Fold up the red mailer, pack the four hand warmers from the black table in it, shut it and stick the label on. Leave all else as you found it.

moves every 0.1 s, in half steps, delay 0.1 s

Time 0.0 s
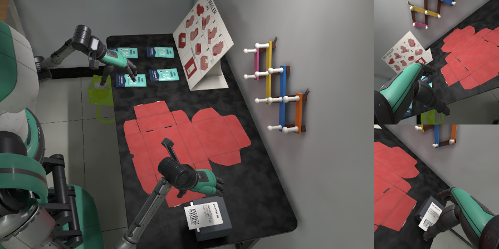C552 R538724356500600501594500534096t515488623i521606624m504606625r487607622l472604602e469719291 L464715459500600500406500466096t515512623i521394624m504394625r487393622l472396602e384725472

hold
R500492500 L500492500e497490502
R500474500e494482506 L500476500e493472504
R499458498e492466510 L497460499e488452507
R497456499e488460507 L497456499e484444505
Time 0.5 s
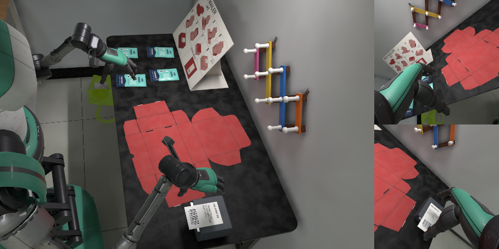C552 R538720356500600501594500534096t515488623i521606624m504606625r487607622l472604602e469717291 L464712459500600500406500465096t515512623i521394624m504394625r487393622l472396602e384723472

R497466499e488464507 L499466498e484450505
R500484500e491482508 L502482499e487466506
R503500501 L503498501
hold
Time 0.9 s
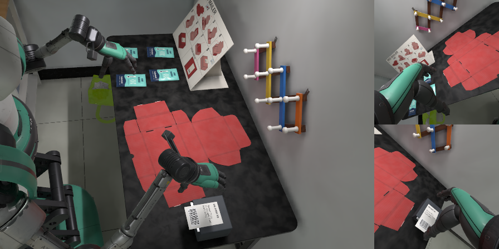C552 R538715356500600501594500534096t515488623i521606624m504606625r487607622l472604602e467710293 L464706459500600500406500466096t515512623i521394624m504394625r487393622l472396602e381713474

hold
hold
hold
B501504498
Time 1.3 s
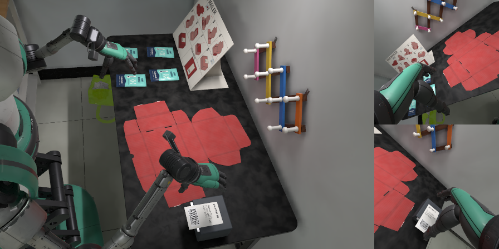C552 R538715356500600501594500534096t515488623i521606624m504606625r487607622l472604602e467711293 L464707459500600500406500466096t515512623i521394624m504394625r487393622l472396602e381713474

B504515494
B509530488
B513543483
B516553479
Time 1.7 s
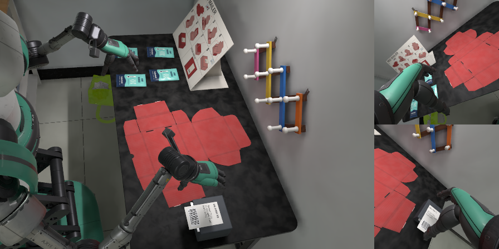C552 R537715359500600501595500531096t515488623i521606624m504606625r487607622l472604602e465711298 L466706464500600501405500468096t515512623i521394624m504394625r487393622l472396602e382713480

B518558477
B518558476
B516553478
B513544482
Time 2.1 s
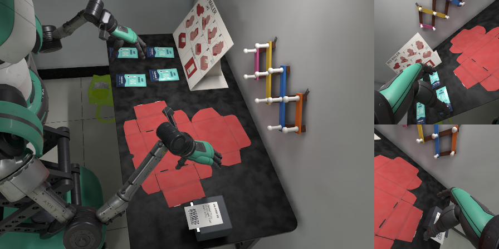C552 R536715376500600500597500525096t515488623i521606624m504606625r487607622l472604602e460711317 L471707485500600500403500474096t515512623i521394624m504394625r487393622l472396602e389713504

B510532487
B505517493
hold
hold
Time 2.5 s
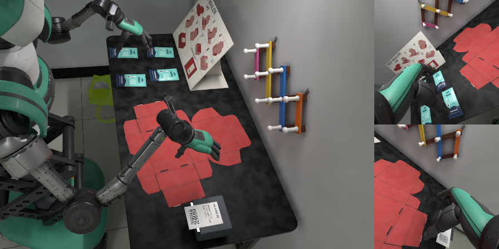C552 R536715384500600500598500522096t515488623i521606624m504606625r487607622l472604602e457711329 L475707495500600499403499477096t515512623i521394624m504394625r487393622l472396602e394713519

L498496492
hold
hold
hold
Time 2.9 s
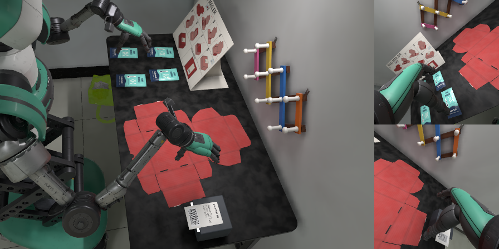C552 R536715382500600501598500522096t515488623i521606624m504606625r487607622l472604602e457711328 L474707493500600500403500477096t515512623i521394624m504394625r487393622l472396602e394713518

hold
hold
hold
Li499500500m500508500r500502501
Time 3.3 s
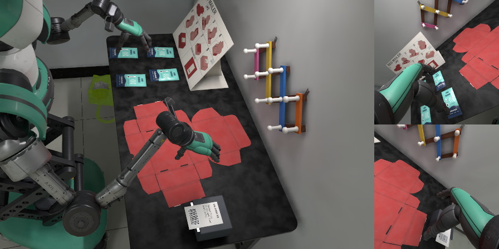C552 R536715382500600501598500522096t515488623i521606624m504606625r487607622l472604602e457711329 L474707494500600500403500477096t515512623i521394624m504394625r487393622l472396602e394713518

Li497500500m500530494r500525500l501510505
Li495500500m501553474r501555484l504540505
Li495500500m502551453r502559458l507562483
Lm502530457r502538446l506552457
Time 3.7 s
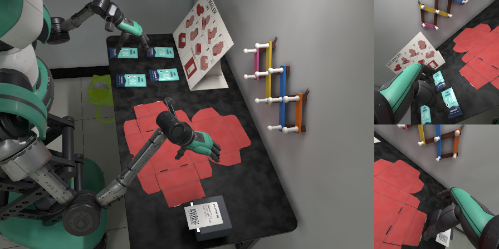C552 R536715383500600501598500522096t515488623i521606624m504606625r487607622l472604602e457711329 L475707494500600500403500477080t515512623i517395624m505438609r488436614l474423610e394713518

Lm501509475r502512462l503524456
Ll500502474
Lr500500496l500499493
Ll501500498
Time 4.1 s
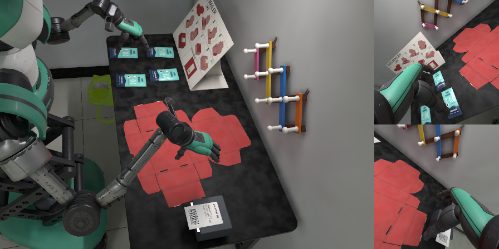C552 R536715383500600501598500522096t515488623i521606624m504606625r487607622l472604602e457711329 L475707494500600500403500477071t515512623i515395624m506456575r490460567l478461562e394713518

Ll501500498
Rm500498500
Ri498500500m500481499r500489501l500498501
Ri496500500m500456485r500458494l502476507 Ll500500499
Ri495500500m502445462r502437467l506446496
Rm502459456r503449447l507439468
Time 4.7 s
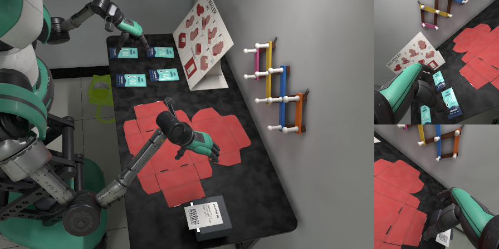C552 R536715383500600501598500522092t515488623i519606624m504584623r487590622l472598605e457711329 L475707494500600500403500477072t515512623i515395624m506456574r490460566l479461560e394713518

Ri498500500m502482469r502477457l505461455
Rl501489465
Rm500499494r500500496l500500486
Rm500500495r500500498l501500497
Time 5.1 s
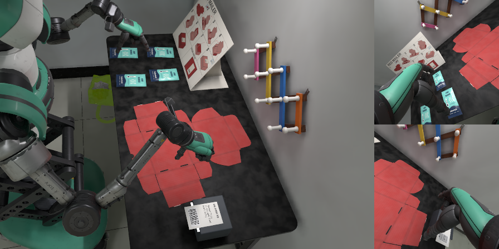C552 R536715383500600501598500522071t515488623i516605624m506543579r490540571l479538566e457711329 L475707494500600500403500477072t515512623i515395624m506456574r490460566l479461560e394713518

Rr500500498l501500498
R500500500t500501500i500499500r500501496l500501496 L500500500t500499500i500505501
R510522496499488503500t500506502i500494502l500501497 L522526494499508503500t500494502i500512502
R524554490496472505500t500512501i500489501 L552564485500518507500t500488501i500516497
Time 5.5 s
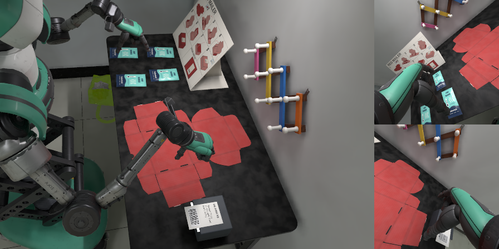C552 R536715383500600501598500522071t515488623i515605624m506543574r490540568l479538561e457711329 L475707494500600500403500477071t515512623i515396624m506456574r490460566l479461560e394713518

R534576484494462509500t500514500i500485498 L572590477501526509500t500486501i500514494
R536582482494458509500t500511498i500488496 L579596475501528509500t500489498i500512487
R536580482495458508500t500509493i500490489 L579598475500528507500t500491493i501510486
R534578484495458508500t500511486i500489484 L579596475500526507500t500489486i500504493
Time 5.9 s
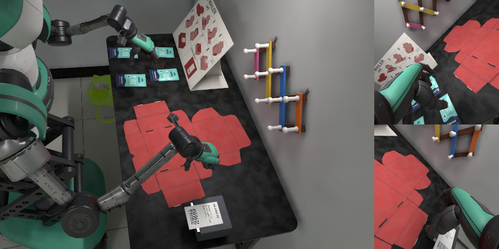C552 R541729380495600496589506544048t515503624i516588623m506543574r490540566l479539560e457710327 L487723490493600501401493492046t515497624i515416618m506456574r490460566l479461560e398714516

R533578485495458508500t501510485i500494491 L579596475500526507500t501490484i501503495
R536578485494458506500t500504491i500497493 L579596475500528507500t499496491i500501498
R536578485494458506500t499501498i500501500 L579598475500528507500t500498498i500499500
R536578485495460508500t500505500i501495498m500500499r500500498l500500499 L579596475500528507500t500495500i501505498m500500498r500500499l500500499
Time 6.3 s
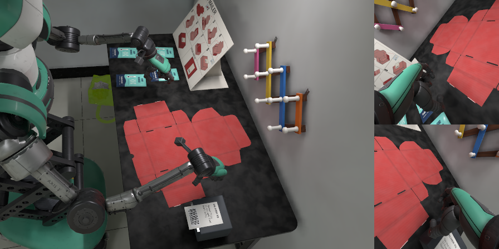C552 R548745376491599490572513568031t516515609i516579610m506543574r490540566l479539560e461709331 L502743486486599503402486511030t516485609i516423608m506456574r490460566l479461560e408717510

R523556488496470505500t500501499i500501500m500500501r500500499l501500500 L557568482500520504500t500498498i500501499m501500500r501500500l501500500
R510526494498486501500t501506498i501495498m500500499r500500499l500500499 L527530490i500500499m500500501r501500500
Rt500499498i500501499m500500501r500500501l500500501 Lt500501498m500500501r500500501
hold
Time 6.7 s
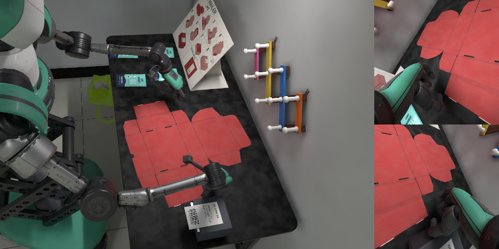C552 R553757374490598486555518581028t516517608i516577608m506543574r490540565l479539559e467705337 L513757482482598505405481524028t516483607i516424607m507456574r491460566l479461560e418716504

hold
hold
R502512499 L500512500
R502528499 L500528500
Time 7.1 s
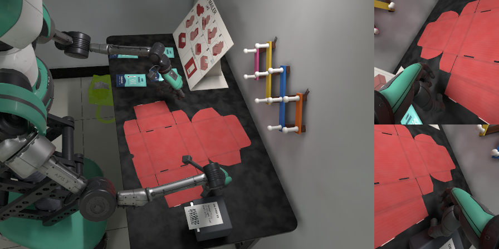C552 R553757374490598486556517581029t516516607i516577607m506543575r490540566l479539560e466706337 L513757482483598505405482524028t516483607i516423608m506456575r490460566l479461560e418717504

R500538500 L499540498
R498542501 L500542500
R500536500 L500534500
R500526500 L500526500
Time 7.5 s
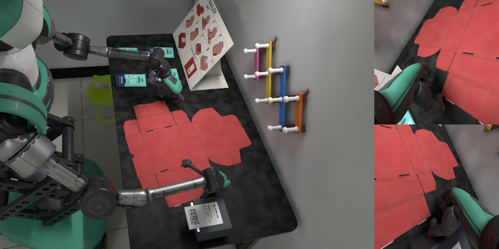C552 R553764374490598486556517581029t516516607i516577607m506543575r490540566l478539560e466707339 L513764482483598505405482524028t516483607i516423608m506456575r490460566l479461560e417718503

R500518500 L500518500
R498516501 L500518500
R500512500 L500512500
hold
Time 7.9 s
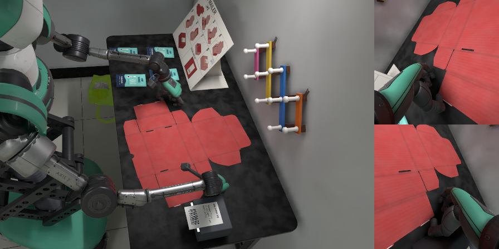C552 R553768374490598486556517581029t516516607i516577607m506543575r490540566l478539560e466707340 L513768482483598505405483524028t516483607i516423607m506456575r490460566l479461560e416719502

hold
R481502493 L480502494
R465502489i499502501 L463500490
R459502487 L460500492i500499501
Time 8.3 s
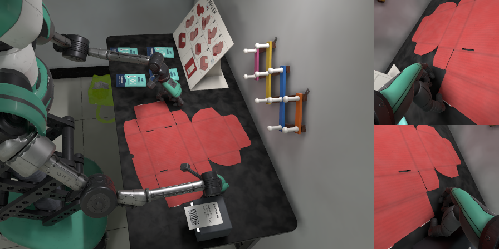C552 R552768374491599486556517581029t516516607i516577607m506543575r490540566l478539560e465708339 L512769482484599505404483524028t516483607i516423607m506456575r490460566l479461560e415719502

R464502491 L469500496500502500500
R463502493498502501500i500501501 L474500500500504500500i500499501
R454502493499504503500i500500501 L469502500499504503500
R438502491499506503500 L460502499499504503500i500500501
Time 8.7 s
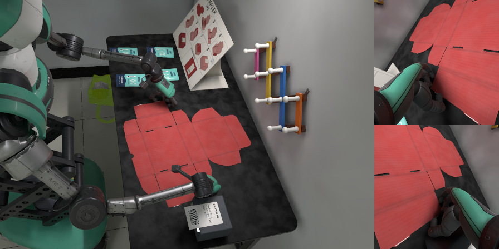C552 R545768372491599486557517581029t516516607i516578607m506543575r490540566l478539560e459712332 L506768481484599505405484526029t516483607i516422607m506456575r490460566l479461560e409720504

R426504491500506500500 L451502500501506502500
R418504489500506500500i500500501 L445502499501508502500i500501501
R414504490499506503500 L443504500501508502500
R414504490498506504500 L442504501498508501500
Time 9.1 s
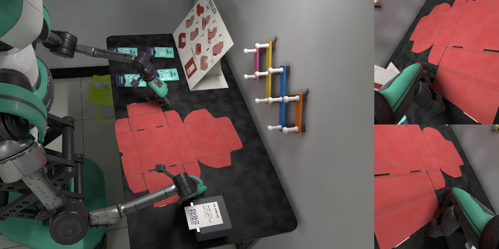C552 R532768370491599487560516578029t516516607i516578607m506543575r490540566l478539560e447715323 L497768480484599506406483529029t516483607i516422608m506456575r490460566l479461560e401720508

R415504491499506503500i500499501 L442504501499506503500i500501501
R418504492499506503500 L443504500499506503500
R420504493499506503500 L447504497501506502500
R430504494499506503500 L454504498501506502500i500501500
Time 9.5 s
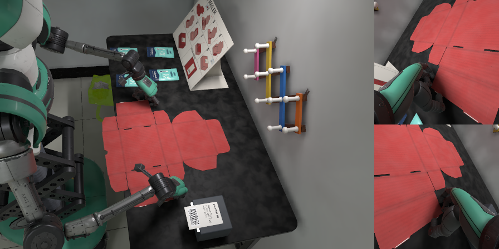C552 R515768369490599488564516575029t516516607i516577608m506543575r490540566l478539560e434715313 L486768480485599506407484534029t516483607i516423608m506456575r490460566l479461560e391719512

R442504493 L461504498499506503500
R457504496499502503500 L471504499499504503500
R470504497497502502500 L481502500
R483504499 L488502500501502502500
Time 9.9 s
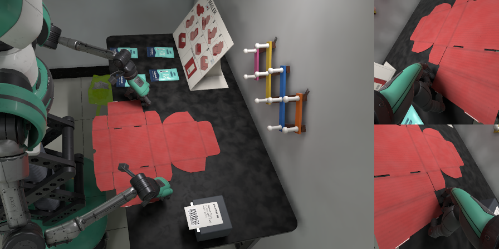C552 R504768367489599488566516573029t516516607i516577608m506543575r490540566l478539560e425713307 L478768480485599506409484537028t516483607i516423607m506456575r490460566l479461560e385717515

R492500498 L496500500i500500501
R500484500 L501484502
R502466499503498501500 L504466502498502501500
R490454495515484498500 L491456501489516490500
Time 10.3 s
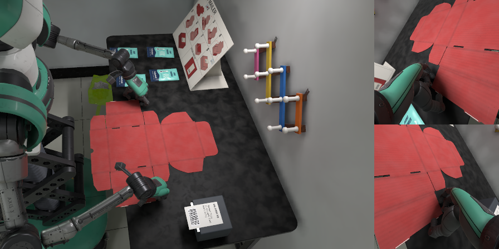C552 R502767367489599487567517573029t516516607i516577608m506543575r490540566l478539560e424712306 L477767480484599507409483538028t516483607i516423608m506456575r490460566l479461560e384716515

R471460492527468495500i500500499 L470460497479532480500i500500499e449464531
R457472487534458491500 L453474496472540477500e431454533
R451486485538458489500 L447486495469542477500e432452527
R449496482539458490500e440496494 L446494496468542475500e438456517
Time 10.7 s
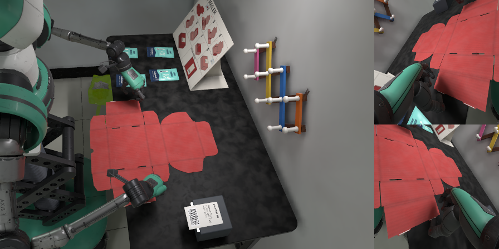C552 R497759366494600501552502585029t516516607i516577608m506543575r490540566l478539560e419706300 L472760479495600497416498555028t516483607i516423607m506456575r490460566l479461560e376709521

R448502480537458491500 L444502497471540476500e443472502
R448504480537458491500 L444504497471540476500
R446506481537458491500 L444506497471540476500
R446506481537458491500 L446504496470542474500
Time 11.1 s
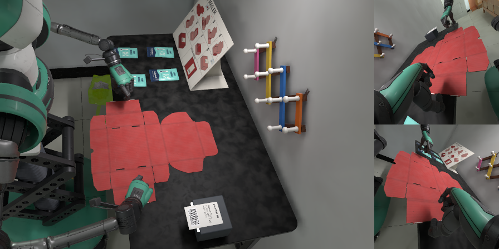C552 R487759363498597526525476594029t516516607i516577608m506543575r490540566l478539560e408706300 L462759478508597476437524574028t516483607i516423607m506456575r490460566l479461560e364703522

R450508479539458490500 L447506495470542474500
R455520481537458491500 L453518496471542476500
R464530484535460492500 L461530498472540477500
R480524491523474495500 L479524496482526485500
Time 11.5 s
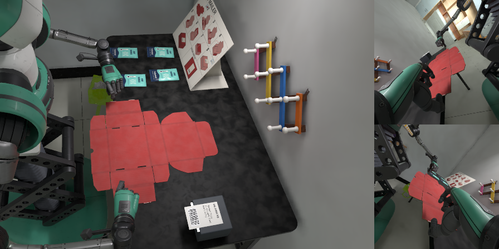C552 R476761360494587549496450587029t516516607i516577608m506543575r490540566l479539560e405711304 L451761476515587453467549581028t516483607i516423607m506456575r490460566l479461560e360708516

hold
R498502501 L499502498
L498500501500502500500
hold
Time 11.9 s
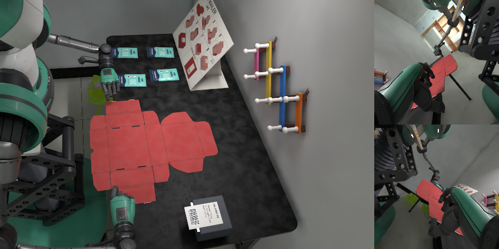C552 R474764359490581557485442580029t516516607i516577608m506543575r490540566l478539560e408713306 L448764475515582445479557579028t516483607i516423607m506456575r490460566l479461560e362712514

hold
R503512501 L504512495498500501500
R506526501502500499500 L508524490
R508532502503500501500 L510530487497500499500
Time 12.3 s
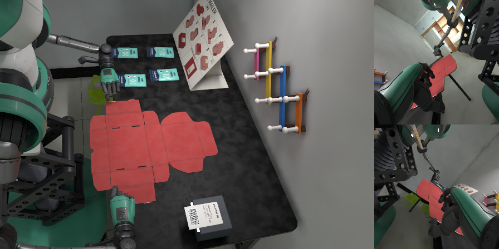C552 R474764359490582557485442580029t516516607i516577608m506543575r490540566l478539560e409713306 L449765475515582444480558579028t516483607i516423607m506456575r490460566l479461560e363712513

R509530504 L510528487
R502520515 L508518479500500500500
R494508529497500499500 L508508471503500501500
R491500536494500499500 L507502465506500501500
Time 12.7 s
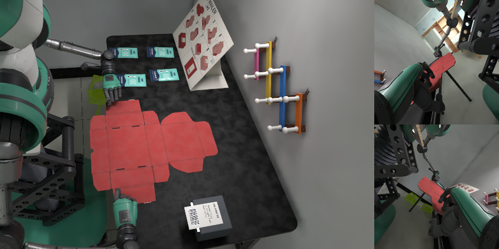C552 R475770361489581558485441579029t516516607i516577608m506543575r490540566l478539560e411716309 L451770472515581443480559578028t516483607i516423607m506456575r490460566l479461560e366716511

R492500533492500498500 L507498465508500502500
R493498523483500496500 L504496476517500504500
R496494512475500494500 L503494489525500506500
R499492506471502494500 L500494496529498506500
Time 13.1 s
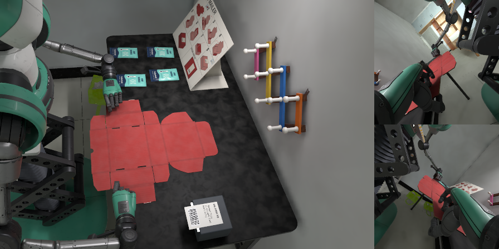C552 R474771367490585552484447583029t516516607i516577608m506543575r490540566l478539560e409716309 L452770466513585449479553582028t516483607i516423607m506456575r490460566l479461560e366716511

R499494503471502494500 L500494496530498507500
R499494503468500494500 L500494496530500507500
R500494504468500494500e508474474 L501494497530500507500e514476531
R499494506471500494500 L501494497530500507500
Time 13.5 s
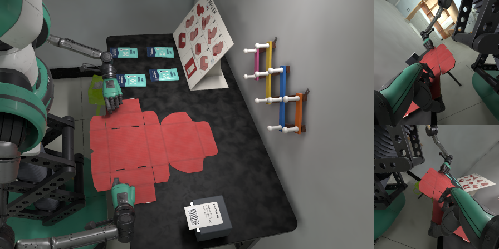C552 R474770367494594533483467593029t516516607i516577608m506543575r490540566l478539560e409712305 L452770465509594468477533591028t516483607i516423607m506456575r490460566l479461560e366712516

R498492504471500494500 L501492497529500508500
R498490504471500494500 L500492496529500508500i500499500
R500492504472500493500t500501500 L502492496528500507500
R506494506476500496500 L508492498525500506500i500499501
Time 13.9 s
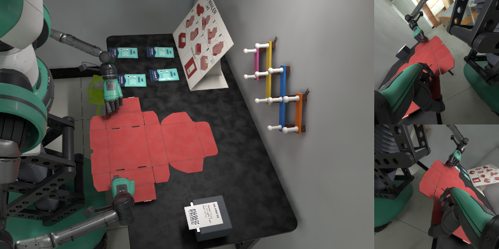C552 R474768367498599512482488598029t516516607i516577607m506543575r490540566l479539560e411707300 L452769466503599488475512596028t516483607i516423607m506456575r490460566l479461560e370708521

R514494508479500496500 L515492502519500505500
R528494511 L528494507514500503500
R536498513 L537498510506500501500
R541500513t499501499 L541500513i500501500
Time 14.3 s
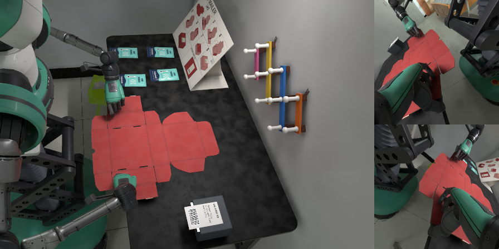C552 R477767368501600498482502598029t517516607i516577607m506543575r490540566l478539560e417706300 L455767467500600502475498597029t516484607i516422608m506456575r490460566l479461560e376709521

R541500513i500501501 L540500511
R532498511 L531500509
R522498510494500499500 L522500505506500501500
R508498509468500494500 L512496497530500507500
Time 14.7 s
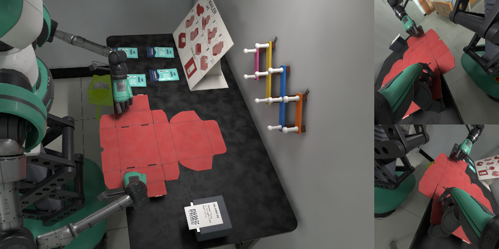C552 R484767371500600498482502598029t517517607i516577608m506543575r490540566l478539560e423709303 L462767469499600502475498597029t516484607i516422608m506456575r490460566l479461560e382712519

R500494512442500489500 L506492491556500515500t499500500
R499488514436500488500 L506488487563500515500
R499486517444500490500t498501499 L506486482557500512500
R498484520454500491500 L506484480547500511500
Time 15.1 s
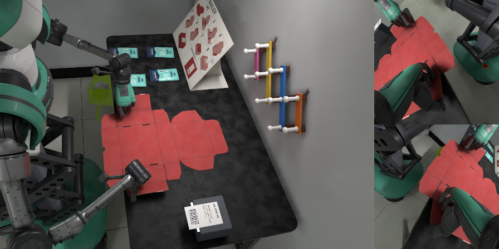C552 R485766372506595468482533593029t517516607i516577608m506543575r490540566l478539560e432710307 L463766469492595531476468592029t517484607i516423607m506456575r490460566l479461560e393714517

R496484524459500490500 L507484477541500510500
R497488525467500492500i499501500 L508488474534500510500
R497490525474500495500 L508490474526500508500t498498500
R497494518485500498500 L504494483515500505500
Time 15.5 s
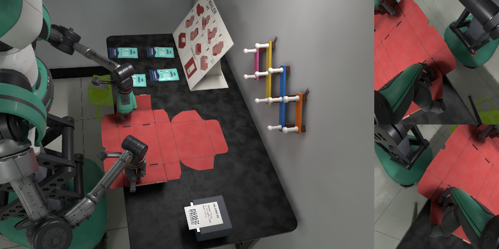C552 R485762375511581442485559580029t517516607i516577608m506543575r490540566l479539560e440714315 L464762466485581557479441578029t517484607i516423608m506456575r490460566l479461560e406718510

R500498507497500499500t497501499 L502498496503500501500
R503508489517500504500 L498508513483502496500t498498499
R506514475533500508500 L494514525465502493500
R507514472544498510500e453476447 L492514529457500491500
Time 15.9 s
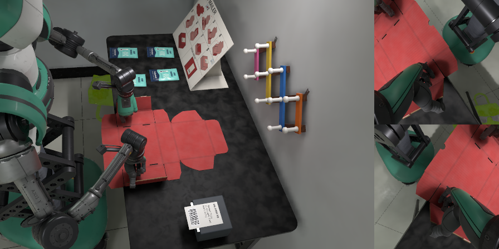C552 R485762376512580441486560579029t516517607i516578608m506543575r490540566l478539560e441715316 L465762465485580558479440577029t516484607i516423608m506456575r490460566l479461560e407718509

R506510475546498509500 L493512528454500491500
R506506475546500509500 L495508526456500490500
R507500472543500509500 L494500529456500490500
R509488464537500507500t501500500 L493486535461500491500t501501500e442472528
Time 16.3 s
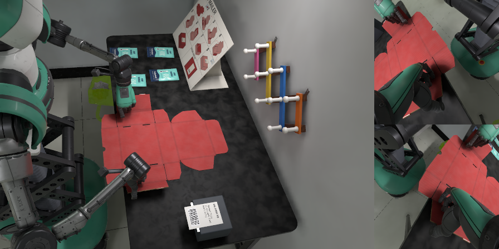C552 R486765371506595469483532593028t514517606i516578608m506543575r490540566l478539560e431709306 L464765469492595531476468592027t515482606i516423608m506456575r490460566l479461560e393714518

R506472464530500507500t501496503i499503502 L492470540471498494500t501503501i499498501
R493444485525500506500t501491511i500505509 L503442531478486506500t501508509i499492509
R478426518522502505500 L518420517481472519500t500511514i499487517
R456450555521504504500i500505507 L540430508480462529500t499512515i500491514
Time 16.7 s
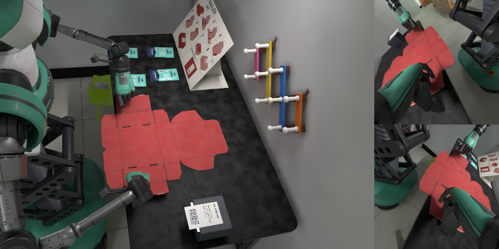C552 R486759366502600492482508598033t515514611i515581612m506543575r490540566l478539560e426703299 L463759475495599509472490595032t515486609i515420611m506456575r490460566l479461560e384708523

R440488582518504503500t500498502 L556458508479458534500t501509509
R429512595517504504500 L569478509480456536500i500497502
R431518594518504503500 L573486512480456536500t500502501
R436530586519504505500 L575490511479454534500
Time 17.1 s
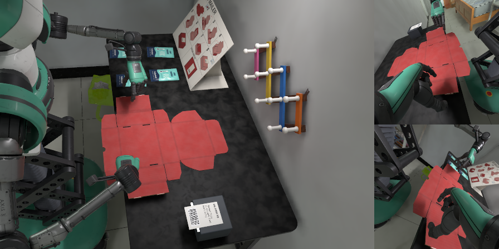C552 R475754381500600505485495599041t515508617i515586618m506543575r490540566l478539560e420706300 L473748476473596489447495584050t516498624i515410625m506456575r490460566l479461560e395710521

R443538572519502505500 L575492511479454534500t499501500
R464528545513502502500e471526522 L573494512480454533500
L570494511480456533500
L570494511479456531500
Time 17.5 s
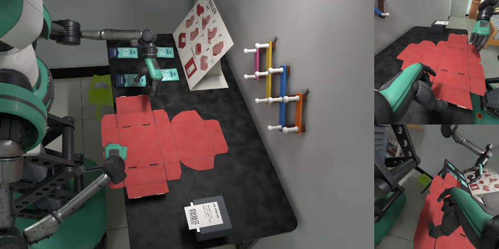C552 R464760396498599517487483598041t515508617i515586619m506543575r490540566l478539560e414712305 L487746478458583463424490564052t515499624i515407626m506456575r490460566l479461560e408712515

L570494511479454531500
L570496511480454533500
L567498510479454534500
L564504508479454534500
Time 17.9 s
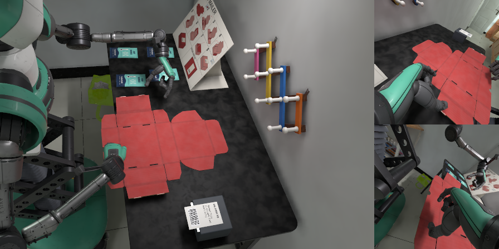C552 R464760397498598517487483598041t515508617i515586619m506543575r490540566l478539560e413713305 L502744479456565438411478540052t515499624i515407626m506456575r490460566l479461560e419711510

L557512505480454533500
L550524502480454533500
L544536499479454531500
L534552493478454532500
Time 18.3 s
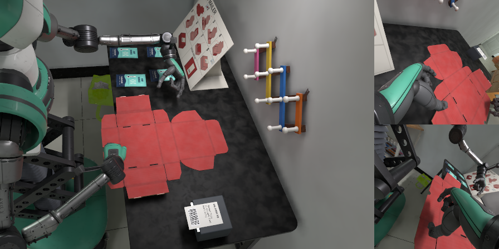C552 R464760397498598517487483598041t515508617i515586619m506543575r490540566l478539560e413713305 L514746480467544416409460515052t515499624i515407626m506456575r490460566l479461560e426710506

L525556491479458531500
L515540493489472521500
hold
L500500500500498500500
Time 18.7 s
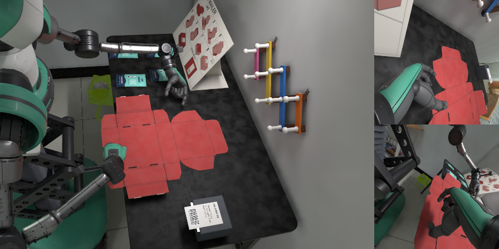C552 R464760397498598517487483598041t515508617i515586619m506543575r490540566l478539560e413713305 L520755478485527405418443497052t515499624i515407626m506456575r490460566l479461560e427712501

hold
hold
hold
Rt516507502i500509500m500500505r500500501
Rt542527498i503528497m499511531r500498514l500500504
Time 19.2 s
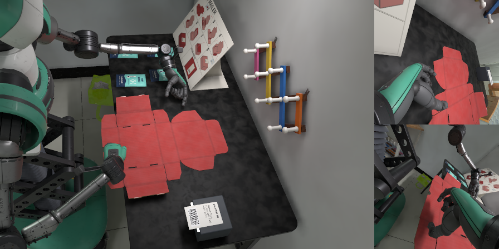C552 R464760397498598517487483598041t515508617i515586619m506543575r490540566l478539560e413713305 L520755478486527405418443496052t515499624i515407626m506456575r490460566l479461560e427712501

Rt554549484i506546487m497554550r497523546l496508529
Rt541566468i509541483m498597528r493575548l487542544
Rt507567460i509525486m500597494r493604513l479575524
Rt483551469i506510492l485573496
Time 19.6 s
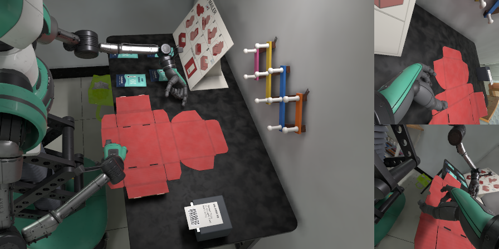C552 R464760397498598517487483598044t573553605i521630608m503595626r487563614l475548591e413713305 L520755478486527405418443496052t515499624i515407626m506456575r490460566l479461560e427712501

Rt483526483i503506494m501511492r500526487l494537487
Rt492506498i501500500m500494505r500502498l499512491
Rt495493510i502492507m500450521r501471516l500495504
Rt489485516i502478518m500405497r505423507l508458514
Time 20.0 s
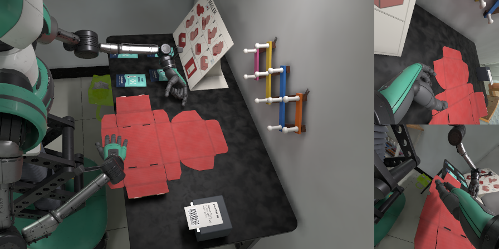C552 R464760397498598517487483598027t560602574i527641599m504646609r483637605l459617591e413713305 L520755478486527405418443496052t515499624i515407626m506456575r490460566l479461560e427712501

Rt479481516i502474518m501405457r507404467l517424492
Rt479485510i501480512m502444442r505432443l517431462
Ri500488506r502477449l516466454
Rt494497501l506494473
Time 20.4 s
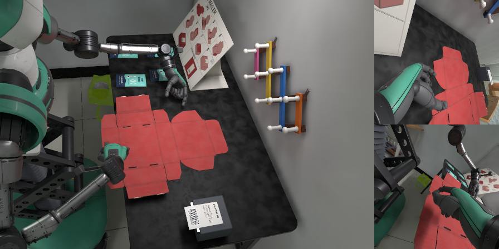C552 R464760397498598517487483598000t539583593i529615619m506541581r490538582l473542585e413713305 L520755478486527405418443496052t515499624i515407626m506456575r490460566l479461560e427712501

Rt498497501m500500493l500501491
R500502500m500501495r500500498l500501495
R499514498t500498500r500501499l500501497 L494502499
R499526494500498500500r500501499 L491504496
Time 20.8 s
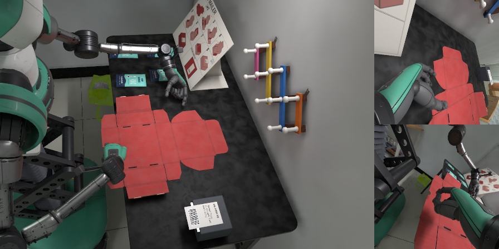C552 R464760397498598517487483598000t533579595i529610621m505540565r490537560l478538557e413713305 L520755478486527405418443496052t515499624i515407626m506456575r490460566l479461560e427712501

R498534492t499500500l500500499 L492504498500498500500
R498534492t499500500
R497528495
R499522498
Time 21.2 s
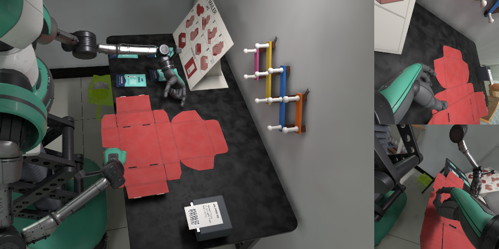C552 R464766395498598517486483598000t533578595i529610621m505540564r490538559l478538555e412713306 L519756478486527405418443496052t515499624i515407626m506456575r490460566l479461560e425714501

R500518500
R500518500
R500518500
R500518500500500500500 L501498494
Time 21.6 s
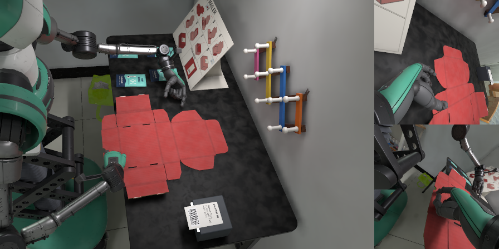C552 R464770395498598517486482598000t532578595i529611621m505540564r490538559l478538555e412714307 L519756478487527405418443496052t515499624i515407626m506456575r490460566l479461560e425714501

R500512500 L508498479
Ri500499500 L516500462
L523500450
R500500500i500498501 L522500451
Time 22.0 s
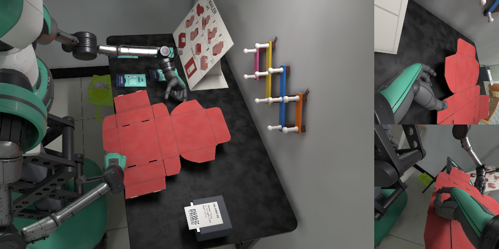C552 R464773395497598518487482597000t532578595i529611621m505540564r490538559l478538555e412715307 L521756474487527405418443496052t515499624i515407626m506456575r490460566l479461560e426714500

R500494500 L513498468
R500488500
R500484500
R501482502500502500500
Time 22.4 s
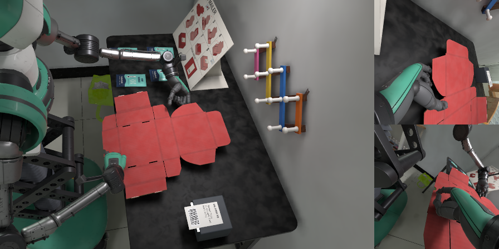C552 R464772395498598518486482597000t532578595i529610621m505540564r490538559l478538555e412714307 L524756467486527405418443496052t515499624i515407626m506456575r490460566l479461560e428714497

R511468507502512499500i499498500
R523456514503524498500i499500500
R524466520506536494500i500501500e466506509
R520484525507548493500e444514520
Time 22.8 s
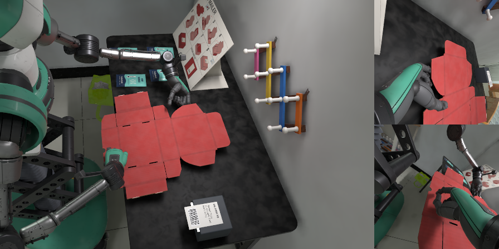C552 R466765396500598519494481598000t532578595i528608622m505540564r490538559l478538555e411714306 L524756467486527405418443496052t515499624i515407626m506456575r490460566l479461560e428714497

R516498526510554494500e429518530
R516504526510554494500e422522541 Li501500500
R514516522510548494500e424522552
R512530519507540493500
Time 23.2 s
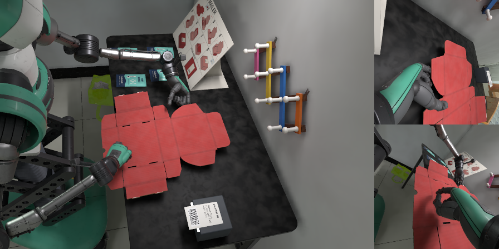C552 R470764402511597523527475593000t532578595i529610622m505540564r490538559l478538555e398717312 L524756467486527405418443496053t515499624i515407626m506456575r490460566l479461560e428714497

R502534508504524495500
R497528499 L499496498499500498500
R494526494i500501499 L487472498497500488500
R491526494 L473446498497500476500
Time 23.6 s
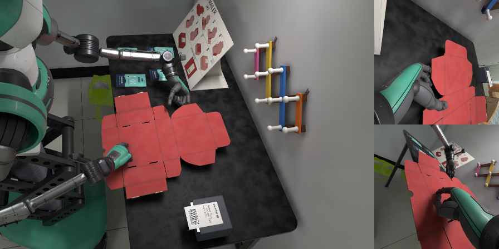C552 R471770404518595524543470585000t532578595i529611621m505540564r490538559l478538555e389720319 L524756467487526405418443496053t515499624i515407626m506456575r490460566l479461560e428714497

R492522495498500501500 L462438495499504468500i500501500
L457446496504508465500i499501500
Ri501494503 L454458493506510464500i499502500e442518519
Ri501492503 L454462493506510464500
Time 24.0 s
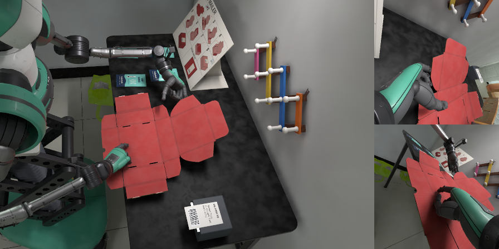C552 R471772403519595526544468584000t532578595i528618618m505540564r490538559l478538555e389718318 L517745466490530405408461498053t515499624i515405625m506456575r490460566l479461560e416720500

Ri501491504 L447466490506510464500i500504500
Ri501490504 L440470490507510465500
Ri501489505 L433474490504510469500i501506501
Ri502488505 L427478488501510471500i501507501
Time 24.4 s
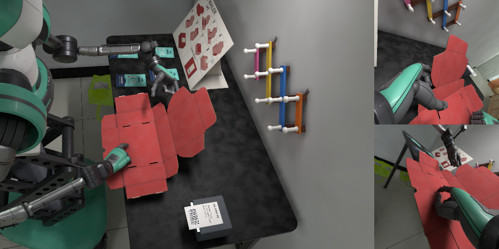C552 R471772403519594526544468584000t532578595i528618618m505540564r490538559l478538555e389718318 L507738464492538408401486503054t515499624i514403624m506456575r490460566l479461560e403723503

Ri502487505 L424486488501510471500i501507502
Ri501486505 L423494486502510473500
Ri501486506 L423502486502508473500i501505501
Ri501485506 L423512486499506472500
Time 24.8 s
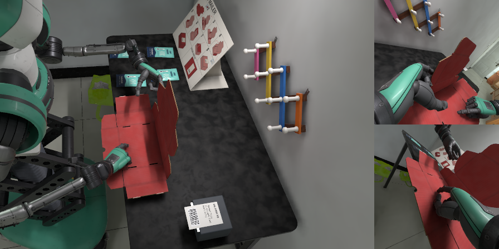C552 R471772403519595526544468584000t532578595i529616618m505540564r490538559l478538555e389718318 L492735462494542409401506509052t515499624i515407626m506456575r490460566l479461560e387725502

Ri501485506 L425524485498504471500
Ri501482506 L428532483498502471500
Ri501481506 L434538484498500471500
L438546484500498469500
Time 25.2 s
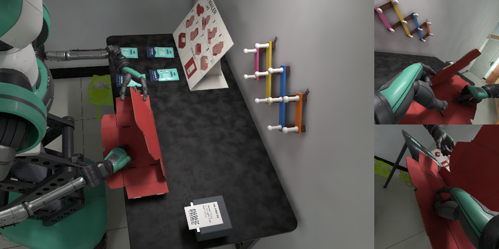C552 R471772403519595526544468584000t532578595i529614620m505540564r490538559l478538555e389719318 L476739458500543410404526512052t515499624i515409626m506456575r490460566l479461560e371727495

Ri500481506 L444554485500498469500i500501500
Ri500480506 L450556488499500472500
L470536493498500482500
Ri500480506
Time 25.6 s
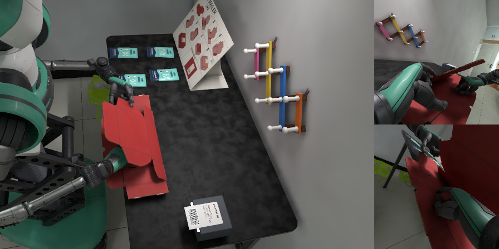C552 R471772403520594526544468584000t532578595i529613620m505540564r490538559l478538555e389719318 L465750456510542410411545510052t515499624i515408625m506456575r490460566l479461560e360728484

Ri500480506 L499502498i501502501
Ri500480506
Ri500478505
hold
Li500504500
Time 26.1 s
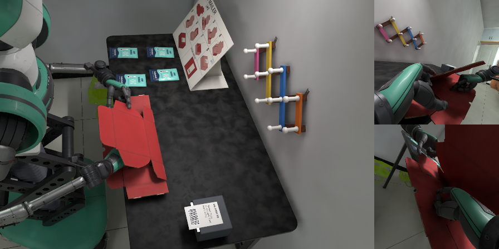C552 R471771404520594527544467583000t532578595i529611621m505540564r490538559l478538555e389719318 L463752455512541409413548510053t515499624i515406626m506456575r490460566l479461560e360728482

hold
Ri499478505 L504494500
L523470502501502513500
L546446507501504525500
L563436511502504534500
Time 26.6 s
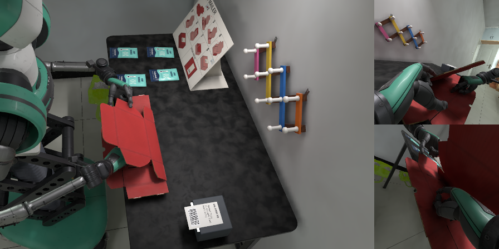C552 R471771404520594526544467583000t532578595i529611621m505540564r490538559l478538555e389719318 L466748456509542409410542511052t515499624i515408625m506456575r490460566l479461560e361728484

Ri499477505 L572442514500502535500i500501500
L579452517501500537500
L586462518499500536500i500499500
L591476519499496536500
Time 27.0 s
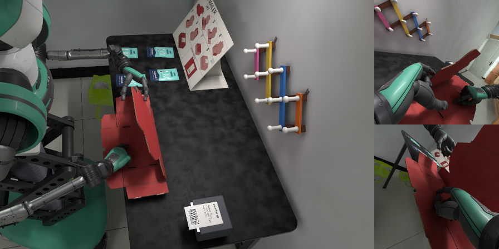C552 R471771404520594526544467583000t532578595i529611621m505540564r490538559l478538555e389719318 L481737459497542410403519513051t515499624i515409626m506456575r490460566l479461560e374727497

Ri499477506 L595490517499492536500i500498500
L597504516499488533500
Ri499476506 L594516515498488534500
L580524512495488534500
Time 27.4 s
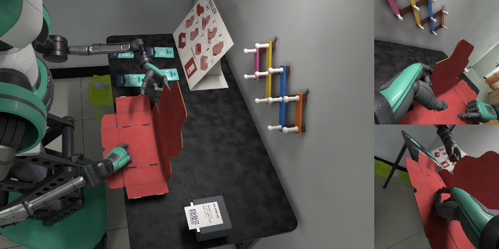C552 R471771404520594526544467583000t532578595i529611621m505540564r490538559l478538555e389719318 L500735463492539408400495507052t515499624i515407626m506456575r490460566l479461560e395724504

R495512496 L562528513497490533500
R499498498 L531522531498492523500
R506480501 L501512551499496514500
R517470501486492504500i499478504 L477506566499498506500
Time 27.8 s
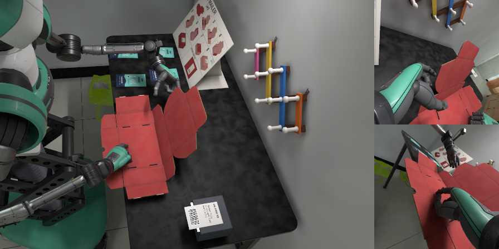C552 R472770404519595526544468584000t532578595i529605623m505540564r490538559l478538555e389719319 L511740468490534406403475502052t515499624i515407626m506456575r490460566l479461560e408721504

R531466500480484503500i498483502 L463500565501500497500t500497500i500502500
R547470499474478504500i499493500e587528508 L433500536510502487500t500494496i500508492
R557476500473474505500i500510498e607528514 L405500502520504479500t500490490i500511486
R561482500471474506500i500515498 L386500483524506474500t501488483i501511483
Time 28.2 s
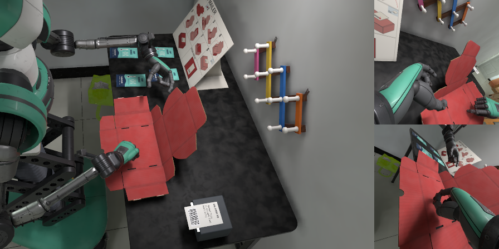C552 R479764404514598515535481592000t532577595i528587626m505540564r490538559l478538555e399723320 L500740478491539408402480501044t515494623i515414622m506456575r490460566l479461560e401720508

R561482500471474506500i500515497 L384500480524506474500t500493489i500503493
R561482500471474506500i501512497 L387504473524506471500t500496492i501503495
R559486501471474506500i501509497 L394508462524508471500t499499500i500502500r500500499
R552498501474476504500 L409518443526508470500t500493499i501508497m500500497r500500498l500500498
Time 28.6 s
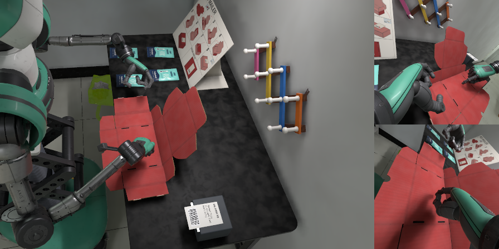C552 R491761404509600496517502599000t532578595i528605623m505540564r490538559l478538555e423726324 L477741473497556417400499503030t516485608i516422609m506456575r490460566l479461560e374719510

R540512501480482503500 L423528425526508470500t500499500i500501500m500500499r500500499l499500500
R520520497491490501500 L438536411524506471500t501492496i501506497m500500498r500499498l500499498
R502522496 L453538404524506474500t500503498i499496500m500500502r500500501l500500501
R492522495500500500500 L458540401524506474500t500503499i500497500
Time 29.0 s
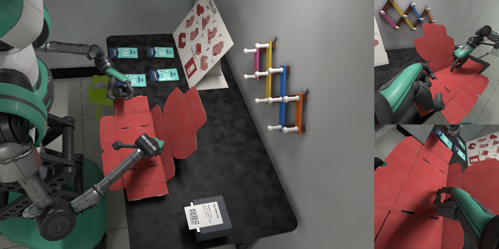C552 R498763403508599486506514599000t532578595i529609621m505540564r490538559l478538555e436724329 L463748458506570429402518510022t516479607i517427607m506456573r490460564l479461558e354717501

R490526495 L460540400524506474500
R491526496 L463542401524504474500
L468542402524504474500
Ri503499501 L480546402525506473500e478508434
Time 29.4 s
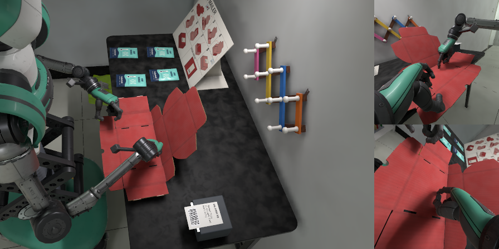C552 R497764403509599490506510599000t532578595i526611621m505540564r490538559l478538555e434724328 L455757438518580442408534518028t516483607i516423607m506456575r490460566l479461560e345716491

Ri503499501 L493546408524506474500e492514434
Ri504498501 L501528441514504484500
L502510477
Ri505498501 L503502501500500500500
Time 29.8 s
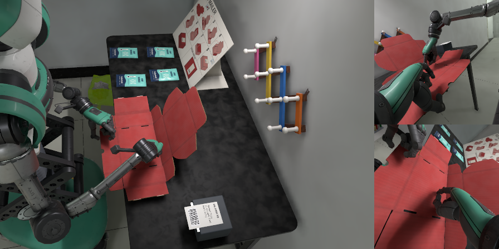C552 R497764402509599490506509599000t532578595i527611621m505540564r490538559l478538555e434724327 L453764422528584453414544527028t516483607i516423607m506456575r490460566l479461560e342718479

hold
Ri505498501
Ri505499500
hold
Ri505499500
Ri505498500 L504498502
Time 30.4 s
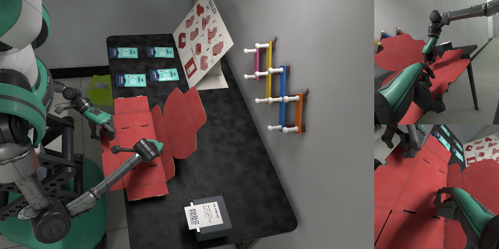C552 R497764403509599490507509599000t532578595i528610621m505540564r490538559l478538555e434724327 L453765423528584452414544527028t516483607i516423607m506456575r490460566l479461560e342718478

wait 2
L501500502
Ri505497501
L499510498
L498524492500498500500
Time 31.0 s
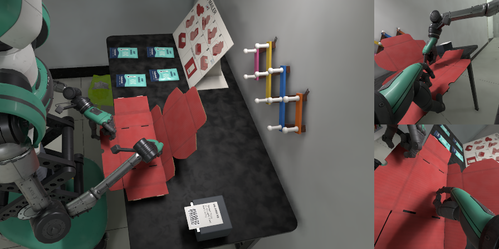C552 R497764403509599490507509599000t532578595i528610621m505540564r490538559l478538555e434724328 L453764423528584452414544527028t516483607i516423607m506456575r490460566l479461560e342719478

L502534487
Ri506497501 L509534488500498500500
L523524491
Ri506496502 L535510495
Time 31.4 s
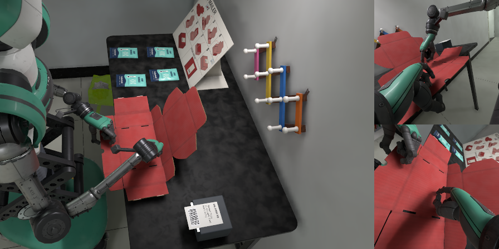C552 R497764403509599490507509599000t532578595i528610621m505540564r490538559l478538555e434724328 L454770421528583453414544526028t516483607i516423607m506456575r490460566l479461560e344720478

L534492498498502504500
L518470498495508510500
Ri505497501 L514456501494514518500
L519456500495518526500
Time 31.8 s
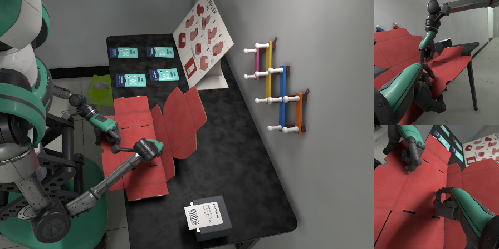C552 R497764403509599490507509599000t532578595i529610622m505540564r490538559l478538555e434724328 L458769419525583451413541526029t518485607i516423607m506456575r490460566l479461560e348723476

L525462503497516533500t498499500e556532484
L532464506499516536500t497498499e573536488
Ri503496501 L536470506503516536500t497498500i500502500e590536506
L541474510511514533500t498493499i500506499m500500498r500499498l500499499e605532529
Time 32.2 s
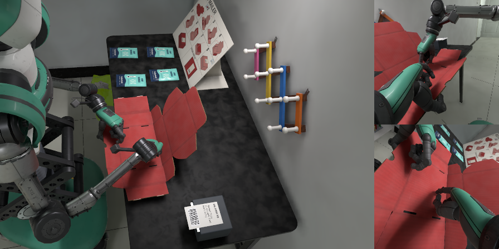C552 R497764403508599490507509599000t532578595i531612621m505540564r490538559l478538555e434724328 L460762419502585447409524534030t518485607i516423607m506456575r490460566l479461560e357728473

Ri502495501 L545482512515510528500t499487497i501512496m500500497r500500497l501500497e604524532
L550488516513506520500t501480495i503517493m500500497r500500497l501500497
Ri501495502 L551494518510498513500i502512495m500500497r500500497l501500497e571508513
Ri500494502 L549502519508490509500t501484495i501509497m500500497r500500497l501500497e555504518
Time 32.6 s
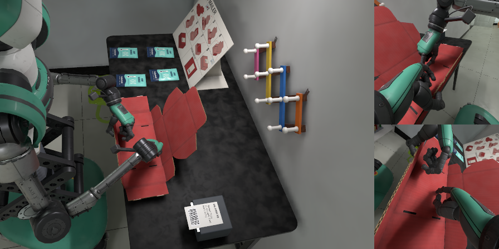C552 R497764403508599490506509599000t532578595i531612620m505540564r490538559l478538555e434724328 L468758422483587454409504541015t517476606i518435604m506456572r490460563l479461557e376733477

L547512518507484503500t500493498i500500502m500500497r500500497e534500517
Ri500493502 L545522519501480494500t500493498i500503502m500500497r500500497l500500498e509500506
Ri499493503 L544526518499480487500t498508503i498490506m500501504r499499504l500500504
L537534515498480482500t497509502i498489505m500501504
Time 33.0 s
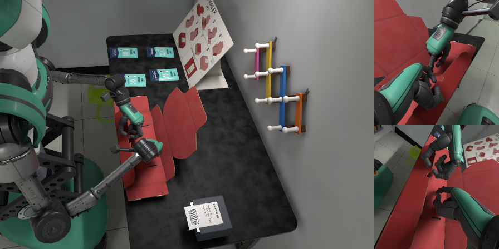C552 R497764403508599490506509599000t532578595i531612620m505540564r490538559l478538555e434724328 L477760425485588455405500532003t520466605i519441604m506456568r491460560l479461554e383734480

L530536514501484486500t494507502i498491503m500501504l500500504
Ri500492503 Lt493503502i500499500m500499503r500500502l500500502
L505518504502502503500t489500501r500500502
L485498498504514514500
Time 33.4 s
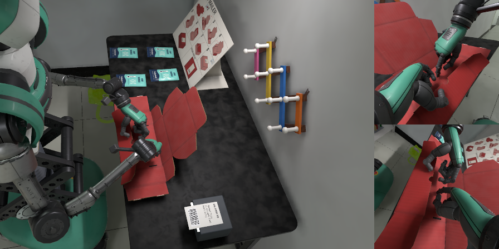C552 R496764403509599490506510599000t532578595i528612621m505540564r490538559l478538555e434725328 L482762426498588453403510523017t526477605i517431608m506457573r490459565l479461559e380734478

Ri501491503 L466486490503522517500t487498501r500500501
L448478488501526513500t488499501
L434482484495524503500t492498501
Ri499491503 L424496483491514494500
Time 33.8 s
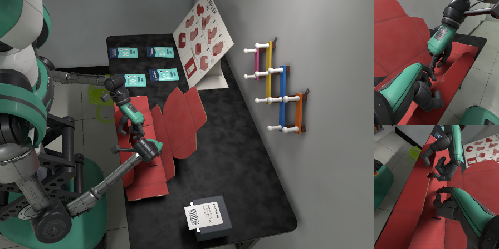C552 R497764403508599491506509599000t532578595i530611621m505540564r490538559l478538555e434725328 L475759424484588455406501535015t514475606i517433608m506456574r490460566l479461559e382734481

L437488489491506489500t499499502
L469456500495504491500t503499501e469492507
R501512497i499490503 L499440522501510490500t506499500e507496519
R508496502 L513456551510520482500t506499499e517490543
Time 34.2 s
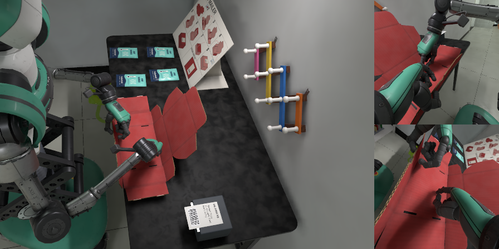C552 R497764403508599490506509599000t532578595i529611621m505540564r490538559l478538555e434725328 L463754422486587452409508541014t511474607i517433608m506456574r490460566l479461559e372731484

R521490511i499490503 L513480572515526474500
R534490521 L513492582516528469500
R541496529496498498500i499496501 L508498582516530469500
R543498532i500505499 L505500581518530468500
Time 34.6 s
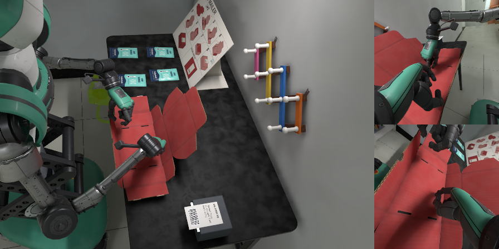C552 R501762405508599487506513599000t532578595i529602624m505540564r490538559l478538555e439724331 L466748435494592462419518556013t517473607i517433608m506456574r490460566l479461559e374728495

R543500528500498500500i500508498 L498504581518530468500
R540500523500500500500i500508497 L488510580518532468500e468462548
R538500516i500503499 L481514580518532465500e460462539
R538500516i500503499 L478514579518532465500e459460532
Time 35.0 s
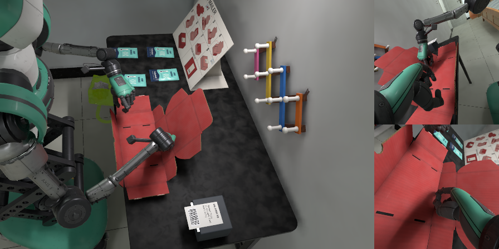C552 R509762411508599486504514599000t532578595i529607622m505540564r490538559l478538555e446723338 L467749453509596474439526574013t517473606i517433608m506456574r490460566l479461559e370720507

R540500515500502500500 L479516581518532465500e460462527
R540500515i499502499 L479516581520532467500e462466519
R540502515 L483514564517526473500
R540500515499502498500 L491506531
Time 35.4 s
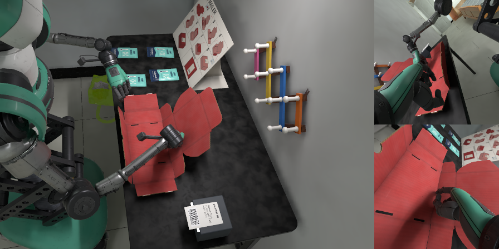C552 R517762414508599486505514599000t532578595i530610621m505540564r490538559l478538555e452721344 L463751470528594482464527589013t517473606i517433608m506456574r490460566l479461559e361713512

R518498503 L498502508502504496500
R480498479496502498500i499500500
R452498459492500498500
R440494452492500498500
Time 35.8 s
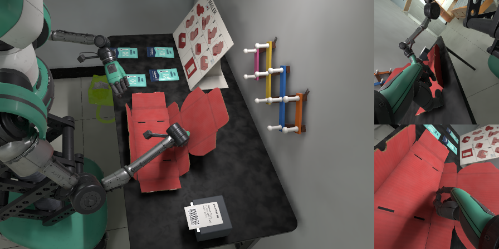C552 R520762414508598484506515599000t532578595i529611621m505540564r490538559l478538555e454720346 L462752474533593484471526592013t517473606i517433608m506456574r490460566l479461559e360711513

R438494453493500500500
R439496455491500501500e458510455
R453502466
R471512480496500500500
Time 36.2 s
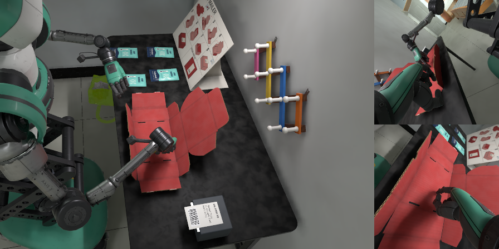C552 R508761404509597479506521598000t532578595i528610621m505540564r490538559l478538555e445723335 L462752474532593484471526592013t517473606i517433608m506456574r490460566l479461559e360711513

R488518491
R491522496
R491526496i502499501
R493526497i503498501
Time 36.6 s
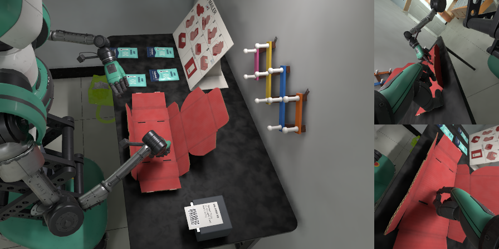C552 R504762402510597479506520598000t532578595i527611621m505540564r490538559l478538555e442723332 L462752474533593484471526592013t517473606i517433608m506456574r490460566l479461559e360711513

Ri503498501
Ri504498501
hold
Ri505498501 Lt504499501i499497502m500500501
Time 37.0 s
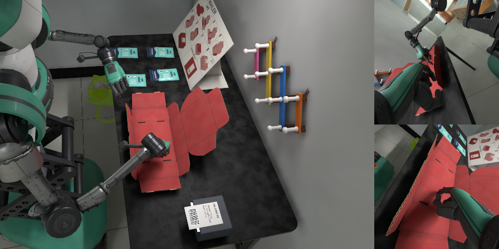C552 R504762402510598482507518598000t532578595i526611621m505540564r490538559l478538555e441723331 L462752474533593484471526592013t517473606i517433608m506456574r490460566l479461559e360711513

Lt525486503i499483509m499501515r500501504l500500501
Ri506498501 Lt543468496i500456508m497471545r499491534l500501513
Lt544451482i505436492m497419544r494449554l492479540
Ri506497501 Lt523444469i507449484m499398514r493405532l483437538
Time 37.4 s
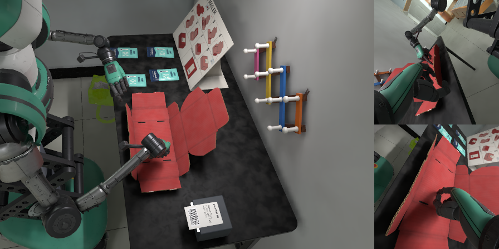C552 R504762402510598482507517598000t532578595i526610622m505540564r490538559l478538555e440723331 L462752474533593484471526592015t551453608i516401619m505445609r489459588l479462568e360711513

Ri507498500 Lt497451468i508474485m501424486r494411501l478419510
Ri507499500 Lt487470480i506491492l487439487
Ri507498500 Lt491489493i504497498m501494495l497476485
Ri507497500 Lt497502505i503505505m500523513r501504503
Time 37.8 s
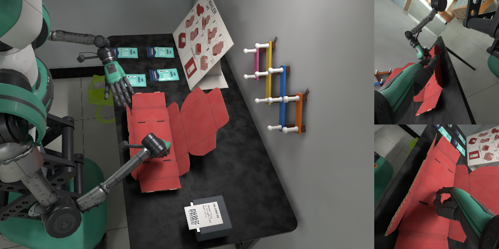C552 R504762402510598482507517598000t532578595i527611621m505540564r490538559l478538555e440723331 L462752474533593484471526592026t560398574i525361601m504353608r483363605l459382590e360711513

Ri507497500 Lt494511513i502518515m500580512r503554516l503523513
Ri508497501 Lt486518517i502523517m501603472r506595490l512565509
Ri507496501 Lt477520514i502518511m501576444r506587450l518579476
Lt481512506i501510505r503545443l514555456
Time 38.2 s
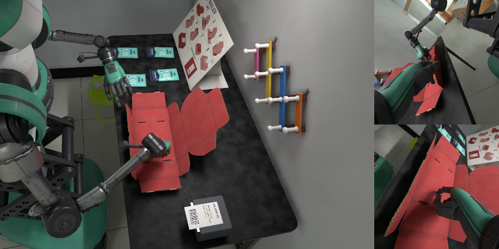C552 R504762402510598482508517598000t532578595i528610621m505540564r490538559l478538555e440724331 L462752474533593484471526592000t548411590i528380616m505450604r489440611l468427603e360711513

Ri507496501 Lt489504500i500508504l508518461
Ri507495502 Lt497503500i500505503m500500493l503501484
Lt500503502m500499495r500499494l501499494
L505510509500502500500t500503502m500499496l500499496
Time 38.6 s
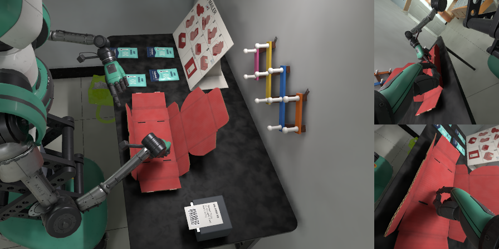C552 R504762402510598482508517598000t532578595i528610621m505540564r490538559l478538555e440724331 L462752474533593484471526592000t533420593i529390621m505461567r490464563l478464558e360711513

Ri508496502 L515526521500504500500r500500498l500500498
L517542525500506500500m500500499r500500499l500500498
L512552516500506500500
L518544510500506500500r500499499
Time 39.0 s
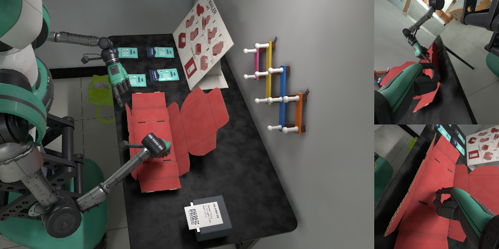C552 R505762402510598482508517598000t532578595i529610622m505540564r490538559l478538555e440724331 L464758477532593483474526593000t533422594i529390622m505460564r490463559l478463555e363713513

Ri508497500 L539518509
Ri507497500 L557496509
Ri506497500 L564484508
Ri505498500 L562480497
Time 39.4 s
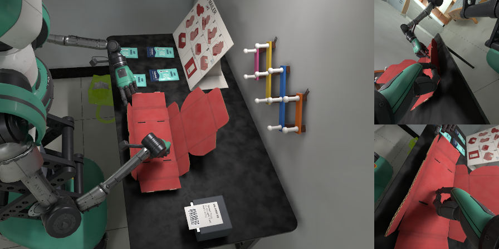C552 R504762402510598482508517598000t532578595i532611621m505540564r490538559l478538555e440724331 L472761479532593482476526593000t533422594i529390622m505460564r490462558l478463554e370716513

Ri504496500 L559480485
L555484471502500503500i498499499
Ri503494501 L550490460504500510500
Ri500495502 L541496449505502516500
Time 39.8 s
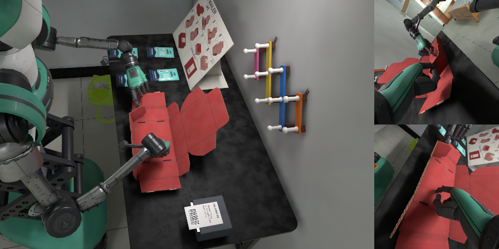C552 R504762402509598482507518598000t532578595i534612620m505540564r490538559l478538555e440724331 L483758475530594483476524594000t533422594i529391622m505460564r490462558l478463554e382718512

Ri499496502 L532504441505504520500i499498499
Ri498495502 L519510439506504525500
Ri498495502 L504516439505504527500
Ri497494503 L489518444503504524500i500499500
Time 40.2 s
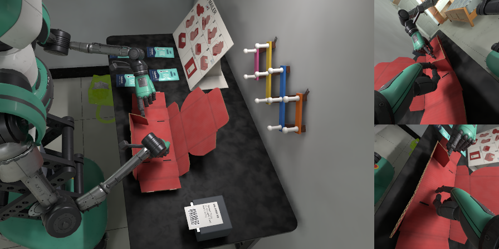C552 R504762402509598482506518598000t532578595i533612620m505540564r490538559l478538555e441724331 L488759464515598486475517595000t533422594i528391621m505460564r490462558l478463554e396720510

Ri499495503 L472520451501502516500
Ri498495503 L472516466501502509500i501500500
Ri498492503 L484508482i501499500
Ri497492503 L505500504500500500500
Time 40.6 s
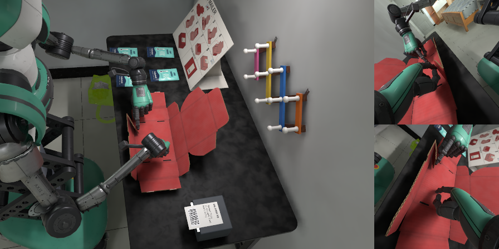C552 R503762402509598482506517598000t532578595i533612621m505540564r490538559l478538555e441724331 L483763455504599487475513596000t533422594i528390621m505460564r490462558l478463554e399722507

Ri497492503 L524492523499498498500i501499500
Ri496492503 L532486537499498491500
L526484543499498484500
Ri495492503 L515468540497494488500i501501500
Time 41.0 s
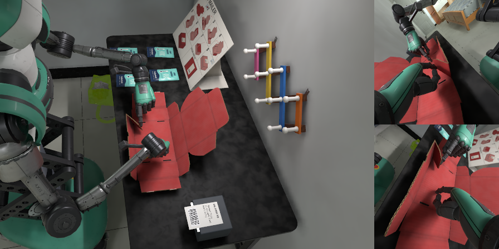C552 R503762402509598482505517598000t532578595i532611621m505540564r490538559l478538555e441724331 L487761459508599487474515596000t533422594i529389621m505460564r490462558l478463554e400721507

Ri495491503 L505440532496488498500i500501500
Ri494491503 L511426529495480508500
L525430536495476515500
L544454548493476516500
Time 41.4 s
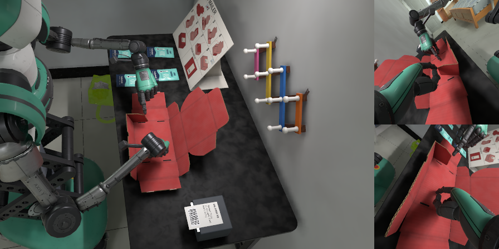C552 R503762402509598482505517598000t532578595i530610621m505540564r490538559l478538555e441724331 L489748466511598485465518592000t533422594i529390621m505460564r490462558l478463554e398718511

Ri495491503 L561484557495478515500
L570504560494480513500
Ri495491503 L574512563496480512500
L575516557496480512500
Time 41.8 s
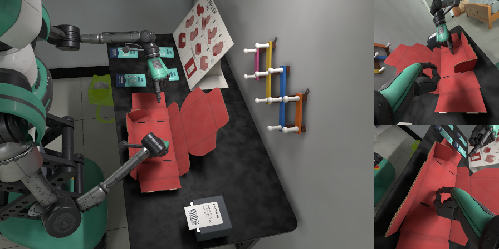C552 R503762402509598482505517598000t532578595i530610621m505540564r490538559l478538555e441724331 L500745478503598482449517584000t533422594i529390621m505460564r490462558l478463554e407715512

Ri494491503 L578520551496480512500
L579532536496480512500
L577548518497480511500
L561568504498484508500
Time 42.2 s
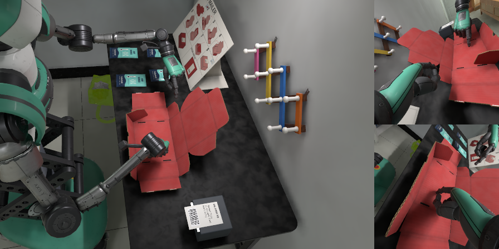C552 R503762402509598482505517598000t532578595i529610621m505540564r490538559l478538555e441724331 L515750487497597478436515575000t533422594i529390621m505460564r490462558l478463554e420711509

L537584499
L502572496500496500500
L465536493
Ri494490503 L447498490502498499500
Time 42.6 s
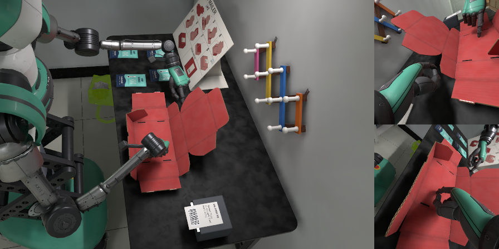C552 R503762402509598483504517598000t532578595i529610621m505540564r490538559l478538555e441724331 L519763487496597476431514571000t533422594i529390621m505460564r490462558l478463554e428711502

L442478486506500501500
L450468477511500503500
L460466466515500505500
L467466454520498502500
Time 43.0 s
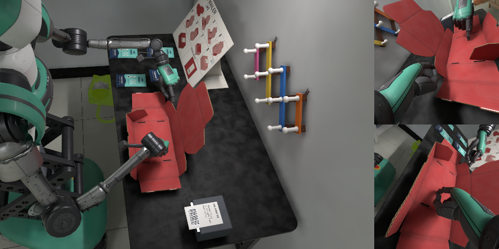C552 R503762403509598482504517598000t532578595i529610621m505540564r490538559l478538555e441724331 L508758484496598482431510571000t533422594i528391621m505460564r490462558l478463554e415716507

L473470444526494496500i502499500
L478482438526490493500
L487494433517488494500i502498499
Ri495491504 L497508434507486496500i502498499
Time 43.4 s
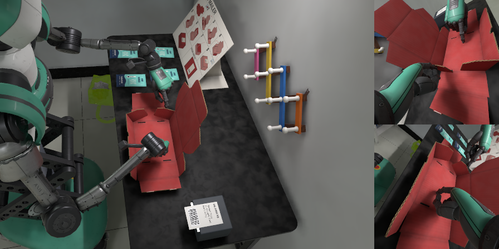C552 R503762402509598482504517598000t532578595i529610621m505540564r490538559l478538555e441724331 L503753473499600499427500568000t533422594i528391622m505460564r490462558l478463554e408717510

L507518435502486499500i502497499
L518526442500486500500
Ri495492503 L531532451500486500500
Ri495491503 L531528467500488500500
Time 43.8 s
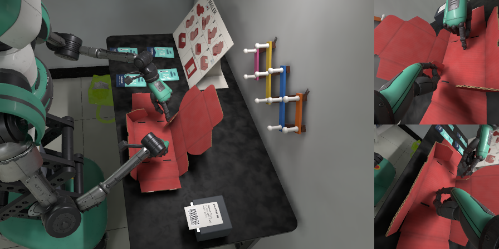C552 R503762402509598482504517598000t532578595i529610622m505540564r490538559l478538555e441723331 L504756460500600500421500561000t533422594i530389621m505460564r490462558l478463554e409721504

L520516483i500499499
Ri495492502 Li499499499
Ri495490503
Ri495491502
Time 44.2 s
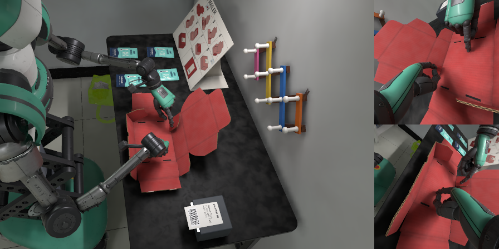C552 R503762402509598482504517598000t532578595i529610622m505540564r490538559l478538555e441723331 L507759457500600501418500558000t533422594i530389621m505460564r490462558l478463554e411722500

Ri495492502 Li499500500
Li499501501
Ri495490502
Li499501501
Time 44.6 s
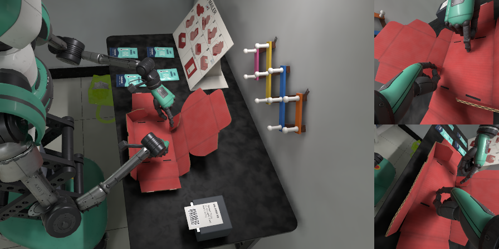C552 R503762402509598482504517598000t532578595i529610621m505540564r490538559l478538555e441724331 L507759457501600500418500558000t533422594i529389621m505460564r490462558l478463554e411722500

Ri495490503 L506504501
Ri495491503
L504504500
Ri495490504
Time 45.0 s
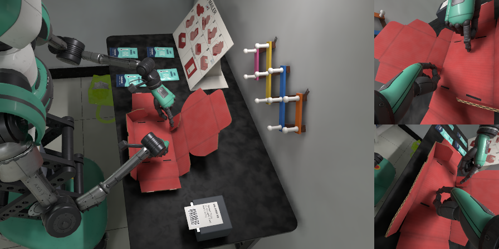C552 R503762402509598482504517598000t532578595i529610621m505540564r490538559l478538555e441724331 L507759457501600500418500558000t533422594i529390622m505460564r490462558l478463554e411722500

hold
Ri495489504 L501502502
Ri495490503 L493492511498504501500i500499499
L484482524500508500500
L483476537500510500500i500500499
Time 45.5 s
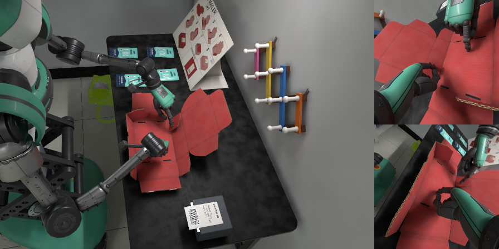C552 R503762402509598482504517598000t532578595i529610621m505540564r490538559l478538555e441724331 L506759458500600500419500558000t533422594i528390621m505460564r490462558l478463554e411722501

L485472537501512502500
L486446527498514501500i500501500
L483418518496516498500
L476412529495518496500i500500501
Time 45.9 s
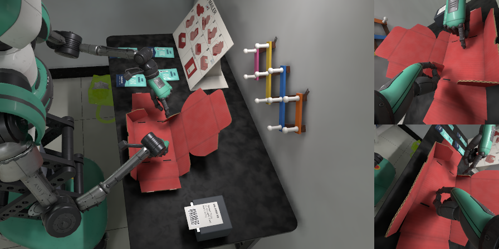C552 R503762403509598482504517598000t532578595i529610621m505540564r490538559l478538555e441724331 L502751464501600500424501565000t533422594i528390621m505460564r490462558l478463554e408719507

L469432549493520497500
Ri495490504 L469472575494518499500e464480536
L470508593494518499500e453484531
L470528600494516499500e451486528
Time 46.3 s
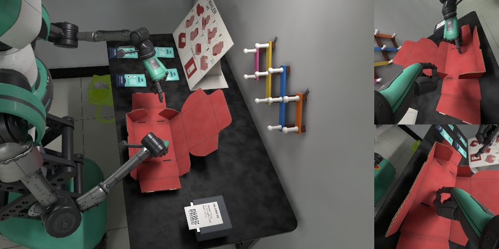C552 R503762402509598482504517598000t532578595i529610621m505540564r490538559l478538555e441723331 L496737473504600496433506574000t533422594i528390622m505460564r490462558l478463554e404714515

L473532601494516499500
L472536599494516499500
L474540596496516498500
L480560578496518498500
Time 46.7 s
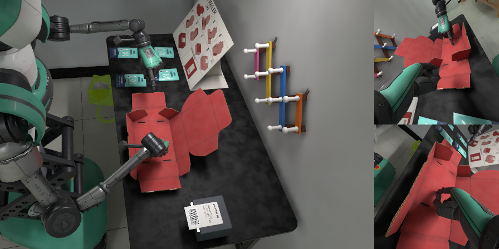C552 R503762402509598483504517598000t532578595i529610622m505540564r490538559l478538555e441724331 L490743494505599491442510581000t533422594i528390622m505460564r490462558l478463554e395711520

Ri494490502 L488582557495518496500
L497600533495518496500
L502600511496516498500
L507568484
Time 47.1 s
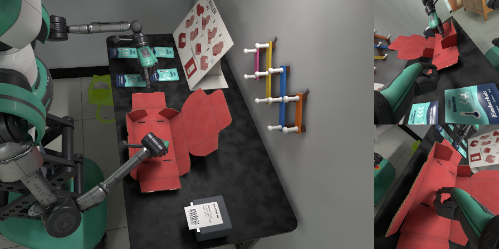C552 R503762402509598482504517598000t532578595i529610621m505540564r490538559l478538555e441724331 L486758507507599487453515587000t533422594i528390622m505460564r490462558l478463554e394712519

Ri495490503 L509530461500504500500
L511510449
L511506446500500500500
L512506448
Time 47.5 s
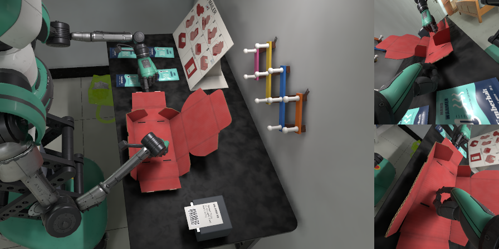C552 R503762403509598482504517598000t532578595i529610621m505540564r490538559l478538555e441724331 L487767500507599486457516589000t533422594i528391622m505460564r490462558l478463554e396716515

L512504450497500499500i501499499
L510488463490500495500
L506470475482500490500
Ri495490504 L505462478479500489500
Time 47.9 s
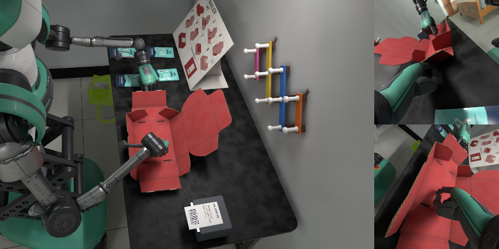C552 R503762403509598482504517598000t532578595i529610621m505540564r490538559l478538555e441724331 L489767491508598483457519588000t533422594i529391621m505460564r490462558l478463554e396718513

L507464472479500492500
L509468469485500495500
L510470466493500497500
Ri495491503 L509472461i500496499
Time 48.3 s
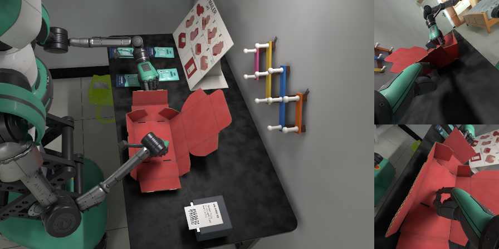C552 R503762402509598482504517598000t532578595i529610622m505540564r490538559l478538555e441724331 L490759485515594470459533585000t533422594i529392622m505460564r490462558l478463554e395719511

L508474460
L510480459i501495498
L510486459
Ri495491502 L508494471
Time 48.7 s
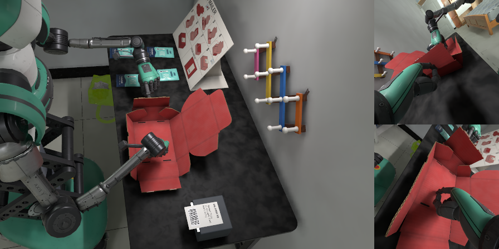C552 R503762402509598482504517598000t532578595i529610622m505540564r490538559l478538555e441724331 L491754477515594470459534585000t533422594i528391622m505460564r490462558l478463554e395720510

Ri495492502 L504500495
Ri495491502 L498504532
L493506565
L491498581
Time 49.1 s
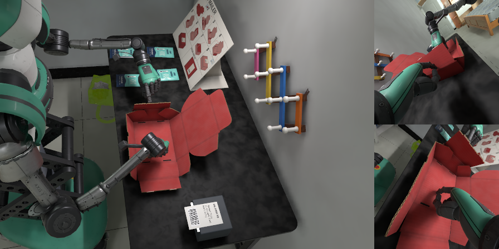C552 R503762402509598482504517598000t532578595i529610621m505540564r490538559l478538555e441724331 L491753476515594469459534585000t533422594i529389621m505460564r490462558l478463554e395720510

Ri495490503 L489486582i500499500
Ri495490504 L488474580i499501501
Ri495489504 L492468571504500502500i499502501
Ri495490504 L499452533523500507500
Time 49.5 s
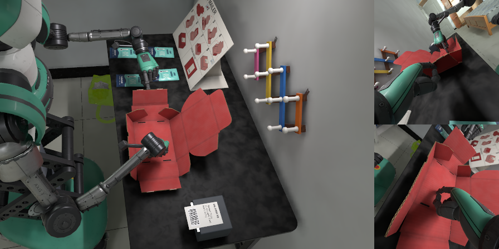C552 R503762402509598482504517598000t532578595i529610621m505540564r490538559l478538555e441724331 L488750492516594469459534584000t533422594i529388620m505460564r490462558l478463554e393716515

Ri495490503 L506436491543500513500
L510426466557500517500
L513428459557498517500
L515436441552498515500
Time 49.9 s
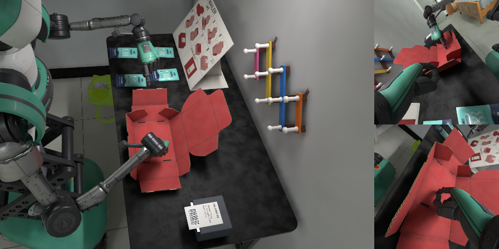C552 R503762402509598482504517598000t532578595i529610622m505540564r490538559l478538555e441724331 L488738495508599494458509590000t533422594i529390621m505460564r490462558l478463554e397709522

L519448420542498512500
L523468399528500507500
L523492389
L522510388
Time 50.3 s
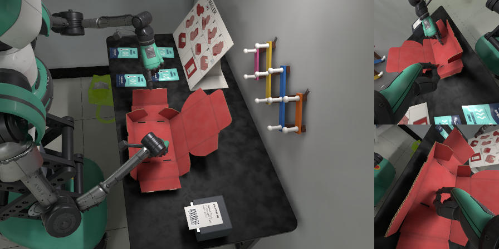C552 R503762402509598482504517598000t532578595i529610621m505540564r490538559l478538555e441724331 L491727481500597524457478588000t533422594i529390621m505460564r490462558l478463554e413705520

L523524392
L521548405
L518574419
L513594438
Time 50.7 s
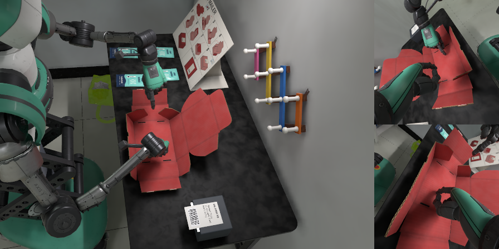C552 R503762402509598482504517598000t532578595i529610621m505540564r490538559l478538555e441724331 L495732459500597525457477588000t533422594i529390621m505460564r490462558l478463554e423709510

L511604453
L508612471
L506610487
L499582498
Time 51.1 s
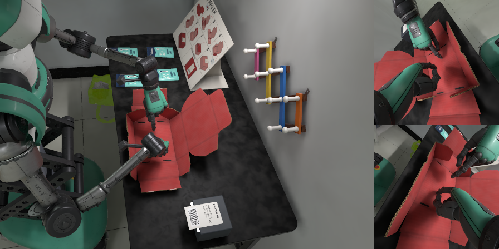C552 R503762402509598482504517598000t532578595i529610621m505540564r490538559l478538555e441724331 L497752448500597525458477588000t533422594i529390621m505460564r490462558l478463554e422715503

L495550503
L495528503
R507520493 L493530504
R514506496 L493530504i501500500
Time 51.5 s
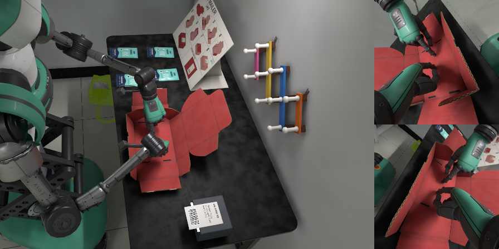C552 R503762402509598482504517598000t532578595i528610621m505540564r490538559l478538555e441723331 L496762448501597523457479588000t533422594i528390621m505460564r490462558l478463554e418718502

R520486497490502499500
R520446490500500496500 Li503501501
R509408480515496493500i502503499 L497526502
R491402459524492490500i504508498
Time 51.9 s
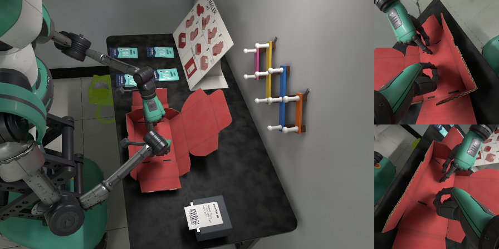C552 R505758402510598481505519598000t532578595i524601624m505540564r490538559l478538555e443723331 L496763448502598520457483589000t533422594i528390621m505460564r490462558l478463554e417718503

R472420440530490491500i504508497e446488435 Li502500500
R456460421530490491500e410488426
R444496410528492492500i501502499e381486425 Li503500499
R437518405526492493500e365482437
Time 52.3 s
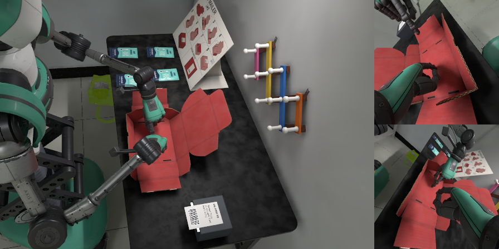C552 R500741391518598501500499600000t532578595i528609621m505540564r490538559l478538555e433720319 L496763448502598520457483589000t533422594i528391622m505460564r490462558l478463554e417718503

R435526409525492494500e362484463
R435546425526492493500e368490492 Li503501500
R439562446525492494500e385496512 Li503502501
R461548467517494497500 Li504502501
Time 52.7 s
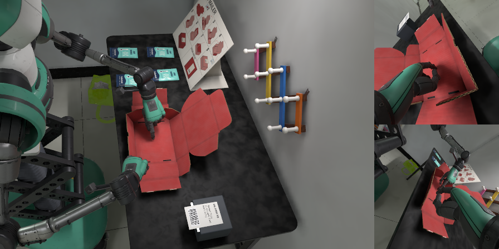C552 R487746374523595520494481598000t532578595i528610621m505540564r490538559l478538555e405717310 L496763448502598520457483589000t533422594i528391621m505460564r490462558l478463554e417718503

R487520487
hold
Li504502501
hold
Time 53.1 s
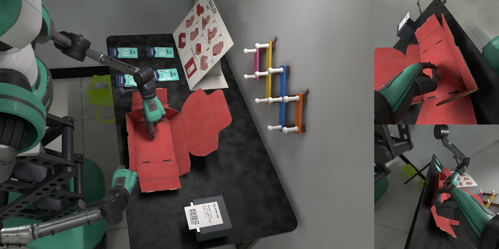C552 R481752370524593527491474596000t532578595i528610621m505540564r490538559l478538555e396717312 L496763448502598520457483589000t533422594i528391621m505460564r490462558l478463554e417718503

hold
R503502501 Li504501501
R506502501
hold
Li504500501
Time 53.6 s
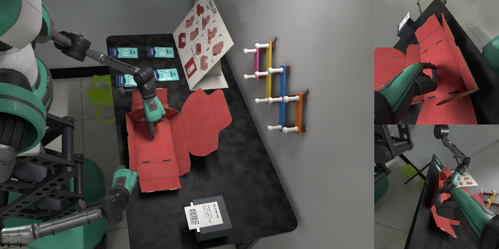C552 R482753370524593527491474596000t532578595i528610621m505540564r490538559l478538555e396717312 L496763448502598520457483588000t533422594i529391622m505460564r490462558l478463554e417718503

hold
Li504499500
R503522498 Li503504501
R507558496 Li504499499
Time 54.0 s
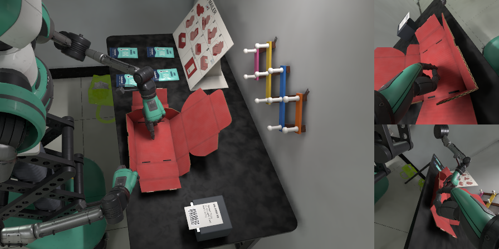C552 R482753370524593527491474596000t532578595i528610621m505540564r490538559l478538555e397717312 L496763448502598520457483588000t533422594i529391623m505460564r490462558l478463554e417718503

R521566496 Li503504501
R543536502 Li503502500
R558500507 Li503501500
R561482512 Li504500499
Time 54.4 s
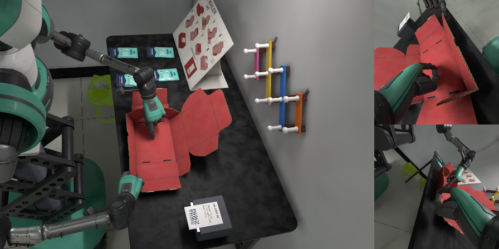C552 R487762370524593527491474596000t532578595i529610621m505540564r490538559l478538555e400719314 L496763448503598520457483588000t533422594i529391622m505460564r490462558l478463554e417718503

R556478522 Li504498498
R550478535
R542482545498500501500
R532488553494500506500
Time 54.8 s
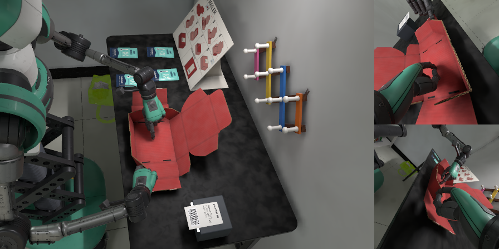C552 R498758376524593527491474596000t532578595i529608622m505540564r490538559l478538555e412721315 L496763448502598520457483588000t533422594i529390621m505460564r490462558l478463554e417718503

R522496559490498513500i499502500 Li504498500
R513504563488498519500
R498512562486496523500 Li504499500
R485518556486496523500i500502499
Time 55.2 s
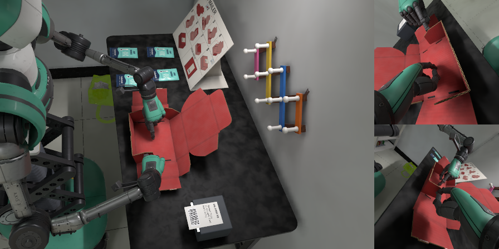C552 R501757388513597520492481598000t532578595i528609622m505540564r490538559l478538555e424722319 L496763448502598520457483588000t533422594i529390621m505460564r490462558l478463554e417718503

R471520548489498521500i501503499
R459522537493498516500e494512520
R464518525499498510500i501502499e484512512 Li503499500
R480510510i501502499
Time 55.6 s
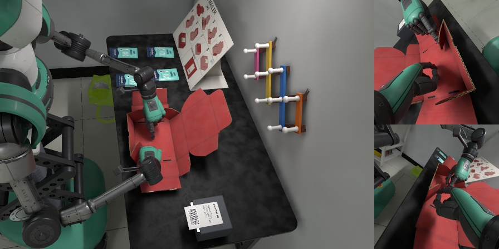C552 R494761397500599514491486599000t532578595i529612621m505540564r490538559l478538555e429724324 L496763448502598520457483588000t533422594i529390621m505460564r490462558l478463554e417718503

R505500497500500500500
R531490486500500496500i501501499
R541484475502502492500
R537482465506502487500i500499500
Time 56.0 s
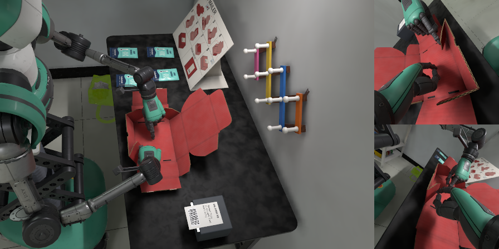C552 R496760396501599514491486599000t532578595i529613620m505540564r490538559l478538555e429724324 L496763448502598520457483589000t533422594i529390621m505460564r490462558l478463554e417718503

R526466465507506489500i500497501
R515438472504514500500
R520424476502520511500
R538432474501524513500
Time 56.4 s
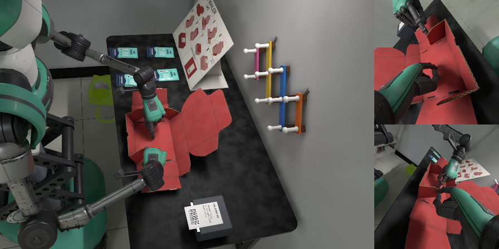C552 R500751390506598517498483598000t532578595i529610621m505540564r490538559l478538555e429722321 L496763448502598520457483589000t533422594i529390622m505460564r490462558l478463554e417718503

R561458469501524516500
R580488465501522516500 Li504499500
R591506465501522513500
R592514467501520513500
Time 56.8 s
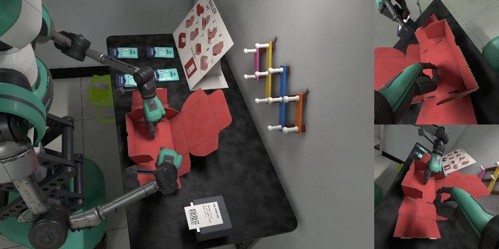C552 R513744384498598518515483597000t532578595i529610621m505540564r490538559l478538555e437720321 L496763448502598520457483588000t533422594i529390622m505460564r490462558l478463554e417718503

R592518470500520512500 Li504499499
R593524476500522512500 Li504500499
R590534489500522512500 Li504499499
R581548506500520512500 Li504499499
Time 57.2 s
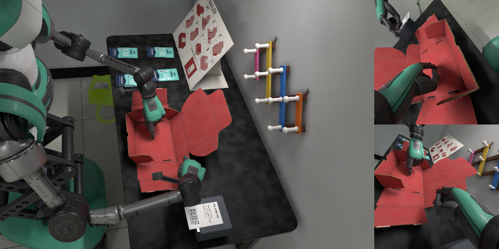C552 R531747378491598519531484594000t532578595i529610621m505540564r490538559l478538555e449716326 L496763448502598520457483589000t533422594i529390621m505460564r490462558l478463554e417718503

R561566514500514507500
R535584511499508503500
R499572503500504500500
R465536493
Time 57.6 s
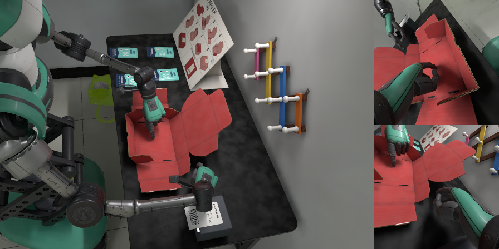C552 R541761380487597520540486591000t532578595i529610621m505540564r490538559l478538555e458713335 L496763448502598520457483589000t533422594i529390621m505460564r490462558l478463554e417718503

R444500490 Li503500500
R441478492496500498500
R447468505492500498500
R451464516486500499500 Li503501501
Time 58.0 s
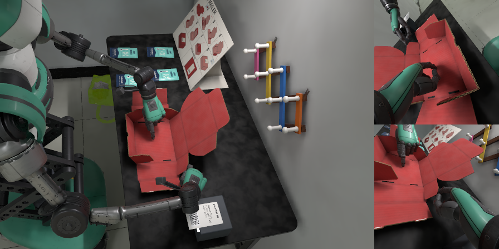C552 R530760379490598519541487590000t532578595i528611621m505540564r490538559l478538555e449718330 L496763448502598520457483588000t533422594i529390621m505460564r490462558l478463554e417718503

R455464530479502496500
R457468541475506490500
R458478550477510486500i501501500e470512497 Li504499500
R462492556485512488500
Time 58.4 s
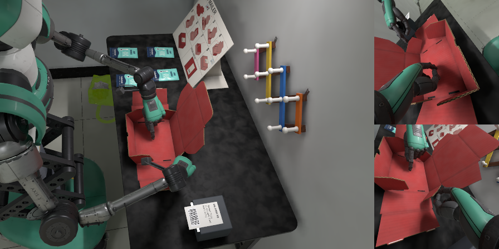C552 R521753384495600504543498590000t532578595i528609622m505540564r490538559l478538555e442719325 L496763448502598520457483589000t533422594i529391622m505460564r490462558l478463554e417718503

R472506562495514491500
R484518562499514498500i501502499
R494528560500514500500 Li504499499
R508532556500514500500
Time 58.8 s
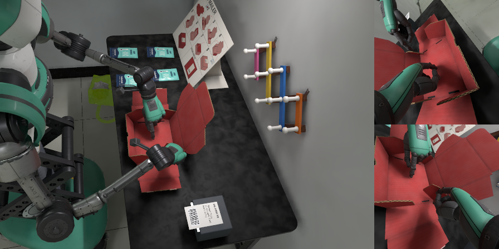C552 R516754397500600500552500585000t532578595i528608622m505540564r490538559l478538555e438723328 L496763448502598520457483588000t533422594i529390622m505460564r490462558l478463554e417718503

R512530542500512500500
R510516520i501502499
R505506504
hold
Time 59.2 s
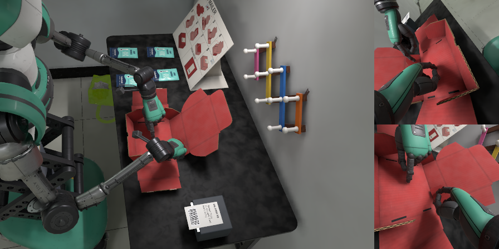C552 R517758404500600500557500582000t532578595i529610621m505540564r490538559l478538555e438726334 L496763448502598520457483588000t533422594i529390621m505460564r490462558l478463554e416718503

Ri500501500
hold
hold
Ri499500500 Li503500500
R498496492500498500500
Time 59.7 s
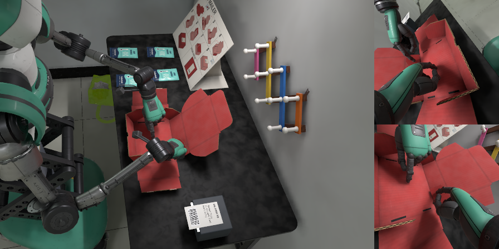C552 R517758404501600500557500582000t532578595i530611621m505540564r490538559l478538555e438725334 L496763448502598520457483588000t533422594i529390621m505460564r490462558l478463554e416718503

R492486479500494500500
R490480469501490502500
R495478461501488502500
R497460464501488502500
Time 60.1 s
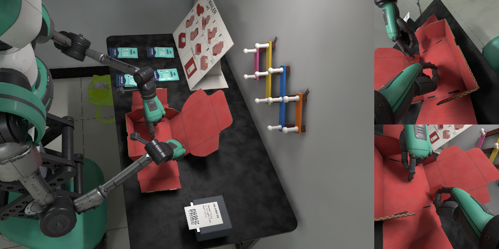C552 R515756400501600500554499584000t532578595i529610621m505540564r490538559l478538555e438724331 L496763448502598520457483588000t533422594i529390621m505460564r490462558l478463554e417718503

R491430475503486501500
R488412472504484500500
R486420455506482499500i500499500
R490450431506480499500e489482460 Li503500501
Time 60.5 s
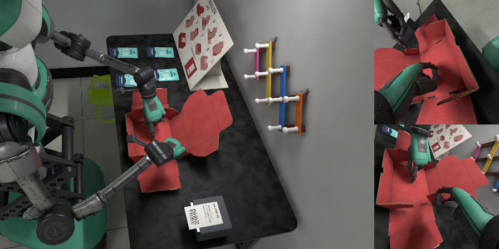C552 R513743394501600502546497589000t532578595i529610621m505540564r490538559l478538555e439721325 L496763448502598520457483589000t533422594i529390621m505460564r490462558l478463554e416718503

R497490408506480499500e474486457
R504520396506482501500e466486460
R507530393506484501500e468484463
R506532395504484500500e472486470 Li503502500
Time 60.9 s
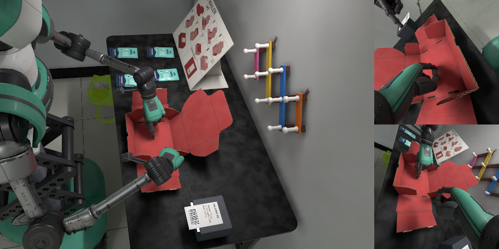C552 R512738377502600507534492594000t532578595i529609621m505540564r490538559l478538555e435717316 L496763448502598520457483589000t533422594i529390622m505460564r490462558l478463554e417718503

R507536397504484500500
R507548409506482499500 Li504501500
R507570428506482499500 Li504498499
R504592453504482500500 Li504498499
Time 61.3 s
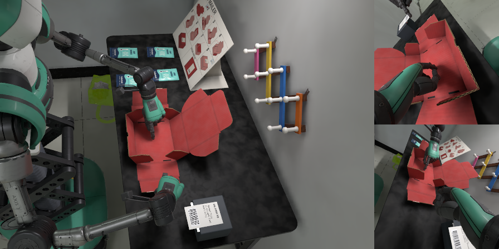C552 R513745357503599512522488597000t532578595i529609621m505540564r490538559l478538555e430715311 L496763448502598520457483589000t533422594i528391622m505460564r490462558l478463554e417718503

R506604475504484500500
R504586502503488498500
R499548529502494499500
R495518545
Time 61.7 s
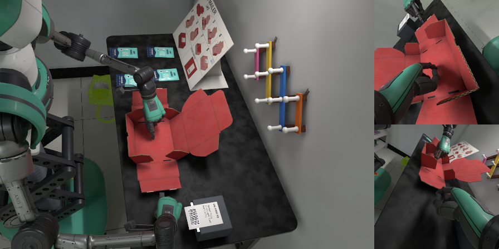C552 R513764351502599516511484598000t532578595i529609621m505540564r490538559l478538555e431717314 L496763448502598520457483589000t533422594i529390622m505460564r490462558l478463554e416718503

R492508552500500500500
R490510556
R488516564i503512497
R487508567506498501500i506525494 Li505496498
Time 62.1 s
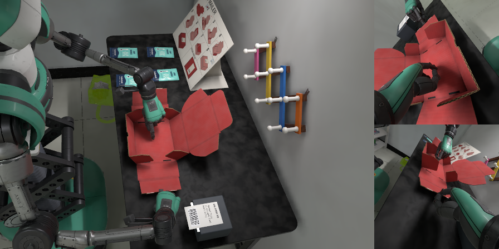C552 R512765357503598517511483598000t532578595i524589626m505540564r490538559l478538555e430719316 L496763447503598520457483588000t533422594i528392622m505460564r490462558l478463554e417718502

R488490561514498501500i506531494
R486478558519496500500i508544491 Li505493497
R488476552518498498500i508543489
R489484551512498500500i509537488
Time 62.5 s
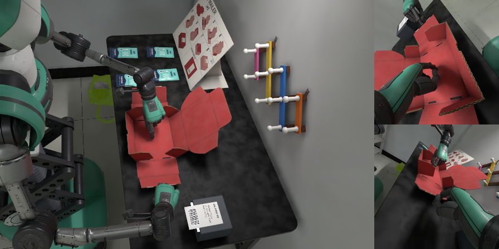C552 R511761365504596528511471595000t533577596i523586627m505540564r490538559l478538555e429721318 L496763447502598520457483588000t533422594i529393622m505460564r490462558l478463554e417718502

R498472539504500500500i507517490 Li503496499
R496468535 Li502497499
R495472538500500500500i503509494
R495478541i502504497
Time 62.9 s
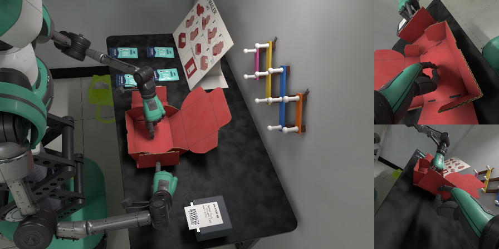C552 R509756375504594534510466593000t532578595i532623614m505540564r490538559l478538555e428723321 L496763448502598520457483589000t533422594i531390621m505460564r490462558l478463554e416718503

R494482544i500501499 Li501496499
R496488535i499498502
Ri498496503
R505502485i498495503 Li501496499
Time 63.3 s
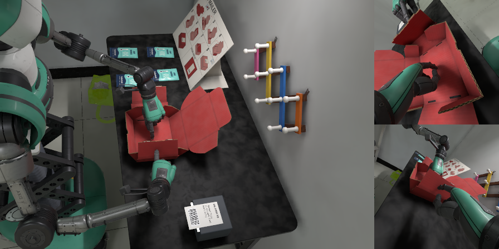C552 R507752383504594534510466593000t532578595i533625613m505540564r490538559l478538555e427724322 L496763448502598520457483589000t533422594i530390621m505460564r490462558l478463554e417718503

R512508450i497495503
R518504426i498495503 Li501495498
R518492419i498494503 Li501494498
R518478419i498495502
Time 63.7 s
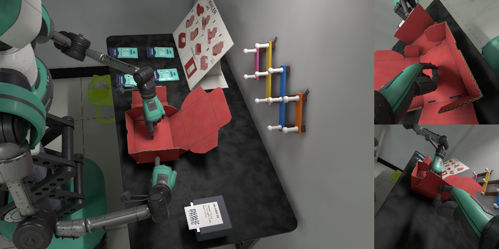C552 R509752375504594535510465593000t532578595i530619617m505540564r490538559l478538555e427722320 L496763448502598520457483589000t533422594i530391622m505460564r490462558l478463554e417718503

R517472421i499493503 Li500495498
R515452444492496502500 Li500500499
R508422483483492506500 Li500501500
R511408529476488507500 Li500500499
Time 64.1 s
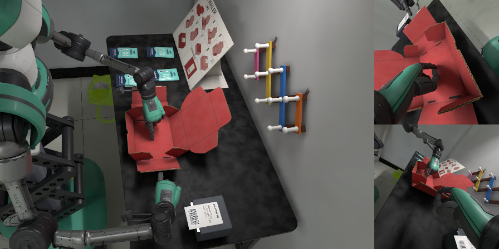C552 R511746360504594533509467594000t532578595i529611621m505540564r490538559l478538555e430718314 L496763448502598520457483589000t533422594i529386620m505460564r490462558l478463554e417718503

R522416562472484508500
R534436582470484509500 Li501502500
R544456595472486508500 Li501504502
R547470603474486507500 Li501505503
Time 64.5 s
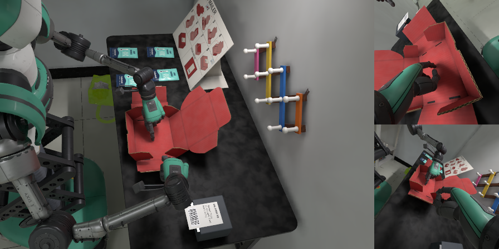C552 R515728370496599515500485599000t532578595i529610621m505540564r490538559l478538555e446710315 L496763448502598520457483589000t533422594i529384618m505460564r490462558l478463554e417718502

R549474606475486506500 Li500506503
R549476606477488505500 Li500506503
R548478609477488505500
R539492610476486507500 Li500506502
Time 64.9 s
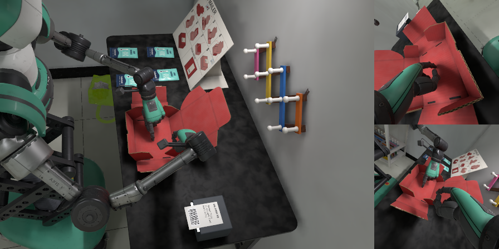C552 R524723391490599496491503600000t532578595i529610621m505540564r490538559l478538555e466703332 L496763447502598520457483589000t533422594i529385619m505460564r490462558l478463554e417718502

R525514609474484507500 Li500507503
R510524585480488505500 Li500508503
R504516545491494501500
Li499510504
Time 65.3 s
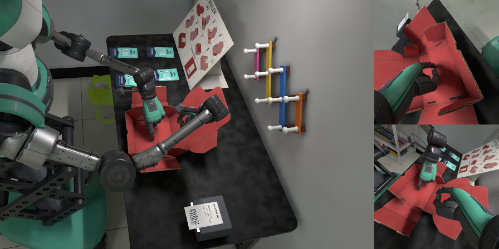C552 R529723411486596477480520596000t532578595i529610621m505540564r490538559l478538555e478693354 L496763447502598520457483589000t533422594i530385619m505460564r490462558l478463554e417718502

hold
Li499511504
Li500512504
Li500513504
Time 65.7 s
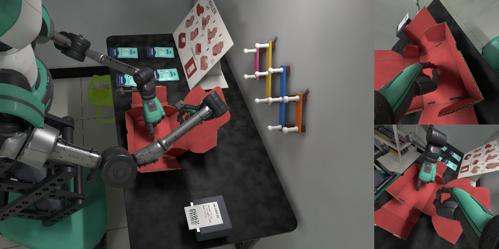C552 R529724412487596477480521596000t532578595i529610621m505540564r490538559l478538555e478693355 L496763447502598520457483589000t533422594i529386620m505460564r490462558l478463554e417718502

R504502502 Li500513504
hold
Li500513504
Li500513505
Li500514505
hold
Rt500494508i499499501m500499505 Li499516505
R503502501t497472524i497498502m500499523r500500501 Li499517505
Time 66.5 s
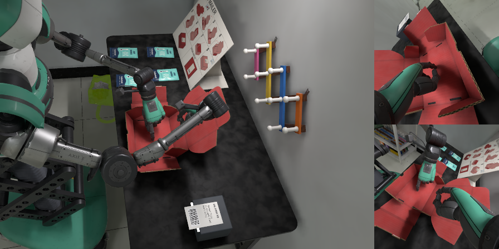C552 R529724413487596477480520596000t532578595i529610621m505540564r490538559l478538555e478693355 L496763447502598520457483589000t533422594i529387620m505460564r490462558l478463554e417718502

Rt491443531i496497503m500526553r500501503l501500501
Rt487428521i496497502m501559554l501500502 Li499518505
Rt485437505m501558534r500502505l501501504 Li499518505
Rt490461497i499498501m501539509 Li499518505
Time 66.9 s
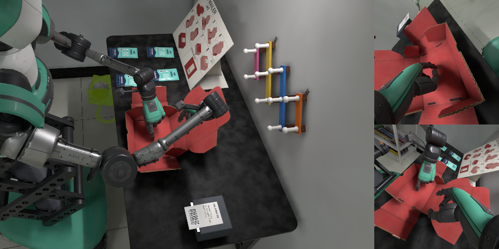C552 R529724413487596477480520596043t525527626i525608624m505562617r490538561l478538556e478693355 L496763447502598520457483589000t533422594i529388620m505460564r490462558l478463554e417718502

Rm500519500r500501503 Li499519505
hold
Rr500500501l500501501 Li499519505
R501504502t500506501i500497501m500497500 Li499520505
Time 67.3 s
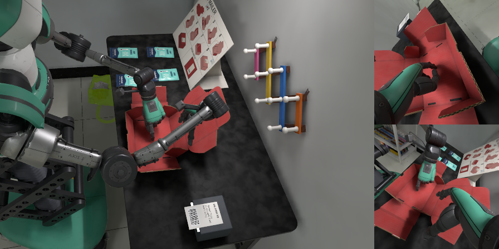C552 R529724413487596477480520596096t515489623i524606624m506605626r490540565l479539559e478693355 L496763446502598519457483589000t533422594i529388620m505460564r490462558l478463554e417718502

R498510501t500512501i500492501m500491500
R497516502t500515501i500489501m500489500 Li499520506
R497518502499500498500t500512500i500488500m500489500
R497520502501500497500t500512500i500489500m500488500 Li498521506
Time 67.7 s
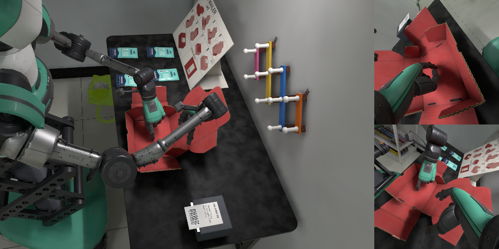C552 R528726413487596477480520596083t515499624i524597626m506598626r490540566l478539560e477694355 L496763446502598519457483589000t533422594i529389621m505460564r490462558l478463554e417718502

R496520500t500513500i500489500m500488500
R496520500t500515500i500489500m500488500 Li499520505
R497520502t500512500i500489500m500488500
R497522502499500498500t500508500i500488500m500488500
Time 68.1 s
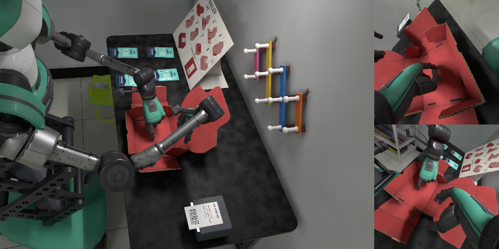C552 R527730413488597477480520596053t515515625i524583626m506583626r490540566l478539560e476697354 L496763446502598519457483589000t533422594i529389621m505460564r490462558l478463554e417718502

R497520502501500497500t500502500i500495500m500495500
R497520502t500502500i500494500m500495500
R496520500t500503499i500497499m500497499
R497520502499500498500t500501500i500497500m500497500
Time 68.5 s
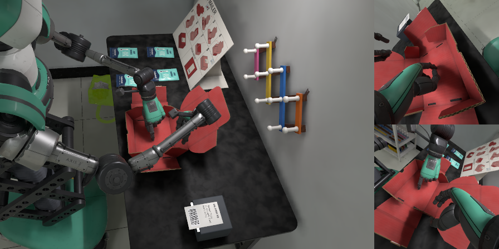C552 R526734413490597477480520596036t515522625i524573626m506573626r490540566l478539560e475699353 L496763446502598519457484589000t533422594i529389621m505460564r490462558l478463554e417718502

R497520502t500504499i500497499m500497499
R497520502501500497500t500510498i499494499m500495499r500501498l501500498 Li499520504
R496520500t500499500i500501500m501500500r500500501l501500500
R496520500i500502501r500500501
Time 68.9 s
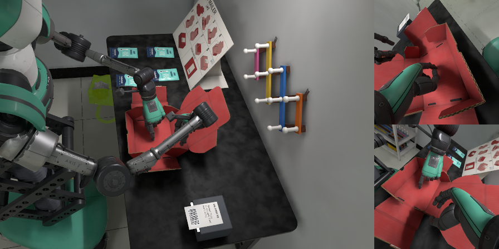C552 R525738413491597477481521596025t515527623i524568625m506568625r490540565l478539559e473701352 L496763446502598519457484589000t533422594i529389621m505460564r490462558l478463554e417718502

R497524499m500503501 Li499521505
R498528497i500501500
R500530496
R500530496
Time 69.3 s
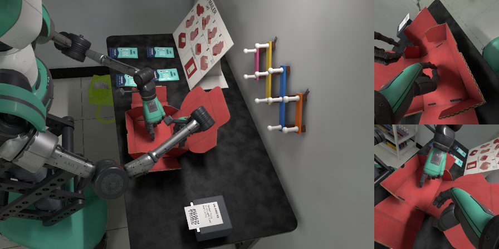C552 R524742412491597478481520596031t515524624i524570626m506570625r490540566l479539560e472703351 L496763446502598519457483589000t533422594i529389621m505460564r490462558l478463554e417718502

R500530496 Li499522505
R499530494
R499530494
R499528494
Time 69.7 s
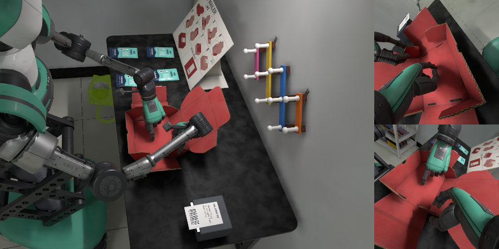C552 R524748411491597478481520596031t515524624i524570625m506570625r490540566l479539560e470705350 L496763446502598519457483589000t533422594i529389621m505460564r490462558l478463554e417718502

R501518497
hold
Li498523506
Rt500502500i500498500m500497500
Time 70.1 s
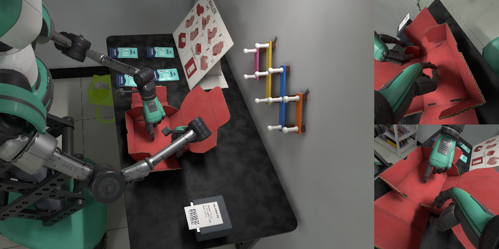C552 R523752410491597478481520596031t515524624i524570625m506570625r490540566l479539560e469706349 L496763446502598519457483589000t533422594i529389621m505460564r490462558l478463554e417718502

Rt500505500i500495500m500495500
Rm500495500
Rt500504500i500495500m500495500
Rt500503500i500495500m500495500
Rt500503500i500495500m500495500
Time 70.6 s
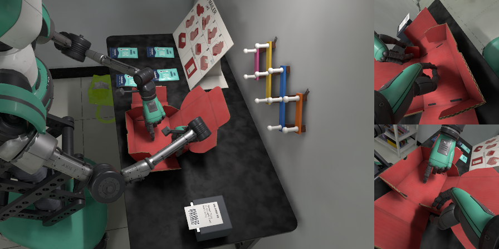C552 R523752410491597478481520596021t515528624i524565625m506565625r490540566l479539560e469706349 L496763446502598519457484589000t533422594i529390622m505460564r490462558l478463554e417718502

Rt500503500i500495500m500495500
Rt500503500i500495500m500495500 Li499522505
Rt499504500i500495500m500495500
Rt499504500i500495500m500494500
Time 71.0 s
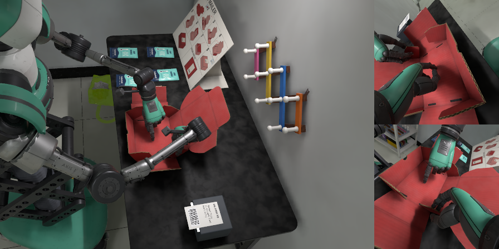C552 R523752410491597478481520596012t516532624i524559625m506558626r490540566l479539560e469706349 L496763446502598519457484589000t533422594i529390622m505460564r490462558l478463554e417718502

Rt500504500i500495500m500494500 Li499523504
Rt500504500i500495500
Rt501503499i500498499m500498498
Rt501511496i499496498m500494496r500501498l500500498
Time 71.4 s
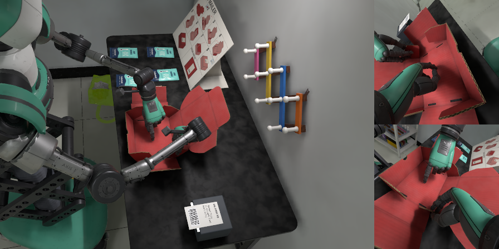C552 R523752410491597478481520596003t515535625i524553626m506553627r490540566l479539560e469706349 L496763446502598519457484589000t533422594i529392622m505460564r490462558l478463554e417718502

Rt502518493i498493496m499490494r500500497 Li499518504
Rt502519492i498492496m499489494r500500497l500500497
Ri498492496m499488494r500500497 Li499516504
Rt502518493i498492497r500500497l501501498 Li499515503
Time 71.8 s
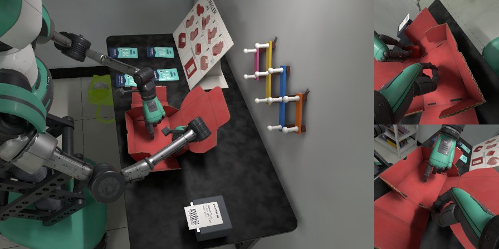C552 R523752410491597478481520596000t515538623i524551624m506553625r490540564l479539557e469706349 L496763446502598519457484589000t533422594i529395623m505460564r490462558l478463554e417718502

Rr500500497l501501498 Li499514503
Rr500500497l501501498
Rl500500498
Rr500501497l500500498 Li499513503
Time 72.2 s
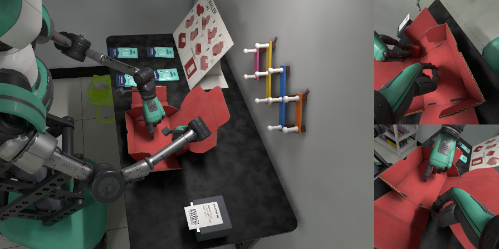C552 R523752410491597478481520596000t515538623i524551625m508553625r490540560l479540555e469706349 L496763446502598519457484589000t533422594i529395623m505460564r490462558l478463554e417718502

hold
Rl500501498 Li499512503
Li499511503
Rr499501499 Li499510503
R500502500501500497500 Li499509503
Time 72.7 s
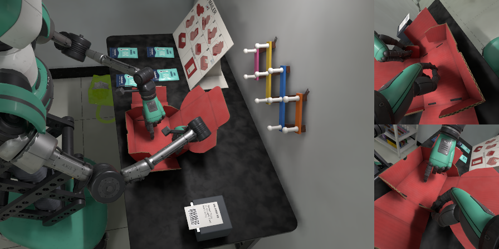C552 R523752410491597478481520596000t515538623i524551625m508553625r490541557l479541552e469706349 L496763446502598519457484589000t533422594i529394623m505460564r490462558l478463554e417718502

R492504498502500485500 Li499509502
R480506498504500472500t502518493i498493497r500501499 Li499508502
R473508498506500464500
R473512498506500464500 Li499508502
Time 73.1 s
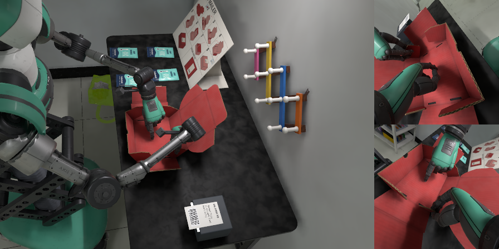C552 R522752410502598479483521596000t515538623i524550625m508552625r490542557l478541552e466709344 L496763447502598519457483589000t533422594i529393622m505460564r490462558l478463554e417718502

R475514497506500464500 Li499507502
R476518499506498464500
R476522499506498464500 Li500507502
R476526499507500463500
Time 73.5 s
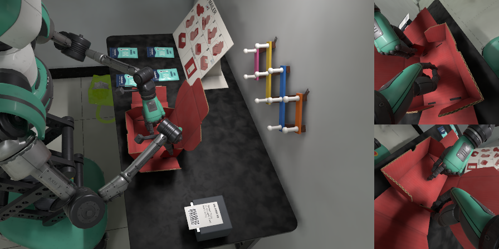C552 R517754410528595484488520597000t516538623i524550625m508552625r490542556l478541551e456714333 L496763447502598519457483589000t533422594i528393622m505460564r490462558l478463554e417718502

R480528498507500463500 Li500506502
R483528499507500465500
R492522498504500479500
hold
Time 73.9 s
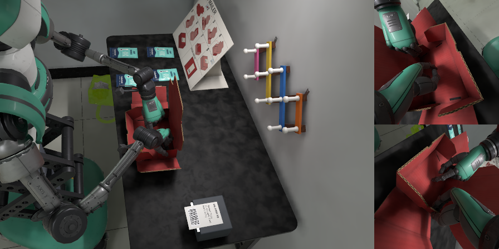C552 R513757410552585489493518598000t516537624i524551625m508551624r490542556l478541551e445717324 L496763447502598520457483589000t533422594i528392622m505460564r490462558l478463554e417718502

R502514499498500501500 Li501506502
Li501505502
hold
L497524507
L503510505i500504502
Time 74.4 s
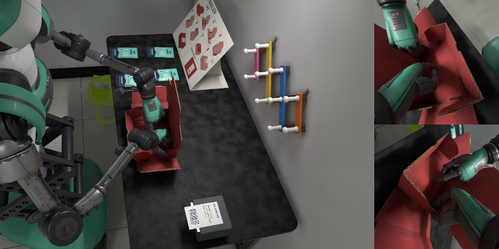C552 R513757410556582489494517598000t515537624i524550624m508550624r490542556l478541551e444717323 L496763447502598520457483589000t533422594i529392622m505460564r490462558l478463554e417718502

L509490504
R502514499t502520493m498492496 L508452505504506507500
L500416504493514507500i500501500
L488404512484520508500i500496498
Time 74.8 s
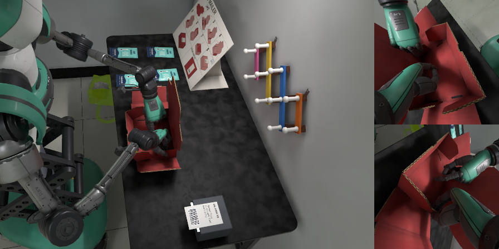C552 R513757410555583489494517598000t515537624i524550624m507550624r490542556l478541551e444717323 L497759448500598522459480589000t533422594i529395624m505460564r490462558l478463554e419717502

L479418523477526509500i500495498
L468458543470532512500
L461496559463536513500
L461528562462536514500
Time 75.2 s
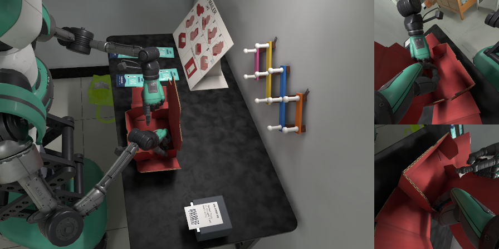C552 R513757410556582489494517598000t515537624i524550624m507550624r490542556l478541551e444717323 L493743451497600506476493597000t533422594i529391622m505460564r490462558l478463554e419713507

L467540553465534512500
L482532532477522509500
hold
hold
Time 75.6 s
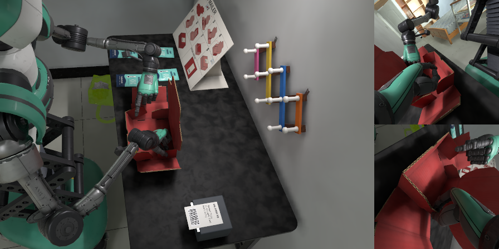C552 R513757410555582489494517598000t515537624i524550624m507550624r490542556l478541551e444717323 L485749461489598485497515599000t533422594i529390622m505460564r490462558l478463554e414714510

L500502500
hold
L500512500
L501520497
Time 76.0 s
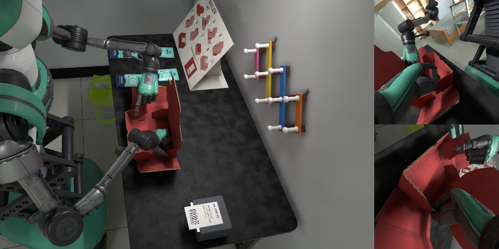C552 R513757410556582489494517598000t515537624i524550624m507550624r490542556l478541551e444717323 L485749461488598485498515599000t533422594i529390622m505460564r490462558l478463554e414714510

L501526497
L503526498
L513520499
Rt503520492i498495498m499493497 L523512500
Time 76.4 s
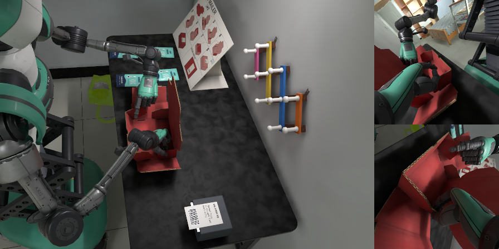C552 R513757410556582489494517598000t515537624i524550624m507550624r490542556l478541551e444717323 L485754460488598485498515599000t533422594i529390622m505460564r490462558l478463554e414715509

L529508498503500501500
L529512498507500500500
L529514498507500500500
L526514500507500500500
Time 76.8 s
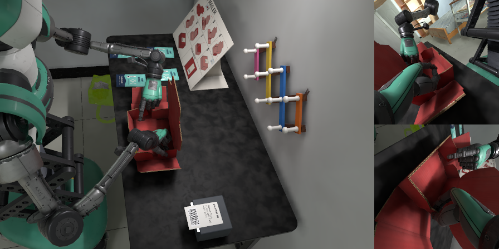C552 R513757410556582489494517598000t515537624i523551625m507551625r490542556l478541551e444717323 L490756460488598487498513599000t533422594i529390622m505460564r490462558l478463554e418714506

L516512499504500510500t499501500
L506512499502500518500
L502510499502500518500t499501501
L503510501500500512500
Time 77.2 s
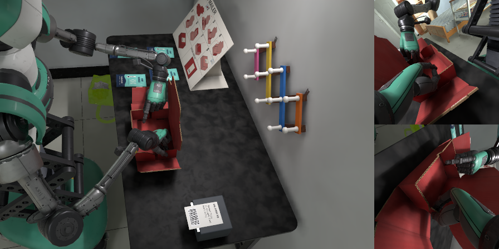C552 R513757410556582489494517598000t515537624i523551625m507551625r490542556l478541551e444717323 L493758460482598489497510599000t532422593i529390622m505460564r490462558l478463554e424713503

L500512500500500507500
L500512500500500504500t501502503
hold
Lr500500501
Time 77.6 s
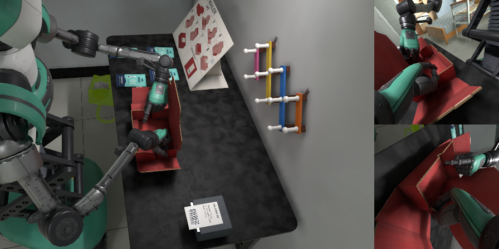C552 R513757410556582489494517598000t515538624i523551625m507551625r490542556l478541551e444717323 L493759460476596489496510599000t532421593i529390622m505460564r490462558l478463554e426712502

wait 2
L499514503t502503504
L501516502502500499500
L501518502502500496500r500500502
L498520501502500496500
L498520501t502504505
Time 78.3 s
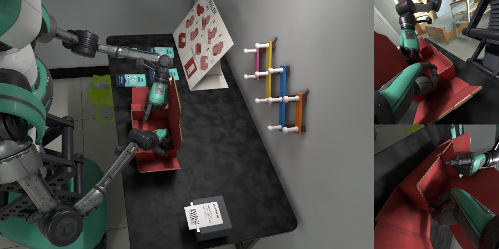C552 R513757410556582489494517598000t515538624i523551625m507551625r490542556l478541551e444717323 L493759460478597489497510599000t532420593i529390622m505460564r490462558l478463554e426712502

Lt502505506
hold
Lt502506507
Rt501515494i499496498m499494497
R503512501t500505498i500498499m499498499 Lt502507508
R503510501t500499500i500501500m500501500
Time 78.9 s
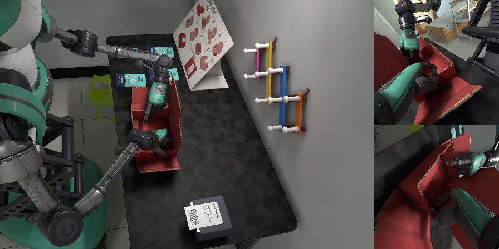C552 R513757410556582489494517598000t515537624i523551625m507551625r490542556l478541551e444717323 L493759460480597489497511599000t532420593i529390622m505460564r490462559l478463554e425713502

R502506499i500502500m500502500
R502504499t501499500i500503500m501502500 Lt502507508
Rt501498500i500503500m500503500
R498496501t501494500i500508500m500508500r500499501l500499501
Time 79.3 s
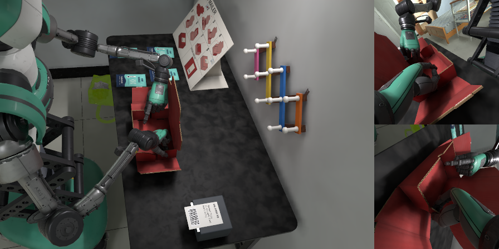C552 R513757410555583489494518598002t515535624i523553624m507553625r490542556l478541551e444717323 L494759460480597489497511599000t532421594i529390622m505460564r490462559l478463554e426713502

R477462505501500502500t500489500i500513501m500516500r500497503l500499504 Lt502507507
R454428502503500505500t500485500i501517501m500518500r500498506l500499503
R458418474507498515500t500484501i501517501m499517501l501499506e496476463 Lt502507507
R478428441512494523500t500490500r500500503e493460443
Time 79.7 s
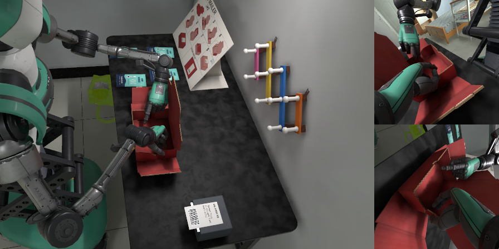C552 R508750410554584490493516598027t515525624i523566625m507567625r490540559l478540554e444716321 L494759460480597489497511599000t533422595i529390622m505460564r490462559l478463554e426713502

R503448409513492529500t500496500i500506500r500500502l501499504e489444429
R519462394515492533500r500500502e486440431
R528468389516494534500r500500502e486444443
R531468390518494536500r500500502e489456460
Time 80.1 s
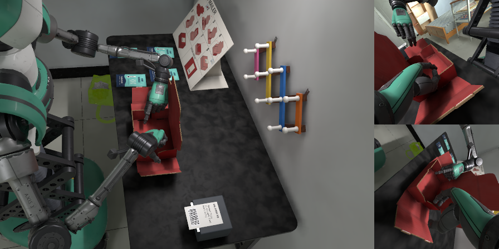C552 R506738394538592500487505599047t515516624i524577625m506577626r490540563l479539559e441706308 L494759460479597489497511599000t533422595i529390622m505460564r490462559l478463554e426713502

R532480389519494538500 Lt502506506
R533498393522492540500 Lr501500500
R525544422522492540500
R519578458519494535500
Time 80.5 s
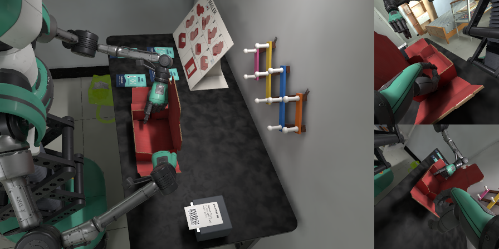C552 R511735372513598515483488598047t515516624i524577625m506578626r490540565l479539559e440700302 L494759460479597489497511599000t533422595i529390622m505460564r490462559l478463554e426712502

R509566485512496523500
hold
R500504500 Lr499500501
Lt501505506
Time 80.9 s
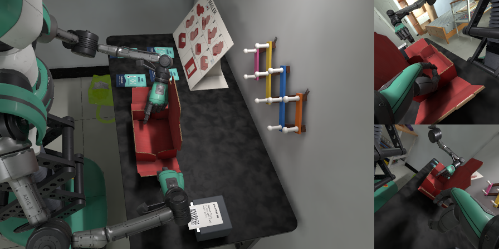C552 R512746367496597525483475595047t515516624i524577625m506578626r490540565l479539559e443704308 L494759460479597489497511599000t533422594i529390622m505460564r491462558l478463554e426713502

R501504502
R501518502 L493520504503500501500r500501501
R502534503
R502542503 L493520504503500498500
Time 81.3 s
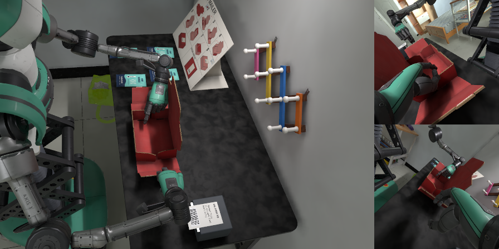C552 R512747367496597524483476595047t515516624i524577625m506578626r490540565l479539559e443705308 L494759460480597489497510599000t533422594i529390622m505460564r490462558l478463554e426713502

R502542503
R499534517503500501500
R494528532m500502500 L494520501502500499500
R493522542503500501500m500503500
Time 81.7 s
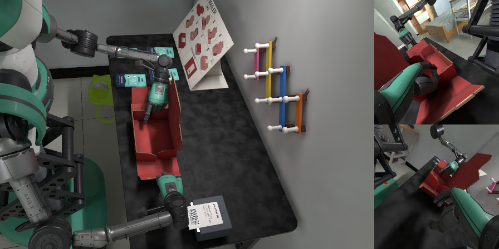C552 R512755368496597525483475595045t515516624i524577625m506575625r490540565l479539559e443708310 L494759460481598490497510599000t532422594i529390622m505460564r490463559l478463554e425713503

R493520542503500501500m500504500 Lr500499500
R494498539506500501500
R494476539508500502500m500502500
R494464539508500502500
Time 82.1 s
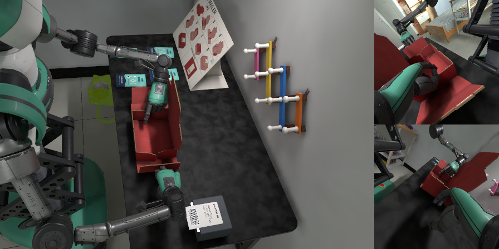C552 R510758376495596528483472594047t515516624i524577625m506578625r490540565l479539559e443711313 L494759460482598489497510599000t533421593i529390622m505460564r490462558l478463554e425713503

R494462539508500502500 Lt500507509
R495466541510500501500
R494470544511500503500 Lt499509510r500500501
R492476547508500502500 Lt501508509
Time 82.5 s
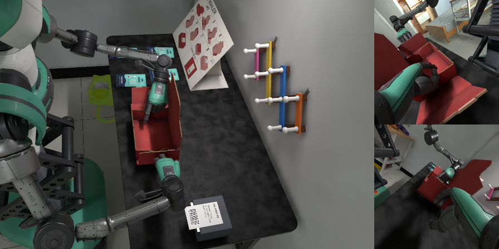C552 R509750384494594534483465592047t515516624i524577625m506578625r490540565l479539559e443712315 L494759460482598489497510599000t532421594i529390622m505460564r490462558l478463554e425713503

R491480550507500500500
R492486552506500501500m500501500
R492490552 Lt502506506
R491496555503500501500 Lt503506506r500501501
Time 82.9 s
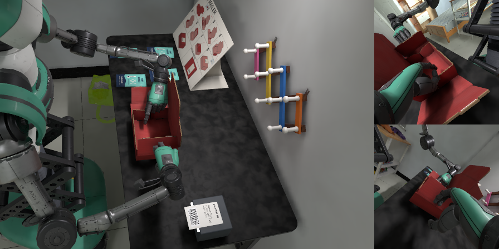C552 R507746394493592539484460590047t515516624i524577625m506578625r490540565l479539559e444714318 L494760460483598489497510599000t532423596i529390622m505460564r490462558l478463554e425713503

R491502555
R491514550497500499500i500503500m500502501 Lt503505505
R494524544492500498500t500503501i500499501m500499501
R496526531492500498500t500504500i500499500m500499500 Lr500500501
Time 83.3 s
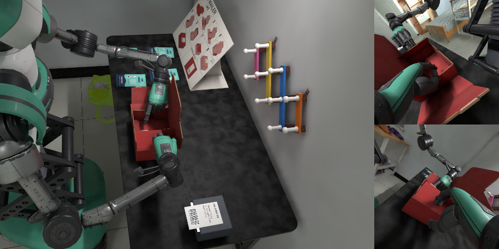C552 R505746405493592540484460590045t515516624i523574625m506577625r490540565l479539559e445716322 L494759460483598490497510599000t532423596i529390622m505460564r490463559l478463554e425713503

R499522517493500500500t501518497i500492499m500493498r500501499l500500498 Lt503504504
R498518508494500499500t502531491i499486496m500485495r500500497l500500497 Lt503504503
R499520506493500500500i499486497m500486496r500500497l501500497
R499518503492500498500t502521493m500491498r500500497l501501497 Lt503503503
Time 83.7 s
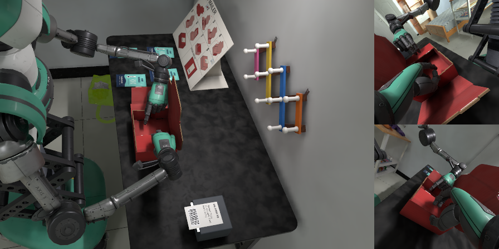C552 R505750409494593536483464592025t516529623i523570624m506569623r490540564l479539558e446717325 L494759460483598490497510599000t532423596i529390622m505460564r490462559l478463554e425713503

R499520506489500497500t501515496i499492499m500496500r500500497
R499522506486500497500t501508499i499496500m500499501l500500498 Lt502503503
R499524506486500499500t500501500i500499500m500502501r500500497l500500498e509494499
R499530506483500499500t500499501i500501500m500503502r500501498l500501498 Lt501503503
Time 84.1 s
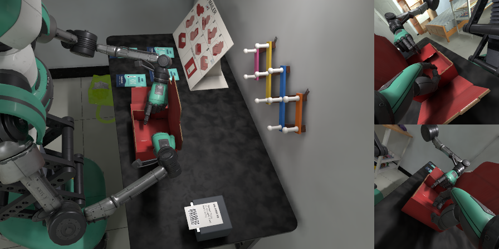C552 R505751408496595530483470594016t516534621i523564624m506565622r490540560l479540555e447716324 L494759460483598490497510599000t534423595i529390622m505460564r490462559l478463554e425713503

R499536503480500498500l500501499 Lt501502504
R500534500492500498500t500496502i500502501m500503501r499501500l500500501
R501530497506500501500t500497501i500503501r499501502 Lt500502503
R500530496512500504500l500500502 Lr500501500
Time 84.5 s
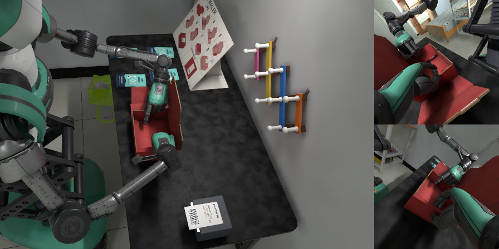C552 R505754409497598521482479596022t516530623i523566624m506568624r490541559l479540553e449715325 L494759460483598490497510599000t534422595i529390622m505460564r490462559l478463554e425713503

R501526494509500504500r500500502
R501514497494500499500t500504499i500494500m500497500
R501504497478500495500t500506499m500496500 Lt499503503
R502500496468500494500t500506499i500493499m500495500
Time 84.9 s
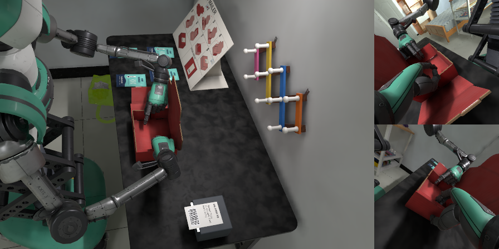C552 R505758409496596526483473595026t516529623i523569625m507570624r490541561l478540555e447717325 L494759460483598490498510600000t534422595i529390622m505460564r490462558l478463554e425713503

R501496494469502496500t501507498i500493498m500495499
R501498494479502496500t501507498i499492498m499495498
Rt500507498m499495498
Rt500506499i499493499m500495499 Lt500502503
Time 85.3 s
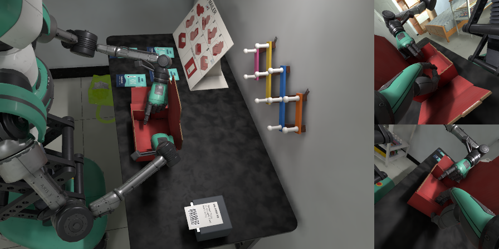C552 R505757408499600508483492598015t516535622i524565624m506565624r490541561l478540555e451714325 L494760460483598490498510600000t533422595i529390622m505460564r490462558l478463554e425713503

Rt500507498i499493498m500495499
Rt501508498i499492498m500494499r500500499
Rt501510497i499491498m500494498
R502500499t501511497i499491498m500494498l501500499
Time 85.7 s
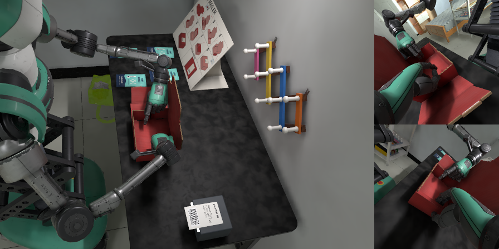C552 R505757407499600507483493598009t516538622i523561624m506562624r490541561l478540555e451714325 L494760460483598490498510600000t533422595i529390622m505460564r490462558l478463554e425713503

Rt501512496i499491498m500494498r500500499
Rt501514495i499491497m499494498
Rt501515494i499490497m499493498
Rt502516493i499489496m499492497
Rt502518493i499488496m500491497l500500499 Lr500501501
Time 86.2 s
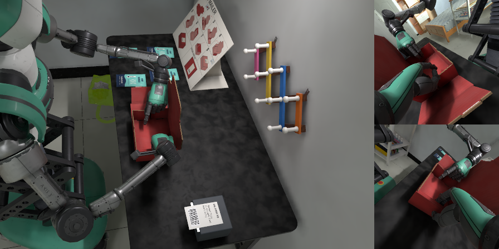C552 R505757407499600507483493598004t516540622i524558625m506559624r490541560l479540554e451714325 L494760460483598490498510600000t533422595i529390622m505460564r490462558l478463554e425713503

Rt502519492i498487495m500491496r500501499
Rt502520491m500490495
Rt502522490i497486495m499489495
hold
R500500500t502524489i497485494m499488495r500500499 Lr500500502
R498500501
R498500501t503525488i497483493m500487494l500501499
Rt504526487r500500499
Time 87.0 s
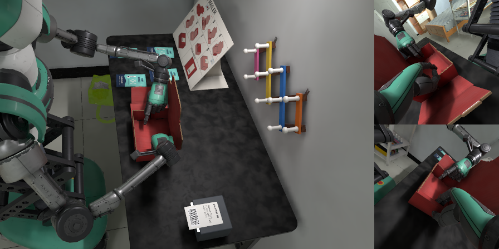C552 R505757407499600507483493598003t515540622i523558625m506558624r490542558l478541553e451714325 L494760460483598490498510600000t533422595i529390622m505460564r490463559l478463554e425713503

Rt504527486m500486493 Lt500502502
Rt504528485i498482492 Lr500500501
hold
Rt504530484i497481492m498485492r500501499l500500499
hold
Rt504532482i494481491
hold
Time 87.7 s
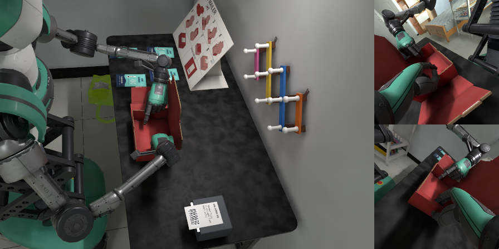C552 R505757407500600507483493598003t516540622i526557625m507558624r490543557l478541552e451714325 L494760460483598490498510599000t533422594i529390622m505460564r490462558l478463554e424713503

Rt504533481i495480490m499484491r500500499
hold
R501504502
R500512500
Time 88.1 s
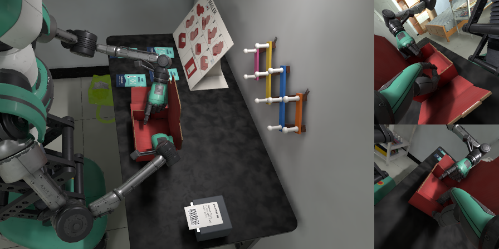C552 R505757407499600507483493598003t515540622i521557625m509558624r490543556l478541551e451714325 L494760460483598490498510599000t533422594i529390622m505460564r490462558l478463554e424713503

R500516500 L493516504
R500520500 L494512506
R500526500 L494508506
R500532500t504530485i499482492m496485492 L493506504r500501501
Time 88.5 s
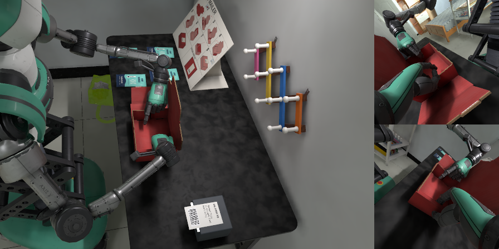C552 R505758407500600508483492598002t516540622i521557625m509557624r490543556l478541551e451714325 L494759460483598490498509600000t532422595i529390622m505460564r490462559l478463554e425713503

R500532500t502515494i500492497m498493497 L497506502t501502502
Rt499500500i499500500m500500501 L499506503
R497532499t499499500i499501500m500501500 Lr500500499
Ri499501500m501501500 Lt502502502
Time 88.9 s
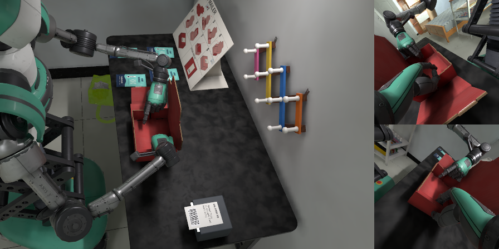C552 R505758407500600508483492598004t516538622i522557625m509557623r490543556l478541551e450714325 L493759460482598490497509600000t532422594i529390622m505460564r490463560l478463554e424713503

hold
R498526497i499500500
Rt499498501i502502500m497501501r500497512l501498508 Lr500500499
R498530497t500503500i501499500m497499501r500497510l501498507
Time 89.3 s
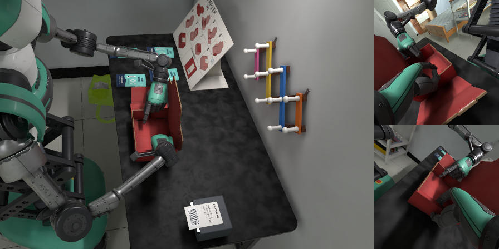C552 R505759408501600508482492598008t516535623i522558625m510558623r490543554l478541551e450714325 L493759460482598490497509600000t533422594i529390622m505460564r490463559l478463554e424713503

R498534497497500507500t500508498i501497499m497497500r500499507l501499503
R498534497t500498501i501502501m499502501
R498534497r500500506l500500502 Lt501501502
Rt499497501r499499507l500499502 Lr500499500
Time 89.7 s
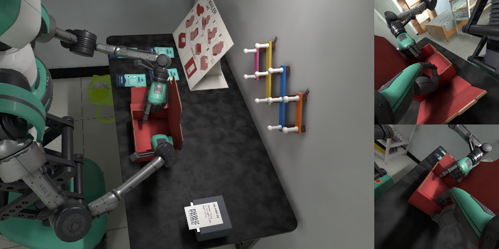C552 R505759408502600509482492598007t515536623i523558625m506558624r490541558l479539556e450715325 L493759460482598490497509600000t533422594i529390622m505460564r490463558l478463554e424713503

Rr499499508l500499502
Rt500499500i500501500m500501500r499499509l501500501
R498526497t500494500i500506500m500506500r500500510
R496514498r500500511
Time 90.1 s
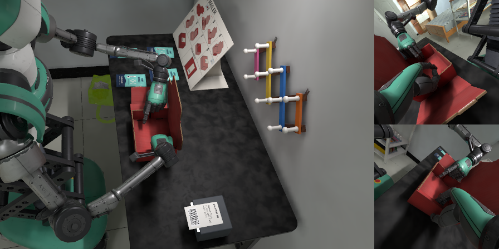C552 R505759408503600509482491598014t515532624i524561626m506561625r490539558l478539559e450715325 L493759460482598490497509600000t533422594i529390622m505460564r490462558l478463554e424713503

R496504500r500501512
R493494504497498507500t500499500i500501500m500501500r500501511 Lt500502502
R496496505504498507500r500503510 Lr500501501
R498506501516498507500r500503507
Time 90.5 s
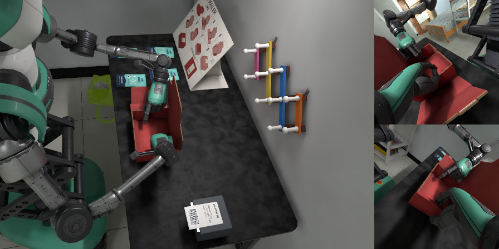C552 R504757408500600508482492598024t515527624i524566626m506566625r490539570l479539559e450714325 L493759460482598490497509600000t533422594i529390622m505460564r490462558l478463554e424713503

R500516500523500507500r499502506
R499524498526500508500r499502505
R501524497519500507500r499502504
R501524497r500502503
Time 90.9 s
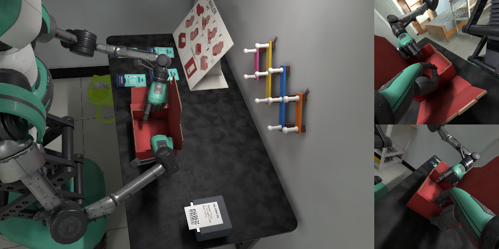C552 R504757409498597525482475595024t515528624i524566626m506566625r490541570l479539559e447716324 L493759460482598490497509600000t533422595i529390622m505460564r490463559l478463554e424713503

Rr500501503 Lt500501502
Rr500500503
Rr500499503 L500506500
Rr500499503 L498492501
Rr500498503 L497470499
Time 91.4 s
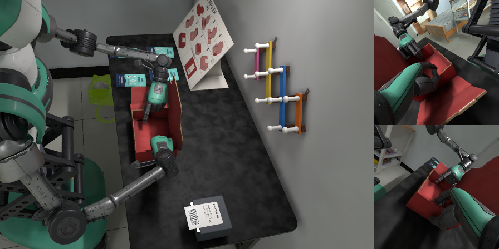C552 R504758409498596526482474595024t515528624i524566626m506566625r489543568l479539559e446717324 L493759460482598490497509600000t533422595i529390622m505460564r490463559l478463554e424713503

Rr501498503 L495434503t500501501
Rr501498503 L493402511499498498500t500499499
Rr501497503 L487402541497496495500t500499498
Rt500501500r500497503 L480426578496492493500
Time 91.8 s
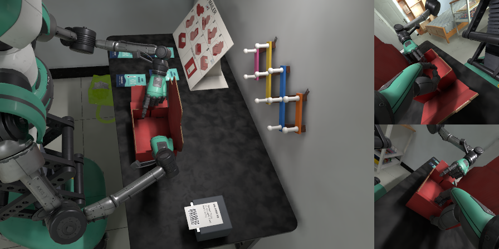C552 R504758409498597526482474595024t515527624i524566626m506566625r490541566l479539559e447717324 L492747461483598490497510599000t533423596i529390622m505460564r490463559l478463554e423711506

Rr500497503 L476454606492490491500
Rt500502500r500498503 L476470618491488489500
L480486620490488487500
L483500618490488487500
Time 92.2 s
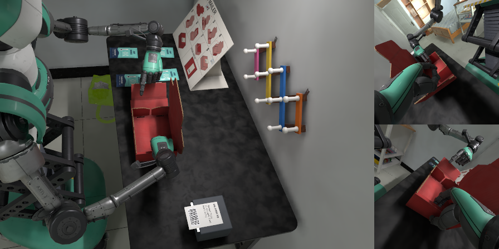C552 R504758409497597526482474595025t515526625i524566626m506566625r490539565l479539559e447717324 L487735480491598485491514599000t533422594i529390622m505460564r490463559l478463554e413707517

Rt500503499r500499504 L493538596490488487500
L505580562490488487500
Rt500503499r500500504 L510578531493490493500
Rt500504499 L508540509498496497500
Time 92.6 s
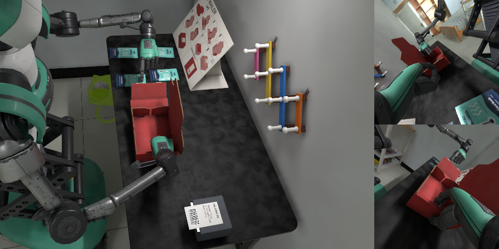C552 R504758408497597526482474595025t515526624i524566626m506566625r490539565l479539559e447717325 L486741499502597477484523596000t533422594i529390622m505460564r490463559l478463554e404707521

Rr499500505
Rr499500505 L502502499
Rt500502500i500502500m500501500
R498518501t500499500i500504500m500504500r500501505
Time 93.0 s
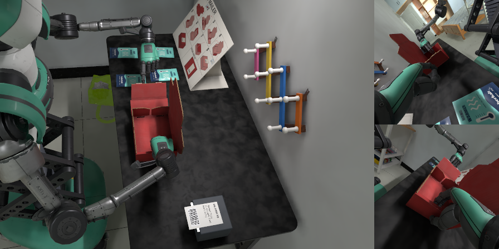C552 R504758408497597526482474595024t515527624i524566626m506566625r490539565l479539559e447717324 L486746501505597476483524596000t533422594i529390622m505460564r490463559l478463554e404708520

R498518504498500504500
R496518505495500503500t500499500
R496516505493500504500t500499500
R498516504493500504500
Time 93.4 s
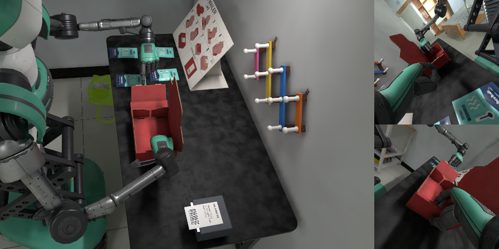C552 R504758409498597524482476595030t515525624i524570626m506570625r490540565l479539559e447717325 L486746501504597476483524596000t533422594i529390622m505460564r490463559l478463554e404708520

R498516504495500503500
hold
hold
hold
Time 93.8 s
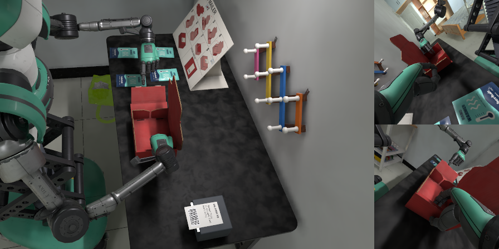C552 R504758410498598521482479596031t515524624i524570626m506570625r490540565l479539559e448716325 L486746501504597476483524596000t533422594i529390622m505460564r490463559l478463554e404708520

Rt500499500 Lt500503504m500500501
Rr500500505 Lt498521520i498501501m500501517r500499500l500500501
Lt493549531i496502502m500484546r500499503
Lt486574525i495504502m500456556l501499503
Lt486563512m501436541r500498505
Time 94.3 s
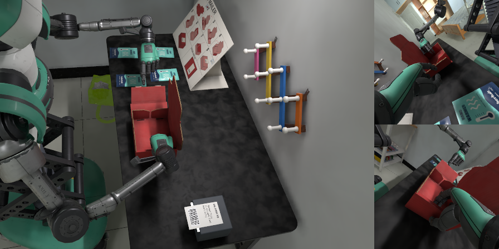C552 R504758410498598521482479596032t515523624i524570626m506570625r490540565l479539559e448716325 L486746501504597476483524596001t531442614i527391622m505461585r490462560l478463555e404708520

Lt489544498m501448516r500498505l501498504
Lt494522495
Lt497510497m500491499
Lt499504499
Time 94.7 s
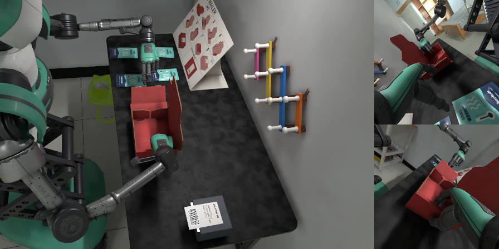C552 R504758410498598521482479596032t515523624i524570626m506570625r490540565l479539559e448716325 L486746501504597476483524596096t516508624i524394624m506397626r490460566l479461559e404708520

hold
Lt500496501i500503501m500501500
L502502496t500489501i500512501m500507500
Rr500499506 L504502491t500489501i500517501m500512500
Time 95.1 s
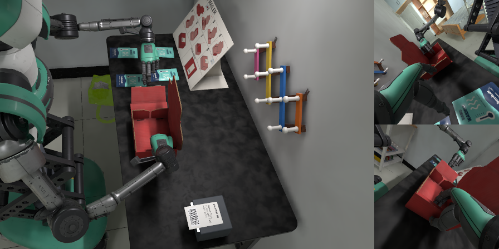C552 R504758410498598521482479596032t515523624i524570626m506570625r490540565l479539559e448716325 L486746501504597476483524596096t515511623i523395624m506394625r490460566l479461559e404708520

L503502486t500487500i500514500m500512500
L505502485t500488500i500512500m500512500
L505502485t500488500i500512500m500512500
Rr500500505 L506502487t500493500i500506500m500512500
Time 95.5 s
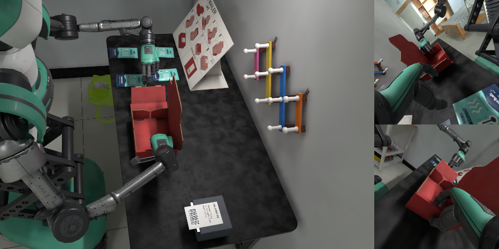C552 R504758410498598521482479596032t515523624i524570626m506570625r490539566l479539559e448716325 L487747499504597476483524596069t515495624i523414625m506409625r490460566l479461559e404709520

R497516499t500501500 L504504488t500495500i500505500m500506500
Rr500501505 L504504488t500496500m500505500
L504502488m500503500
L504502488t500499500m500502500
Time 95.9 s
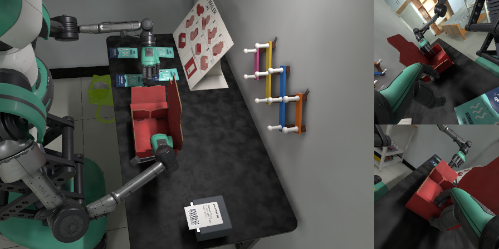C552 R504758410498598521482479596032t515523624i524570626m506570625r490539565l479539559e448716325 L488747496504597476483524596051t515487624i523422625m506419625r490460566l479461559e404710519

L503506489t501491499i500505500m500505499r500500498l500500499
L501514494t500499500i500499500m500501500r499500500l500500501
L502518496i500499500r500500501l500500501
L502518496r500500501
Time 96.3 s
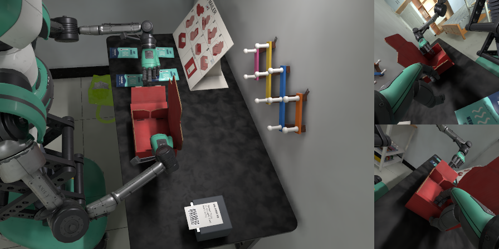C552 R504758410498598521482479596032t515523624i524570626m506570625r490540565l479539559e448716325 L488749494504597476483524596041t516481624i523425625m506424625r490460565l479461559e404710518

L502518496t500501500
Rr500501506 L502520499
L502520499m501499500
L502518496
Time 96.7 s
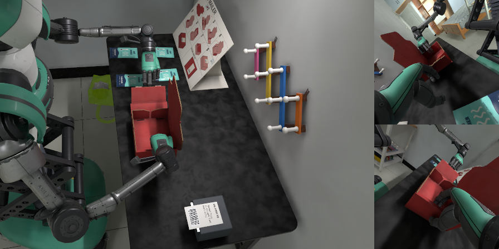C552 R504758410498598521482479596032t515523624i524570626m506570625r490540565l479539559e448716325 L488752493504597476483524596046t515484624i523423625m506423625r490460566l478461560e404711517

L503524486497500499500
Rr499501506 L506532475494500499500
L507518465492500498500
L507488463492500498500
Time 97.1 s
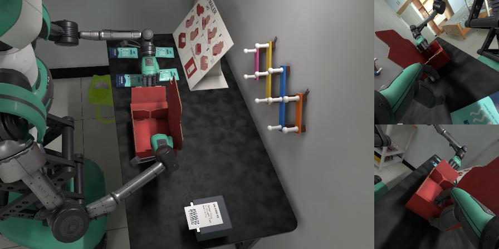C552 R504758410498598521482479596032t515524624i524570626m506570625r490540565l479539559e448716325 L489757490505597474483526595046t515484624i523423625m507422625r490460566l478461560e405713515

L507466463490500499500m499500500
L509462464490500499500
L507464463490500499500
L508470460490500499500
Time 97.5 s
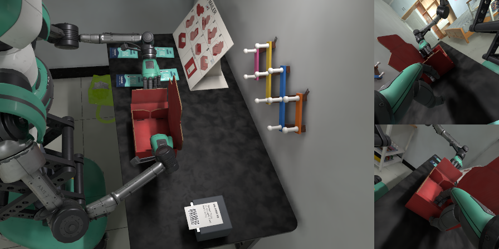C552 R504758410498598521482479596032t515524624i524570626m506570625r490540566l479539559e448716325 L490753483506595468483532593046t515484624i523423625m506422625r490460566l478461560e405715513

L509476454490500499500
L510480452492500498500
L509484450494500499500
L510488447494500499500
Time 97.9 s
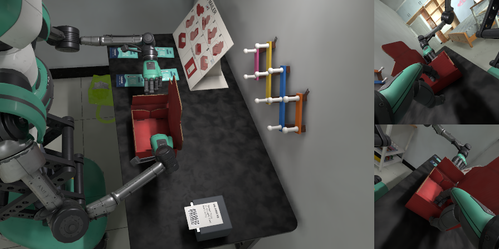C552 R504758410498598521482479596032t515524624i524570626m506570625r490540565l479539559e448716325 L492747473507592462484538591046t515484624i523423625m506423625r490460566l478461560e406716511

L511492446
L511498449m501499500
L509510450503500501500
Rr500500505 L509522454506500501500t500499500i500500501m500501500
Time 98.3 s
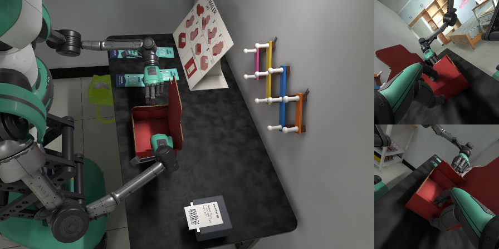C552 R504758410498598521482479596032t515524624i524570626m506570625r490540566l479539559e448716325 L494745462507591460484541590045t515484624i523424625m506423625r490460566l478461560e408719507

L508524467508500502500t500498500
L506522482t501486498i500506499m500506499r500500498l501500498
L504518491506500501500t502472493i499513497m500513496r500500497l501500497
L501518494506500501500t503466489i499518496m499517495r500500497
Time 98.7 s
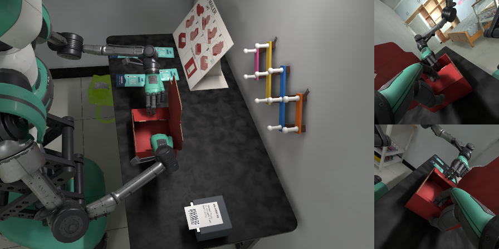C552 R504758410498598521482479596032t515524624i524570626m506570625r490540565l479539559e448716325 L495749456506593464484537592040t515480624i523426625m506425625r490460566l479461560e410720505

L501516494507500500500t503466487i498517496m499516495r500500497l501500497
L502516492510500501500t503471489m500508498r500500497
L502516487511500503500t502481494i500503499m500500501r500500497l500500498
Rr500501506 L503520486511500503500t501490497i500499500m500497501r500500497l500500498
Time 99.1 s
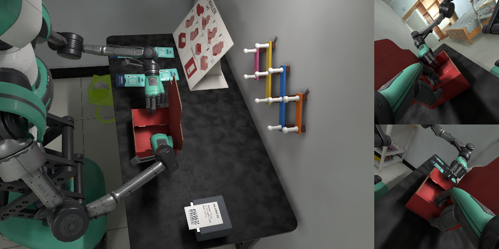C552 R504758410498598521482479596032t515523625i524570626m506570625r490539565l479539559e448716325 L495751457506595469483531593012t516467621i522439623m506440621r490460562l479461556e410719505

L502524487514500503500t501491498i500498501m500496502l500500498
L501532490517500504500t500493498i500497501m500496502r500499497l500499498
Rr500501506 L500536493l500499498
Rt500502500 L500540493498500501500t500491498i500501500m500501500
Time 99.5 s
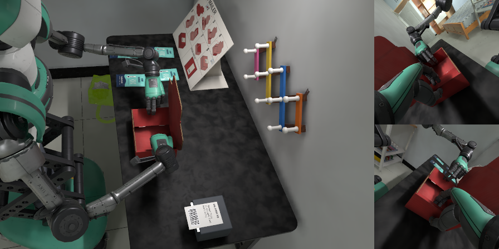C552 R504758410498598521482479596032t515523624i524570626m506570625r490540565l479539559e448716325 L495752457505597478482522596015t517466621i522436623m506436622r490460559l479460553e412718506

L500542493488500500500t501486496i500505499m500504499r500499499l500499499
Rr500501506 L500538493486500499500t501483495i500506499m500506498l500499499
L499536491498502501500t501484495r499499499
Rt501501499 L500528488515502505500t501485496m500505498r499498500
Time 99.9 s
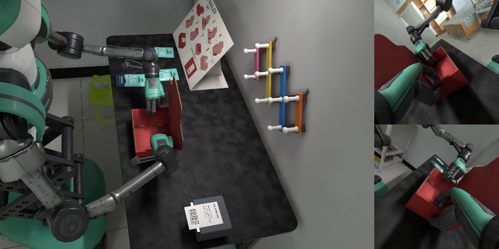C552 R504758410498598521482479596031t515524625i524570626m506570625r490540566l479539559e448716325 L495755458506596474482527595011t517463619i523437623m506436622r490459557l478459552e410719505

L501522486529502508500t501486496i499506498m500505498
L500518488531500509500i499507498r500499500
L499518491523500507500t502484494m500505498
L500520493512500504500t502482493i499507498m500505498
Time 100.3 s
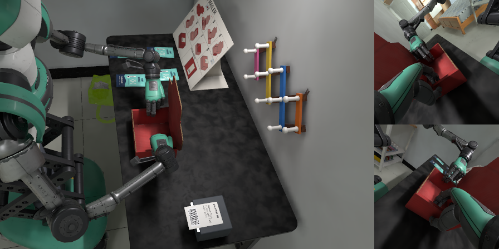C552 R504758410498598521482479596032t515523624i524570626m506570625r490540566l479539559e448716325 L495755458503599488482512598009t516462619i523438623m506438622r490457557l478459551e413717506

Lt503475490i499513497m499512497
Lt503474489i499514496m499513496
Lt503473488
Rt500501500 Lt503471486i498514495m500513494r500500499
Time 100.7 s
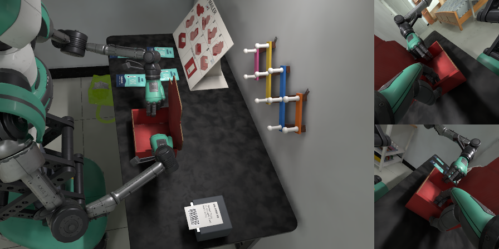C552 R504758410498598521482479596031t515524624i524570626m506570625r490540566l479539559e448716325 L495754457502600493482507598009t516463621i523440623m505439622r490457557l478459551e414717506

hold
Rt500501501
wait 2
Rr499500505 L500516496t503473488i499512496m500511495
L499510494t501487496i499506499m500505498
L499508491t500501500i499500500m499500500
L500508488i500499500m500499500
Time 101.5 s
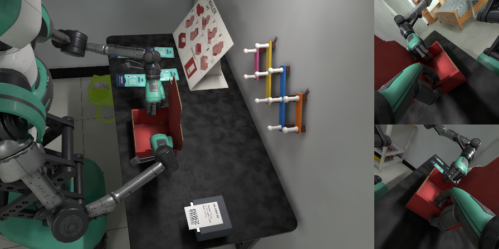C552 R504758410498598521482479596031t515524625i524570626m506570625r490540566l479539559e448716325 L495754457502600493482507598009t516464621i523440623m506439622r490457556l478459551e414717506

Rt500502499 L500510488t500501499i500498499m500497500
Rr500500505 L502512492t501499499i501497500m500497500
L500514493t501499499i500495500m500495500
L501514494t500504501i501490502m500493501r500501502l500500503
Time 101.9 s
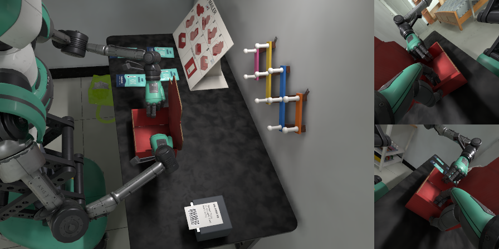C552 R504758410498598521482479596031t515524624i524570626m506570625r490540566l479539559e448716325 L495754456502600494482507598018t516471621i522438622m506437622r490457556l478459551e415717505

L500518493t500506503i501488503m500493503r500502506l500501503
L501518494t499506503i502488503m500494503r500501504l501502506
Rr501500505 L501516497t499505502i501495501m500496502
L503514501t500503501i500502500m501497501r500500502l500500503
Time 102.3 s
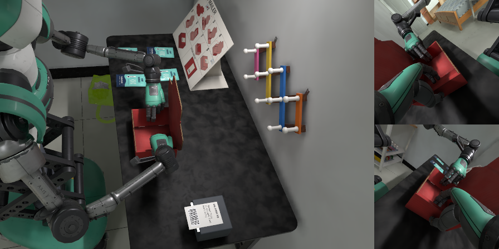C552 R504758410498598521482479596031t515524624i524570626m506570625r490540566l479539559e448716325 L495757454501600493482507598036t515478624i523425626m506429625r490459561l478460555e415718505

L503510501t500501501l500500502
Lt500498500i500504500r500500502l500500502
Lr500500502
Rr499500505 Lr500500502
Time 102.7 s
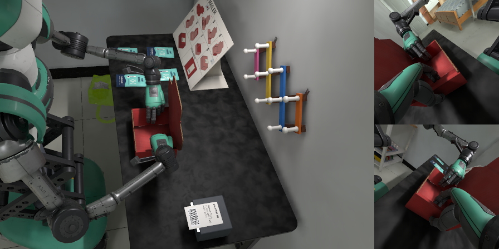C552 R504758410498598521482479596031t515524624i524570626m506570625r491540566l479539559e448716325 L495758454501600493482507598038t515480625i524427626m507426626r490459563l478461559e415718504

Lm500501500r500500502
Li500502499
Lt500499499i500503499r500501501
L498502501t500498499m499501499r500501501
hold
L501500502i499503500m499502500
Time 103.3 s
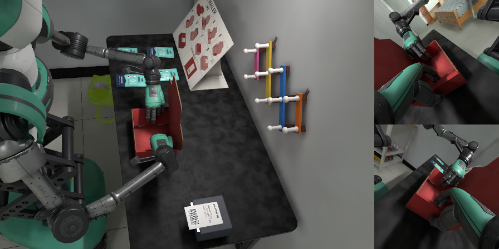C552 R504758410498598521482479596031t515524624i524570626m506570625r490540565l479539559e448716325 L495758455501600493482507598037t515479624i524427625m506427625r490460566l478461559e414718504

Lt501497500i499502500m500502500
Lt501493499i499504499m500504499r500500498l501500499
Ll501500498
Lt500493499i500505499m500505499r500500497
L501500502t500492499r500499498
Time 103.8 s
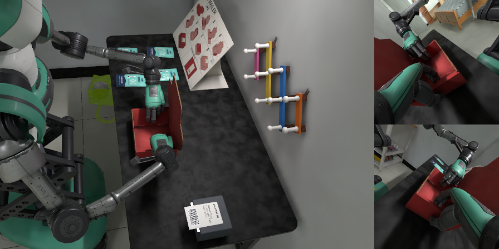C552 R504758410498598521482479596031t515524624i524570626m506570625r490540565l479539559e448716325 L495758455501600493482507598033t515477624i523429625m506429625r490460564l479461558e414718504

Rr500500505 L499500503t500491498i500505499m500504499l500500499
L500500504t501490498i500505500m500505499r500499499
L500500504t501489497i499506499m500506498l500500499
L501498506t501489498i499506499r500500499
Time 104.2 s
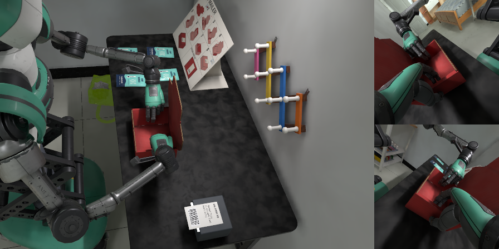C552 R504758410498598521482479596031t515524624i524570626m506570625r490540565l479539559e448716325 L495758455501600493482507598027t515474624i524431625m506431625r490459563l479460557e414718505

L500498507t501488497i499507498m500506498
L501496506t501489498i500507499m500506499r500500499l500500499
L500496504t501489497i500508498m500507498
Lt501489497i499508498m500507498r500500499
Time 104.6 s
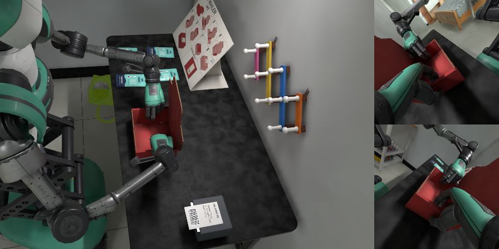C552 R504758410498598521482479596031t515524624i524570626m506570625r490539565l479539559e448716325 L494758456501600493482507598019t515468623i523434625m506434624r490459562l479460556e414718505

Lt501487497i499509498m500508498l500499499
Rt500501500 L501500502t501486496
Rr500501506 Lt501485495i499510497m499509497r500499499
Lt502482494i499512497m499510496
Lt502481494m499511496
Lt502480493i498512496r500500499l500500499
Lt502478492i498513495m500512495
hold
L502498503494500499500t502476491i498514495m500513494
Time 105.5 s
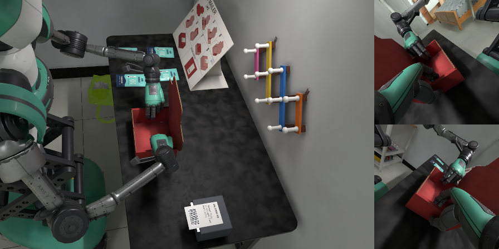C552 R504758410498598521482479596031t515524624i524570626m506570625r490540565l479539559e448716325 L494758457501600493482507598015t515467623i524437625m506437625r490458560l478459554e414718505

L500498504485500498500
L500500507476500496500t503475490i497515495m499514494r499499499l501500499
L500500507474500495500t503474489i497516494
L500498507474500495500t503474489i498517494m499515493
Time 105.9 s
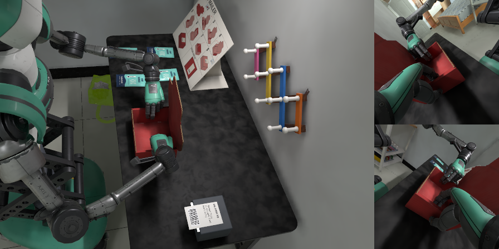C552 R504758410498598521482479596031t515524624i524570626m506570625r490540565l479539559e448716325 L494758457503599485482516597014t515466623i524436625m507437625r490458559l478459554e412718505

L501498506474502495500t503474489i498518493m499517492r500500499
L500498504479500496500
Rt499501500r499501506 L501498502487500498500t503473488i497519493m498518491l500499499
hold
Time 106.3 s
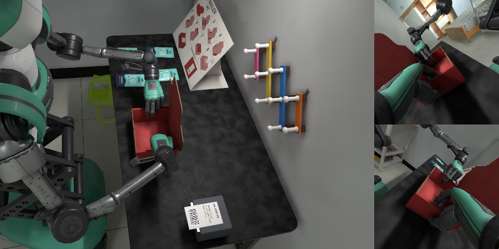C552 R504758410498598521482479596031t515524624i524570626m506570625r490540565l479539559e448716325 L494758458507595469483532593013t515465623i524437625m507437626r490458559l479459553e409720504

Lt504471486i497519492r500500498
Rr500501507 L500498500
Lt504469485m499517490r500500498
Rt500501500
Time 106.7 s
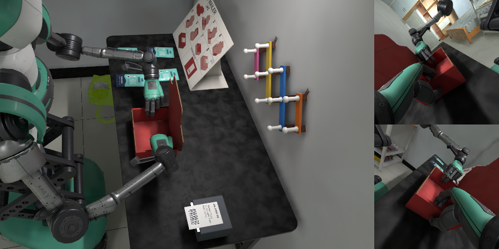C552 R504758410498598521482479596031t515524624i524570626m506570625r490540565l479539559e448716325 L494757458507594468483533593011t515465623i525438625m506438626r490457558l478458552e409720504

Lt504468484i496520491m499518489l500500499
Lt504467483m498519489
hold
hold
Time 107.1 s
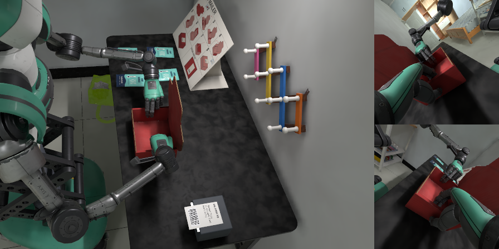C552 R504758410498598521482479596031t515524625i524570626m506570625r490540565l479539559e448716325 L494757458507594468483533593010t515464623i525439625m508439625r490457558l478458551e409720504

hold
R499502498r500502507
R499484494
R500454496
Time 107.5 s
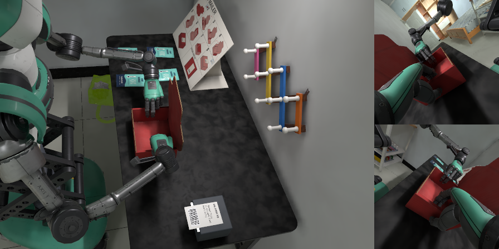C552 R504757409498598521482479596031t515524625i524570626m506570625r490540568l479539559e448716325 L494757458507594467484533593010t515464623i524439625m505439625r490457557l478459551e409720504

R499428503499500503500t500499500r500501503
R498432527498506501500r500500499
R495454557498510501500r500499497
R494480581497514499500r500499496
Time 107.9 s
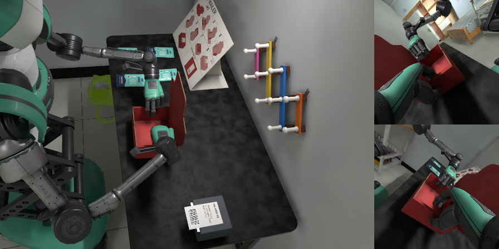C552 R504746412497598520485480597036t514519625i524570626m506570625r490541572l479539559e450714324 L494757458507594467483534593008t515464622i524441624m505441624r490457556l478459551e409720504

R492496590498514501500t501509499 Li497515493m500514492r500499499
R491504566t503522499r500500498 Li498510495m501508495
R491504536t505536499r500500498 Lt506463481i498509496m501508495
Rt507544498 Lt506461480
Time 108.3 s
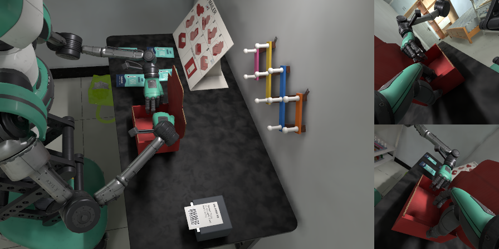C552 R504744424499599517492483598062t510493623i524570626m506570625r490541568l479539559e454715331 L494758460506595468482533593005t514468623i523448621m505449621r490457556l478459551e408720505

Rt508550496 Lm499506496
Rt510555493
Rt511558491r500500499
Rt507523502i500503500
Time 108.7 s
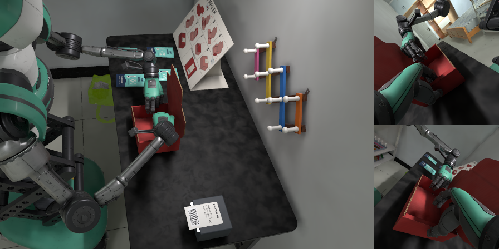C552 R504744423499599516492484598058t509497624i524570626m506570625r490541567l479539559e454715331 L494758460506595468482532593005t515470624i522450621m505450620r490456556l478459551e408720505

Rt530536500i501519500m500511503r500500502l500500501
Rt552558488i502542494m500535503r498506531l500498511
R490504518506500501500t554585472i502560479m499566489r494546554l493517538
R492502517t528603457i501548476m498563480r488589536l484559540
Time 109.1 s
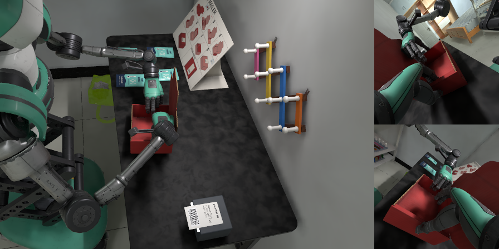C552 R504744424499599516491484598086t552496621i526601624m506594629r492541586l479537567e454715332 L494758460507595468482532593005t512471624i522452620m505449620r490456556l478459551e408720505

Rt496601455i501530478r493595500l479582513 Li499502499
Rt476586464m499515489r499557482l480570489 Lt512454479m500502498
Rt467557484i500502498m500507493r501517488l489524489 Li500499500m500501499
Rt461532512i501492508m500483511r501498501l497503497 Lt515455480
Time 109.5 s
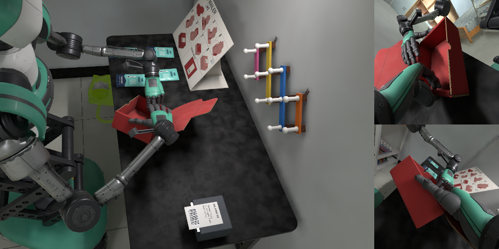C552 R502742425498598520486480597059t603570562i527641599m505647609r480639604l460619589e454715332 L495758461507594468482533593005t504473623i520455618m505450618r490456556l478459551e409720505

Rt460516526i502485513m500427516r504455518l501483511
Rt450513528i502475518m500396481r508409498l512443510
Rt438512524m501418445r508409458l519422479
Rt435518518m500464446r505448438l514441455
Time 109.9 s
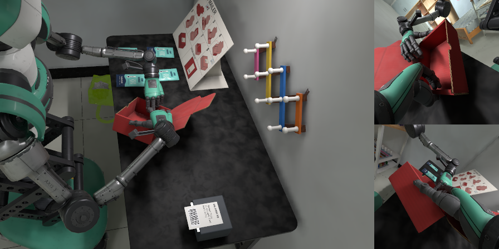C552 R501741425495597523485477596019t601554582i529621616m505555609r487572617l468580605e454715332 L495758460507594467483534592004t503472622i521455618m505451618r490456556l478459551e409720505

R520520509491522494500t434529509i500492504r501481448l508473454
Rt441544488i500495502m500500493r500500482l502500473
Rt450550476m500501495r500500497l500502491
Rt460557465l501500498
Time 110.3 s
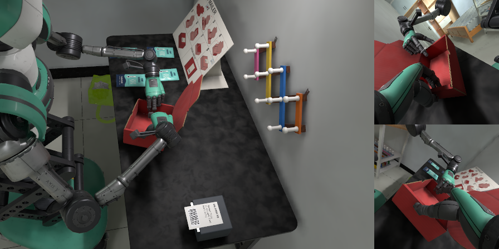C552 R502743423494598519486480597030t565530614i529610621m505539568r490538558l478538553e454715332 L495758461508595468481532593009t497479622i521455618m505454617r490456556l478459551e409720505

R501500502500500500500t470554464l501500501 L501502502500500500500t522448480
Rt477553460m500500499l500500502 L502502499
Rt484545460l500500501
Rt489532464 Lt519452480
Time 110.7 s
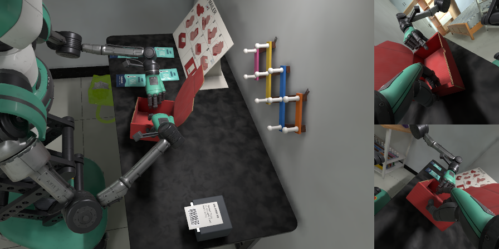C552 R502741420492598518482481596003t543557607i529610621m505540565r490538559l478538554e456713331 L496758465509595471479531593007t500476623i521455618m505454617r490456556l478459551e408719506

Rt488532464
Rt488530465
Rt487532463m501499498
Rt487531464
Rt486529467
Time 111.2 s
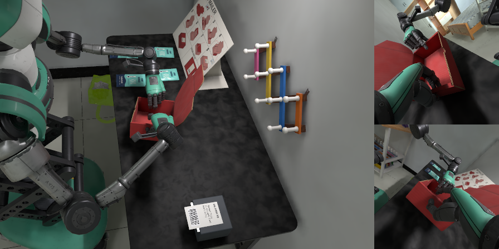C552 R502740420494598519482480596002t543558606i529610621m505541565r490538559l478538554e455714330 L496758466509595471479531593007t500477623i521455618m505454617r490456556l478459551e408719506

Rt486531464m500499497
Rt486530467
hold
Rm500499497
Rt486530466
hold
Rt485530466m499499497
hold
Rm499499498
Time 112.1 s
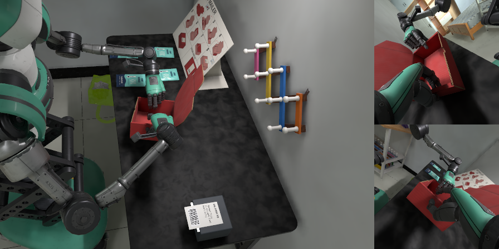C552 R502740420493598519482480596001t541559607i529610621m506540563r490538559l478538554e455714330 L496758465509595471479531593007t500477623i521455618m505454617r490456556l478459551e408719506

R502502503500500500500 L501502502500500500500
R502502503t486529466m500499499
Rt492519472m500500501 L501496494
Rt497509485 Lt514462482i500504499m500507497
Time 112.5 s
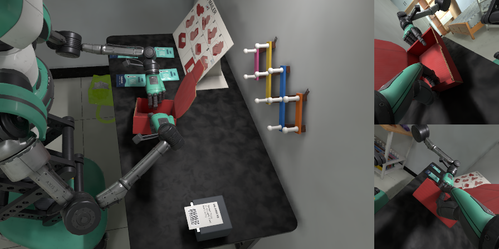C552 R502739419493597521480478595000t527584578i529612620m505539562r490538559l478538554e455713330 L496760467509595470478531593003t505468623i521452619m505448619r490456556l478459551e408719507

Rt500507492 Li499505498m500508496
Rt500506495 Lt513463482
R495504491t501505497i501497501m500501502 L501496490
R494496471t501504498i501495502m501501502
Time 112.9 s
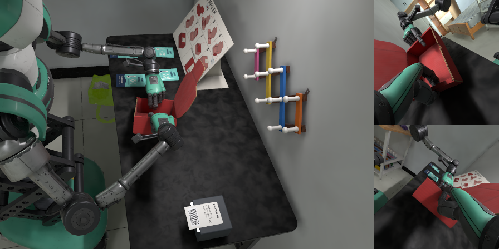C552 R502739419493597522481478596000t527586577i529614619m505539562r490538559l478538554e455714330 L496759467509595471479531593003t505468623i521452619m505449619r490456556l478459551e408719507

R495490454t503499509i500496501m501501502 L500498493
R496484448t504493514m501501502 L499502498t512465484i500508497m500510495
R497484453t504495512i499497501m500500501 L500506500t512464483i499515493m499516492
R499486461t503492511m499500500
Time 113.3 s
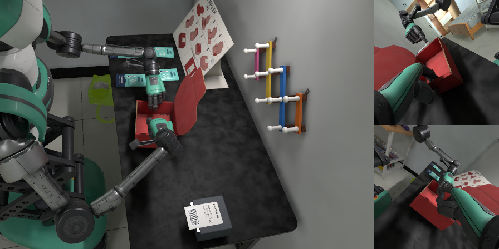C552 R501737410494598520482479596000t530583588i529611620m506541565r490538559l478538554e452712324 L496759466509595471479531593002t506465622i522448622m507446621r490456556l478459551e408719506

R499490468
R500492474t501497504m500500499 L501506502t512463483i500516492m497516491
R500490481t501499501 L501506502504500502500
R503486486i500500501 L500506500509500504500
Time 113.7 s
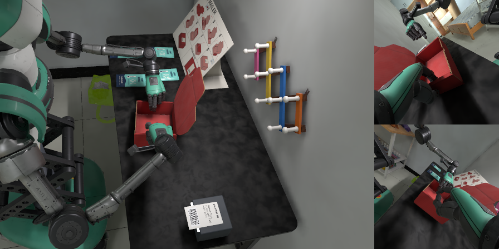C552 R501734404494598520482479596000t532577596i528610620m505540564r490538559l478538554e451710319 L496759466509595471479531593002t506465622i521449622m507447622r490456555l478458551e408719506

R504484491t500501499 L501506497514500503500
R504484491 L501506497517500504500
R500486493 L499506498515500505500
R501488497 L500506500515500505500
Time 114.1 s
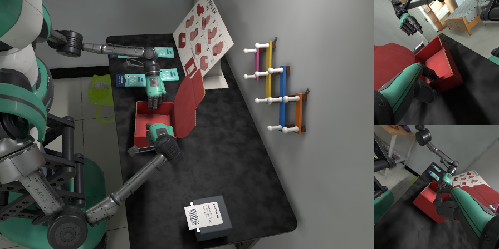C552 R502731401493598520482479596000t533578595i528610621m506540564r490538559l478538554e451709318 L497759465507598480478521595002t506465623i523449622m507446622r490456556l478458551e409718507

R503488501 L500506500517500504500t511464483m497517490
R503488501 L500506500517500504500
R501490502 L501506502517500504500
R500490500 L501506502518500506500
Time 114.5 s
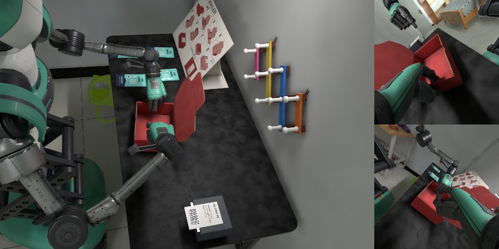C552 R502729401493598520482479596000t533578595i528610621m506540564r490538559l478538554e451708317 L497759465505599490478511597002t506465623i523449622m507446622r490456556l478458551e411717508

R501492502 L501506502512500504500
L499506503507500503500
hold
R500500500 Lt511464483m497517489
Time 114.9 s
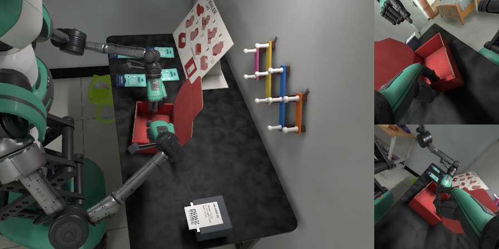C552 R502728401493598520482479596000t533578595i528610621m506540564r490538559l478538554e452707317 L497759465503600497477504597001t506465623i522450622m507447622r490456555l478458551e413716508

hold
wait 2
R500498500
hold
hold
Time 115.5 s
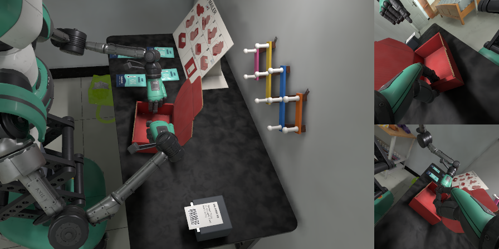C552 R502727401493598520482479596000t533578595i528610621m506540564r490538559l478538554e452707317 L497759465503600497478503597001t506465623i522450622m507447621r490456555l478458551e413716508

hold
Rt500499500
Rt500492510i499499501m500499506
Rt497470525i498498502m499501526r500500501l501500501 Lt511465484m498518489
Rt490433531i496497503m500530554r500500502l501500502
Rt487428520i496496502m501553552r500501505
Rt485440504m501563532l500501504
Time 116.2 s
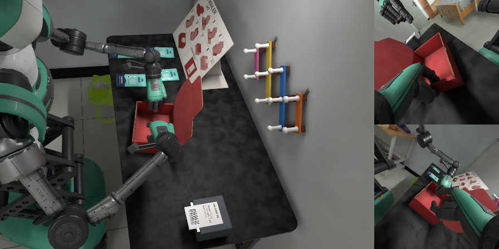C552 R502727401493598520482479596011t530549620i526609623m505542594r490538560l478538555e452707317 L497759465503600497478503597002t505465623i522450622m506447621r490456555l478458551e413716508

Rt490467495m501540508
Rt495485496m500519500r500501501
Rr500501501l501500501
Rm500503500l501500501 Li497515491m499519488
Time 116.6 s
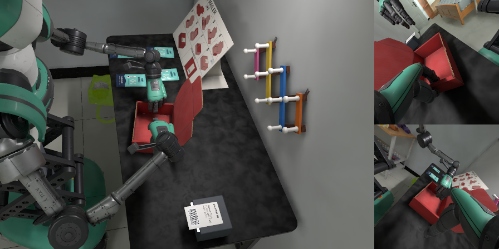C552 R502727401493598520482479596096t515489623i523602626m506603625r490539564l478539559e452707317 L496759465503600497478503597002t505465623i522450622m506447621r490456555l478458551e413716508

Rr500501501
R503504501t500510502i500498500m500495500r500501501
R504512502t500515502i500492500m500489500 L500504500500498500500
R506518506t500516501i501492499m500488500 L498504497501496502500
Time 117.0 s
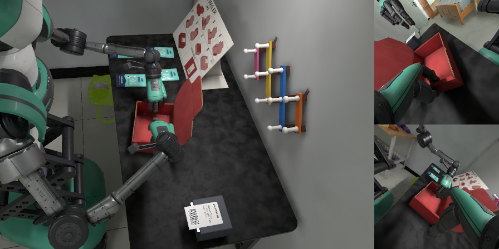C552 R502728401493598520482479596093t515493624i523599626m506603625r490540565l479539559e452707317 L497759465503600497478503597001t505466623i522451621m506447621r490456556l478458551e413716508

R507522507499498498500t500511500m500488500 L498504492501494502500
R509522506t500510499i500493499m500488500 L494504487501492502500
R506520506t500512500i500489500m500488500 L490504480501490502500
R506520506502500499500t500513500i500487500m500488500 L490504476501490502500
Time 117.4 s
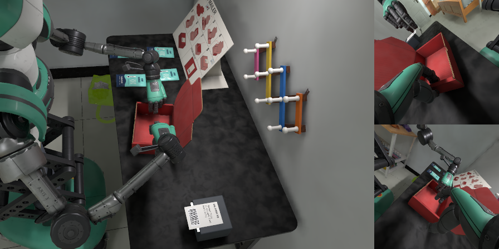C552 R503732403494598519481480596064t515509624i524589625m506587625r490540566l479539560e452709319 L496759463503600499473502596001t504466623i522452621m506448621r490456556l478458551e412717508

R506520506t500511500i500488500m500488500 L488502472501490502500
R507522503t500503500m500493500 L488502470501488502500
R505520504501498497500t500506499m500496499l500500499 L489502471501488502500
R506520506t500498500i500499500m500499500l500501500 L491502475501490502500
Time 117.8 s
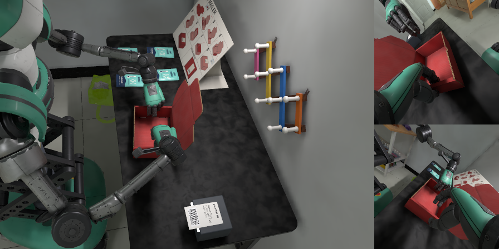C552 R505737404494598520481480596040t515520624i524575625m506575625r490540566l479539560e452710320 L495759458503600501465501594001t504466623i522452621m506448621r490456556l478458551e409718507

R506520506t499500500i500498500m500499500l501500500 L492502479501490502500
R506522506t501514497i499491499m500492498r500500499l500500499 L493502481501492502500
R506522506t500501500i500499500m500499500r500500501l500500501 L493502485501494502500
R506518506t500504500i500498500m500498500r500500501l500500501 L494502490
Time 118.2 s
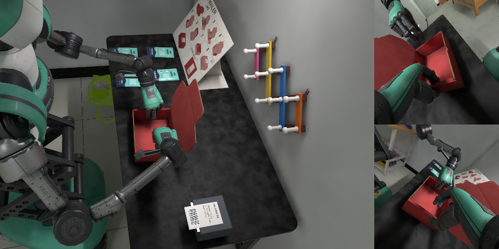C552 R506741405495598520480480596027t515527623i523570625m506570624r490540565l479539559e452711322 L493759455503600502459499591001t504466623i522452621m506448621r490456556l478458551e408719506

Rt499494501i501502500m500502501r500500501 L497502495
Lt514463483m499518487
hold
hold
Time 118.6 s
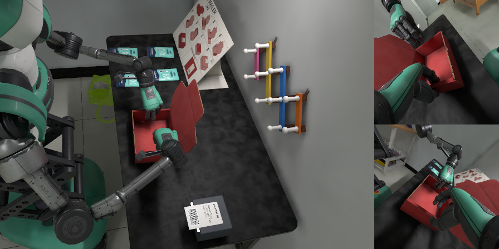C552 R506743406495598520480480596033t515523624i524571625m506571625r490540566l479539560e452712323 L493759454503600502458499591001t504466623i522452621m506448621r490456556l478458551e408720506

R489514502502504499500
R482530504502510499500t500502500i500499500m500498500
R485542502t501503500m500499500l500500499
R494544501t502516497i499493499m500493498r500500498l500500498
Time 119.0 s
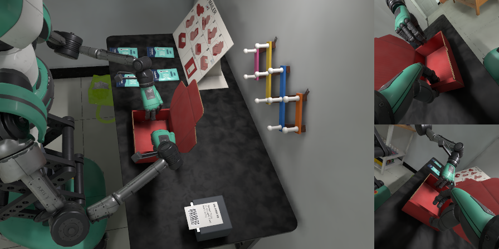C552 R504747406496598520484479596032t515523624i524571625m506570625r490540566l479539560e449713322 L493759454503600502458499591001t504466623i522452621m506448621r490456556l478458551e408720506

R500548500t500502500i500497500m500498500r500500499l501500500 L499502498496500500500
R500546500t500508498i499496499m500496499r500500498l501500499 L498502501493500500500
R498534501t501512497i499495499m500494499r500500497l501500497 L498502501490500499500
R499520503t501515496i499493499m500492498l501500497 L498502501490500499500
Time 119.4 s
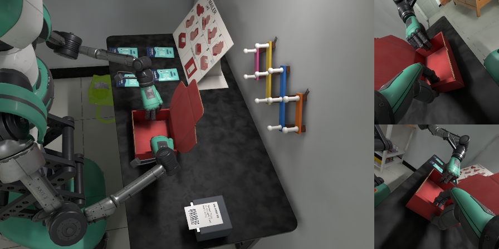C552 R504756406496598520484479596019t515532623i523566624m506566624r490540565l479539559e447715323 L493759454503600499458502591001t504466623i522452621m506448621r490456556l478458551e407720506

R499512506t501510497i500495499r500500497l501500497 L498506501
R497514511500500500500t499489503i501505502m500506502r500500502l500500502 L500510500
Rt499486503r500501503l500500502 L500516500497500502500
Rt499486503 L500524500
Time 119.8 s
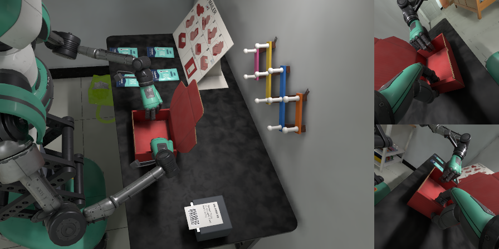C552 R504758406497598520484479597017t515531623i523564625m506563624r490540562l479539557e447716323 L493759454504600497458505591001t504467623i522452621m506448621r490456556l478458551e406720506

Rt500494501r500501504l500500502 L500530500
Rt500501500 L498536501t512467487i499506498m500508497
Rt500504500 L498538501t504488497i500502499m500503499
Rr499500504 Lt499500500i500499500m500499500
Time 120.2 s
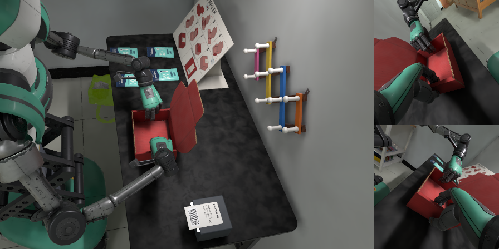C552 R504758407497598521484479596029t515523625i524567626m506567625r490541563l479539559e447716324 L493759454506600496458506591002t504467623i522452621m507448621r490456555l478458551e406720506

Rr499500505 Lt500501500i500499500m499499500
Lt500501500i500498500m500498500r500500501
Rr500500505 Lr500500501
Rr500500505 Lt501497499i500501500m500501500
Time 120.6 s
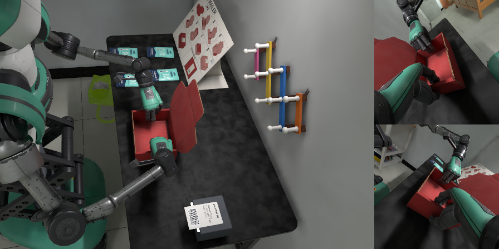C552 R504758407498598521484479596026t515526625i524567626m506567625r490540564l479539559e446716324 L494760453507600496459506591008t503472624i522451621m506447621r490457554l478459551e406721505

Rr500500506 Li500501500
Lt501496499
Lt502495499
Lr500499502
Rr500501505 Lt502494499r499499503
L494534506
L494536506t502493499
L494538506r500499504
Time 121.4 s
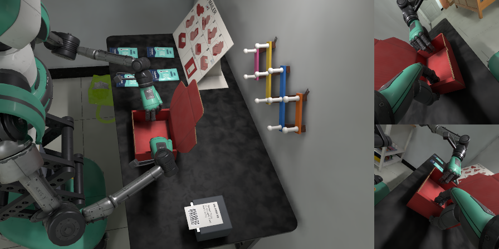C552 R504758407498598521484479596026t515526625i524567626m506567625r490539565l479539560e446716323 L494760453507600496459507591007t504472623i522452621m506448621r490457554l478459551e406721505

Lt502492499
Rr500502505 Lt502491499r500498504
L496536505t503494498i500497500m500496500
L497528507497510511500t508500500i501486503m500487503r499500507l501502502
L501518509497520511500t512500500i501484504m500486504r499501513l501503503
L505510511496524509500t514500500i501486503m500489503l501502505
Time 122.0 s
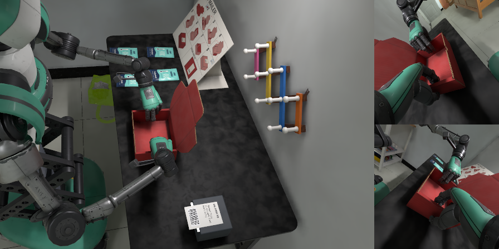C552 R504758407498598521484479596026t515526625i524567626m506567625r490540566l479539559e446716324 L493760453507600496461507592011t505471623i522447621m506444621r490456555l478459552e406720506

L507500512496524509500t511500500i501492502m500494502r500500515
L509494511498526508500t507501500r500498512
L510492508497524507500t499503501i500498501r500498510l500500502
Rr499501505 L508494505499516506500t496503501i500499500r500500508
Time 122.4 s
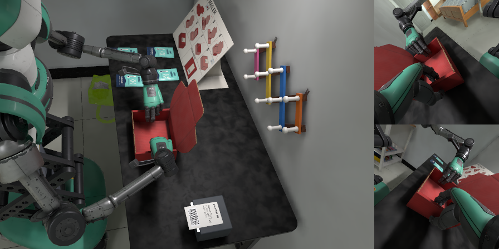C552 R504758407498598521484479596026t515526625i524567626m506567625r490540566l479539559e446716323 L494758455503600494477507597024t520472623i524433625m506432625r490457568l479461556e412718506

Lt495502501i500499500l500500502
Lr500502503
Rr500500505 L501504502r500502502l501500502
L501502502t500501500i500499500m500498500r500501498
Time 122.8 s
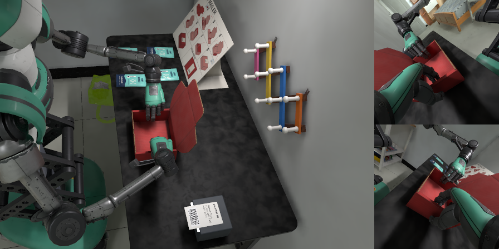C552 R504758407498598521484479596026t515526625i524567626m506567625r490540566l479539560e446716323 L495757455501600493484507598028t515475625i523431625m506432625r490458575l479461559e415717505

L501492502r500501497
L500474504500498500500i500499500r500501495
L500436507500492500500r500501494
L498410515501482502500r500500495
L488418533501464502500
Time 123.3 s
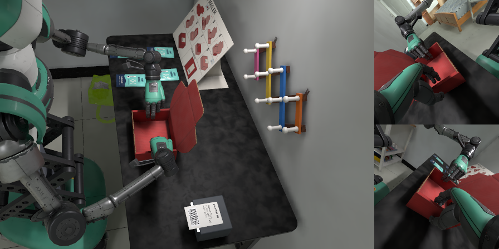C552 R504758407498598521484479596026t515526625i524567626m506567625r490540566l479539559e446716323 L494751456501600493482507598031t515476625i524430625m506430625r490460570l479461560e415716507

L478448551502448503500r500500498
L472476562500442504500
L474490565500440504500
L474496565502440503500
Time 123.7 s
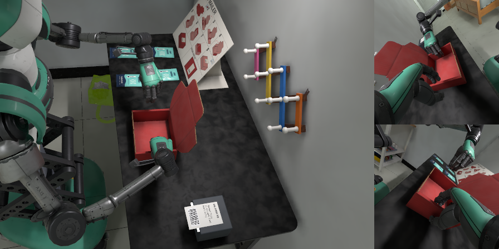C552 R504758407498598521484479596026t515526625i524567626m506567625r490540566l479539559e446716323 L490738465501600495452505587031t515476625i524430625m506430625r490460567l479461560e405714515

L473498566502440503500
L471502567502440503500e423488519
L470508570502440503500e425490511
Rr500501505 L469520575502440503500e422490503
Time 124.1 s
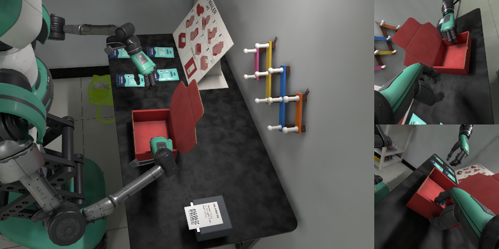C552 R504758407498598521484479596026t515526625i524567626m506567625r490540566l479539559e446716323 L484737479502600496420504560031t515476625i524430625m506430625r490460566l479461560e389711520

L466534582502440503500e420492495
L462546587503440505500
L461554590503440505500
L463556593502440503500
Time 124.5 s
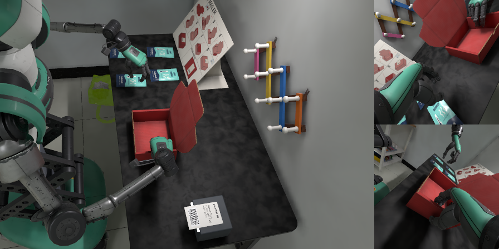C552 R504758407498598521484479596026t515526625i524567626m506567625r490540566l479539559e446716323 L477743495501600498402501521031t515476625i524430625m506430625r490460566l479461560e372709520

L465554588502444503500
L475536558502464503500
L490518522
hold
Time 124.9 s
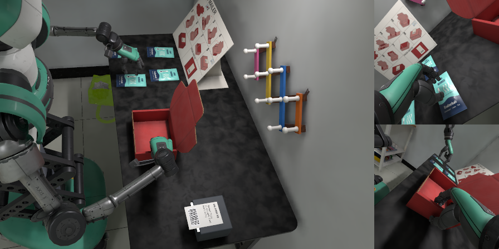C552 R504758407498598521484479596026t515526625i524567626m506567625r490540566l479539559e446716323 L469752511500600499401500485031t515476625i524430625m506430625r490460566l479461560e361711514

L503502501501500502500
hold
Lt500504501i500495502m500498501r500500501
L502502499t499515502i500484503m500489502r500504511l500501504
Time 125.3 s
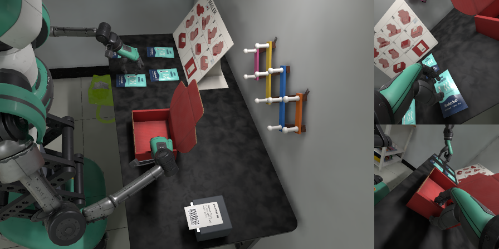C552 R504758407498598521484479596026t515526625i524567626m506567625r490540566l479539559e446716323 L469752512499600500401499484031t515476625i524430625m506430625r490460567l479461560e362711513

Lt500527501i498472501m499477502r498489540l500499525
Lt500530498i497472497m498475501r496461553l497476545
Lt501522496i498481496m498475498r497434540l491442539
Lt500511497r499451517l492438516
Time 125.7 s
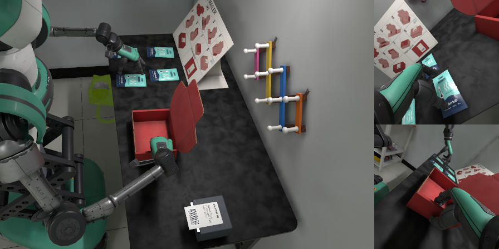C552 R504758407498598521484479596026t515526625i524567626m506567625r490540566l479539559e446716323 L469752512499600500401499484087t515505625i521401626m505405628r487439617l478451598e362712513

Lr501474500l496459497
Lr501488498l500484494
Rr499501504 L503504501t500493501i500503501m500502500r500497498l501515504
L506524501t500487501i500509501m500508500r500505499l501507504
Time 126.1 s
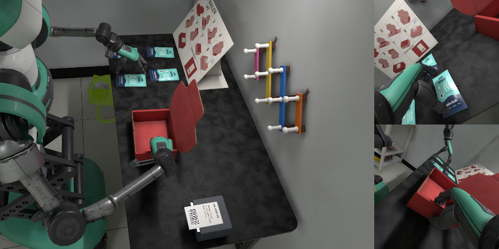C552 R504758407498598521484479596026t515526625i524567626m506567625r490540566l479539559e446716323 L469752512499600500401499484096t515512623i521394624m504394626r487396622l472397603e362712513

L507544500502500499500t500485501i500511501m500512500r500510499l501505503
L507556500t500487500i500512500m500511500r500511500l501503501
L504554500t500488500i500511500m500511500r500512500l500510502
Rr500501505 L503534501t500494500i500511500m500512500r500512500
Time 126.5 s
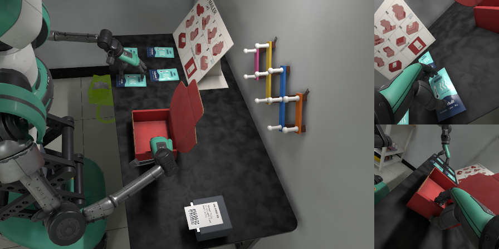C552 R504758407498598521484479596026t515526625i524567626m506567625r490540565l479539559e446716323 L470761512500600500401500484072t515494624i521409626m504406626r487408622l473409608e362713512

Lt500494500i500509500m500512500r500505500l500506500
L500504500t500491500i500502500m500501500r500502500l500499500
Rr500500505 Lt501481498i500506499m500501499r500502500l501500500
Lt502475496i500510499m500503499r500504500l500501500
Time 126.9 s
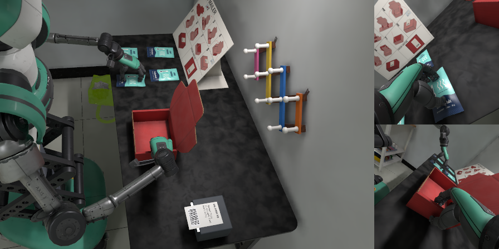C552 R504758407498598521484479596026t515526625i524567626m506567625r490540566l479539559e446716323 L470764512500600501401500484054t515486624i521417626m504416625r487416622l472415609e362714511

Lt501479496i500511499m500506499r500505500l500504500
Rr501501505 Lt500490498m500506500r500506500l500506500
Lt500499500m500505500r500507500l500507500
Lt500503501r500507500l500506500
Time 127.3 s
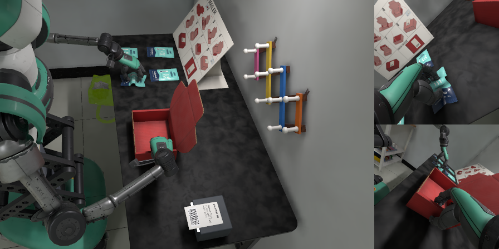C552 R504758407498598521484479596026t515526625i524567626m506567625r491540566l479539559e446716323 L470764512500600501401500484027t516466622i521426625m504421625r487422622l473421609e362714510

Lt500504501i500501500r500505500l500505500
Lt499504501r500503500
L503502501t499503501i500499500
L503510501t500503501
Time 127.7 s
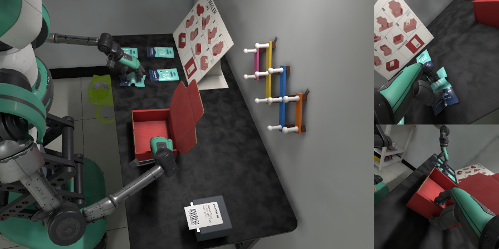C552 R504758407498598521484479596026t515526625i524567626m506567625r491540566l479539559e446716323 L470764512500600501401500484031t515471623i521427625m504423625r487428622l473427609e362714510

Rr499500505 L503518501t500502501i500499501
L500518500i500499501m500500501
Rr499500504 Lt500496499i500501500m500501500
Lt501488497i500505499m500503500
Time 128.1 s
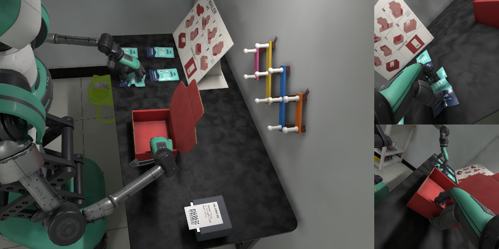C552 R504758407498598521484479596026t515526625i524567626m506567625r490540566l479539560e446716324 L471764511501600501401501484034t515475624i521427625m504424625r487429622l473427609e362715510

Lt502480495i500509498m500505499r500501500
Ll500501500
Lt501488497i500508499m500504500r500502500l500502500
Lt500493498i500507499m500504500r500503500l500503500
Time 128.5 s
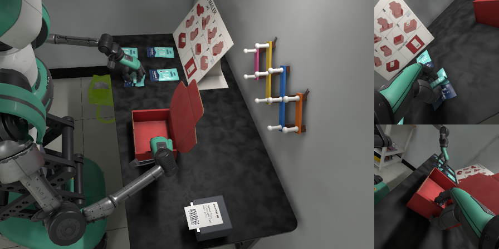C552 R504758407498598521484479596026t515526625i524567626m506567625r490540566l479539559e446716323 L471765512501600501401502485013t517458620i521433624m504428623r487429622l472427609e362715510

Li499507499m500504500r500503500l500503500
Lt500495498m500504500r500504500l500503500
Rr499501504 Lt500495498i500506499l500503500
Lm500502501r500503500
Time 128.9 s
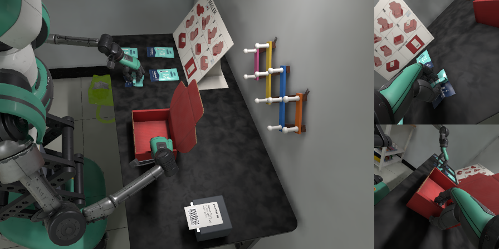C552 R504758407498598521484479596026t515526625i524567626m506567625r490540566l479539559e446716323 L471765512502600501401502485005t516455619i520437623m504433623r487433622l472431609e362715510

Lm500502501l500502500
Rr500501504 Lt500495499i500505500r500502500l500502500
Li499505499r500502500
Lt501494498i499506499m500501500r500502500l500502500
Lt501493497i499507498m500502500r500503500l500502500
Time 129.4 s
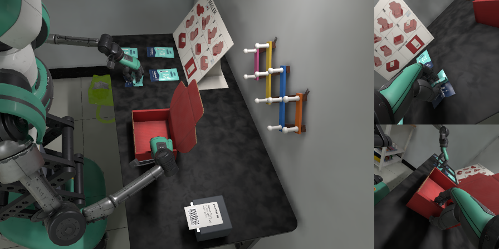C552 R504758407498598521484479596026t515526625i524567626m506567625r490540566l479539559e446716323 L471765512501600501401502485003t516454620i521438624m504435623r487435622l472434609e362715510

hold
hold
hold
Rr500501504 L497496502
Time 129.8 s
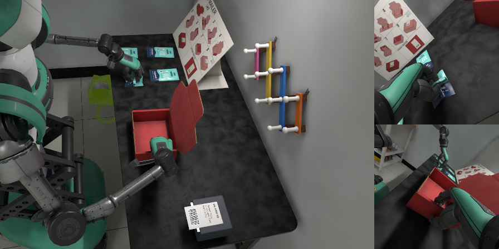C552 R504758407498598521484479596026t515526625i524567626m506567625r490540566l479539559e446716323 L471765511501600501401502485002t516454620i520438624m504436623r487437622l472436609e362715510

L497462502m500501500
Rr501500504 L498428501499500503500l500501500
L500408500t501493497i500508498
L500426500m501502500
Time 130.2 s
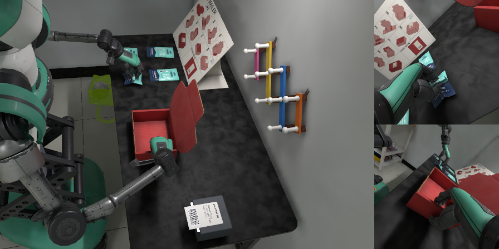C552 R504758407498598521484479597026t515526625i524567626m506567625r490540565l479539559e446716323 L470758512500600500401500484001t516454620i520438624m504436624r487438622l472436609e362713512

L503462501
Lr500502500
Rr499500504 Lt501492498i500508498l500501500
Lt501492497m500502499
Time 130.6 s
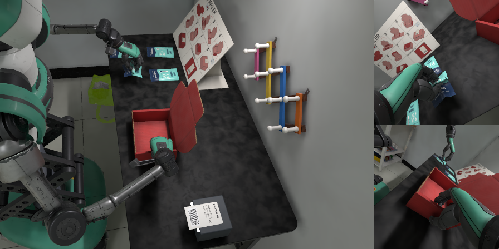C552 R504758407498598521484479596026t515526625i524567626m506567625r491540565l479539559e446716323 L470748512500600500401500484001t516454620i521438624m505437624r487438622l472437609e363711515

hold
Rr500500505 Lt501491496i499510497m500503499r500502499l501501500
L502500499
hold
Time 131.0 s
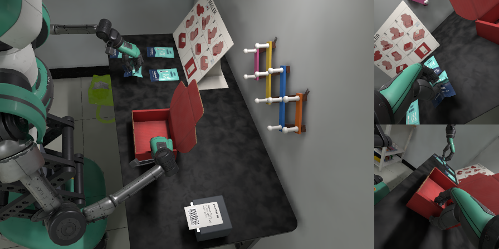C552 R504758407498598521484479596026t515526625i524567626m506567625r490540565l479539559e446716323 L470748512500600500401500484000t516453620i521438625m504438624r487439622l472438609e363711515

hold
hold
hold
Rr499501505
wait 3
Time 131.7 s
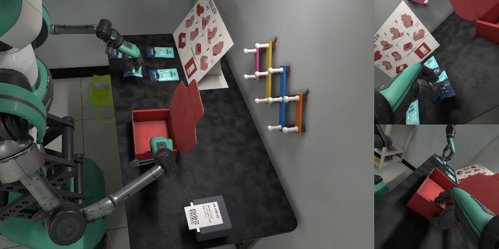C552 R504758407498598521484479596026t515526625i524567626m506567625r490540566l479539559e446716323 L470748511500600500401500484000t516453620i521438625m504438624r487440622l473438609e363711515

hold
hold
Ll500501500
Rr500501504
hold
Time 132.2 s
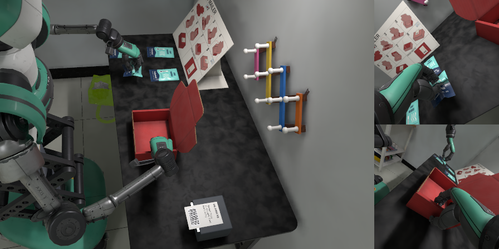C552 R504758407498598521484479596026t515526625i524567626m506567625r490540566l479539560e446716323 L470748511500600500401500484000t515453620i521438625m504438624r487440622l473439609e363711515

hold
hold
hold
Rr500501505
hold
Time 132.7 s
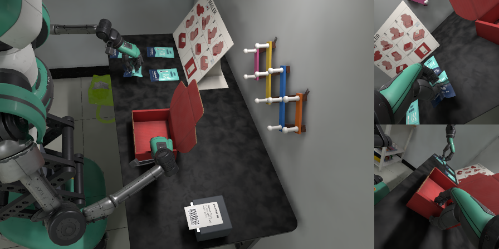C552 R504758407498598521484479597026t515526625i524567626m506567625r490540565l479539560e446716323 L470748511500600500401500484000t515453620i521438625m504438624r487440622l473439609e363711515

hold
Rr500501505
hold
hold
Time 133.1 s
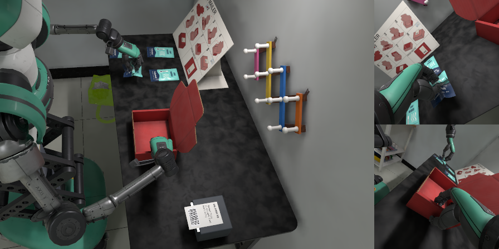C552 R504758407498598521484479596026t515526625i524567626m506567625r490540566l479539560e446716323 L470748511500600500401500484000t515453620i521439625m504438624r487440622l473439609e363711515

hold
hold
hold
hold
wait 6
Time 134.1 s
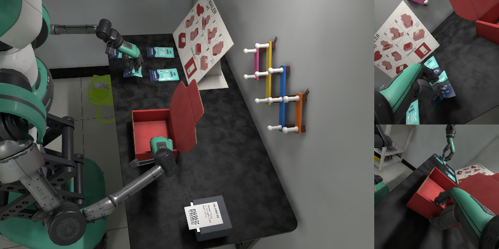C552 R504758407498598521484479596026t515526625i524567626m506567625r490540566l479539560e446716323 L470748511500600500401500484000t515453620i521439625m504438624r487440622l473439609e363711515

hold
hold
hold
hold
Rr500500505
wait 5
Rr499500504
hold
hold
Rr500501504
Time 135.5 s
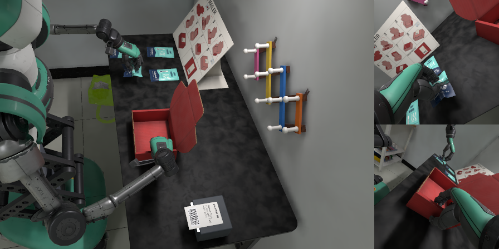C552 R504758407498598521484479596026t515526625i524567626m506567625r490540566l479539560e446716323 L470748511500600500401500484000t515453620i521439625m504438624r487440622l473439609e363711515

hold
hold
hold
hold
hold
hold
hold
Rr500501505
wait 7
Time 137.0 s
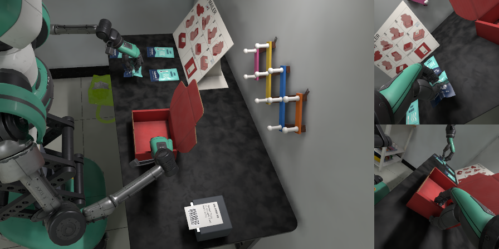C552 R504758407498598521484479596026t515526625i524567626m506567625r490540566l479539559e446716323 L470748511500600500401500484000t515453620i521438625m504438624r487440622l473439609e363711515

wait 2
Rr500500505 L507478463501500497500
L512454424502500492500
L516440403503500489500
L516442403501500490500
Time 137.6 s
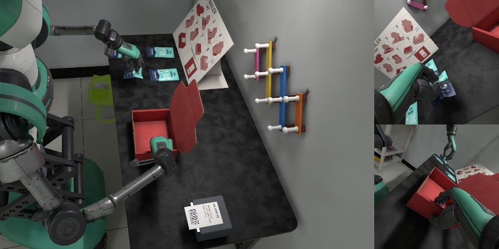C552 R504758407498598521484479597026t515526625i524567626m506567625r490540566l479539559e446716323 L472743504502600501401503485000t515453620i521438625m504438624r487440622l473439609e365712514

L523448404501500490500
L531460401500498493500
L539474399500500493500
L543488398
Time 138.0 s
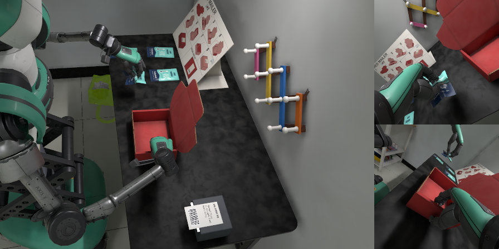C552 R504758407498598521484479597026t515526625i524567626m506567625r490540566l479539559e446716323 L476733484509600503402510484000t515453620i521438625m504438624r487440622l473439609e376718511

L546498399500500496500
Rr499501504 L550500399
L550500399500500496500
L550500399
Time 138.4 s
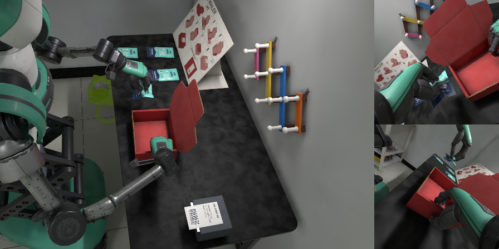C552 R504758407498598521484479597026t515526625i524567626m506567625r490540566l479539560e446716323 L485732463512599503402513484000t515453620i521438625m504438624r487440622l473439609e394726501

L550500399500500496500
L551504400
L547520405500500496500e556498447
L540540417e550488479
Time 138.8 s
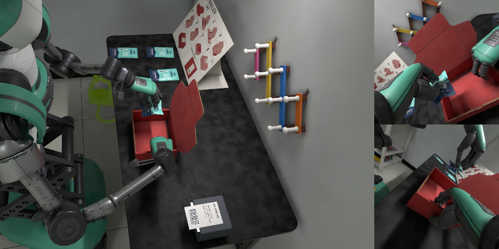C552 R504758407498598521484479597026t515526625i524567626m506567625r490540565l479539559e446716323 L496732442515599503403515484000t515453620i521438625m504438624r487440622l473439609e409729486

Rr500501505 L527572448e520492502
L514594480e485502509
L503586498e470508509
Rr500501505 L499562503e476508507
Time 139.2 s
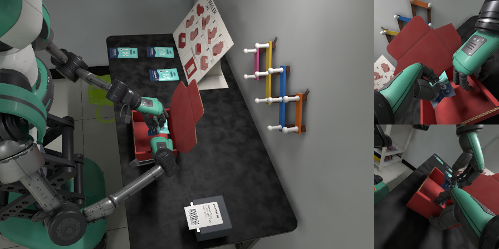C552 R504758407498598521484479596026t515526625i524567626m506567625r490540566l479539560e446716323 L502745430516599504403517484000t515453620i521438625m504438624r487440622l473439609e414728483

L499546503e483506506
L501544502
L503542501
L501540502t502492497
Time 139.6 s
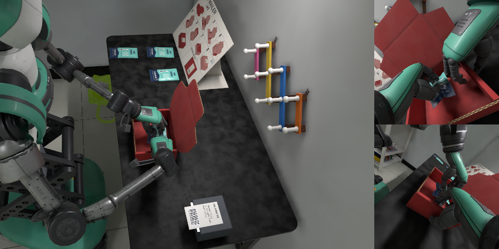C552 R504758407498598521484479596026t515526625i524567626m506567625r490540566l479539560e446716323 L502755430516599503403517484000t515453620i521438625m504438624r487440622l473439609e410729484

Rr500500504 L501526502t501499500i500505498m499500500r500498500l499497500
Lt501513503i500498500m500495501r500493500l499492500
Lt500522504i500492501m500492502r500490500l500489500
Lt500522503i500490501m500492501
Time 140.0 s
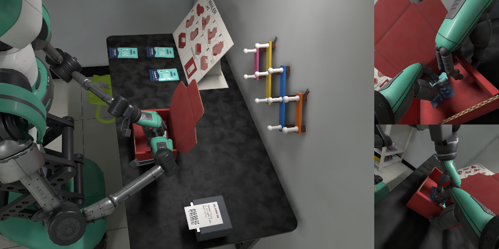C552 R504758407498598521484479596026t515526625i524567626m506567625r490540566l479539559e446716323 L502761430516599503403517484003t515456621i521439624m504437624r487437622l472436609e409729484

Lt499513502i500494501m500496501
Li500498500m500499500
Lt500501500
hold
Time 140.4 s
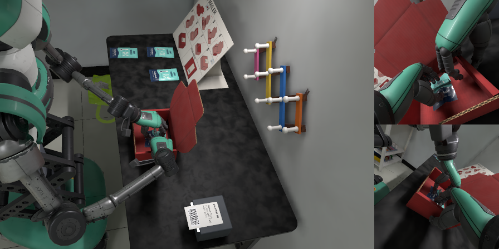C552 R504758407498598521484479596026t515526625i524567626m506567625r490540565l479539559e446716323 L502761430516599503403517484031t515476625i521430626m504430626r487430622l473428609e409729484

hold
hold
hold
L500494500
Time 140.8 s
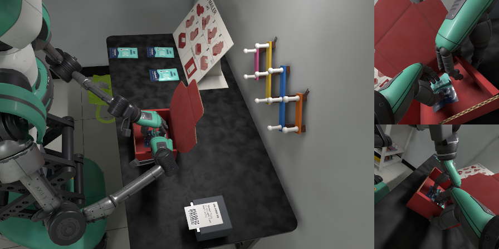C552 R504758407498598521484479596026t515526625i524567626m506567625r490540565l479539559e446716323 L501761430516599503403517484031t515476624i521430625m504430625r487430622l473428609e409729484

L500454500
L500414504t500503500i500497500m500497500r500497500l500497500
L498398523t500508500i500492500m500492500r500492500l500491500e524488513
L492408547501500502500t500510500i500490500m500490500r500490500l500490500e516486530
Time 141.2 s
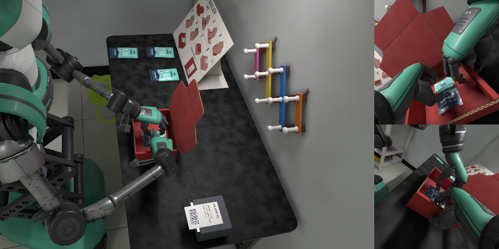C552 R504758407498598521484479596026t515526625i524567626m506567625r490540565l479539559e446716323 L501752430517599503403517484032t515477624i521430625m504430625r487429622l473427609e411729484

Rr500500505 L484440578500500504500e492486552
L479472600500500507500e468486567
L477492611500500507500e452482574
Rr500501505 L476494613499498506500e447478575
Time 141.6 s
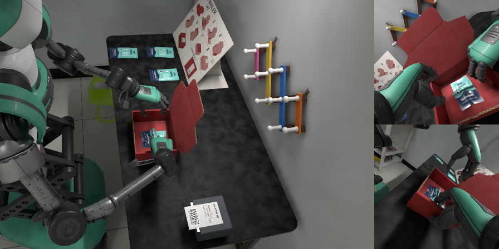C552 R504758407498598521484479596026t515526625i524567626m506567625r490540566l479539559e446716323 L498739445514599503402515484051t515486624i521420625m504420625r487419622l472418609e409726493

L476494613499498506500
L478498612500500507500
L485502613500500507500
L496508613500498507500
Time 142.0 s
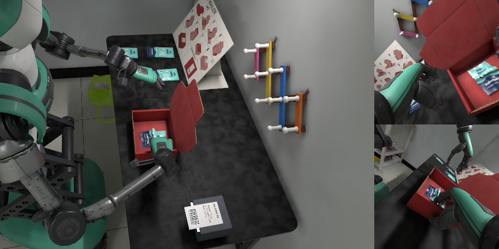C552 R504758407498598521484479596026t515526625i524567626m506567625r490540566l479539559e446716323 L493737468511599502402511483052t515487624i521420625m504420625r487419622l472418609e398721508

Rr500501504 L514518611500498507500
L531528608500498507500
L542534606499498506500
L545534604500500504500
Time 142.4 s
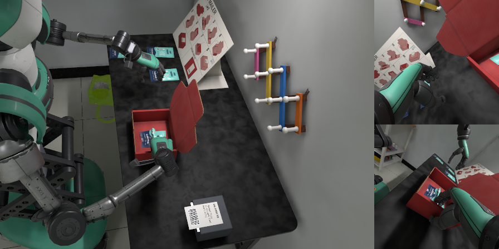C552 R504758407498598521484479596026t515526625i524567626m506567625r491540566l479539559e446716323 L494740491506600501402506482052t515487624i521420625m504420625r487419622l472418609e391714517

Rr499500504 L544536602500500504500
L544536602499498506500
L544536602499498506500
L541534594500500504500
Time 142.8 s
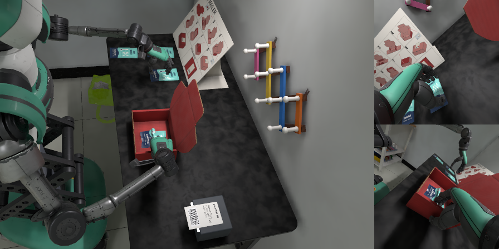C552 R504758407498598521484479596026t515526625i524567626m506567625r490540566l479539559e446716323 L503747512502600501402502481052t515487624i521420625m504420625r487419622l472418609e395711520

L528522560
Rr500501505
hold
hold
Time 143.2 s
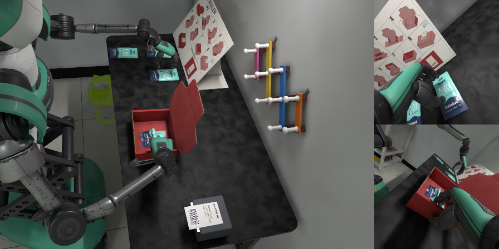C552 R504758407498598521484479597026t515526625i524567626m506567625r490540565l479539559e446716323 L508752526499600500402500481052t515487624i521420625m504420625r487419622l472418609e400709520

L502502499
hold
L503514501
L502536499
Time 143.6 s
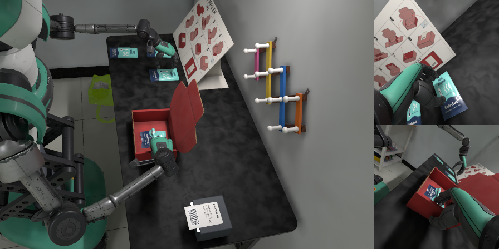C552 R504758407498598521484479596026t515526625i524567626m506567625r490540566l479539559e446716323 L508752525500600501402500481052t515487624i521420625m504420625r487419622l472418609e400710520

Rr500500505 L502556499
L503560501
L503552501
L500540500
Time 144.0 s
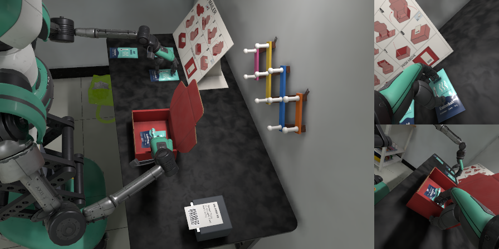C552 R504758407498598521484479596026t515526625i524567626m506567625r490540566l479539559e446716323 L508761525500600501402500481052t515487624i521420625m504420625r487419622l472418609e400712518

L500526500
Lt500496500i500503500m500502500r500503500l500502500
Rr499500504 Lt500494500i500505500m500505500r500505500l500504500
Li500505500l500504500
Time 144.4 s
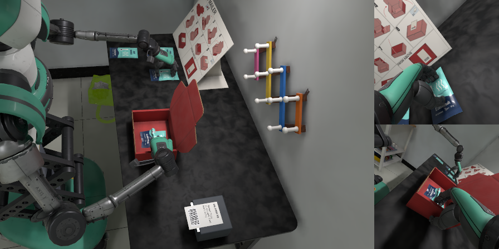C552 R504758407498598521484479596026t515526625i524567626m506567625r490540566l479539560e447716324 L508764525501600501402501481050t514486624i521421625m504421625r487420622l472418609e400713517

Li500505500m500504500r500505500l500504500
Rr500501503 Lt501495500i500505500m500504500r500505500l500504500
Li500505500m500504500r500505500l500504500
Li500504500m500504500r500505500l500504500
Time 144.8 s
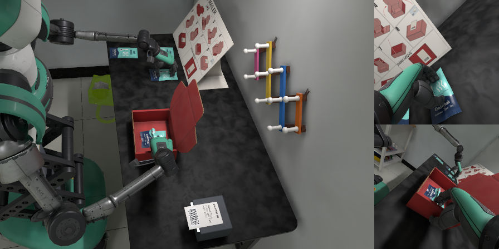C552 R504758407498598521484479596026t515526625i524567626m506567625r489540566l479539560e447716324 L508764525500600501402501481043t514485624i521426625m504426625r487426622l472423609e400713517

Lt501495500i500504500m500504500r500505500l500505500
Li500504500m500504500r500505500l500505500
Lt501494500i500504500m500504500r500505500l500505500
Li500504500m500504500r500505500l500505500
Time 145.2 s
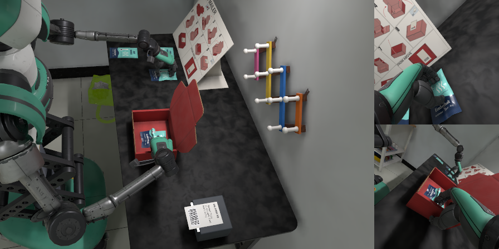C552 R504758407498598521484479596026t515526625i524567626m506567625r490540566l479539559e447716324 L508764525500600501402501481039t514484624i521431625m504431625r487433622l472429609e401713517

Rr501500503 Lt501498500i500504500m500504500r500505500l500505500
Li500505500m500504500r500505500l500505500
Li500505500m500504501r500505500l500506500
Li500505500m500504501r500505500l500506500
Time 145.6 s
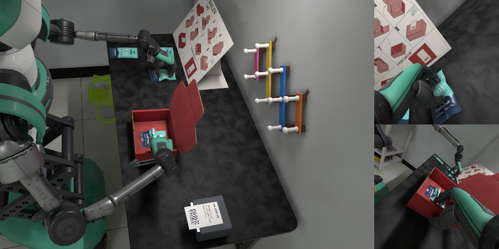C552 R504758407498598521484479596026t515526625i524567626m506567625r491540566l479539559e447716324 L508764525500600501402500481034t515484624i521435625m504435625r487439622l472435609e401713517

Li500506500m500504500r500505500l500506500
Li500506500m500505500r500505500l501506500
Rr499500503 Li500505500m500505500r500506500l501506500
Li500505500m500505500r500506500l500506500
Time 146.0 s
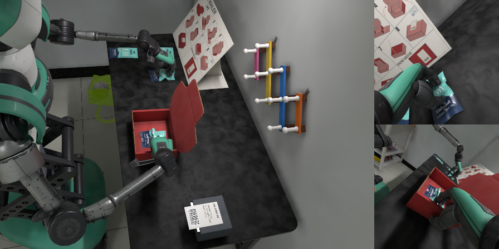C552 R504758407498598521484479596026t515526625i524567626m506567625r491540566l479539559e447716324 L508764525501600501402501481030t515485624i521441625m504440625r487445622l472443609e401713517

Li500506500m500505500r500506500l500506500
Li500505500m500505500
Rr500500504 Li500504500m500505500r501503499
Li500500499m500506500
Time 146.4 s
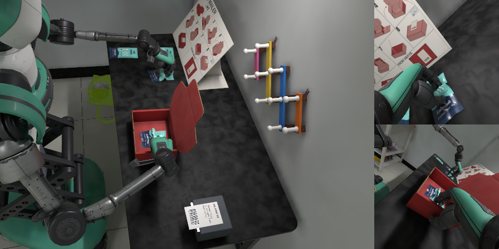C552 R504758407498598521484479596026t515526625i524567626m506567625r490540565l479539559e447716324 L509764525501600501402501481024t515485625i521447626m504445625r487451622l472450610e401713517

Lm500506500
Lm500506500
Lt501485499i500505499m501501499
Lt501476496i499510497m501501498
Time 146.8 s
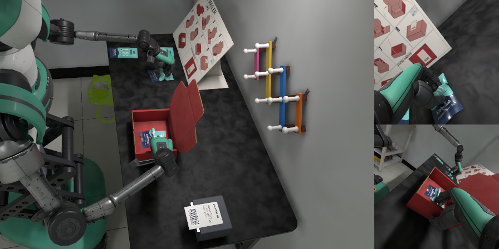C552 R504758407498598521484479596026t515526625i524567626m506567625r490540566l479539559e447716324 L508764525501600501402501481020t515485624i521447625m504452625r488453621l472451610e401713517

Lt502470493i499514495m501503497
Lt502474494m500505498
Lt502480495i499510496m500504499
Li498510496m500504499
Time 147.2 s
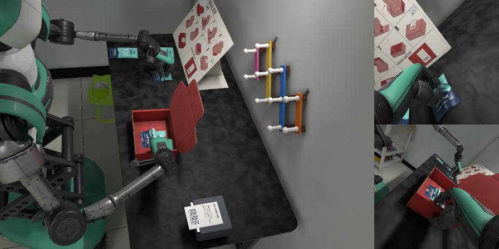C552 R504758407498598521484479596026t515526625i524567626m506567625r490540566l479539559e447716324 L508765525500600501402500481002t515470623i522454624m504454623r488453621l472451610e401713517

Lt502480494i497511495m500505499
hold
Lt502478493
Li495508496m501504498
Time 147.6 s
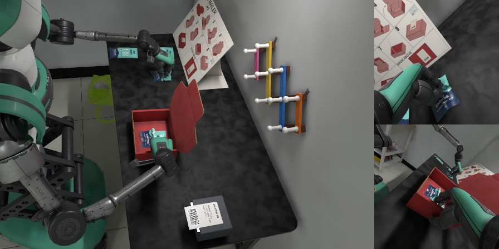C552 R504758407498598521484479596026t515526625i524567626m506567625r490540566l479539559e447716324 L508764525500600501402500481000t515471624i525456624m503455624r488453621l472451610e400713517

hold
hold
hold
hold
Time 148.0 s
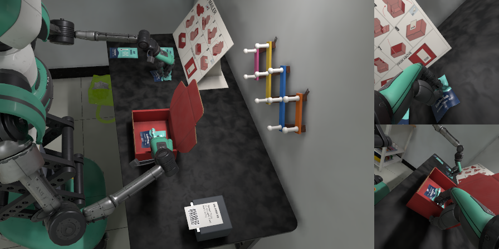C552 R504758407498598521484479596026t515526625i524567626m506567625r490540566l479539559e447716324 L508764525500600501402500481000t514470624i523455624m504455624r488453621l472451610e401713517

hold
Rr500500503
hold
L498512501
L498480501
L500446500
L503416501
Rr500500504 L500412500
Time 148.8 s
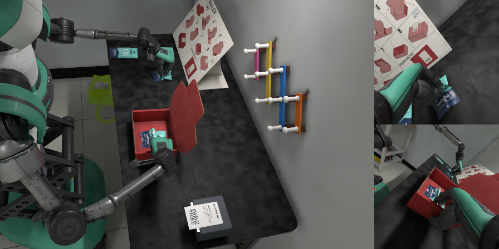C552 R504758407498598521484479596026t515526625i524567626m506567625r490540565l479539559e447716323 L508760525499600501402500481000t515469623i524454624m503454625r488453621l472451610e400712518

L500442500
hold
Rr500500504
hold
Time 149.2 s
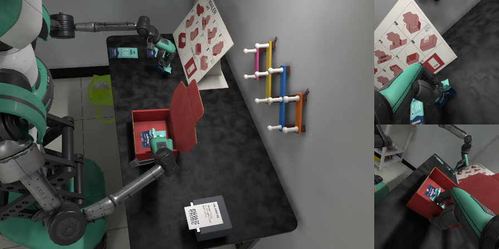C552 R504758407498598521484479596026t515526625i524567626m506567625r490540565l479539559e447716324 L508748525500600501402500481000t515468623i524454624m503454625r488453621l472451610e400709521

hold
hold
hold
hold
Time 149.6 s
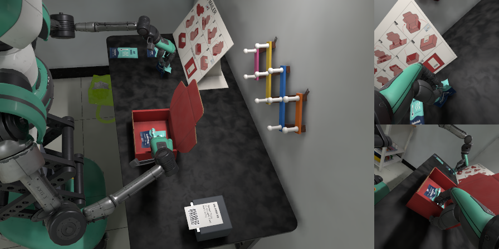C552 R504758407498598521484479596026t515526625i524567626m506567625r490540565l479539559e447716324 L508748525500600501402500481000t515467623i524454624m503454625r488453621l472451610e400709521

Rr500501505
hold
hold
hold
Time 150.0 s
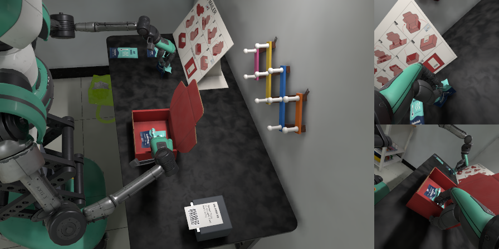C552 R504758407498598521484479597026t515526625i524567626m506567625r491540565l479539559e446716323 L508748525500600501402500481000t514467623i524454624m503454625r488453621l472451610e400709521

hold
Rr499500504
hold
hold
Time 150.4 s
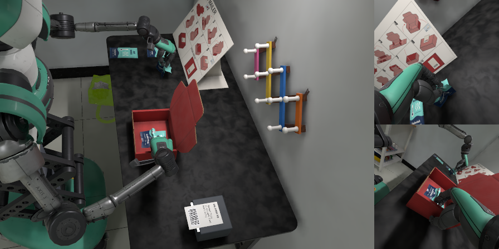C552 R504758407498598521484479596026t515526625i524567626m506567625r490540566l479539559e446716323 L508748525500600501402500481000t514467623i524454624m503454625r488453621l472451610e400709521

hold
hold
Rr500501505
Lt503481494
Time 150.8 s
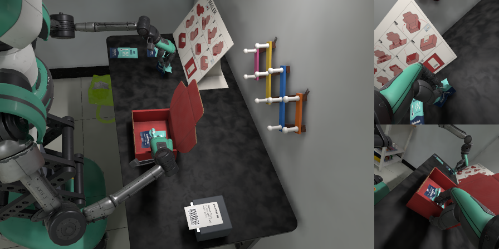C552 R504758407498598521484479596026t515526625i524567626m506567625r490540565l479539559e446716323 L508748525500600501402500481000t514467623i524454624m503454625r488453621l472451610e400709521

hold
hold
hold
Lt503480493
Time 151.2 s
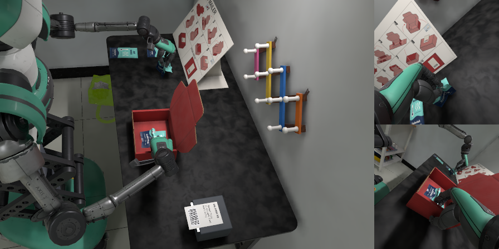C552 R504758407498598521484479596026t515526625i524567626m506567625r490540566l479539559e446716323 L508748525500600501402500481000t514467624i524453624m503454625r488453621l472451610e400709521

hold
hold
hold
hold
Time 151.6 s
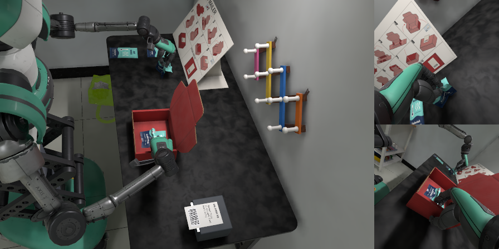C552 R504758407498598521484479596026t515526625i524567626m506567625r490540566l479539559e446716323 L508748525500600501402500481000t515466624i524453625m503453625r488453621l472451610e400709521

hold
hold
hold
hold
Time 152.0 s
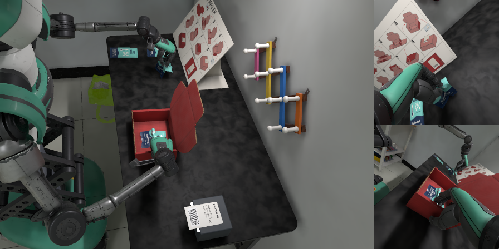C552 R504758407498598521484479596026t515526625i524567626m506567625r490540566l479539559e446716323 L508748525500600501402500481000t514466624i524453625m503453625r488453621l472451610e400709521

hold
hold
L487480459501500497500e484496505
L472462416501500494500
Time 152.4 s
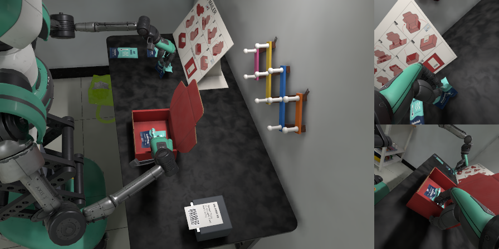C552 R504758407498598521484479596026t515526625i524567626m506567625r490540566l479539559e446716323 L508748525500600501402500481000t514466624i524453625m503453625r488453621l472451610e400709521

L463452394502500492500
Rr500501504 L463454394500500493500
L465454393500502493500
L468458391500502493500
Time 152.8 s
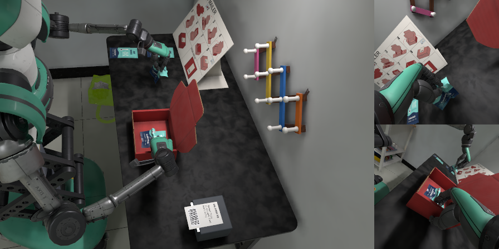C552 R504758407498598521484479596026t515526625i524567626m506567625r490540566l479539559e446716324 L502739506505600502402506481000t514465623i524453625m503453625r488453621l472451610e395710521

L479466386500502493500
Rr500500505 L490476384501502494500
L502488381500500496500
L508496380500500496500
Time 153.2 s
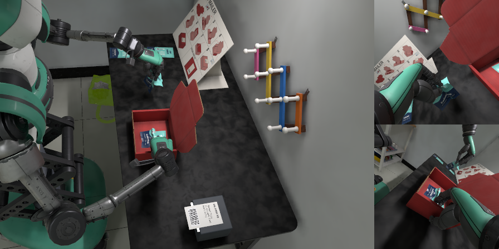C552 R504758407498598521484479597026t515526625i524567626m506567625r490540565l479539559e446716324 L497732483511599503402511483000t514465623i524453625m503453625r488453621l472451610e397715516

L512500378
L513500379501502497500
L513500379500502496500
L511504381
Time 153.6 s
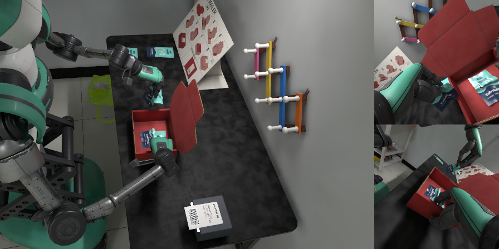C552 R504758407498598521484479597026t515526625i524567626m506567625r490540566l479539559e446716323 L499732458513599503402514483000t514465623i524453625m503453626r488453621l472451610e409721502

L511516385500500496500e546514430
L512534397e531510439
L507570432e500514462
L504596469e474514488
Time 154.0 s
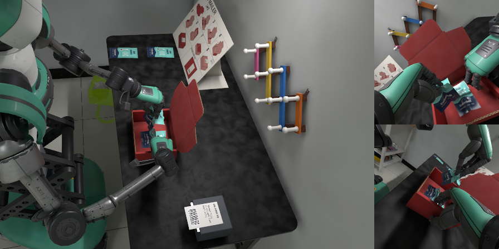C552 R504758407498598521484479596026t515526625i524567626m506567625r490540566l479539559e446716323 L501735434516599504403516483000t514464623i524452625m503452626r488453621l472451610e418725488

Rr500500504 L501596494i495512495e469514503
L501572502e475508506
L501558502e482506504
L501552502t504483494
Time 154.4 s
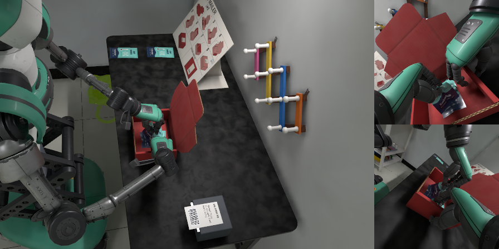C552 R504758407498598521484479597026t515526625i524567626m506567625r490540566l479539559e446716323 L501752430516599503403516484000t514464623i521450625m503452626r488453621l472451610e413727486

L501534502t503490496i500507497m501500498r499495501l499495501
Lt502502500i501492501m500488500r499485501l498487501
Lt502511502i501483501m500481500r500483501l499480501
Rr499500504 Lt501514502i500481500m501484499r500482500l501485499
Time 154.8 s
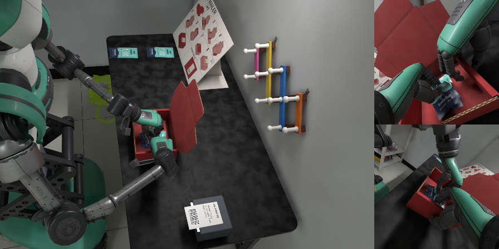C552 R504758407498598521484479596026t515526625i524567626m506567625r490540566l479539559e446716324 L501759430516599503403517484000t514463622i521448626m503448625r487447622l471446610e411728486

Lt500512502i500486499m501488500r501491499
Lt500505500i500494499r500495499l501495499
Lt500501500
hold
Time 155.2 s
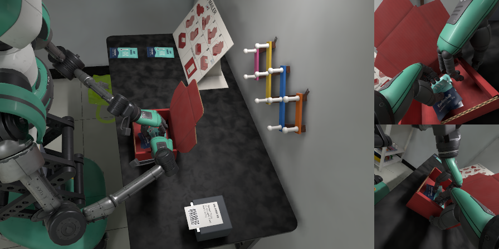C552 R504758407498598521484479596026t515526625i524567626m506567625r490540566l479539559e446716324 L501759430516599503403516484031t515477625i521430625m504431625r488431622l472430609e411728486

Rr500501504 Li500501500r500499500
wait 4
Rr500501504 L503494501
L501452502
L500408507t500502500i500497500m500498500r500498500l500497500
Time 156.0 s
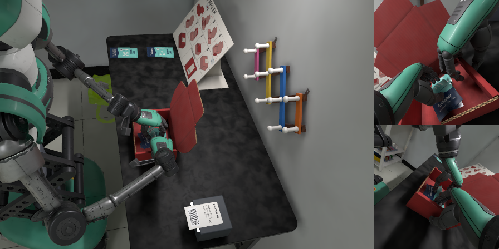C552 R504758407498598521484479596026t515526625i524567626m506567625r490540565l479539559e446716324 L501759430516599503403516484031t515477625i521430625m504430626r487429621l472428610e411728486

Rr500500505 L493398535500498500500t500508500i500492500m500492500r500492500l500492500
L486420569500496504500t500510500i500490500m500490500r500490500l500490500e501484544
L479454600499494506500e479484565
L475480616499492506500e459484575
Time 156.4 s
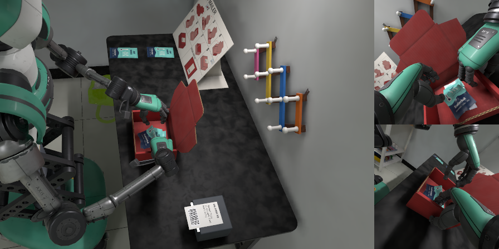C552 R504758407498598521484479596026t515526625i524567626m506567625r490540566l479539559e446716324 L500741437516599503403516482044t515483625i521423625m504423626r487423622l472421610e413726490

L472496623500492507500e446482576
L474496622500492507500e442474573
L475496619500492507500e440466570
L473498620500490507500
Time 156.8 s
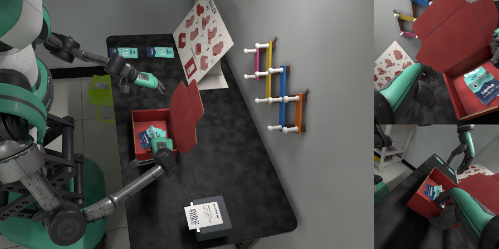C552 R504758407498598521484479596026t515526625i524567626m506567625r490540566l479539559e446716323 L494738461512599503403512477052t515487625i521420625m504419626r487419621l472418610e403722505

L468504620499492506500
L462510617499492506500
L458518615499494506500
L455522614499494506500
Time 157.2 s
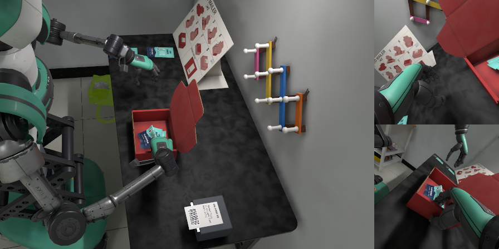C552 R504758407498598521484479596026t515526625i524567626m506567625r490540566l479539559e446716323 L487738486508600502405508471052t515487625i521420625m504419626r487419621l472418610e388713519

L454524615500494504500
L454524613500494504500
L454524613499494503500
L454522613499494503500
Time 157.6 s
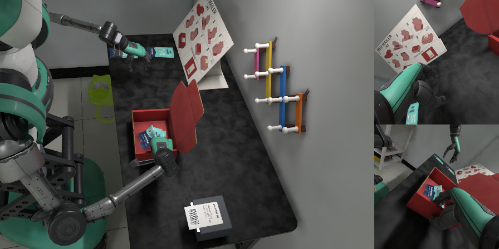C552 R504758407498598521484479596026t515526625i524567626m506567625r490540566l479539559e446716323 L477742509505600502406505467052t515487625i521420625m504419626r487419621l472418610e371698528

L454522615500494504500
L454522615500494504500
L454524615500494504500
L453524614499494506500
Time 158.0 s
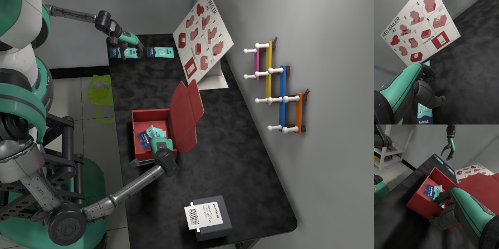C552 R504758407498598521484479596026t515526625i524567626m506567625r490540566l479539559e446716323 L467746532503600501407503464052t515487625i521420625m504419626r487419621l472418610e358692526

L453524614
L457522606500496504500
L474514568
L492504526
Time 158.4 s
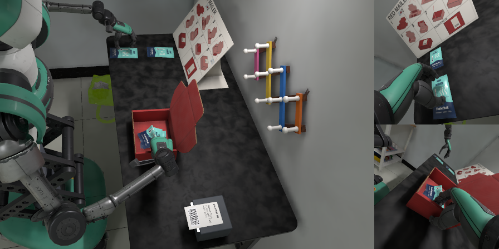C552 R504758407498598521484479596026t515526625i524567626m506567625r490540566l479539559e446716323 L457751555500600500408500461052t515487625i521420625m504419626r487419621l472418610e354691524

L501500502
Rr501501504
hold
Rr500501504
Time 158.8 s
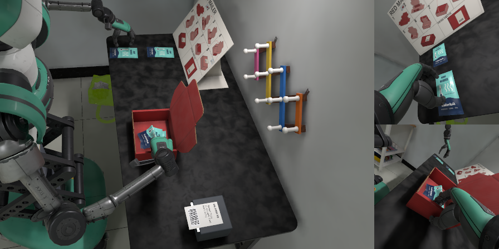C552 R504758407498598521484479596026t515526625i524567626m506567625r490540566l479539559e446716323 L456751559500600501408500460052t515487625i521420625m504419626r487419621l472418610e354691524

L502514499
L502536499
L500554500e509502504
L501560502
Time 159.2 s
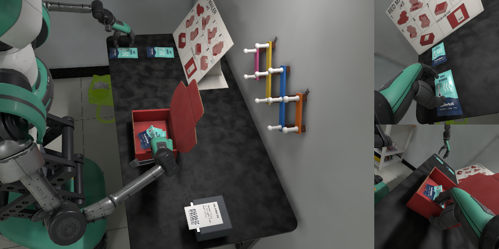C552 R504758407498598521484479596026t515526625i524567626m506567625r491540566l479539559e446716324 L456755558499600501408500460052t515487625i521420625m504419626r487419621l472418610e354692524

Rr499500504 L503552501
L502538499
L500524500
L497520499t500496500i500502500m500502500r500503500l500501500
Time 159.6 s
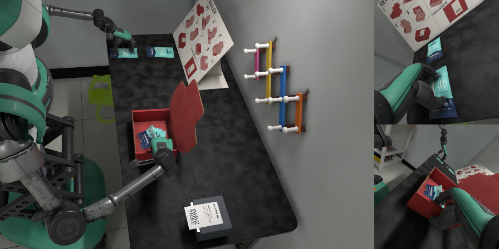C552 R504758407498598521484479596026t515526625i524567626m506567625r490540566l479539559e446716324 L456764559500600501408501461051t515487625i521421625m504421625r487419621l472418610e356693525

Rr500500504 Lt501494500i500505500m500505500r500505500l500504500
Lr500505500
Li500505500m500504500r500505500l500504500
Li500505500m500504501r500505500l500504500
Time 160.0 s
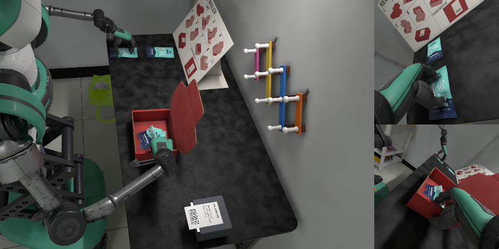C552 R504758407498598521484479596026t515526625i524567626m506567625r490540566l479539560e447716324 L457764559500600501408501461048t514487624i521423625m504425625r487423622l472421610e357693525

Lm500504501r500505500
Lt501499500i500505500m500504500r500505500l500504500
Lm500505500r500505500l500504500
Li500505500m500505500r500505500l500504500
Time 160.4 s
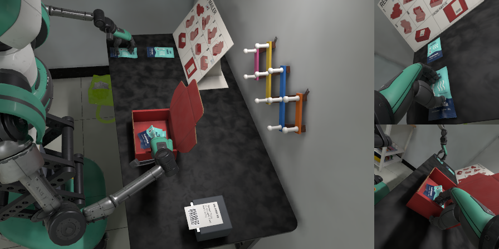C552 R504758407498598521484479596026t515526625i524567626m506567625r490540566l479539560e447716324 L457764559500600501408501461043t514486624i521425625m504429625r487429622l472425610e357693525

Lm500505500r500505500l500505500
Li500505500m500505500r500505500l500505500
Li501506500m500505500r500505500l500506500
Lm500505500r500505500l500506500
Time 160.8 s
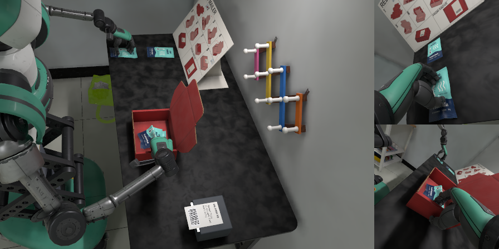C552 R504758407498598521484479596026t515526625i524567626m506567625r490540566l479539560e447716324 L457764559501600501408501461040t514487624i520427626m504435625r487436622l472431610e357693525

Li500506500m500505500r500505500l501506500
Li500506500m500505500r500505500l501506500
Rr501499504 Li500506500m500505500r500505500l500506500
Li500507500m500506500r500505500l500506500
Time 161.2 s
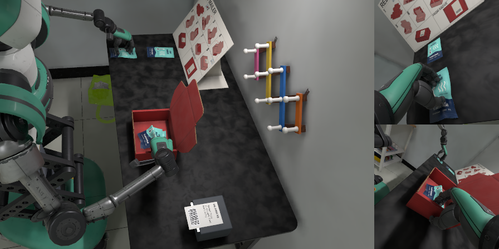C552 R504758407498598521484479596026t515526625i524567626m506567625r490540566l479539560e447716324 L457764559501600502408501461036t514487624i521432626m504440626r487442622l473439610e357693525

Li500502499m500506499r500505500l500506500
Lm500506499r500505500l500506500
Lm500506500r500505500l500506499
Rr499500504 Lr500505500l500505499
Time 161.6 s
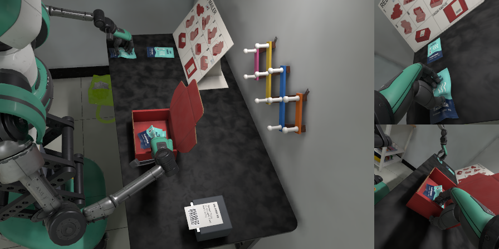C552 R504758407498598521484479596026t515526625i524567626m506567625r491539566l479539559e447716324 L457764559501600502408501461031t514486624i521436625m504445625r487448622l472446610e357693525

Lt501490499i500501500m500500499r500496500l500496500
Rr499501504 Lt502481498i500505499m500501499r500495500
Lt502473495i500509498m500504498l500495500
Rr500501503 Lt503474495i500510498m500506498r500499500l500499500
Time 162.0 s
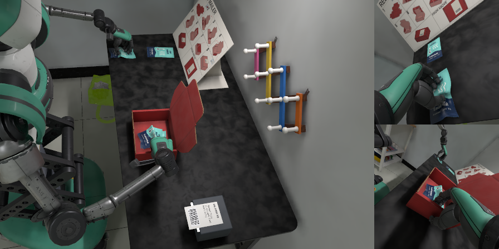C552 R504758407498598521484479596026t515526625i524567626m506567625r490539566l479539560e447716324 L456764559500600501408500461025t514482624i521437624m504447625r487448622l472446609e357693525

L497518499t502479495i500509498m501507498r500502500l500502500
Lt502486496i500508498m501507498r500504500l500504500
Lt501487496i499508498m501507498r500505500l501505500
Lt501487496i499508498m500507498
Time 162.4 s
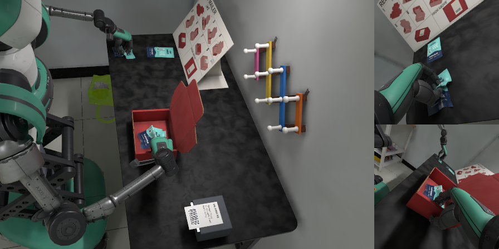C552 R504758407498598521484479596026t515526625i524567626m506567625r490540566l479539559e447716324 L457764559500600501408501461003t516466622i521444624m504451624r487448622l472446609e357693525

Lt501486496i499508498m500507498r500503500l500503500
Lt501485496i500509497m500508498l500502500
Li500510497
Lt501484495
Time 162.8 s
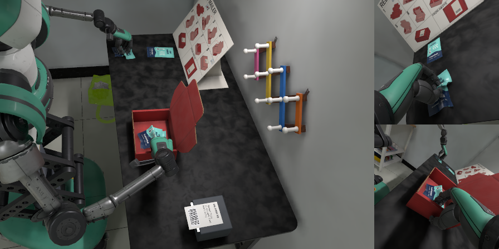C552 R504758407498598521484479596026t515526625i524567626m506567625r490540566l479539559e447716324 L457764559501600502408501461001t516465622i520445624m504452625r487452622l472451609e357693525

Li499511496
Lt500484494
hold
hold
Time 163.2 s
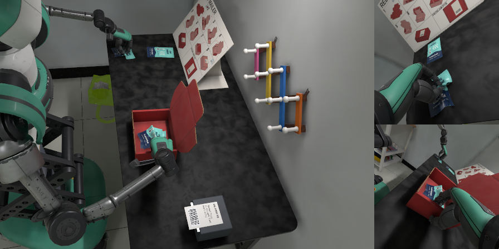C552 R504758407498598521484479596026t515526625i524567626m506567625r490540566l479539559e447716324 L457764559501600502408501461000t517463622i520446625m503453625r487453622l472451609e357693525

hold
L493514500t500485495
L493484500
L494448501
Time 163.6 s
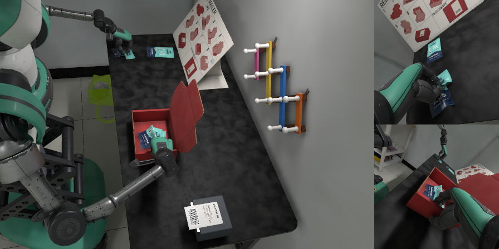C552 R504758407498598521484479596026t515526625i524567626m506567625r490540566l479539559e447716324 L457764559500600502408501461000t517462622i520445625m503453625r487453622l472451609e357693525

L500416500i500512496
Rt500500499r499500504 L502412499
L502444499
Rr500500505 L500478500t500486494i500512495
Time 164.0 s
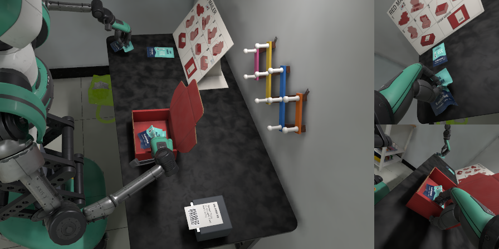C552 R504758407498598521484479596026t515526625i524567626m506567625r490540565l479539559e446716324 L456750558500600501408500460000t518461622i520446625m503453626r487453622l472451609e353690524

hold
hold
L503502501t499486495
Rr500501504
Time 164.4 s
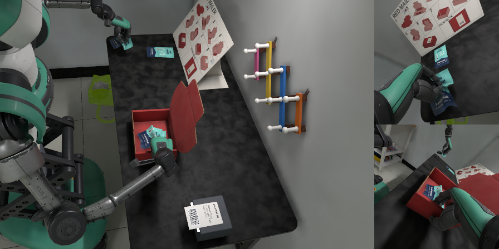C552 R504758407498598521484479597026t515526624i524567626m506567625r490539566l479539559e446716324 L456747558500600501408500460000t518461622i521446625m503453626r487453622l472451609e353690524

hold
Li499510496
hold
hold
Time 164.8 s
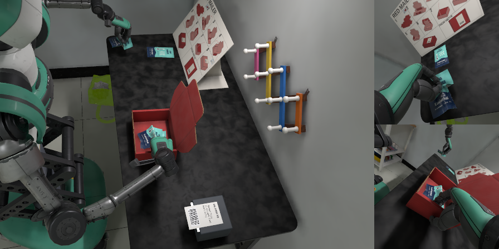C552 R504758407498598521484479597026t515526624i524567626m506567625r490540565l479539559e446716324 L456747558500600501408500460000t518457621i521448625m503453626r487453622l472451609e353690525

hold
hold
hold
Rr499501505
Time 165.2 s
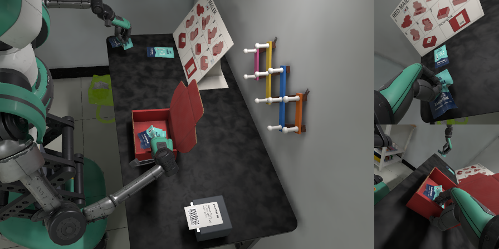C552 R504758407498598521484479597026t515526624i524567626m506567625r490540565l479539559e446716324 L456747558500600501408500460000t518457621i520448625m503453626r487453622l472451609e353690525

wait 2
L508490453499502498500
L517480405501504497500
L520472380502506496500e485508488
L522472379502506496500e494504494
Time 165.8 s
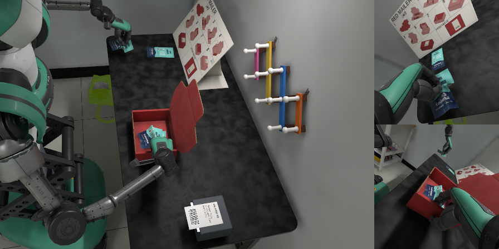C552 R504758407498598521484479597026t515526624i524567626m506567625r490540566l479539560e446716323 L457746549501600501408501462000t518457621i520448625m503453626r487453622l472451609e352691523

L520476380500508496500e501506497
Rr500501504 L521474381500508496500e508508502
L521476381500506496500e520506509
L524474382501506494500e536500520
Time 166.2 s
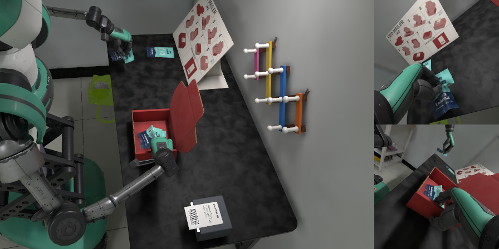C552 R504758407498598521484479597026t515526624i524567626m506567625r490540566l479539560e446716323 L461740525504600502406504466000t518457621i520449625m503453626r487453622l472451609e352693522

Rr500500504 L534474387500508496500e560490536
L546476395500508496500e588484547
Rr501500504 L549478409501506497500e594508531
L546484418501504497500e584566488
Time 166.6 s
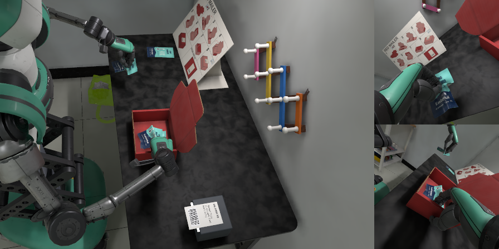C552 R504758407498598521484479597026t515526624i524567626m506567625r490540566l479539560e446716323 L468735501508600502405508471000t518457621i520449625m503453626r487453622l472451609e363691529

L544484412500506496500e577608450
L539488392500508496500e585610436
L534492380500508496500e590590433
Rr499500505 L530496381500506496500e587570432
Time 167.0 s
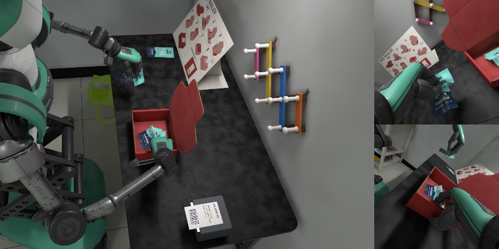C552 R504758407498598521484479597026t515526624i524567626m506567625r491540565l479539559e447716323 L477732483510599503404511474000t518458621i520449625m503453626r487453622l472451609e381708522

L531498387500506496500e583556428
L544500393500506496500e587546423
L557502394501506497500e591534418
L564502395501506497500
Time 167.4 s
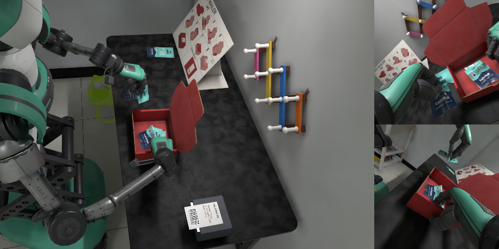C552 R504758407498598521484479597026t515526624i524567626m506567625r490540566l479539559e447716323 L484731459513599503403514478000t518458622i520449625m503453626r487453622l472451609e399721507

L565504396500506496500
L563518400500506496500
L555540414500506496500
L535578446
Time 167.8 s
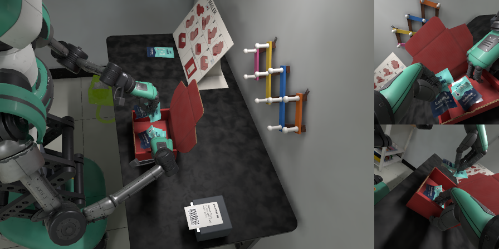C552 R504758407498598521484479597026t515526624i524567626m506567625r490540566l479539559e446716323 L497733437516599504403516482000t518458622i520449625m503453626r487453622l472451609e416725490

L515600479e481510495
L503588498
L502564503
Rr500501504 L502550503
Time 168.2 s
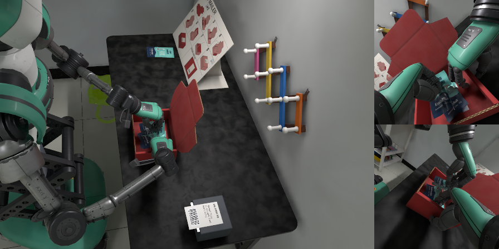C552 R504758407498598521484479597026t515526624i524567626m506567625r490540566l479539559e446716323 L502749430517599504403517484000t518458622i520449625m503453626r487453622l472451609e415726486

L501544502t499490496i500509496m502505496l500499500
L499526503t498498499i500501499m501497498r500493500l498493501
Lt497511502i501488501m500487501r499486501l498483501
L501502502t497518503i500483501m500476502r500480500l500479500
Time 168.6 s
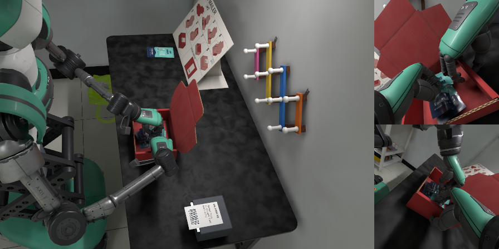C552 R504758407498598521484479596026t515526624i524567626m506567625r490540566l479539559e446716323 L502757430517598503403517484000t518458622i521449625m504451626r487451622l472449610e412727487

Lt498520503i500482500m500481500r501484500l501483499
Lt499512501i500488500m500490498r501491499l502492499
Lt500505500i500495500m500498498r500496499l501497499
Rr499500504 Li500500501
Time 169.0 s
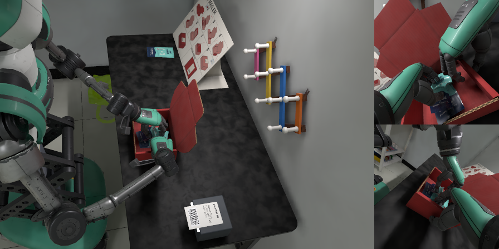C552 R504758407498598521484479596026t515526624i524567626m506567625r490540566l479539559e446716323 L502757430517599503403517484031t515476624i521430625m504430626r488431622l472428609e412727487

Li500502500r500499500
hold
Rr500500504
Lt499500500
L501486502t499499500
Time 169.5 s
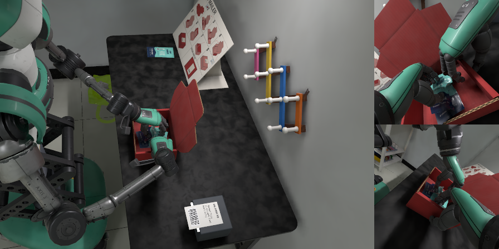C552 R504758407498598521484479596026t515526624i524567626m506567625r490540566l479539559e446716323 L502757430517599503403517484032t515477624i521430625m504430625r487430622l472428609e412727487

L501442502
L498406515501500502500t500504500i500495500m500495500r500495500l500495500
L491408550499500503500t500510500i500489500m500490500r500489500l501492500e511482533
Rr501500504 L482438586500498504500e488480561
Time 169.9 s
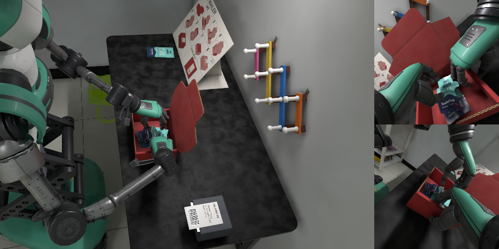C552 R504758407498598521484479596026t515526624i524567626m506567625r490540565l479539559e446716323 L501744432517599503403517484036t515479624i521428625m504427625r487427622l472425609e414727487

L477468611500498507500l500494500e464480579
L475488619e447478582
L474494622500500507500e439472584
L474496622500500507500e437462581
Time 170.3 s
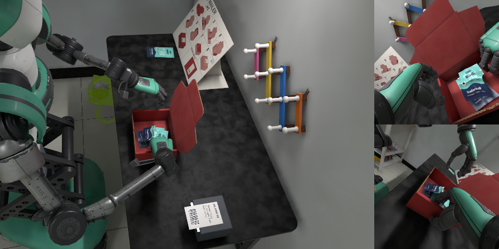C552 R504758407498598521484479596026t515526624i524567626m506567625r491540565l479539559e446716324 L496738455513599503402513483051t514486624i521420625m504420625r487419622l473417609e408722501

Rr499500505 L477496622500498507500
L484500623499498506500
L495508623499498506500
L505514623499500506500
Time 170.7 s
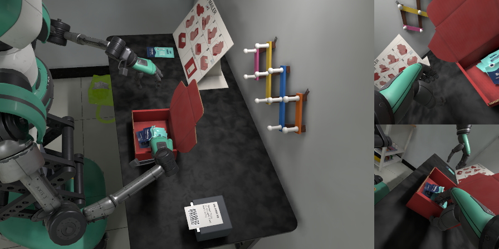C552 R504758407498598521484479596026t515526624i524567626m506567625r490540566l479539559e447716324 L491737480509600502402509482052t514487624i521420625m504420625r487419622l473417609e395714517

L514520623500500504500
L519522622500498504500
L521522621500498504500
L521522621
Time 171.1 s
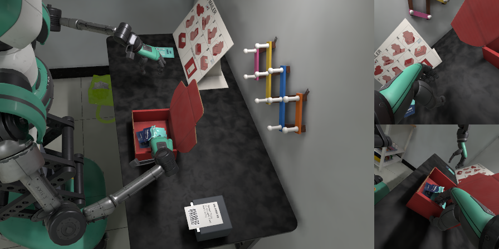C552 R504758407498598521484479596026t515526624i524567626m506567625r490539566l479539559e446716323 L493741505505600501402506481052t514487624i521420625m504420625r487419622l473417609e387704526

Rr500501504 L522522623499500503500
L522524623499500503500
L522522623499498503500
L521522621500498504500
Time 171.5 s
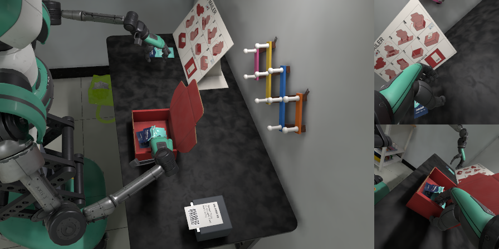C552 R504758407498598521484479596026t515526624i524567626m506567625r490540566l479539559e446716323 L497745531503600501402503482052t514487624i521420625m504420625r487419622l473417609e387699529

L522522620
L522522620501500502500
L521522621499500503500
L519518608
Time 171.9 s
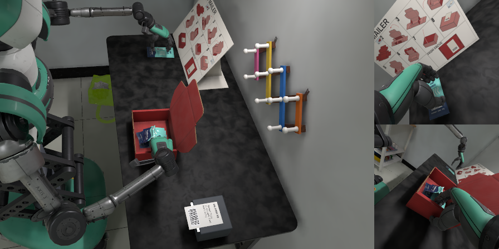C552 R504758407498598521484479597026t515526624i524567626m506567625r490540566l479539559e446716323 L501750556501600500402501481052t514487624i521420625m504420625r487419622l473417609e395699529

L513512563501500502500
hold
L502502499
Rr500501505
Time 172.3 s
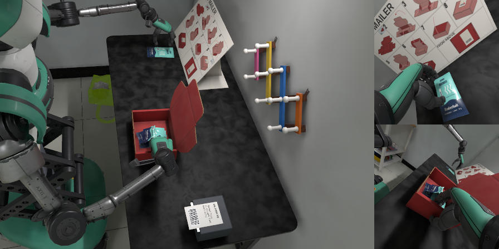C552 R504758407498598521484479597026t515526624i524567626m506567625r490540566l479539559e446716323 L502751567500600500402500481052t514487624i521420625m504420625r487419622l473417609e404698527

L502508499
L502530499
L502550499
L503560501
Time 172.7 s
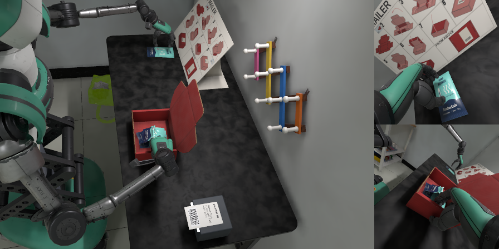C552 R504758407498598521484479596026t515526624i524567626m506567625r490540566l479539559e446716323 L502755567500600500402500481052t514487624i521420625m504420625r487419622l473417609e404699527

L503556501
L501544502
L500528500
Rr499500504 L499520498t501498500i500501500m500500501r500501500l500502500
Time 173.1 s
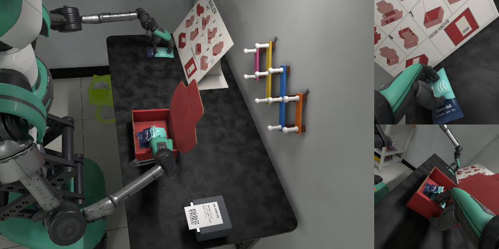C552 R504758407498598521484479596026t515526624i524567626m506567625r490540566l479539559e446716323 L502764567500600500402500480051t515487624i521420625m504421625r487419622l473417609e407702524

Lt501494500i500505500m500504500r500505500l500506500
hold
Li500505500m500505500r500505500l500505500
Li500504500m500504500r500505500l500505500
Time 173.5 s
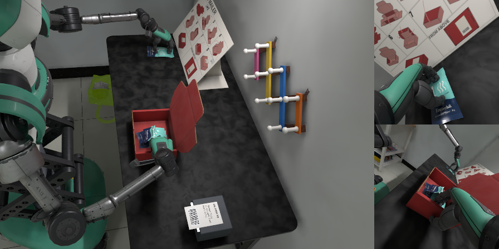C552 R504758407498598521484479596026t515526624i524567626m506567625r490540566l479539559e447716324 L503764567500600500402500480046t515484624i521423625m504424625r487423622l473423609e407702524

Lt500496500i500504500m500504500r500505500l500505500
Rr500499504 Li500504500m500504500r500505500l500505500
Lt500495500i500504500m500504500r500505500l500505500
Li500504500m500504500r500505500l500505500
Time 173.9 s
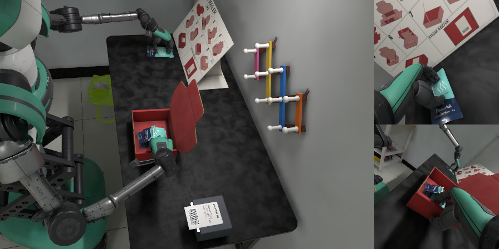C552 R504758407498598521484479596026t515526624i524567626m506567625r490540566l479539559e447716324 L503764567500600500402500480042t514484624i521427625m504428625r487429622l473429609e407702524

Rr501500503 Lt501495500i500504500m500504500r500505500l500505500
Lt501494500i500504500m500504500r500505500l500505500
Li500504500m500504500r500505500l500505500
Lt501494500i500504500m500504500r500505500l500505500
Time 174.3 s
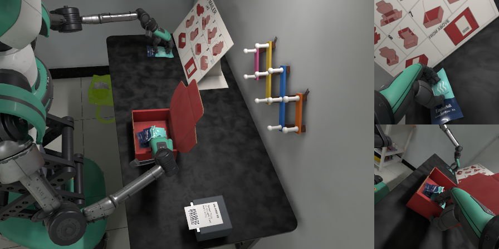C552 R504758407498598521484479596026t515526624i524567626m506567625r491540566l479539559e447716324 L503764567500600501402500480036t514483624i521431625m504431625r487436622l472435609e407702524

Lt501493500i500504500m500504500r500505500l500505500
Li500504500m500504500r500505500l500505500
Lt501498500i500504500m500505500r500505500l500505500
Rr499500503 Li500504500r500506500l500505500
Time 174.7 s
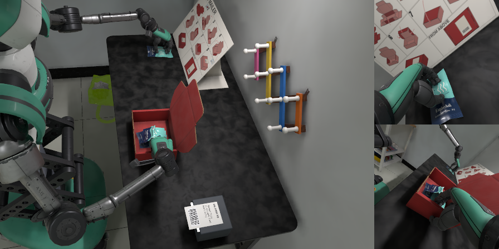C552 R504758407498598521484479596026t515526624i524567626m506567625r491540566l479539559e447716324 L502764567500600501402500480031t514481625i521435625m504435625r487442622l472442609e407702524

Li500505500m500505500r500506500l500505500
Li500505500m500505500r500506500l500505500
Li500505500m500505500r500506500l500505500
Rr500501503 Li500505500m500505500r500506499l501504500
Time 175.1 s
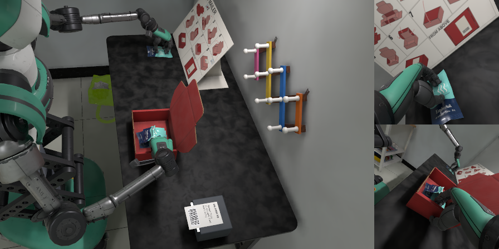C552 R504758407498598521484479596026t515526624i524567626m506567625r490539566l479539559e447716324 L503764567500600501402500480028t514482625i521440626m504439625r487448622l472448609e407702524

Li500506500m500505500
Li500506500m500505500
Rr500500503 Li500507500m500506500
Li500502500m500506500
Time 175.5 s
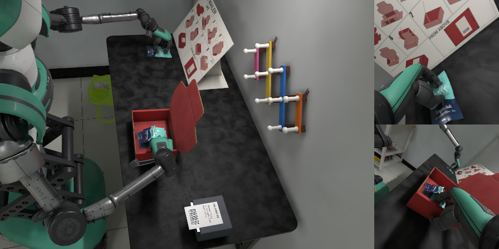C552 R504758407498598521484479596026t515526624i524567626m506567625r490540566l479539559e447716324 L503764567501600501402501480023t514483625i521445626m504444626r487453621l473451609e407702524

Li500501499m500506499
Lt501485498i500506498m500502499
L496520500t502477496i500510497m501503498
Lt503470493i499514495m501504497
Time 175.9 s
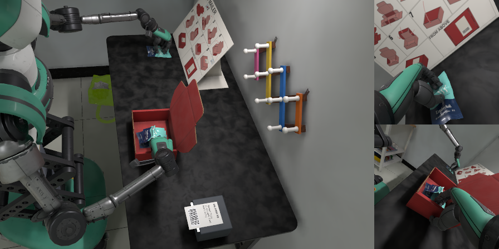C552 R504758407498598521484479596026t515526624i524567626m506567625r490540565l479539559e447716324 L503764567500600501402501480017t514481625i521449625m504448625r487453621l473451609e407702524

Lt503472493i499512495m501506497
Li499510495
Lt502481494i498511495m500504499
Lm500504499
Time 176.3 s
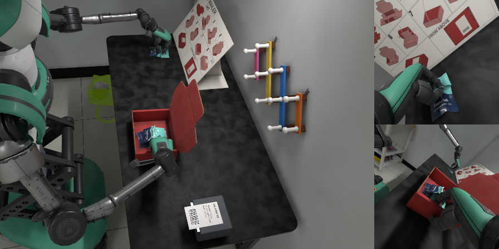C552 R504758407498598521484479596026t515526624i524567626m506567625r490540565l479539559e447716324 L502764567500600500402500480001t515468623i523453624m505452623r487453621l473451609e407702524

Lt502481494
Li502513495m500504499
Lt503480494
hold
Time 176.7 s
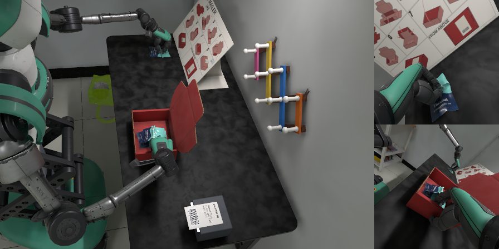C552 R504758407498598521484479596026t515526624i524567626m506567625r490540565l479539559e447716324 L503764567500600500402500480000t515468623i517452625m504453624r487453621l473451609e407702524

Lm500504499
Lt502479493
Rr501500504
hold
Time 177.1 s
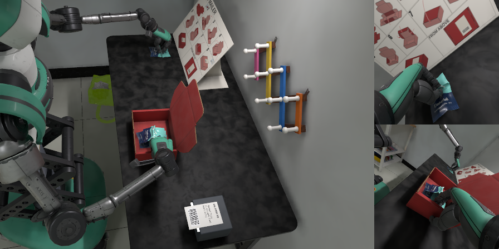C552 R504758407498598521484479596026t515526624i524567626m506567625r491540566l479539559e447716324 L503764567500600500402500480000t515468624i517452625m504454624r487453621l473451609e407702524

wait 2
L497492499
Rr499500504 L497456499
L501424502m501504498
L501408502
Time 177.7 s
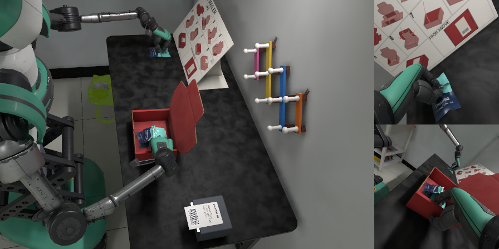C552 R504758407498598521484479596026t515526624i524567626m506567625r491540565l479539559e447716324 L502761567499600500402499481000t515468624i517452625m504454624r487453621l473451609e405701525

L500432500
L502468499
hold
hold
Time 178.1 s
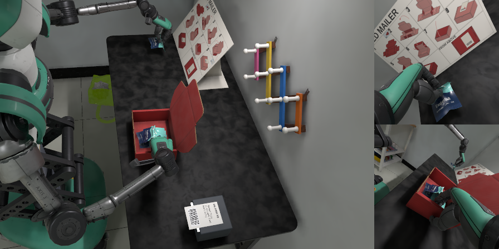C552 R504758407498598521484479596026t515526624i524567626m506567625r490540566l479539559e447716324 L502747567500600500402500480000t515468624i517452625m505454624r487453621l473451609e403698528

Lt502478493
hold
hold
Rr500501504 Lt502478492
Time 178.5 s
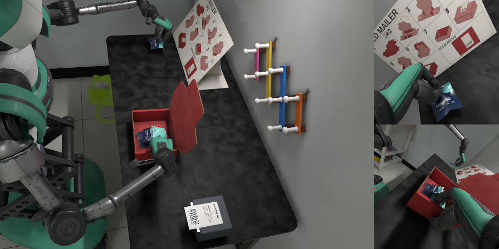C552 R504758407498598521484479596026t515526624i524567626m506567625r490540566l479539559e447716324 L502747567500600500402500481000t515468624i517452625m505454624r487453621l473451609e403698528

Lm500505498
hold
Rr499501504
Lm500505497
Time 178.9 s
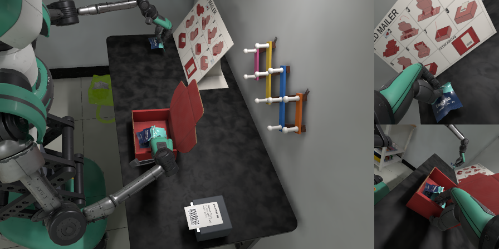C552 R504758407498598521484479597026t515526624i524567626m506567625r490540565l479539559e447716324 L502747567500600500402500481000t515468624i517452625m505454625r487453621l473451609e403698528

hold
hold
hold
Rr500500505 Lt502478492
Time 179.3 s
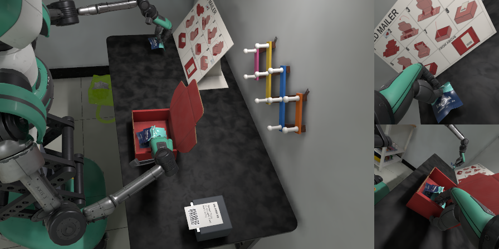C552 R504758407498598521484479596026t515526624i524567626m506567625r490540565l479539560e446716323 L502747567500600500402500481000t516468624i517452625m505454625r487453621l473451609e403698528

hold
hold
hold
hold
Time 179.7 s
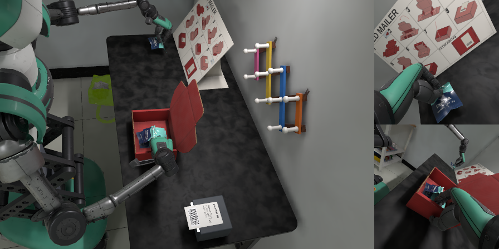C552 R504758407498598521484479596026t515526624i524567626m506567625r490540566l479539560e446716323 L502747567500600500402500481000t515468624i517452625m505454625r487453621l473451609e403698528

hold
hold
Rr501501504
hold
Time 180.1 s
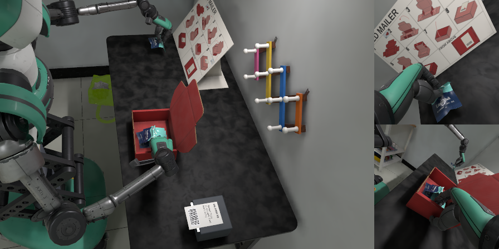C552 R504758407498598521484479596026t515526624i524567626m506567625r490540566l479539560e446716323 L502748567500600500402500481000t515468624i517451625m504454625r487453621l473451609e403698528

hold
hold
hold
Rr499500505
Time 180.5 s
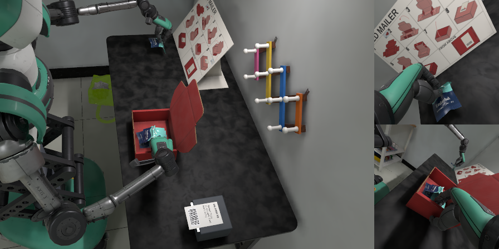C552 R504758407498598521484479597026t515526624i524567626m506567625r491540565l479539559e446716323 L502748567500600500402500481000t514467624i517451625m504454625r487453621l473451609e403698528

hold
hold
hold
hold
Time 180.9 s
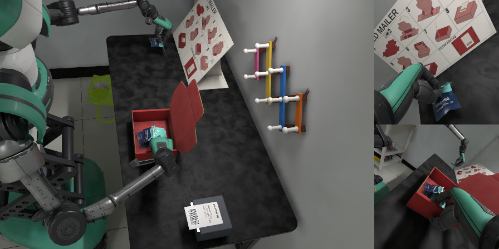C552 R504758407498598521484479596026t515526624i524567626m506567625r490540566l479539560e446716323 L502748567500600500402500481000t514467624i517451625m504454625r487453621l473451609e403698528

hold
hold
hold
hold
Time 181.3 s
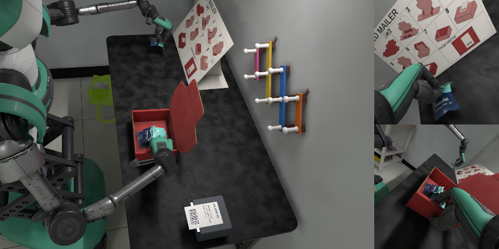C552 R504758407498598521484479596026t515526624i524567626m506567625r490540566l479539560e446716323 L502748567500600500402500481000t513467624i517451625m504454625r487453621l473451609e403698528

hold
hold
hold
hold
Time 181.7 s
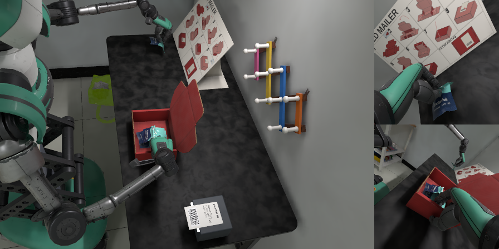C552 R504758407498598521484479596026t515526624i524567626m506567625r490540566l479539560e446716323 L502748567500600500402500481000t513467624i517451625m504453625r487453621l473451609e403698528

hold
hold
Lt505479493
hold
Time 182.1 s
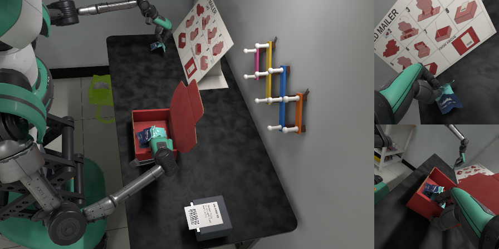C552 R504758407498598521484479596026t515526624i524567626m506567625r490540566l479539560e446716323 L502748567500600500402500481000t512467624i517451625m504453625r487453621l473451609e403698528

hold
hold
hold
hold
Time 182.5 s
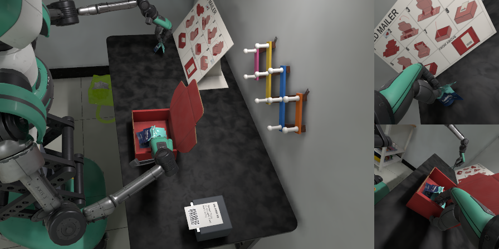C552 R504758407498598521484479596026t515526624i524567626m506567625r490540566l479539560e446716323 L502748567500600500402500481000t511467624i517451625m504453625r487453621l473451609e403698528

hold
hold
hold
Rr499500504
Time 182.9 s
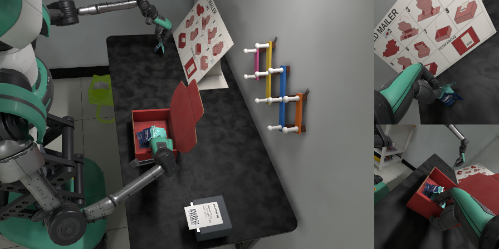C552 R504758407498598521484479596026t515526624i524567626m506567625r490540566l479539560e446716323 L502748567500600500402500481000t511467624i517451625m504453626r487453621l473451609e403698528

hold
Rr500500504
hold
hold
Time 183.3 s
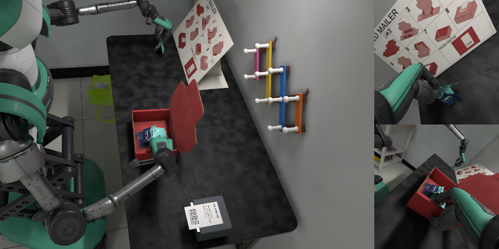C552 R504758407498598521484479597026t515526624i524567626m506567625r490540566l479539560e446716323 L502748567500600500402500481000t510466624i517451625m504452626r487453621l473451609e403698528

hold
hold
hold
hold
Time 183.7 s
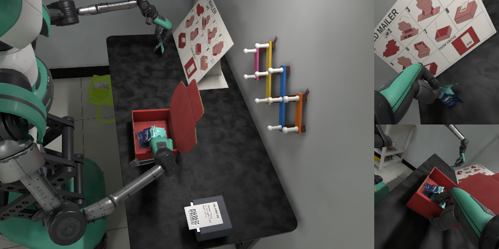C552 R504758407498598521484479597026t515526624i524567626m506567625r490540566l479539559e446716323 L502748567500600500402500481000t510466623i517451625m504452626r487453621l473451609e403698528

hold
hold
hold
hold
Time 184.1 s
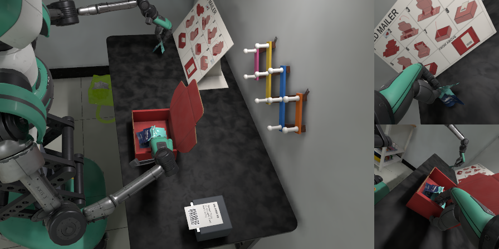C552 R504758407498598521484479597026t515526624i524567626m506567625r490540566l479539559e446716323 L502748567500600500402500481000t510466623i517451625m504451626r487453621l473451609e403698528

L496492455502500499500e469496510
L490482407501500497500
L488478381501500497500
Rr500501505 L488476381500500496500
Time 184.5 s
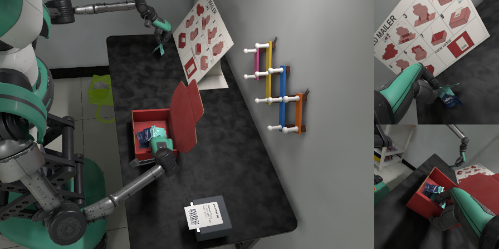C552 R504758407498598521484479597026t515526624i524567626m506567625r490540565l479539559e446716323 L502746558501600501402501481000t509466623i517451625m504451626r487453621l473451609e397697529

L489476382
L490476384500502496500
L492476383
L490476384501500497500
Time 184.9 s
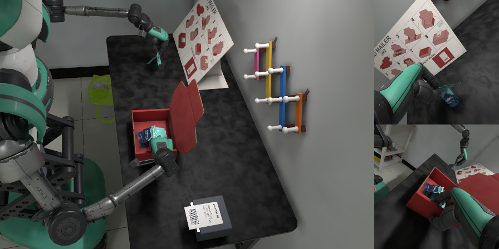C552 R504758407498598521484479596026t515526624i524567626m506567625r490540566l479539559e447716323 L500741534504600502402504481000t510466623i517451625m504451626r487453621l473451609e389697530

L490476384500500496500
L490478384
L491476386500502496500
L493476385
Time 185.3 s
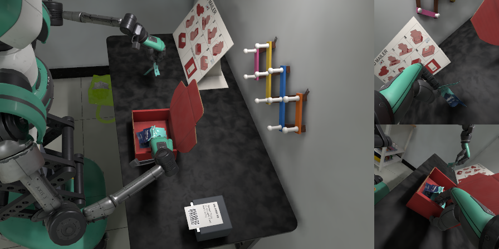C552 R504758407498598521484479596026t515526624i524567626m506567625r490540566l479539559e446716323 L497736510507600502402507481000t510466623i517451625m504451626r487453621l473451609e389700528

L497482384501502497500
L501486384500500496500
L506492384500500496500
Rr499500504 L509496382501502497500
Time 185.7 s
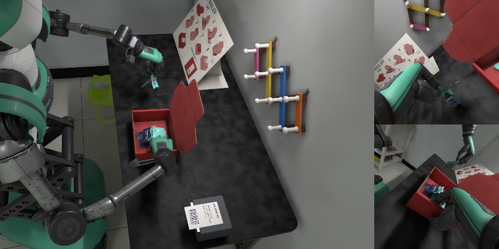C552 R504758407498598521484479597026t515526624i524567626m506567625r490540566l479539559e446716323 L497732486510599502402511482000t510466623i517451625m504451626r487453621l473451609e396709522

L512498382501502497500
L512500382500502496500
L513502384500502496500
Rr500501504 L513504384500500496500
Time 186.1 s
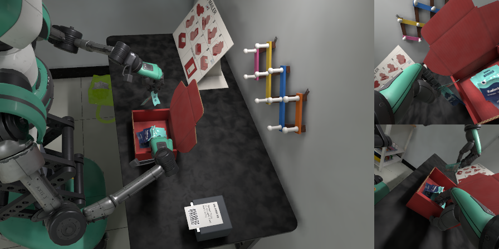C552 R504758407498598521484479597026t515526624i524567626m506567625r489540566l479539559e446716323 L499731462513599503402513483000t510466623i517451625m504451626r487453621l473451609e409717509

L514516388500500496500e548520428
L511536399e532516438
L509570434501502497500e502516461
Rr501500504 L504596469e476518484
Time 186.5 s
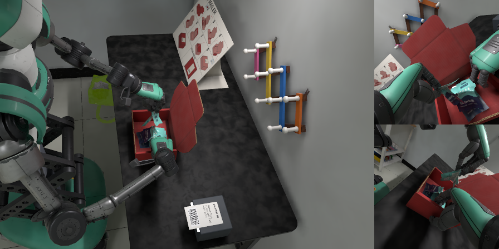C552 R504758407498598521484479596026t515526624i524567626m506567625r490540566l479539559e446716323 L501735439516599503403516483000t511466624i517451625m504451626r487453621l473451609e418722494

L501592494e471514499
L499570503e478508502
L502554503e483506503
L501550502500498500500r500499500e487506501
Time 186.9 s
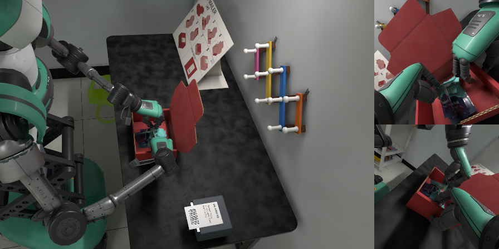C552 R504758407498598521484479597026t515526624i524567626m506567625r491540565l479539559e447716324 L502752435517599503403517484000t511466624i517451625m504451626r487453621l473451609e414725492

Rr499500504 L501532502t506487496i503506498m500501498r500494501l498495501
L501514502t505500499i503493500m499488499r500489501l498485501
L501504502t504509501i502481501m500481500r499480501l499479500
Lt502513501i501481500m500483499r500485500l501485500
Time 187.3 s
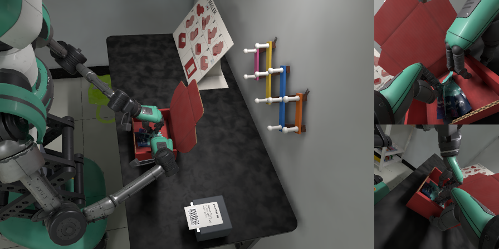C552 R504758407498598521484479596026t515526624i524567626m506567625r490540565l479539559e447716324 L502758435517599504403517484001t513465623i520449626m504448625r487448622l471445610e412725492

Li501484500m500488500r501491499l501493499
Lt500504501i501494500m500495500r501494499l501496499
Lr500496500
hold
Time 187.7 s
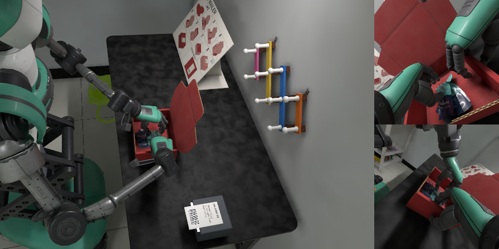C552 R504758407498598521484479596026t515526624i524567626m506567625r490540566l479539559e447716324 L501759435517599504403517484031t515477624i521430626m504430625r488433621l472430609e412725492

hold
hold
hold
L501492502
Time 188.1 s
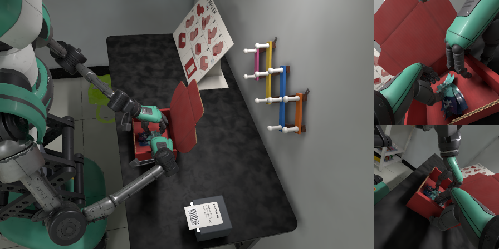C552 R504758407498598521484479596026t515526624i524567626m506567625r490540566l479539559e447716324 L501759435517599504403517484031t515476625i521430626m504430625r487430622l472428609e412725492

L501452502
L501408506t500501500i500499500m500499500r500498500l500498500
L500392526496502500500t500503500i500498500m500497500r500497500l500497500
L496400554490502499500e502476546
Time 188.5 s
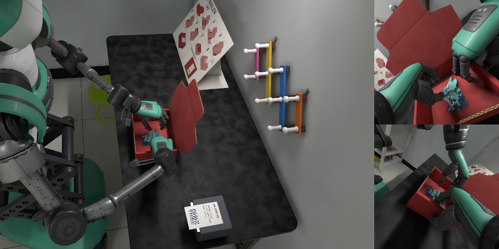C552 R504758407498598521484479596026t515526624i524567626m506567625r490540566l479539559e447716323 L501749435517598503403517483031t515476625i521430626m504430625r487429622l472428609e414725492

L493420584486502499500
L491436604483502499500
L491446611481504500500
L491448611480504498500
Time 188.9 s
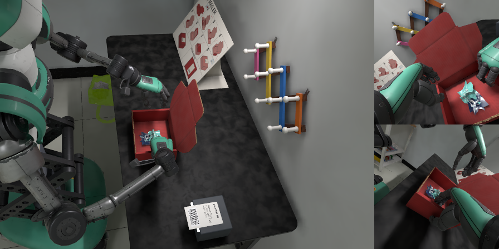C552 R504758407498598521484479596026t515526624i524567626m506567625r490540565l479539559e446716324 L500731450518598494403517483036t515479625i521428626m504427625r487427622l472425609e411719504

L493448610480504498500
Rr500501505 L499448606478504499500
L523446580466504498500
L550446547450506495500e501484513
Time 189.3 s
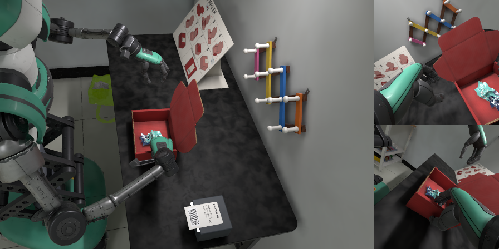C552 R504758407498598521484479596026t515526624i524567626m506567625r490540566l479539559e446716324 L498720472519596479403516484036t515479625i521428626m504427625r487427622l472425609e398711519

Rr500500505 L570454511442508493500
L582460487439508493500
L586468473438510494500
L588468467438510494500
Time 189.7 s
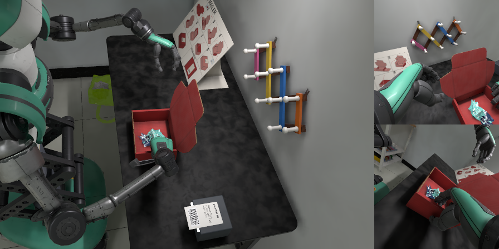C552 R504758407498598521484479597026t515526624i524567626m506567625r490540566l479539559e446716323 L511709476521580444402514483036t515479625i521428626m504427625r487427622l472425609e403711518

L587468465439508493500
Rr500500504 L581472467442506493500
L554484476462504495500
L523496488
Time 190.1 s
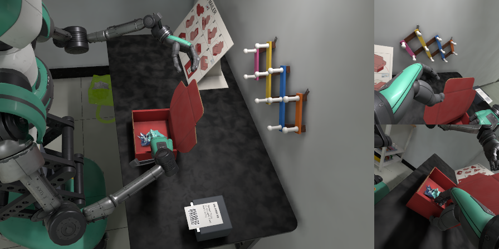C552 R504758407498598521484479597026t515526624i524567626m506567625r490540566l479539560e446716323 L528702469520548415402511483036t515479625i521428626m504427625r487427622l472425609e417715507

hold
Rr500501504
hold
hold
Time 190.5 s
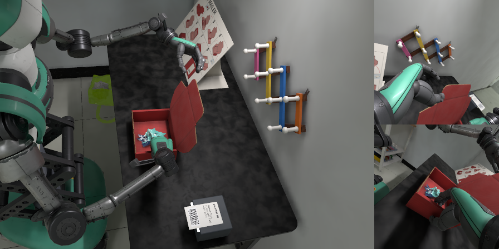C552 R504758407498598521484479597026t515526624i524567626m506567625r490540566l479539559e446716324 L531701468520542412402511483036t515479625i521428626m504427625r487427622l472425609e419715505

hold
hold
hold
hold
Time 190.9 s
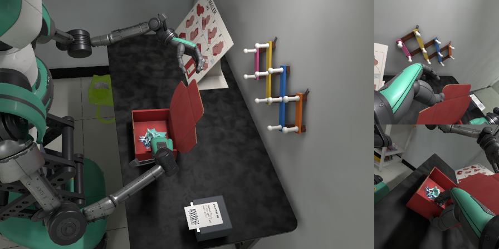C552 R504758407498598521484479596026t515526624i524567626m506567625r491540566l479539559e446716324 L531701467520543412402511483036t515479625i521428626m504427625r487427622l472425609e419715504

Rr499500504
hold
hold
hold
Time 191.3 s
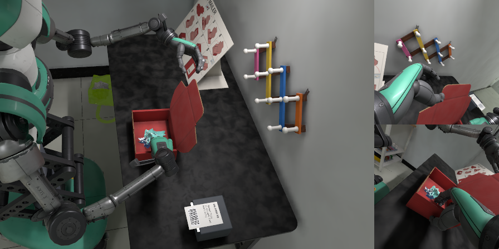C552 R504758407498598521484479596026t515526624i524567626m506567625r490540566l479539559e446716324 L531701467520543412402511483036t515479625i521428626m504427625r487427622l472425609e419715504

hold
hold
hold
hold
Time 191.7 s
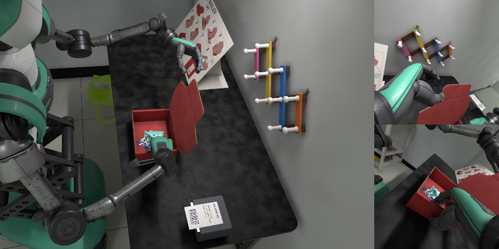C552 R504758407498598521484479596026t515526624i524567626m506567625r490540566l479539559e446716324 L531701467520543412402511483036t515479625i521428626m504427625r487427622l472425609e419715505

hold
Rr500500504
hold
hold
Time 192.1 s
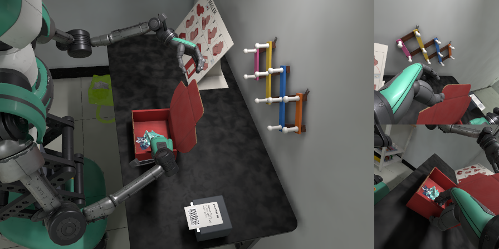C552 R504758407498598521484479596026t515526624i524567626m506567625r490540566l479539559e446716324 L531701467520543412402511483036t515479625i521428626m504427625r487427622l472425609e419715505

hold
Rr501500505
hold
hold
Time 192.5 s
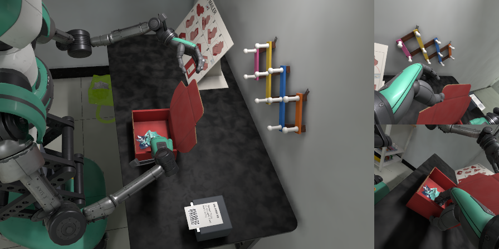C552 R504758407498598521484479596026t515526624i524567626m506567625r490540566l479539559e446716324 L531701467520543412402511483036t515479625i521428626m504427625r487427622l472425609e419715505

hold
hold
hold
Rr499501504
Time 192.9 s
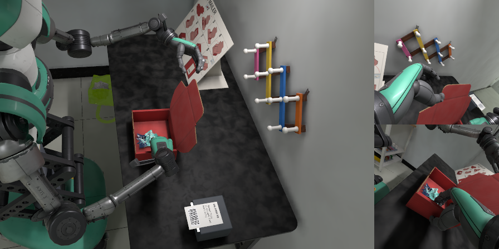C552 R504758407498598521484479596026t515526624i524567626m506567625r491540566l479539559e446716324 L531701467520543412402511483036t515479625i521428626m504427625r487427622l472425609e419715504

hold
hold
hold
hold
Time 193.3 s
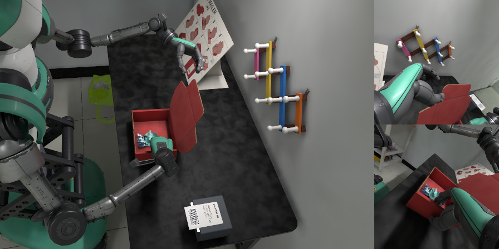C552 R504758407498598521484479596026t515526624i524567626m506567625r490540566l479539559e446716324 L531701467520543412402511483036t515479625i521428626m504427625r487427622l472425609e419715504

hold
hold
hold
hold
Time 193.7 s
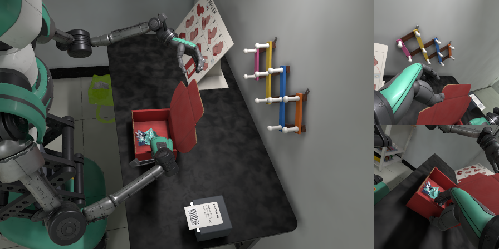C552 R504758407498598521484479596026t515526624i524567626m506567625r490540566l479539559e446716324 L531701467520543412402511483036t515479625i521428626m504427625r487427622l472425609e419715504

hold
hold
Rr499500504
hold
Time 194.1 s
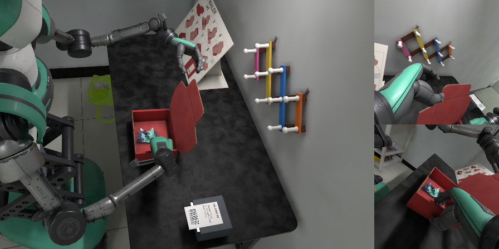C552 R504758407498598521484479596026t515526624i524567626m506567625r490540566l479539559e446716324 L531701467520543412402511483036t515479625i521428626m504427625r487427622l472425609e419715505

hold
Rr500500504
hold
hold
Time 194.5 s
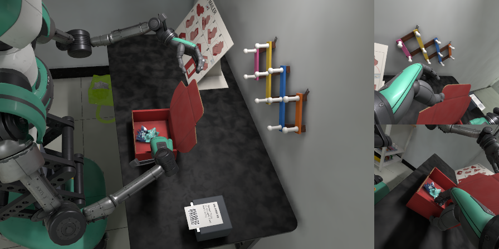C552 R504758407498598521484479596026t515526624i524567626m506567625r489540566l479539560e446716324 L531701467520543412402511483036t515479625i521428626m504427625r487427622l472425609e419715505

hold
hold
Rr501500504
hold
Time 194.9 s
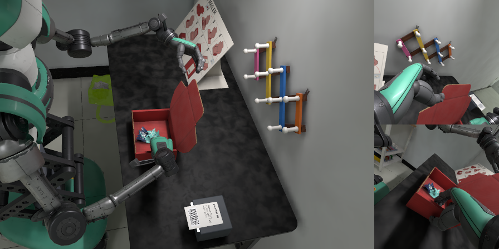C552 R504758407498598521484479596026t515526624i524567626m506567625r490540566l479539559e446716324 L531701467520543412402511483036t515479625i521428626m504427625r487427622l472425609e419715505

hold
hold
hold
hold
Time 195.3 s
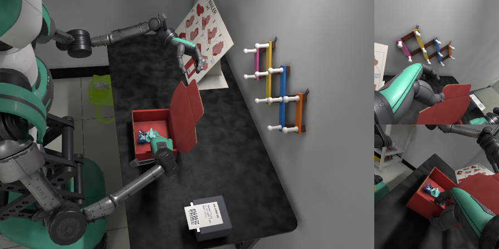C552 R504758407498598521484479596026t515526624i524567626m506567625r491540566l479539559e446716324 L531701467520543412402511483036t515479625i521428626m504427625r487427622l472425609e419715505

Rr499500504
hold
hold
hold
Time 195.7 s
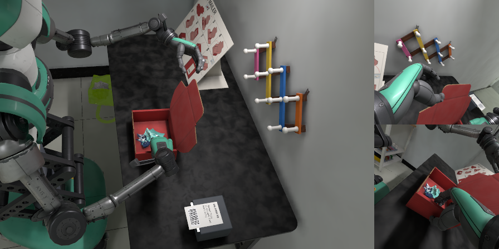C552 R504758407498598521484479596026t515526624i524567626m506567625r490540566l479539559e446716324 L531701467520543412402511483036t515479625i521428626m504427625r487427622l472425609e419715505

hold
hold
hold
hold
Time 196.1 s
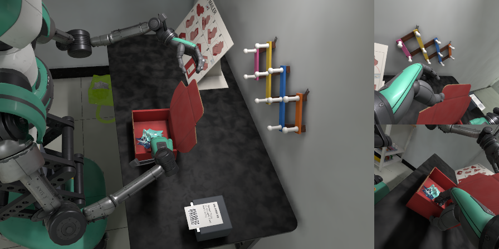C552 R504758407498598521484479596026t515526624i524567626m506567625r490540566l479539559e446716324 L531701467520543412402511483036t515479625i521428626m504427625r487427622l472425609e419715504

hold
Rr500501505
hold
hold
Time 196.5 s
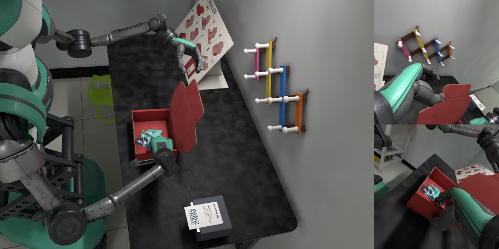C552 R504758407498598521484479596026t515526624i524567626m506567625r490540566l479539559e446716324 L531701467520543412402511483036t515479625i521428626m504427625r487427622l472425609e419715504

hold
hold
hold
Rr500500504
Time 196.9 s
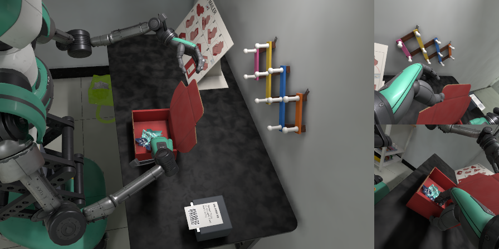C552 R504758407498598521484479596026t515526624i524567626m506567625r490540566l479539560e446716324 L531701467520543412402511483036t515479625i521428626m504427625r487427622l472425609e419715504

hold
hold
hold
hold
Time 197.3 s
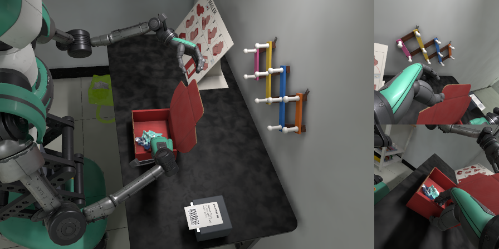C552 R504758407498598521484479596026t515526624i524567626m506567625r490540566l479539559e446716324 L531701467520543412402511483036t515479625i521428626m504427625r487427622l472425609e419715505

hold
hold
hold
hold
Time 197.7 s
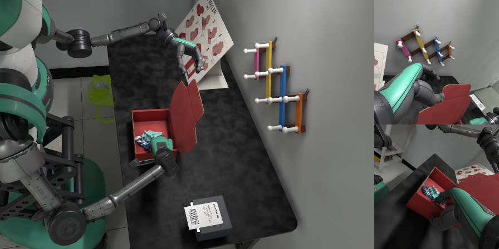C552 R504758407498598521484479596026t515526624i524567626m506567625r490540566l479539559e446716324 L531701467520543412402511483036t515479625i521428626m504427625r487427622l472425609e419715505

hold
hold
hold
hold
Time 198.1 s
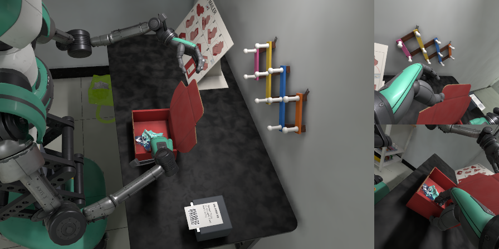C552 R504758407498598521484479596026t515526624i524567626m506567625r490540566l479539559e446716324 L531701467520543412402511483036t515479625i521428626m504427625r487427622l472425609e419715505

hold
hold
hold
hold
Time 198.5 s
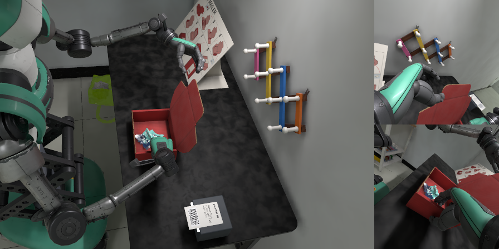C552 R504758407498598521484479596026t515526624i524567626m506567625r490540566l479539559e446716324 L531701467520543412402511483036t515479625i521428626m504427625r487427622l472425609e419715504

hold
hold
hold
hold
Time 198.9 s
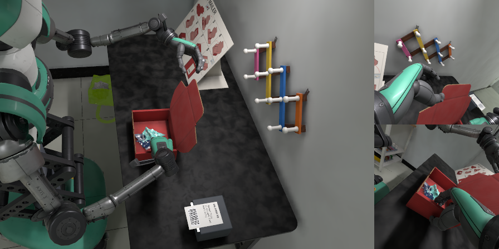C552 R504758407498598521484479596026t515526624i524567626m506567625r490540566l479539559e446716324 L531701467520543412402511483036t515479625i521428626m504427625r487427622l472425609e419715504

hold
hold
hold
hold
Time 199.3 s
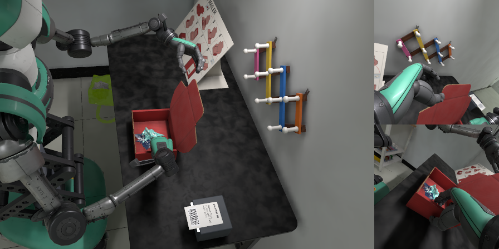C552 R504758407498598521484479596026t515526624i524567626m506567625r490540566l479539559e446716324 L531701467520543412402511483036t515479625i521428626m504427625r487427622l472425609e419715505

hold
hold
hold
hold
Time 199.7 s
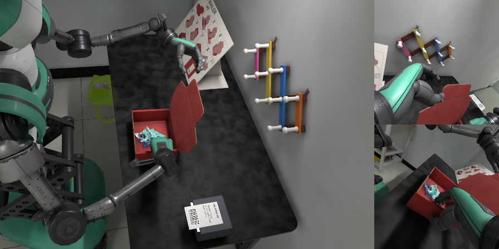C552 R504758407498598521484479596026t515526624i524567626m506567625r490540566l479539559e446716324 L531701467520543412402511483036t515479625i521428626m504427625r487427622l472425609e419715505

hold
hold
hold
hold
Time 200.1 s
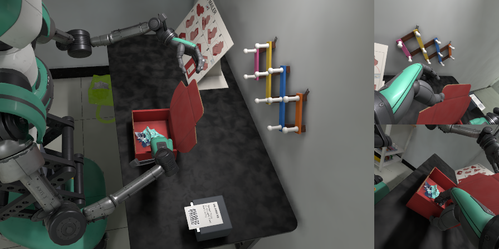C552 R504758407498598521484479596026t515526624i524567626m506567625r490540566l479539559e446716324 L531701467520543412402511483036t515479625i521428626m504427625r487427622l472425609e419715505

hold
hold
hold
hold
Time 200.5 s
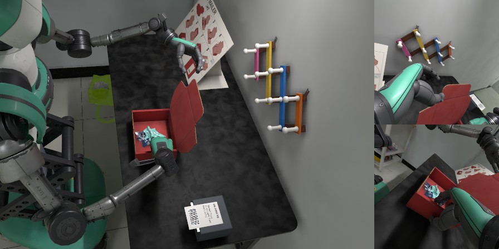C552 R504758407498598521484479596026t515526624i524567626m506567625r490540566l479539559e446716324 L531701467520543412402511483036t515479625i521428626m504427625r487427622l472425609e419715505

hold
hold
hold
hold
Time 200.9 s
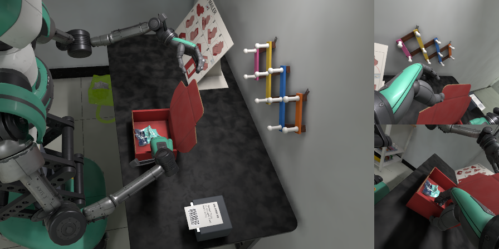C552 R504758407498598521484479596026t515526624i524567626m506567625r490540566l479539559e446716324 L531701467520543412402511483036t515479625i521428626m504427625r487427622l472425609e419715505

hold
hold
hold
hold
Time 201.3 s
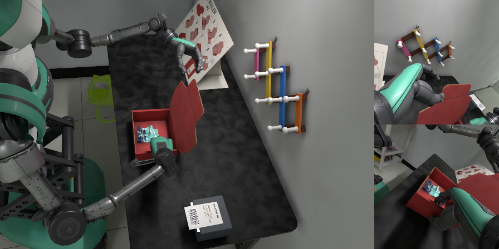C552 R504758407498598521484479596026t515526624i524567626m506567625r490540566l479539559e446716324 L531701467520543412402511483036t515479625i521428626m504427625r487427622l472425609e419715505

hold
hold
hold
hold
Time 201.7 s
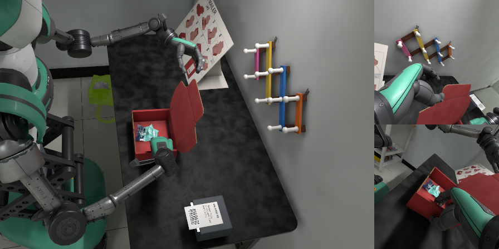C552 R504758407498598521484479596026t515526624i524567626m506567625r490540566l479539559e446716324 L531701467520543412402511483036t515479625i521428626m504427625r487427622l472425609e419715505

hold
hold
hold
hold
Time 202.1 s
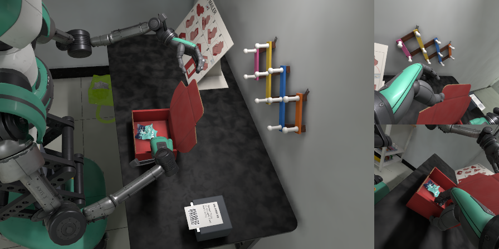C552 R504758407498598521484479596026t515526624i524567626m506567625r490540566l479539559e446716324 L531701467520543412402511483036t515479625i521428626m504427625r487427622l472425609e419715505

hold
hold
hold
hold
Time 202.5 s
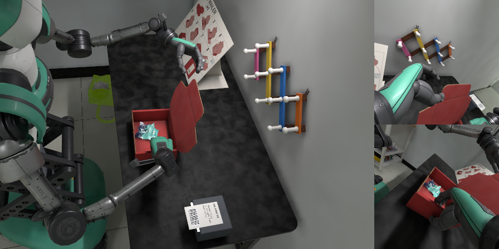C552 R504758407498598521484479596026t515526624i524567626m506567625r490540566l479539559e446716324 L531701467520543412402511483036t515479625i521428626m504427625r487427622l472425609e419715505

hold
hold
hold
hold
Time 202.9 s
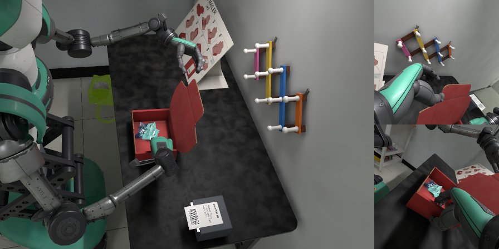C552 R504758407498598521484479596026t515526624i524567626m506567625r490540566l479539559e446716324 L531701467520543412402511483036t515479625i521428626m504427625r487427622l472425609e419715505

hold
hold
hold
hold
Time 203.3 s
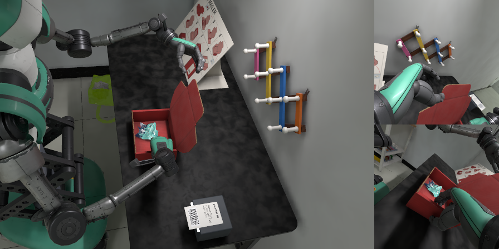C552 R504758407498598521484479596026t515526624i524567626m506567625r490540566l479539559e446716324 L531701467520543412402511483036t515479625i521428626m504427625r487427622l472425609e419715505

hold
hold
hold
hold
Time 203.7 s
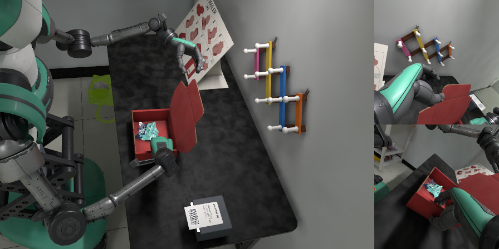C552 R504758407498598521484479596026t515526624i524567626m506567625r490540566l479539559e446716324 L531701467520543412402511483036t515479625i521428626m504427625r487427622l472425609e419715505

hold
hold
hold
hold
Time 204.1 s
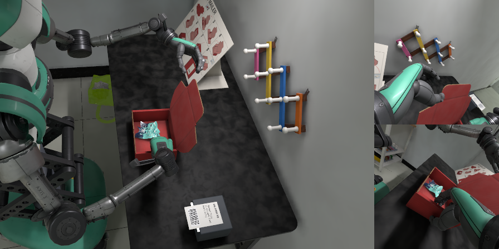C552 R504758407498598521484479596026t515526624i524567626m506567625r490540566l479539559e446716324 L531701467520543412402511483036t515479625i521428626m504427625r487427622l472425609e419715505

hold
hold
hold
hold
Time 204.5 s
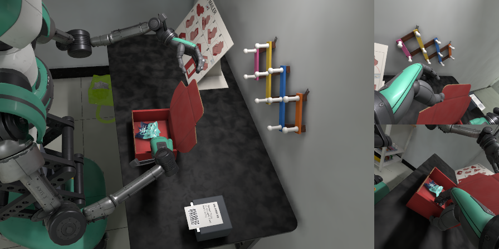C552 R504758407498598521484479596026t515526624i524567626m506567625r490540566l479539559e446716324 L531701467520543412402511483036t515479625i521428626m504427625r487427622l472425609e419715505

hold
hold
hold
L507510484499500498500
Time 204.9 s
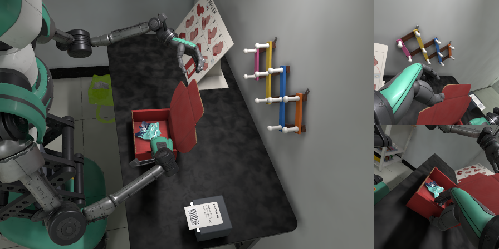C552 R504758407498598521484479596026t515526624i524567626m506567625r490540566l479539559e446716324 L531701467520543412402511483036t515479625i521428626m504427625r487427622l472425609e419715505

L512520469501500497500
L514526458
L513524457t500495500i500504500m500503500r500503500l500503500
L511524453t500492500i500506500m500505500r500505500l500506500
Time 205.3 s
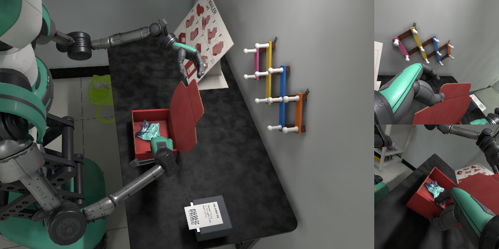C552 R504758407498598521484479596026t515526624i524567626m506567625r490540566l479539559e446716324 L532704462520543412402513483036t515479625i521428626m504427625r487427622l472425609e420717502

L512522455i500507500m500505500r500505500
L508514471t500493499i500507499m500505500r500505500l500505500
Lt500494500i500507500m500505500r500505500l500505500
Lt500495500i500506500m500505500r500505500l500505500
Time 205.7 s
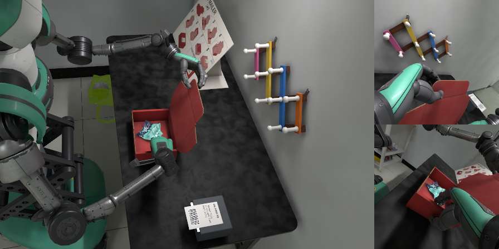C552 R504758407498598521484479596026t515526624i524567626m506567625r490540566l479539559e446716324 L534708454520543412402512484022t515471625i521435626m504433625r487432622l472431609e421718498

Lt500496500i500505500m500505500r500505500l500505500
Lt500495500i500506500m500505500r500505500l500505500
Lt500494500i500506500m500505500r500505500l500505500
Lt500494500i500506500m500505500r500506500l500505500
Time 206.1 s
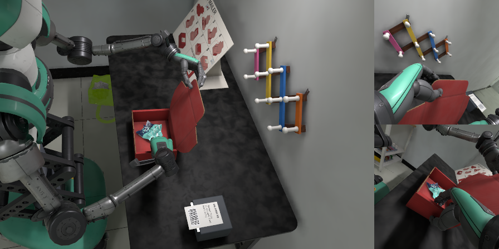C552 R504758407498598521484479596026t515526624i524567626m506567625r490540566l479539559e446716324 L534708454520543412402512483010t515466625i521442626m504439625r487439622l472438609e421718498

L499502498501500497500t500499499i500501499m500505500r500506500l500505500
Rr499500504 L483498496502500485500t500500499m500505500r500506500l500505500
L466492495504500472500m500505500r500505500l501505500
L456490494504500465500t500492498i499506498m500501499r500505500l501505500
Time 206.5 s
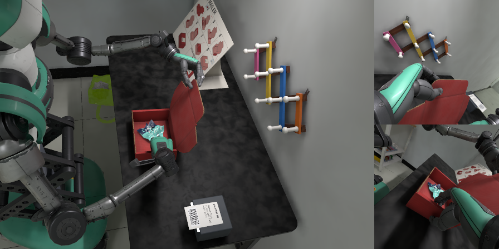C552 R504758407498598521484479596026t515526624i524567626m506567625r490540566l479539559e446716324 L533708454522543412403517484005t515465625i522443626m504445626r487446622l472444609e419719498

Rr500500504 L454494493505500462500t501482494i499512496m500502498
L455498492505500462500t502473489i498517494m500504497
L455498492505502462500t502473488i498520492
L458500493505502462500t501476489i499522491m500504498
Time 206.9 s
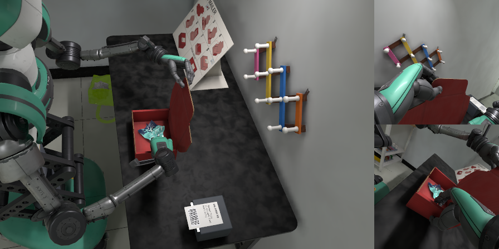C552 R504758407498598521484479596026t515526624i524567626m506567625r490540566l479539560e446716324 L524706452533539414410541485000t516459624i521442626m504449624r487451622l473449609e408725496

L461504494506500461500i501522491l500501500
Rr501500504 L467506497506500461500i504522491m501504498r500501500
L476508499506500461500t500478490
L487508498505500462500e489516455
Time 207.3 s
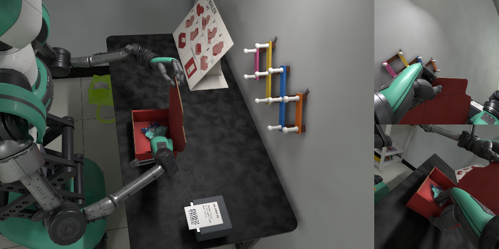C552 R504758407498598521484479596026t515526624i524567626m506567625r490540566l479539560e447716324 L516706451542533416424564488000t518458623i521443626m504450623r487451622l473450609e399730489

L494512501505500462500e500510465
L499516503505500462500t497478489e506506471
L499518503506500461500e509504473
Rr499500504 L502524503506498461500t496479490i502523490e513504476
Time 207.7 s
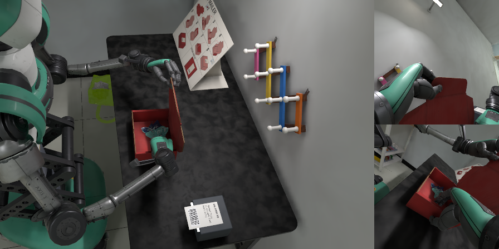C552 R504758407498598521484479596026t515526624i524567626m506567625r491540566l479539559e447716324 L514707450549525416443582491000t518457623i517443626m504450623r487452622l473450609e398732482

L502530503505498462500e516502481
L502532503505500462500e520500487
L501530502505500462500t494480491i498522491m500506497e523496491
L499530503505498462500e528496488
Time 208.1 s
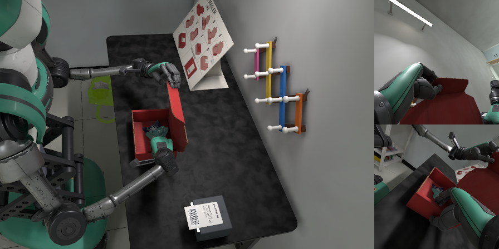C552 R504758407498598521484479596026t515526624i524567626m506567625r490540566l479539560e447716324 L513710450554514417467594495000t518457623i522443626m504448624r487452622l473450609e401733478

L499530503506500464500i497520491r501503498
L499530503507500463500
L499530503507500463500i497517492r502507496
L499530503507500463500t495477489i495514494m501508496r502509496l500501500
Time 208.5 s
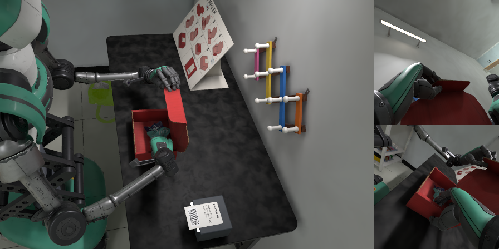C552 R504758407498598521484479596026t515526624i524567626m506567625r490540566l479539560e447716324 L513714450557503418494600499000t517459624i525447626m504447624r487448623l473450609e407732476

L501530502507500465500
L502530503507502465500r502510495l502503499
L502530503506502468500t497478490i497516493m500510495r502511494l503503499
Rr501501504 L502524503503502482500
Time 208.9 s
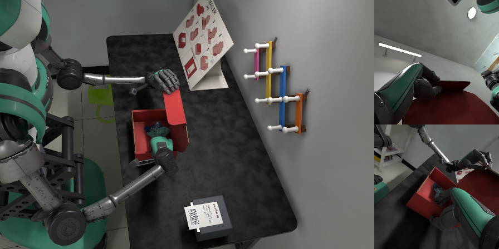C552 R504758407498598521484479596026t515526624i524567626m506567625r490540566l479539560e447716324 L512717450556491418522597504000t515458624i522446626m504446625r487447624l471448610e416728475

hold
Lt497478490l505504498
L500516504500500504500
hold
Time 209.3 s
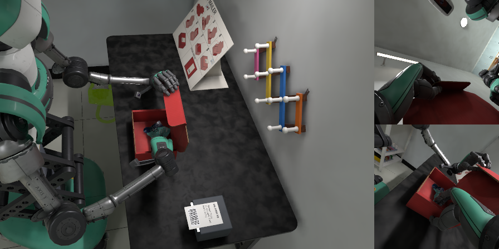C552 R504758407498598521484479596026t515526624i524567626m506567625r491540566l479539559e447716324 L512718450555486418532595505000t515459624i524447626m503446625r486447623l472448610e420726475

Rr499500503
Ll501503498
hold
hold
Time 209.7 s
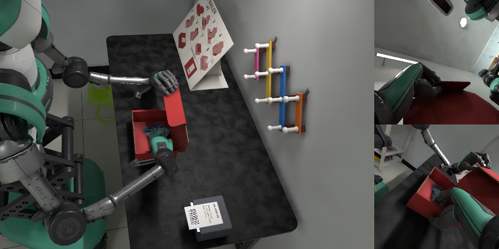C552 R504758407498598521484479596026t515526624i524567626m506567625r490540566l479539560e447716324 L512718450555486418532594506000t515459624i524447626m503446625r486446623l474447610e420726475

hold
hold
hold
Lt497479490m502511494r503513494l502502499
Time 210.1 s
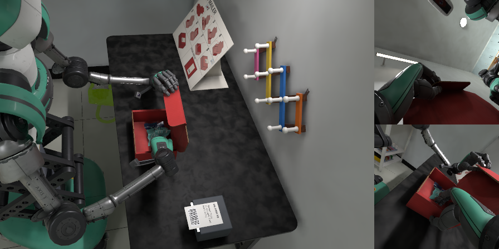C552 R504758407498598521484479596026t515526624i524567626m506567625r490540566l479539560e447716324 L512718450555486418532594506000t515459624i524447626m503446625r486446623l473447609e420726475

hold
hold
hold
Rr500500503
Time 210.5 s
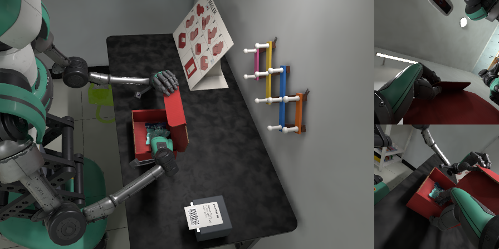C552 R504758407498598521484479596026t515526624i524567626m506567625r490540566l479539560e447716324 L512718450555486418532595506000t515459624i524447626m505446625r487446623l473447609e420726475

hold
hold
hold
hold
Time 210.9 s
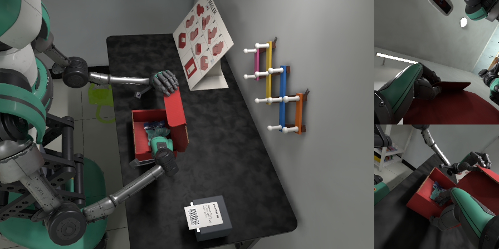C552 R504758407498598521484479596026t515526624i524567626m506567625r490540566l479539559e447716324 L512718450555486418532595506000t515460624i524448626m505446625r487446623l473446609e420726475

hold
Lt497479491i496514494r503514493l502502499
hold
hold
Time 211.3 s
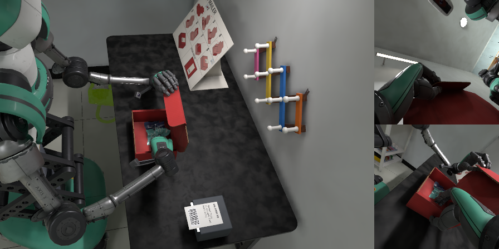C552 R504758407498598521484479596026t515526624i524567626m506567625r490540566l479539559e447716324 L512718450555486418532595506000t515460624i523447626m505446625r487446623l473446609e420726475

Lm500511494r501513493l501502499
hold
hold
hold
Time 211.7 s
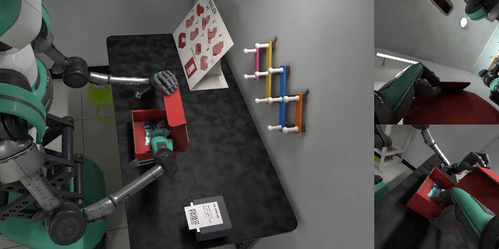C552 R504758407498598521484479596026t515526624i524567626m506567625r490540566l479539559e447716324 L512718450555486418532595506000t515460624i521447626m503446624r487446623l474446609e420726475

Lt499479491i499513494m502511493r503514493l500501500
hold
hold
Lt498479491m499511494r501513493l500502499
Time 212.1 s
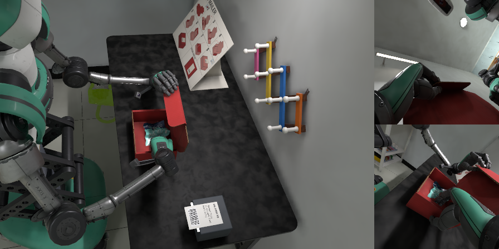C552 R504758407498598521484479596026t515526624i524567626m506567625r490540566l479539559e447716324 L512718450555486418532595506000t515460624i522448625m506447624r488446623l473446609e420726475

hold
hold
hold
hold
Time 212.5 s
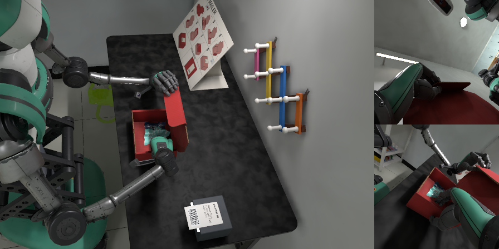C552 R504758407498598521484479596026t515526624i524567626m506567625r490540566l479539559e447716324 L512719450555487418532595506000t515460624i523448625m503447624r487446623l473446609e420726475

hold
hold
Lm502512493r503514492
hold
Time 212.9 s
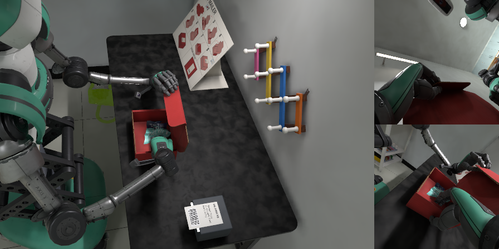C552 R504758407498598521484479596026t515526624i524567626m506567625r490540566l479539559e447716324 L512719450555487418532595506000t515460624i523448625m503447624r487446623l473446609e420726475

hold
Lr501512493
hold
hold
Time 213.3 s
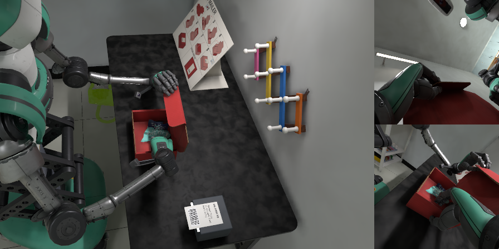C552 R504758407498598521484479596026t515526624i524567626m506567625r490540566l479539559e447716324 L512718450555487418532595506000t515460624i523448625m505447624r488446622l473446609e420726475

hold
hold
L505504504496502521500t499481492i498511495m500510494r502510494
L509496504494502536500t499491497i499505498m500505498r501505497l500501500
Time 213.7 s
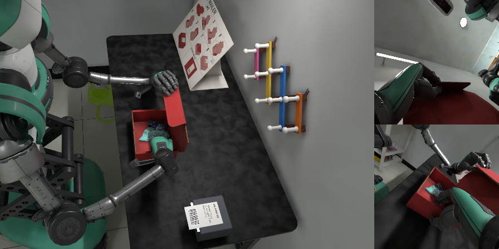C552 R504758407498598521484479596026t515526624i524567626m506567625r490540566l479539559e447716324 L512719450555487418532595506000t515460624i523448625m505447624r487446622l473446609e420726475

Rr500500503 L512490504492500545500t500501500i500499500m499500500r500499500l500499500e453522503
L512486504492500545500i500499500m499499500
L512482504492500545500t499502500i500499500m500498500r500498500l500498500
L514480503492500545500t499502500i500499500m501498500r500498500l500497500
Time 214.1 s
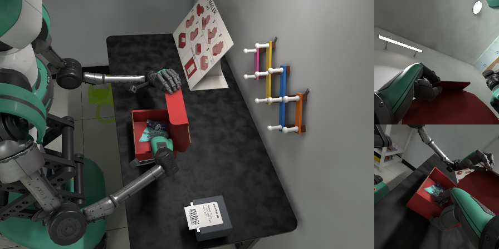C552 R504758407498598521484479596026t515526624i524567626m506567625r490540565l479539559e447716324 L514716450557498418506600502001t516461624i523445626m505445624r487445622l474445609e413730476

L514480501493500542500t499504500i500498499m501496500r500496500l500495500
L513480502493500542500t500509500i499489499m500490501r500490500l500493500
L513480502493500542500t500514500i499483499m499485501r500488500l499489501e472498538
L513480502494498539500i498486500m498489501r500490500l500490501e477494547
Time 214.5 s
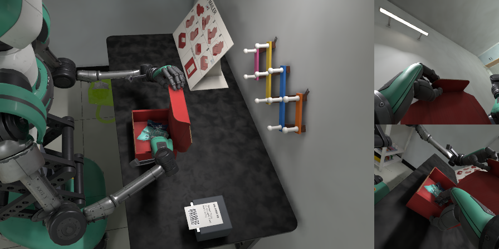C552 R504758407498598521484479596026t515526624i524567626m506567625r490540565l479539559e447716324 L517713451555511417476597497010t515466624i523441625m506440625r487440622l474440609e406731478

L509488499496498524500i499494500r500493500l499491500
Rr499500504 L501494506i499500500r500497500l499494499
L478494537499500503500
L458490573497498507500l500498500
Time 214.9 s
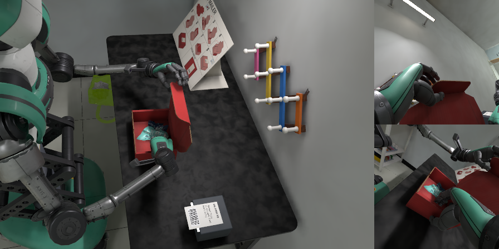C552 R504758407498598521484479596026t515526624i524567626m506567625r490540565l479539559e447716324 L518710451553518417459591493033t515477624i521428625m504429625r487429622l473428609e403731485

L455504584483494527500
Rt500497500i500503500m500504500r500500504 L469518575468488548500e425492546
R499500498i500504500 L483528560459484560500e425484551
R499482494500500504500 L491532550459482560500e434474557
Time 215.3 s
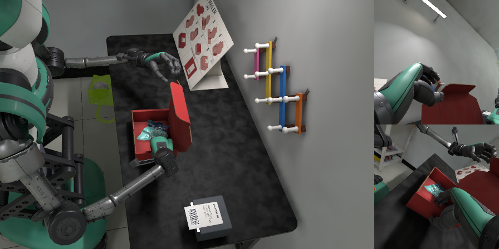C552 R504758407498598521484479597027t515525624i524568626m506568625r489540565l479539559e447716324 L510710466554518418445581481033t515477624i521429625m504429625r487429622l473426609e391730493

R495444489513500506500r501501503 L493532546462480556500
R493408485524502509500r501500500 L492532545466480551500
R499412479530512519500r500500498 L492532540467480546500
R510438475532526532500 L496530531469480540500
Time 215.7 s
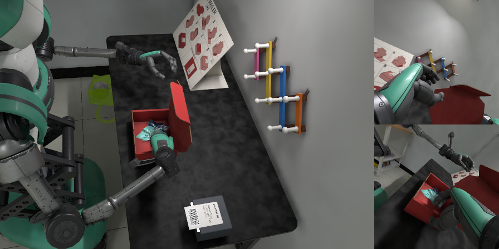C552 R503748405495596529486471595033t515523624i524571626m506571625r490540569l479539560e446715320 L509717477558518421424545454033t515477624i521429625m504429625r487429622l473426609e379723506

R519464470536542544500r500500498 L504528518470480535500
R522476470539554549500 L510524505473482528500
R521484469541560552500 L515520491474482523500
R519484470541560552500 L517514482477484519500
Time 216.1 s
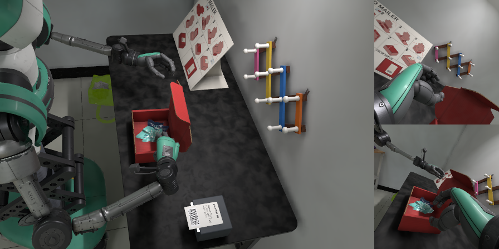C552 R506738401482582555521449583033t515523624i524571626m506571625r490540567l479539559e438716317 L509722481565517426424514437033t515477624i521429625m504429625r487429622l473426609e378713518

R517484471540558550500 L512508485484490512500
R517484473540556546500 L506504494494496506500
R517486473541552543500
R516486476540546541500
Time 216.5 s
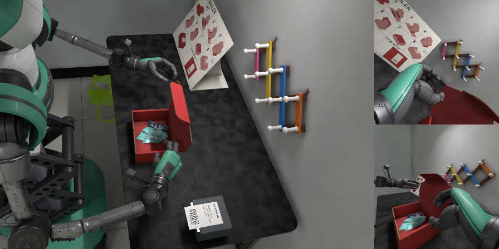C552 R510733395486555582569446548033t515523624i524571626m506571625r490540567l479539559e423721317 L512724479569514430429500430033t515477624i521429625m504429625r487429622l473426609e382711520

R516484476537542538500e447510509
R516484476536538536500
R516484476535534535500
R517484478533528534500
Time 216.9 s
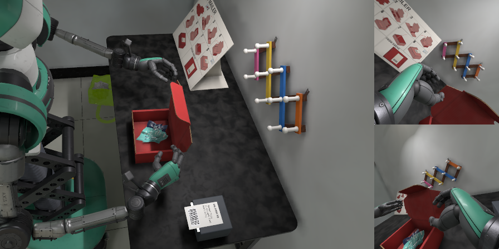C552 R514730390502529596591461510033t515523624i524571626m506571625r490540567l479539559e411724319 L512724479569515430429500430033t515477624i521429625m504429625r487429622l473426609e382710521

R516484481529526532500
R518486484525524529500
R521486492518524526500
R526488500512524523500
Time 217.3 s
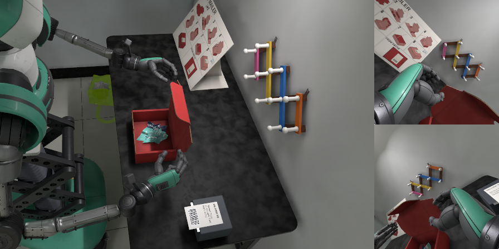C552 R518726386517510598597483485033t515523624i524571626m506571625r490540567l479539559e406723318 L512724479569515429429500430033t515477624i521429625m504429625r487429622l473426609e382710521

R527490509504524518500
R527492517499524514500
R528494518496524512500e596406420
R527496514493524511500e591418446
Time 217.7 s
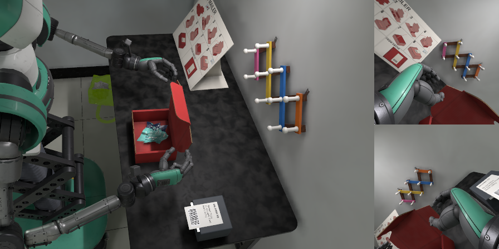C552 R524723387532509594595497468033t515523624i524571626m506571625r490540567l479539559e414713306 L512724479569515430429500430033t515477624i521429625m504429625r487429622l473426609e382710521

R519500505493516507500e555454475
R507502500495508503500e521482492
hold
hold
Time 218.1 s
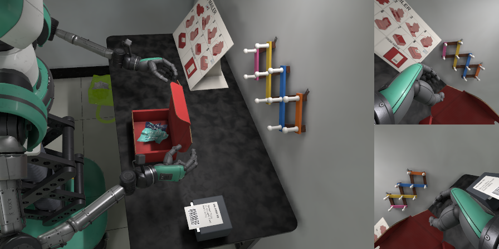C552 R528723389542514589590500457033t515523624i524571626m506571625r490540567l479539559e427702299 L512725479569515430429500430033t515477624i521429625m504429625r487429622l473426609e382710521

hold
R500500500
L498498501
hold
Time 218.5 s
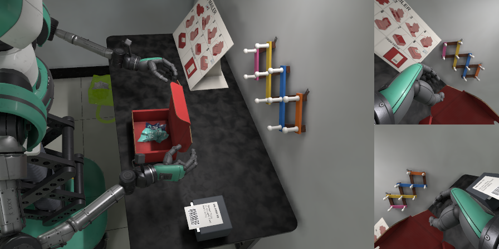C552 R528723389543515589590500457033t515523624i524571626m506571625r490540567l479539559e427702299 L512724479569515429429500430033t515477624i521429625m504429625r487429622l473426609e382710521

hold
hold
hold
hold
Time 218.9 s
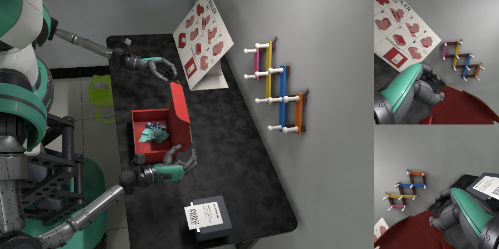C552 R528723389543514589590500457033t515523624i524571626m506571625r490540567l479539559e427702299 L512724479569515429429500430033t515477624i521429625m504429625r487429622l473426609e381710521

hold
hold
hold
hold
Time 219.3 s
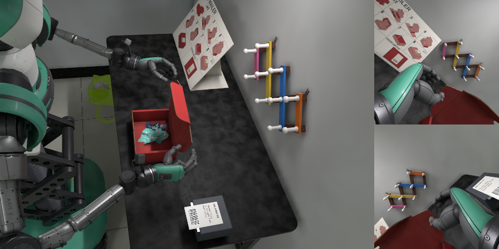C552 R528723389543514589590500457033t515523624i524571626m506571625r490540567l479539559e427702299 L512724479569515429429500430033t515477624i521429625m504429625r487429622l473426609e382710521

hold
hold
hold
hold
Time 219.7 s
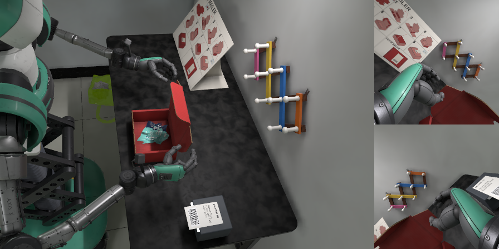C552 R528723389543514589590500457033t515523624i524571626m506571625r490540567l479539559e427702299 L512724479569515429429500430033t515477624i521429625m504429625r487429622l473426609e382710521

hold
hold
hold
hold
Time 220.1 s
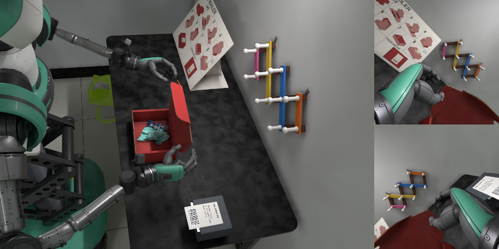C552 R528723389543514589590500457033t515523624i524571626m506571625r490540567l479539559e427702299 L512724479569515429429500430033t515477624i521429625m504429625r487429622l473426609e382710521

hold
hold
hold
hold
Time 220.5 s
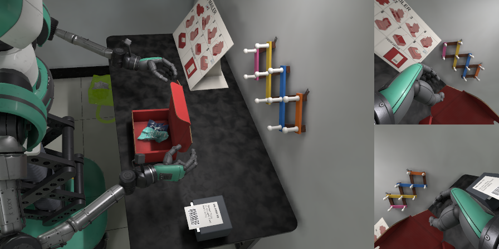C552 R528723389543514589590500457033t515523624i524571626m506571625r490540567l479539559e427702299 L512724479569515429429500430033t515477624i521429625m504429625r487429622l473426609e382710521

hold
hold
hold
hold
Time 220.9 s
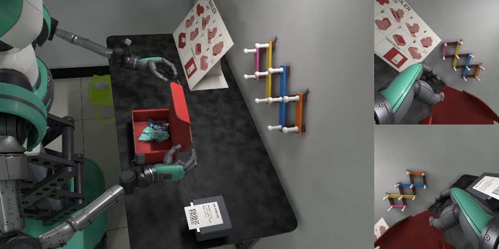C552 R528723389543514589590500457033t515523624i524571626m506571625r490540567l479539559e427702299 L512724479569515429429500430033t515477624i521429625m504429625r487429622l473426609e382710521

hold
hold
hold
hold
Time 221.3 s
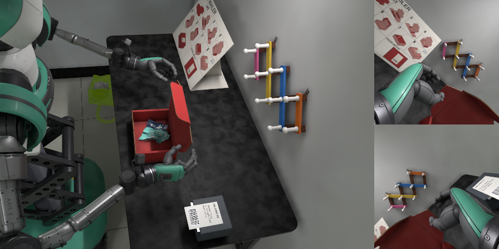C552 R528723389543514589590500457033t515523624i524571626m506571625r490540567l479539559e427702299 L512724479569515429429500430033t515477624i521429625m504429625r487429622l473426609e382710521

hold
hold
hold
hold
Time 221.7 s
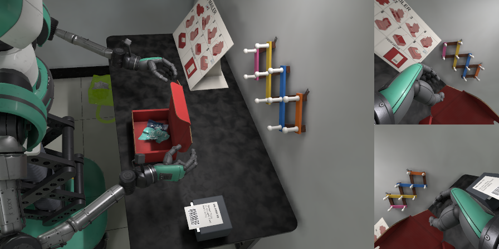C552 R528723389543514589590500457033t515523624i524571626m506571625r490540567l479539559e427702299 L512724479569515429429500430033t515477624i521429625m504429625r487429622l473426609e382710521

hold
hold
hold
hold
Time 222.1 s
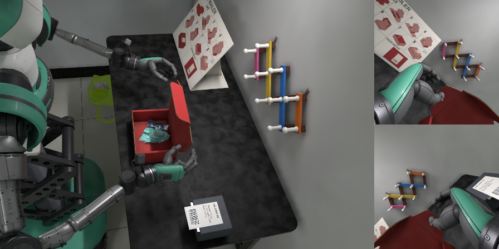C552 R528723389543514589590500457033t515523624i524571626m506571625r490540567l479539559e427702299 L512724479569515429429500430033t515477624i521429625m504429625r487429622l473426609e382710521

hold
hold
hold
hold
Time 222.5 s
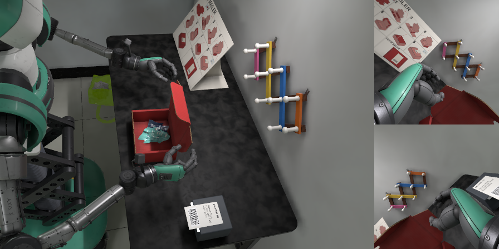C552 R528723389543514589590500457033t515523624i524571626m506571625r490540567l479539559e427702299 L512724479569515429429500430033t515477624i521429625m504429625r487429622l473426609e382710521

R510506520 L511500484
R519510542t500502500i500496499m500498500 L525504468t500497500i500502500m500503500r500503500l500503500
R527512556t500504500i500494499m500496500 L539508457t500495500i500504500m500505500r500505500l500505500
R527510556i500495500m500496500 L542510458t500495500i500504500m500506500r500505500l500505500
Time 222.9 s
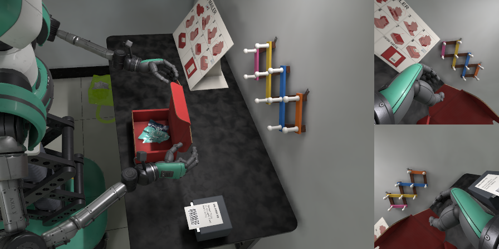C552 R530724393543514589590500457032t515523624i524570625m506571625r490540567l479539559e430705302 L514724476569514429429500430032t515477624i521429625m504430626r487429622l473427609e385711520

R518506536t500504500i500497500m500496500 L528504469t500495500i500504500m500506500r500506500l500505500
Rt500503500i500497500m500496500 Lt500496500i500504500m500506500r500506500l500505500
Rt500498500i500496500m500496500 Lt500496500i500504500m500506500r500506500l500505500
Rm500496500 Lt500496500i500504500m500506500r500506500l500505500
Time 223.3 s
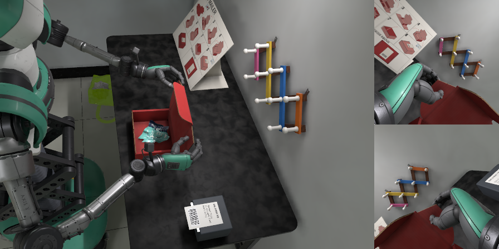C552 R534726401542514589590500457022t515528624i524565625m506566625r490540567l479539559e435709307 L520726470569515430429500430019t515470624i521434625m504437626r487437622l473434609e391714517

Ri500496500m500496500 Lt500496500i500504500m500506500r500506500l500505500
Ri500496500m500496500 Lt500496500i500504500m500506500r500506500l500505500
Ri500496500m500495500 Lt500496500i500505500m500506500r500506500l500505500
R496498500i500496500m500495500 L497500499500498500500t500495500i500505500m500505499r500505500l500505500
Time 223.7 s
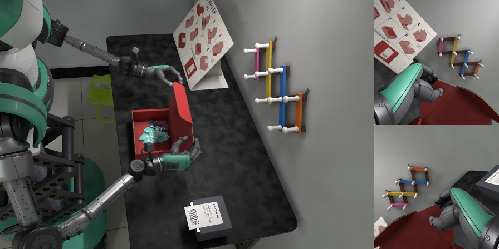C552 R534726401542515589590500457020t515525624i524560625m506560625r490540567l479539559e435709307 L520726470569515430429500430008t515466624i521439625m504445626r487444622l473440609e391714517

R478496499500510500500i500496500m500495500 L485498495500490500500t499495500i500505500l500505500
R461494498500520500500m500495500 L470496490500480500500t500495498i500502499r500503500l500506500
R454494502500528500500i500501500m500495500 L463494485500472500500t501485494i499507497m500505498
R456496506500532500500t500503500i499498499m500500499 L463496483501468502500t502475489i499511495m501508496r501505498l501502499
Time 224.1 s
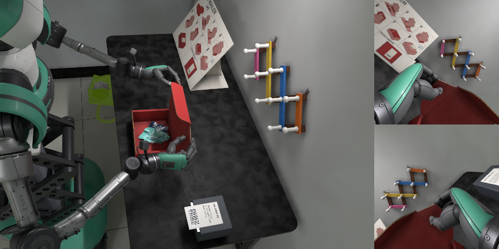C552 R530725400548515586587500451015t515525624i524557626m506554625r490540567l479539559e433709307 L517725470574515434434500425003t516464625i521443626m504448626r487448622l472445610e389716516

R459498509498534501500t501512498i498493498m500497498r500501498l500500499 L466498479501466502500t503472487i499511495r501505497l501504499
R461498510498534501500t502522494i498488496m499493495r500500497l500500497 L466500476499466503500m501508496r501507497
R459502513498534501500t503525491i497485494m499489494r500500497l501500497 L465502474499466503500r501506497l501504499
R457504515499532503500r500500497 L465506474498468504500i500509497l502504498
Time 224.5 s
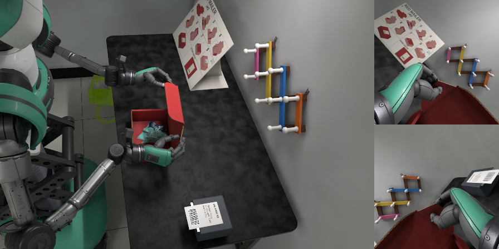C552 R522725401567516573574500433003t516535623i523554625m506551624r490540565l479539558e427716312 L510725466587516453452501412000t516461624i520447623m504449625r487449622l472446610e384722507

R458506516499526503500t502518493i498489496m500488494r500500497l501501498 L465510474498474504500t502474488i500508497
R459510518498518501500i498489496m499487494r500500497l501500498 L467512473498480504500l501503499
R463514523500510500500m501486493r500500497l500500498 L472514473498486501500
R466516525501508502500t502518492r500500497l500500498 L474518474498490501500
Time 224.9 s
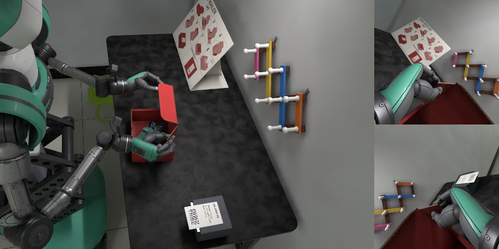C552 R514725402579517559560499420000t516538622i523550624m504551624r490540561l479540555e422724321 L503725461594518469469501405000t516461624i521449623m504449626r487448623l473448609e381728496

R469518526501508502500m498488494l500500498 L476520472498492501500i500505498m500509495r502508496
R472522527500508500500r500501498l500501498 L478522471499492503500
R474526526500506500500 L482524471498492501500
R478528525501506502500t501521491i498492497m502488493r499501498l500501499 L484526474497494499500
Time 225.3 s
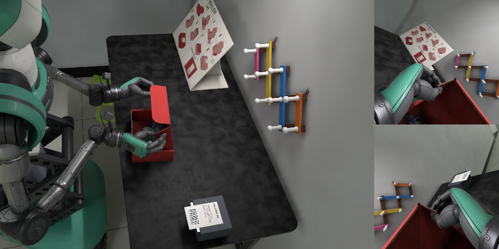C552 R507727405583516554554499416000t516536622i523549624m503550624r491540558l479540553e417727326 L498727457596517476476502403000t516461624i521449623m503448626r488449622l473449609e378730490

R480532521503502501500i497490496m503489494r499501499l500501499 L483530480496498498500r500505497l499500500
R480534517503498498500 L483532487
R482536513503494498500 L484534489496502498500t501475489m502512494
R484536512502494499500t501520492m498486492r500501499l500501499 L485536491496504498500
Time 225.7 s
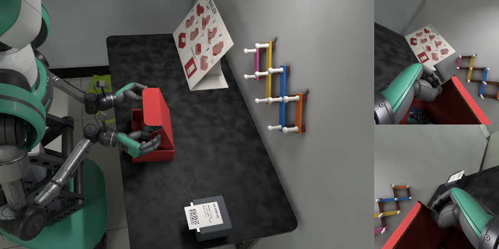C552 R503731406586512550550499413000t517537622i523551625m507553626r490541557l478541551e414729329 L494731454597513480480502402000t516461624i521447623m503447626r487450622l473449609e375731487

R486538511502494499500 L486536492496504498500
R486538508502494499500 L487534494496506498500m501514493
R490538506503494501500 L487534498496504498500
R490536504503494501500 L488530500497504499500
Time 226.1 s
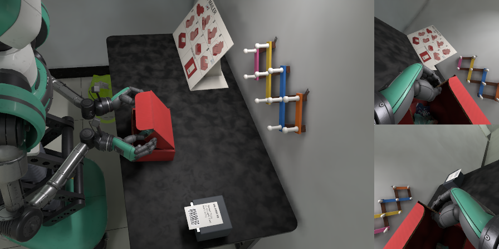C552 R499735406586507550550499414000t516537622i523552625m509554626r490542556l478542551e412728328 L490736454598507480480502402000t514461624i521447623m505446627r487449622l472449609e373730488

R496528505 L494520499t504476489m499515491r502507497
L498512497498504504500
L502508496
Li499505499m495516491
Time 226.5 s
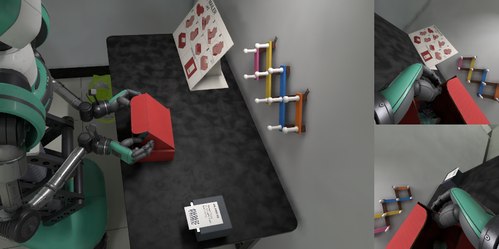C552 R497738405586503551551499414000t516537622i523551625m509553626r490542556l478542551e411728327 L488739454598504480480501402000t515461624i522448623m510446627r487448622l473449609e372730488

hold
hold
Lt504475489m496517490r501508496l500501500
hold
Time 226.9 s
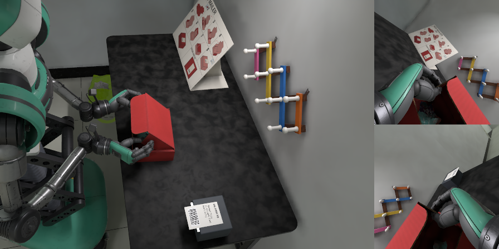C552 R497738405586504551551499414000t516537622i523551625m509553626r490542556l478542551e411728327 L488739454598504480480501402000t515461624i522448623m510446627r487448622l473449609e371730488

hold
Lt505475489m502513492
hold
hold
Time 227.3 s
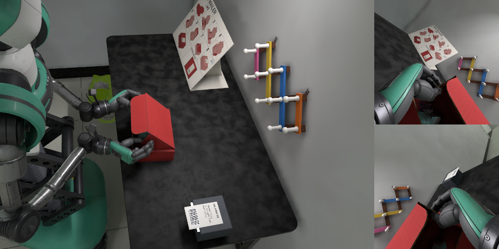C552 R497738405586504551551499414000t516537622i523551625m509553626r490542556l478542551e411728327 L488739454598504480480502402000t515461624i521448624m503447626r487449622l474450609e372730488

Lm499515492l499500500
hold
hold
hold
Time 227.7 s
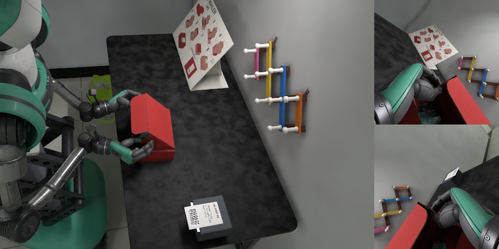C552 R497738405586504551551499414000t516537622i523551625m509553626r490542556l478542551e411728327 L488739454598505480480501402000t516461624i521448624m507447626r487449621l474450609e371730488

Li499505498m499516491
hold
hold
Lm503513493
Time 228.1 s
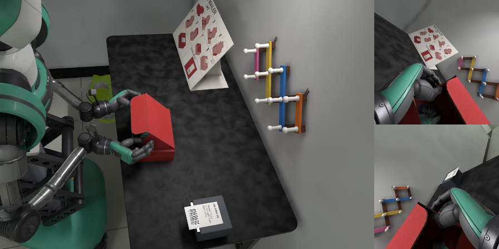C552 R497738405586504551551499414000t516537622i523551625m509553626r490542556l478542551e411728327 L488739454598505480480502402000t515461624i521448624m502447626r487450621l474450609e372730488

hold
hold
Lm501514492
hold
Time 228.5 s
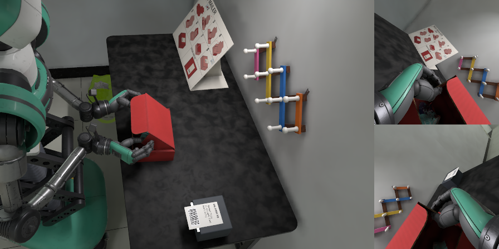C552 R497738405586504551551499414000t516537622i523551625m509553626r490542556l478542551e411728327 L488739454598505480480502402000t516461624i521448624m505447626r487450621l474450609e371730488

Li500504499m499516491
Lt502475489m497518490l498500500
hold
Lm501514492
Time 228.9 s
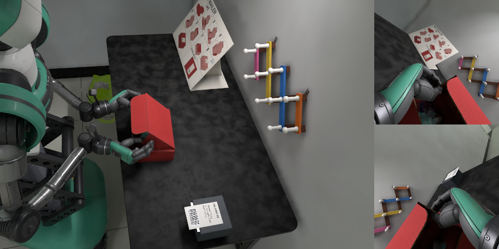C552 R497738405586504551551499414000t516537622i523551625m509553626r490542556l478542551e411728327 L488740454598506480480502402000t516461624i521447624m504447626r487450621l474450609e371730488

hold
hold
Lm504513493
hold
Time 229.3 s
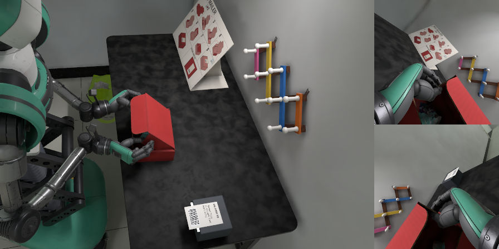C552 R497738405586504551551499414000t516537622i523551625m509553626r490542556l478542551e411728327 L488739454598505480480502402000t516461624i521447624m501447626r487450621l474450609e371730488

hold
Lm499516490r502505498l498501500
hold
hold
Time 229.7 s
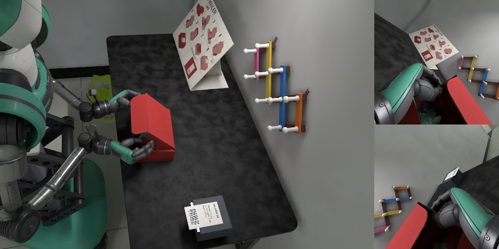C552 R497738405586504551551499414000t516537622i523551625m509553626r490542556l478542551e411728327 L488740454598506480480502402000t517461624i521447624m507447626r487450621l474450609e371730488

hold
hold
hold
hold
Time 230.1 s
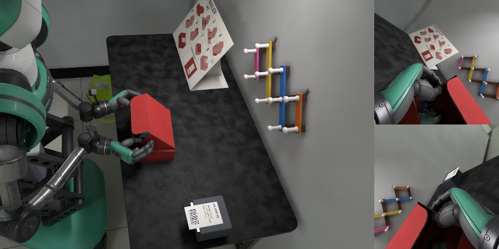C552 R497738405586504551551499414000t516537622i523551625m509553626r490542556l478542551e411728327 L488740454598506480480502402000t517461624i521447624m505447626r488450621l474450609e371730488

hold
hold
hold
Lt501476489m500515491r500504498l500501500
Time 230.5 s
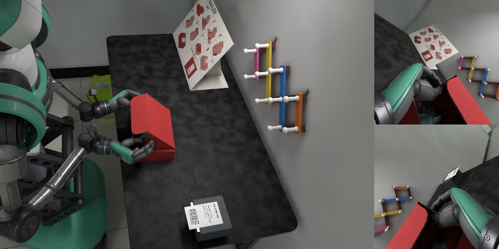C552 R497738405586504551551499414000t516537622i523551625m509553626r490542556l478542551e411728327 L488740454598506480480502402000t517461624i521447624m505447626r488450621l474450609e371730488

hold
hold
hold
hold
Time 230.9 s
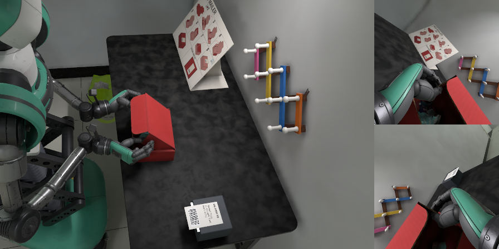C552 R497738405586504551551499414000t516537622i523551625m509553626r490542556l478542551e411728327 L488740454598506480480502402000t516461624i521447624m504447626r488450621l474451609e371730488

hold
hold
hold
hold
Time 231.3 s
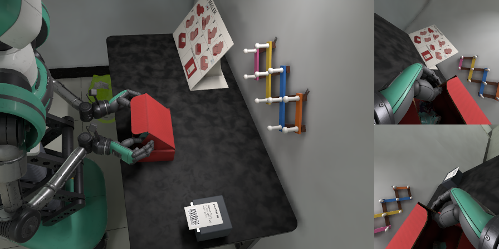C552 R497738405586504551551499414000t516537622i523551625m509553626r490542556l478542551e411728327 L488740454598506480480502402000t516461624i521447624m504447626r488450621l474451609e371730488

hold
hold
hold
hold
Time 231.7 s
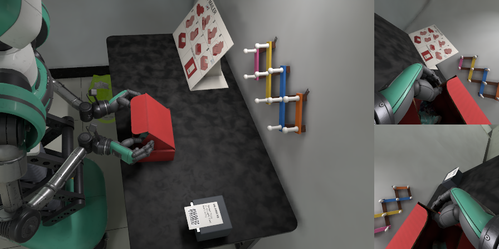C552 R497738405586504551551499414000t516537622i523551625m509553626r490542556l478542551e411728327 L488740454598506480480502402000t516461624i521447624m504447626r488450621l474451609e371730488

hold
hold
hold
hold
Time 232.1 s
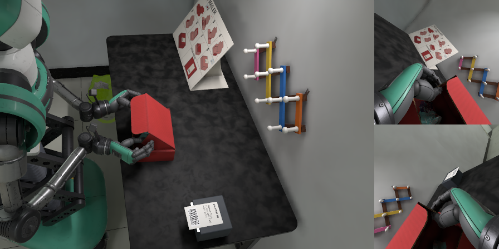C552 R497738405586504551551499414000t516537622i523551625m509553626r490542556l478542551e411728327 L488740454598506480480502402000t516461624i521447624m504447626r488450621l474451609e371730488

hold
hold
hold
hold
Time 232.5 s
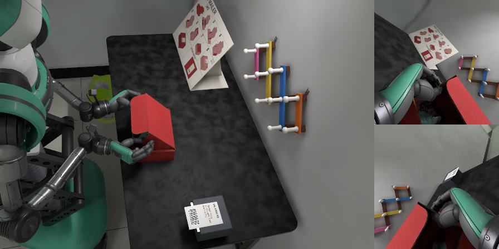C552 R497738405586504551551499414000t516537622i523551625m509553626r490542556l478542551e411728327 L488740454598506480480502402000t516461624i521447624m504447626r488450621l474451609e371730488

hold
hold
hold
hold
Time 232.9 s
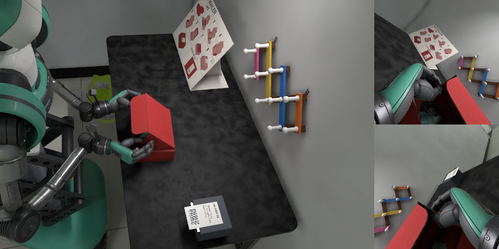C552 R497738405586504551551499414000t516537622i523551625m509553626r490542556l478542551e411728327 L488740454598506480480502402000t516461624i521447624m504447626r488450621l474451609e371730488

hold
hold
hold
hold
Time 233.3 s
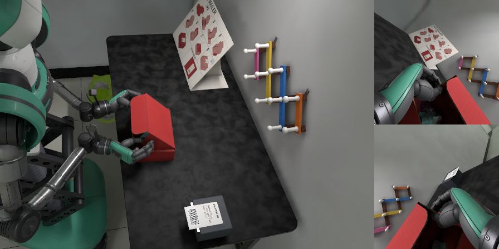C552 R497738405586504551551499414000t516537622i523551625m509553626r490542556l478542551e411728327 L488740454598506480480502402000t516461624i521447624m504447626r488450621l474451609e371730488

hold
hold
hold
hold
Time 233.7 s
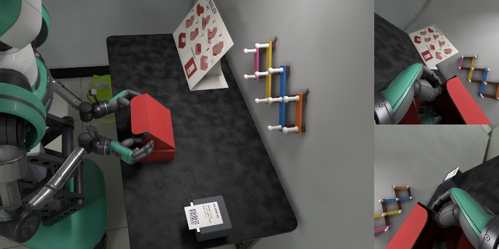C552 R497738405586504551551499414000t516537622i523551625m509553626r490542556l478542551e411728327 L488740454598506480480502402000t516461624i521447624m504447626r488450621l474451609e371730488

hold
L503500498t501480492i499503499m501513493
L502498499t500491497i500501499m500506497r500502499
L501496502t500501500i500499500m499500500r500499500
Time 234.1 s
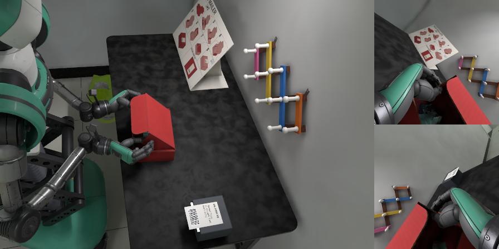C552 R497738405586504551551499414000t516537622i523551625m509553626r490542556l478542551e411728327 L488740454598506480480501402000t516461624i521447624m505447626r488450621l474451609e371730488

L499494503t500501500m498499500r500499500l500498500
R501512506498502504500 Lt500502500i500498501m500498500r500498500l500497500
R501510506498506504500 L498496501i500498500m500498499r500498500l500496500
R501510506499508506500 L490496499t500504500i500495500m500496499r500495500l500495500
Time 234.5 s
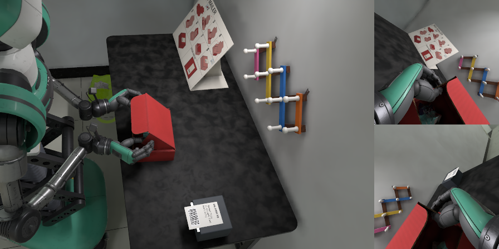C552 R497738405586504550550499414000t516537622i523551625m509553626r490542556l478542551e411728328 L488739454598506479479501402003t516463624i521445624m504445626r487448622l474450609e371729489

R500508504500510504500 L480496498t500507500i500491500m500491499r500487500l499491500
R500506504499510503500 L467498497i500492501m500492500r500486500l498488501e481492512
R500504504498510504500t503521491m497488493r500501500 L462500495r500492500l499490500e480490513
L458502497r500499500l499493500e477488512
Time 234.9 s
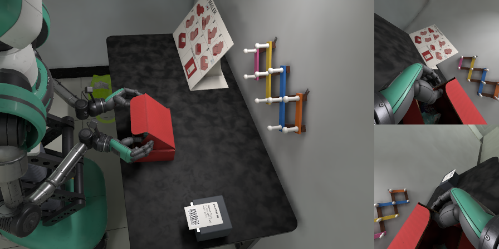C552 R497738405590504544544500410000t516537623i522550624m508551625r490542556l478542551e410730332 L484738454597506478478500402017t516469624i521437625m504437625r487436622l473440609e368728491

L458500500t499501500e475484513
L463502516
L472498534500502500500t499503500i500497500m500497500r500498500l500497500
L485486549504520500500t500509500i500491500m500492500r500492500l500491500
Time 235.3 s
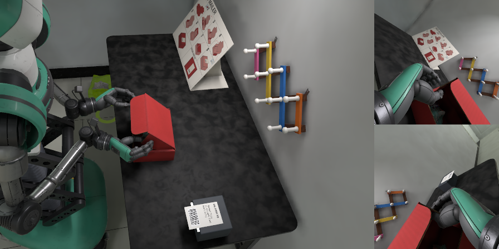C552 R497738405591505541541500409000t516537623i522550624m509551625r490543556l478542551e409731334 L475738454597506478478500402020t515471624i521436625m504435625r487435622l473433609e363725494

L498470550507542500500t500514500i500486500m500487500r500488500l500488500
L507460550512554500500t500517500i500483500m500484500r501487500l500484500
L510460543513556502500t500513500m500487500r500487500l500490500
L514462534517556504500i500493500m500493500
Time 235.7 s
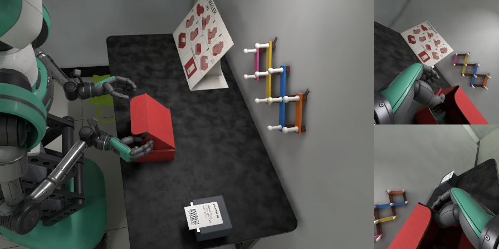C552 R497738405591505541541500409000t516537623i522550624m509551625r490543556l478542551e409731334 L473733463589508456455505411047t515484624i521422625m504422625r487423622l473420609e362709516

L516462523521556504500l500498500
L524464504524556504500l500498500
L532468483526554508500l500498500
L540472461530554510500
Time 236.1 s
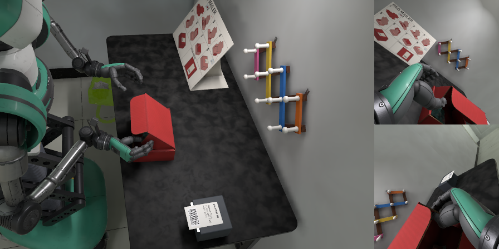C552 R497738405591505541541500409000t516537623i522550624m509551625r490543556l478542551e409731334 L476725467565518426424513437061t515492624i521415625m504415625r487415622l473414609e370684534

L542476450531552512500
L531482460524538509500
L518486475515522505500
L509492485509514504500
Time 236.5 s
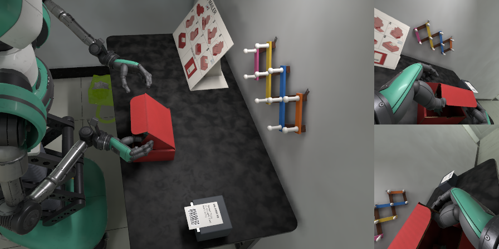C552 R497738405591505541541500409000t516537623i522550624m509551625r490543556l478542551e409731334 L483721458535537414406515469061t515492624i521415625m504415625r487415622l473413609e377683535

L509494485507512503500
L509494485507512503500
L509494485508512505500
L512494488509510504500
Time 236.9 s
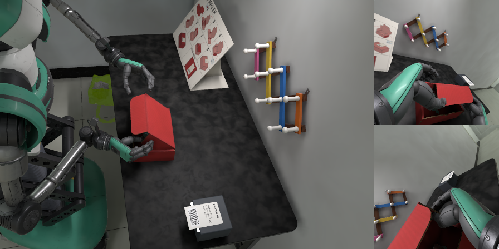C552 R497738405591505541541500409000t516537623i522550624m509551625r490543556l478542551e409731334 L484720455526543413403514478061t515492624i521415625m504415625r487415622l473413609e383680537

L512494488509510504500
L509494488508512505500
L509494488508512505500
L510496487508514505500
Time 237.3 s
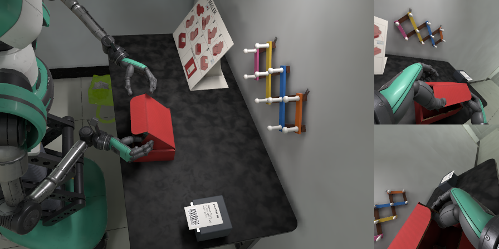C552 R497738405591505541541500409000t516537623i522550624m509551625r490543556l478542551e409731334 L486719452518548414402512486061t515492624i521415625m504415625r487415622l473413609e391673538

L512496485510514505500
Rt503522490i498491496m496489494 L512496485511514507500
L514494489513514506500
L513496487511514507500
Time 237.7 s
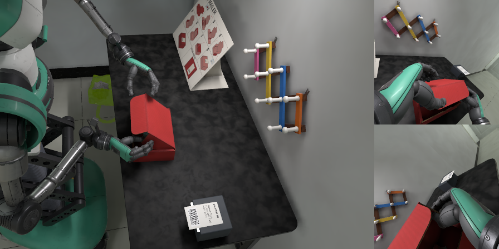C552 R497738405591505541541500409000t516537623i522550624m507551625r490543556l478542551e409731334 L488718449508554416400509496061t515492624i521415625m504415625r487415622l473413609e400664538

Rm502490495 L514494484511514507500
L514494484511514507500
L514500473516518511500
L515512451520524518500
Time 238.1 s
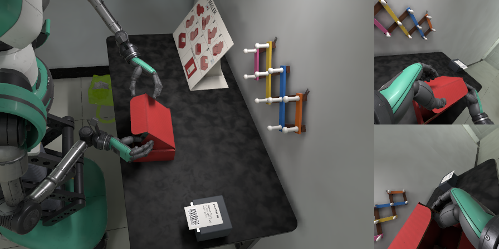C552 R497738405591505541541500409000t516537622i522550624m507551625r490543556l478542551e409731334 L490717446497560420400504507061t515492624i521415625m504415625r487415622l473413609e409655536

L513518445522524517500
L508512467513514510500
L502504492
hold
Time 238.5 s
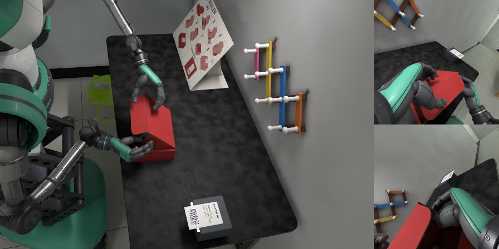C552 R497739405591505541541500409000t516537623i522550624m508551625r490543556l478542551e409731334 L492719437479568430403492521061t515492624i521415625m504415625r487415622l473413609e424645527

hold
hold
hold
hold
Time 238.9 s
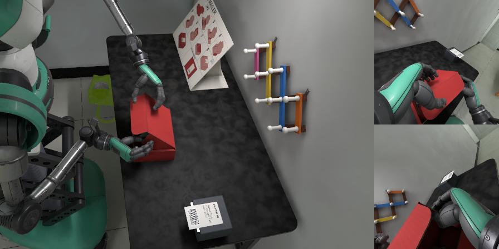C552 R497739405591506541541500409000t516537622i522550624m508551626r490543556l478542551e409731334 L492719438479568430403492521061t515492624i521415625m504415625r487415622l473413609e424645527

hold
hold
Rt501522490
hold
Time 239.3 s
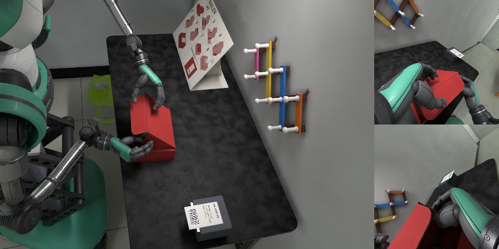C552 R497739405591506541541500409000t516537622i522550624m508551626r490543556l478542551e409731334 L492719438480568430402492521061t515492624i521415625m504415625r487415622l473413609e424645527

hold
hold
hold
hold
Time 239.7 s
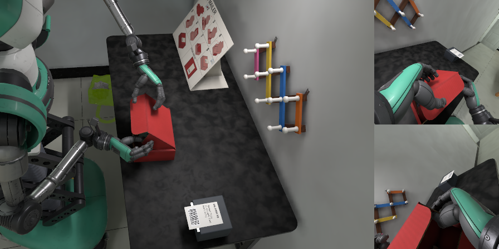C552 R497739405591506541541500409000t516537622i522550624m508551626r490543556l478542551e409731334 L492719438480568430402492521061t515492624i521415625m504415625r487415622l473413609e424645527

hold
hold
hold
hold
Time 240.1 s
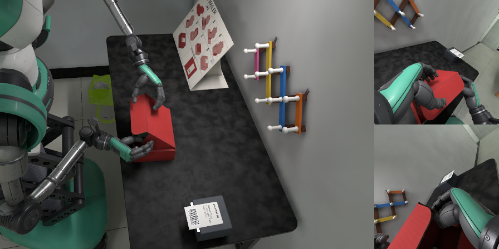C552 R497739405591506541541500409000t516537622i522550624m508551626r490543556l478542551e409731334 L492719438480568430402492521061t515492624i521415625m504415625r487415622l473413609e424645527

hold
hold
hold
hold
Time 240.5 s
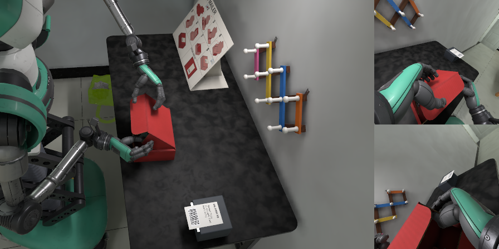C552 R497739405591506541541500409000t516537622i522550624m508551626r490543556l478542551e409731334 L492719438480568430402492521061t515492624i521415625m504415625r487415622l473413609e424645527

hold
hold
hold
hold
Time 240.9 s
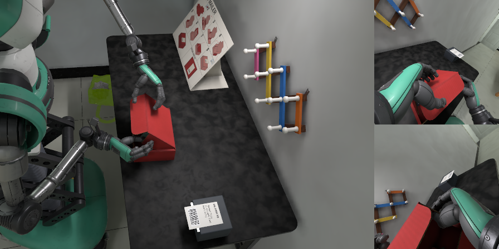C552 R497739406591506541541500409000t516537622i522550624m508551626r490543556l478542551e409731334 L492719438480568430402492521061t515492624i521415625m504415625r487415622l473413609e424645527

hold
hold
hold
hold
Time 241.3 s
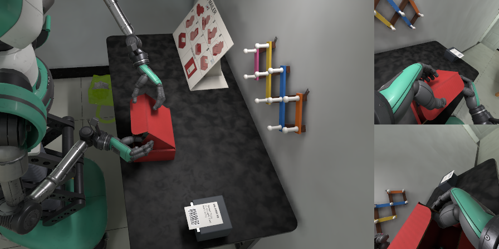C552 R497739406591506541541500409000t516537622i522550624m508551626r490543556l478542551e409731334 L492719438480568430402492521061t515492624i521415625m504415625r487415622l473413609e424645527

hold
hold
hold
hold
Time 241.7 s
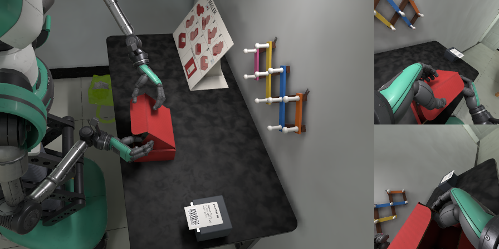C552 R497739406591506541541500409000t516537622i522550624m508551626r490543556l478542551e409731334 L492719438480568430402492521061t515492624i521415625m504415625r487415622l473413609e424645527

hold
hold
hold
hold
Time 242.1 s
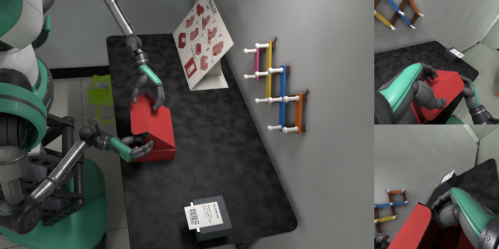C552 R497739406591506541541500409000t516537622i522550624m508551626r490543556l478542551e409731334 L492719438480568430402492521061t515492624i521415625m504415625r487415622l473413609e424645527

hold
hold
hold
hold
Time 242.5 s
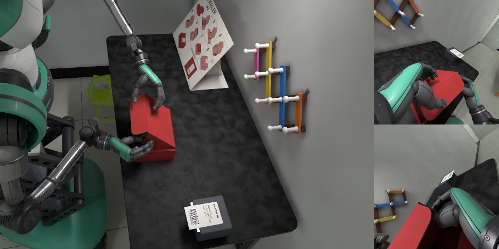C552 R497739406591506541541500409000t516537622i522550624m508551626r490543556l478542551e409731334 L492719438480568430402492521061t515492624i521415625m504415625r487415622l473413609e424645527

hold
hold
Rt500522489i499492496m497491494
hold
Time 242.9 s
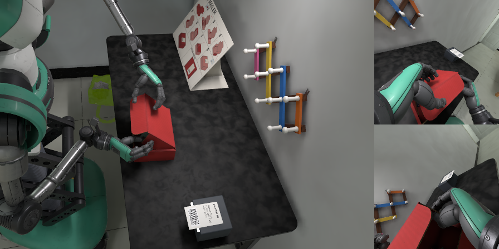C552 R497739406591506541541500409000t516537622i522550624m508551626r490543556l478542551e409731334 L492719438480568430402492521061t515492624i521415625m504415625r487415622l473413609e424645527

L501500497
L499506491500502496500
Rm498491496 L499514484498502489500
L500520481499504487500
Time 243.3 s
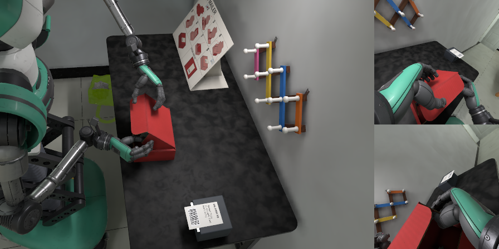C552 R497739406591506541541500409000t516537622i523550624m507551625r490543556l478542551e409731334 L492720437480568430403493521061t515492624i521415625m504415625r487415622l473413609e425645527

L500520481498504485500t500499500i500501500m500501500r500501500l500501500
L501516486498502489500
Rt500517493i498493497m500493496 L499512494e497524507
Rt500507498i499497499m500497499 L499508498501502497500e498518504
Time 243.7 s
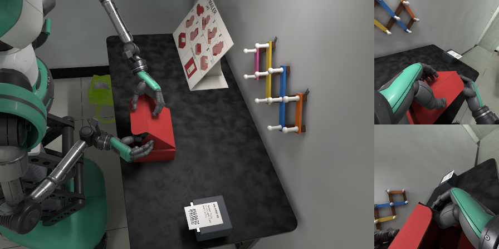C552 R497738406591505541541500409000t515537622i523550624m505552626r490543556l478542551e409731334 L492724434485569430403502523060t515491624i521416625m504416625r487415622l473414609e426651527

R501502497t500499500i500501500m500501500 L500508500
L500506500
R502500496500500500500t500499500i500502500m500502500
Rt500499499i500503500m500503500
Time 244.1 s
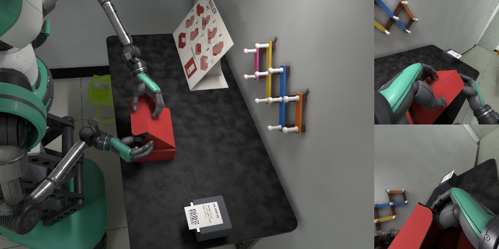C552 R497739405591506541541500409002t515535623i523551624m505552626r490543556l478542551e409730333 L492725433485570430403503524060t515491624i521416625m504416625r487415622l473414609e426654528

R499498498t500496500i501507500m500507500r500500501l500500501
R489496497t500493501i501510501m500511500r500500503l500498504 Lt499499501
R479494496t500492502i501509501m501509500r500499504l500499503
R467496497t500496502i500506501r500498507l500499504e490496487
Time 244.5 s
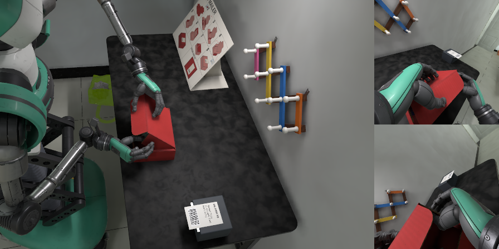C552 R496738405591506541541500409013t515530623i524558624m505559626r490543557l478542552e409730333 L492725433485570430403503524059t515491624i521416625m504416625r487415622l473414609e426654528

R460498496t500500501
R458500493t500503500i500502500r500501503l501498504 L500500500
R459500490r500500502 Lt500502499i500501500
R466498476l501499503 Lt500497499i500503500m500502499r500501500
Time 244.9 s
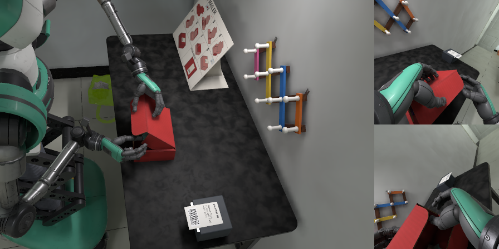C552 R489738404591506541541500409022t515527624i524564625m506565626r490541564l478540556e406729330 L492725433485570430403503524059t515490625i521416625m504416625r487415622l473414609e426654528

R478500460499498498500t500498500i500503500m500503500 Lt500494499i500504500
R501498455485484495500t500492500i500508500m500508499r500499501 Lt500493500
R520496460469470488500t500487500i500513500m500513499 Lt500494500
R529494463460462485500t500484500i500516500m500516500 Li500504500m500504501l500510500
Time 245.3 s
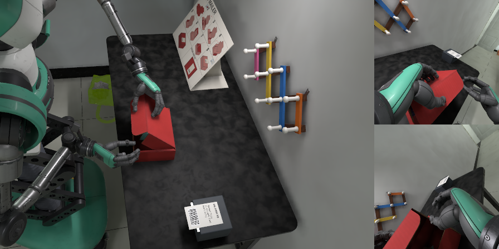C552 R484738397589506545545496411027t515526624i524568625m506568625r490540565l479539559e404724321 L492725434485570430403503524053t516487624i521419625m504418625r487415622l473414609e426654528

R529492468457460484500t500483500i500517500m500518500 Lt499500500i500499500m500500501l499500500
R527492472456462485500t500484500i500516500m500516500 Lt499500500i500502500m500503500l500508500
R526492474454462486500i500510500e557416432
R527494479454464486500e556416442 Lt499500500i500501500
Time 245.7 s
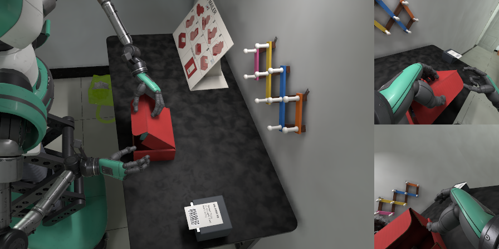C552 R490737391575514565565466432068t515506624i524589625m506589625r490540566l479539559e414710303 L492725433485570430403504524051t516486624i521421625m504418625r487416622l472418609e426654528

R526496482454464486500 Lt499501500
R527496486452464487500 Lm500502500
R529496489452464487500
R535498495452464487500 Li500499500
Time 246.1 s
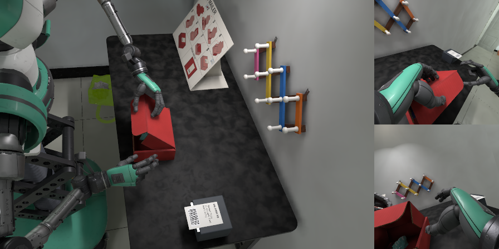C552 R495736388558531575574442466078t515500624i524593625m506593625r490540566l479539559e424693293 L492725433485570430403503524051t516487624i521422625m504419625r487416622l473424609e426654528

R538500500452466487500
R543500509452466487500
R549504515452466490500 Lt499501500
R558508521449466494500
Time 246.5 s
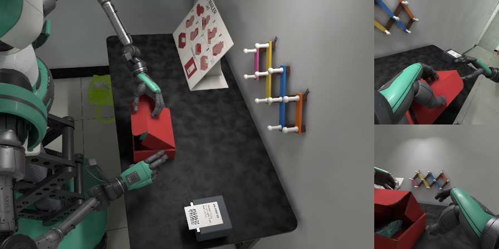C552 R502737388543552573572431507078t515500624i524593625m506593625r490540566l479539559e430683290 L492725433485570430403504524051t516487624i521421625m504419625r487416622l473424609e426654528

R564508528447468495500
R569510535447472497500
R572512540446472500500e546556540
R561520549447472505500e559562558
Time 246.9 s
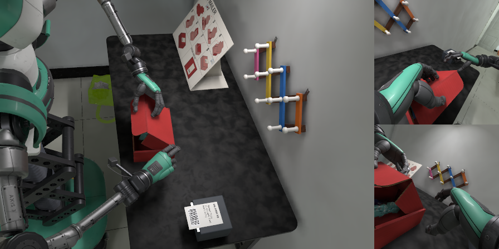C552 R515740393531576558563439547078t515500624i524593625m506593625r490540566l479539559e436687294 L492725433485570430403503524052t515487624i521421625m504419625r487416622l473424609e426654528

R550528558447472509500
R527536563448474515500
R509540565449474517500
R495550557456478516500
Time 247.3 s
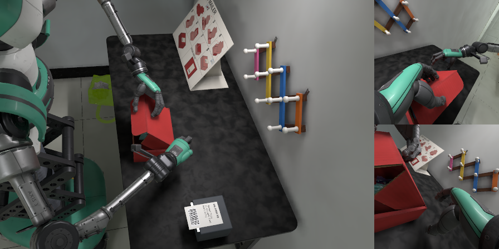C552 R525746403515594531554466577078t515500624i524593625m506593625r490540566l479539559e449698307 L492725433485570430403503524052t515487625i521421625m504419625r487416622l473424609e426654528

R489558547463484516500
R489542528477490509500
R495516510490496504500
hold
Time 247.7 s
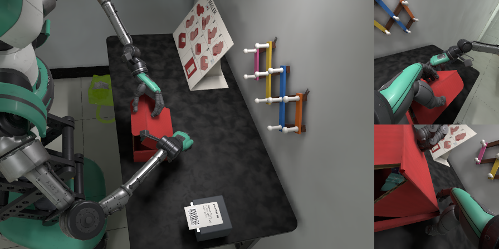C552 R523757412503600506545493589078t515500624i524593625m506593625r490540566l479539559e459703322 L492725433485570430403503524052t515487625i521421625m504419625r487416622l473424609e426654528

hold
hold
hold
hold
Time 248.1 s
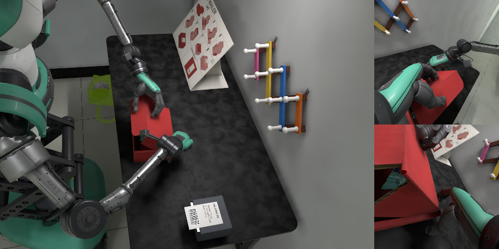C552 R523757412503600505545494589078t515500624i524593625m506593625r490540566l479539559e460703322 L492725433485570430403503524052t515487625i521421625m504419625r487416622l473424609e426654528

hold
hold
hold
hold
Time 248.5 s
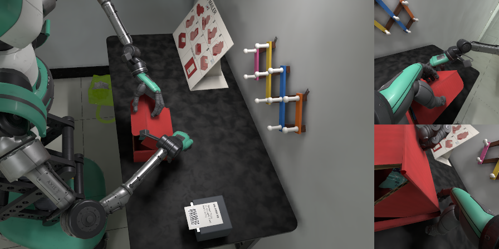C552 R523757412503600506545494589078t515500624i524593625m506593625r490540566l479539559e460703322 L492725433485570430403503524052t515487625i521421625m504419625r487416622l473424609e426654528

hold
hold
hold
hold
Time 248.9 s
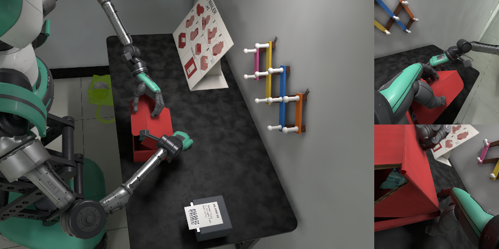C552 R523757412503600506545494589078t515500624i524593625m506593625r490540566l479539559e460703322 L492725433485570430403503524052t515487625i521421625m504419625r487416622l473424609e426654528

hold
hold
hold
hold
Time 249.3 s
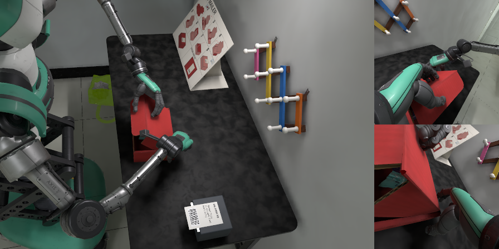C552 R523757412503600506545494589078t515500624i524593625m506593625r490540566l479539559e460703322 L492725433485570430403503524052t515487625i521421625m504419625r487416622l473424609e426654528

R487496501 L500502500495498491500t500498500i500501500
R476494503 L498504501491498485500t500494500i500503500m500503500r500501500
R480496503 L499506503487498480500t500498500i500499500m499500500r500504500l500494500
L499506503487498480500t499499500m500499500
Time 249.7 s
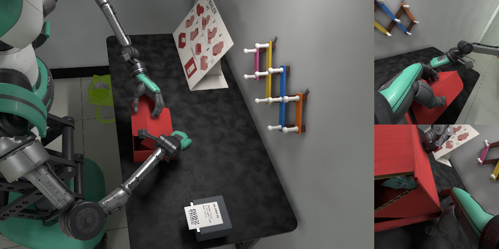C552 R520756412503600506545494589078t515500624i524593625m506593625r490540566l479539559e459703321 L492726433489568428403509523050t516487625i521422625m504421625r487416622l473424609e424659530

L502508503487496480500i500498500m500499500
L502508503487496480500t499498500i500502500m500502500r500502500l500501500
R500498500 L504510502492498484500t499494499i500503500m500502500r500502500
L504510502496502490500t500486498i500507499m500504499r500506500l500506500
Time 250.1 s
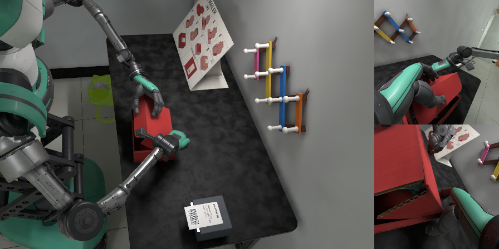C552 R520756413503600506545494589078t515500624i524593625m506593625r490540566l479539559e459703320 L493727434499563422405524520050t516486625i521421625m504421625r487420622l473419609e414676533

L506510499t500479496i499510499m500505499
L508510498498504497500t498502500i500499500m500500501r500500499l500499500
L508512498498504497500t498506501m500499501r500499500
L506516499500504496500t498508501i500493501m500498501
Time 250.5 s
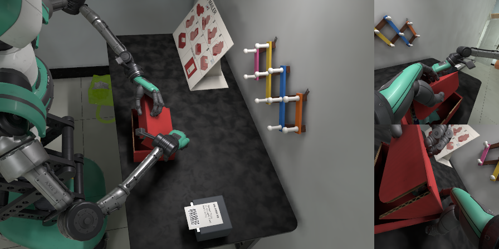C552 R519756413503600506545494589078t515500624i524593625m506593625r490540566l479539559e459703320 L493729435501562422407529522036t516478624i521428625m504424625r488424621l473423609e411683532

L499518498503504489500t497505501i500497501r500499500
L489522497505504481500t496503500i500499500
L483526496504502476500t495501500i500501500
L483526496505502474500
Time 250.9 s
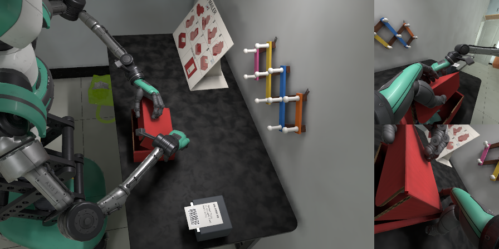C552 R519756413503600506545494589078t515500624i524593625m506593625r490540566l479539559e459703320 L493733434503563423410535525049t518486625i521422626m504423626r488422621l473420609e409690530

L485526495505500474500t495500500
L485526495504500476500
L486526497504500476500t494499499
L486524497504500479500t495498499i500499500m500500499
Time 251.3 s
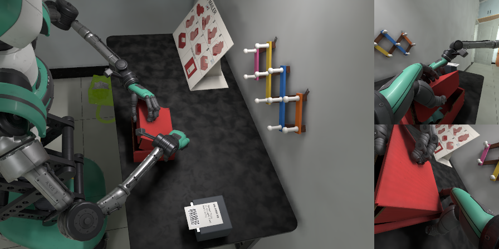C552 R519756413503600506545494589078t515500624i524593625m506593625r490540566l479539559e459703320 L490738434513565425417548528049t516487625i521423626m504422626r488422621l473420609e400700527

L493518497502500492500t495498499r500500501
L502512499500500507500
L507510500498500515500t496498500
L508510502499500517500
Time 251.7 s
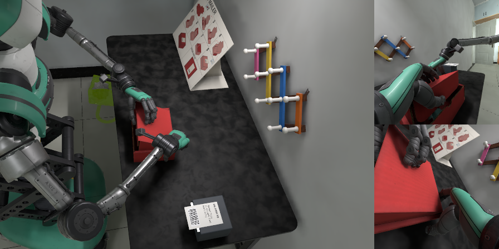C552 R519756413503600506545494589078t515500624i524593625m506593625r490540566l479539559e459703320 L488741433517565426420553528049t514486624i521422626m504422625r488421622l473420609e396705524

L507508503500500512500t500495500i500502500r499501500l500504500
L504506502t502490499i500505499l500505500
Lr499501500
Ll499499500
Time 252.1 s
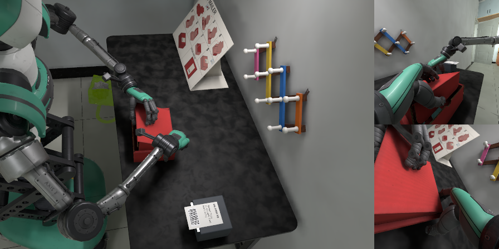C552 R519756413503600506545494589078t515500624i524593625m506593625r490540566l479539559e459703320 L488742433513565425417548528050t514488625i521424625m504421625r489419622l473423609e399703525

L503506501500500504500m500503500l499500500
hold
Lt501491499r499501500l499500500
hold
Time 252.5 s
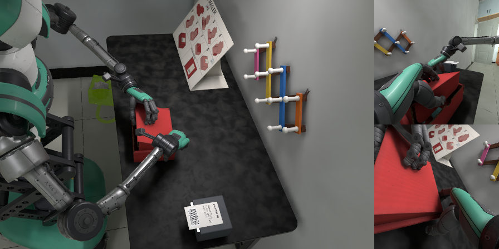C552 R519756413503600506545494589078t515500624i524593625m506593625r490540566l479539559e459703320 L488742433512565425416547528047t515486624i521427625m505421625r489418622l473422609e399703526

hold
Lt501492499m499502500
Lt500493499i500499500r499501500
Lt500494499
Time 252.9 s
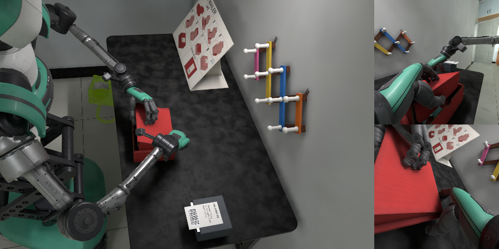C552 R519756413503600506545494589078t515500624i524593625m506593625r490540566l479539559e459703320 L488742433512565425416547528047t515486624i521427625m505421625r489418622l473422609e399703526

Lt500495500
hold
Lt500494499
Lt500492499
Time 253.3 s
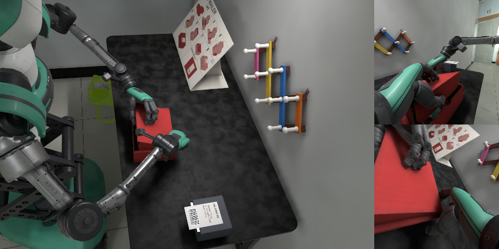C552 R519756413503600506545494589078t515500624i524593625m506593625r490540566l479539559e459703320 L488742433512565425416547528048t515486624i521426625m505420625r488418622l473422609e399702526

Lt500491499i500501500
hold
Lt500492499
Lt500493499
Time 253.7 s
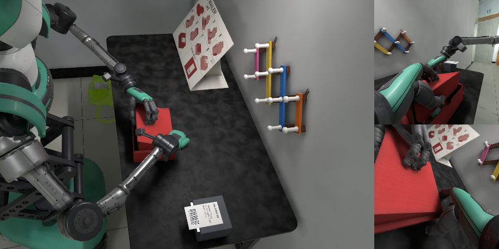C552 R519756413503600506545494589078t515500624i524593625m506593625r490540566l479539559e459703320 L488742433512565425416547528047t515485624i521427625m505420625r488418622l473421609e399702526

L501506502t500494499i500499500r499501500
L498510501
L496514500t500495500
L493516500500500504500t500495500r499501500l500501500
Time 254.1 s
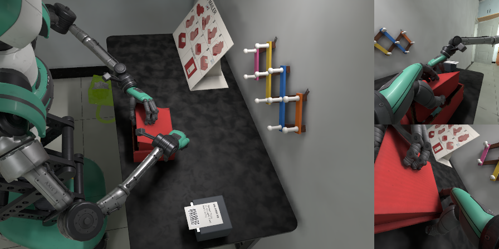C552 R519756413503600506545494589078t515500624i524593625m506593625r490540566l479539559e459703320 L488742433512565425416547528047t515485624i521426625m505420625r488417622l473421609e399703526

L494512499t500493500r499501500l500501500
Lt501492499i500501500
Lr499501500l499501500
Lm500504500
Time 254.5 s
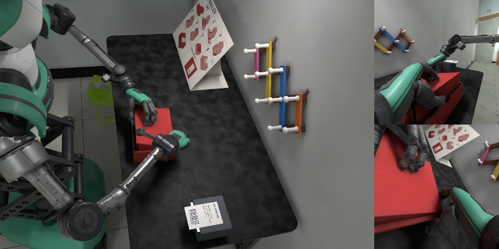C552 R519756413503600506545494589078t515500624i524593625m506593625r490540566l479539559e459703320 L487744433512566425416547528048t515485625i521426625m504419625r488415622l473420609e398703525

Lt500493499
Ll499502500
Lt500494500
hold
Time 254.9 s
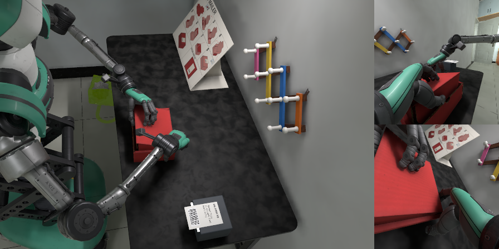C552 R519756413503600506545494589078t515500624i524593625m506593625r490540566l479539559e459703320 L487744433512566425416547528047t515485624i521427625m504419625r488415621l473419609e398703525

Ll499503501
Lt500495499i500499500
Lr500501500l499502500
Lt500496499l499501500
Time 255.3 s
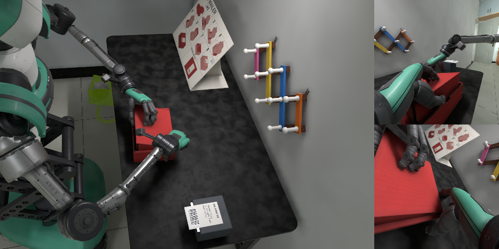C552 R519756413503600506545494589078t515500624i524593625m506593625r490540566l479539559e459703320 L487744433512566425416547528047t515485625i521427625m504419625r488415621l473420609e398703525

Lt500493499
Lt499492499i500501500l499502500
hold
hold
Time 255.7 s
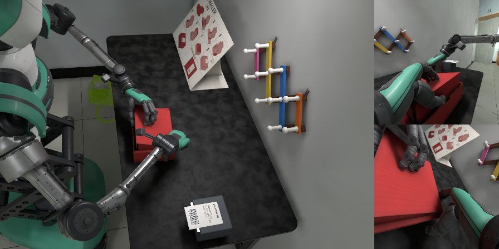C552 R519756413503600506545494589078t515500624i524593625m506593625r490540566l479539559e459703320 L487744433512566425416547527048t515485624i521426625m504419625r488415621l473419609e398703525

Ll499503501
hold
hold
Ll499501500
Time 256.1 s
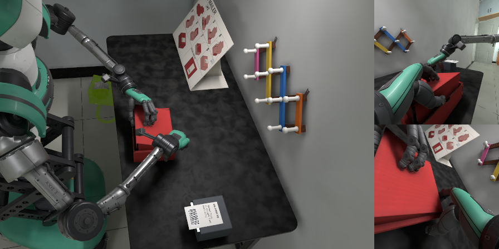C552 R519756413503600506545494589078t515500624i524593625m506593625r490540566l479539559e459703320 L487744433512566425416547527047t515485624i521427625m504419625r488415621l473420609e398703525

Lt499494499
L496506498502504508500t500498500m500501500l500501500
L493508500506508510500t500501500m500499500r500499500l500500501
L490508499507510512500t500501500i500498500m500499500r500499500l500499500
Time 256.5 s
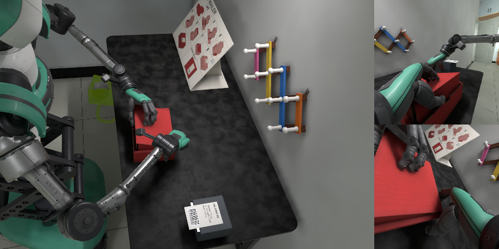C552 R519756413503600506545494589078t515500624i524593625m506593625r490540566l479539559e459703320 L487744433511566426416546528048t515486624i521427625m504418625r488415621l473419609e399702526

L488508500510510513500t499501500i500497500m500499500r500499500l500499500
L490506499510510513500t499502500i500497500m500498500r500499500l500498500
L492506498510510513500t500503500i500497500m500497500r500498500
L492506498508510514500l500499500
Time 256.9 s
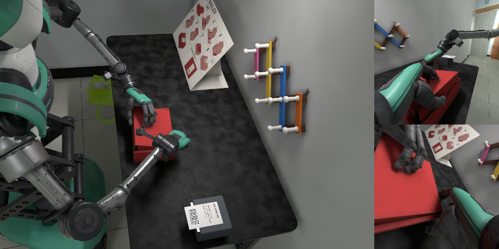C552 R520756413503600506545494589078t515500624i524593625m506593625r490540566l479539559e459703320 L486745434503571429415538535053t515488624i521424625m504415625r488411621l473416609e404695529

L493506497508510514500i500498500l500499500
L495508496510510513500e534470502
L495506496509510511500m500501500r500503501e534470502
L496506498509510511500m500503500r500504501l500501501
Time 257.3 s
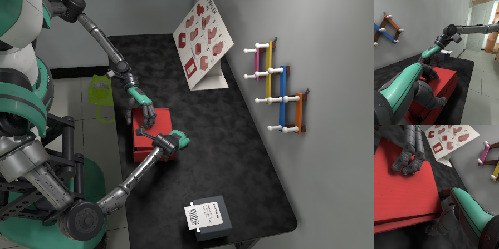C552 R519756413503600506545494589078t515500624i524593625m506593625r490540566l479539559e459703320 L484746434493575434414530542057t515490624i521422625m504413625r489407621l472413609e410689530

L493508497510510513500r499505501
L494508494510510513500r499507501l501502501
L494510494510508513500l501500500
L495510496506506510500r500508501
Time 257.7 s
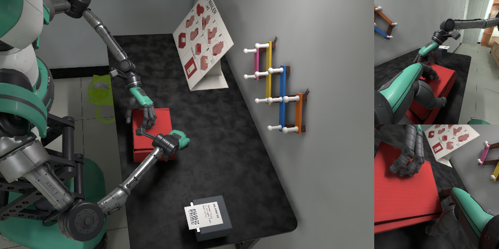C552 R520756413503600506545494589078t515500624i524593625m506593625r490540566l479539559e459703320 L484746434485578439415522549056t515490624i521422625m504416625r489406621l472414610e415685530

L497510499l499499499
L496510500r499507500
L494512499r498508500l500501500
hold
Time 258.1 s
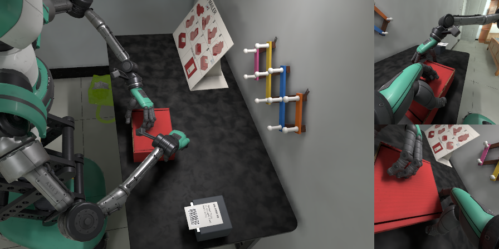C552 R519756413503600506545494589078t515500624i524593625m506593625r490540566l479539559e459703320 L484747434481579442416518551056t515490624i521422625m504416625r490409622l472414609e417684529

hold
hold
hold
Lr497507501
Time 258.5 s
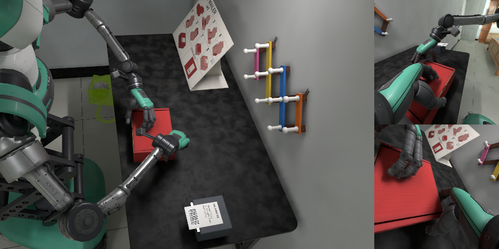C552 R519756413503600506545494589078t515500624i524593625m506593625r490540566l479539559e459703320 L484747434482579442416518551056t515490624i521422625m504416625r489409621l473414609e417684529

Lr497508501
hold
hold
hold
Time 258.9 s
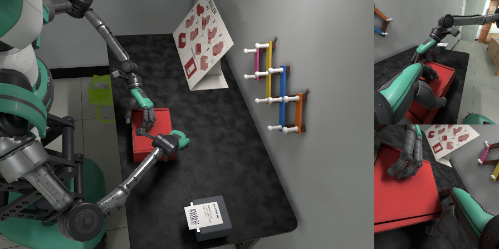C552 R519756413503600506545494589078t515500624i524593625m506593625r490540566l479539559e459703320 L484747434482579441416518551056t515490624i521422625m504416625r489409621l473414610e417684529

hold
hold
Lr497508500
hold
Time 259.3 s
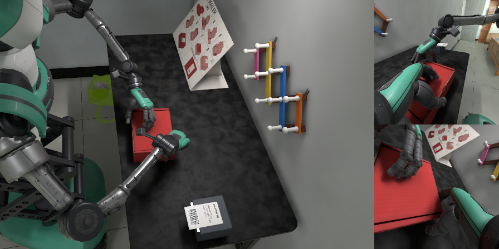C552 R519756413503600506545494589078t515500624i524593625m506593625r490540566l479539559e459703320 L484747434482579441416519551056t515490624i521422625m504416625r489409622l473414610e417684529

Lr497509500
hold
hold
hold
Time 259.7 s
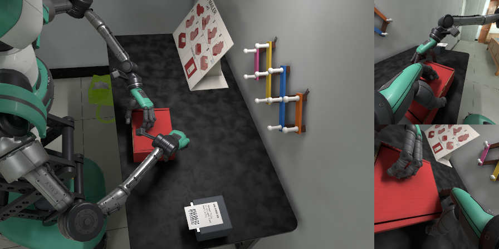C552 R519756413503600506545494589078t515500624i524593625m506593625r490540566l479539559e459703320 L484747434482579441416519551056t515490624i521422625m504416625r488410621l473414610e417684529

hold
R513476494 L496488500t500495500i500504501m500505500r498508500l500504500
R525450487 L496466500t500489500m500511500r499512500l500509500
R522436475 L500448500i500504500m500505500r500512500l500509500
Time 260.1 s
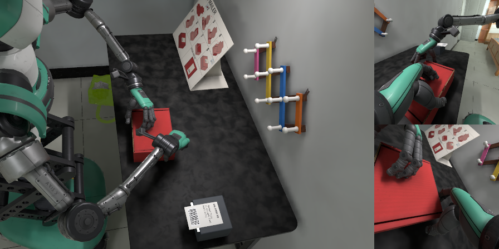C552 R520755412503600506545494589078t515500624i524593625m506593625r490540566l479539559e459703320 L483747434481579442416518551054t515489624i521422625m504417625r487413621l473415610e417684529

R510438463 L500448500t500496500i500503500m500505500r501505500l500503500
R503440456 L500466500t500501500i500501500m500501500r501505500l500502500
R501444460 L499486498t500495499i500504499m500503499r500503500
R501466476 Lt500499500i500501500m499502500r500502500l500500499
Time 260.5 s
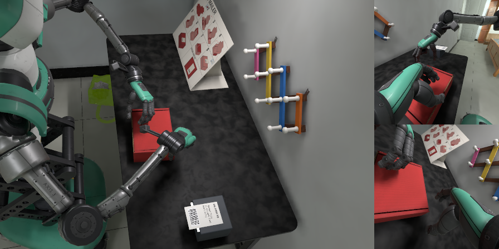C552 R523742406503600506545493589078t515500624i524593625m506593625r490540566l479539559e459697315 L483737434480579442416517551040t515481624i521427625m505425626r488424621l473423610e417679531

R501486490 Lt500495500i500503500r500501500l500501500
Lt499501500i500498500
Li500498500
hold
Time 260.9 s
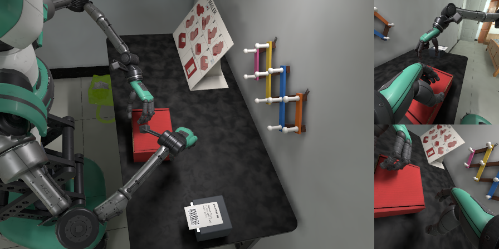C552 R524737402503600506545494589078t515500624i524593625m506593625r490540566l479539559e459695313 L483737434480579442416517551034t515478624i521429625m504427625r488426621l473424609e417678531

hold
hold
hold
hold
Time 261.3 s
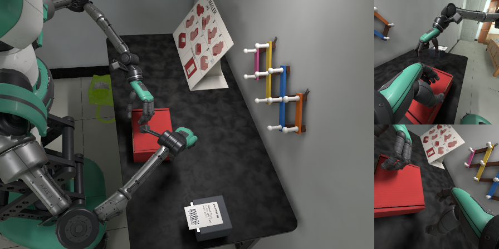C552 R524737402503600506545494589078t515500624i524593625m506593625r490540566l479539559e459695313 L483737434480579442416517551037t515480624i521427625m504427625r488426621l473425610e417678531

hold
hold
hold
hold
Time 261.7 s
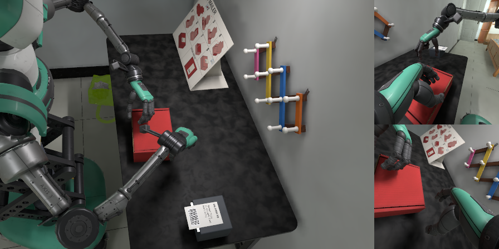C552 R524737402503600506545494589078t515500624i524593625m506593625r490540566l479539559e459695313 L483737434480579442416517551037t515480624i521427625m504427625r488426621l473425610e417678531

hold
hold
hold
hold
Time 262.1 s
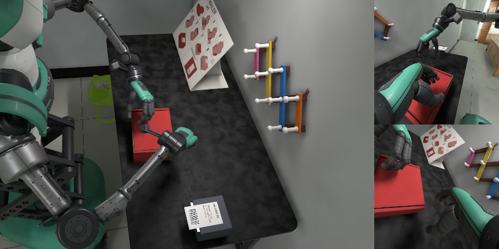C552 R524737402503600506545494589078t515500624i524593625m506593625r490540566l479539559e459695313 L483737434480579442416517551037t515480624i521427625m504427625r488426621l473425610e417678531

hold
hold
hold
Rt500499500i499502500m500497500
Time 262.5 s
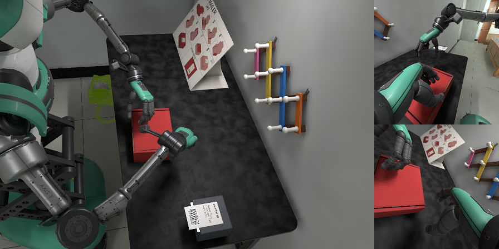C552 R524737402503600506545494589078t515500624i524593625m506593625r490540566l479539559e459695313 L483737434480579442416517551037t515480624i521427625m504427625r488426621l473425610e417678531

Rt500496500i497505500m499482494
Rt500491500i494509500m499459477
Rt500490499i493510499m500457459
Rt500492498m501472458
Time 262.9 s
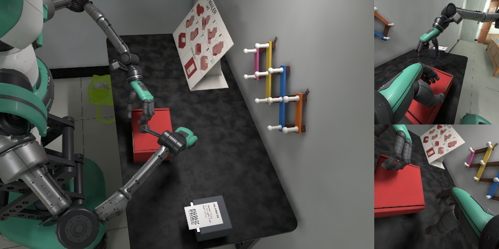C552 R524737402503600506545494589075t515496625i521599625m505572617r490540566l479539559e459695313 L483737434480579442416517551037t515480624i521427625m504427625r488426621l473425610e417678531

Rt500496499m501490474
hold
Ri499501500m500499497
Rm500500498
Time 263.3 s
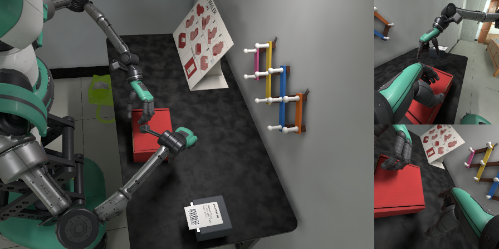C552 R524737402503600506545494589072t515488623i516605624m506544576r490540566l479539559e459695313 L483737434480579442416517551037t515480624i521427625m504427625r488426621l473425610e417678531

hold
hold
hold
hold
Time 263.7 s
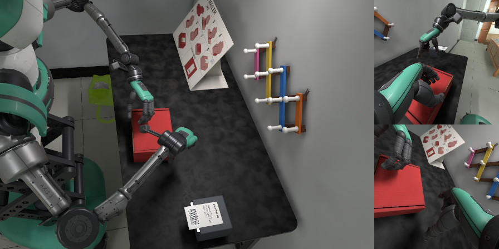C552 R524737402503600506545494589071t515488623i515604624m506544574r490540566l479539559e459695313 L483737434480579442416517551037t515480624i521427625m504427625r488426621l473425610e417679531

R498498482524510504500t500503501i500497501 L508492509509510495500
R499496463546520509500t500508501i500492501 L518486517516520488500
R499494449557526512500t500511501i500488501 L521484520518526484500
R500492451557526512500t500512501i500490500 L520484518518526484500
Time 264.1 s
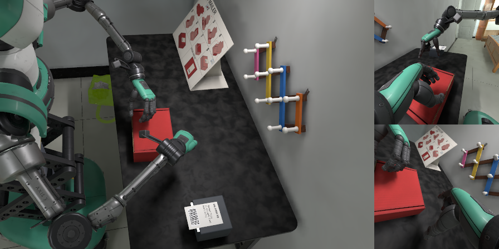C552 R523737400501598521551482584066t515491624i515600626m506544574r490540566l479539559e454695308 L485736436480582447420517558037t515480624i521427625m504427625r488426621l473425610e418678531

R501494452552528512500t500512500 L523484521519524486500
R501494455550530512500t500512500i500493499 L524486523519524486500
R499494456546530509500t500511500i500490500 L521488522519526486500
R499494456542530507500t500511500i500489500 L520488521518526484500
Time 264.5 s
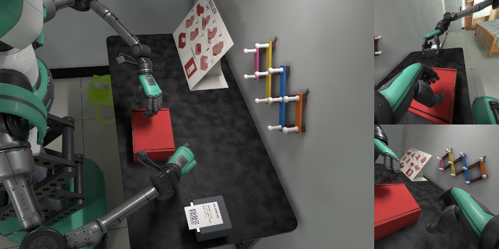C552 R523735391501584555568459561045t515506625i515589626m506544574r490540566l479539559e441694299 L489733440481591463433516573037t515480624i521427625m504427625r488426621l473425610e422676529

R498494452538530505500t500510500i500488500 L520490521518524484500e521484489
R498496447534530502500t500509500i500489500 L521492522518524487500e521482489
R497496441531528497500t500508500i500495500 L522492524518524487500
R497496434525528491500t500502500i500496500 L521494522519526486500
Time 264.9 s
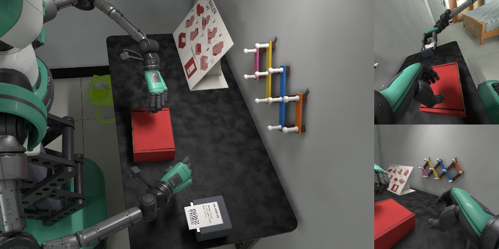C552 R524733381513566574580449532025t515519625i515574626m506544574r490540566l479539559e427700298 L494731446485596478449511585037t515480624i521427625m504427625r488426621l473425610e426673527

R497496422518524484500e420556535 L521496522518526484500
R497498415511518477500t500504499i500492499m500500499e432552542 L523496521518524484500
R498502412504514472500t500502500i499499500m500500501 L522498524519524486500
R499504411497510469500i500501500m500500501 L520498521518524487500
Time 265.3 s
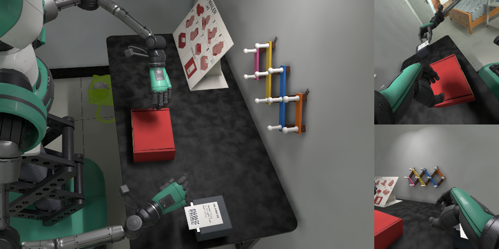C552 R523733365532553578578438511019t515522624i515569626m506544574r490540566l479539559e410712305 L499731451493599493466504594037t515480624i521427625m504427625r488426621l473425610e430671525

R500512413493506466500m500500501 L513500513511514491500
R503520416492504465500i500501500e502534541
R506534421488504465500e521528534
R511544425486504466500 L500498500500500500500
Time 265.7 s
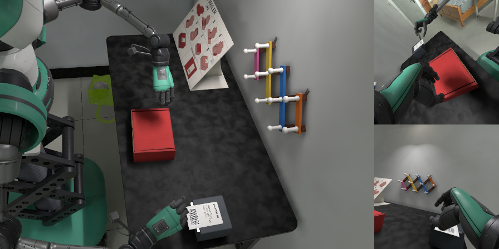C552 R524735347547547574562422509018t515523625i515570626m506544575r490540566l479539559e406720314 L502730454499600502476498597037t515480624i521427625m504427625r488426621l473425610e432670524

R514552428493502474500e554524537
R515556437503502482500e562518532 L500500500
R509538461e544508518
hold
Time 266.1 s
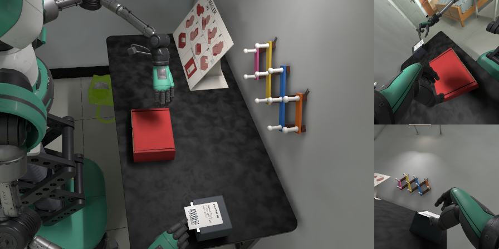C552 R526745333557540572547412511018t515523625i515570626m506543575r490540566l479539559e416725321 L502730454499600502476498597037t515480624i521427625m504427625r488426621l473425610e432670524

hold
hold
hold
hold
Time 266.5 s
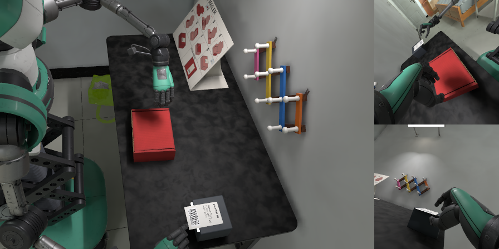C552 R527747331558539572546412511018t515523625i515570626m506544575r490540566l479539559e418725322 L501730454499600502476498597037t515480624i521427625m504427625r488426621l473425610e432670524

hold
hold
hold
hold
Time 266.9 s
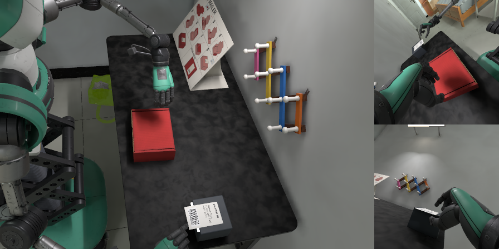C552 R527747331558539572546412511018t515523625i515570626m506544575r490540566l479539559e418725322 L502731454499600502476498597037t515480624i521427625m504427625r488426621l473425610e432670524

hold
hold
hold
hold
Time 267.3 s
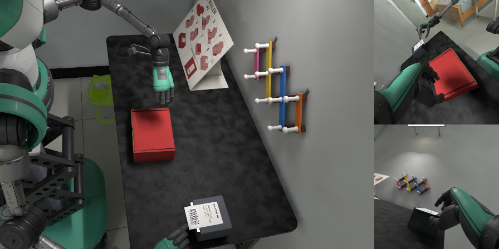C552 R527747331558539572546412511018t515523625i515570626m506543575r490540566l479539559e418725322 L502730454499600502476498597037t515480624i521427625m504427625r488426621l473425610e432670524

hold
hold
hold
hold
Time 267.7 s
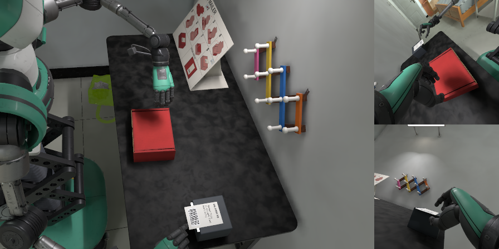C552 R527747331558539572546412511018t515523625i515570626m506543575r490540566l479539559e418725322 L502730454499600502476498597037t515480624i521427625m504427625r488426621l473425610e432670524

R515510512500498500500
R529518524
R532516529
R526506526500500500500
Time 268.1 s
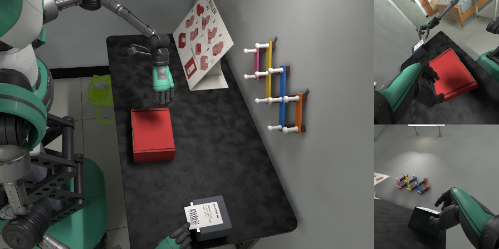C552 R529749333557539572546412511018t515523625i515570626m506544575r490540566l479539559e421725323 L501730454499600502476498597037t515480624i521427625m504427625r488426621l473425610e432670524

R522500524
R520498525
R520500528
R520500525
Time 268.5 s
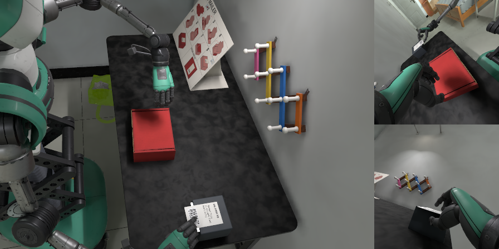C552 R534750339557539573546412511018t515523625i515570626m506543575r490540566l479539559e425726326 L502730454499600502476498597037t515480624i521427625m504427625r488426621l473425610e432670524

R512500516
hold
hold
R499498498t500504500i500497500
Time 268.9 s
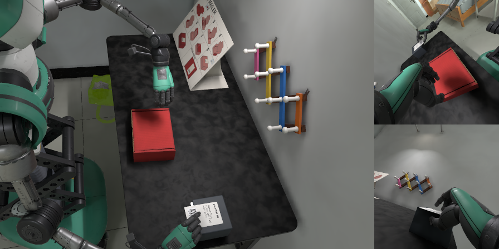C552 R537750342557539572546412511018t515523625i515570626m506543575r490540566l479539559e427726327 L502731454499600502476498597037t515480624i521427625m504427625r488426621l473425610e432670524

Rt500506500i500495500
Rt500506500i500495500
Rt500505500i500494500
Rt500505500i500494500
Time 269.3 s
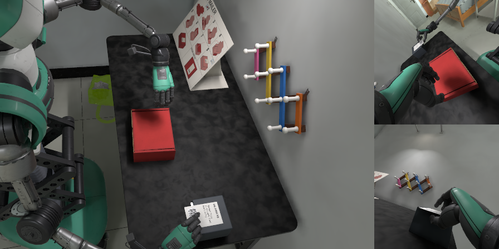C552 R537750342557539572546412511011t515529625i515566626m506543575r490540566l479539559e427726327 L502730454499600502476498597037t515480624i521427625m504427625r488426621l473425610e432670524

Rt500505500i500494500
Rt500505500i501494500
Rt500505500i501494500
Rt500505500i501494500
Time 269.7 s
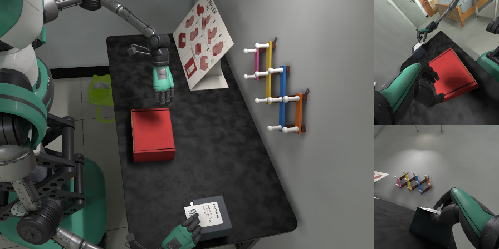C552 R537750342557539572546412511002t515534625i516559626m506543575r490540566l479539559e427726327 L502730454499600502476498597037t515480624i521427625m504427625r488426621l473425610e432670524

Rt500502500i501494500
Rt500504499i500496499m500500499
Rt501512496i502490496m500500497r500501498l500500499
Rt502520492i503483492r500500497l500500497
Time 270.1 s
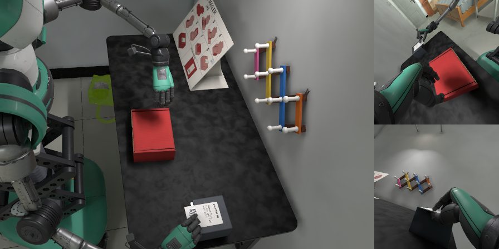C552 R537750342557539572546412511000t515536625i517554626m506543574r490540566l479539559e427726327 L502730454499600502476498597037t515480624i521427625m504427625r488426621l473425610e432670524

Rt502522491i503481491m500500497l501500497
Rt502522491i502480491m500500497r500500497
Rm500500497r500500497l501501498
Rm500500497l500500498
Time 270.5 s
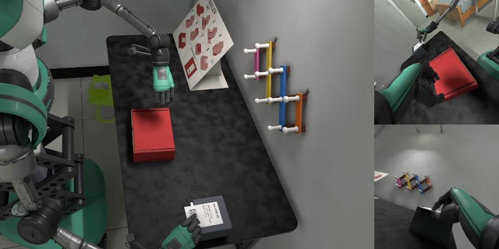C552 R537750342557539572546412511000t516539624i519552625m506544571r490540563l479539556e427726327 L502731454499600502476498597037t515480624i521427625m504427625r488426621l473425610e432670524

Rm500500497r500500497l500500498
Ri503481491m500500497l500500498
hold
R500496500m500500497r500501498l500501498
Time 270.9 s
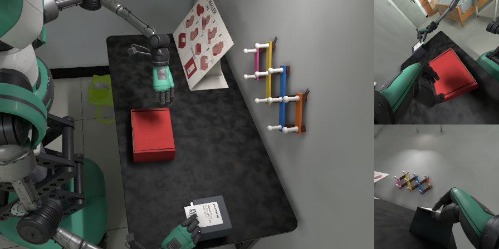C552 R537750342557539573546412511000t515539624i517552625m506544567r491540559l479539554e427726327 L502730454499600502476498597037t515480624i521427625m504427625r488426621l473425610e432670524

R498480501
R496462500
R493450500t503522491i503484492m500501498r499501499l500501499e472496482
R490448499t503524491i503487494r499501499
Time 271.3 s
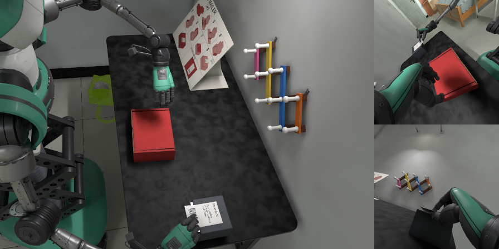C552 R537747342557539572546412511000t515537625i517547624m506544564r491541558l479540552e425726326 L502731454499600502476498597037t515480624i521427625m504427625r488426621l473425610e432670524

R486442497t505525490i502491496l500501499
R485448498t505525490i502489495r500501499
R490456499i502487493
R493462500t503515494i497491495r500501499
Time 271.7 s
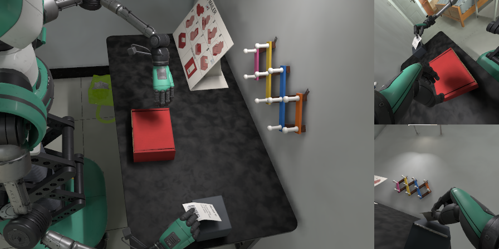C552 R535736342557539572546412511000t515540624i522548624m506545562r490542556l478542551e420725323 L501730454499600502476498597037t515480624i521427625m504427625r488426621l473425610e432670524

R494478499t504507497i496495497
Rt508506498i499494498
R498498501t509508498i501495499
hold
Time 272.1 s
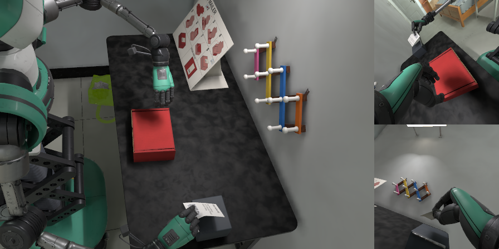C552 R534731341557539572546412511000t512541623i517550624m506545562r490543556l478542551e418725321 L502731454499600502476498597037t515480624i521427625m504427625r488426621l473425610e432670524

hold
hold
hold
hold
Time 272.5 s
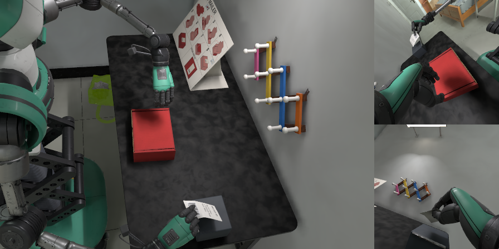C552 R534731342557539572546412511000t513541624i518550625m506545562r490543556l478542551e417725322 L502731454499600502476498597037t515480624i521427625m504427625r488426621l473425610e432670524

hold
hold
hold
hold
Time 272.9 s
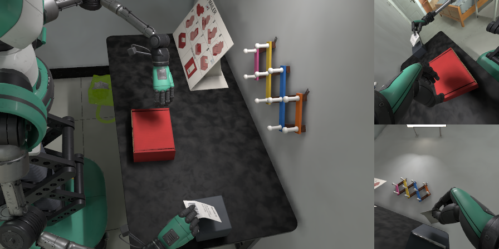C552 R534731342557539572546412511000t513541624i518550625m506545562r490543556l478542551e418725322 L502730454499600502476498597037t515480624i521427625m504427625r488426621l473425610e432670524

hold
Ri500494497
hold
hold
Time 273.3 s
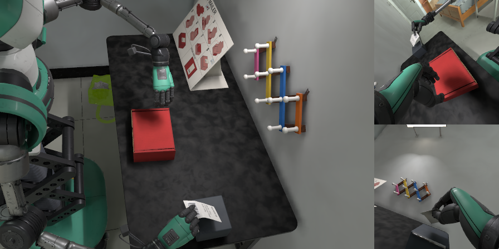C552 R534731342557539572546412511000t513541624i518550625m506545562r490543556l478542551e418725322 L502730454499600502476498597037t515480624i521427625m504427625r488426621l473425610e432670524

hold
hold
hold
hold
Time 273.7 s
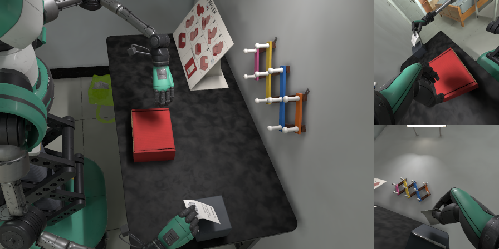C552 R534731342557539572546412511000t513541624i517551625m506545562r490543556l478542551e418725322 L502730454499600502476498597037t515480624i521427625m504427625r488426621l473425610e432670524

hold
hold
hold
hold
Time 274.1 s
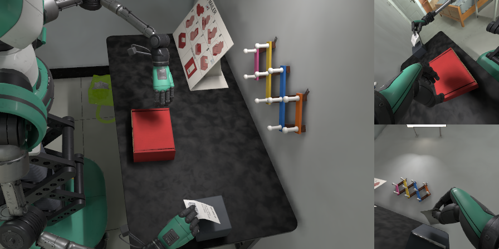C552 R534731342557539572546412511000t513541624i517551625m506545562r490543556l478542551e418725322 L502730454499600502476498597037t515480624i521427625m504427625r488426621l473425610e432670524

hold
hold
hold
hold
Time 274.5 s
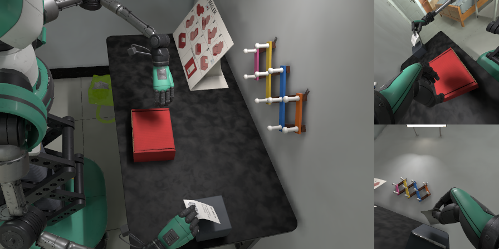C552 R534731342557539572546412511000t513541624i517551625m506545562r490543556l478542551e418725322 L502730454499600502476498597037t515480624i521427625m504427625r488426621l473425610e432670524

hold
hold
hold
hold
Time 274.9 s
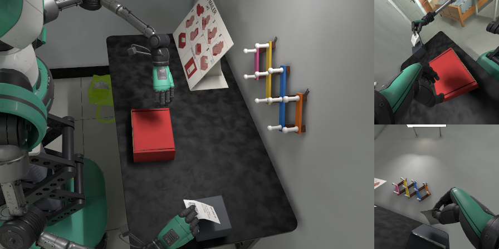C552 R534731342557539572546412511000t513541624i517551625m506545562r490543556l478542551e418725322 L502730454499600502476498597037t515480624i521427625m504427625r488426621l473425610e432670524

hold
hold
hold
hold
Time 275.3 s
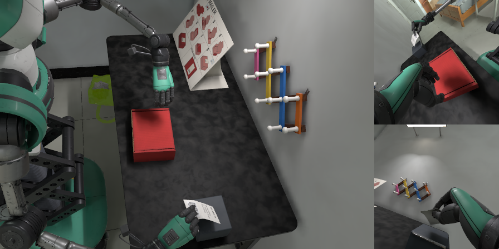C552 R534731342557539572546412511000t513541624i517551625m506545562r490543556l478542551e418725322 L502730454499600502476498597037t515480624i521427625m504427625r488426621l473425610e432670524

hold
hold
hold
hold
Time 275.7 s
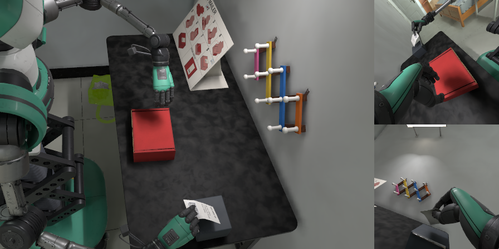C552 R534731342557539572546412511000t513541624i517551625m506545562r490543556l478542551e418725322 L502730454499600502476498597037t515480624i521427625m504427625r488426621l473425610e432670524

hold
hold
hold
hold
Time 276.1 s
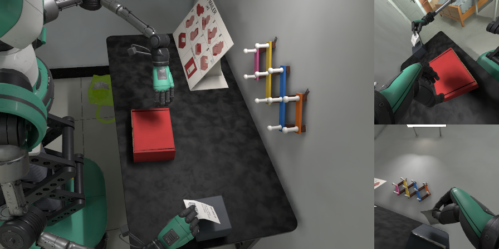C552 R534731342557539572546412511000t513541624i517551625m506545562r490543556l478542551e418725322 L502730454499600502476498597037t515480624i521427625m504427625r488426621l473425610e432670524

hold
hold
hold
hold
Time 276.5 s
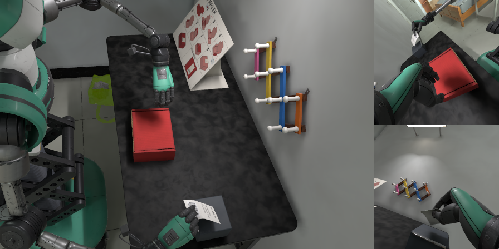C552 R534731342557539572546412511000t513541624i517551625m506545562r490543556l478542551e418725322 L502730454499600502476498597037t515480624i521427625m504427625r488426621l473425610e432670524

hold
hold
hold
R482496532e474504504
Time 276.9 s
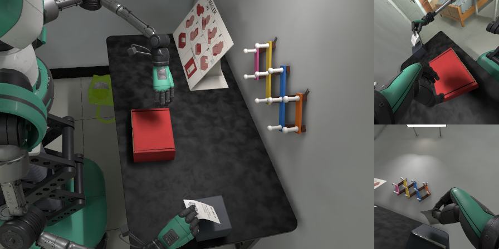C552 R534731342557539572546412511000t513541624i517551625m506545562r490543556l478542551e418725322 L502730454499600502476498597037t515480624i521427625m504427625r488426621l473425610e432670524

R466494563500502500500e450510514
R455494579500504500500e437514524
R455492579e442512528
R456492581500504500500e445510529
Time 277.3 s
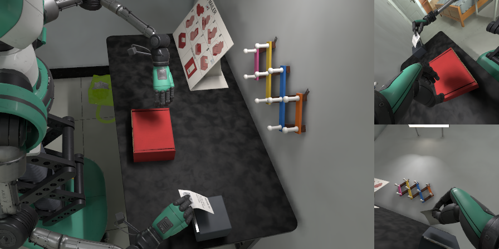C552 R528730352558539571546412511000t513541624i517551625m506545562r490543556l478542551e410727324 L502730454499600502476498597037t515480624i521427625m504427625r488426621l473425610e432670524

R458492580e449508531
R458492580502504499500e452506532
R458492580
R457494578502502499500
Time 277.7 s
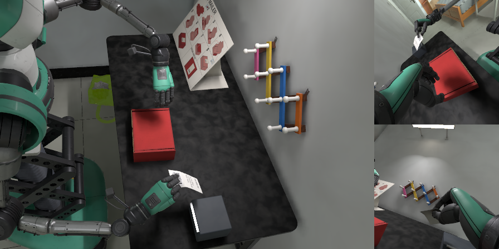C552 R520728368560539570546412509000t513541624i517551625m506545562r490543556l478542551e399728330 L502730454499600502476498597037t515480624i521427625m504427625r488426621l473425610e432670524

R458496577500504500500e458500531
R458498577500504500500e459494518
R457498578e464492518
R457500578502502499500e462496530
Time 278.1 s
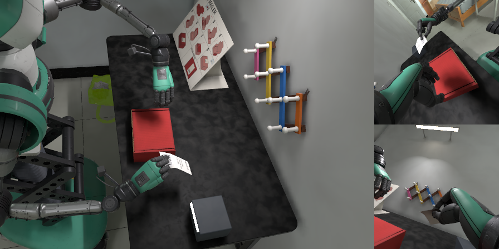C552 R511728384562539568547412508000t513541624i517551625m506545562r490543556l478542551e389728336 L502731454499600502476498597037t515480624i521427625m504427625r488426621l473425610e432670524

R458504580502504499500
R459504579500504500500e463496544
R459502579500504500500e469492533
R458504577e468490536
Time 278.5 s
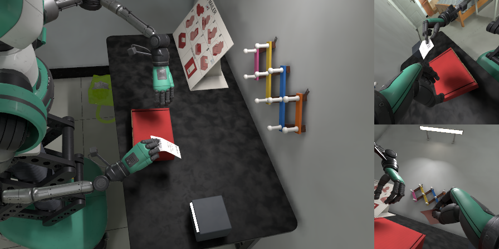C552 R502728401564539566546412507000t513541624i517551625m506545562r490543556l478542551e382727344 L502731454499600502476498597037t515480624i521427625m504427625r488426621l473425610e432670524

R457506576500502500500e465490550
R458504577500504500500t508510496e468488550
R461504573e473488540
R474502546e485492521
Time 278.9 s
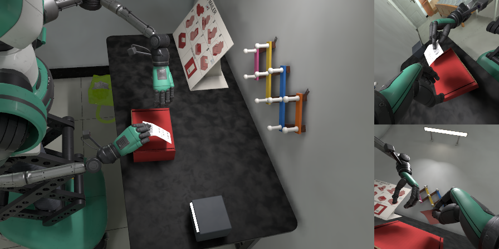C552 R494729417566539565547412506000t513541624i517551625m506545562r490543556l478542551e375725353 L502731454499600502476498597037t515480624i521427625m504427625r488426621l473425610e432670524

R490500518t508512496i501491497e495496508
Re501500497
Rt509512496
hold
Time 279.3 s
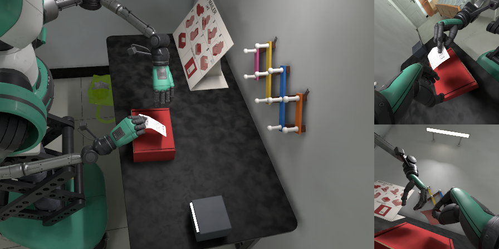C552 R490729423566539564547412506000t513541624i517550625m506545562r490543556l478542551e373724357 L502730454499600502476498597037t515480624i521427625m504427625r488426621l473425610e432670524

hold
hold
hold
hold
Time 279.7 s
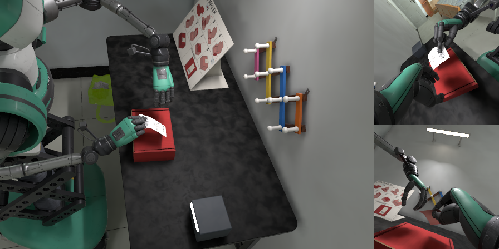C552 R490729423566539565547412506000t514540624i517550625m506545562r490543556l478542551e373724356 L502730454499600502476498597037t515480624i521427625m504427625r488426621l473425610e432670524

hold
hold
hold
hold
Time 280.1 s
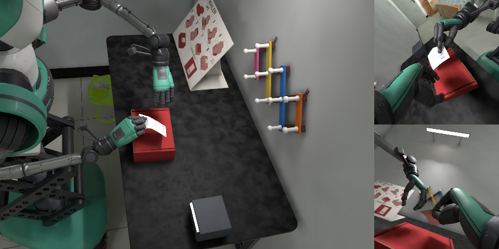C552 R490729423566539565547412506000t514540624i517550625m506545562r490543556l478542551e373724356 L502730454499600502476498597037t515480624i521427625m504427625r488426621l473425610e432670524

hold
hold
hold
hold
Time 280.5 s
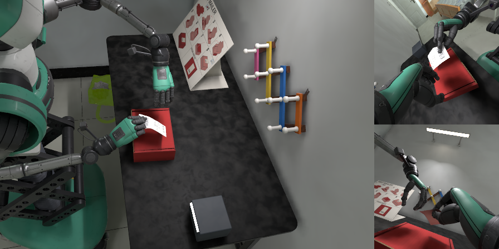C552 R490729423566539565547412506000t514540624i517550625m506545562r490543556l478542551e373724356 L502730454499600502476498597037t515480624i521427625m504427625r488426621l473425610e432670524

hold
hold
hold
hold
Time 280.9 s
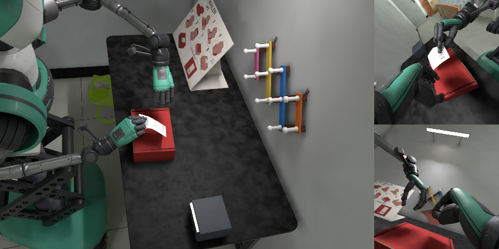C552 R490729423566539565547412506000t514540624i517550625m506545562r490543556l478542551e373724356 L502730454499600502476498597037t515480624i521427625m504427625r488426621l473425610e432670524

R504512500500494500500e519510474
R511524498500486500500e539520453
R512532497500484500500e544520454
R510532496500486500500e535514469
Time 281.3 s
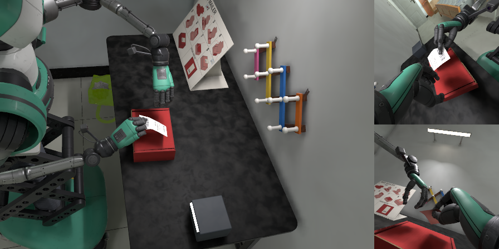C552 R491732423563539567547412508000t514540624i517550625m506545562r490543556l478542551e377726352 L501730454499600502476498597037t515480624i521427625m504427625r488426621l473425610e432670524

R503530498500490500500e521508485
R499530498500494500500e511504498
R497532499
R494532499
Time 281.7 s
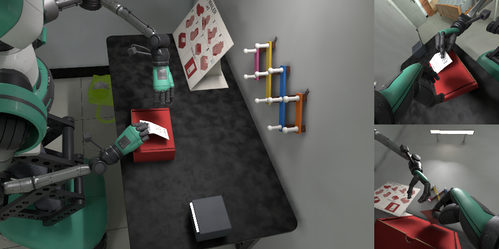C552 R492738423557539572546412511000t514540624i517550625m506545562r490543556l478542551e381728348 L502730454499600502476498597037t515480624i521427625m504427625r488426621l473425610e432670524

R494532499
R494528499
R497518499
R497506499
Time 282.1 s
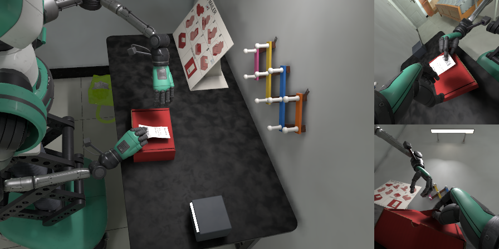C552 R491745423557539572546412511000t514540624i517550625m506545562r490543556l478542551e381728351 L502730454499600502476498597037t515480624i521427625m504427625r488426621l473425610e432670524

hold
hold
hold
hold
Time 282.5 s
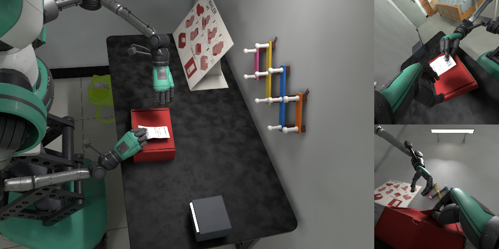C552 R491746423557539572546412511000t514540624i517550625m506545562r490543556l478542551e380728351 L502730454499600502476498597037t515480624i521427625m504427625r488426621l473425610e432670524

hold
hold
hold
hold
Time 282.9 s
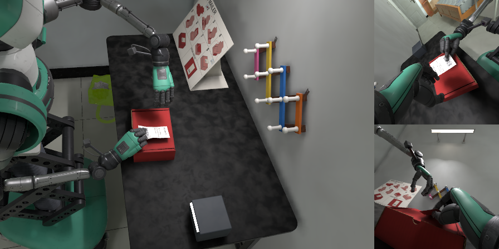C552 R491746423557539572546412511000t514540624i517550625m506545562r490543556l478542551e380728351 L502730454499600502476498597037t515480624i521427625m504427625r488426621l473425610e432670524

hold
hold
hold
hold
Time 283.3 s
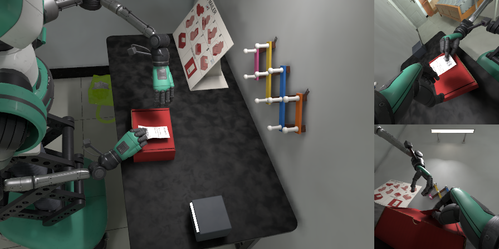C552 R491746423557539572546412511000t514540624i517550625m506545562r490543556l478542551e380728351 L502730454499600502476498597037t515480624i521427625m504427625r488426621l473425610e432670524

hold
hold
hold
R500500500
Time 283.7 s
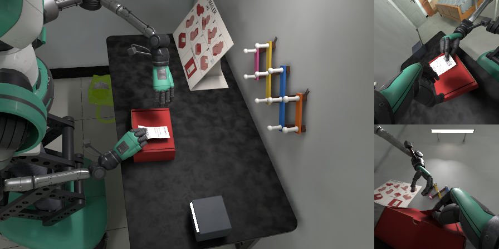C552 R491746423557539572546412511000t514540624i517550625m506545562r490543556l478542551e380728351 L502730454499600502476498597037t515480624i521427625m504427625r488426621l473425610e432670524

hold
hold
L510510456
L521520412e553506453
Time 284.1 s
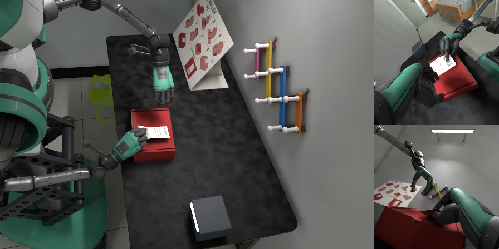C552 R491746423557539572546412511000t514540624i517550625m506545562r490543556l478542551e380728351 L502730454499600502476498597037t515480624i521427625m504427625r488426621l473425610e432670524

L525526384e566504436
L526528390502500499500
L520548410
L513568438
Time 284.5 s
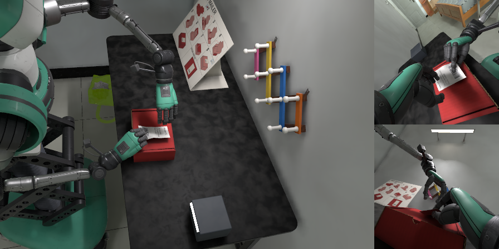C552 R491746423557539572546412511000t514540624i517550625m506545562r490543556l478542551e380728351 L506735434498600502477497597037t515480624i521427625m504427625r488426621l473425610e443672512

L506560468
L503538489
L499520498
Rt505507498i501496499 L498520501
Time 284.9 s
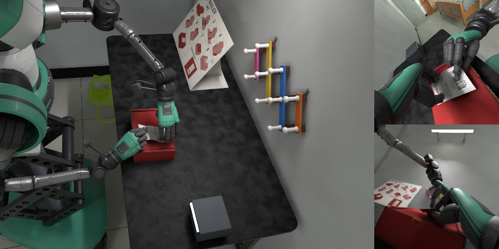C552 R491746423557539572546412511000t514540624i517550625m506545562r490543556l478542551e380728351 L508746426499600503477497597037t515480624i521427625m504428625r488426621l473425610e448678504

Rt501503499i500498499 L499516503m501498501
R498498501t499500500i500500499 Lm501497501
R500496500t500499500i500501500 Li500499501m501496502
R498496497t501499500i500502500 Lm500495502
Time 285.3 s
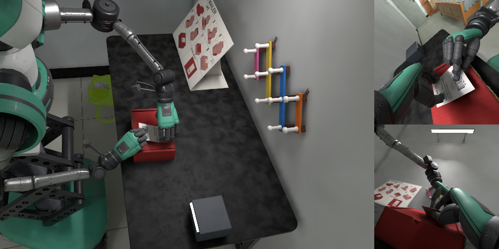C552 R491746423557539572546412511000t513539624i517551625m506545562r490543556l478542551e381728351 L508747425500600501477499597035t515480624i521428625m504430624r488426621l473425610e447679504

R482498478t501498500i500502500
R465500458t502495499i499507500m500500502r500499501l500499501 Li500498501m500494502
R454504451499500503500t503491499i498512500r500497503e455470469 Lm500494502
R451510462500502507500t506491499m500500505r500498506l501498505e455468476
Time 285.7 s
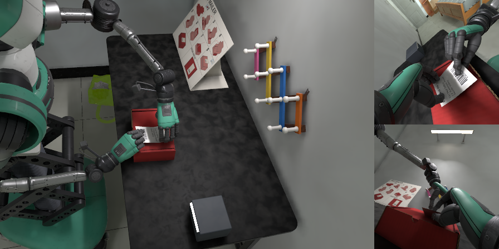C552 R487746419557539572546412511000t510534624i517554625m506545563r490542556l478541551e377726349 L508747425500600501477499597036t515479624i521428625m504429625r488426621l473425610e447679504

R455524492498506515500t507492500m500499508l501499504
R462542519496510521500t505492500r500500503 Li499498500
R467552534496510524500t502491501m500501504r500500502l500500502e470482528
R470548535496510524500m500500502r500500502e479486515 L496514505
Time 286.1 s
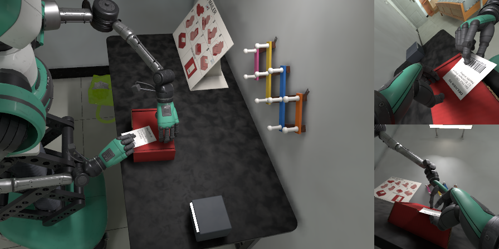C552 R478750416556545569554417511012t517527623i515564625m506544571r490540562l479540555e368720349 L508747425500600501477499597038t515479624i521427626m504426625r488426621l473425610e447679504

R491532524496506517500t499499501m500500502r500500502l500500502 L485514502m499497501
R511528510t498503500i501492498r500500503l501500503 L469514500m499497502
R517522504t498506500i502485498m500500499r500500501l501500501 L458516497m500498502
Rm500500498r500501499l500500499 L460516499e492492517
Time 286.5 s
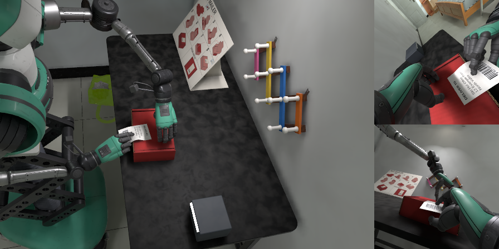C552 R475756421554551567562422509019t517524624i515574626m506544573r490540564l479540558e367719351 L506747425500600501476499597039t515480624i520426625m503425625r488426621l473425610e446678506

Rt500504499i501486498m500500497r500501498l500500498 L460516499m501499502e492490514
R508520502r500501498 L460514499i501500500
Rr500500498 L457514498
Rl500500499 L458514497i501501500
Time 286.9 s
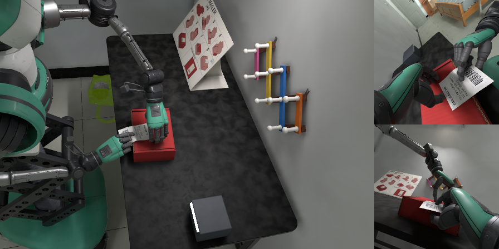C552 R476756420555551567562422509012t516531623i516573626m506544570r490541563l479539557e367719351 L498747424501600501476499597038t515480624i521426626m503426625r488426621l473425610e444676509

L460514499m502498501
L461506501t500503500i500497500m502494501r500497500l500496500
L473470510t500509500i500490500m502487501r500491500l500490500
R503518501 L486430523t500512501i500486500m501482501r500488500l500490500e485460528
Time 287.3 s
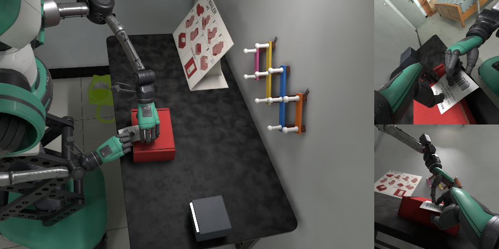C552 R476755420555551567562422509012t516531623i516573626m506544570r490541562l478539556e367720351 L490748423500600502476499597039t515480624i521426626m504426625r488426621l473424610e442676512

R482504490t499495501i500491499m500500501r500500501l501500501 L495422557i500491500m500490500e466458544
R464488475t499488502i499500500m500500503r500500502l500500502 L490446591t500505500i500497500m499498499l500496500e442470559
R469472458t499483501i499506499m500500504r500499503l500500504 L485464610m499503499e425484565
R486458443t500487501m500500502r500499503l500500502 L481472615e418486562
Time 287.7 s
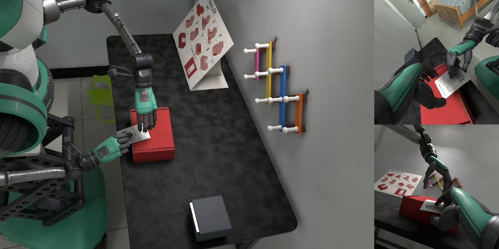C552 R472755418554553566563423510016t515527624i515571626m506544571r490541563l479539557e364716349 L488735433500600502476498597064t515491625i521414626m505411626r488414621l473413610e435669521

R501456436m500500502r500500502l500500502 L481476615l500499500e419490552
R507456435 L486478607m500501500l500500499e425490542
R510458435 L491486569
R510458435 L496494528
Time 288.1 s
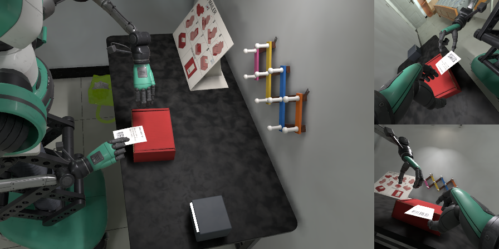C552 R471746406553553566564424510033t515514625i514580625m506544574r490540566l478539560e361710339 L484730456500600502476498597062t515492624i521414626m504414625r488414621l473412610e419667532

R511460434 Ll500499500
R509462438l501500500 Ll500499500
R505476462
R501490486500500500500e494494499 Ll499498499
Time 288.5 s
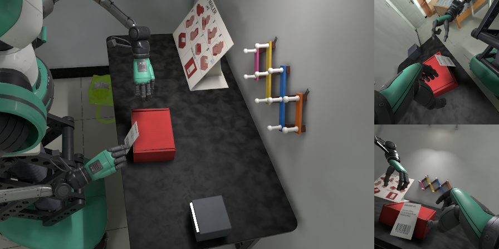C552 R473738392554553566564424510033t515513625i514580625m506544575r490540566l478539560e360705329 L484729460499600502476497597062t515492624i521414626m504414625r488414621l473414610e416666533

hold
hold
Ll500499500
Ll500499500
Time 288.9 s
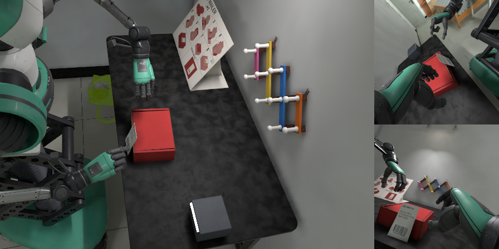C552 R473737390553553566564424510033t515513625i514580625m506544575r490540566l479539560e359704329 L483729460499600502476497597062t515492624i521414626m504414625r488414621l473416610e416667533

hold
Ll499498499
hold
hold
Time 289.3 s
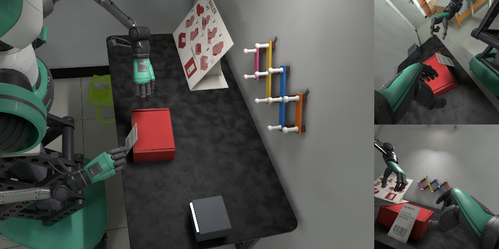C552 R473737390554553566564424510033t515513625i514580625m506544575r490540566l479539560e359704329 L483729460499600502476497597062t515492624i521414626m504414625r488414621l473415610e416667533

Ll500499500
Ll500499500
hold
Ll500498499
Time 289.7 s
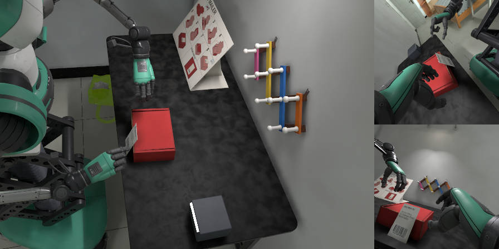C552 R473737390554553566564424510033t515513625i514580625m506544575r490540566l479539560e359704329 L483729460499600502476497597062t515492624i521414626m504414625r488414621l473416611e416667533

hold
hold
Ll500499500
Ll498495498
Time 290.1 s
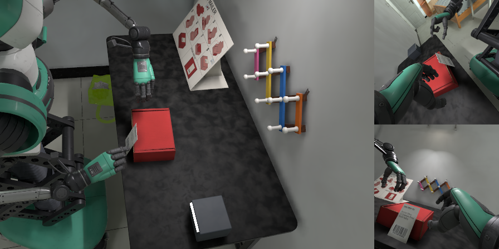C552 R474737390554553566564424510033t515513625i514580625m506544575r490540566l479539560e359704329 L483729460499600502476497597062t515492624i521414626m504414625r488414621l474417611e416667533

hold
hold
Ll500499500
hold
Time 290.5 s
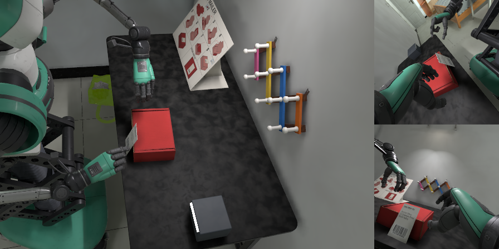C552 R473737390554553566564424510033t515513625i514580625m506544575r490540566l479539560e359704329 L483729460499600502476497597062t515492624i521414626m504414625r488414621l473416611e416667533

hold
Ll499498499
hold
hold
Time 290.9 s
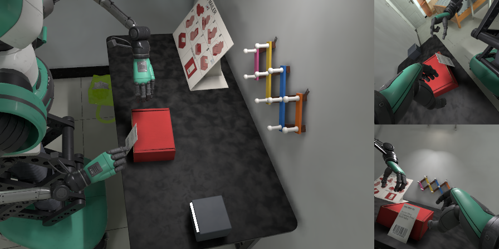C552 R473737390554553566564424510033t515513625i514580625m506544575r490540566l479539560e359704329 L483729460499600502476497597062t515492624i521414626m504414625r488414621l473415610e416667533

Ll500499500
Ll500499500
hold
Ll500498499
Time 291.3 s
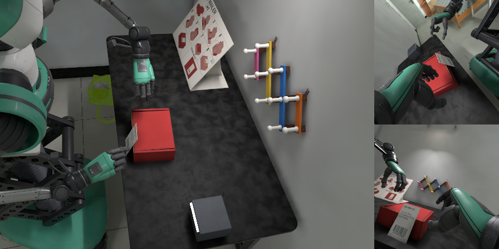C552 R473737390554553566564424510033t515513625i514580625m506544575r490540566l479539560e359704329 L483729460499600502476497597062t515492624i521414626m504414625r488414621l473416611e416667533

hold
Ll499496499
Ll500499500
hold
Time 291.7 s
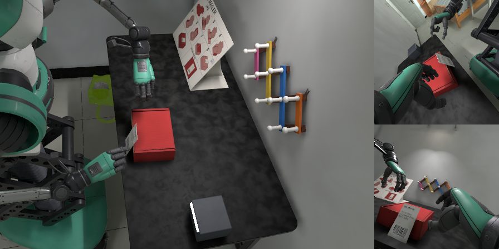C552 R473737390554553566564424510033t515513625i514580625m506544575r490540566l479539560e359704329 L483729460499600502476497597062t515492624i521414626m504414625r488414621l474417611e416667533

Ll499498499
Ll499498499
Ll499498499
Ll500499500
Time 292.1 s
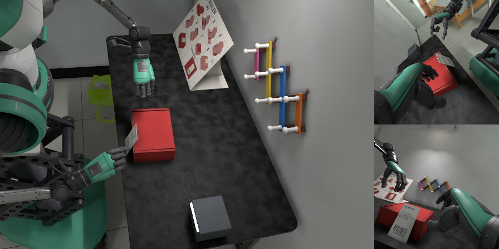C552 R473737390554553566564424510033t515513625i514580625m506544575r490540566l479539560e359704329 L483729460499600502476497597062t515492624i521414626m504414625r488414621l473416611e416667533

Ll500499500
hold
Ll500498499
Lt500498500i500501500m500502500r500502500l499495499
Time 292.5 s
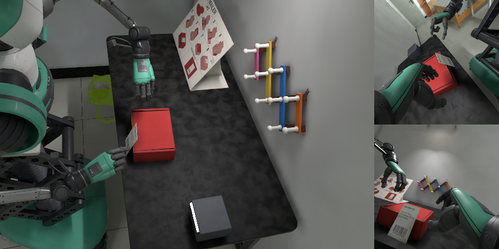C552 R473737390554553566564424510033t515513625i514580625m506544575r490540566l479539560e359704329 L483729460499600502476497597062t515492624i521414626m504414625r488414621l473416611e416667533

L503500489500484504500t500492500i500506500m500507500r500507500l499501499
L504500476501466509500t500488500i500511500m500512500r500512500l499505499
L505500466500454512500t500488500i500511500m500512500r500512500
L507500465501452513500t500494500i500508500m500507500r500507500l499504498
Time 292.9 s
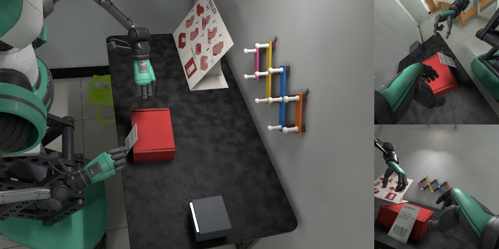C552 R473737390554553566564424510033t515513625i514580625m506544575r490540566l479539560e359704329 L484729458496600502466496594050t515485624i521420626m504421625r488421621l473418611e417666533

L507500465501452513500t501496499i500503499m500501499r500505500l499506499e521486492
L506500468501452513500t500502500i500502500m500501500r500501500l500498500e525486487
L505500466501450513500t500497500i500504500m500503500r500503500l500502500e525488487
L506500468501450513500l500504500
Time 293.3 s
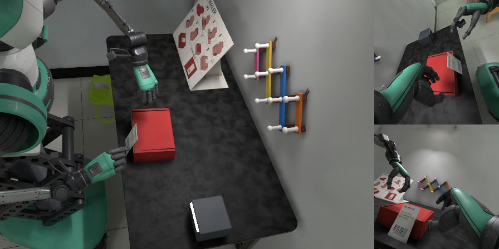C552 R474737390554553566564424510033t515513625i514580625m506544575r490540566l479539560e359704329 L485729451486599499437491577036t515478624i521428625m504427625r488429621l472424610e422664531

L506500468501452513500t500499500i500501500m499500500l500504500
L506498468501452513500t501491498i500505499m500503499l500504500
L505500466501450513500t500501500i500501500m499500500
L505500466503450512500t500494499i500504499m500502500
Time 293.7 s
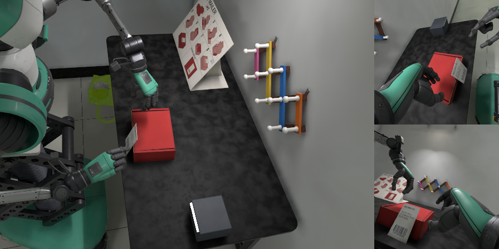C552 R473737390554553566564424510033t515513625i514580625m506544575r490540566l479539560e359704329 L486729444477597493416484552030t515476624i521431625m504430625r488431621l472427610e428663527

L506500468503452512500t499502501i500498500m500500501
L506500468500452512500e534494472
L504502465500450512500t500503501e537496468
L506504461501452513500e543498459
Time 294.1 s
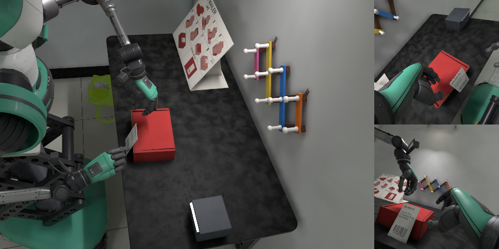C552 R474737390554553566564424510033t515513625i514580625m506544575r490540566l479539560e359704329 L487729436472595485405475521027t515474624i521432625m504431626r488431621l472429610e435663522

L506512452501456513500e546504453
L509518445502460511500
L502524457501474506500
R500500500 L495526477
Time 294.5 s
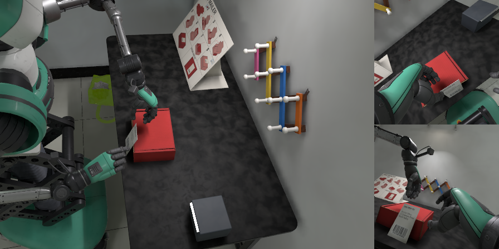C552 R474737390554553566564424510033t515513625i514580625m506544575r490540566l479539560e359704329 L488731427469592476406466490029t515475624i521431625m504431626r488431621l472429610e444663512

L492526491
L490526492
L490528492
L490528492
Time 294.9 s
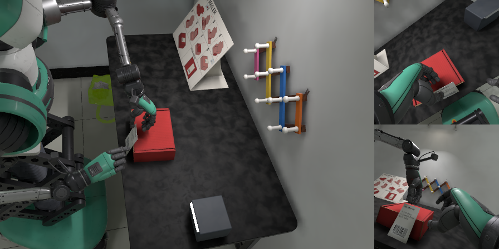C552 R474737390554553566564424510033t515513625i514580625m506544575r490540566l479539560e359704329 L487737423469592475407465486029t515475624i521431625m504431626r488431621l472429610e446666509

L491528494
L491526494t500498500m500503500r500501500l500502500
L492518495t500494500i500503501m500506500r500505500l500505500
Ll500505500
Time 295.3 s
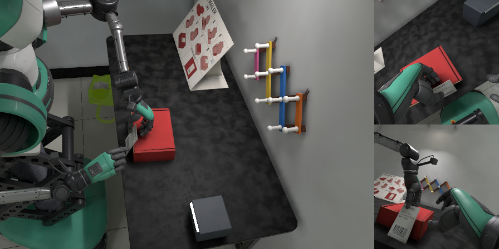C552 R474737390554553566564424510033t515513625i514580625m506544575r490540566l479539560e359704329 L485743421469592475407465486028t515475624i521431625m504432626r488431621l472429610e447670508

Lt500495500i500505500m500506500r500505500l500506500
Lt500496500i500507500m500506500r500505500l500506500
Lt500496500i500507500m500506500r500505500l500506500
Lt500496500i500506500m500506500r500505500l500506500
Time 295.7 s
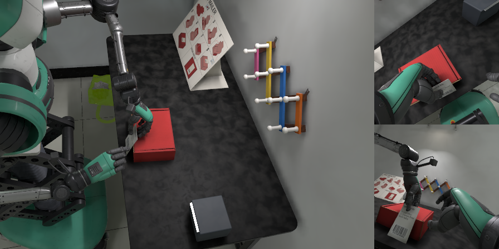C552 R474737390554553566564424510033t515513625i514580625m506544575r490540566l479539560e359704329 L485744421469592475407465486015t515468625i521437626m504439626r488437621l472436610e447670507

Lt500495500i500507500m500506500r500505500l500506500
Lt500495500i500507500m500506500r500505500l500506500
Lt500495500i500507499m500505499r500505500l500505500
Lt500495500r500505500
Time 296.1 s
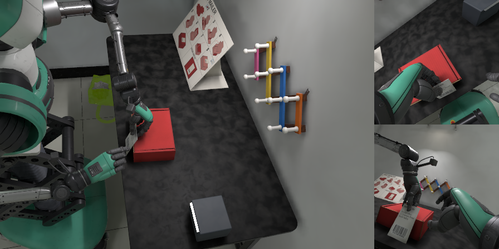C552 R474737390554553566564424510033t515513625i514580625m506544575r490540566l479539560e359704329 L485744421469592475407465486002t515463625i521445626m504447626r488444622l472444610e447670507

Lt500496499r500505500l500503499
Lt501490496i499506498m500503498r500506500l500505499
Lt502483493i499510496m501506497r500505500
Lt502479491i499512495m501507497
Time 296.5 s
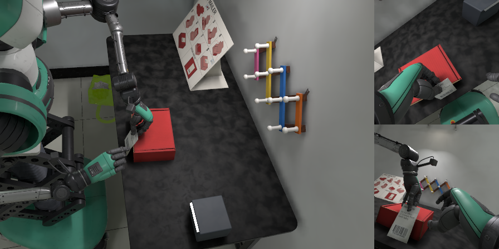C552 R474737390554553566564424510033t515513625i514580625m506544575r490540566l479539560e359704329 L485744421469592475407465486000t515461625i521448626m504449625r488450622l472449609e447670507

Lt502480492
Li498512495
hold
Lm500507496
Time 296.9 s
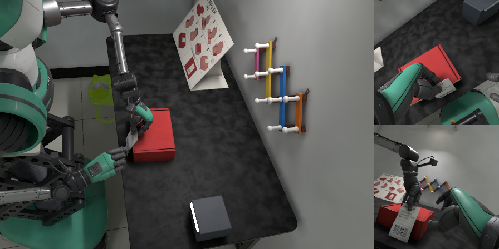C552 R474737390554553566564424510033t515513625i514580625m506544575r490540566l479539560e359704329 L485744421469592475407465486000t516459624i522449625m504449626r488453622l472452609e447670507

hold
L500498500
L503482501498500508500
L506462501497500518500e503478501
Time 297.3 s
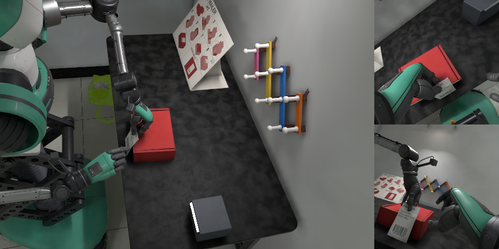C552 R474737390554553566564424510033t515513625i514580625m506544575r490540566l479539560e359704329 L485744421469592475407465486000t515459624i521448626m504450625r488453622l472452609e447670507

L515448505497500525500e507474493
L522448505497500530500e510480489
L530452507496500531500e513488483
L536456509495500534500
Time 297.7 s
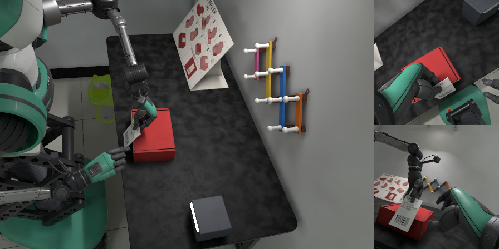C552 R474737390554553566564424510033t515513625i514580625m506544575r490540566l479539560e359704329 L487734422455585473414451487000t515459624i521448626m504450625r488453622l472452609e448666507

L541458510497500533500
L544464510496500531500
L548476510497500525500
L552486512495500519500
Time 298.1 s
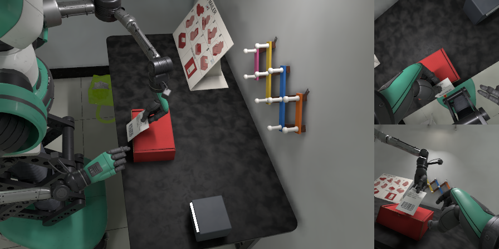C552 R474737390554553566564424510033t515513625i514580625m506544575r490540566l479539560e359704329 L494726424437572470427432489000t515459624i521448626m504450625r488453622l472452609e452665501

L537494510497500511500
hold
hold
hold
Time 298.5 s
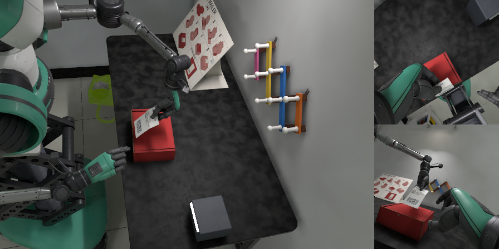C552 R474737390554553566564424510033t515513625i514580625m506544575r490540566l479539560e359704329 L501724426431565469434425490000t515459624i521448626m504450625r488453622l472452609e454667495

L500500500
hold
hold
hold
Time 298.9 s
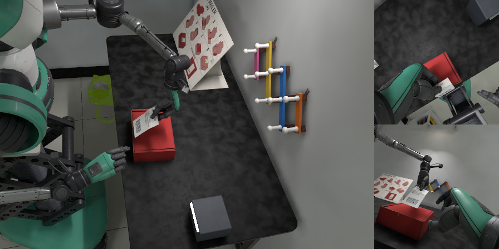C552 R474737390554553566564424510033t515513625i514580625m506544575r490540566l479539560e359704329 L501724426431565469434426490000t515459624i521448626m504450625r488453622l472452609e454666495

hold
hold
L500500500
hold
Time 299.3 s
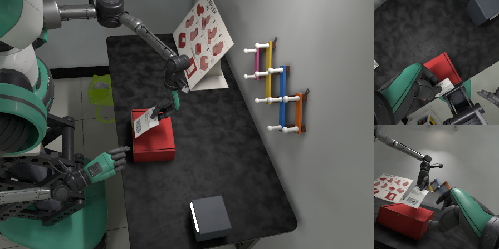C552 R474737390554553566564424510033t515513625i514580625m506544575r490540566l479539560e359704329 L501724426431565469434426490000t515459624i521448626m504450625r488453622l472452609e454666495

hold
hold
hold
hold
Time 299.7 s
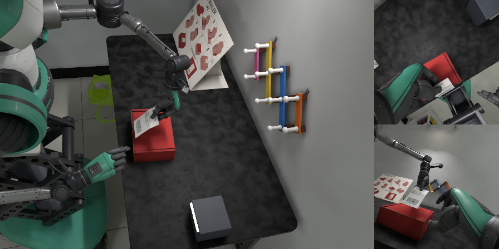C552 R474737390554553566564424510033t515513625i514580625m506544575r490540566l479539560e359704329 L501724426431565469434426490000t515459624i521448626m504450625r488453622l472452609e454667495

hold
hold
hold
hold
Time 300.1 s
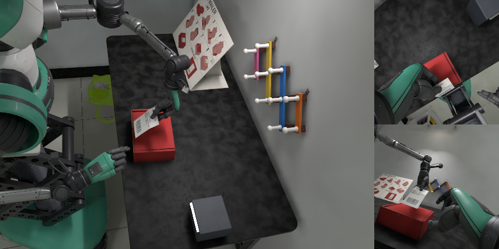C552 R474737390554553566564424510033t515513625i514580625m506544575r490540566l479539560e359704329 L501724426431565469434426490000t515459624i521448626m504450625r488453622l472452609e454667495

Rt500505500i501495500 L503508505498496501500
L507518507496494500500
Rt500505500i500495500 L508524509494494499500t501481492
R502500503t500504500i500495500 L507524507
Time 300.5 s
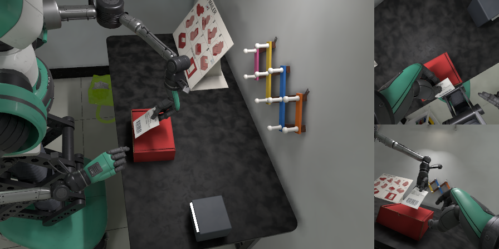C552 R474737390554553566564424510028t515517625i515576625m506544575r490540566l479539560e359704329 L502726426432565467434425489000t515459624i521448626m504450625r488453622l472452609e454668496

R511500514t500504500i500495500 L503524505497498499500
R522500529t500504500i500495500 L503524501498498501500
R526500535t500505500i500495500e524534513 L510524501499498503500e503506486
R528502537t500505500i500495500e527534514 L518526503500500507500
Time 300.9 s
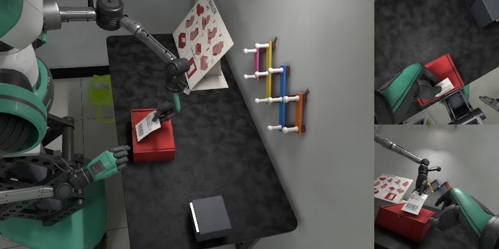C552 R476737393554553566564424510021t515521625i515571625m507544575r490540566l479539560e362707329 L503730427432564464434425490000t515459624i521449626m504450625r488453622l472452609e454671496

R528502537t500505500i500495500 L523524502498500508500
R528502537t500505500i500495500 L521528504498500508500
R528500537t499505500i500495500 L520526502500500507500
R526500538t499505500i500495500 L517528501500500507500
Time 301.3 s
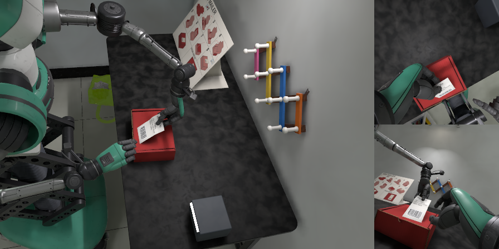C552 R482737401554553566564424510012t515527625i515565625m507544575r490540566l479539560e368714332 L507736428429560463438422490000t515459624i521449626m504450625r488453622l472452609e455673490

R526500538t500505500i501495500 L514530501500500507500
R528500537t500506500i500495500 L513530502500500507500
R528500537t500506500i500495500 L508518502
R528500537t500506500i501495500 L503506501
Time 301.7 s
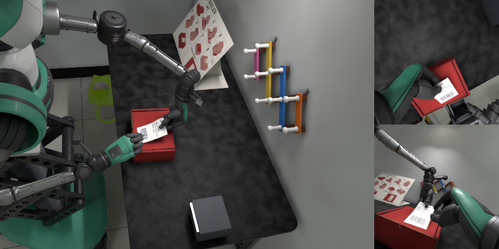C552 R487738409554553566564424510003t515533625i516559626m507544575r490540566l479539560e375720333 L510742428426556463443418491000t515459624i521449626m504450625r488453622l472452609e457677482

R528500537t500506500i501494500 L500500500500500500500
R526500538t500506500i501495500
R526500538t500505498i500495498m500500499
R528500537t501512496i502488496m500500497r500500498l500500498
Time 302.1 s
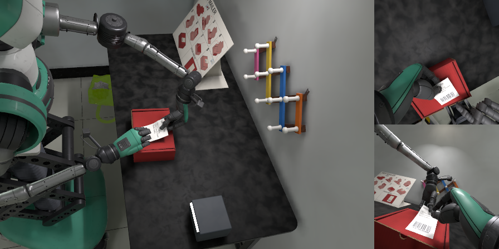C552 R493738417554553566564423510000t515540625i517553626m507544575r490540566l479539560e384725335 L510743428425555463444418491000t515459624i521449626m504450625r488453622l472452609e457677480

R528500537t501513495i502487495r500500497l500500497
R528502537t501505499i501494499m500500497
R528500537i501495499m500500497r500500497l500500497
R528500537m500500497r500500497
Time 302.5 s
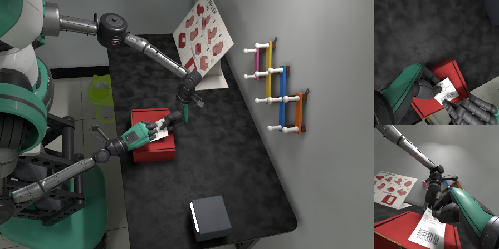C552 R499738425554553566564423510000t515541624i517551626m507544571r490540563l479539557e392730339 L510743428425555463444418491000t515459624i521449626m504450625r488453622l472452609e457677480

R528500537t501505498i501495498m500500497r500501498l500501498
R528500537t500504498i500497499m500500499
R528500537t500503499i500501500m500500502r499500502l500500501
R526502538t500503499m500500504r499500503l500499503
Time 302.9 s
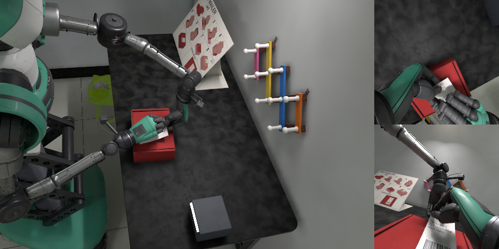C552 R505738433553553566564423510000t515539625i517550625m507544568r491541560l479540555e400733343 L510743428425555463444418491000t515459624i521449626m504450625r488453622l472452609e457677480

R528502537t500504499i500501500m500500504r500500504 Lt501482492r501504498
R529500539t500503499r500500503l501499502
R531502542501500502500i500501500m500500502l501500502e534506540
R533508546e539506540 Lt503482492
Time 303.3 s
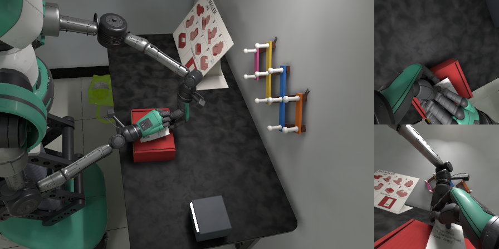C552 R510738440555552565563423509000t514539625i517550625m506543572r490540562l479539558e406734350 L511743431426555462444418490000t514458624i521448626m503448626r488455621l472452609e457678480

R536510551m500500502l500500501e550504535
R540512558m500501502r499502505e563502530
R497500495500498500500i500502500m500501502 L498500497502500499500
Rt500501499i499504501m500501502
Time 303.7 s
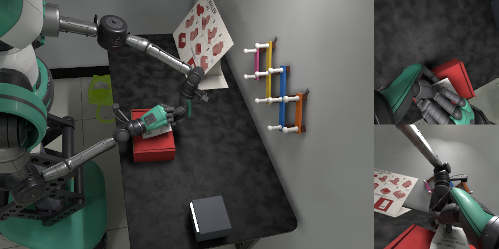C552 R514737445558552563562422507000t514539625i517550625m506542572r491536558l479539559e406735360 L513743434425552459447416491000t512454623i521446626m503445627r488456620l472452609e458678478

Rt500499499i499506501m500501502
R488502484499494503500 L497502488506502491500
Rr499504508
Ri499504500r499503506
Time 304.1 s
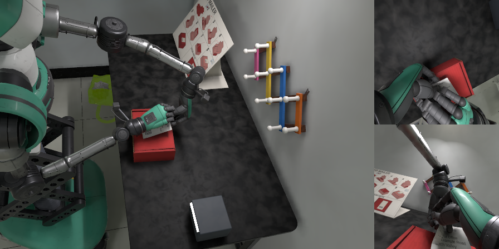C552 R513737444559551562562422506000t514538624i517552626m506544574r490538561l479539559e403734361 L513742434423548458449414494000t514456624i521447626m503446626r488456620l472452609e458679476

Rr500501502 Li499512495m501507497r500499500
Rt500501500r500501502
R499502503501496502500i500504500
Ri500504500
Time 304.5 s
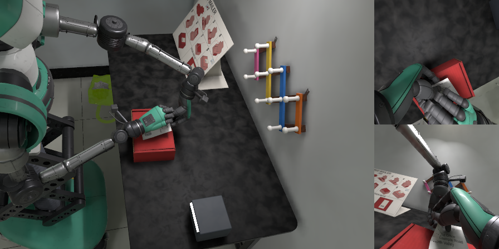C552 R513737443558552563562422507000t514538624i517551626m506544574r490540566l479539559e405735357 L513743434425552460447416492000t514457624i521448626m504447626r488456620l472452609e457678478

Ri500503500
Ri499503500
Ri499503500
hold
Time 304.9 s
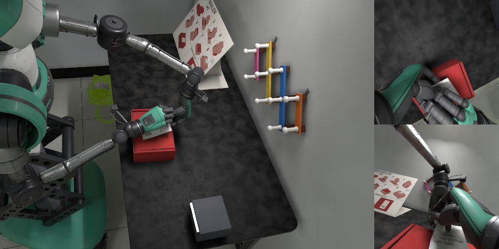C552 R512737443557552564562422507000t514538624i517551625m506544574r490540566l479539559e405735357 L513743434425552460446416491000t514457624i521448626m504447626r488455620l472452609e457678479

R501502502
Rt501502500
hold
hold
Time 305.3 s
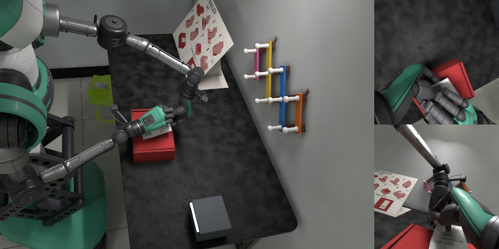C552 R512737443557552564562422507000t514538624i517551625m506544574r490540566l479539559e405735357 L513743434425552460446416491000t514457624i521448626m504447626r488455620l472452609e457678479

R482502490t500501500
R465502477
R454500467
R455498464498498501500r500500499 L500498500502500499500t502481491
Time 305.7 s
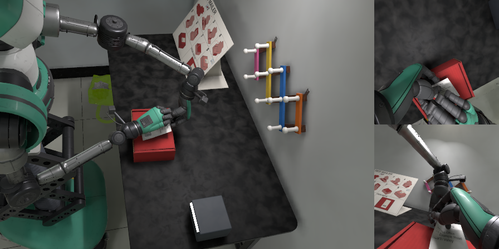C552 R509737441557552564563422507000t515538625i517551625m506544574r490541567l479539559e402734355 L513743433425553460446416491000t515458624i521448626m504447626r488455620l472452609e457678479

R456498466499498503500
R457498468500498504500
R458498467500498504500
R457498465500498504500
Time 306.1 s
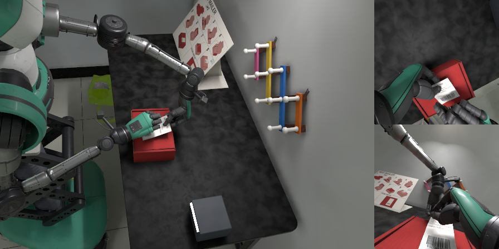C552 R500737434555553564564423508000t515538625i517551625m506544574r490541566l479539559e394732346 L513743433425553460446417491000t515458623i521448626m504447626r488455620l472452609e457678479

R457498465500498504500
R457498465499498506500
R460500466499496506500
R461504467500496507500
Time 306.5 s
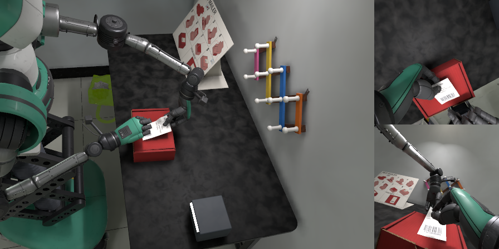C552 R491737426553555565566426509000t515538625i517551625m506544574r490541566l479539559e386727338 L513743433425553460446417491000t515458623i521448626m504447626r488455620l472452609e457678479

R470518474500498507500
R479530480500498507500
R489524490
hold
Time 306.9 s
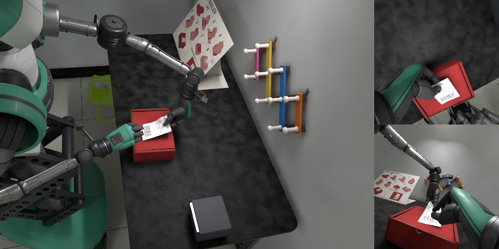C552 R485740421549558566570429511000t515538625i517551625m506544574r490541566l479539559e380723333 L513743433425553460446417491000t515458623i521448626m504447626r488455620l472452609e457678479

hold
hold
hold
hold
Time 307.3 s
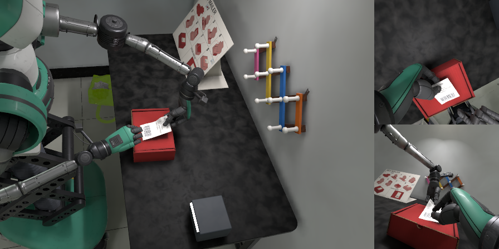C552 R484741420548558566570430511000t515538625i517551625m506544574r490541566l479539559e379722333 L513743433425553460446417491000t515458623i521448626m504447626r488455620l472452609e457678479

hold
hold
R500500500
hold
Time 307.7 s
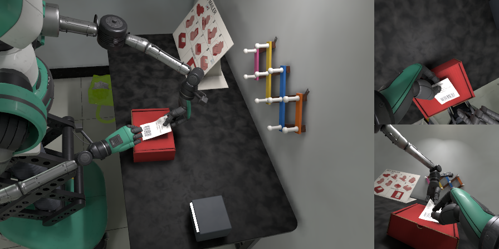C552 R484741420548558566570430511000t515538625i517551625m506544574r490541566l479539559e379722333 L513743433425553460446417491000t515458623i521448626m504447626r488455620l472452609e457678479

hold
Lt501481492i499511496
hold
hold
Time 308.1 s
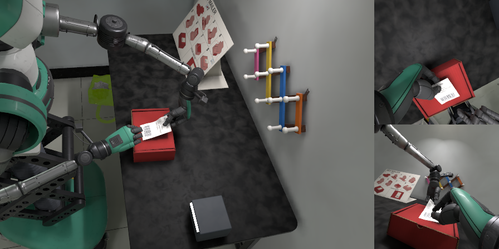C552 R484741420548558566570430511000t515538625i517551625m506544574r490541566l479539559e379723333 L513743433425553460446417491000t515458623i522448626m504447626r488455620l472452609e457678479

hold
hold
hold
hold
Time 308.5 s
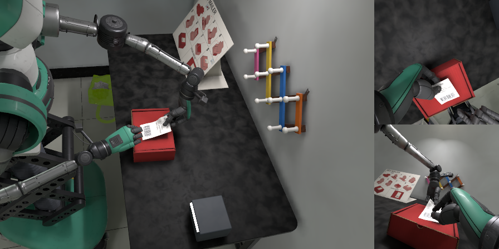C552 R484741420548558566570430511000t515538625i517551625m506544574r490541566l479539559e379723333 L513743433425553460446417491000t515458624i522448626m504447626r488455620l472452609e457678479

hold
L493488500
L487478498
L486472497
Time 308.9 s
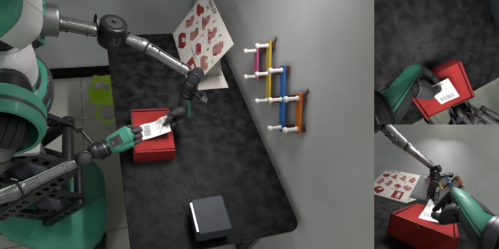C552 R484741420548558566570430511000t515538625i517551625m506544574r490541566l479539559e379723333 L512742433425553461446417491000t515458624i522448626m504447626r488455620l472452609e457678480

L484474493
L482478490500504500500
L482484485500506500500
L484496482500508500500
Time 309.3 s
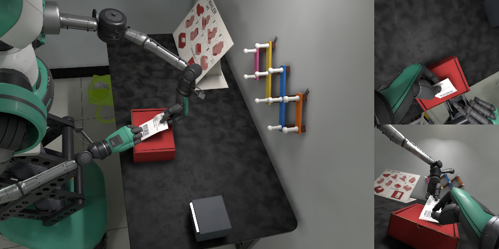C552 R484741420548558566570430511000t515538625i517551625m506544574r490541566l479539559e379723333 L509737431425553461445417491000t515458624i522448626m504447626r488455620l472452609e456676485

L490506480500508500500
L502518487
L512524497
L514526501
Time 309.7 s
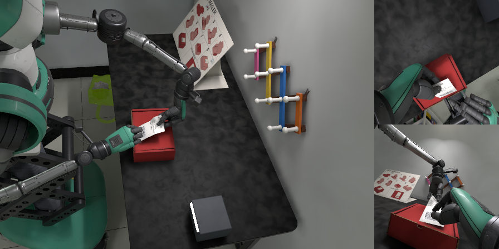C552 R484741420548558566570430511000t515538625i517551625m506544574r490541566l479539559e379723333 L507738428423553465445417494000t515458624i522448626m504447626r488455620l472452609e457676484

L513526502
hold
L503506501
L500500500
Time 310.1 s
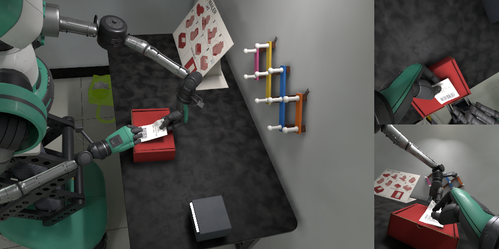C552 R484741420548558566570430511000t515538625i517551625m506544574r490541566l479539559e379723333 L510743428423553465445417494000t515458624i522448626m504447626r488455620l472452609e457678479

hold
hold
hold
hold
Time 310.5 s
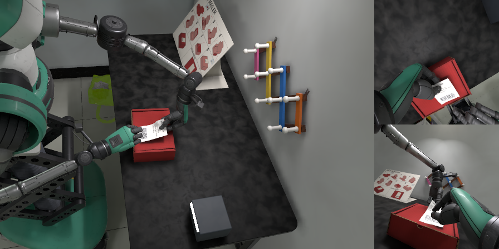C552 R484741420548558566570430511000t515538625i517551625m506544574r490541566l479539559e379723333 L510743428423553465445417494000t515458624i522448626m504447626r488455620l472452609e457678479

hold
hold
Lt500480491i498510496
hold
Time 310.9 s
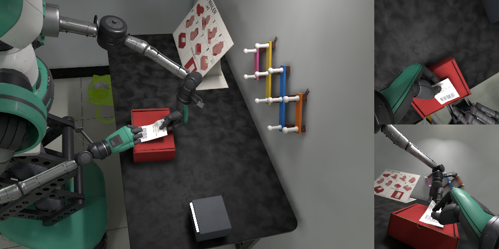C552 R484741420548558566570430511000t515538625i517551625m506544574r490541566l479539559e379723333 L510743428423553465445417494000t515458624i522448626m504447626r488455620l472452609e457678479

hold
hold
hold
hold
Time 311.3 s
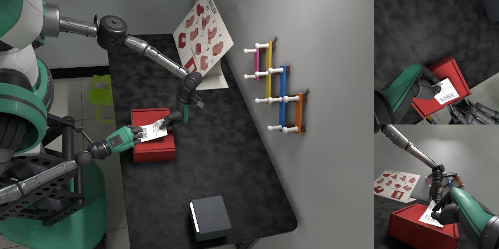C552 R484741420548558566570430511000t515538625i517551625m506544574r490541566l479539559e379723333 L510743428423553465445417494000t514458623i521448626m504447626r488455620l472452609e457678479

hold
hold
hold
hold
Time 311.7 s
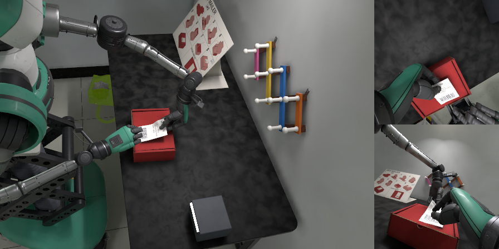C552 R484741420548558566570430511000t515538625i517551625m506544574r490541566l479539559e379723333 L510743429423553465445417494000t514458623i521448626m504447626r488455620l472452609e457678479

hold
hold
R509506504 L503500501
R520512506
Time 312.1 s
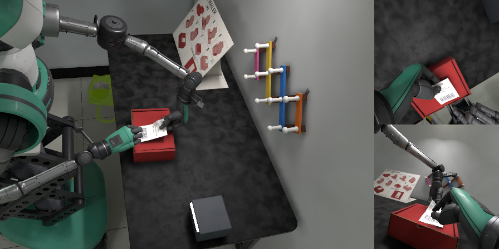C552 R484741420548558566570430511000t515538625i517551625m506544574r490541566l479539559e379723333 L510743429423553465445417494000t514458623i521448626m504447626r488455620l472452609e457678479

R526514508499502498500
R525514506
R515516505500502500500 L500498500
R506516501
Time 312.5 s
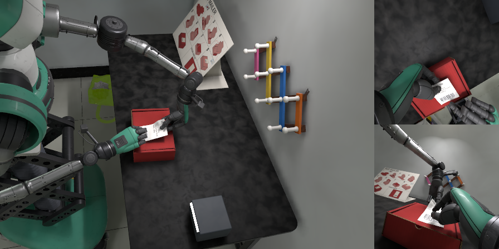C552 R489744422549558565570429511000t515538625i517551625m506544574r490541566l479539559e383725336 L510743429423553465445417494000t514458623i521448626m504447626r488455620l472452609e457679478

R500516500
R500516500e495502510
R500518500
R499516498 Lt501485494i499508497m500505498
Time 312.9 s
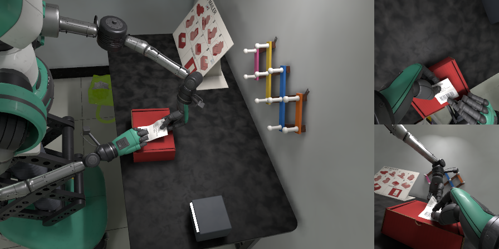C552 R489747422549558565570429510000t515538625i517551625m506544574r490541566l479539559e382726340 L510743429423553465445417494000t514458623i521448626m504447626r488455620l472452609e457678478

L501498502t500495498i500503499m500501499
R500508500 L501496502t500501500i500500499m500499500
Ri500502500 Lt500501500i500499500m500498500r500498500l500498500
Rt499497501i500502500 L502496499t500502500i500498500m500498500r500497500l500497500
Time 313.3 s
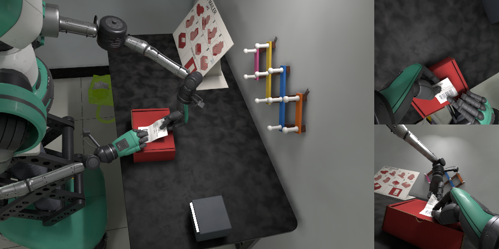C552 R489749422549558565570429510000t516541624i516553626m506544574r490541566l479539559e381726341 L510743429423553465445417494000t514459624i521447626m504447626r488455620l472452609e458678478

Rt498496501i500502500 L503494501t500502500i500498500m500498500r500496500l500496500
Rt498495501i500502500 L503494501t500506500i500492500m500493499r500492501l500493500
L510496501501500490500t500508500i500489499m501490499r500487501l500488500
Rt498494501 L520496502503500482500m501492498r499488501
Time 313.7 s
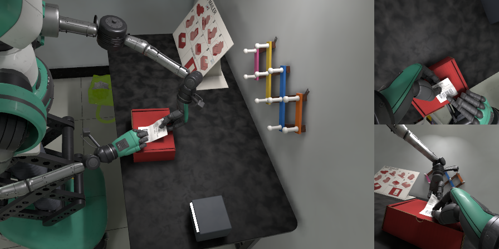C552 R489749422549558565570429510000t516541624i517553626m506544574r490541566l479539559e381726341 L510742429423553465445417494004t514462624i521443626m503442626r488450620l472447609e458678478

L525496506503500475500t501504501i500495498m501495499r499492501l500493501
L526496505502500473500m500501500l500497501e496482531
Rt498494502 L524500504504500472500i499500499m500503500r500498500l500498500
Rt498494502 L521500504504500469500i499502500
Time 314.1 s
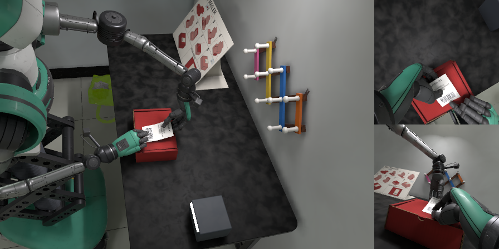C552 R489749422549558565570429510000t516541624i517553626m506544574r490541566l479539559e381726341 L514742429432565466433426492019t515469624i521434624m504434625r487438622l472436609e457676484

L518500503505500466500i500503500m500502500
Rt497493502 L518496503505500466500t500505499i500498500m500496500r500495500l500495500
L511482503504500469500t500510499i500490500m500490500r500490500l500490500
L502470503504502469500t500512500i500486500m500488500r500489500l500488500
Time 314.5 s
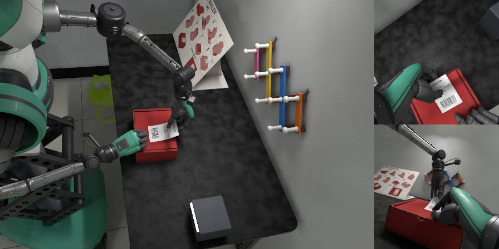C552 R489749422549558565570429510000t516541624i517552626m506544574r490541566l479539559e381726341 L519742430449580469418444490018t515469624i521435624m504437625r488436621l472434609e455673491

L491470501504510472500i500487500r500492500
L482480497505518474500i500492500e485476537
Rt497492502 L477490493507522477500
L475494490507524477500i500499501
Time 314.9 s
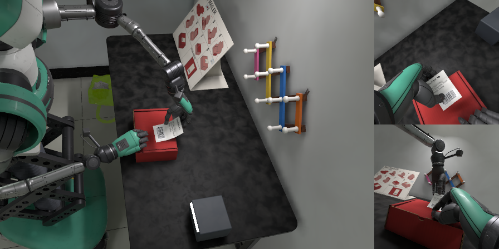C552 R489749422549558565570429510000t515541624i517552626m506544574r490541566l479539559e381726341 L518737430465590475408462494043t515481624i521420624m504425625r488425621l472423609e452669499

L475496490506524480500i501501501
L472498489506526480500i501503501
Rt497491501 L473500491507526481500i501504500
L472500489506526480500i500504500
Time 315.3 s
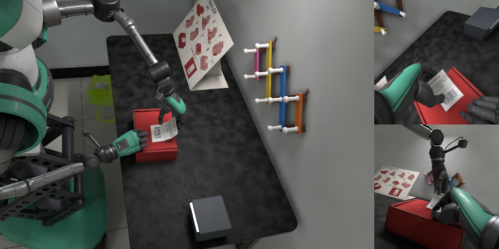C552 R489749422549558565570429510000t515541624i517552626m506544574r490541566l479539559e381726341 L514736428476596485403477509044t515481624i521420625m504425625r488425621l472422609e450666504

L475498490506524480500i500503500
L474498488506526480500i499503500
Ri499502500 L473498491507526481500e491490512
L474498492507524481500e491490512
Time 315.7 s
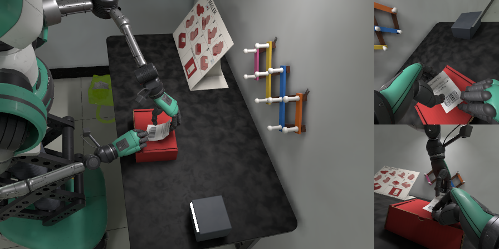C552 R489749422549558565570429510000t515540624i517552626m506544574r490541566l479539559e381726341 L508736426489599493404491526042t515481624i521424625m504425625r488425621l472422609e448666507

L485498495504514488500
Rt497491502 L493502497
hold
hold
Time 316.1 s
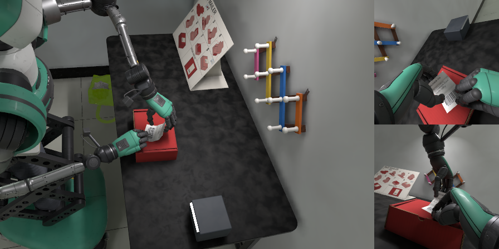C552 R489749422549558565570429510000t515540624i517552626m506544574r490541566l479539559e381726341 L505736425497600498407498537041t515481624i521425625m504425625r488425621l472422609e447665509

hold
Li501500500
Rt497492503
hold
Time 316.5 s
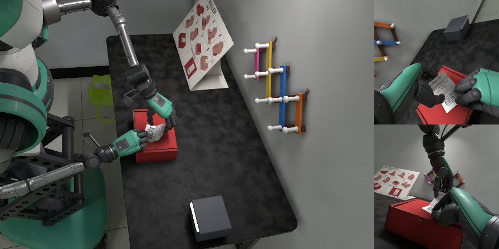C552 R489749422549558565570429510000t515540624i517552626m506544574r490541566l479539559e381726341 L505736425497600498407498536041t515481624i521425625m504425625r488425621l472422609e447665509

hold
hold
Ri500502500
Ri500502500 Li499499500
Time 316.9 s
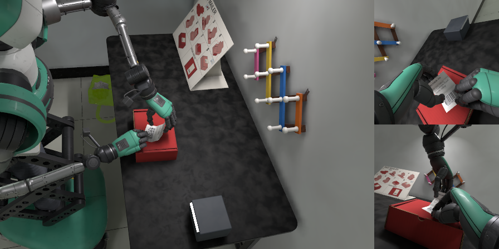C552 R489749422549558565570429510000t515540625i516552626m506544574r490541566l479539559e381726341 L505736425497600498407498536041t515481624i522425625m504425625r488425621l472422609e447665509

Ri500502500
Rt496491501
Rt496490501
hold
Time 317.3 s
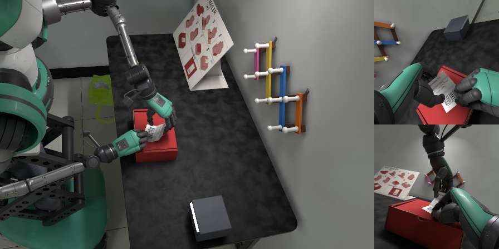C552 R489749422549558565570429510000t515540625i517552626m506544574r490541566l479539559e381726341 L505736425497600498407498536042t515481624i521425625m504425625r488425621l472422609e447665509

hold
hold
hold
hold
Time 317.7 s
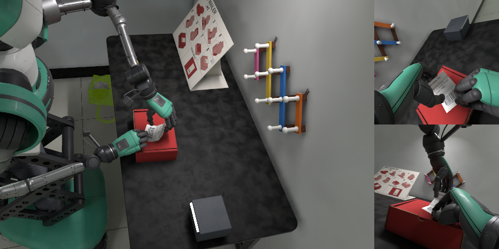C552 R489749422549558565570429510000t515540624i517552626m506544574r490541566l479539559e381726341 L505736425497600498407498536042t515481624i521425625m504425625r488425621l472422609e447665509

hold
L506502501500490504500i501500500
L513502502500480512500
L515504502501474516500
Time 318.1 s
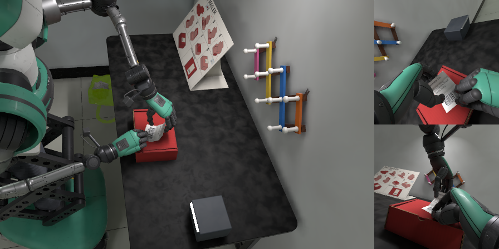C552 R489749422549558565570429510000t515540624i517552626m506544574r490541566l479539559e381726341 L505736425496600498406497534042t515481624i521425625m504425625r488425621l472422609e447665508

L515504502501474516500
Rt497491501 L517504504501474516500
L518504503501476516500
L521506504503476517500i499500500
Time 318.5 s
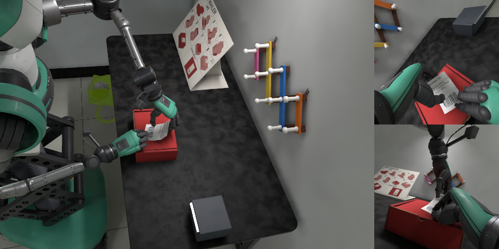C552 R489749422549558565570429510000t515540624i517552626m506544574r490541566l479539559e381726341 L508737426485599496402486517042t515481624i522425625m504425625r488425621l472422609e450666504

L524508504503478517500
L526508505501482516500e514500473
L526508508499486514500i500501500
Rt497492502 L526508508501488513500
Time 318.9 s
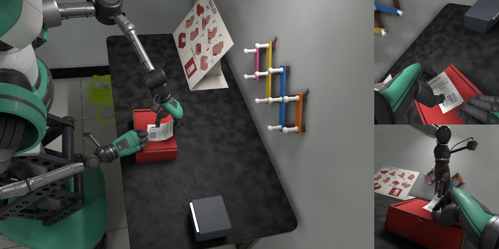C552 R489749422549558565570429510000t515539623i517552626m506544574r490541566l479539559e381726341 L512738427474596493404474501042t515481624i521425625m504425625r488425621l472422609e453666498

L525510506500488512500
Rt497492503 L515506502500492507500
hold
hold
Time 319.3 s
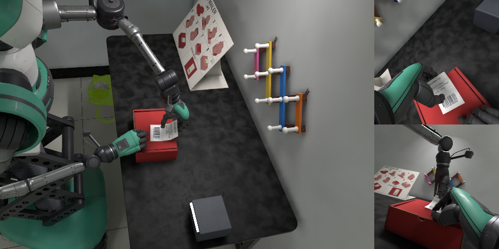C552 R489749422549558565570429510000t515540624i517552626m506544574r490541566l479539559e381726341 L517740428466594491406466494041t515481624i521426625m504425625r488425621l472422609e455668494

Li500499500
hold
hold
hold
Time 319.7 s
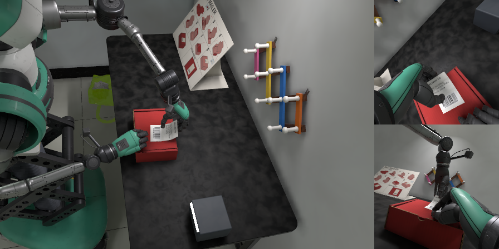C552 R489749422549558565570429510000t515540624i517552626m506544574r490541566l479539559e381726341 L517740428467594491406466494041t515481624i521425625m504425625r488425621l472422609e455668494

hold
hold
hold
hold
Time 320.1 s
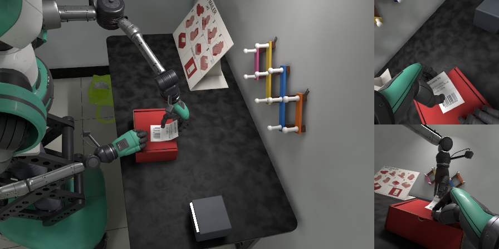C552 R489749422549558565570429510000t515540624i517552626m506544574r490541566l479539559e381726341 L517740428467594491406466494042t515481624i521425625m504425625r488425621l472422609e455668494

Rt496491501
hold
hold
hold
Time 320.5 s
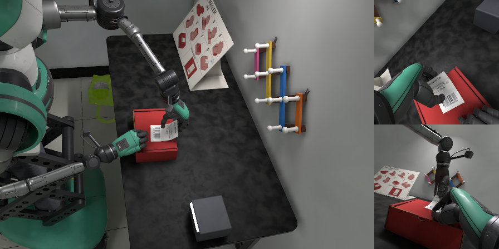C552 R489749422549558565570429510000t515540624i517552626m506544574r490541566l479539559e381726341 L517740428467594491406466494042t515481624i521425625m504425625r488425621l472422609e455668494

hold
Li501501500
hold
hold
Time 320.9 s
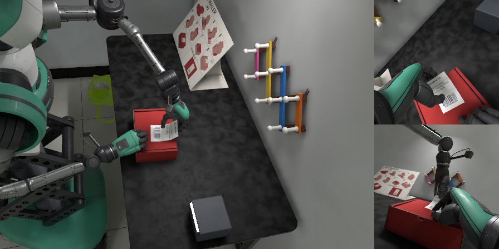C552 R489749422549558565570429510000t515540624i517552626m506544574r490541566l479539559e381726341 L517740428467594491406466494042t515481624i521425625m504425625r488425621l472422609e455668494

Rt497492502
hold
Li499500500
R500500500 L502496499t500499500r500503500l500504500
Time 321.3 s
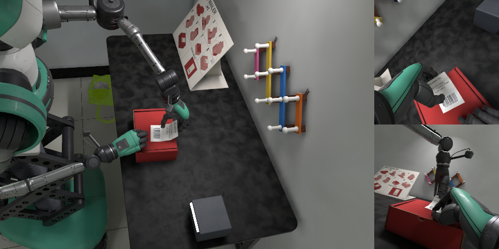C552 R489749422549558565570429510000t515540624i517552626m506544574r490541566l479539559e381726341 L517740428467594491406466494041t515481624i522426625m504425625r488425621l472422609e455668494

R497486502 L500486500t500494499i499503500m500501500r500506500l500506500
R494472501 L497474499500498500500t501488498i500506499m500503499r500505500
R492462502t498496501i499503500 L491468501500496500500t501482496i500509498m500505499
R492468502t501504499 L483468499500496500500t501487497
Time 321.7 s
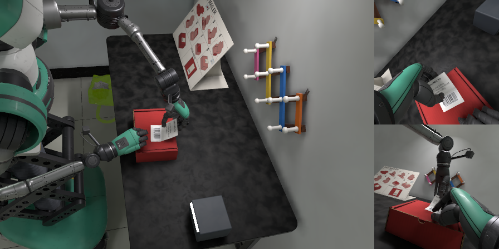C552 R489746422549558565570429510000t513533625i517551625m506544574r490541566l479539559e382726338 L516738428467594491406466494033t515476624i521429625m504426625r488430621l472428609e455667494

R497482502t502506499 L475472497500496500500t501490497i500505499
L469480496500494500500t500499500i500501500
Rt502503499 L466492498501494502500t500498500i500501500e494488513
L467504497501496502500t500502501i500499500e496492509
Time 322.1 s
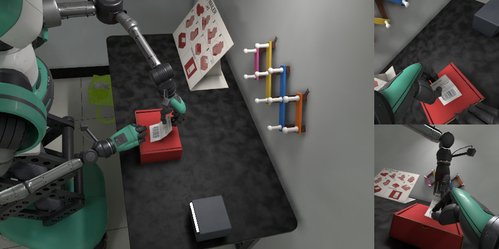C552 R488742422549558565570429510000t514537625i517550625m506544574r490541566l479539559e383725335 L512732427467594489406466490014t516462620i521436624m504430624r488430621l472428609e453664497

L475516497t500498500i500501500
Rt501502500 L485526498500498500500t500498499
L497530499t501491497i500507499m500507499r500504500l500504500
L506532501i500507499r500507500l500507500
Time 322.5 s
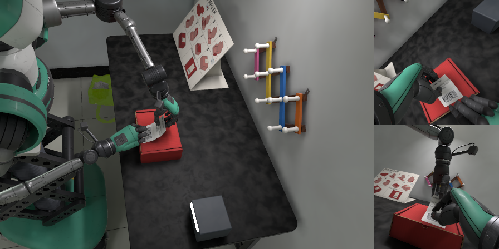C552 R488742422549558565570429510000t514538624i517550625m506544574r490541566l479539559e383725335 L507734426467594489407466488013t516462621i521436624m504430624r488430621l472428609e453664499

L512532500i500506499
L513530502t500496500i500504500m500504500r500505500l500505500
L513526502i500504499m500503500r500503500l500503500
L507518500t500496499i500505499m500503500r500503500l500503500
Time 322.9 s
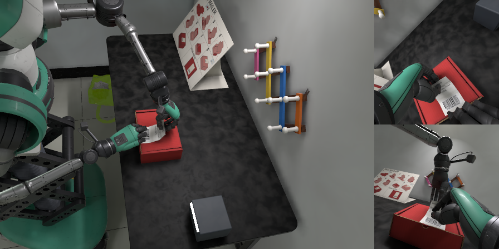C552 R488742422549558565570429510000t514538625i517550625m506544574r490541566l479539559e383725335 L509741427467594489407466488001t517455619i521442623m504437623r488437621l472435609e453667497

L503508501t500495499i499506499m500503500r500504500l500504500
Lt500498499i499505499
L500500500t499500500i500504499r500503500l500503500
Lt499502502i500502500m500500501r500503500l500502500
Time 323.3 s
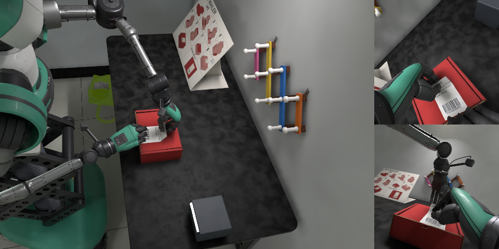C552 R488742422549558565570429510000t514538625i517550625m506544574r490541566l479539559e383725335 L510743427467594489407466488000t517454620i520443624m504441623r488442622l472440609e453669497

Lt499504502i500501500
Lt499505502i500499500m500499501l501501500
Lt499504502i500500501m500500501r500502500l501502500
Lt499510503i500494502m500497501r500493500l500494500
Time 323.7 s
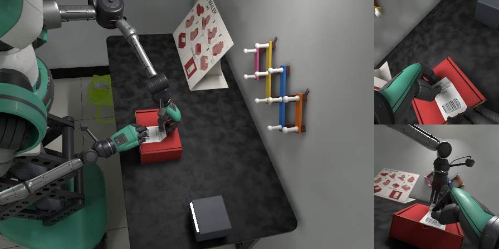C552 R488742422549558565570429510000t514538625i517550625m506544574r490541566l479539559e383725335 L510744427467594489407466488001t516458622i521444624m504440624r488444622l472442609e454669496

Li500494501
Li501494500
Li501496500
Lt500501500
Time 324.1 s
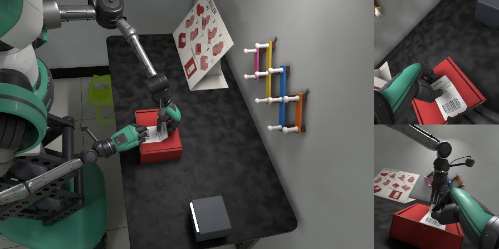C552 R488742422549558565570429510000t514538625i517550625m506544574r490541566l479539559e383725335 L510744427467594489407466488015t515468625i521438625m504438625r488438622l472436609e453669497

hold
Li500499500
Li500502500m500501500
hold
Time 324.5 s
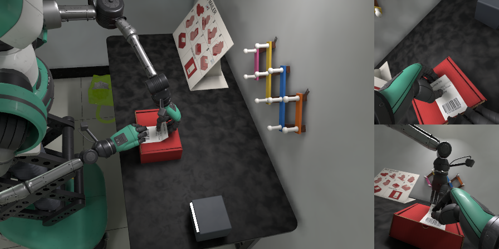C552 R488742422549558565570429510000t514538625i517550625m506544574r490541566l479539559e383725335 L510744427467594489407466488017t515468625i522435626m504437625r488437622l472436609e453669497

Lm499501500
hold
hold
hold
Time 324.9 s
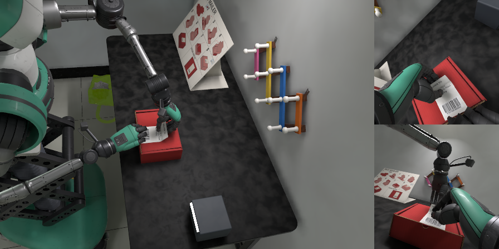C552 R488742422549558565570429510000t514538625i517550625m506544574r490541566l479539559e383725335 L510744427467594489407466488015t515468625i521437626m504438625r488437622l472436609e454669497

hold
hold
Lm501500500
hold
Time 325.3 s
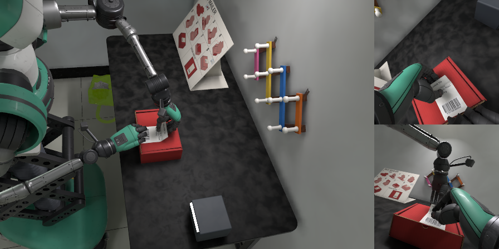C552 R488742422549558565570429510000t514538625i517550625m506544574r490541566l479539559e383725335 L510744427467594489407466488015t515468625i521437626m503438625r488437622l472436609e454669496

Lm501499500
hold
hold
hold
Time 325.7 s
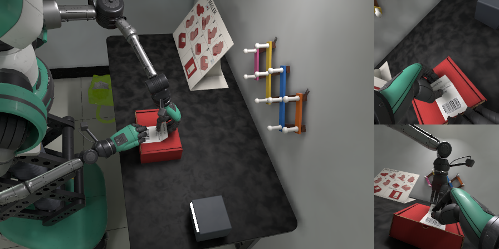C552 R488742422549558565570429510000t514538625i517550625m506544574r490541566l479539559e383725335 L510744427467594489407466488015t515468625i521437626m504438625r488437622l472436609e453669497

hold
hold
hold
Lm499500500
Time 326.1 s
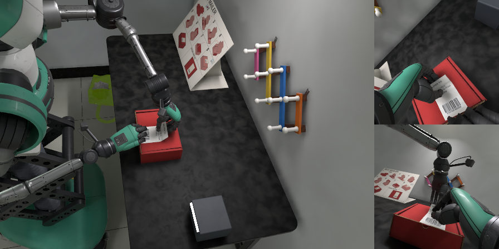C552 R488742422549558565570429510000t514538625i517550625m506544574r490541566l479539559e383725335 L510744427467594489407466488015t515468625i521437626m504438625r488437622l472436609e453669497

hold
hold
hold
hold
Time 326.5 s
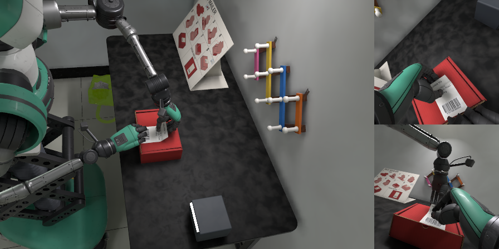C552 R488742422549558565570429510000t514538625i517550625m506544574r490541566l479539559e383725335 L510744427467594489407466488015t515468625i521437626m504438625r488437622l472436609e454669496

hold
hold
hold
hold
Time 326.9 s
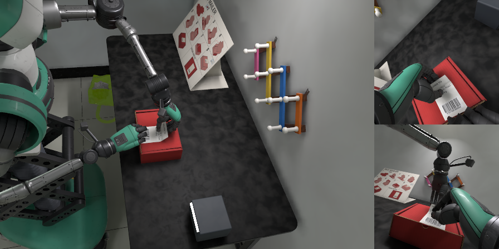C552 R488742422549558565570429510000t514538625i517550625m506544574r490541566l479539559e383725335 L510744427467594489407466488015t515468625i521437626m504438625r488437622l472436609e454669496

Lm501499500
hold
hold
hold
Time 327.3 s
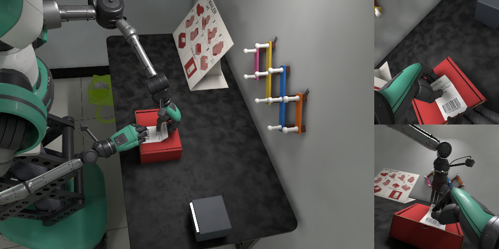C552 R488742422549558565570429510000t514538625i517550625m506544574r490541566l479539559e383725335 L510744427467594489407466488016t515468625i521437626m504438625r488437622l472436609e453669497

Li499501500
hold
hold
hold
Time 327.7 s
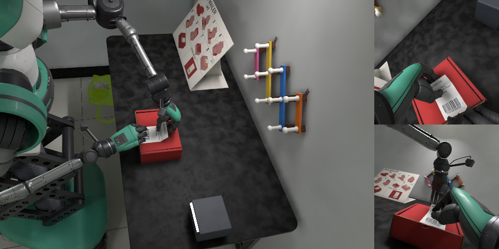C552 R488742422549558565570429510000t514538625i517550625m506544574r490541566l479539559e383725335 L510744427467594489407466488016t515468625i521437626m504438625r488437622l472436609e453669497

Lm499501500
hold
hold
Li501500499
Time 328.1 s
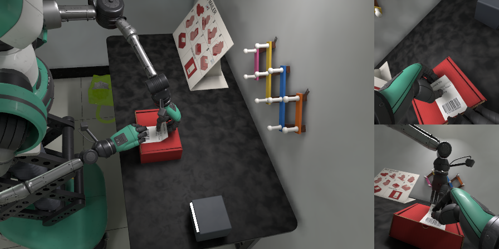C552 R488742422549558565570429510000t514538625i517550625m506544574r490541566l479539559e383725335 L510744427467594489407466488015t515468625i521438626m504438625r488437622l472436609e453669497

hold
hold
hold
hold
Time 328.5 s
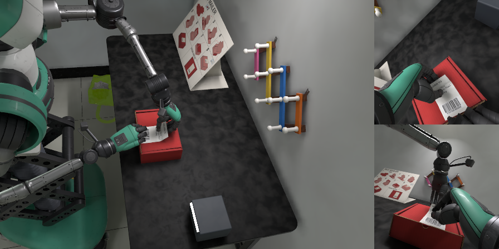C552 R488742422549558565570429510000t514538625i517550625m506544574r490541566l479539559e383725335 L510744427467594489407466488015t515468625i521438625m504438625r488437622l472436609e453669497

hold
Li500500501
hold
hold
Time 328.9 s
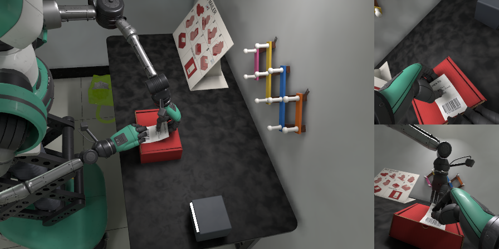C552 R488742422549558565570429510000t514538625i517550625m506544574r490541566l479539559e383725335 L510744427467594489407466488015t515468625i521438625m504438625r488437622l472436609e453669497

hold
hold
hold
hold
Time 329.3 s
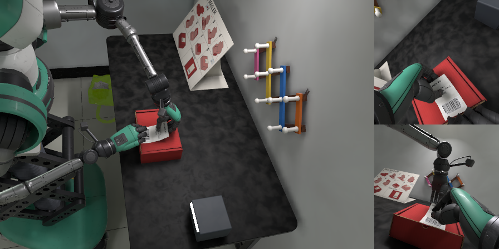C552 R488742422549558565570429510000t514538625i517550625m506544574r490541566l479539559e383725335 L510744427467594489407466488015t515468625i521438626m504438625r488437622l472436609e453669497

hold
hold
hold
hold
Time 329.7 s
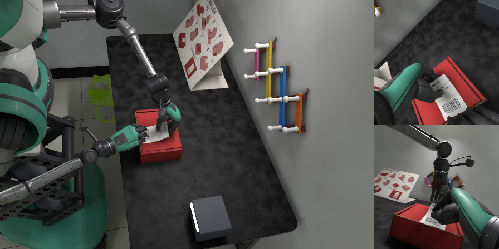C552 R488742422549558565570429510000t514538625i517550625m506544574r490541566l479539559e383725335 L510744427467594489407466488015t515468625i521438626m504438625r488437622l472436609e453669497

L500498500
L503492498500496500500
L506488499500492500500
L503490498
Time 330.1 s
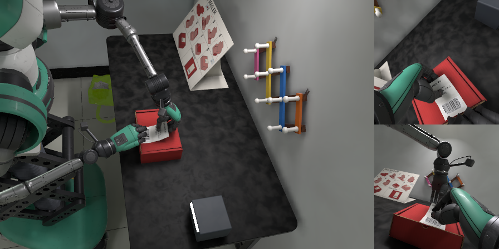C552 R488742422549558565570429510000t514538625i517550625m506544574r490541566l479539559e383725335 L510743427467594489407466487015t515468625i521438626m504438625r488437622l472436609e454668496

L502496499
hold
hold
hold
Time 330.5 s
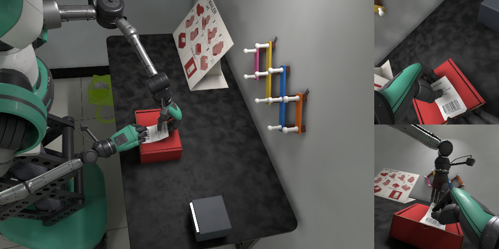C552 R488742422549558565570429510000t514538625i517550625m506544574r490541566l479539559e383725335 L510742427467594488407466484015t515468625i521438626m504438625r488437622l472436609e454668496

hold
hold
hold
hold
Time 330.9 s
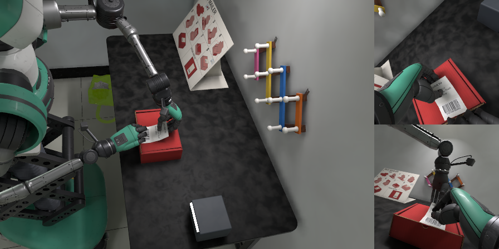C552 R488742422549558565570429510000t514538625i517550625m506544574r490541566l479539559e383725335 L510742427467594488407466484015t515468625i521438626m504438625r488437622l472436609e454668496

hold
hold
hold
hold
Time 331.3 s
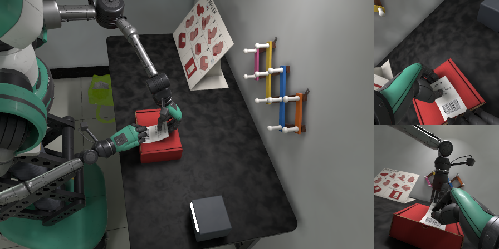C552 R488742422549558565570429510000t514538625i517550625m506544574r490541566l479539559e383725335 L510742427467594488407466484015t515468625i521438626m504438625r488437622l472436609e454668496

hold
hold
hold
hold
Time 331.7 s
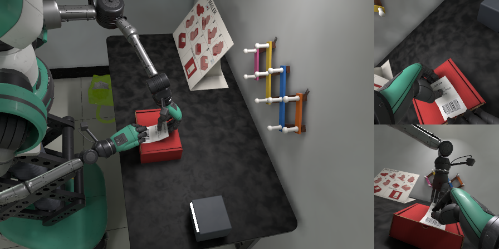C552 R488742422549558565570429510000t514538625i517550625m506544574r490541566l479539559e383725335 L510742427467594488407466484015t515468625i521438626m504438625r488437622l472436609e454668496

hold
hold
hold
hold
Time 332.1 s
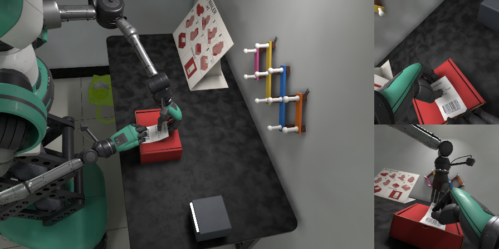C552 R488742422549558565570429510000t514538625i517550625m506544574r490541566l479539559e383725335 L510742427467594488407466484015t515468625i521438626m504438625r488437622l472436609e454668496

hold
hold
hold
hold
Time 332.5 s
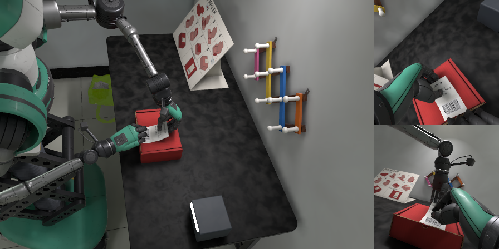C552 R488742422549558565570429510000t514538625i517550625m506544574r490541566l479539559e383725335 L510742427467594488407466484015t515468625i521438626m504438625r488437622l472436609e454668496

hold
hold
hold
hold
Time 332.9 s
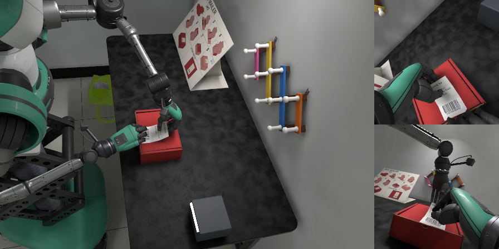C552 R488742422549558565570429510000t514538625i517550625m506544574r490541566l479539559e383725335 L510742427467594488407466484015t515468625i521438626m504438625r488437622l472436609e454668496

hold
hold
hold
hold
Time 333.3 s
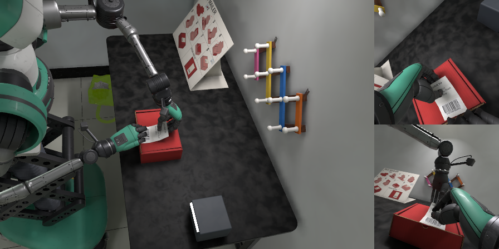C552 R488742422549558565570429510000t514538625i517550625m506544574r490541566l479539559e383725335 L510742427467594488407466484015t515468625i521438626m504438625r488437622l472436609e454668496

hold
hold
hold
hold
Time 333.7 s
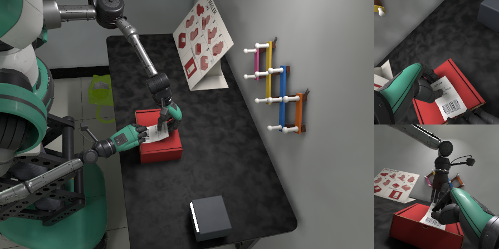C552 R488742422549558565570429510000t514538625i517550625m506544574r490541566l479539559e383725335 L510742427467594488407466484015t515468625i521438626m504438625r488437622l472436609e454668496

hold
hold
hold
hold
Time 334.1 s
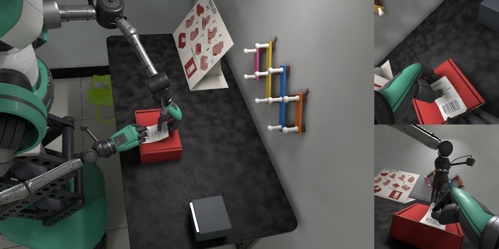C552 R488742422549558565570429510000t514538625i517550625m506544574r490541566l479539559e383725335 L510742427467594488407466484015t515468625i521438626m504438625r488437622l472436609e454668496

hold
hold
hold
hold
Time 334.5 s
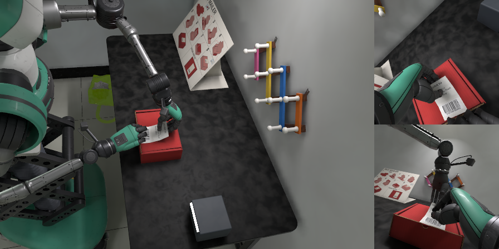C552 R488742422549558565570429510000t514538625i517550625m506544574r490541566l479539559e383725335 L510742427467594488407466484015t515468625i521438626m504438625r488437622l472436609e454668496

hold
hold
hold
hold
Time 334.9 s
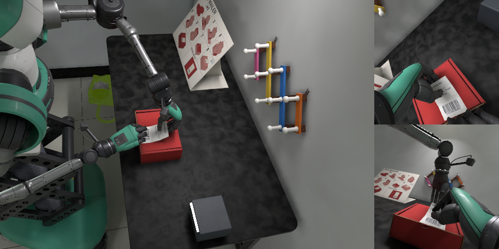C552 R488742422549558565570429510000t514538625i517550625m506544574r490541566l479539559e383725335 L510742427467594488407466484015t515468625i521438626m504438625r488437622l472436609e454668496

hold
hold
hold
hold
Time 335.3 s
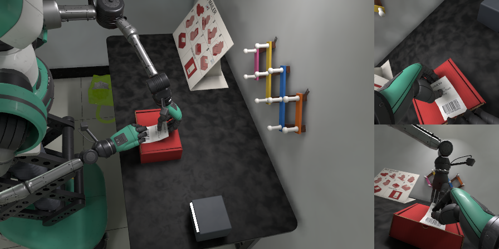C552 R488742422549558565570429510000t514538625i517550625m506544574r490541566l479539559e383725335 L510742427467594488407466484015t515468625i521438626m504438625r488437622l472436609e454668496

hold
hold
hold
hold
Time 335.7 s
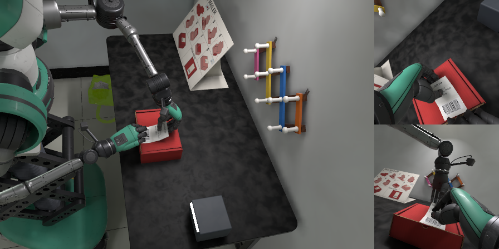C552 R488742422549558565570429510000t514538625i517550625m506544574r490541566l479539559e383725335 L510742427467594488407466484015t515468625i521438626m504438625r488437622l472436609e454668496

hold
hold
hold
hold
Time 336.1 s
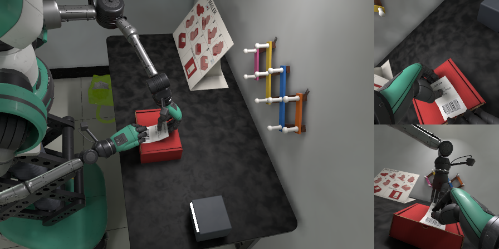C552 R488742422549558565570429510000t514538625i517550625m506544574r490541566l479539559e383725335 L510742427467594488407466484015t515468625i521438626m504438625r488437622l472436609e454668496

hold
hold
hold
hold
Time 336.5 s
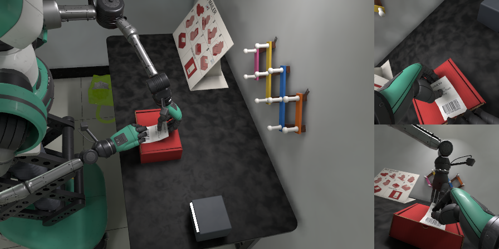C552 R488742422549558565570429510000t514538625i517550625m506544574r490541566l479539559e383725335 L510742427467594488407466484015t515468625i521438626m504438625r488437622l472436609e454668496

hold
hold
hold
hold
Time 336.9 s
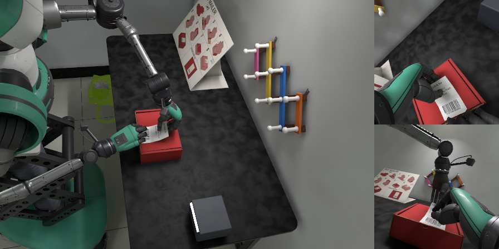C552 R488742422549558565570429510000t514538625i517550625m506544574r490541566l479539559e383725335 L510742427467594488407466484015t515468625i521438626m504438625r488437622l472436609e454668496

R508506502500496500500 L500502500t500502500i500498500m500498500r500498500l500498500
R517514504500494500500 Lt500503500i500497500m500497500r500497500l500497500
R523518502500492500500 L500504500
R520516502500492500500 L500504500r500499500
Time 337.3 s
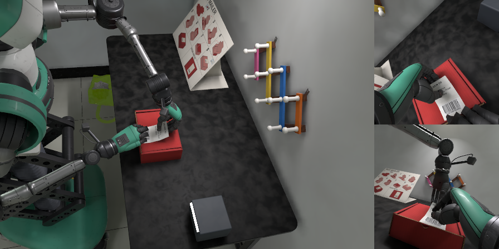C552 R490743423548558566570429512000t514538625i517550625m506544574r490541566l479539559e386726334 L510742427467594488407466484018t515470625i521437626m504437625r488436622l472434609e454668496

R513514502500494500500
R504514500
R500514500
R500514500 L500500500
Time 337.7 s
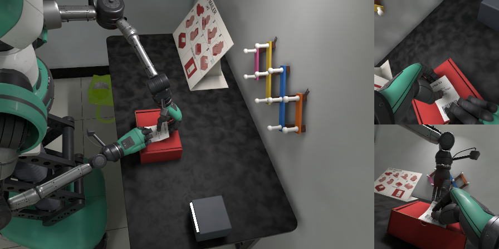C552 R493747423545558568569429515000t514538625i517550625m506544574r490541566l479539559e391727333 L511743427467594488407466484021t515471625i521435626m504435625r487435622l472433609e454669496

R506508499500498500500 L504500500
R511504495500494500500 L509500499
R515502493500494500500 L511500498
R515502493500494500500 L511500498
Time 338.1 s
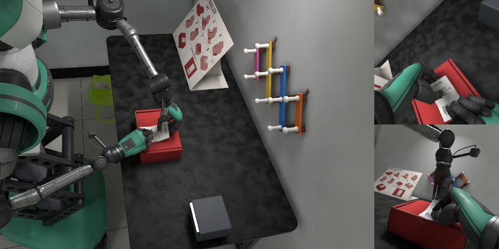C552 R493748423544558569569429516000t515539625i517551625m506544574r490541566l479539559e392728333 L511743427467594488407466484021t515471625i521435626m504435625r487435622l472433609e454669495

R516502495500494500500 L511500498
R514502496498494501500t499500500 L511498498
hold
R503502498 L503500501
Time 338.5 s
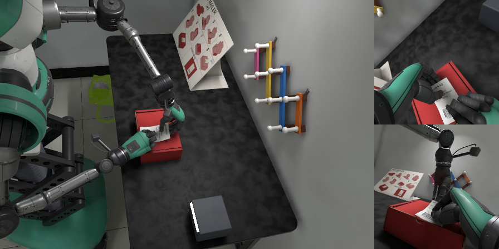C552 R496748422541558571568429519000t516539625i517551626m506544574r490541566l479539559e398727329 L513743426467594488407466484021t515471625i521435626m504435625r487435622l472433609e455669494

R502502499500500500500t498500500
hold
hold
hold
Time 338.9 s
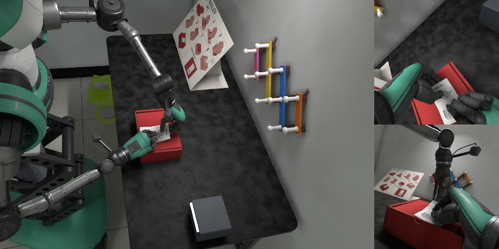C552 R497748422540558571568429519000t516540624i517552626m506544574r490541566l479539559e399727328 L514743426467594488407466484021t515471625i521435626m504435625r487435622l472433609e455669494

hold
Rt500499500
hold
hold
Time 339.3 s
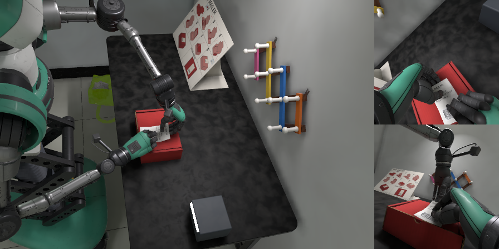C552 R497748422540558571568429519000t516540624i517552626m506544574r490541566l479539559e399727328 L514743426467594488407466484021t515471625i521435626m504435625r487435622l472433609e455669494

hold
Rt499500500
hold
hold
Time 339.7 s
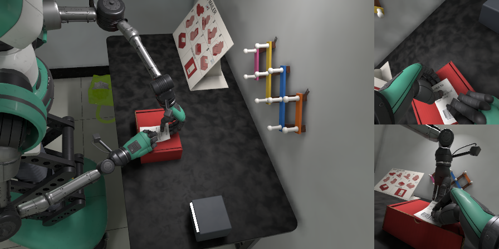C552 R497748422540558571568429519000t516540624i517552626m506544574r490541566l479539559e399727328 L514743426467594488407466484021t515471625i521435626m504435625r487435622l472433609e455669494

hold
hold
hold
Rt498499500
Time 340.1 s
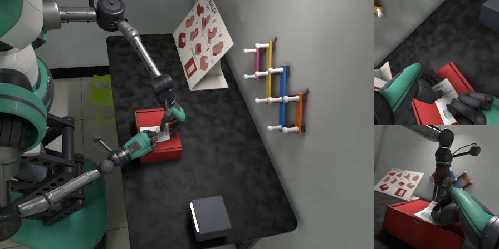C552 R497748422540558571568429519000t516540624i517552626m506544574r490541566l479539559e399727328 L514743426467594488407466484021t515471625i521435626m504435625r487435622l472433609e455669494

hold
hold
hold
hold
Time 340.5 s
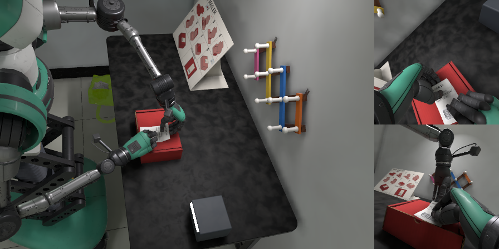C552 R497748422540558571568429519000t516540624i517552626m506544574r490541566l479539559e399727328 L514743426467594488407466484021t515471625i521435626m504435625r487435622l472433609e455669494

hold
hold
Rt498499501
hold
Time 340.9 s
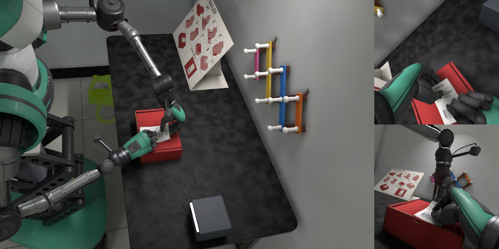C552 R497748422540558571568429519000t516540624i517552626m506544574r490541566l479539559e399727328 L514743426467594488407466484021t515471625i521435626m504435625r487435622l472433609e455669494

hold
hold
Rt498498500
Rt497498500
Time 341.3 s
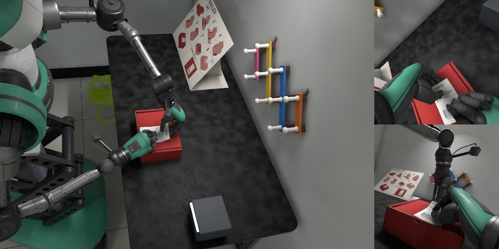C552 R497748422540558571568429519000t515540625i517552626m506544574r490541566l479539559e399727328 L514743426467594488407466484021t515471625i521435626m504435625r488435622l472433609e455669494

hold
Rt497498500
hold
hold
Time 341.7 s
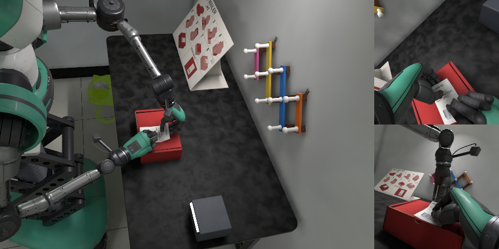C552 R497748422540558571568429519000t515540625i517552626m506544574r490541566l479539559e399727328 L514743426467594488407466484021t515471625i521435626m504435625r487435622l472433609e455669494

hold
hold
hold
hold
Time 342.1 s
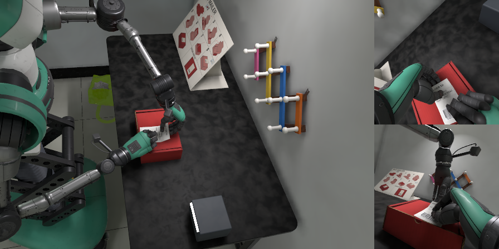C552 R497748422540558571568429519000t515540624i517552626m506544574r490541566l479539559e399727328 L514743426467594488407466484021t515471625i521435626m504435625r487435622l472433609e455669494

Rt497498500
hold
hold
hold
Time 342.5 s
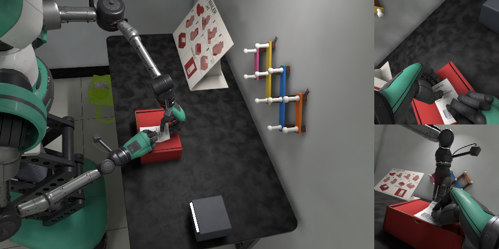C552 R497748422540558571568429519000t515539624i517552626m506544574r490541566l479539559e399727328 L514743426467594488407466484021t515471625i521435626m504435625r487435622l472433609e455669494

hold
hold
hold
hold
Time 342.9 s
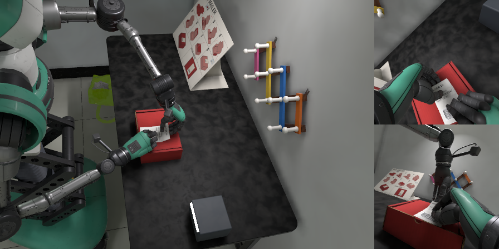C552 R497748422540558571568429519000t515539624i517552626m506544574r490541566l479539559e399727328 L514743426467594488407466484021t515471625i521435626m504435625r487435622l472433609e455669494

hold
hold
hold
hold
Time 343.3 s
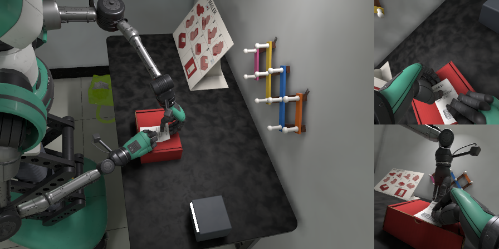C552 R497748422540558571568429519000t515539624i517552626m506544574r490541566l479539559e399727328 L514743426467594488407466484021t515471625i521435626m504435625r487435622l472433609e455669494

Rt497497501
hold
R500502500
hold
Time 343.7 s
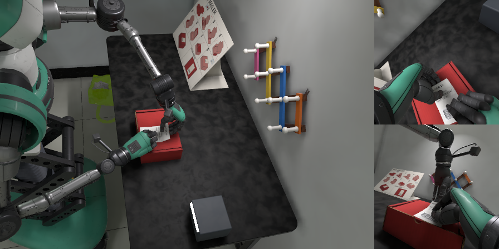C552 R497748422540558571568429519000t515539624i517552626m506544574r490541566l479539559e399727328 L514743426467594488407466484021t515471625i521435626m504435625r487435622l472433609e455669494

R500506500
R500508500 L503500501t500503500i500498500m500498500r500498500l500497500
L511498503
R503506501 L521498504r500498500
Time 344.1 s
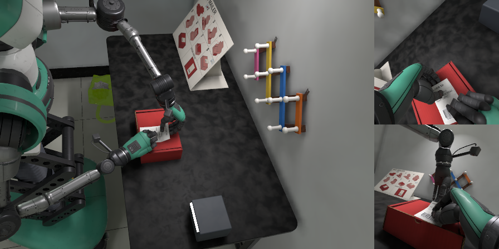C552 R497748422540558571568429519000t515540624i517552626m506544574r490541566l479539559e399727328 L514743426467594488407466484022t515472625i521435626m504435625r487434622l472432609e455669494

R507506500500498500500 L525498503
R512506500500496500500 L525500503
R513506499498496501500 L526500505
R513506499498496501500t496495501 L525500506
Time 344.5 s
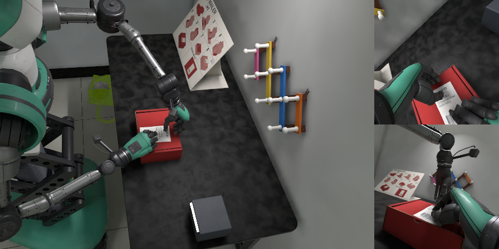C552 R497748422539557572567429520000t516540624i516552626m506544574r490541566l479539559e400727328 L518742427467594488407466484025t514474625i521433626m503433625r487432622l472430609e455670492

R516506499498496501500 L517498504
R514506501500496500500
R509508499
Rt495495501
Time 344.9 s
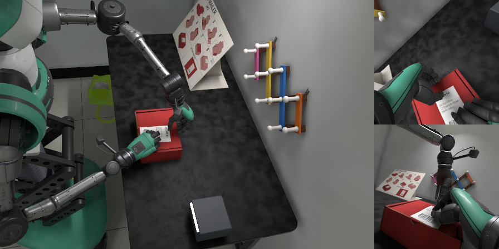C552 R500748422537558573567429522000t516540624i516552626m506544574r490541566l479539559e405727325 L521742428467594488407466484025t514474625i521433626m503433625r487432622l472430609e456670490

hold
Rt494494501
hold
Rt494494500
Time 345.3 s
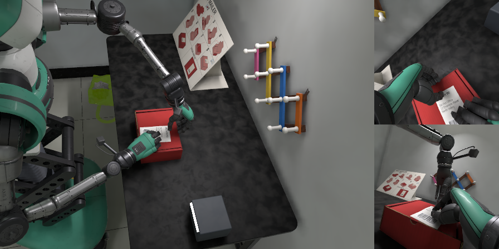C552 R500748422536557574567429522000t516540624i516552626m506544574r490541566l479539559e405727325 L521742428468594488407466484025t514474625i521433626m503433625r487432622l472430609e456670490

hold
Rt493494501 L504502500
Rt493494501
hold
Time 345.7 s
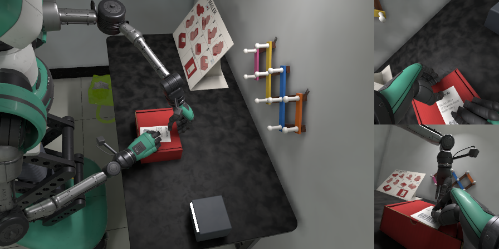C552 R500748422536557574567429522000t516540623i516552626m506544574r490541566l479539559e405727326 L522742428468594488407466484025t514474625i521433626m503433625r487432622l472430609e456670490

Rt493494501 L500500500
Rt492494501
hold
hold
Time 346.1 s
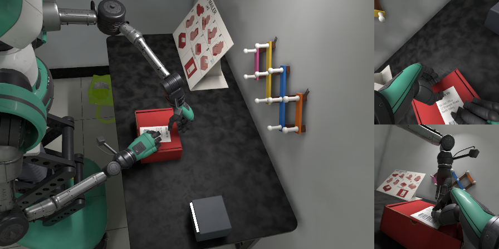C552 R500748422536557574567429522000t516540624i516552626m506544574r490541566l479539559e405727326 L522742428468594488407466484025t514474625i521433626m503433625r487432622l472430609e456670490

R503506498
Rt493495501
hold
hold
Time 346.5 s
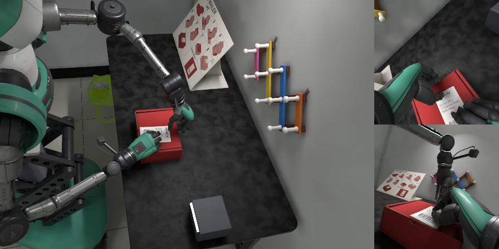C552 R500748422536557573567429522000t515540624i516552626m506544574r490541566l479539559e405727326 L522742428468594488407466484025t514474625i521433626m503433625r487432622l472430609e456670490

hold
hold
Ri500502500
hold
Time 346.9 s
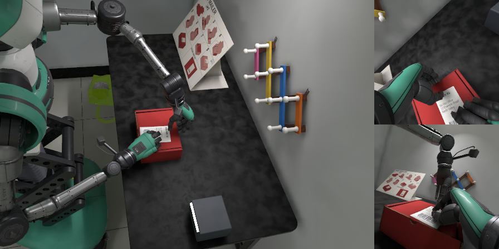C552 R500748422536557573567429522000t515540624i516552626m506544574r490541566l479539559e405727326 L522742428468594488407466484025t514474625i521433626m503433625r487432622l472430609e456670490

hold
Rt493494502
hold
hold
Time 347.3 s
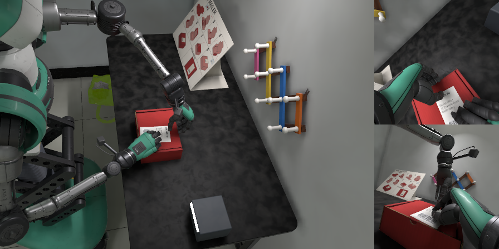C552 R500748422536557573567429522000t515540624i517552626m506544574r490541566l479539559e405727326 L522742428468594488407466484025t514474625i521433626m503433625r487432622l472430609e456670490

Rt494494501
hold
Lt501499500l500501500
R503498486498502501500t494493501 Lt501505500i500495500m501495500r500495500l500495500
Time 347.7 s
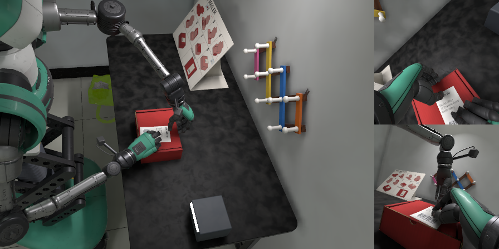C552 R500748422536557573567429522000t515541625i517552626m506544574r490541566l479539559e405727325 L522742428468594488407466484025t514474625i521433626m503433625r487432622l472430609e456670490

R501486464498508501500 Lt500510500i500489500m501489500r500489500l500490500
R502482442500514500500 L493500497500506496500t500512500i500487500m500487500r500488500l500488500
R500490432500518500500t498496500 L481500495501516490500
R500500446499516498500t503502499 L469500496501522486500m500496500e488490533
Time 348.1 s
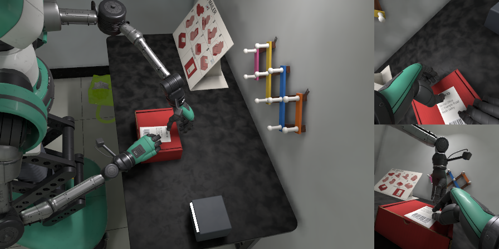C552 R501746415540558571568429519000t510535625i517550625m506544574r490541566l479539559e401725322 L522743428468594488407467486043t515482625i522423626m504423625r487423622l472421609e456670491

R499510475t505505499 L466502495499524484500e486490534
R501514494t505505499 L466504495498524482500e486492534
R502516499 L468504494499524484500
R500514500 L468502494499524484500
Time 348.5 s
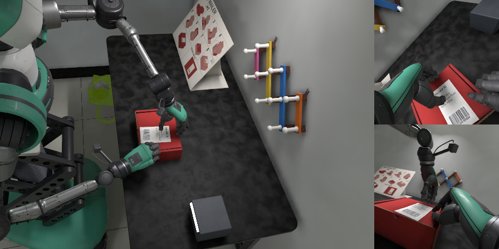C552 R501748408545558568569429515000t513537625i517550625m506544574r490541566l479539559e394725325 L515743427478597493402478501051t515486625i522419626m504420625r487420622l472418609e453668497

L468500494499524484500
Rt500499501 L468502494499524484500
Rt500498501 L468504494499524484500
L468510494501522486500
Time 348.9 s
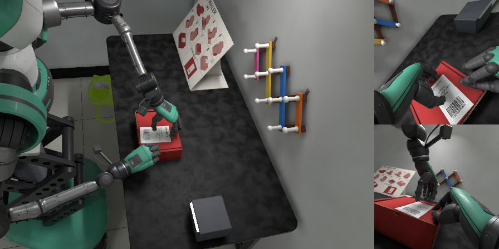C552 R500749407545558568569429515000t515541624i517552626m506544574r490541566l479539559e393725326 L509743425489599496402490518051t515486625i522419626m504420625r487420622l472418609e450668503

Rt500497501 L469522496500518488500
L476524496500512493500
Rt500495501i500503500 L490520499
Ri500503500 L502512499500500500500
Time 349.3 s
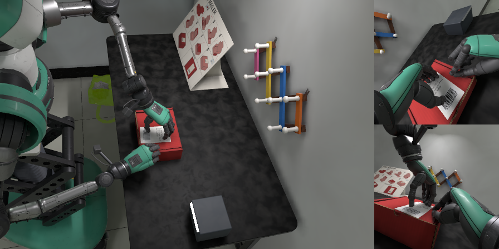C552 R500749407545558568569429515000t515541624i517552626m506544574r490541566l479539559e393725326 L503747424497600497405498531051t515486625i522419626m504420625r487420622l472418609e447671507

L507512500499496503500
Rt500494501i499503500 L510510501499494503500i499499500
Ri499503500 L511510503499492503500
Rt500494502i499503500 L514510503501492502500m500496502
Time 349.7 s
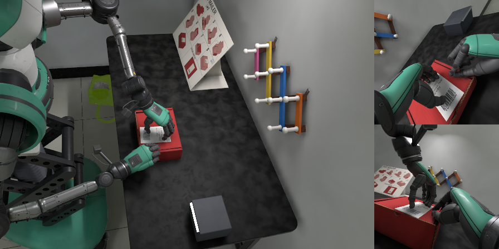C552 R500749407545558568569429515000t515541624i517553626m506544574r490541566l479539559e393725326 L504747424498600497404499530048t515486625i522423625m504423624r487420622l472418609e448671507

Rt500494502i500503500 L515510505502492503500i500496500m500495502
Rt500493502i500503500 L512510504502494503500i500495500m499494502
Ri500503500 Li500495500m499493502
Li500495500m499492502
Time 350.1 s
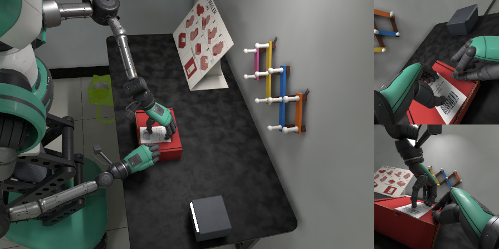C552 R500749407545558568569429515000t515541624i517552626m506544574r490541566l479539559e393725326 L506747424499600497403499526048t515486625i521422625m504424624r487420622l472418609e448672505

Ri499503500 L504510502m499491502
Rt500492502
Li500497501m499490503
Lm500489503
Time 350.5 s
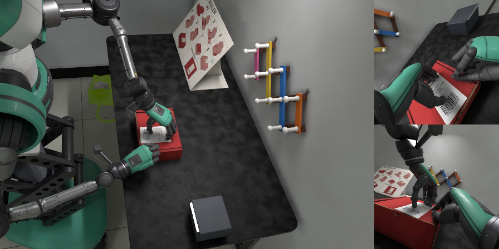C552 R500749407545558568569429515000t515541624i516552626m506544574r490541566l479539559e393725326 L506747424499600497403500525050t515486625i521419625m504423624r487420622l472418609e448672505

Li500498501
Rt501492503i500502500 Lm500489502
Ri500502500 Lm500488502
Ri500502500 Li500499500
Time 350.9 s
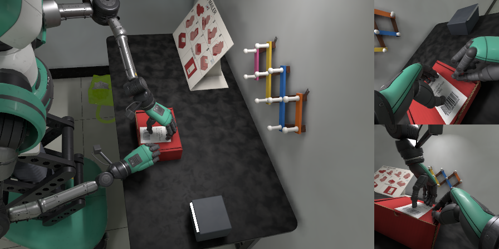C552 R500749407545558568569429515000t515540624i516552626m506544574r490541566l479539559e393725326 L506747424499600497403500525051t515486625i521419626m504422625r487420622l472418609e448672505

Rt501491502 Lm500489502
hold
hold
Rt501490502 Li499500499m500489502
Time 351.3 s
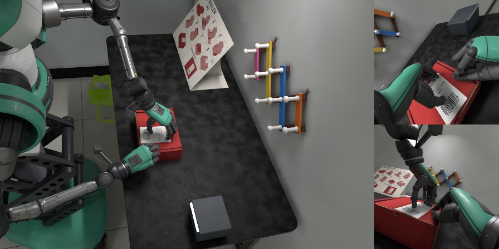C552 R500749407545558568569429515000t515541625i517552626m506544574r490541566l479539559e393725326 L506747424499600497403500525052t515486625i521419626m504420625r487420622l472418609e448672505

Ri500503500
Rt500489502
Ri499503500 Li500501500
Ri499502500
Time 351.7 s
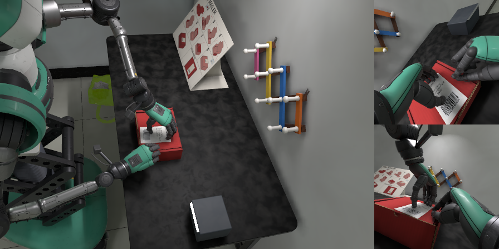C552 R501749407545558568569429515000t515540624i517552626m506544574r490541566l479539559e393725326 L506747424499600497403500525052t515486625i520419625m504420625r487420622l472418609e448672505

hold
Ri500502500
Lm500488503
L502514503499498503500
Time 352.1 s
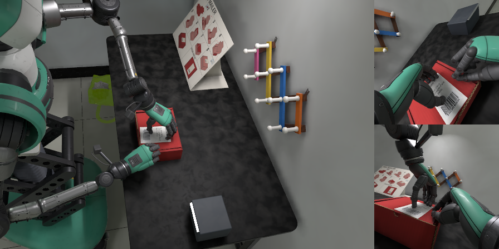C552 R501749407545558568569429515000t515540624i517552626m506544574r490541566l479539559e394725326 L506747424499600497403500525051t515486625i520420625m504420625r487420622l472418609e448672505

L502516503498498501500
hold
L501516502499500503500m499487503
hold
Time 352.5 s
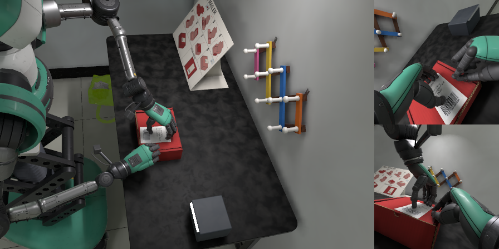C552 R500748407545558568569429515000t515540624i517552626m506544574r490541566l479539559e394725326 L506747424501600496403501525051t515486625i520420625m504420625r487420622l472418609e448673506

hold
L504516502
hold
L502506503499498503500e502494499
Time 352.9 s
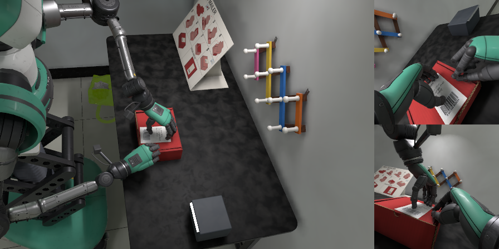C552 R500748407545558568569429515000t515540624i517552626m506544574r490541566l479539559e394725326 L506747424501600496403502525051t515486625i520420625m504420625r487420622l472418609e448673506

L498494504500498500500
L483492499500500500500i501500500m500488502
Rt500490502 L465494493m500498500
L468502494m500509498
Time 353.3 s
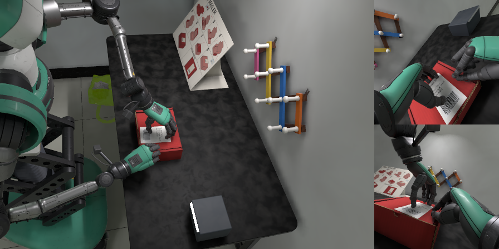C552 R501749407545558568569429515000t516540624i517552626m506544574r490541566l479539559e393725326 L505746424502600496403503524057t515486625i521420625m503408628r487420622l472418609e448672507

L485510498m500511498
Rt499491502 L497518499m500509498
L500518500
L498516501
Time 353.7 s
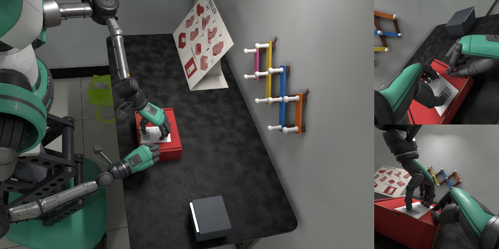C552 R501748407545558568569429515000t516539624i517552626m506544574r490541566l479539559e393725326 L501747423502600496403503525053t515487625i521420625m503418625r487420622l472418609e447673507

Lm501502500
hold
Lm501503501
hold
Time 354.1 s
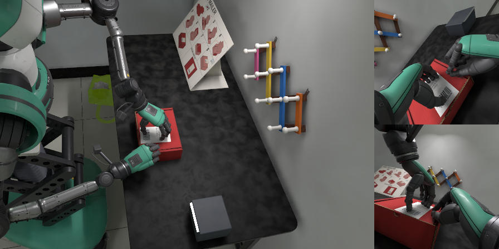C552 R501749407545558568569429515000t515540624i517552626m506544574r490541566l479539559e393725326 L501747423502600496403503525053t515487625i521420625m504418625r487420622l472418609e447673507

hold
L501514502m501503501
Rt499492502 L507514503
L511514503t499498499
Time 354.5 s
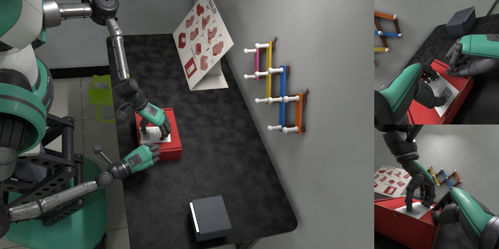C552 R501749407545558568569429515000t515540624i517552626m506544574r490541566l479539559e393725326 L501747423503600496403504525053t515488625i521420625m504419625r487420622l472418609e447673507

L514512503
L515512505t499495499
L516512507m499497502e504498495
L513512506m499494502e504498495
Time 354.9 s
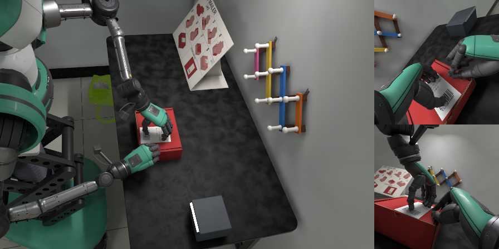C552 R500749407545558568569429515000t515540624i517552626m506544574r490541566l479539559e393725326 L503747423502600496403503525049t515488624i521421625m505426624r487420622l472418609e447673506

Li499498501m499492503e501500497
Re502498496 Lt499497501m499491503
Li499497501m499489503
Lt500501500m499488502
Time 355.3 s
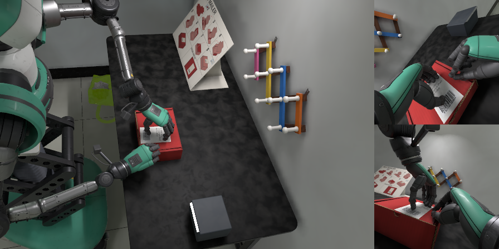C552 R500748407545558568569429515000t515540624i517552626m506544574r490541566l479539559e394725326 L504747423502600496403503525046t515485624i521421625m504426624r487420622l472418609e448673506

Lt500501500m499488502
Lt500502500i500498500m499488502
hold
Lm500489502
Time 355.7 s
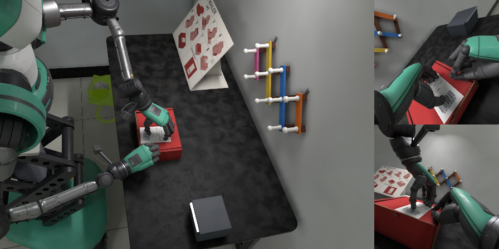C552 R500749407545558568569429515000t515540624i517552626m506544574r490541566l479539559e394725326 L504747423503600496403504525049t515485624i521420626m504422625r487420622l472418609e448673506

Lt500502500
hold
Lt500503500
Li501499499m500489502
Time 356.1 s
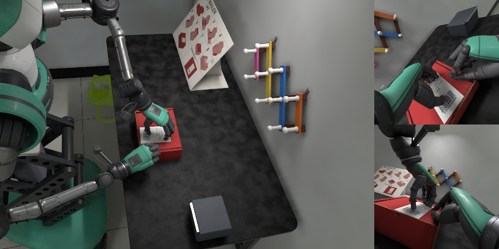C552 R500749407545558568569429515000t515540624i517552626m506544574r490541566l479539559e394725326 L505747423503600496403504525051t515486624i521419626m504420625r487420622l472418609e448673506

Lt500503501
hold
Li500501501m500490503
hold
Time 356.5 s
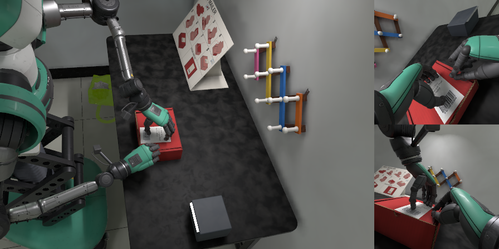C552 R500749407545558568569429515000t515540624i517552626m506544574r490541566l479539559e394725326 L505747424503600496403504525053t515486625i522418625m504418625r487420622l472418609e448673506

Lt500501500m500494502
Lt500494499i499503499m500499500
Lt500489498i499505499m500502499
Lm500503500
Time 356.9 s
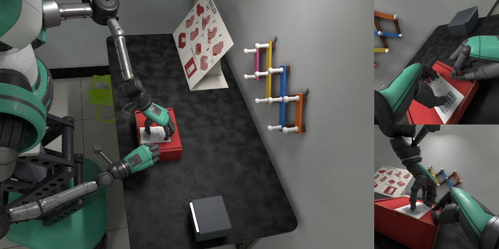C552 R500749407545558568569429515000t515540624i517552626m506544574r490541566l479539559e394725326 L505747424503600496403504525053t515487625i521420626m504418625r487420622l472418609e448673506

Lt500492499i500502500
L499506503t500500501i500499500
L499488503t500504501
R501500502 L496462509t500505501i500497501m500501501r500498500l500498500
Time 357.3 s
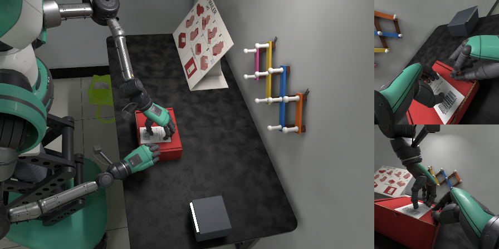C552 R501749407545558568569429515000t516540624i517552626m506544574r490541566l479539559e394725326 L505747424503600496403504525042t515479624i521424625m504419625r487420622l472418609e448673506

R499482498 L496430524t500513501i500489502m500491501r500490501l500493499e485456528
R495460489t498490501i499505500 L489420547t500524501i500478501m500479501r500481501l500483495e470446547
R495442473t499489500i498512500 L478434572t500527498i500477498m500476499r500478500l500481493e450454564
R494440456501500502500t500491499i498517500 L468456590i500485497m500483499e431468575
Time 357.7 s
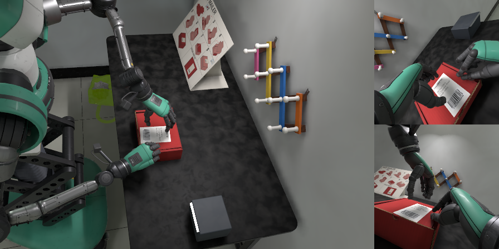C552 R501745406545558568569429515000t514532626i517551625m506544574r490541566l479539559e395723322 L504736428502600496403503524067t515493626i521410627m504411626r487409623l472409608e444665512

R497442445t501490499i499520499 L466466598t500509498i500493498r500492499
R498450440t501488499i499519499 L467472600
R500458434t501485500i500518500 L467472600
R499464430t500483500i500517500 L469472599
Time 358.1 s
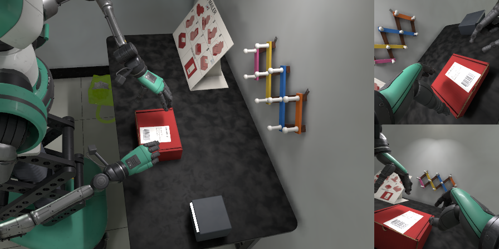C552 R500733395545558568569429514023t515520625i515573625m506544575r490541566l479539559e395714309 L497728448502600496403503524096t515512623i521396625m504394625r487394622l472396602e429660527

R502468426t500482500i500518500e472464477 L469472599e399488546
R502468426500498500500t500482499i500518499e471466483 L472476585e412490533
R502468426t500483498i500516498e470472490 L484486547
R502472438e475480497
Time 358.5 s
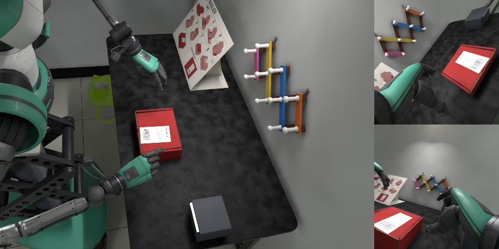C552 R500726380545558568569429514056t515499625i515596625m506544574r490541566l479539559e390705303 L491722467502600496403503524096t515512623i521395624m504394625r487393622l472396602e408659536

R503488463
L502500499
hold
R499498503
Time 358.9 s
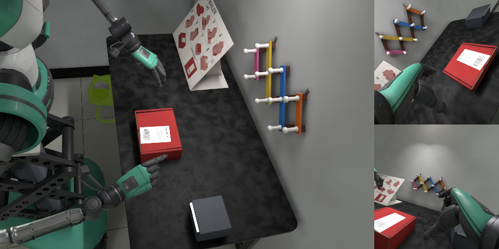C552 R501722372545558568569429514072t515487623i515606624m506544574r490541566l479539559e387703303 L490721469502600496403503524096t515512623i521395624m504394625r487393622l472396602e407658537

hold
hold
hold
L498500501
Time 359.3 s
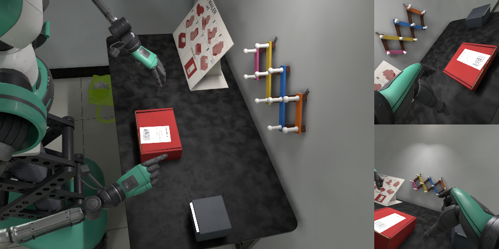C552 R500722372545558568569429514072t515487623i515606624m506544574r490541566l479539559e387703303 L490721469502600496403503524096t515512623i521395624m504394625r487393622l472396602e407658537

hold
hold
hold
hold
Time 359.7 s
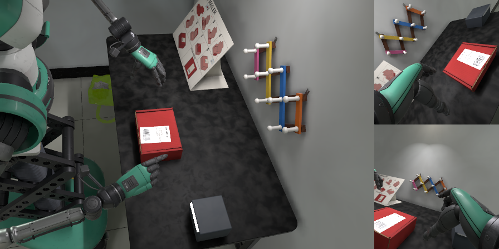C552 R500722372545558568569429514072t515487623i515606624m506544574r490541566l479539559e387703303 L490721469502600496403503524096t515512623i521395624m504394625r487393622l472396602e406658537

hold
hold
hold
hold
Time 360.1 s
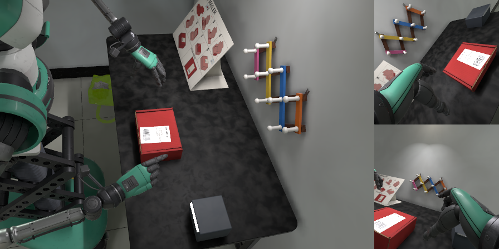C552 R500722372545558568569429514072t515487623i515606624m506544574r490541566l479539559e387703303 L490721469502600496403503524096t515512623i521395624m504394625r487393622l472396602e406658537

hold
hold
hold
hold
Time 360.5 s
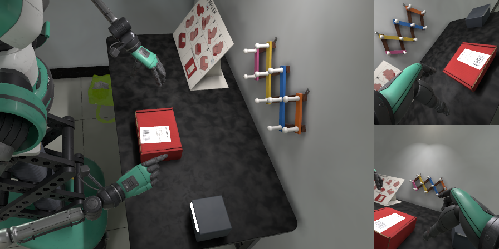C552 R500722372545558568569429514072t515487623i515606624m506544574r490541566l479539559e387703303 L490721469502600496403503524096t515512623i521395624m504394625r487393622l472396602e406658537

hold
hold
hold
hold
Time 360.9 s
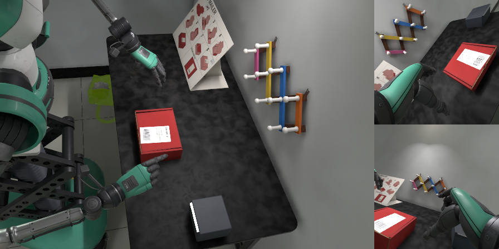C552 R500722372545558568569429514072t515487623i515606624m506544574r490541566l479539559e387703303 L490721469502600496403503524096t515512623i521395624m504394625r487393622l472396602e406658537

hold
hold
hold
hold
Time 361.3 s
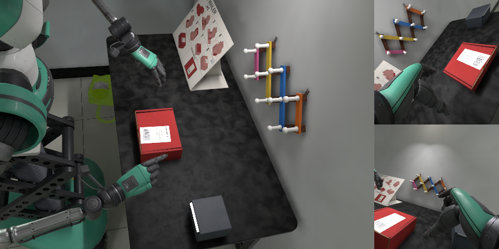C552 R500722372545558568569429514072t515487623i515606624m506544574r490541566l479539559e387703303 L490721469502600496403503524096t515512623i521395624m504394625r487393622l472396602e406658537

hold
hold
hold
hold
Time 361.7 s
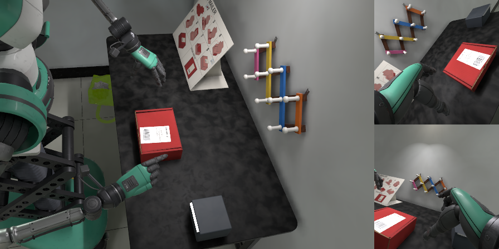C552 R500722372545558568569429514072t515487623i515606624m506544574r490541566l479539559e387703303 L490721469502600496403503524096t515512623i521395624m504394625r487393622l472396602e406658537

hold
hold
hold
hold
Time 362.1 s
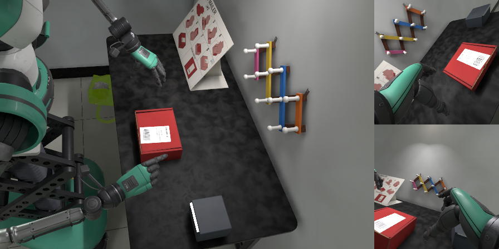C552 R500722372545558568569429514072t515487623i515606624m506544574r490541566l479539559e387703303 L490721469502600496403503524096t515512623i521395624m504394625r487393622l472396602e406658537

hold
hold
hold
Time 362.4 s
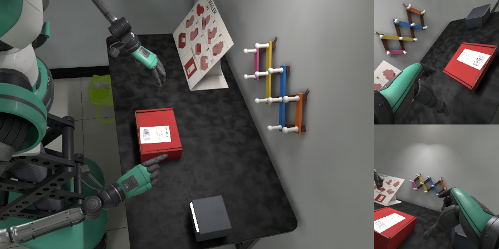C552 R500722372545558568569429514072t515487623i515606624m506544574r490541566l479539559e387703303 L490721469502600496403503524096t515512623i521395624m504394625r487393622l472396602e406658537

hold
hold
hold
hold
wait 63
done
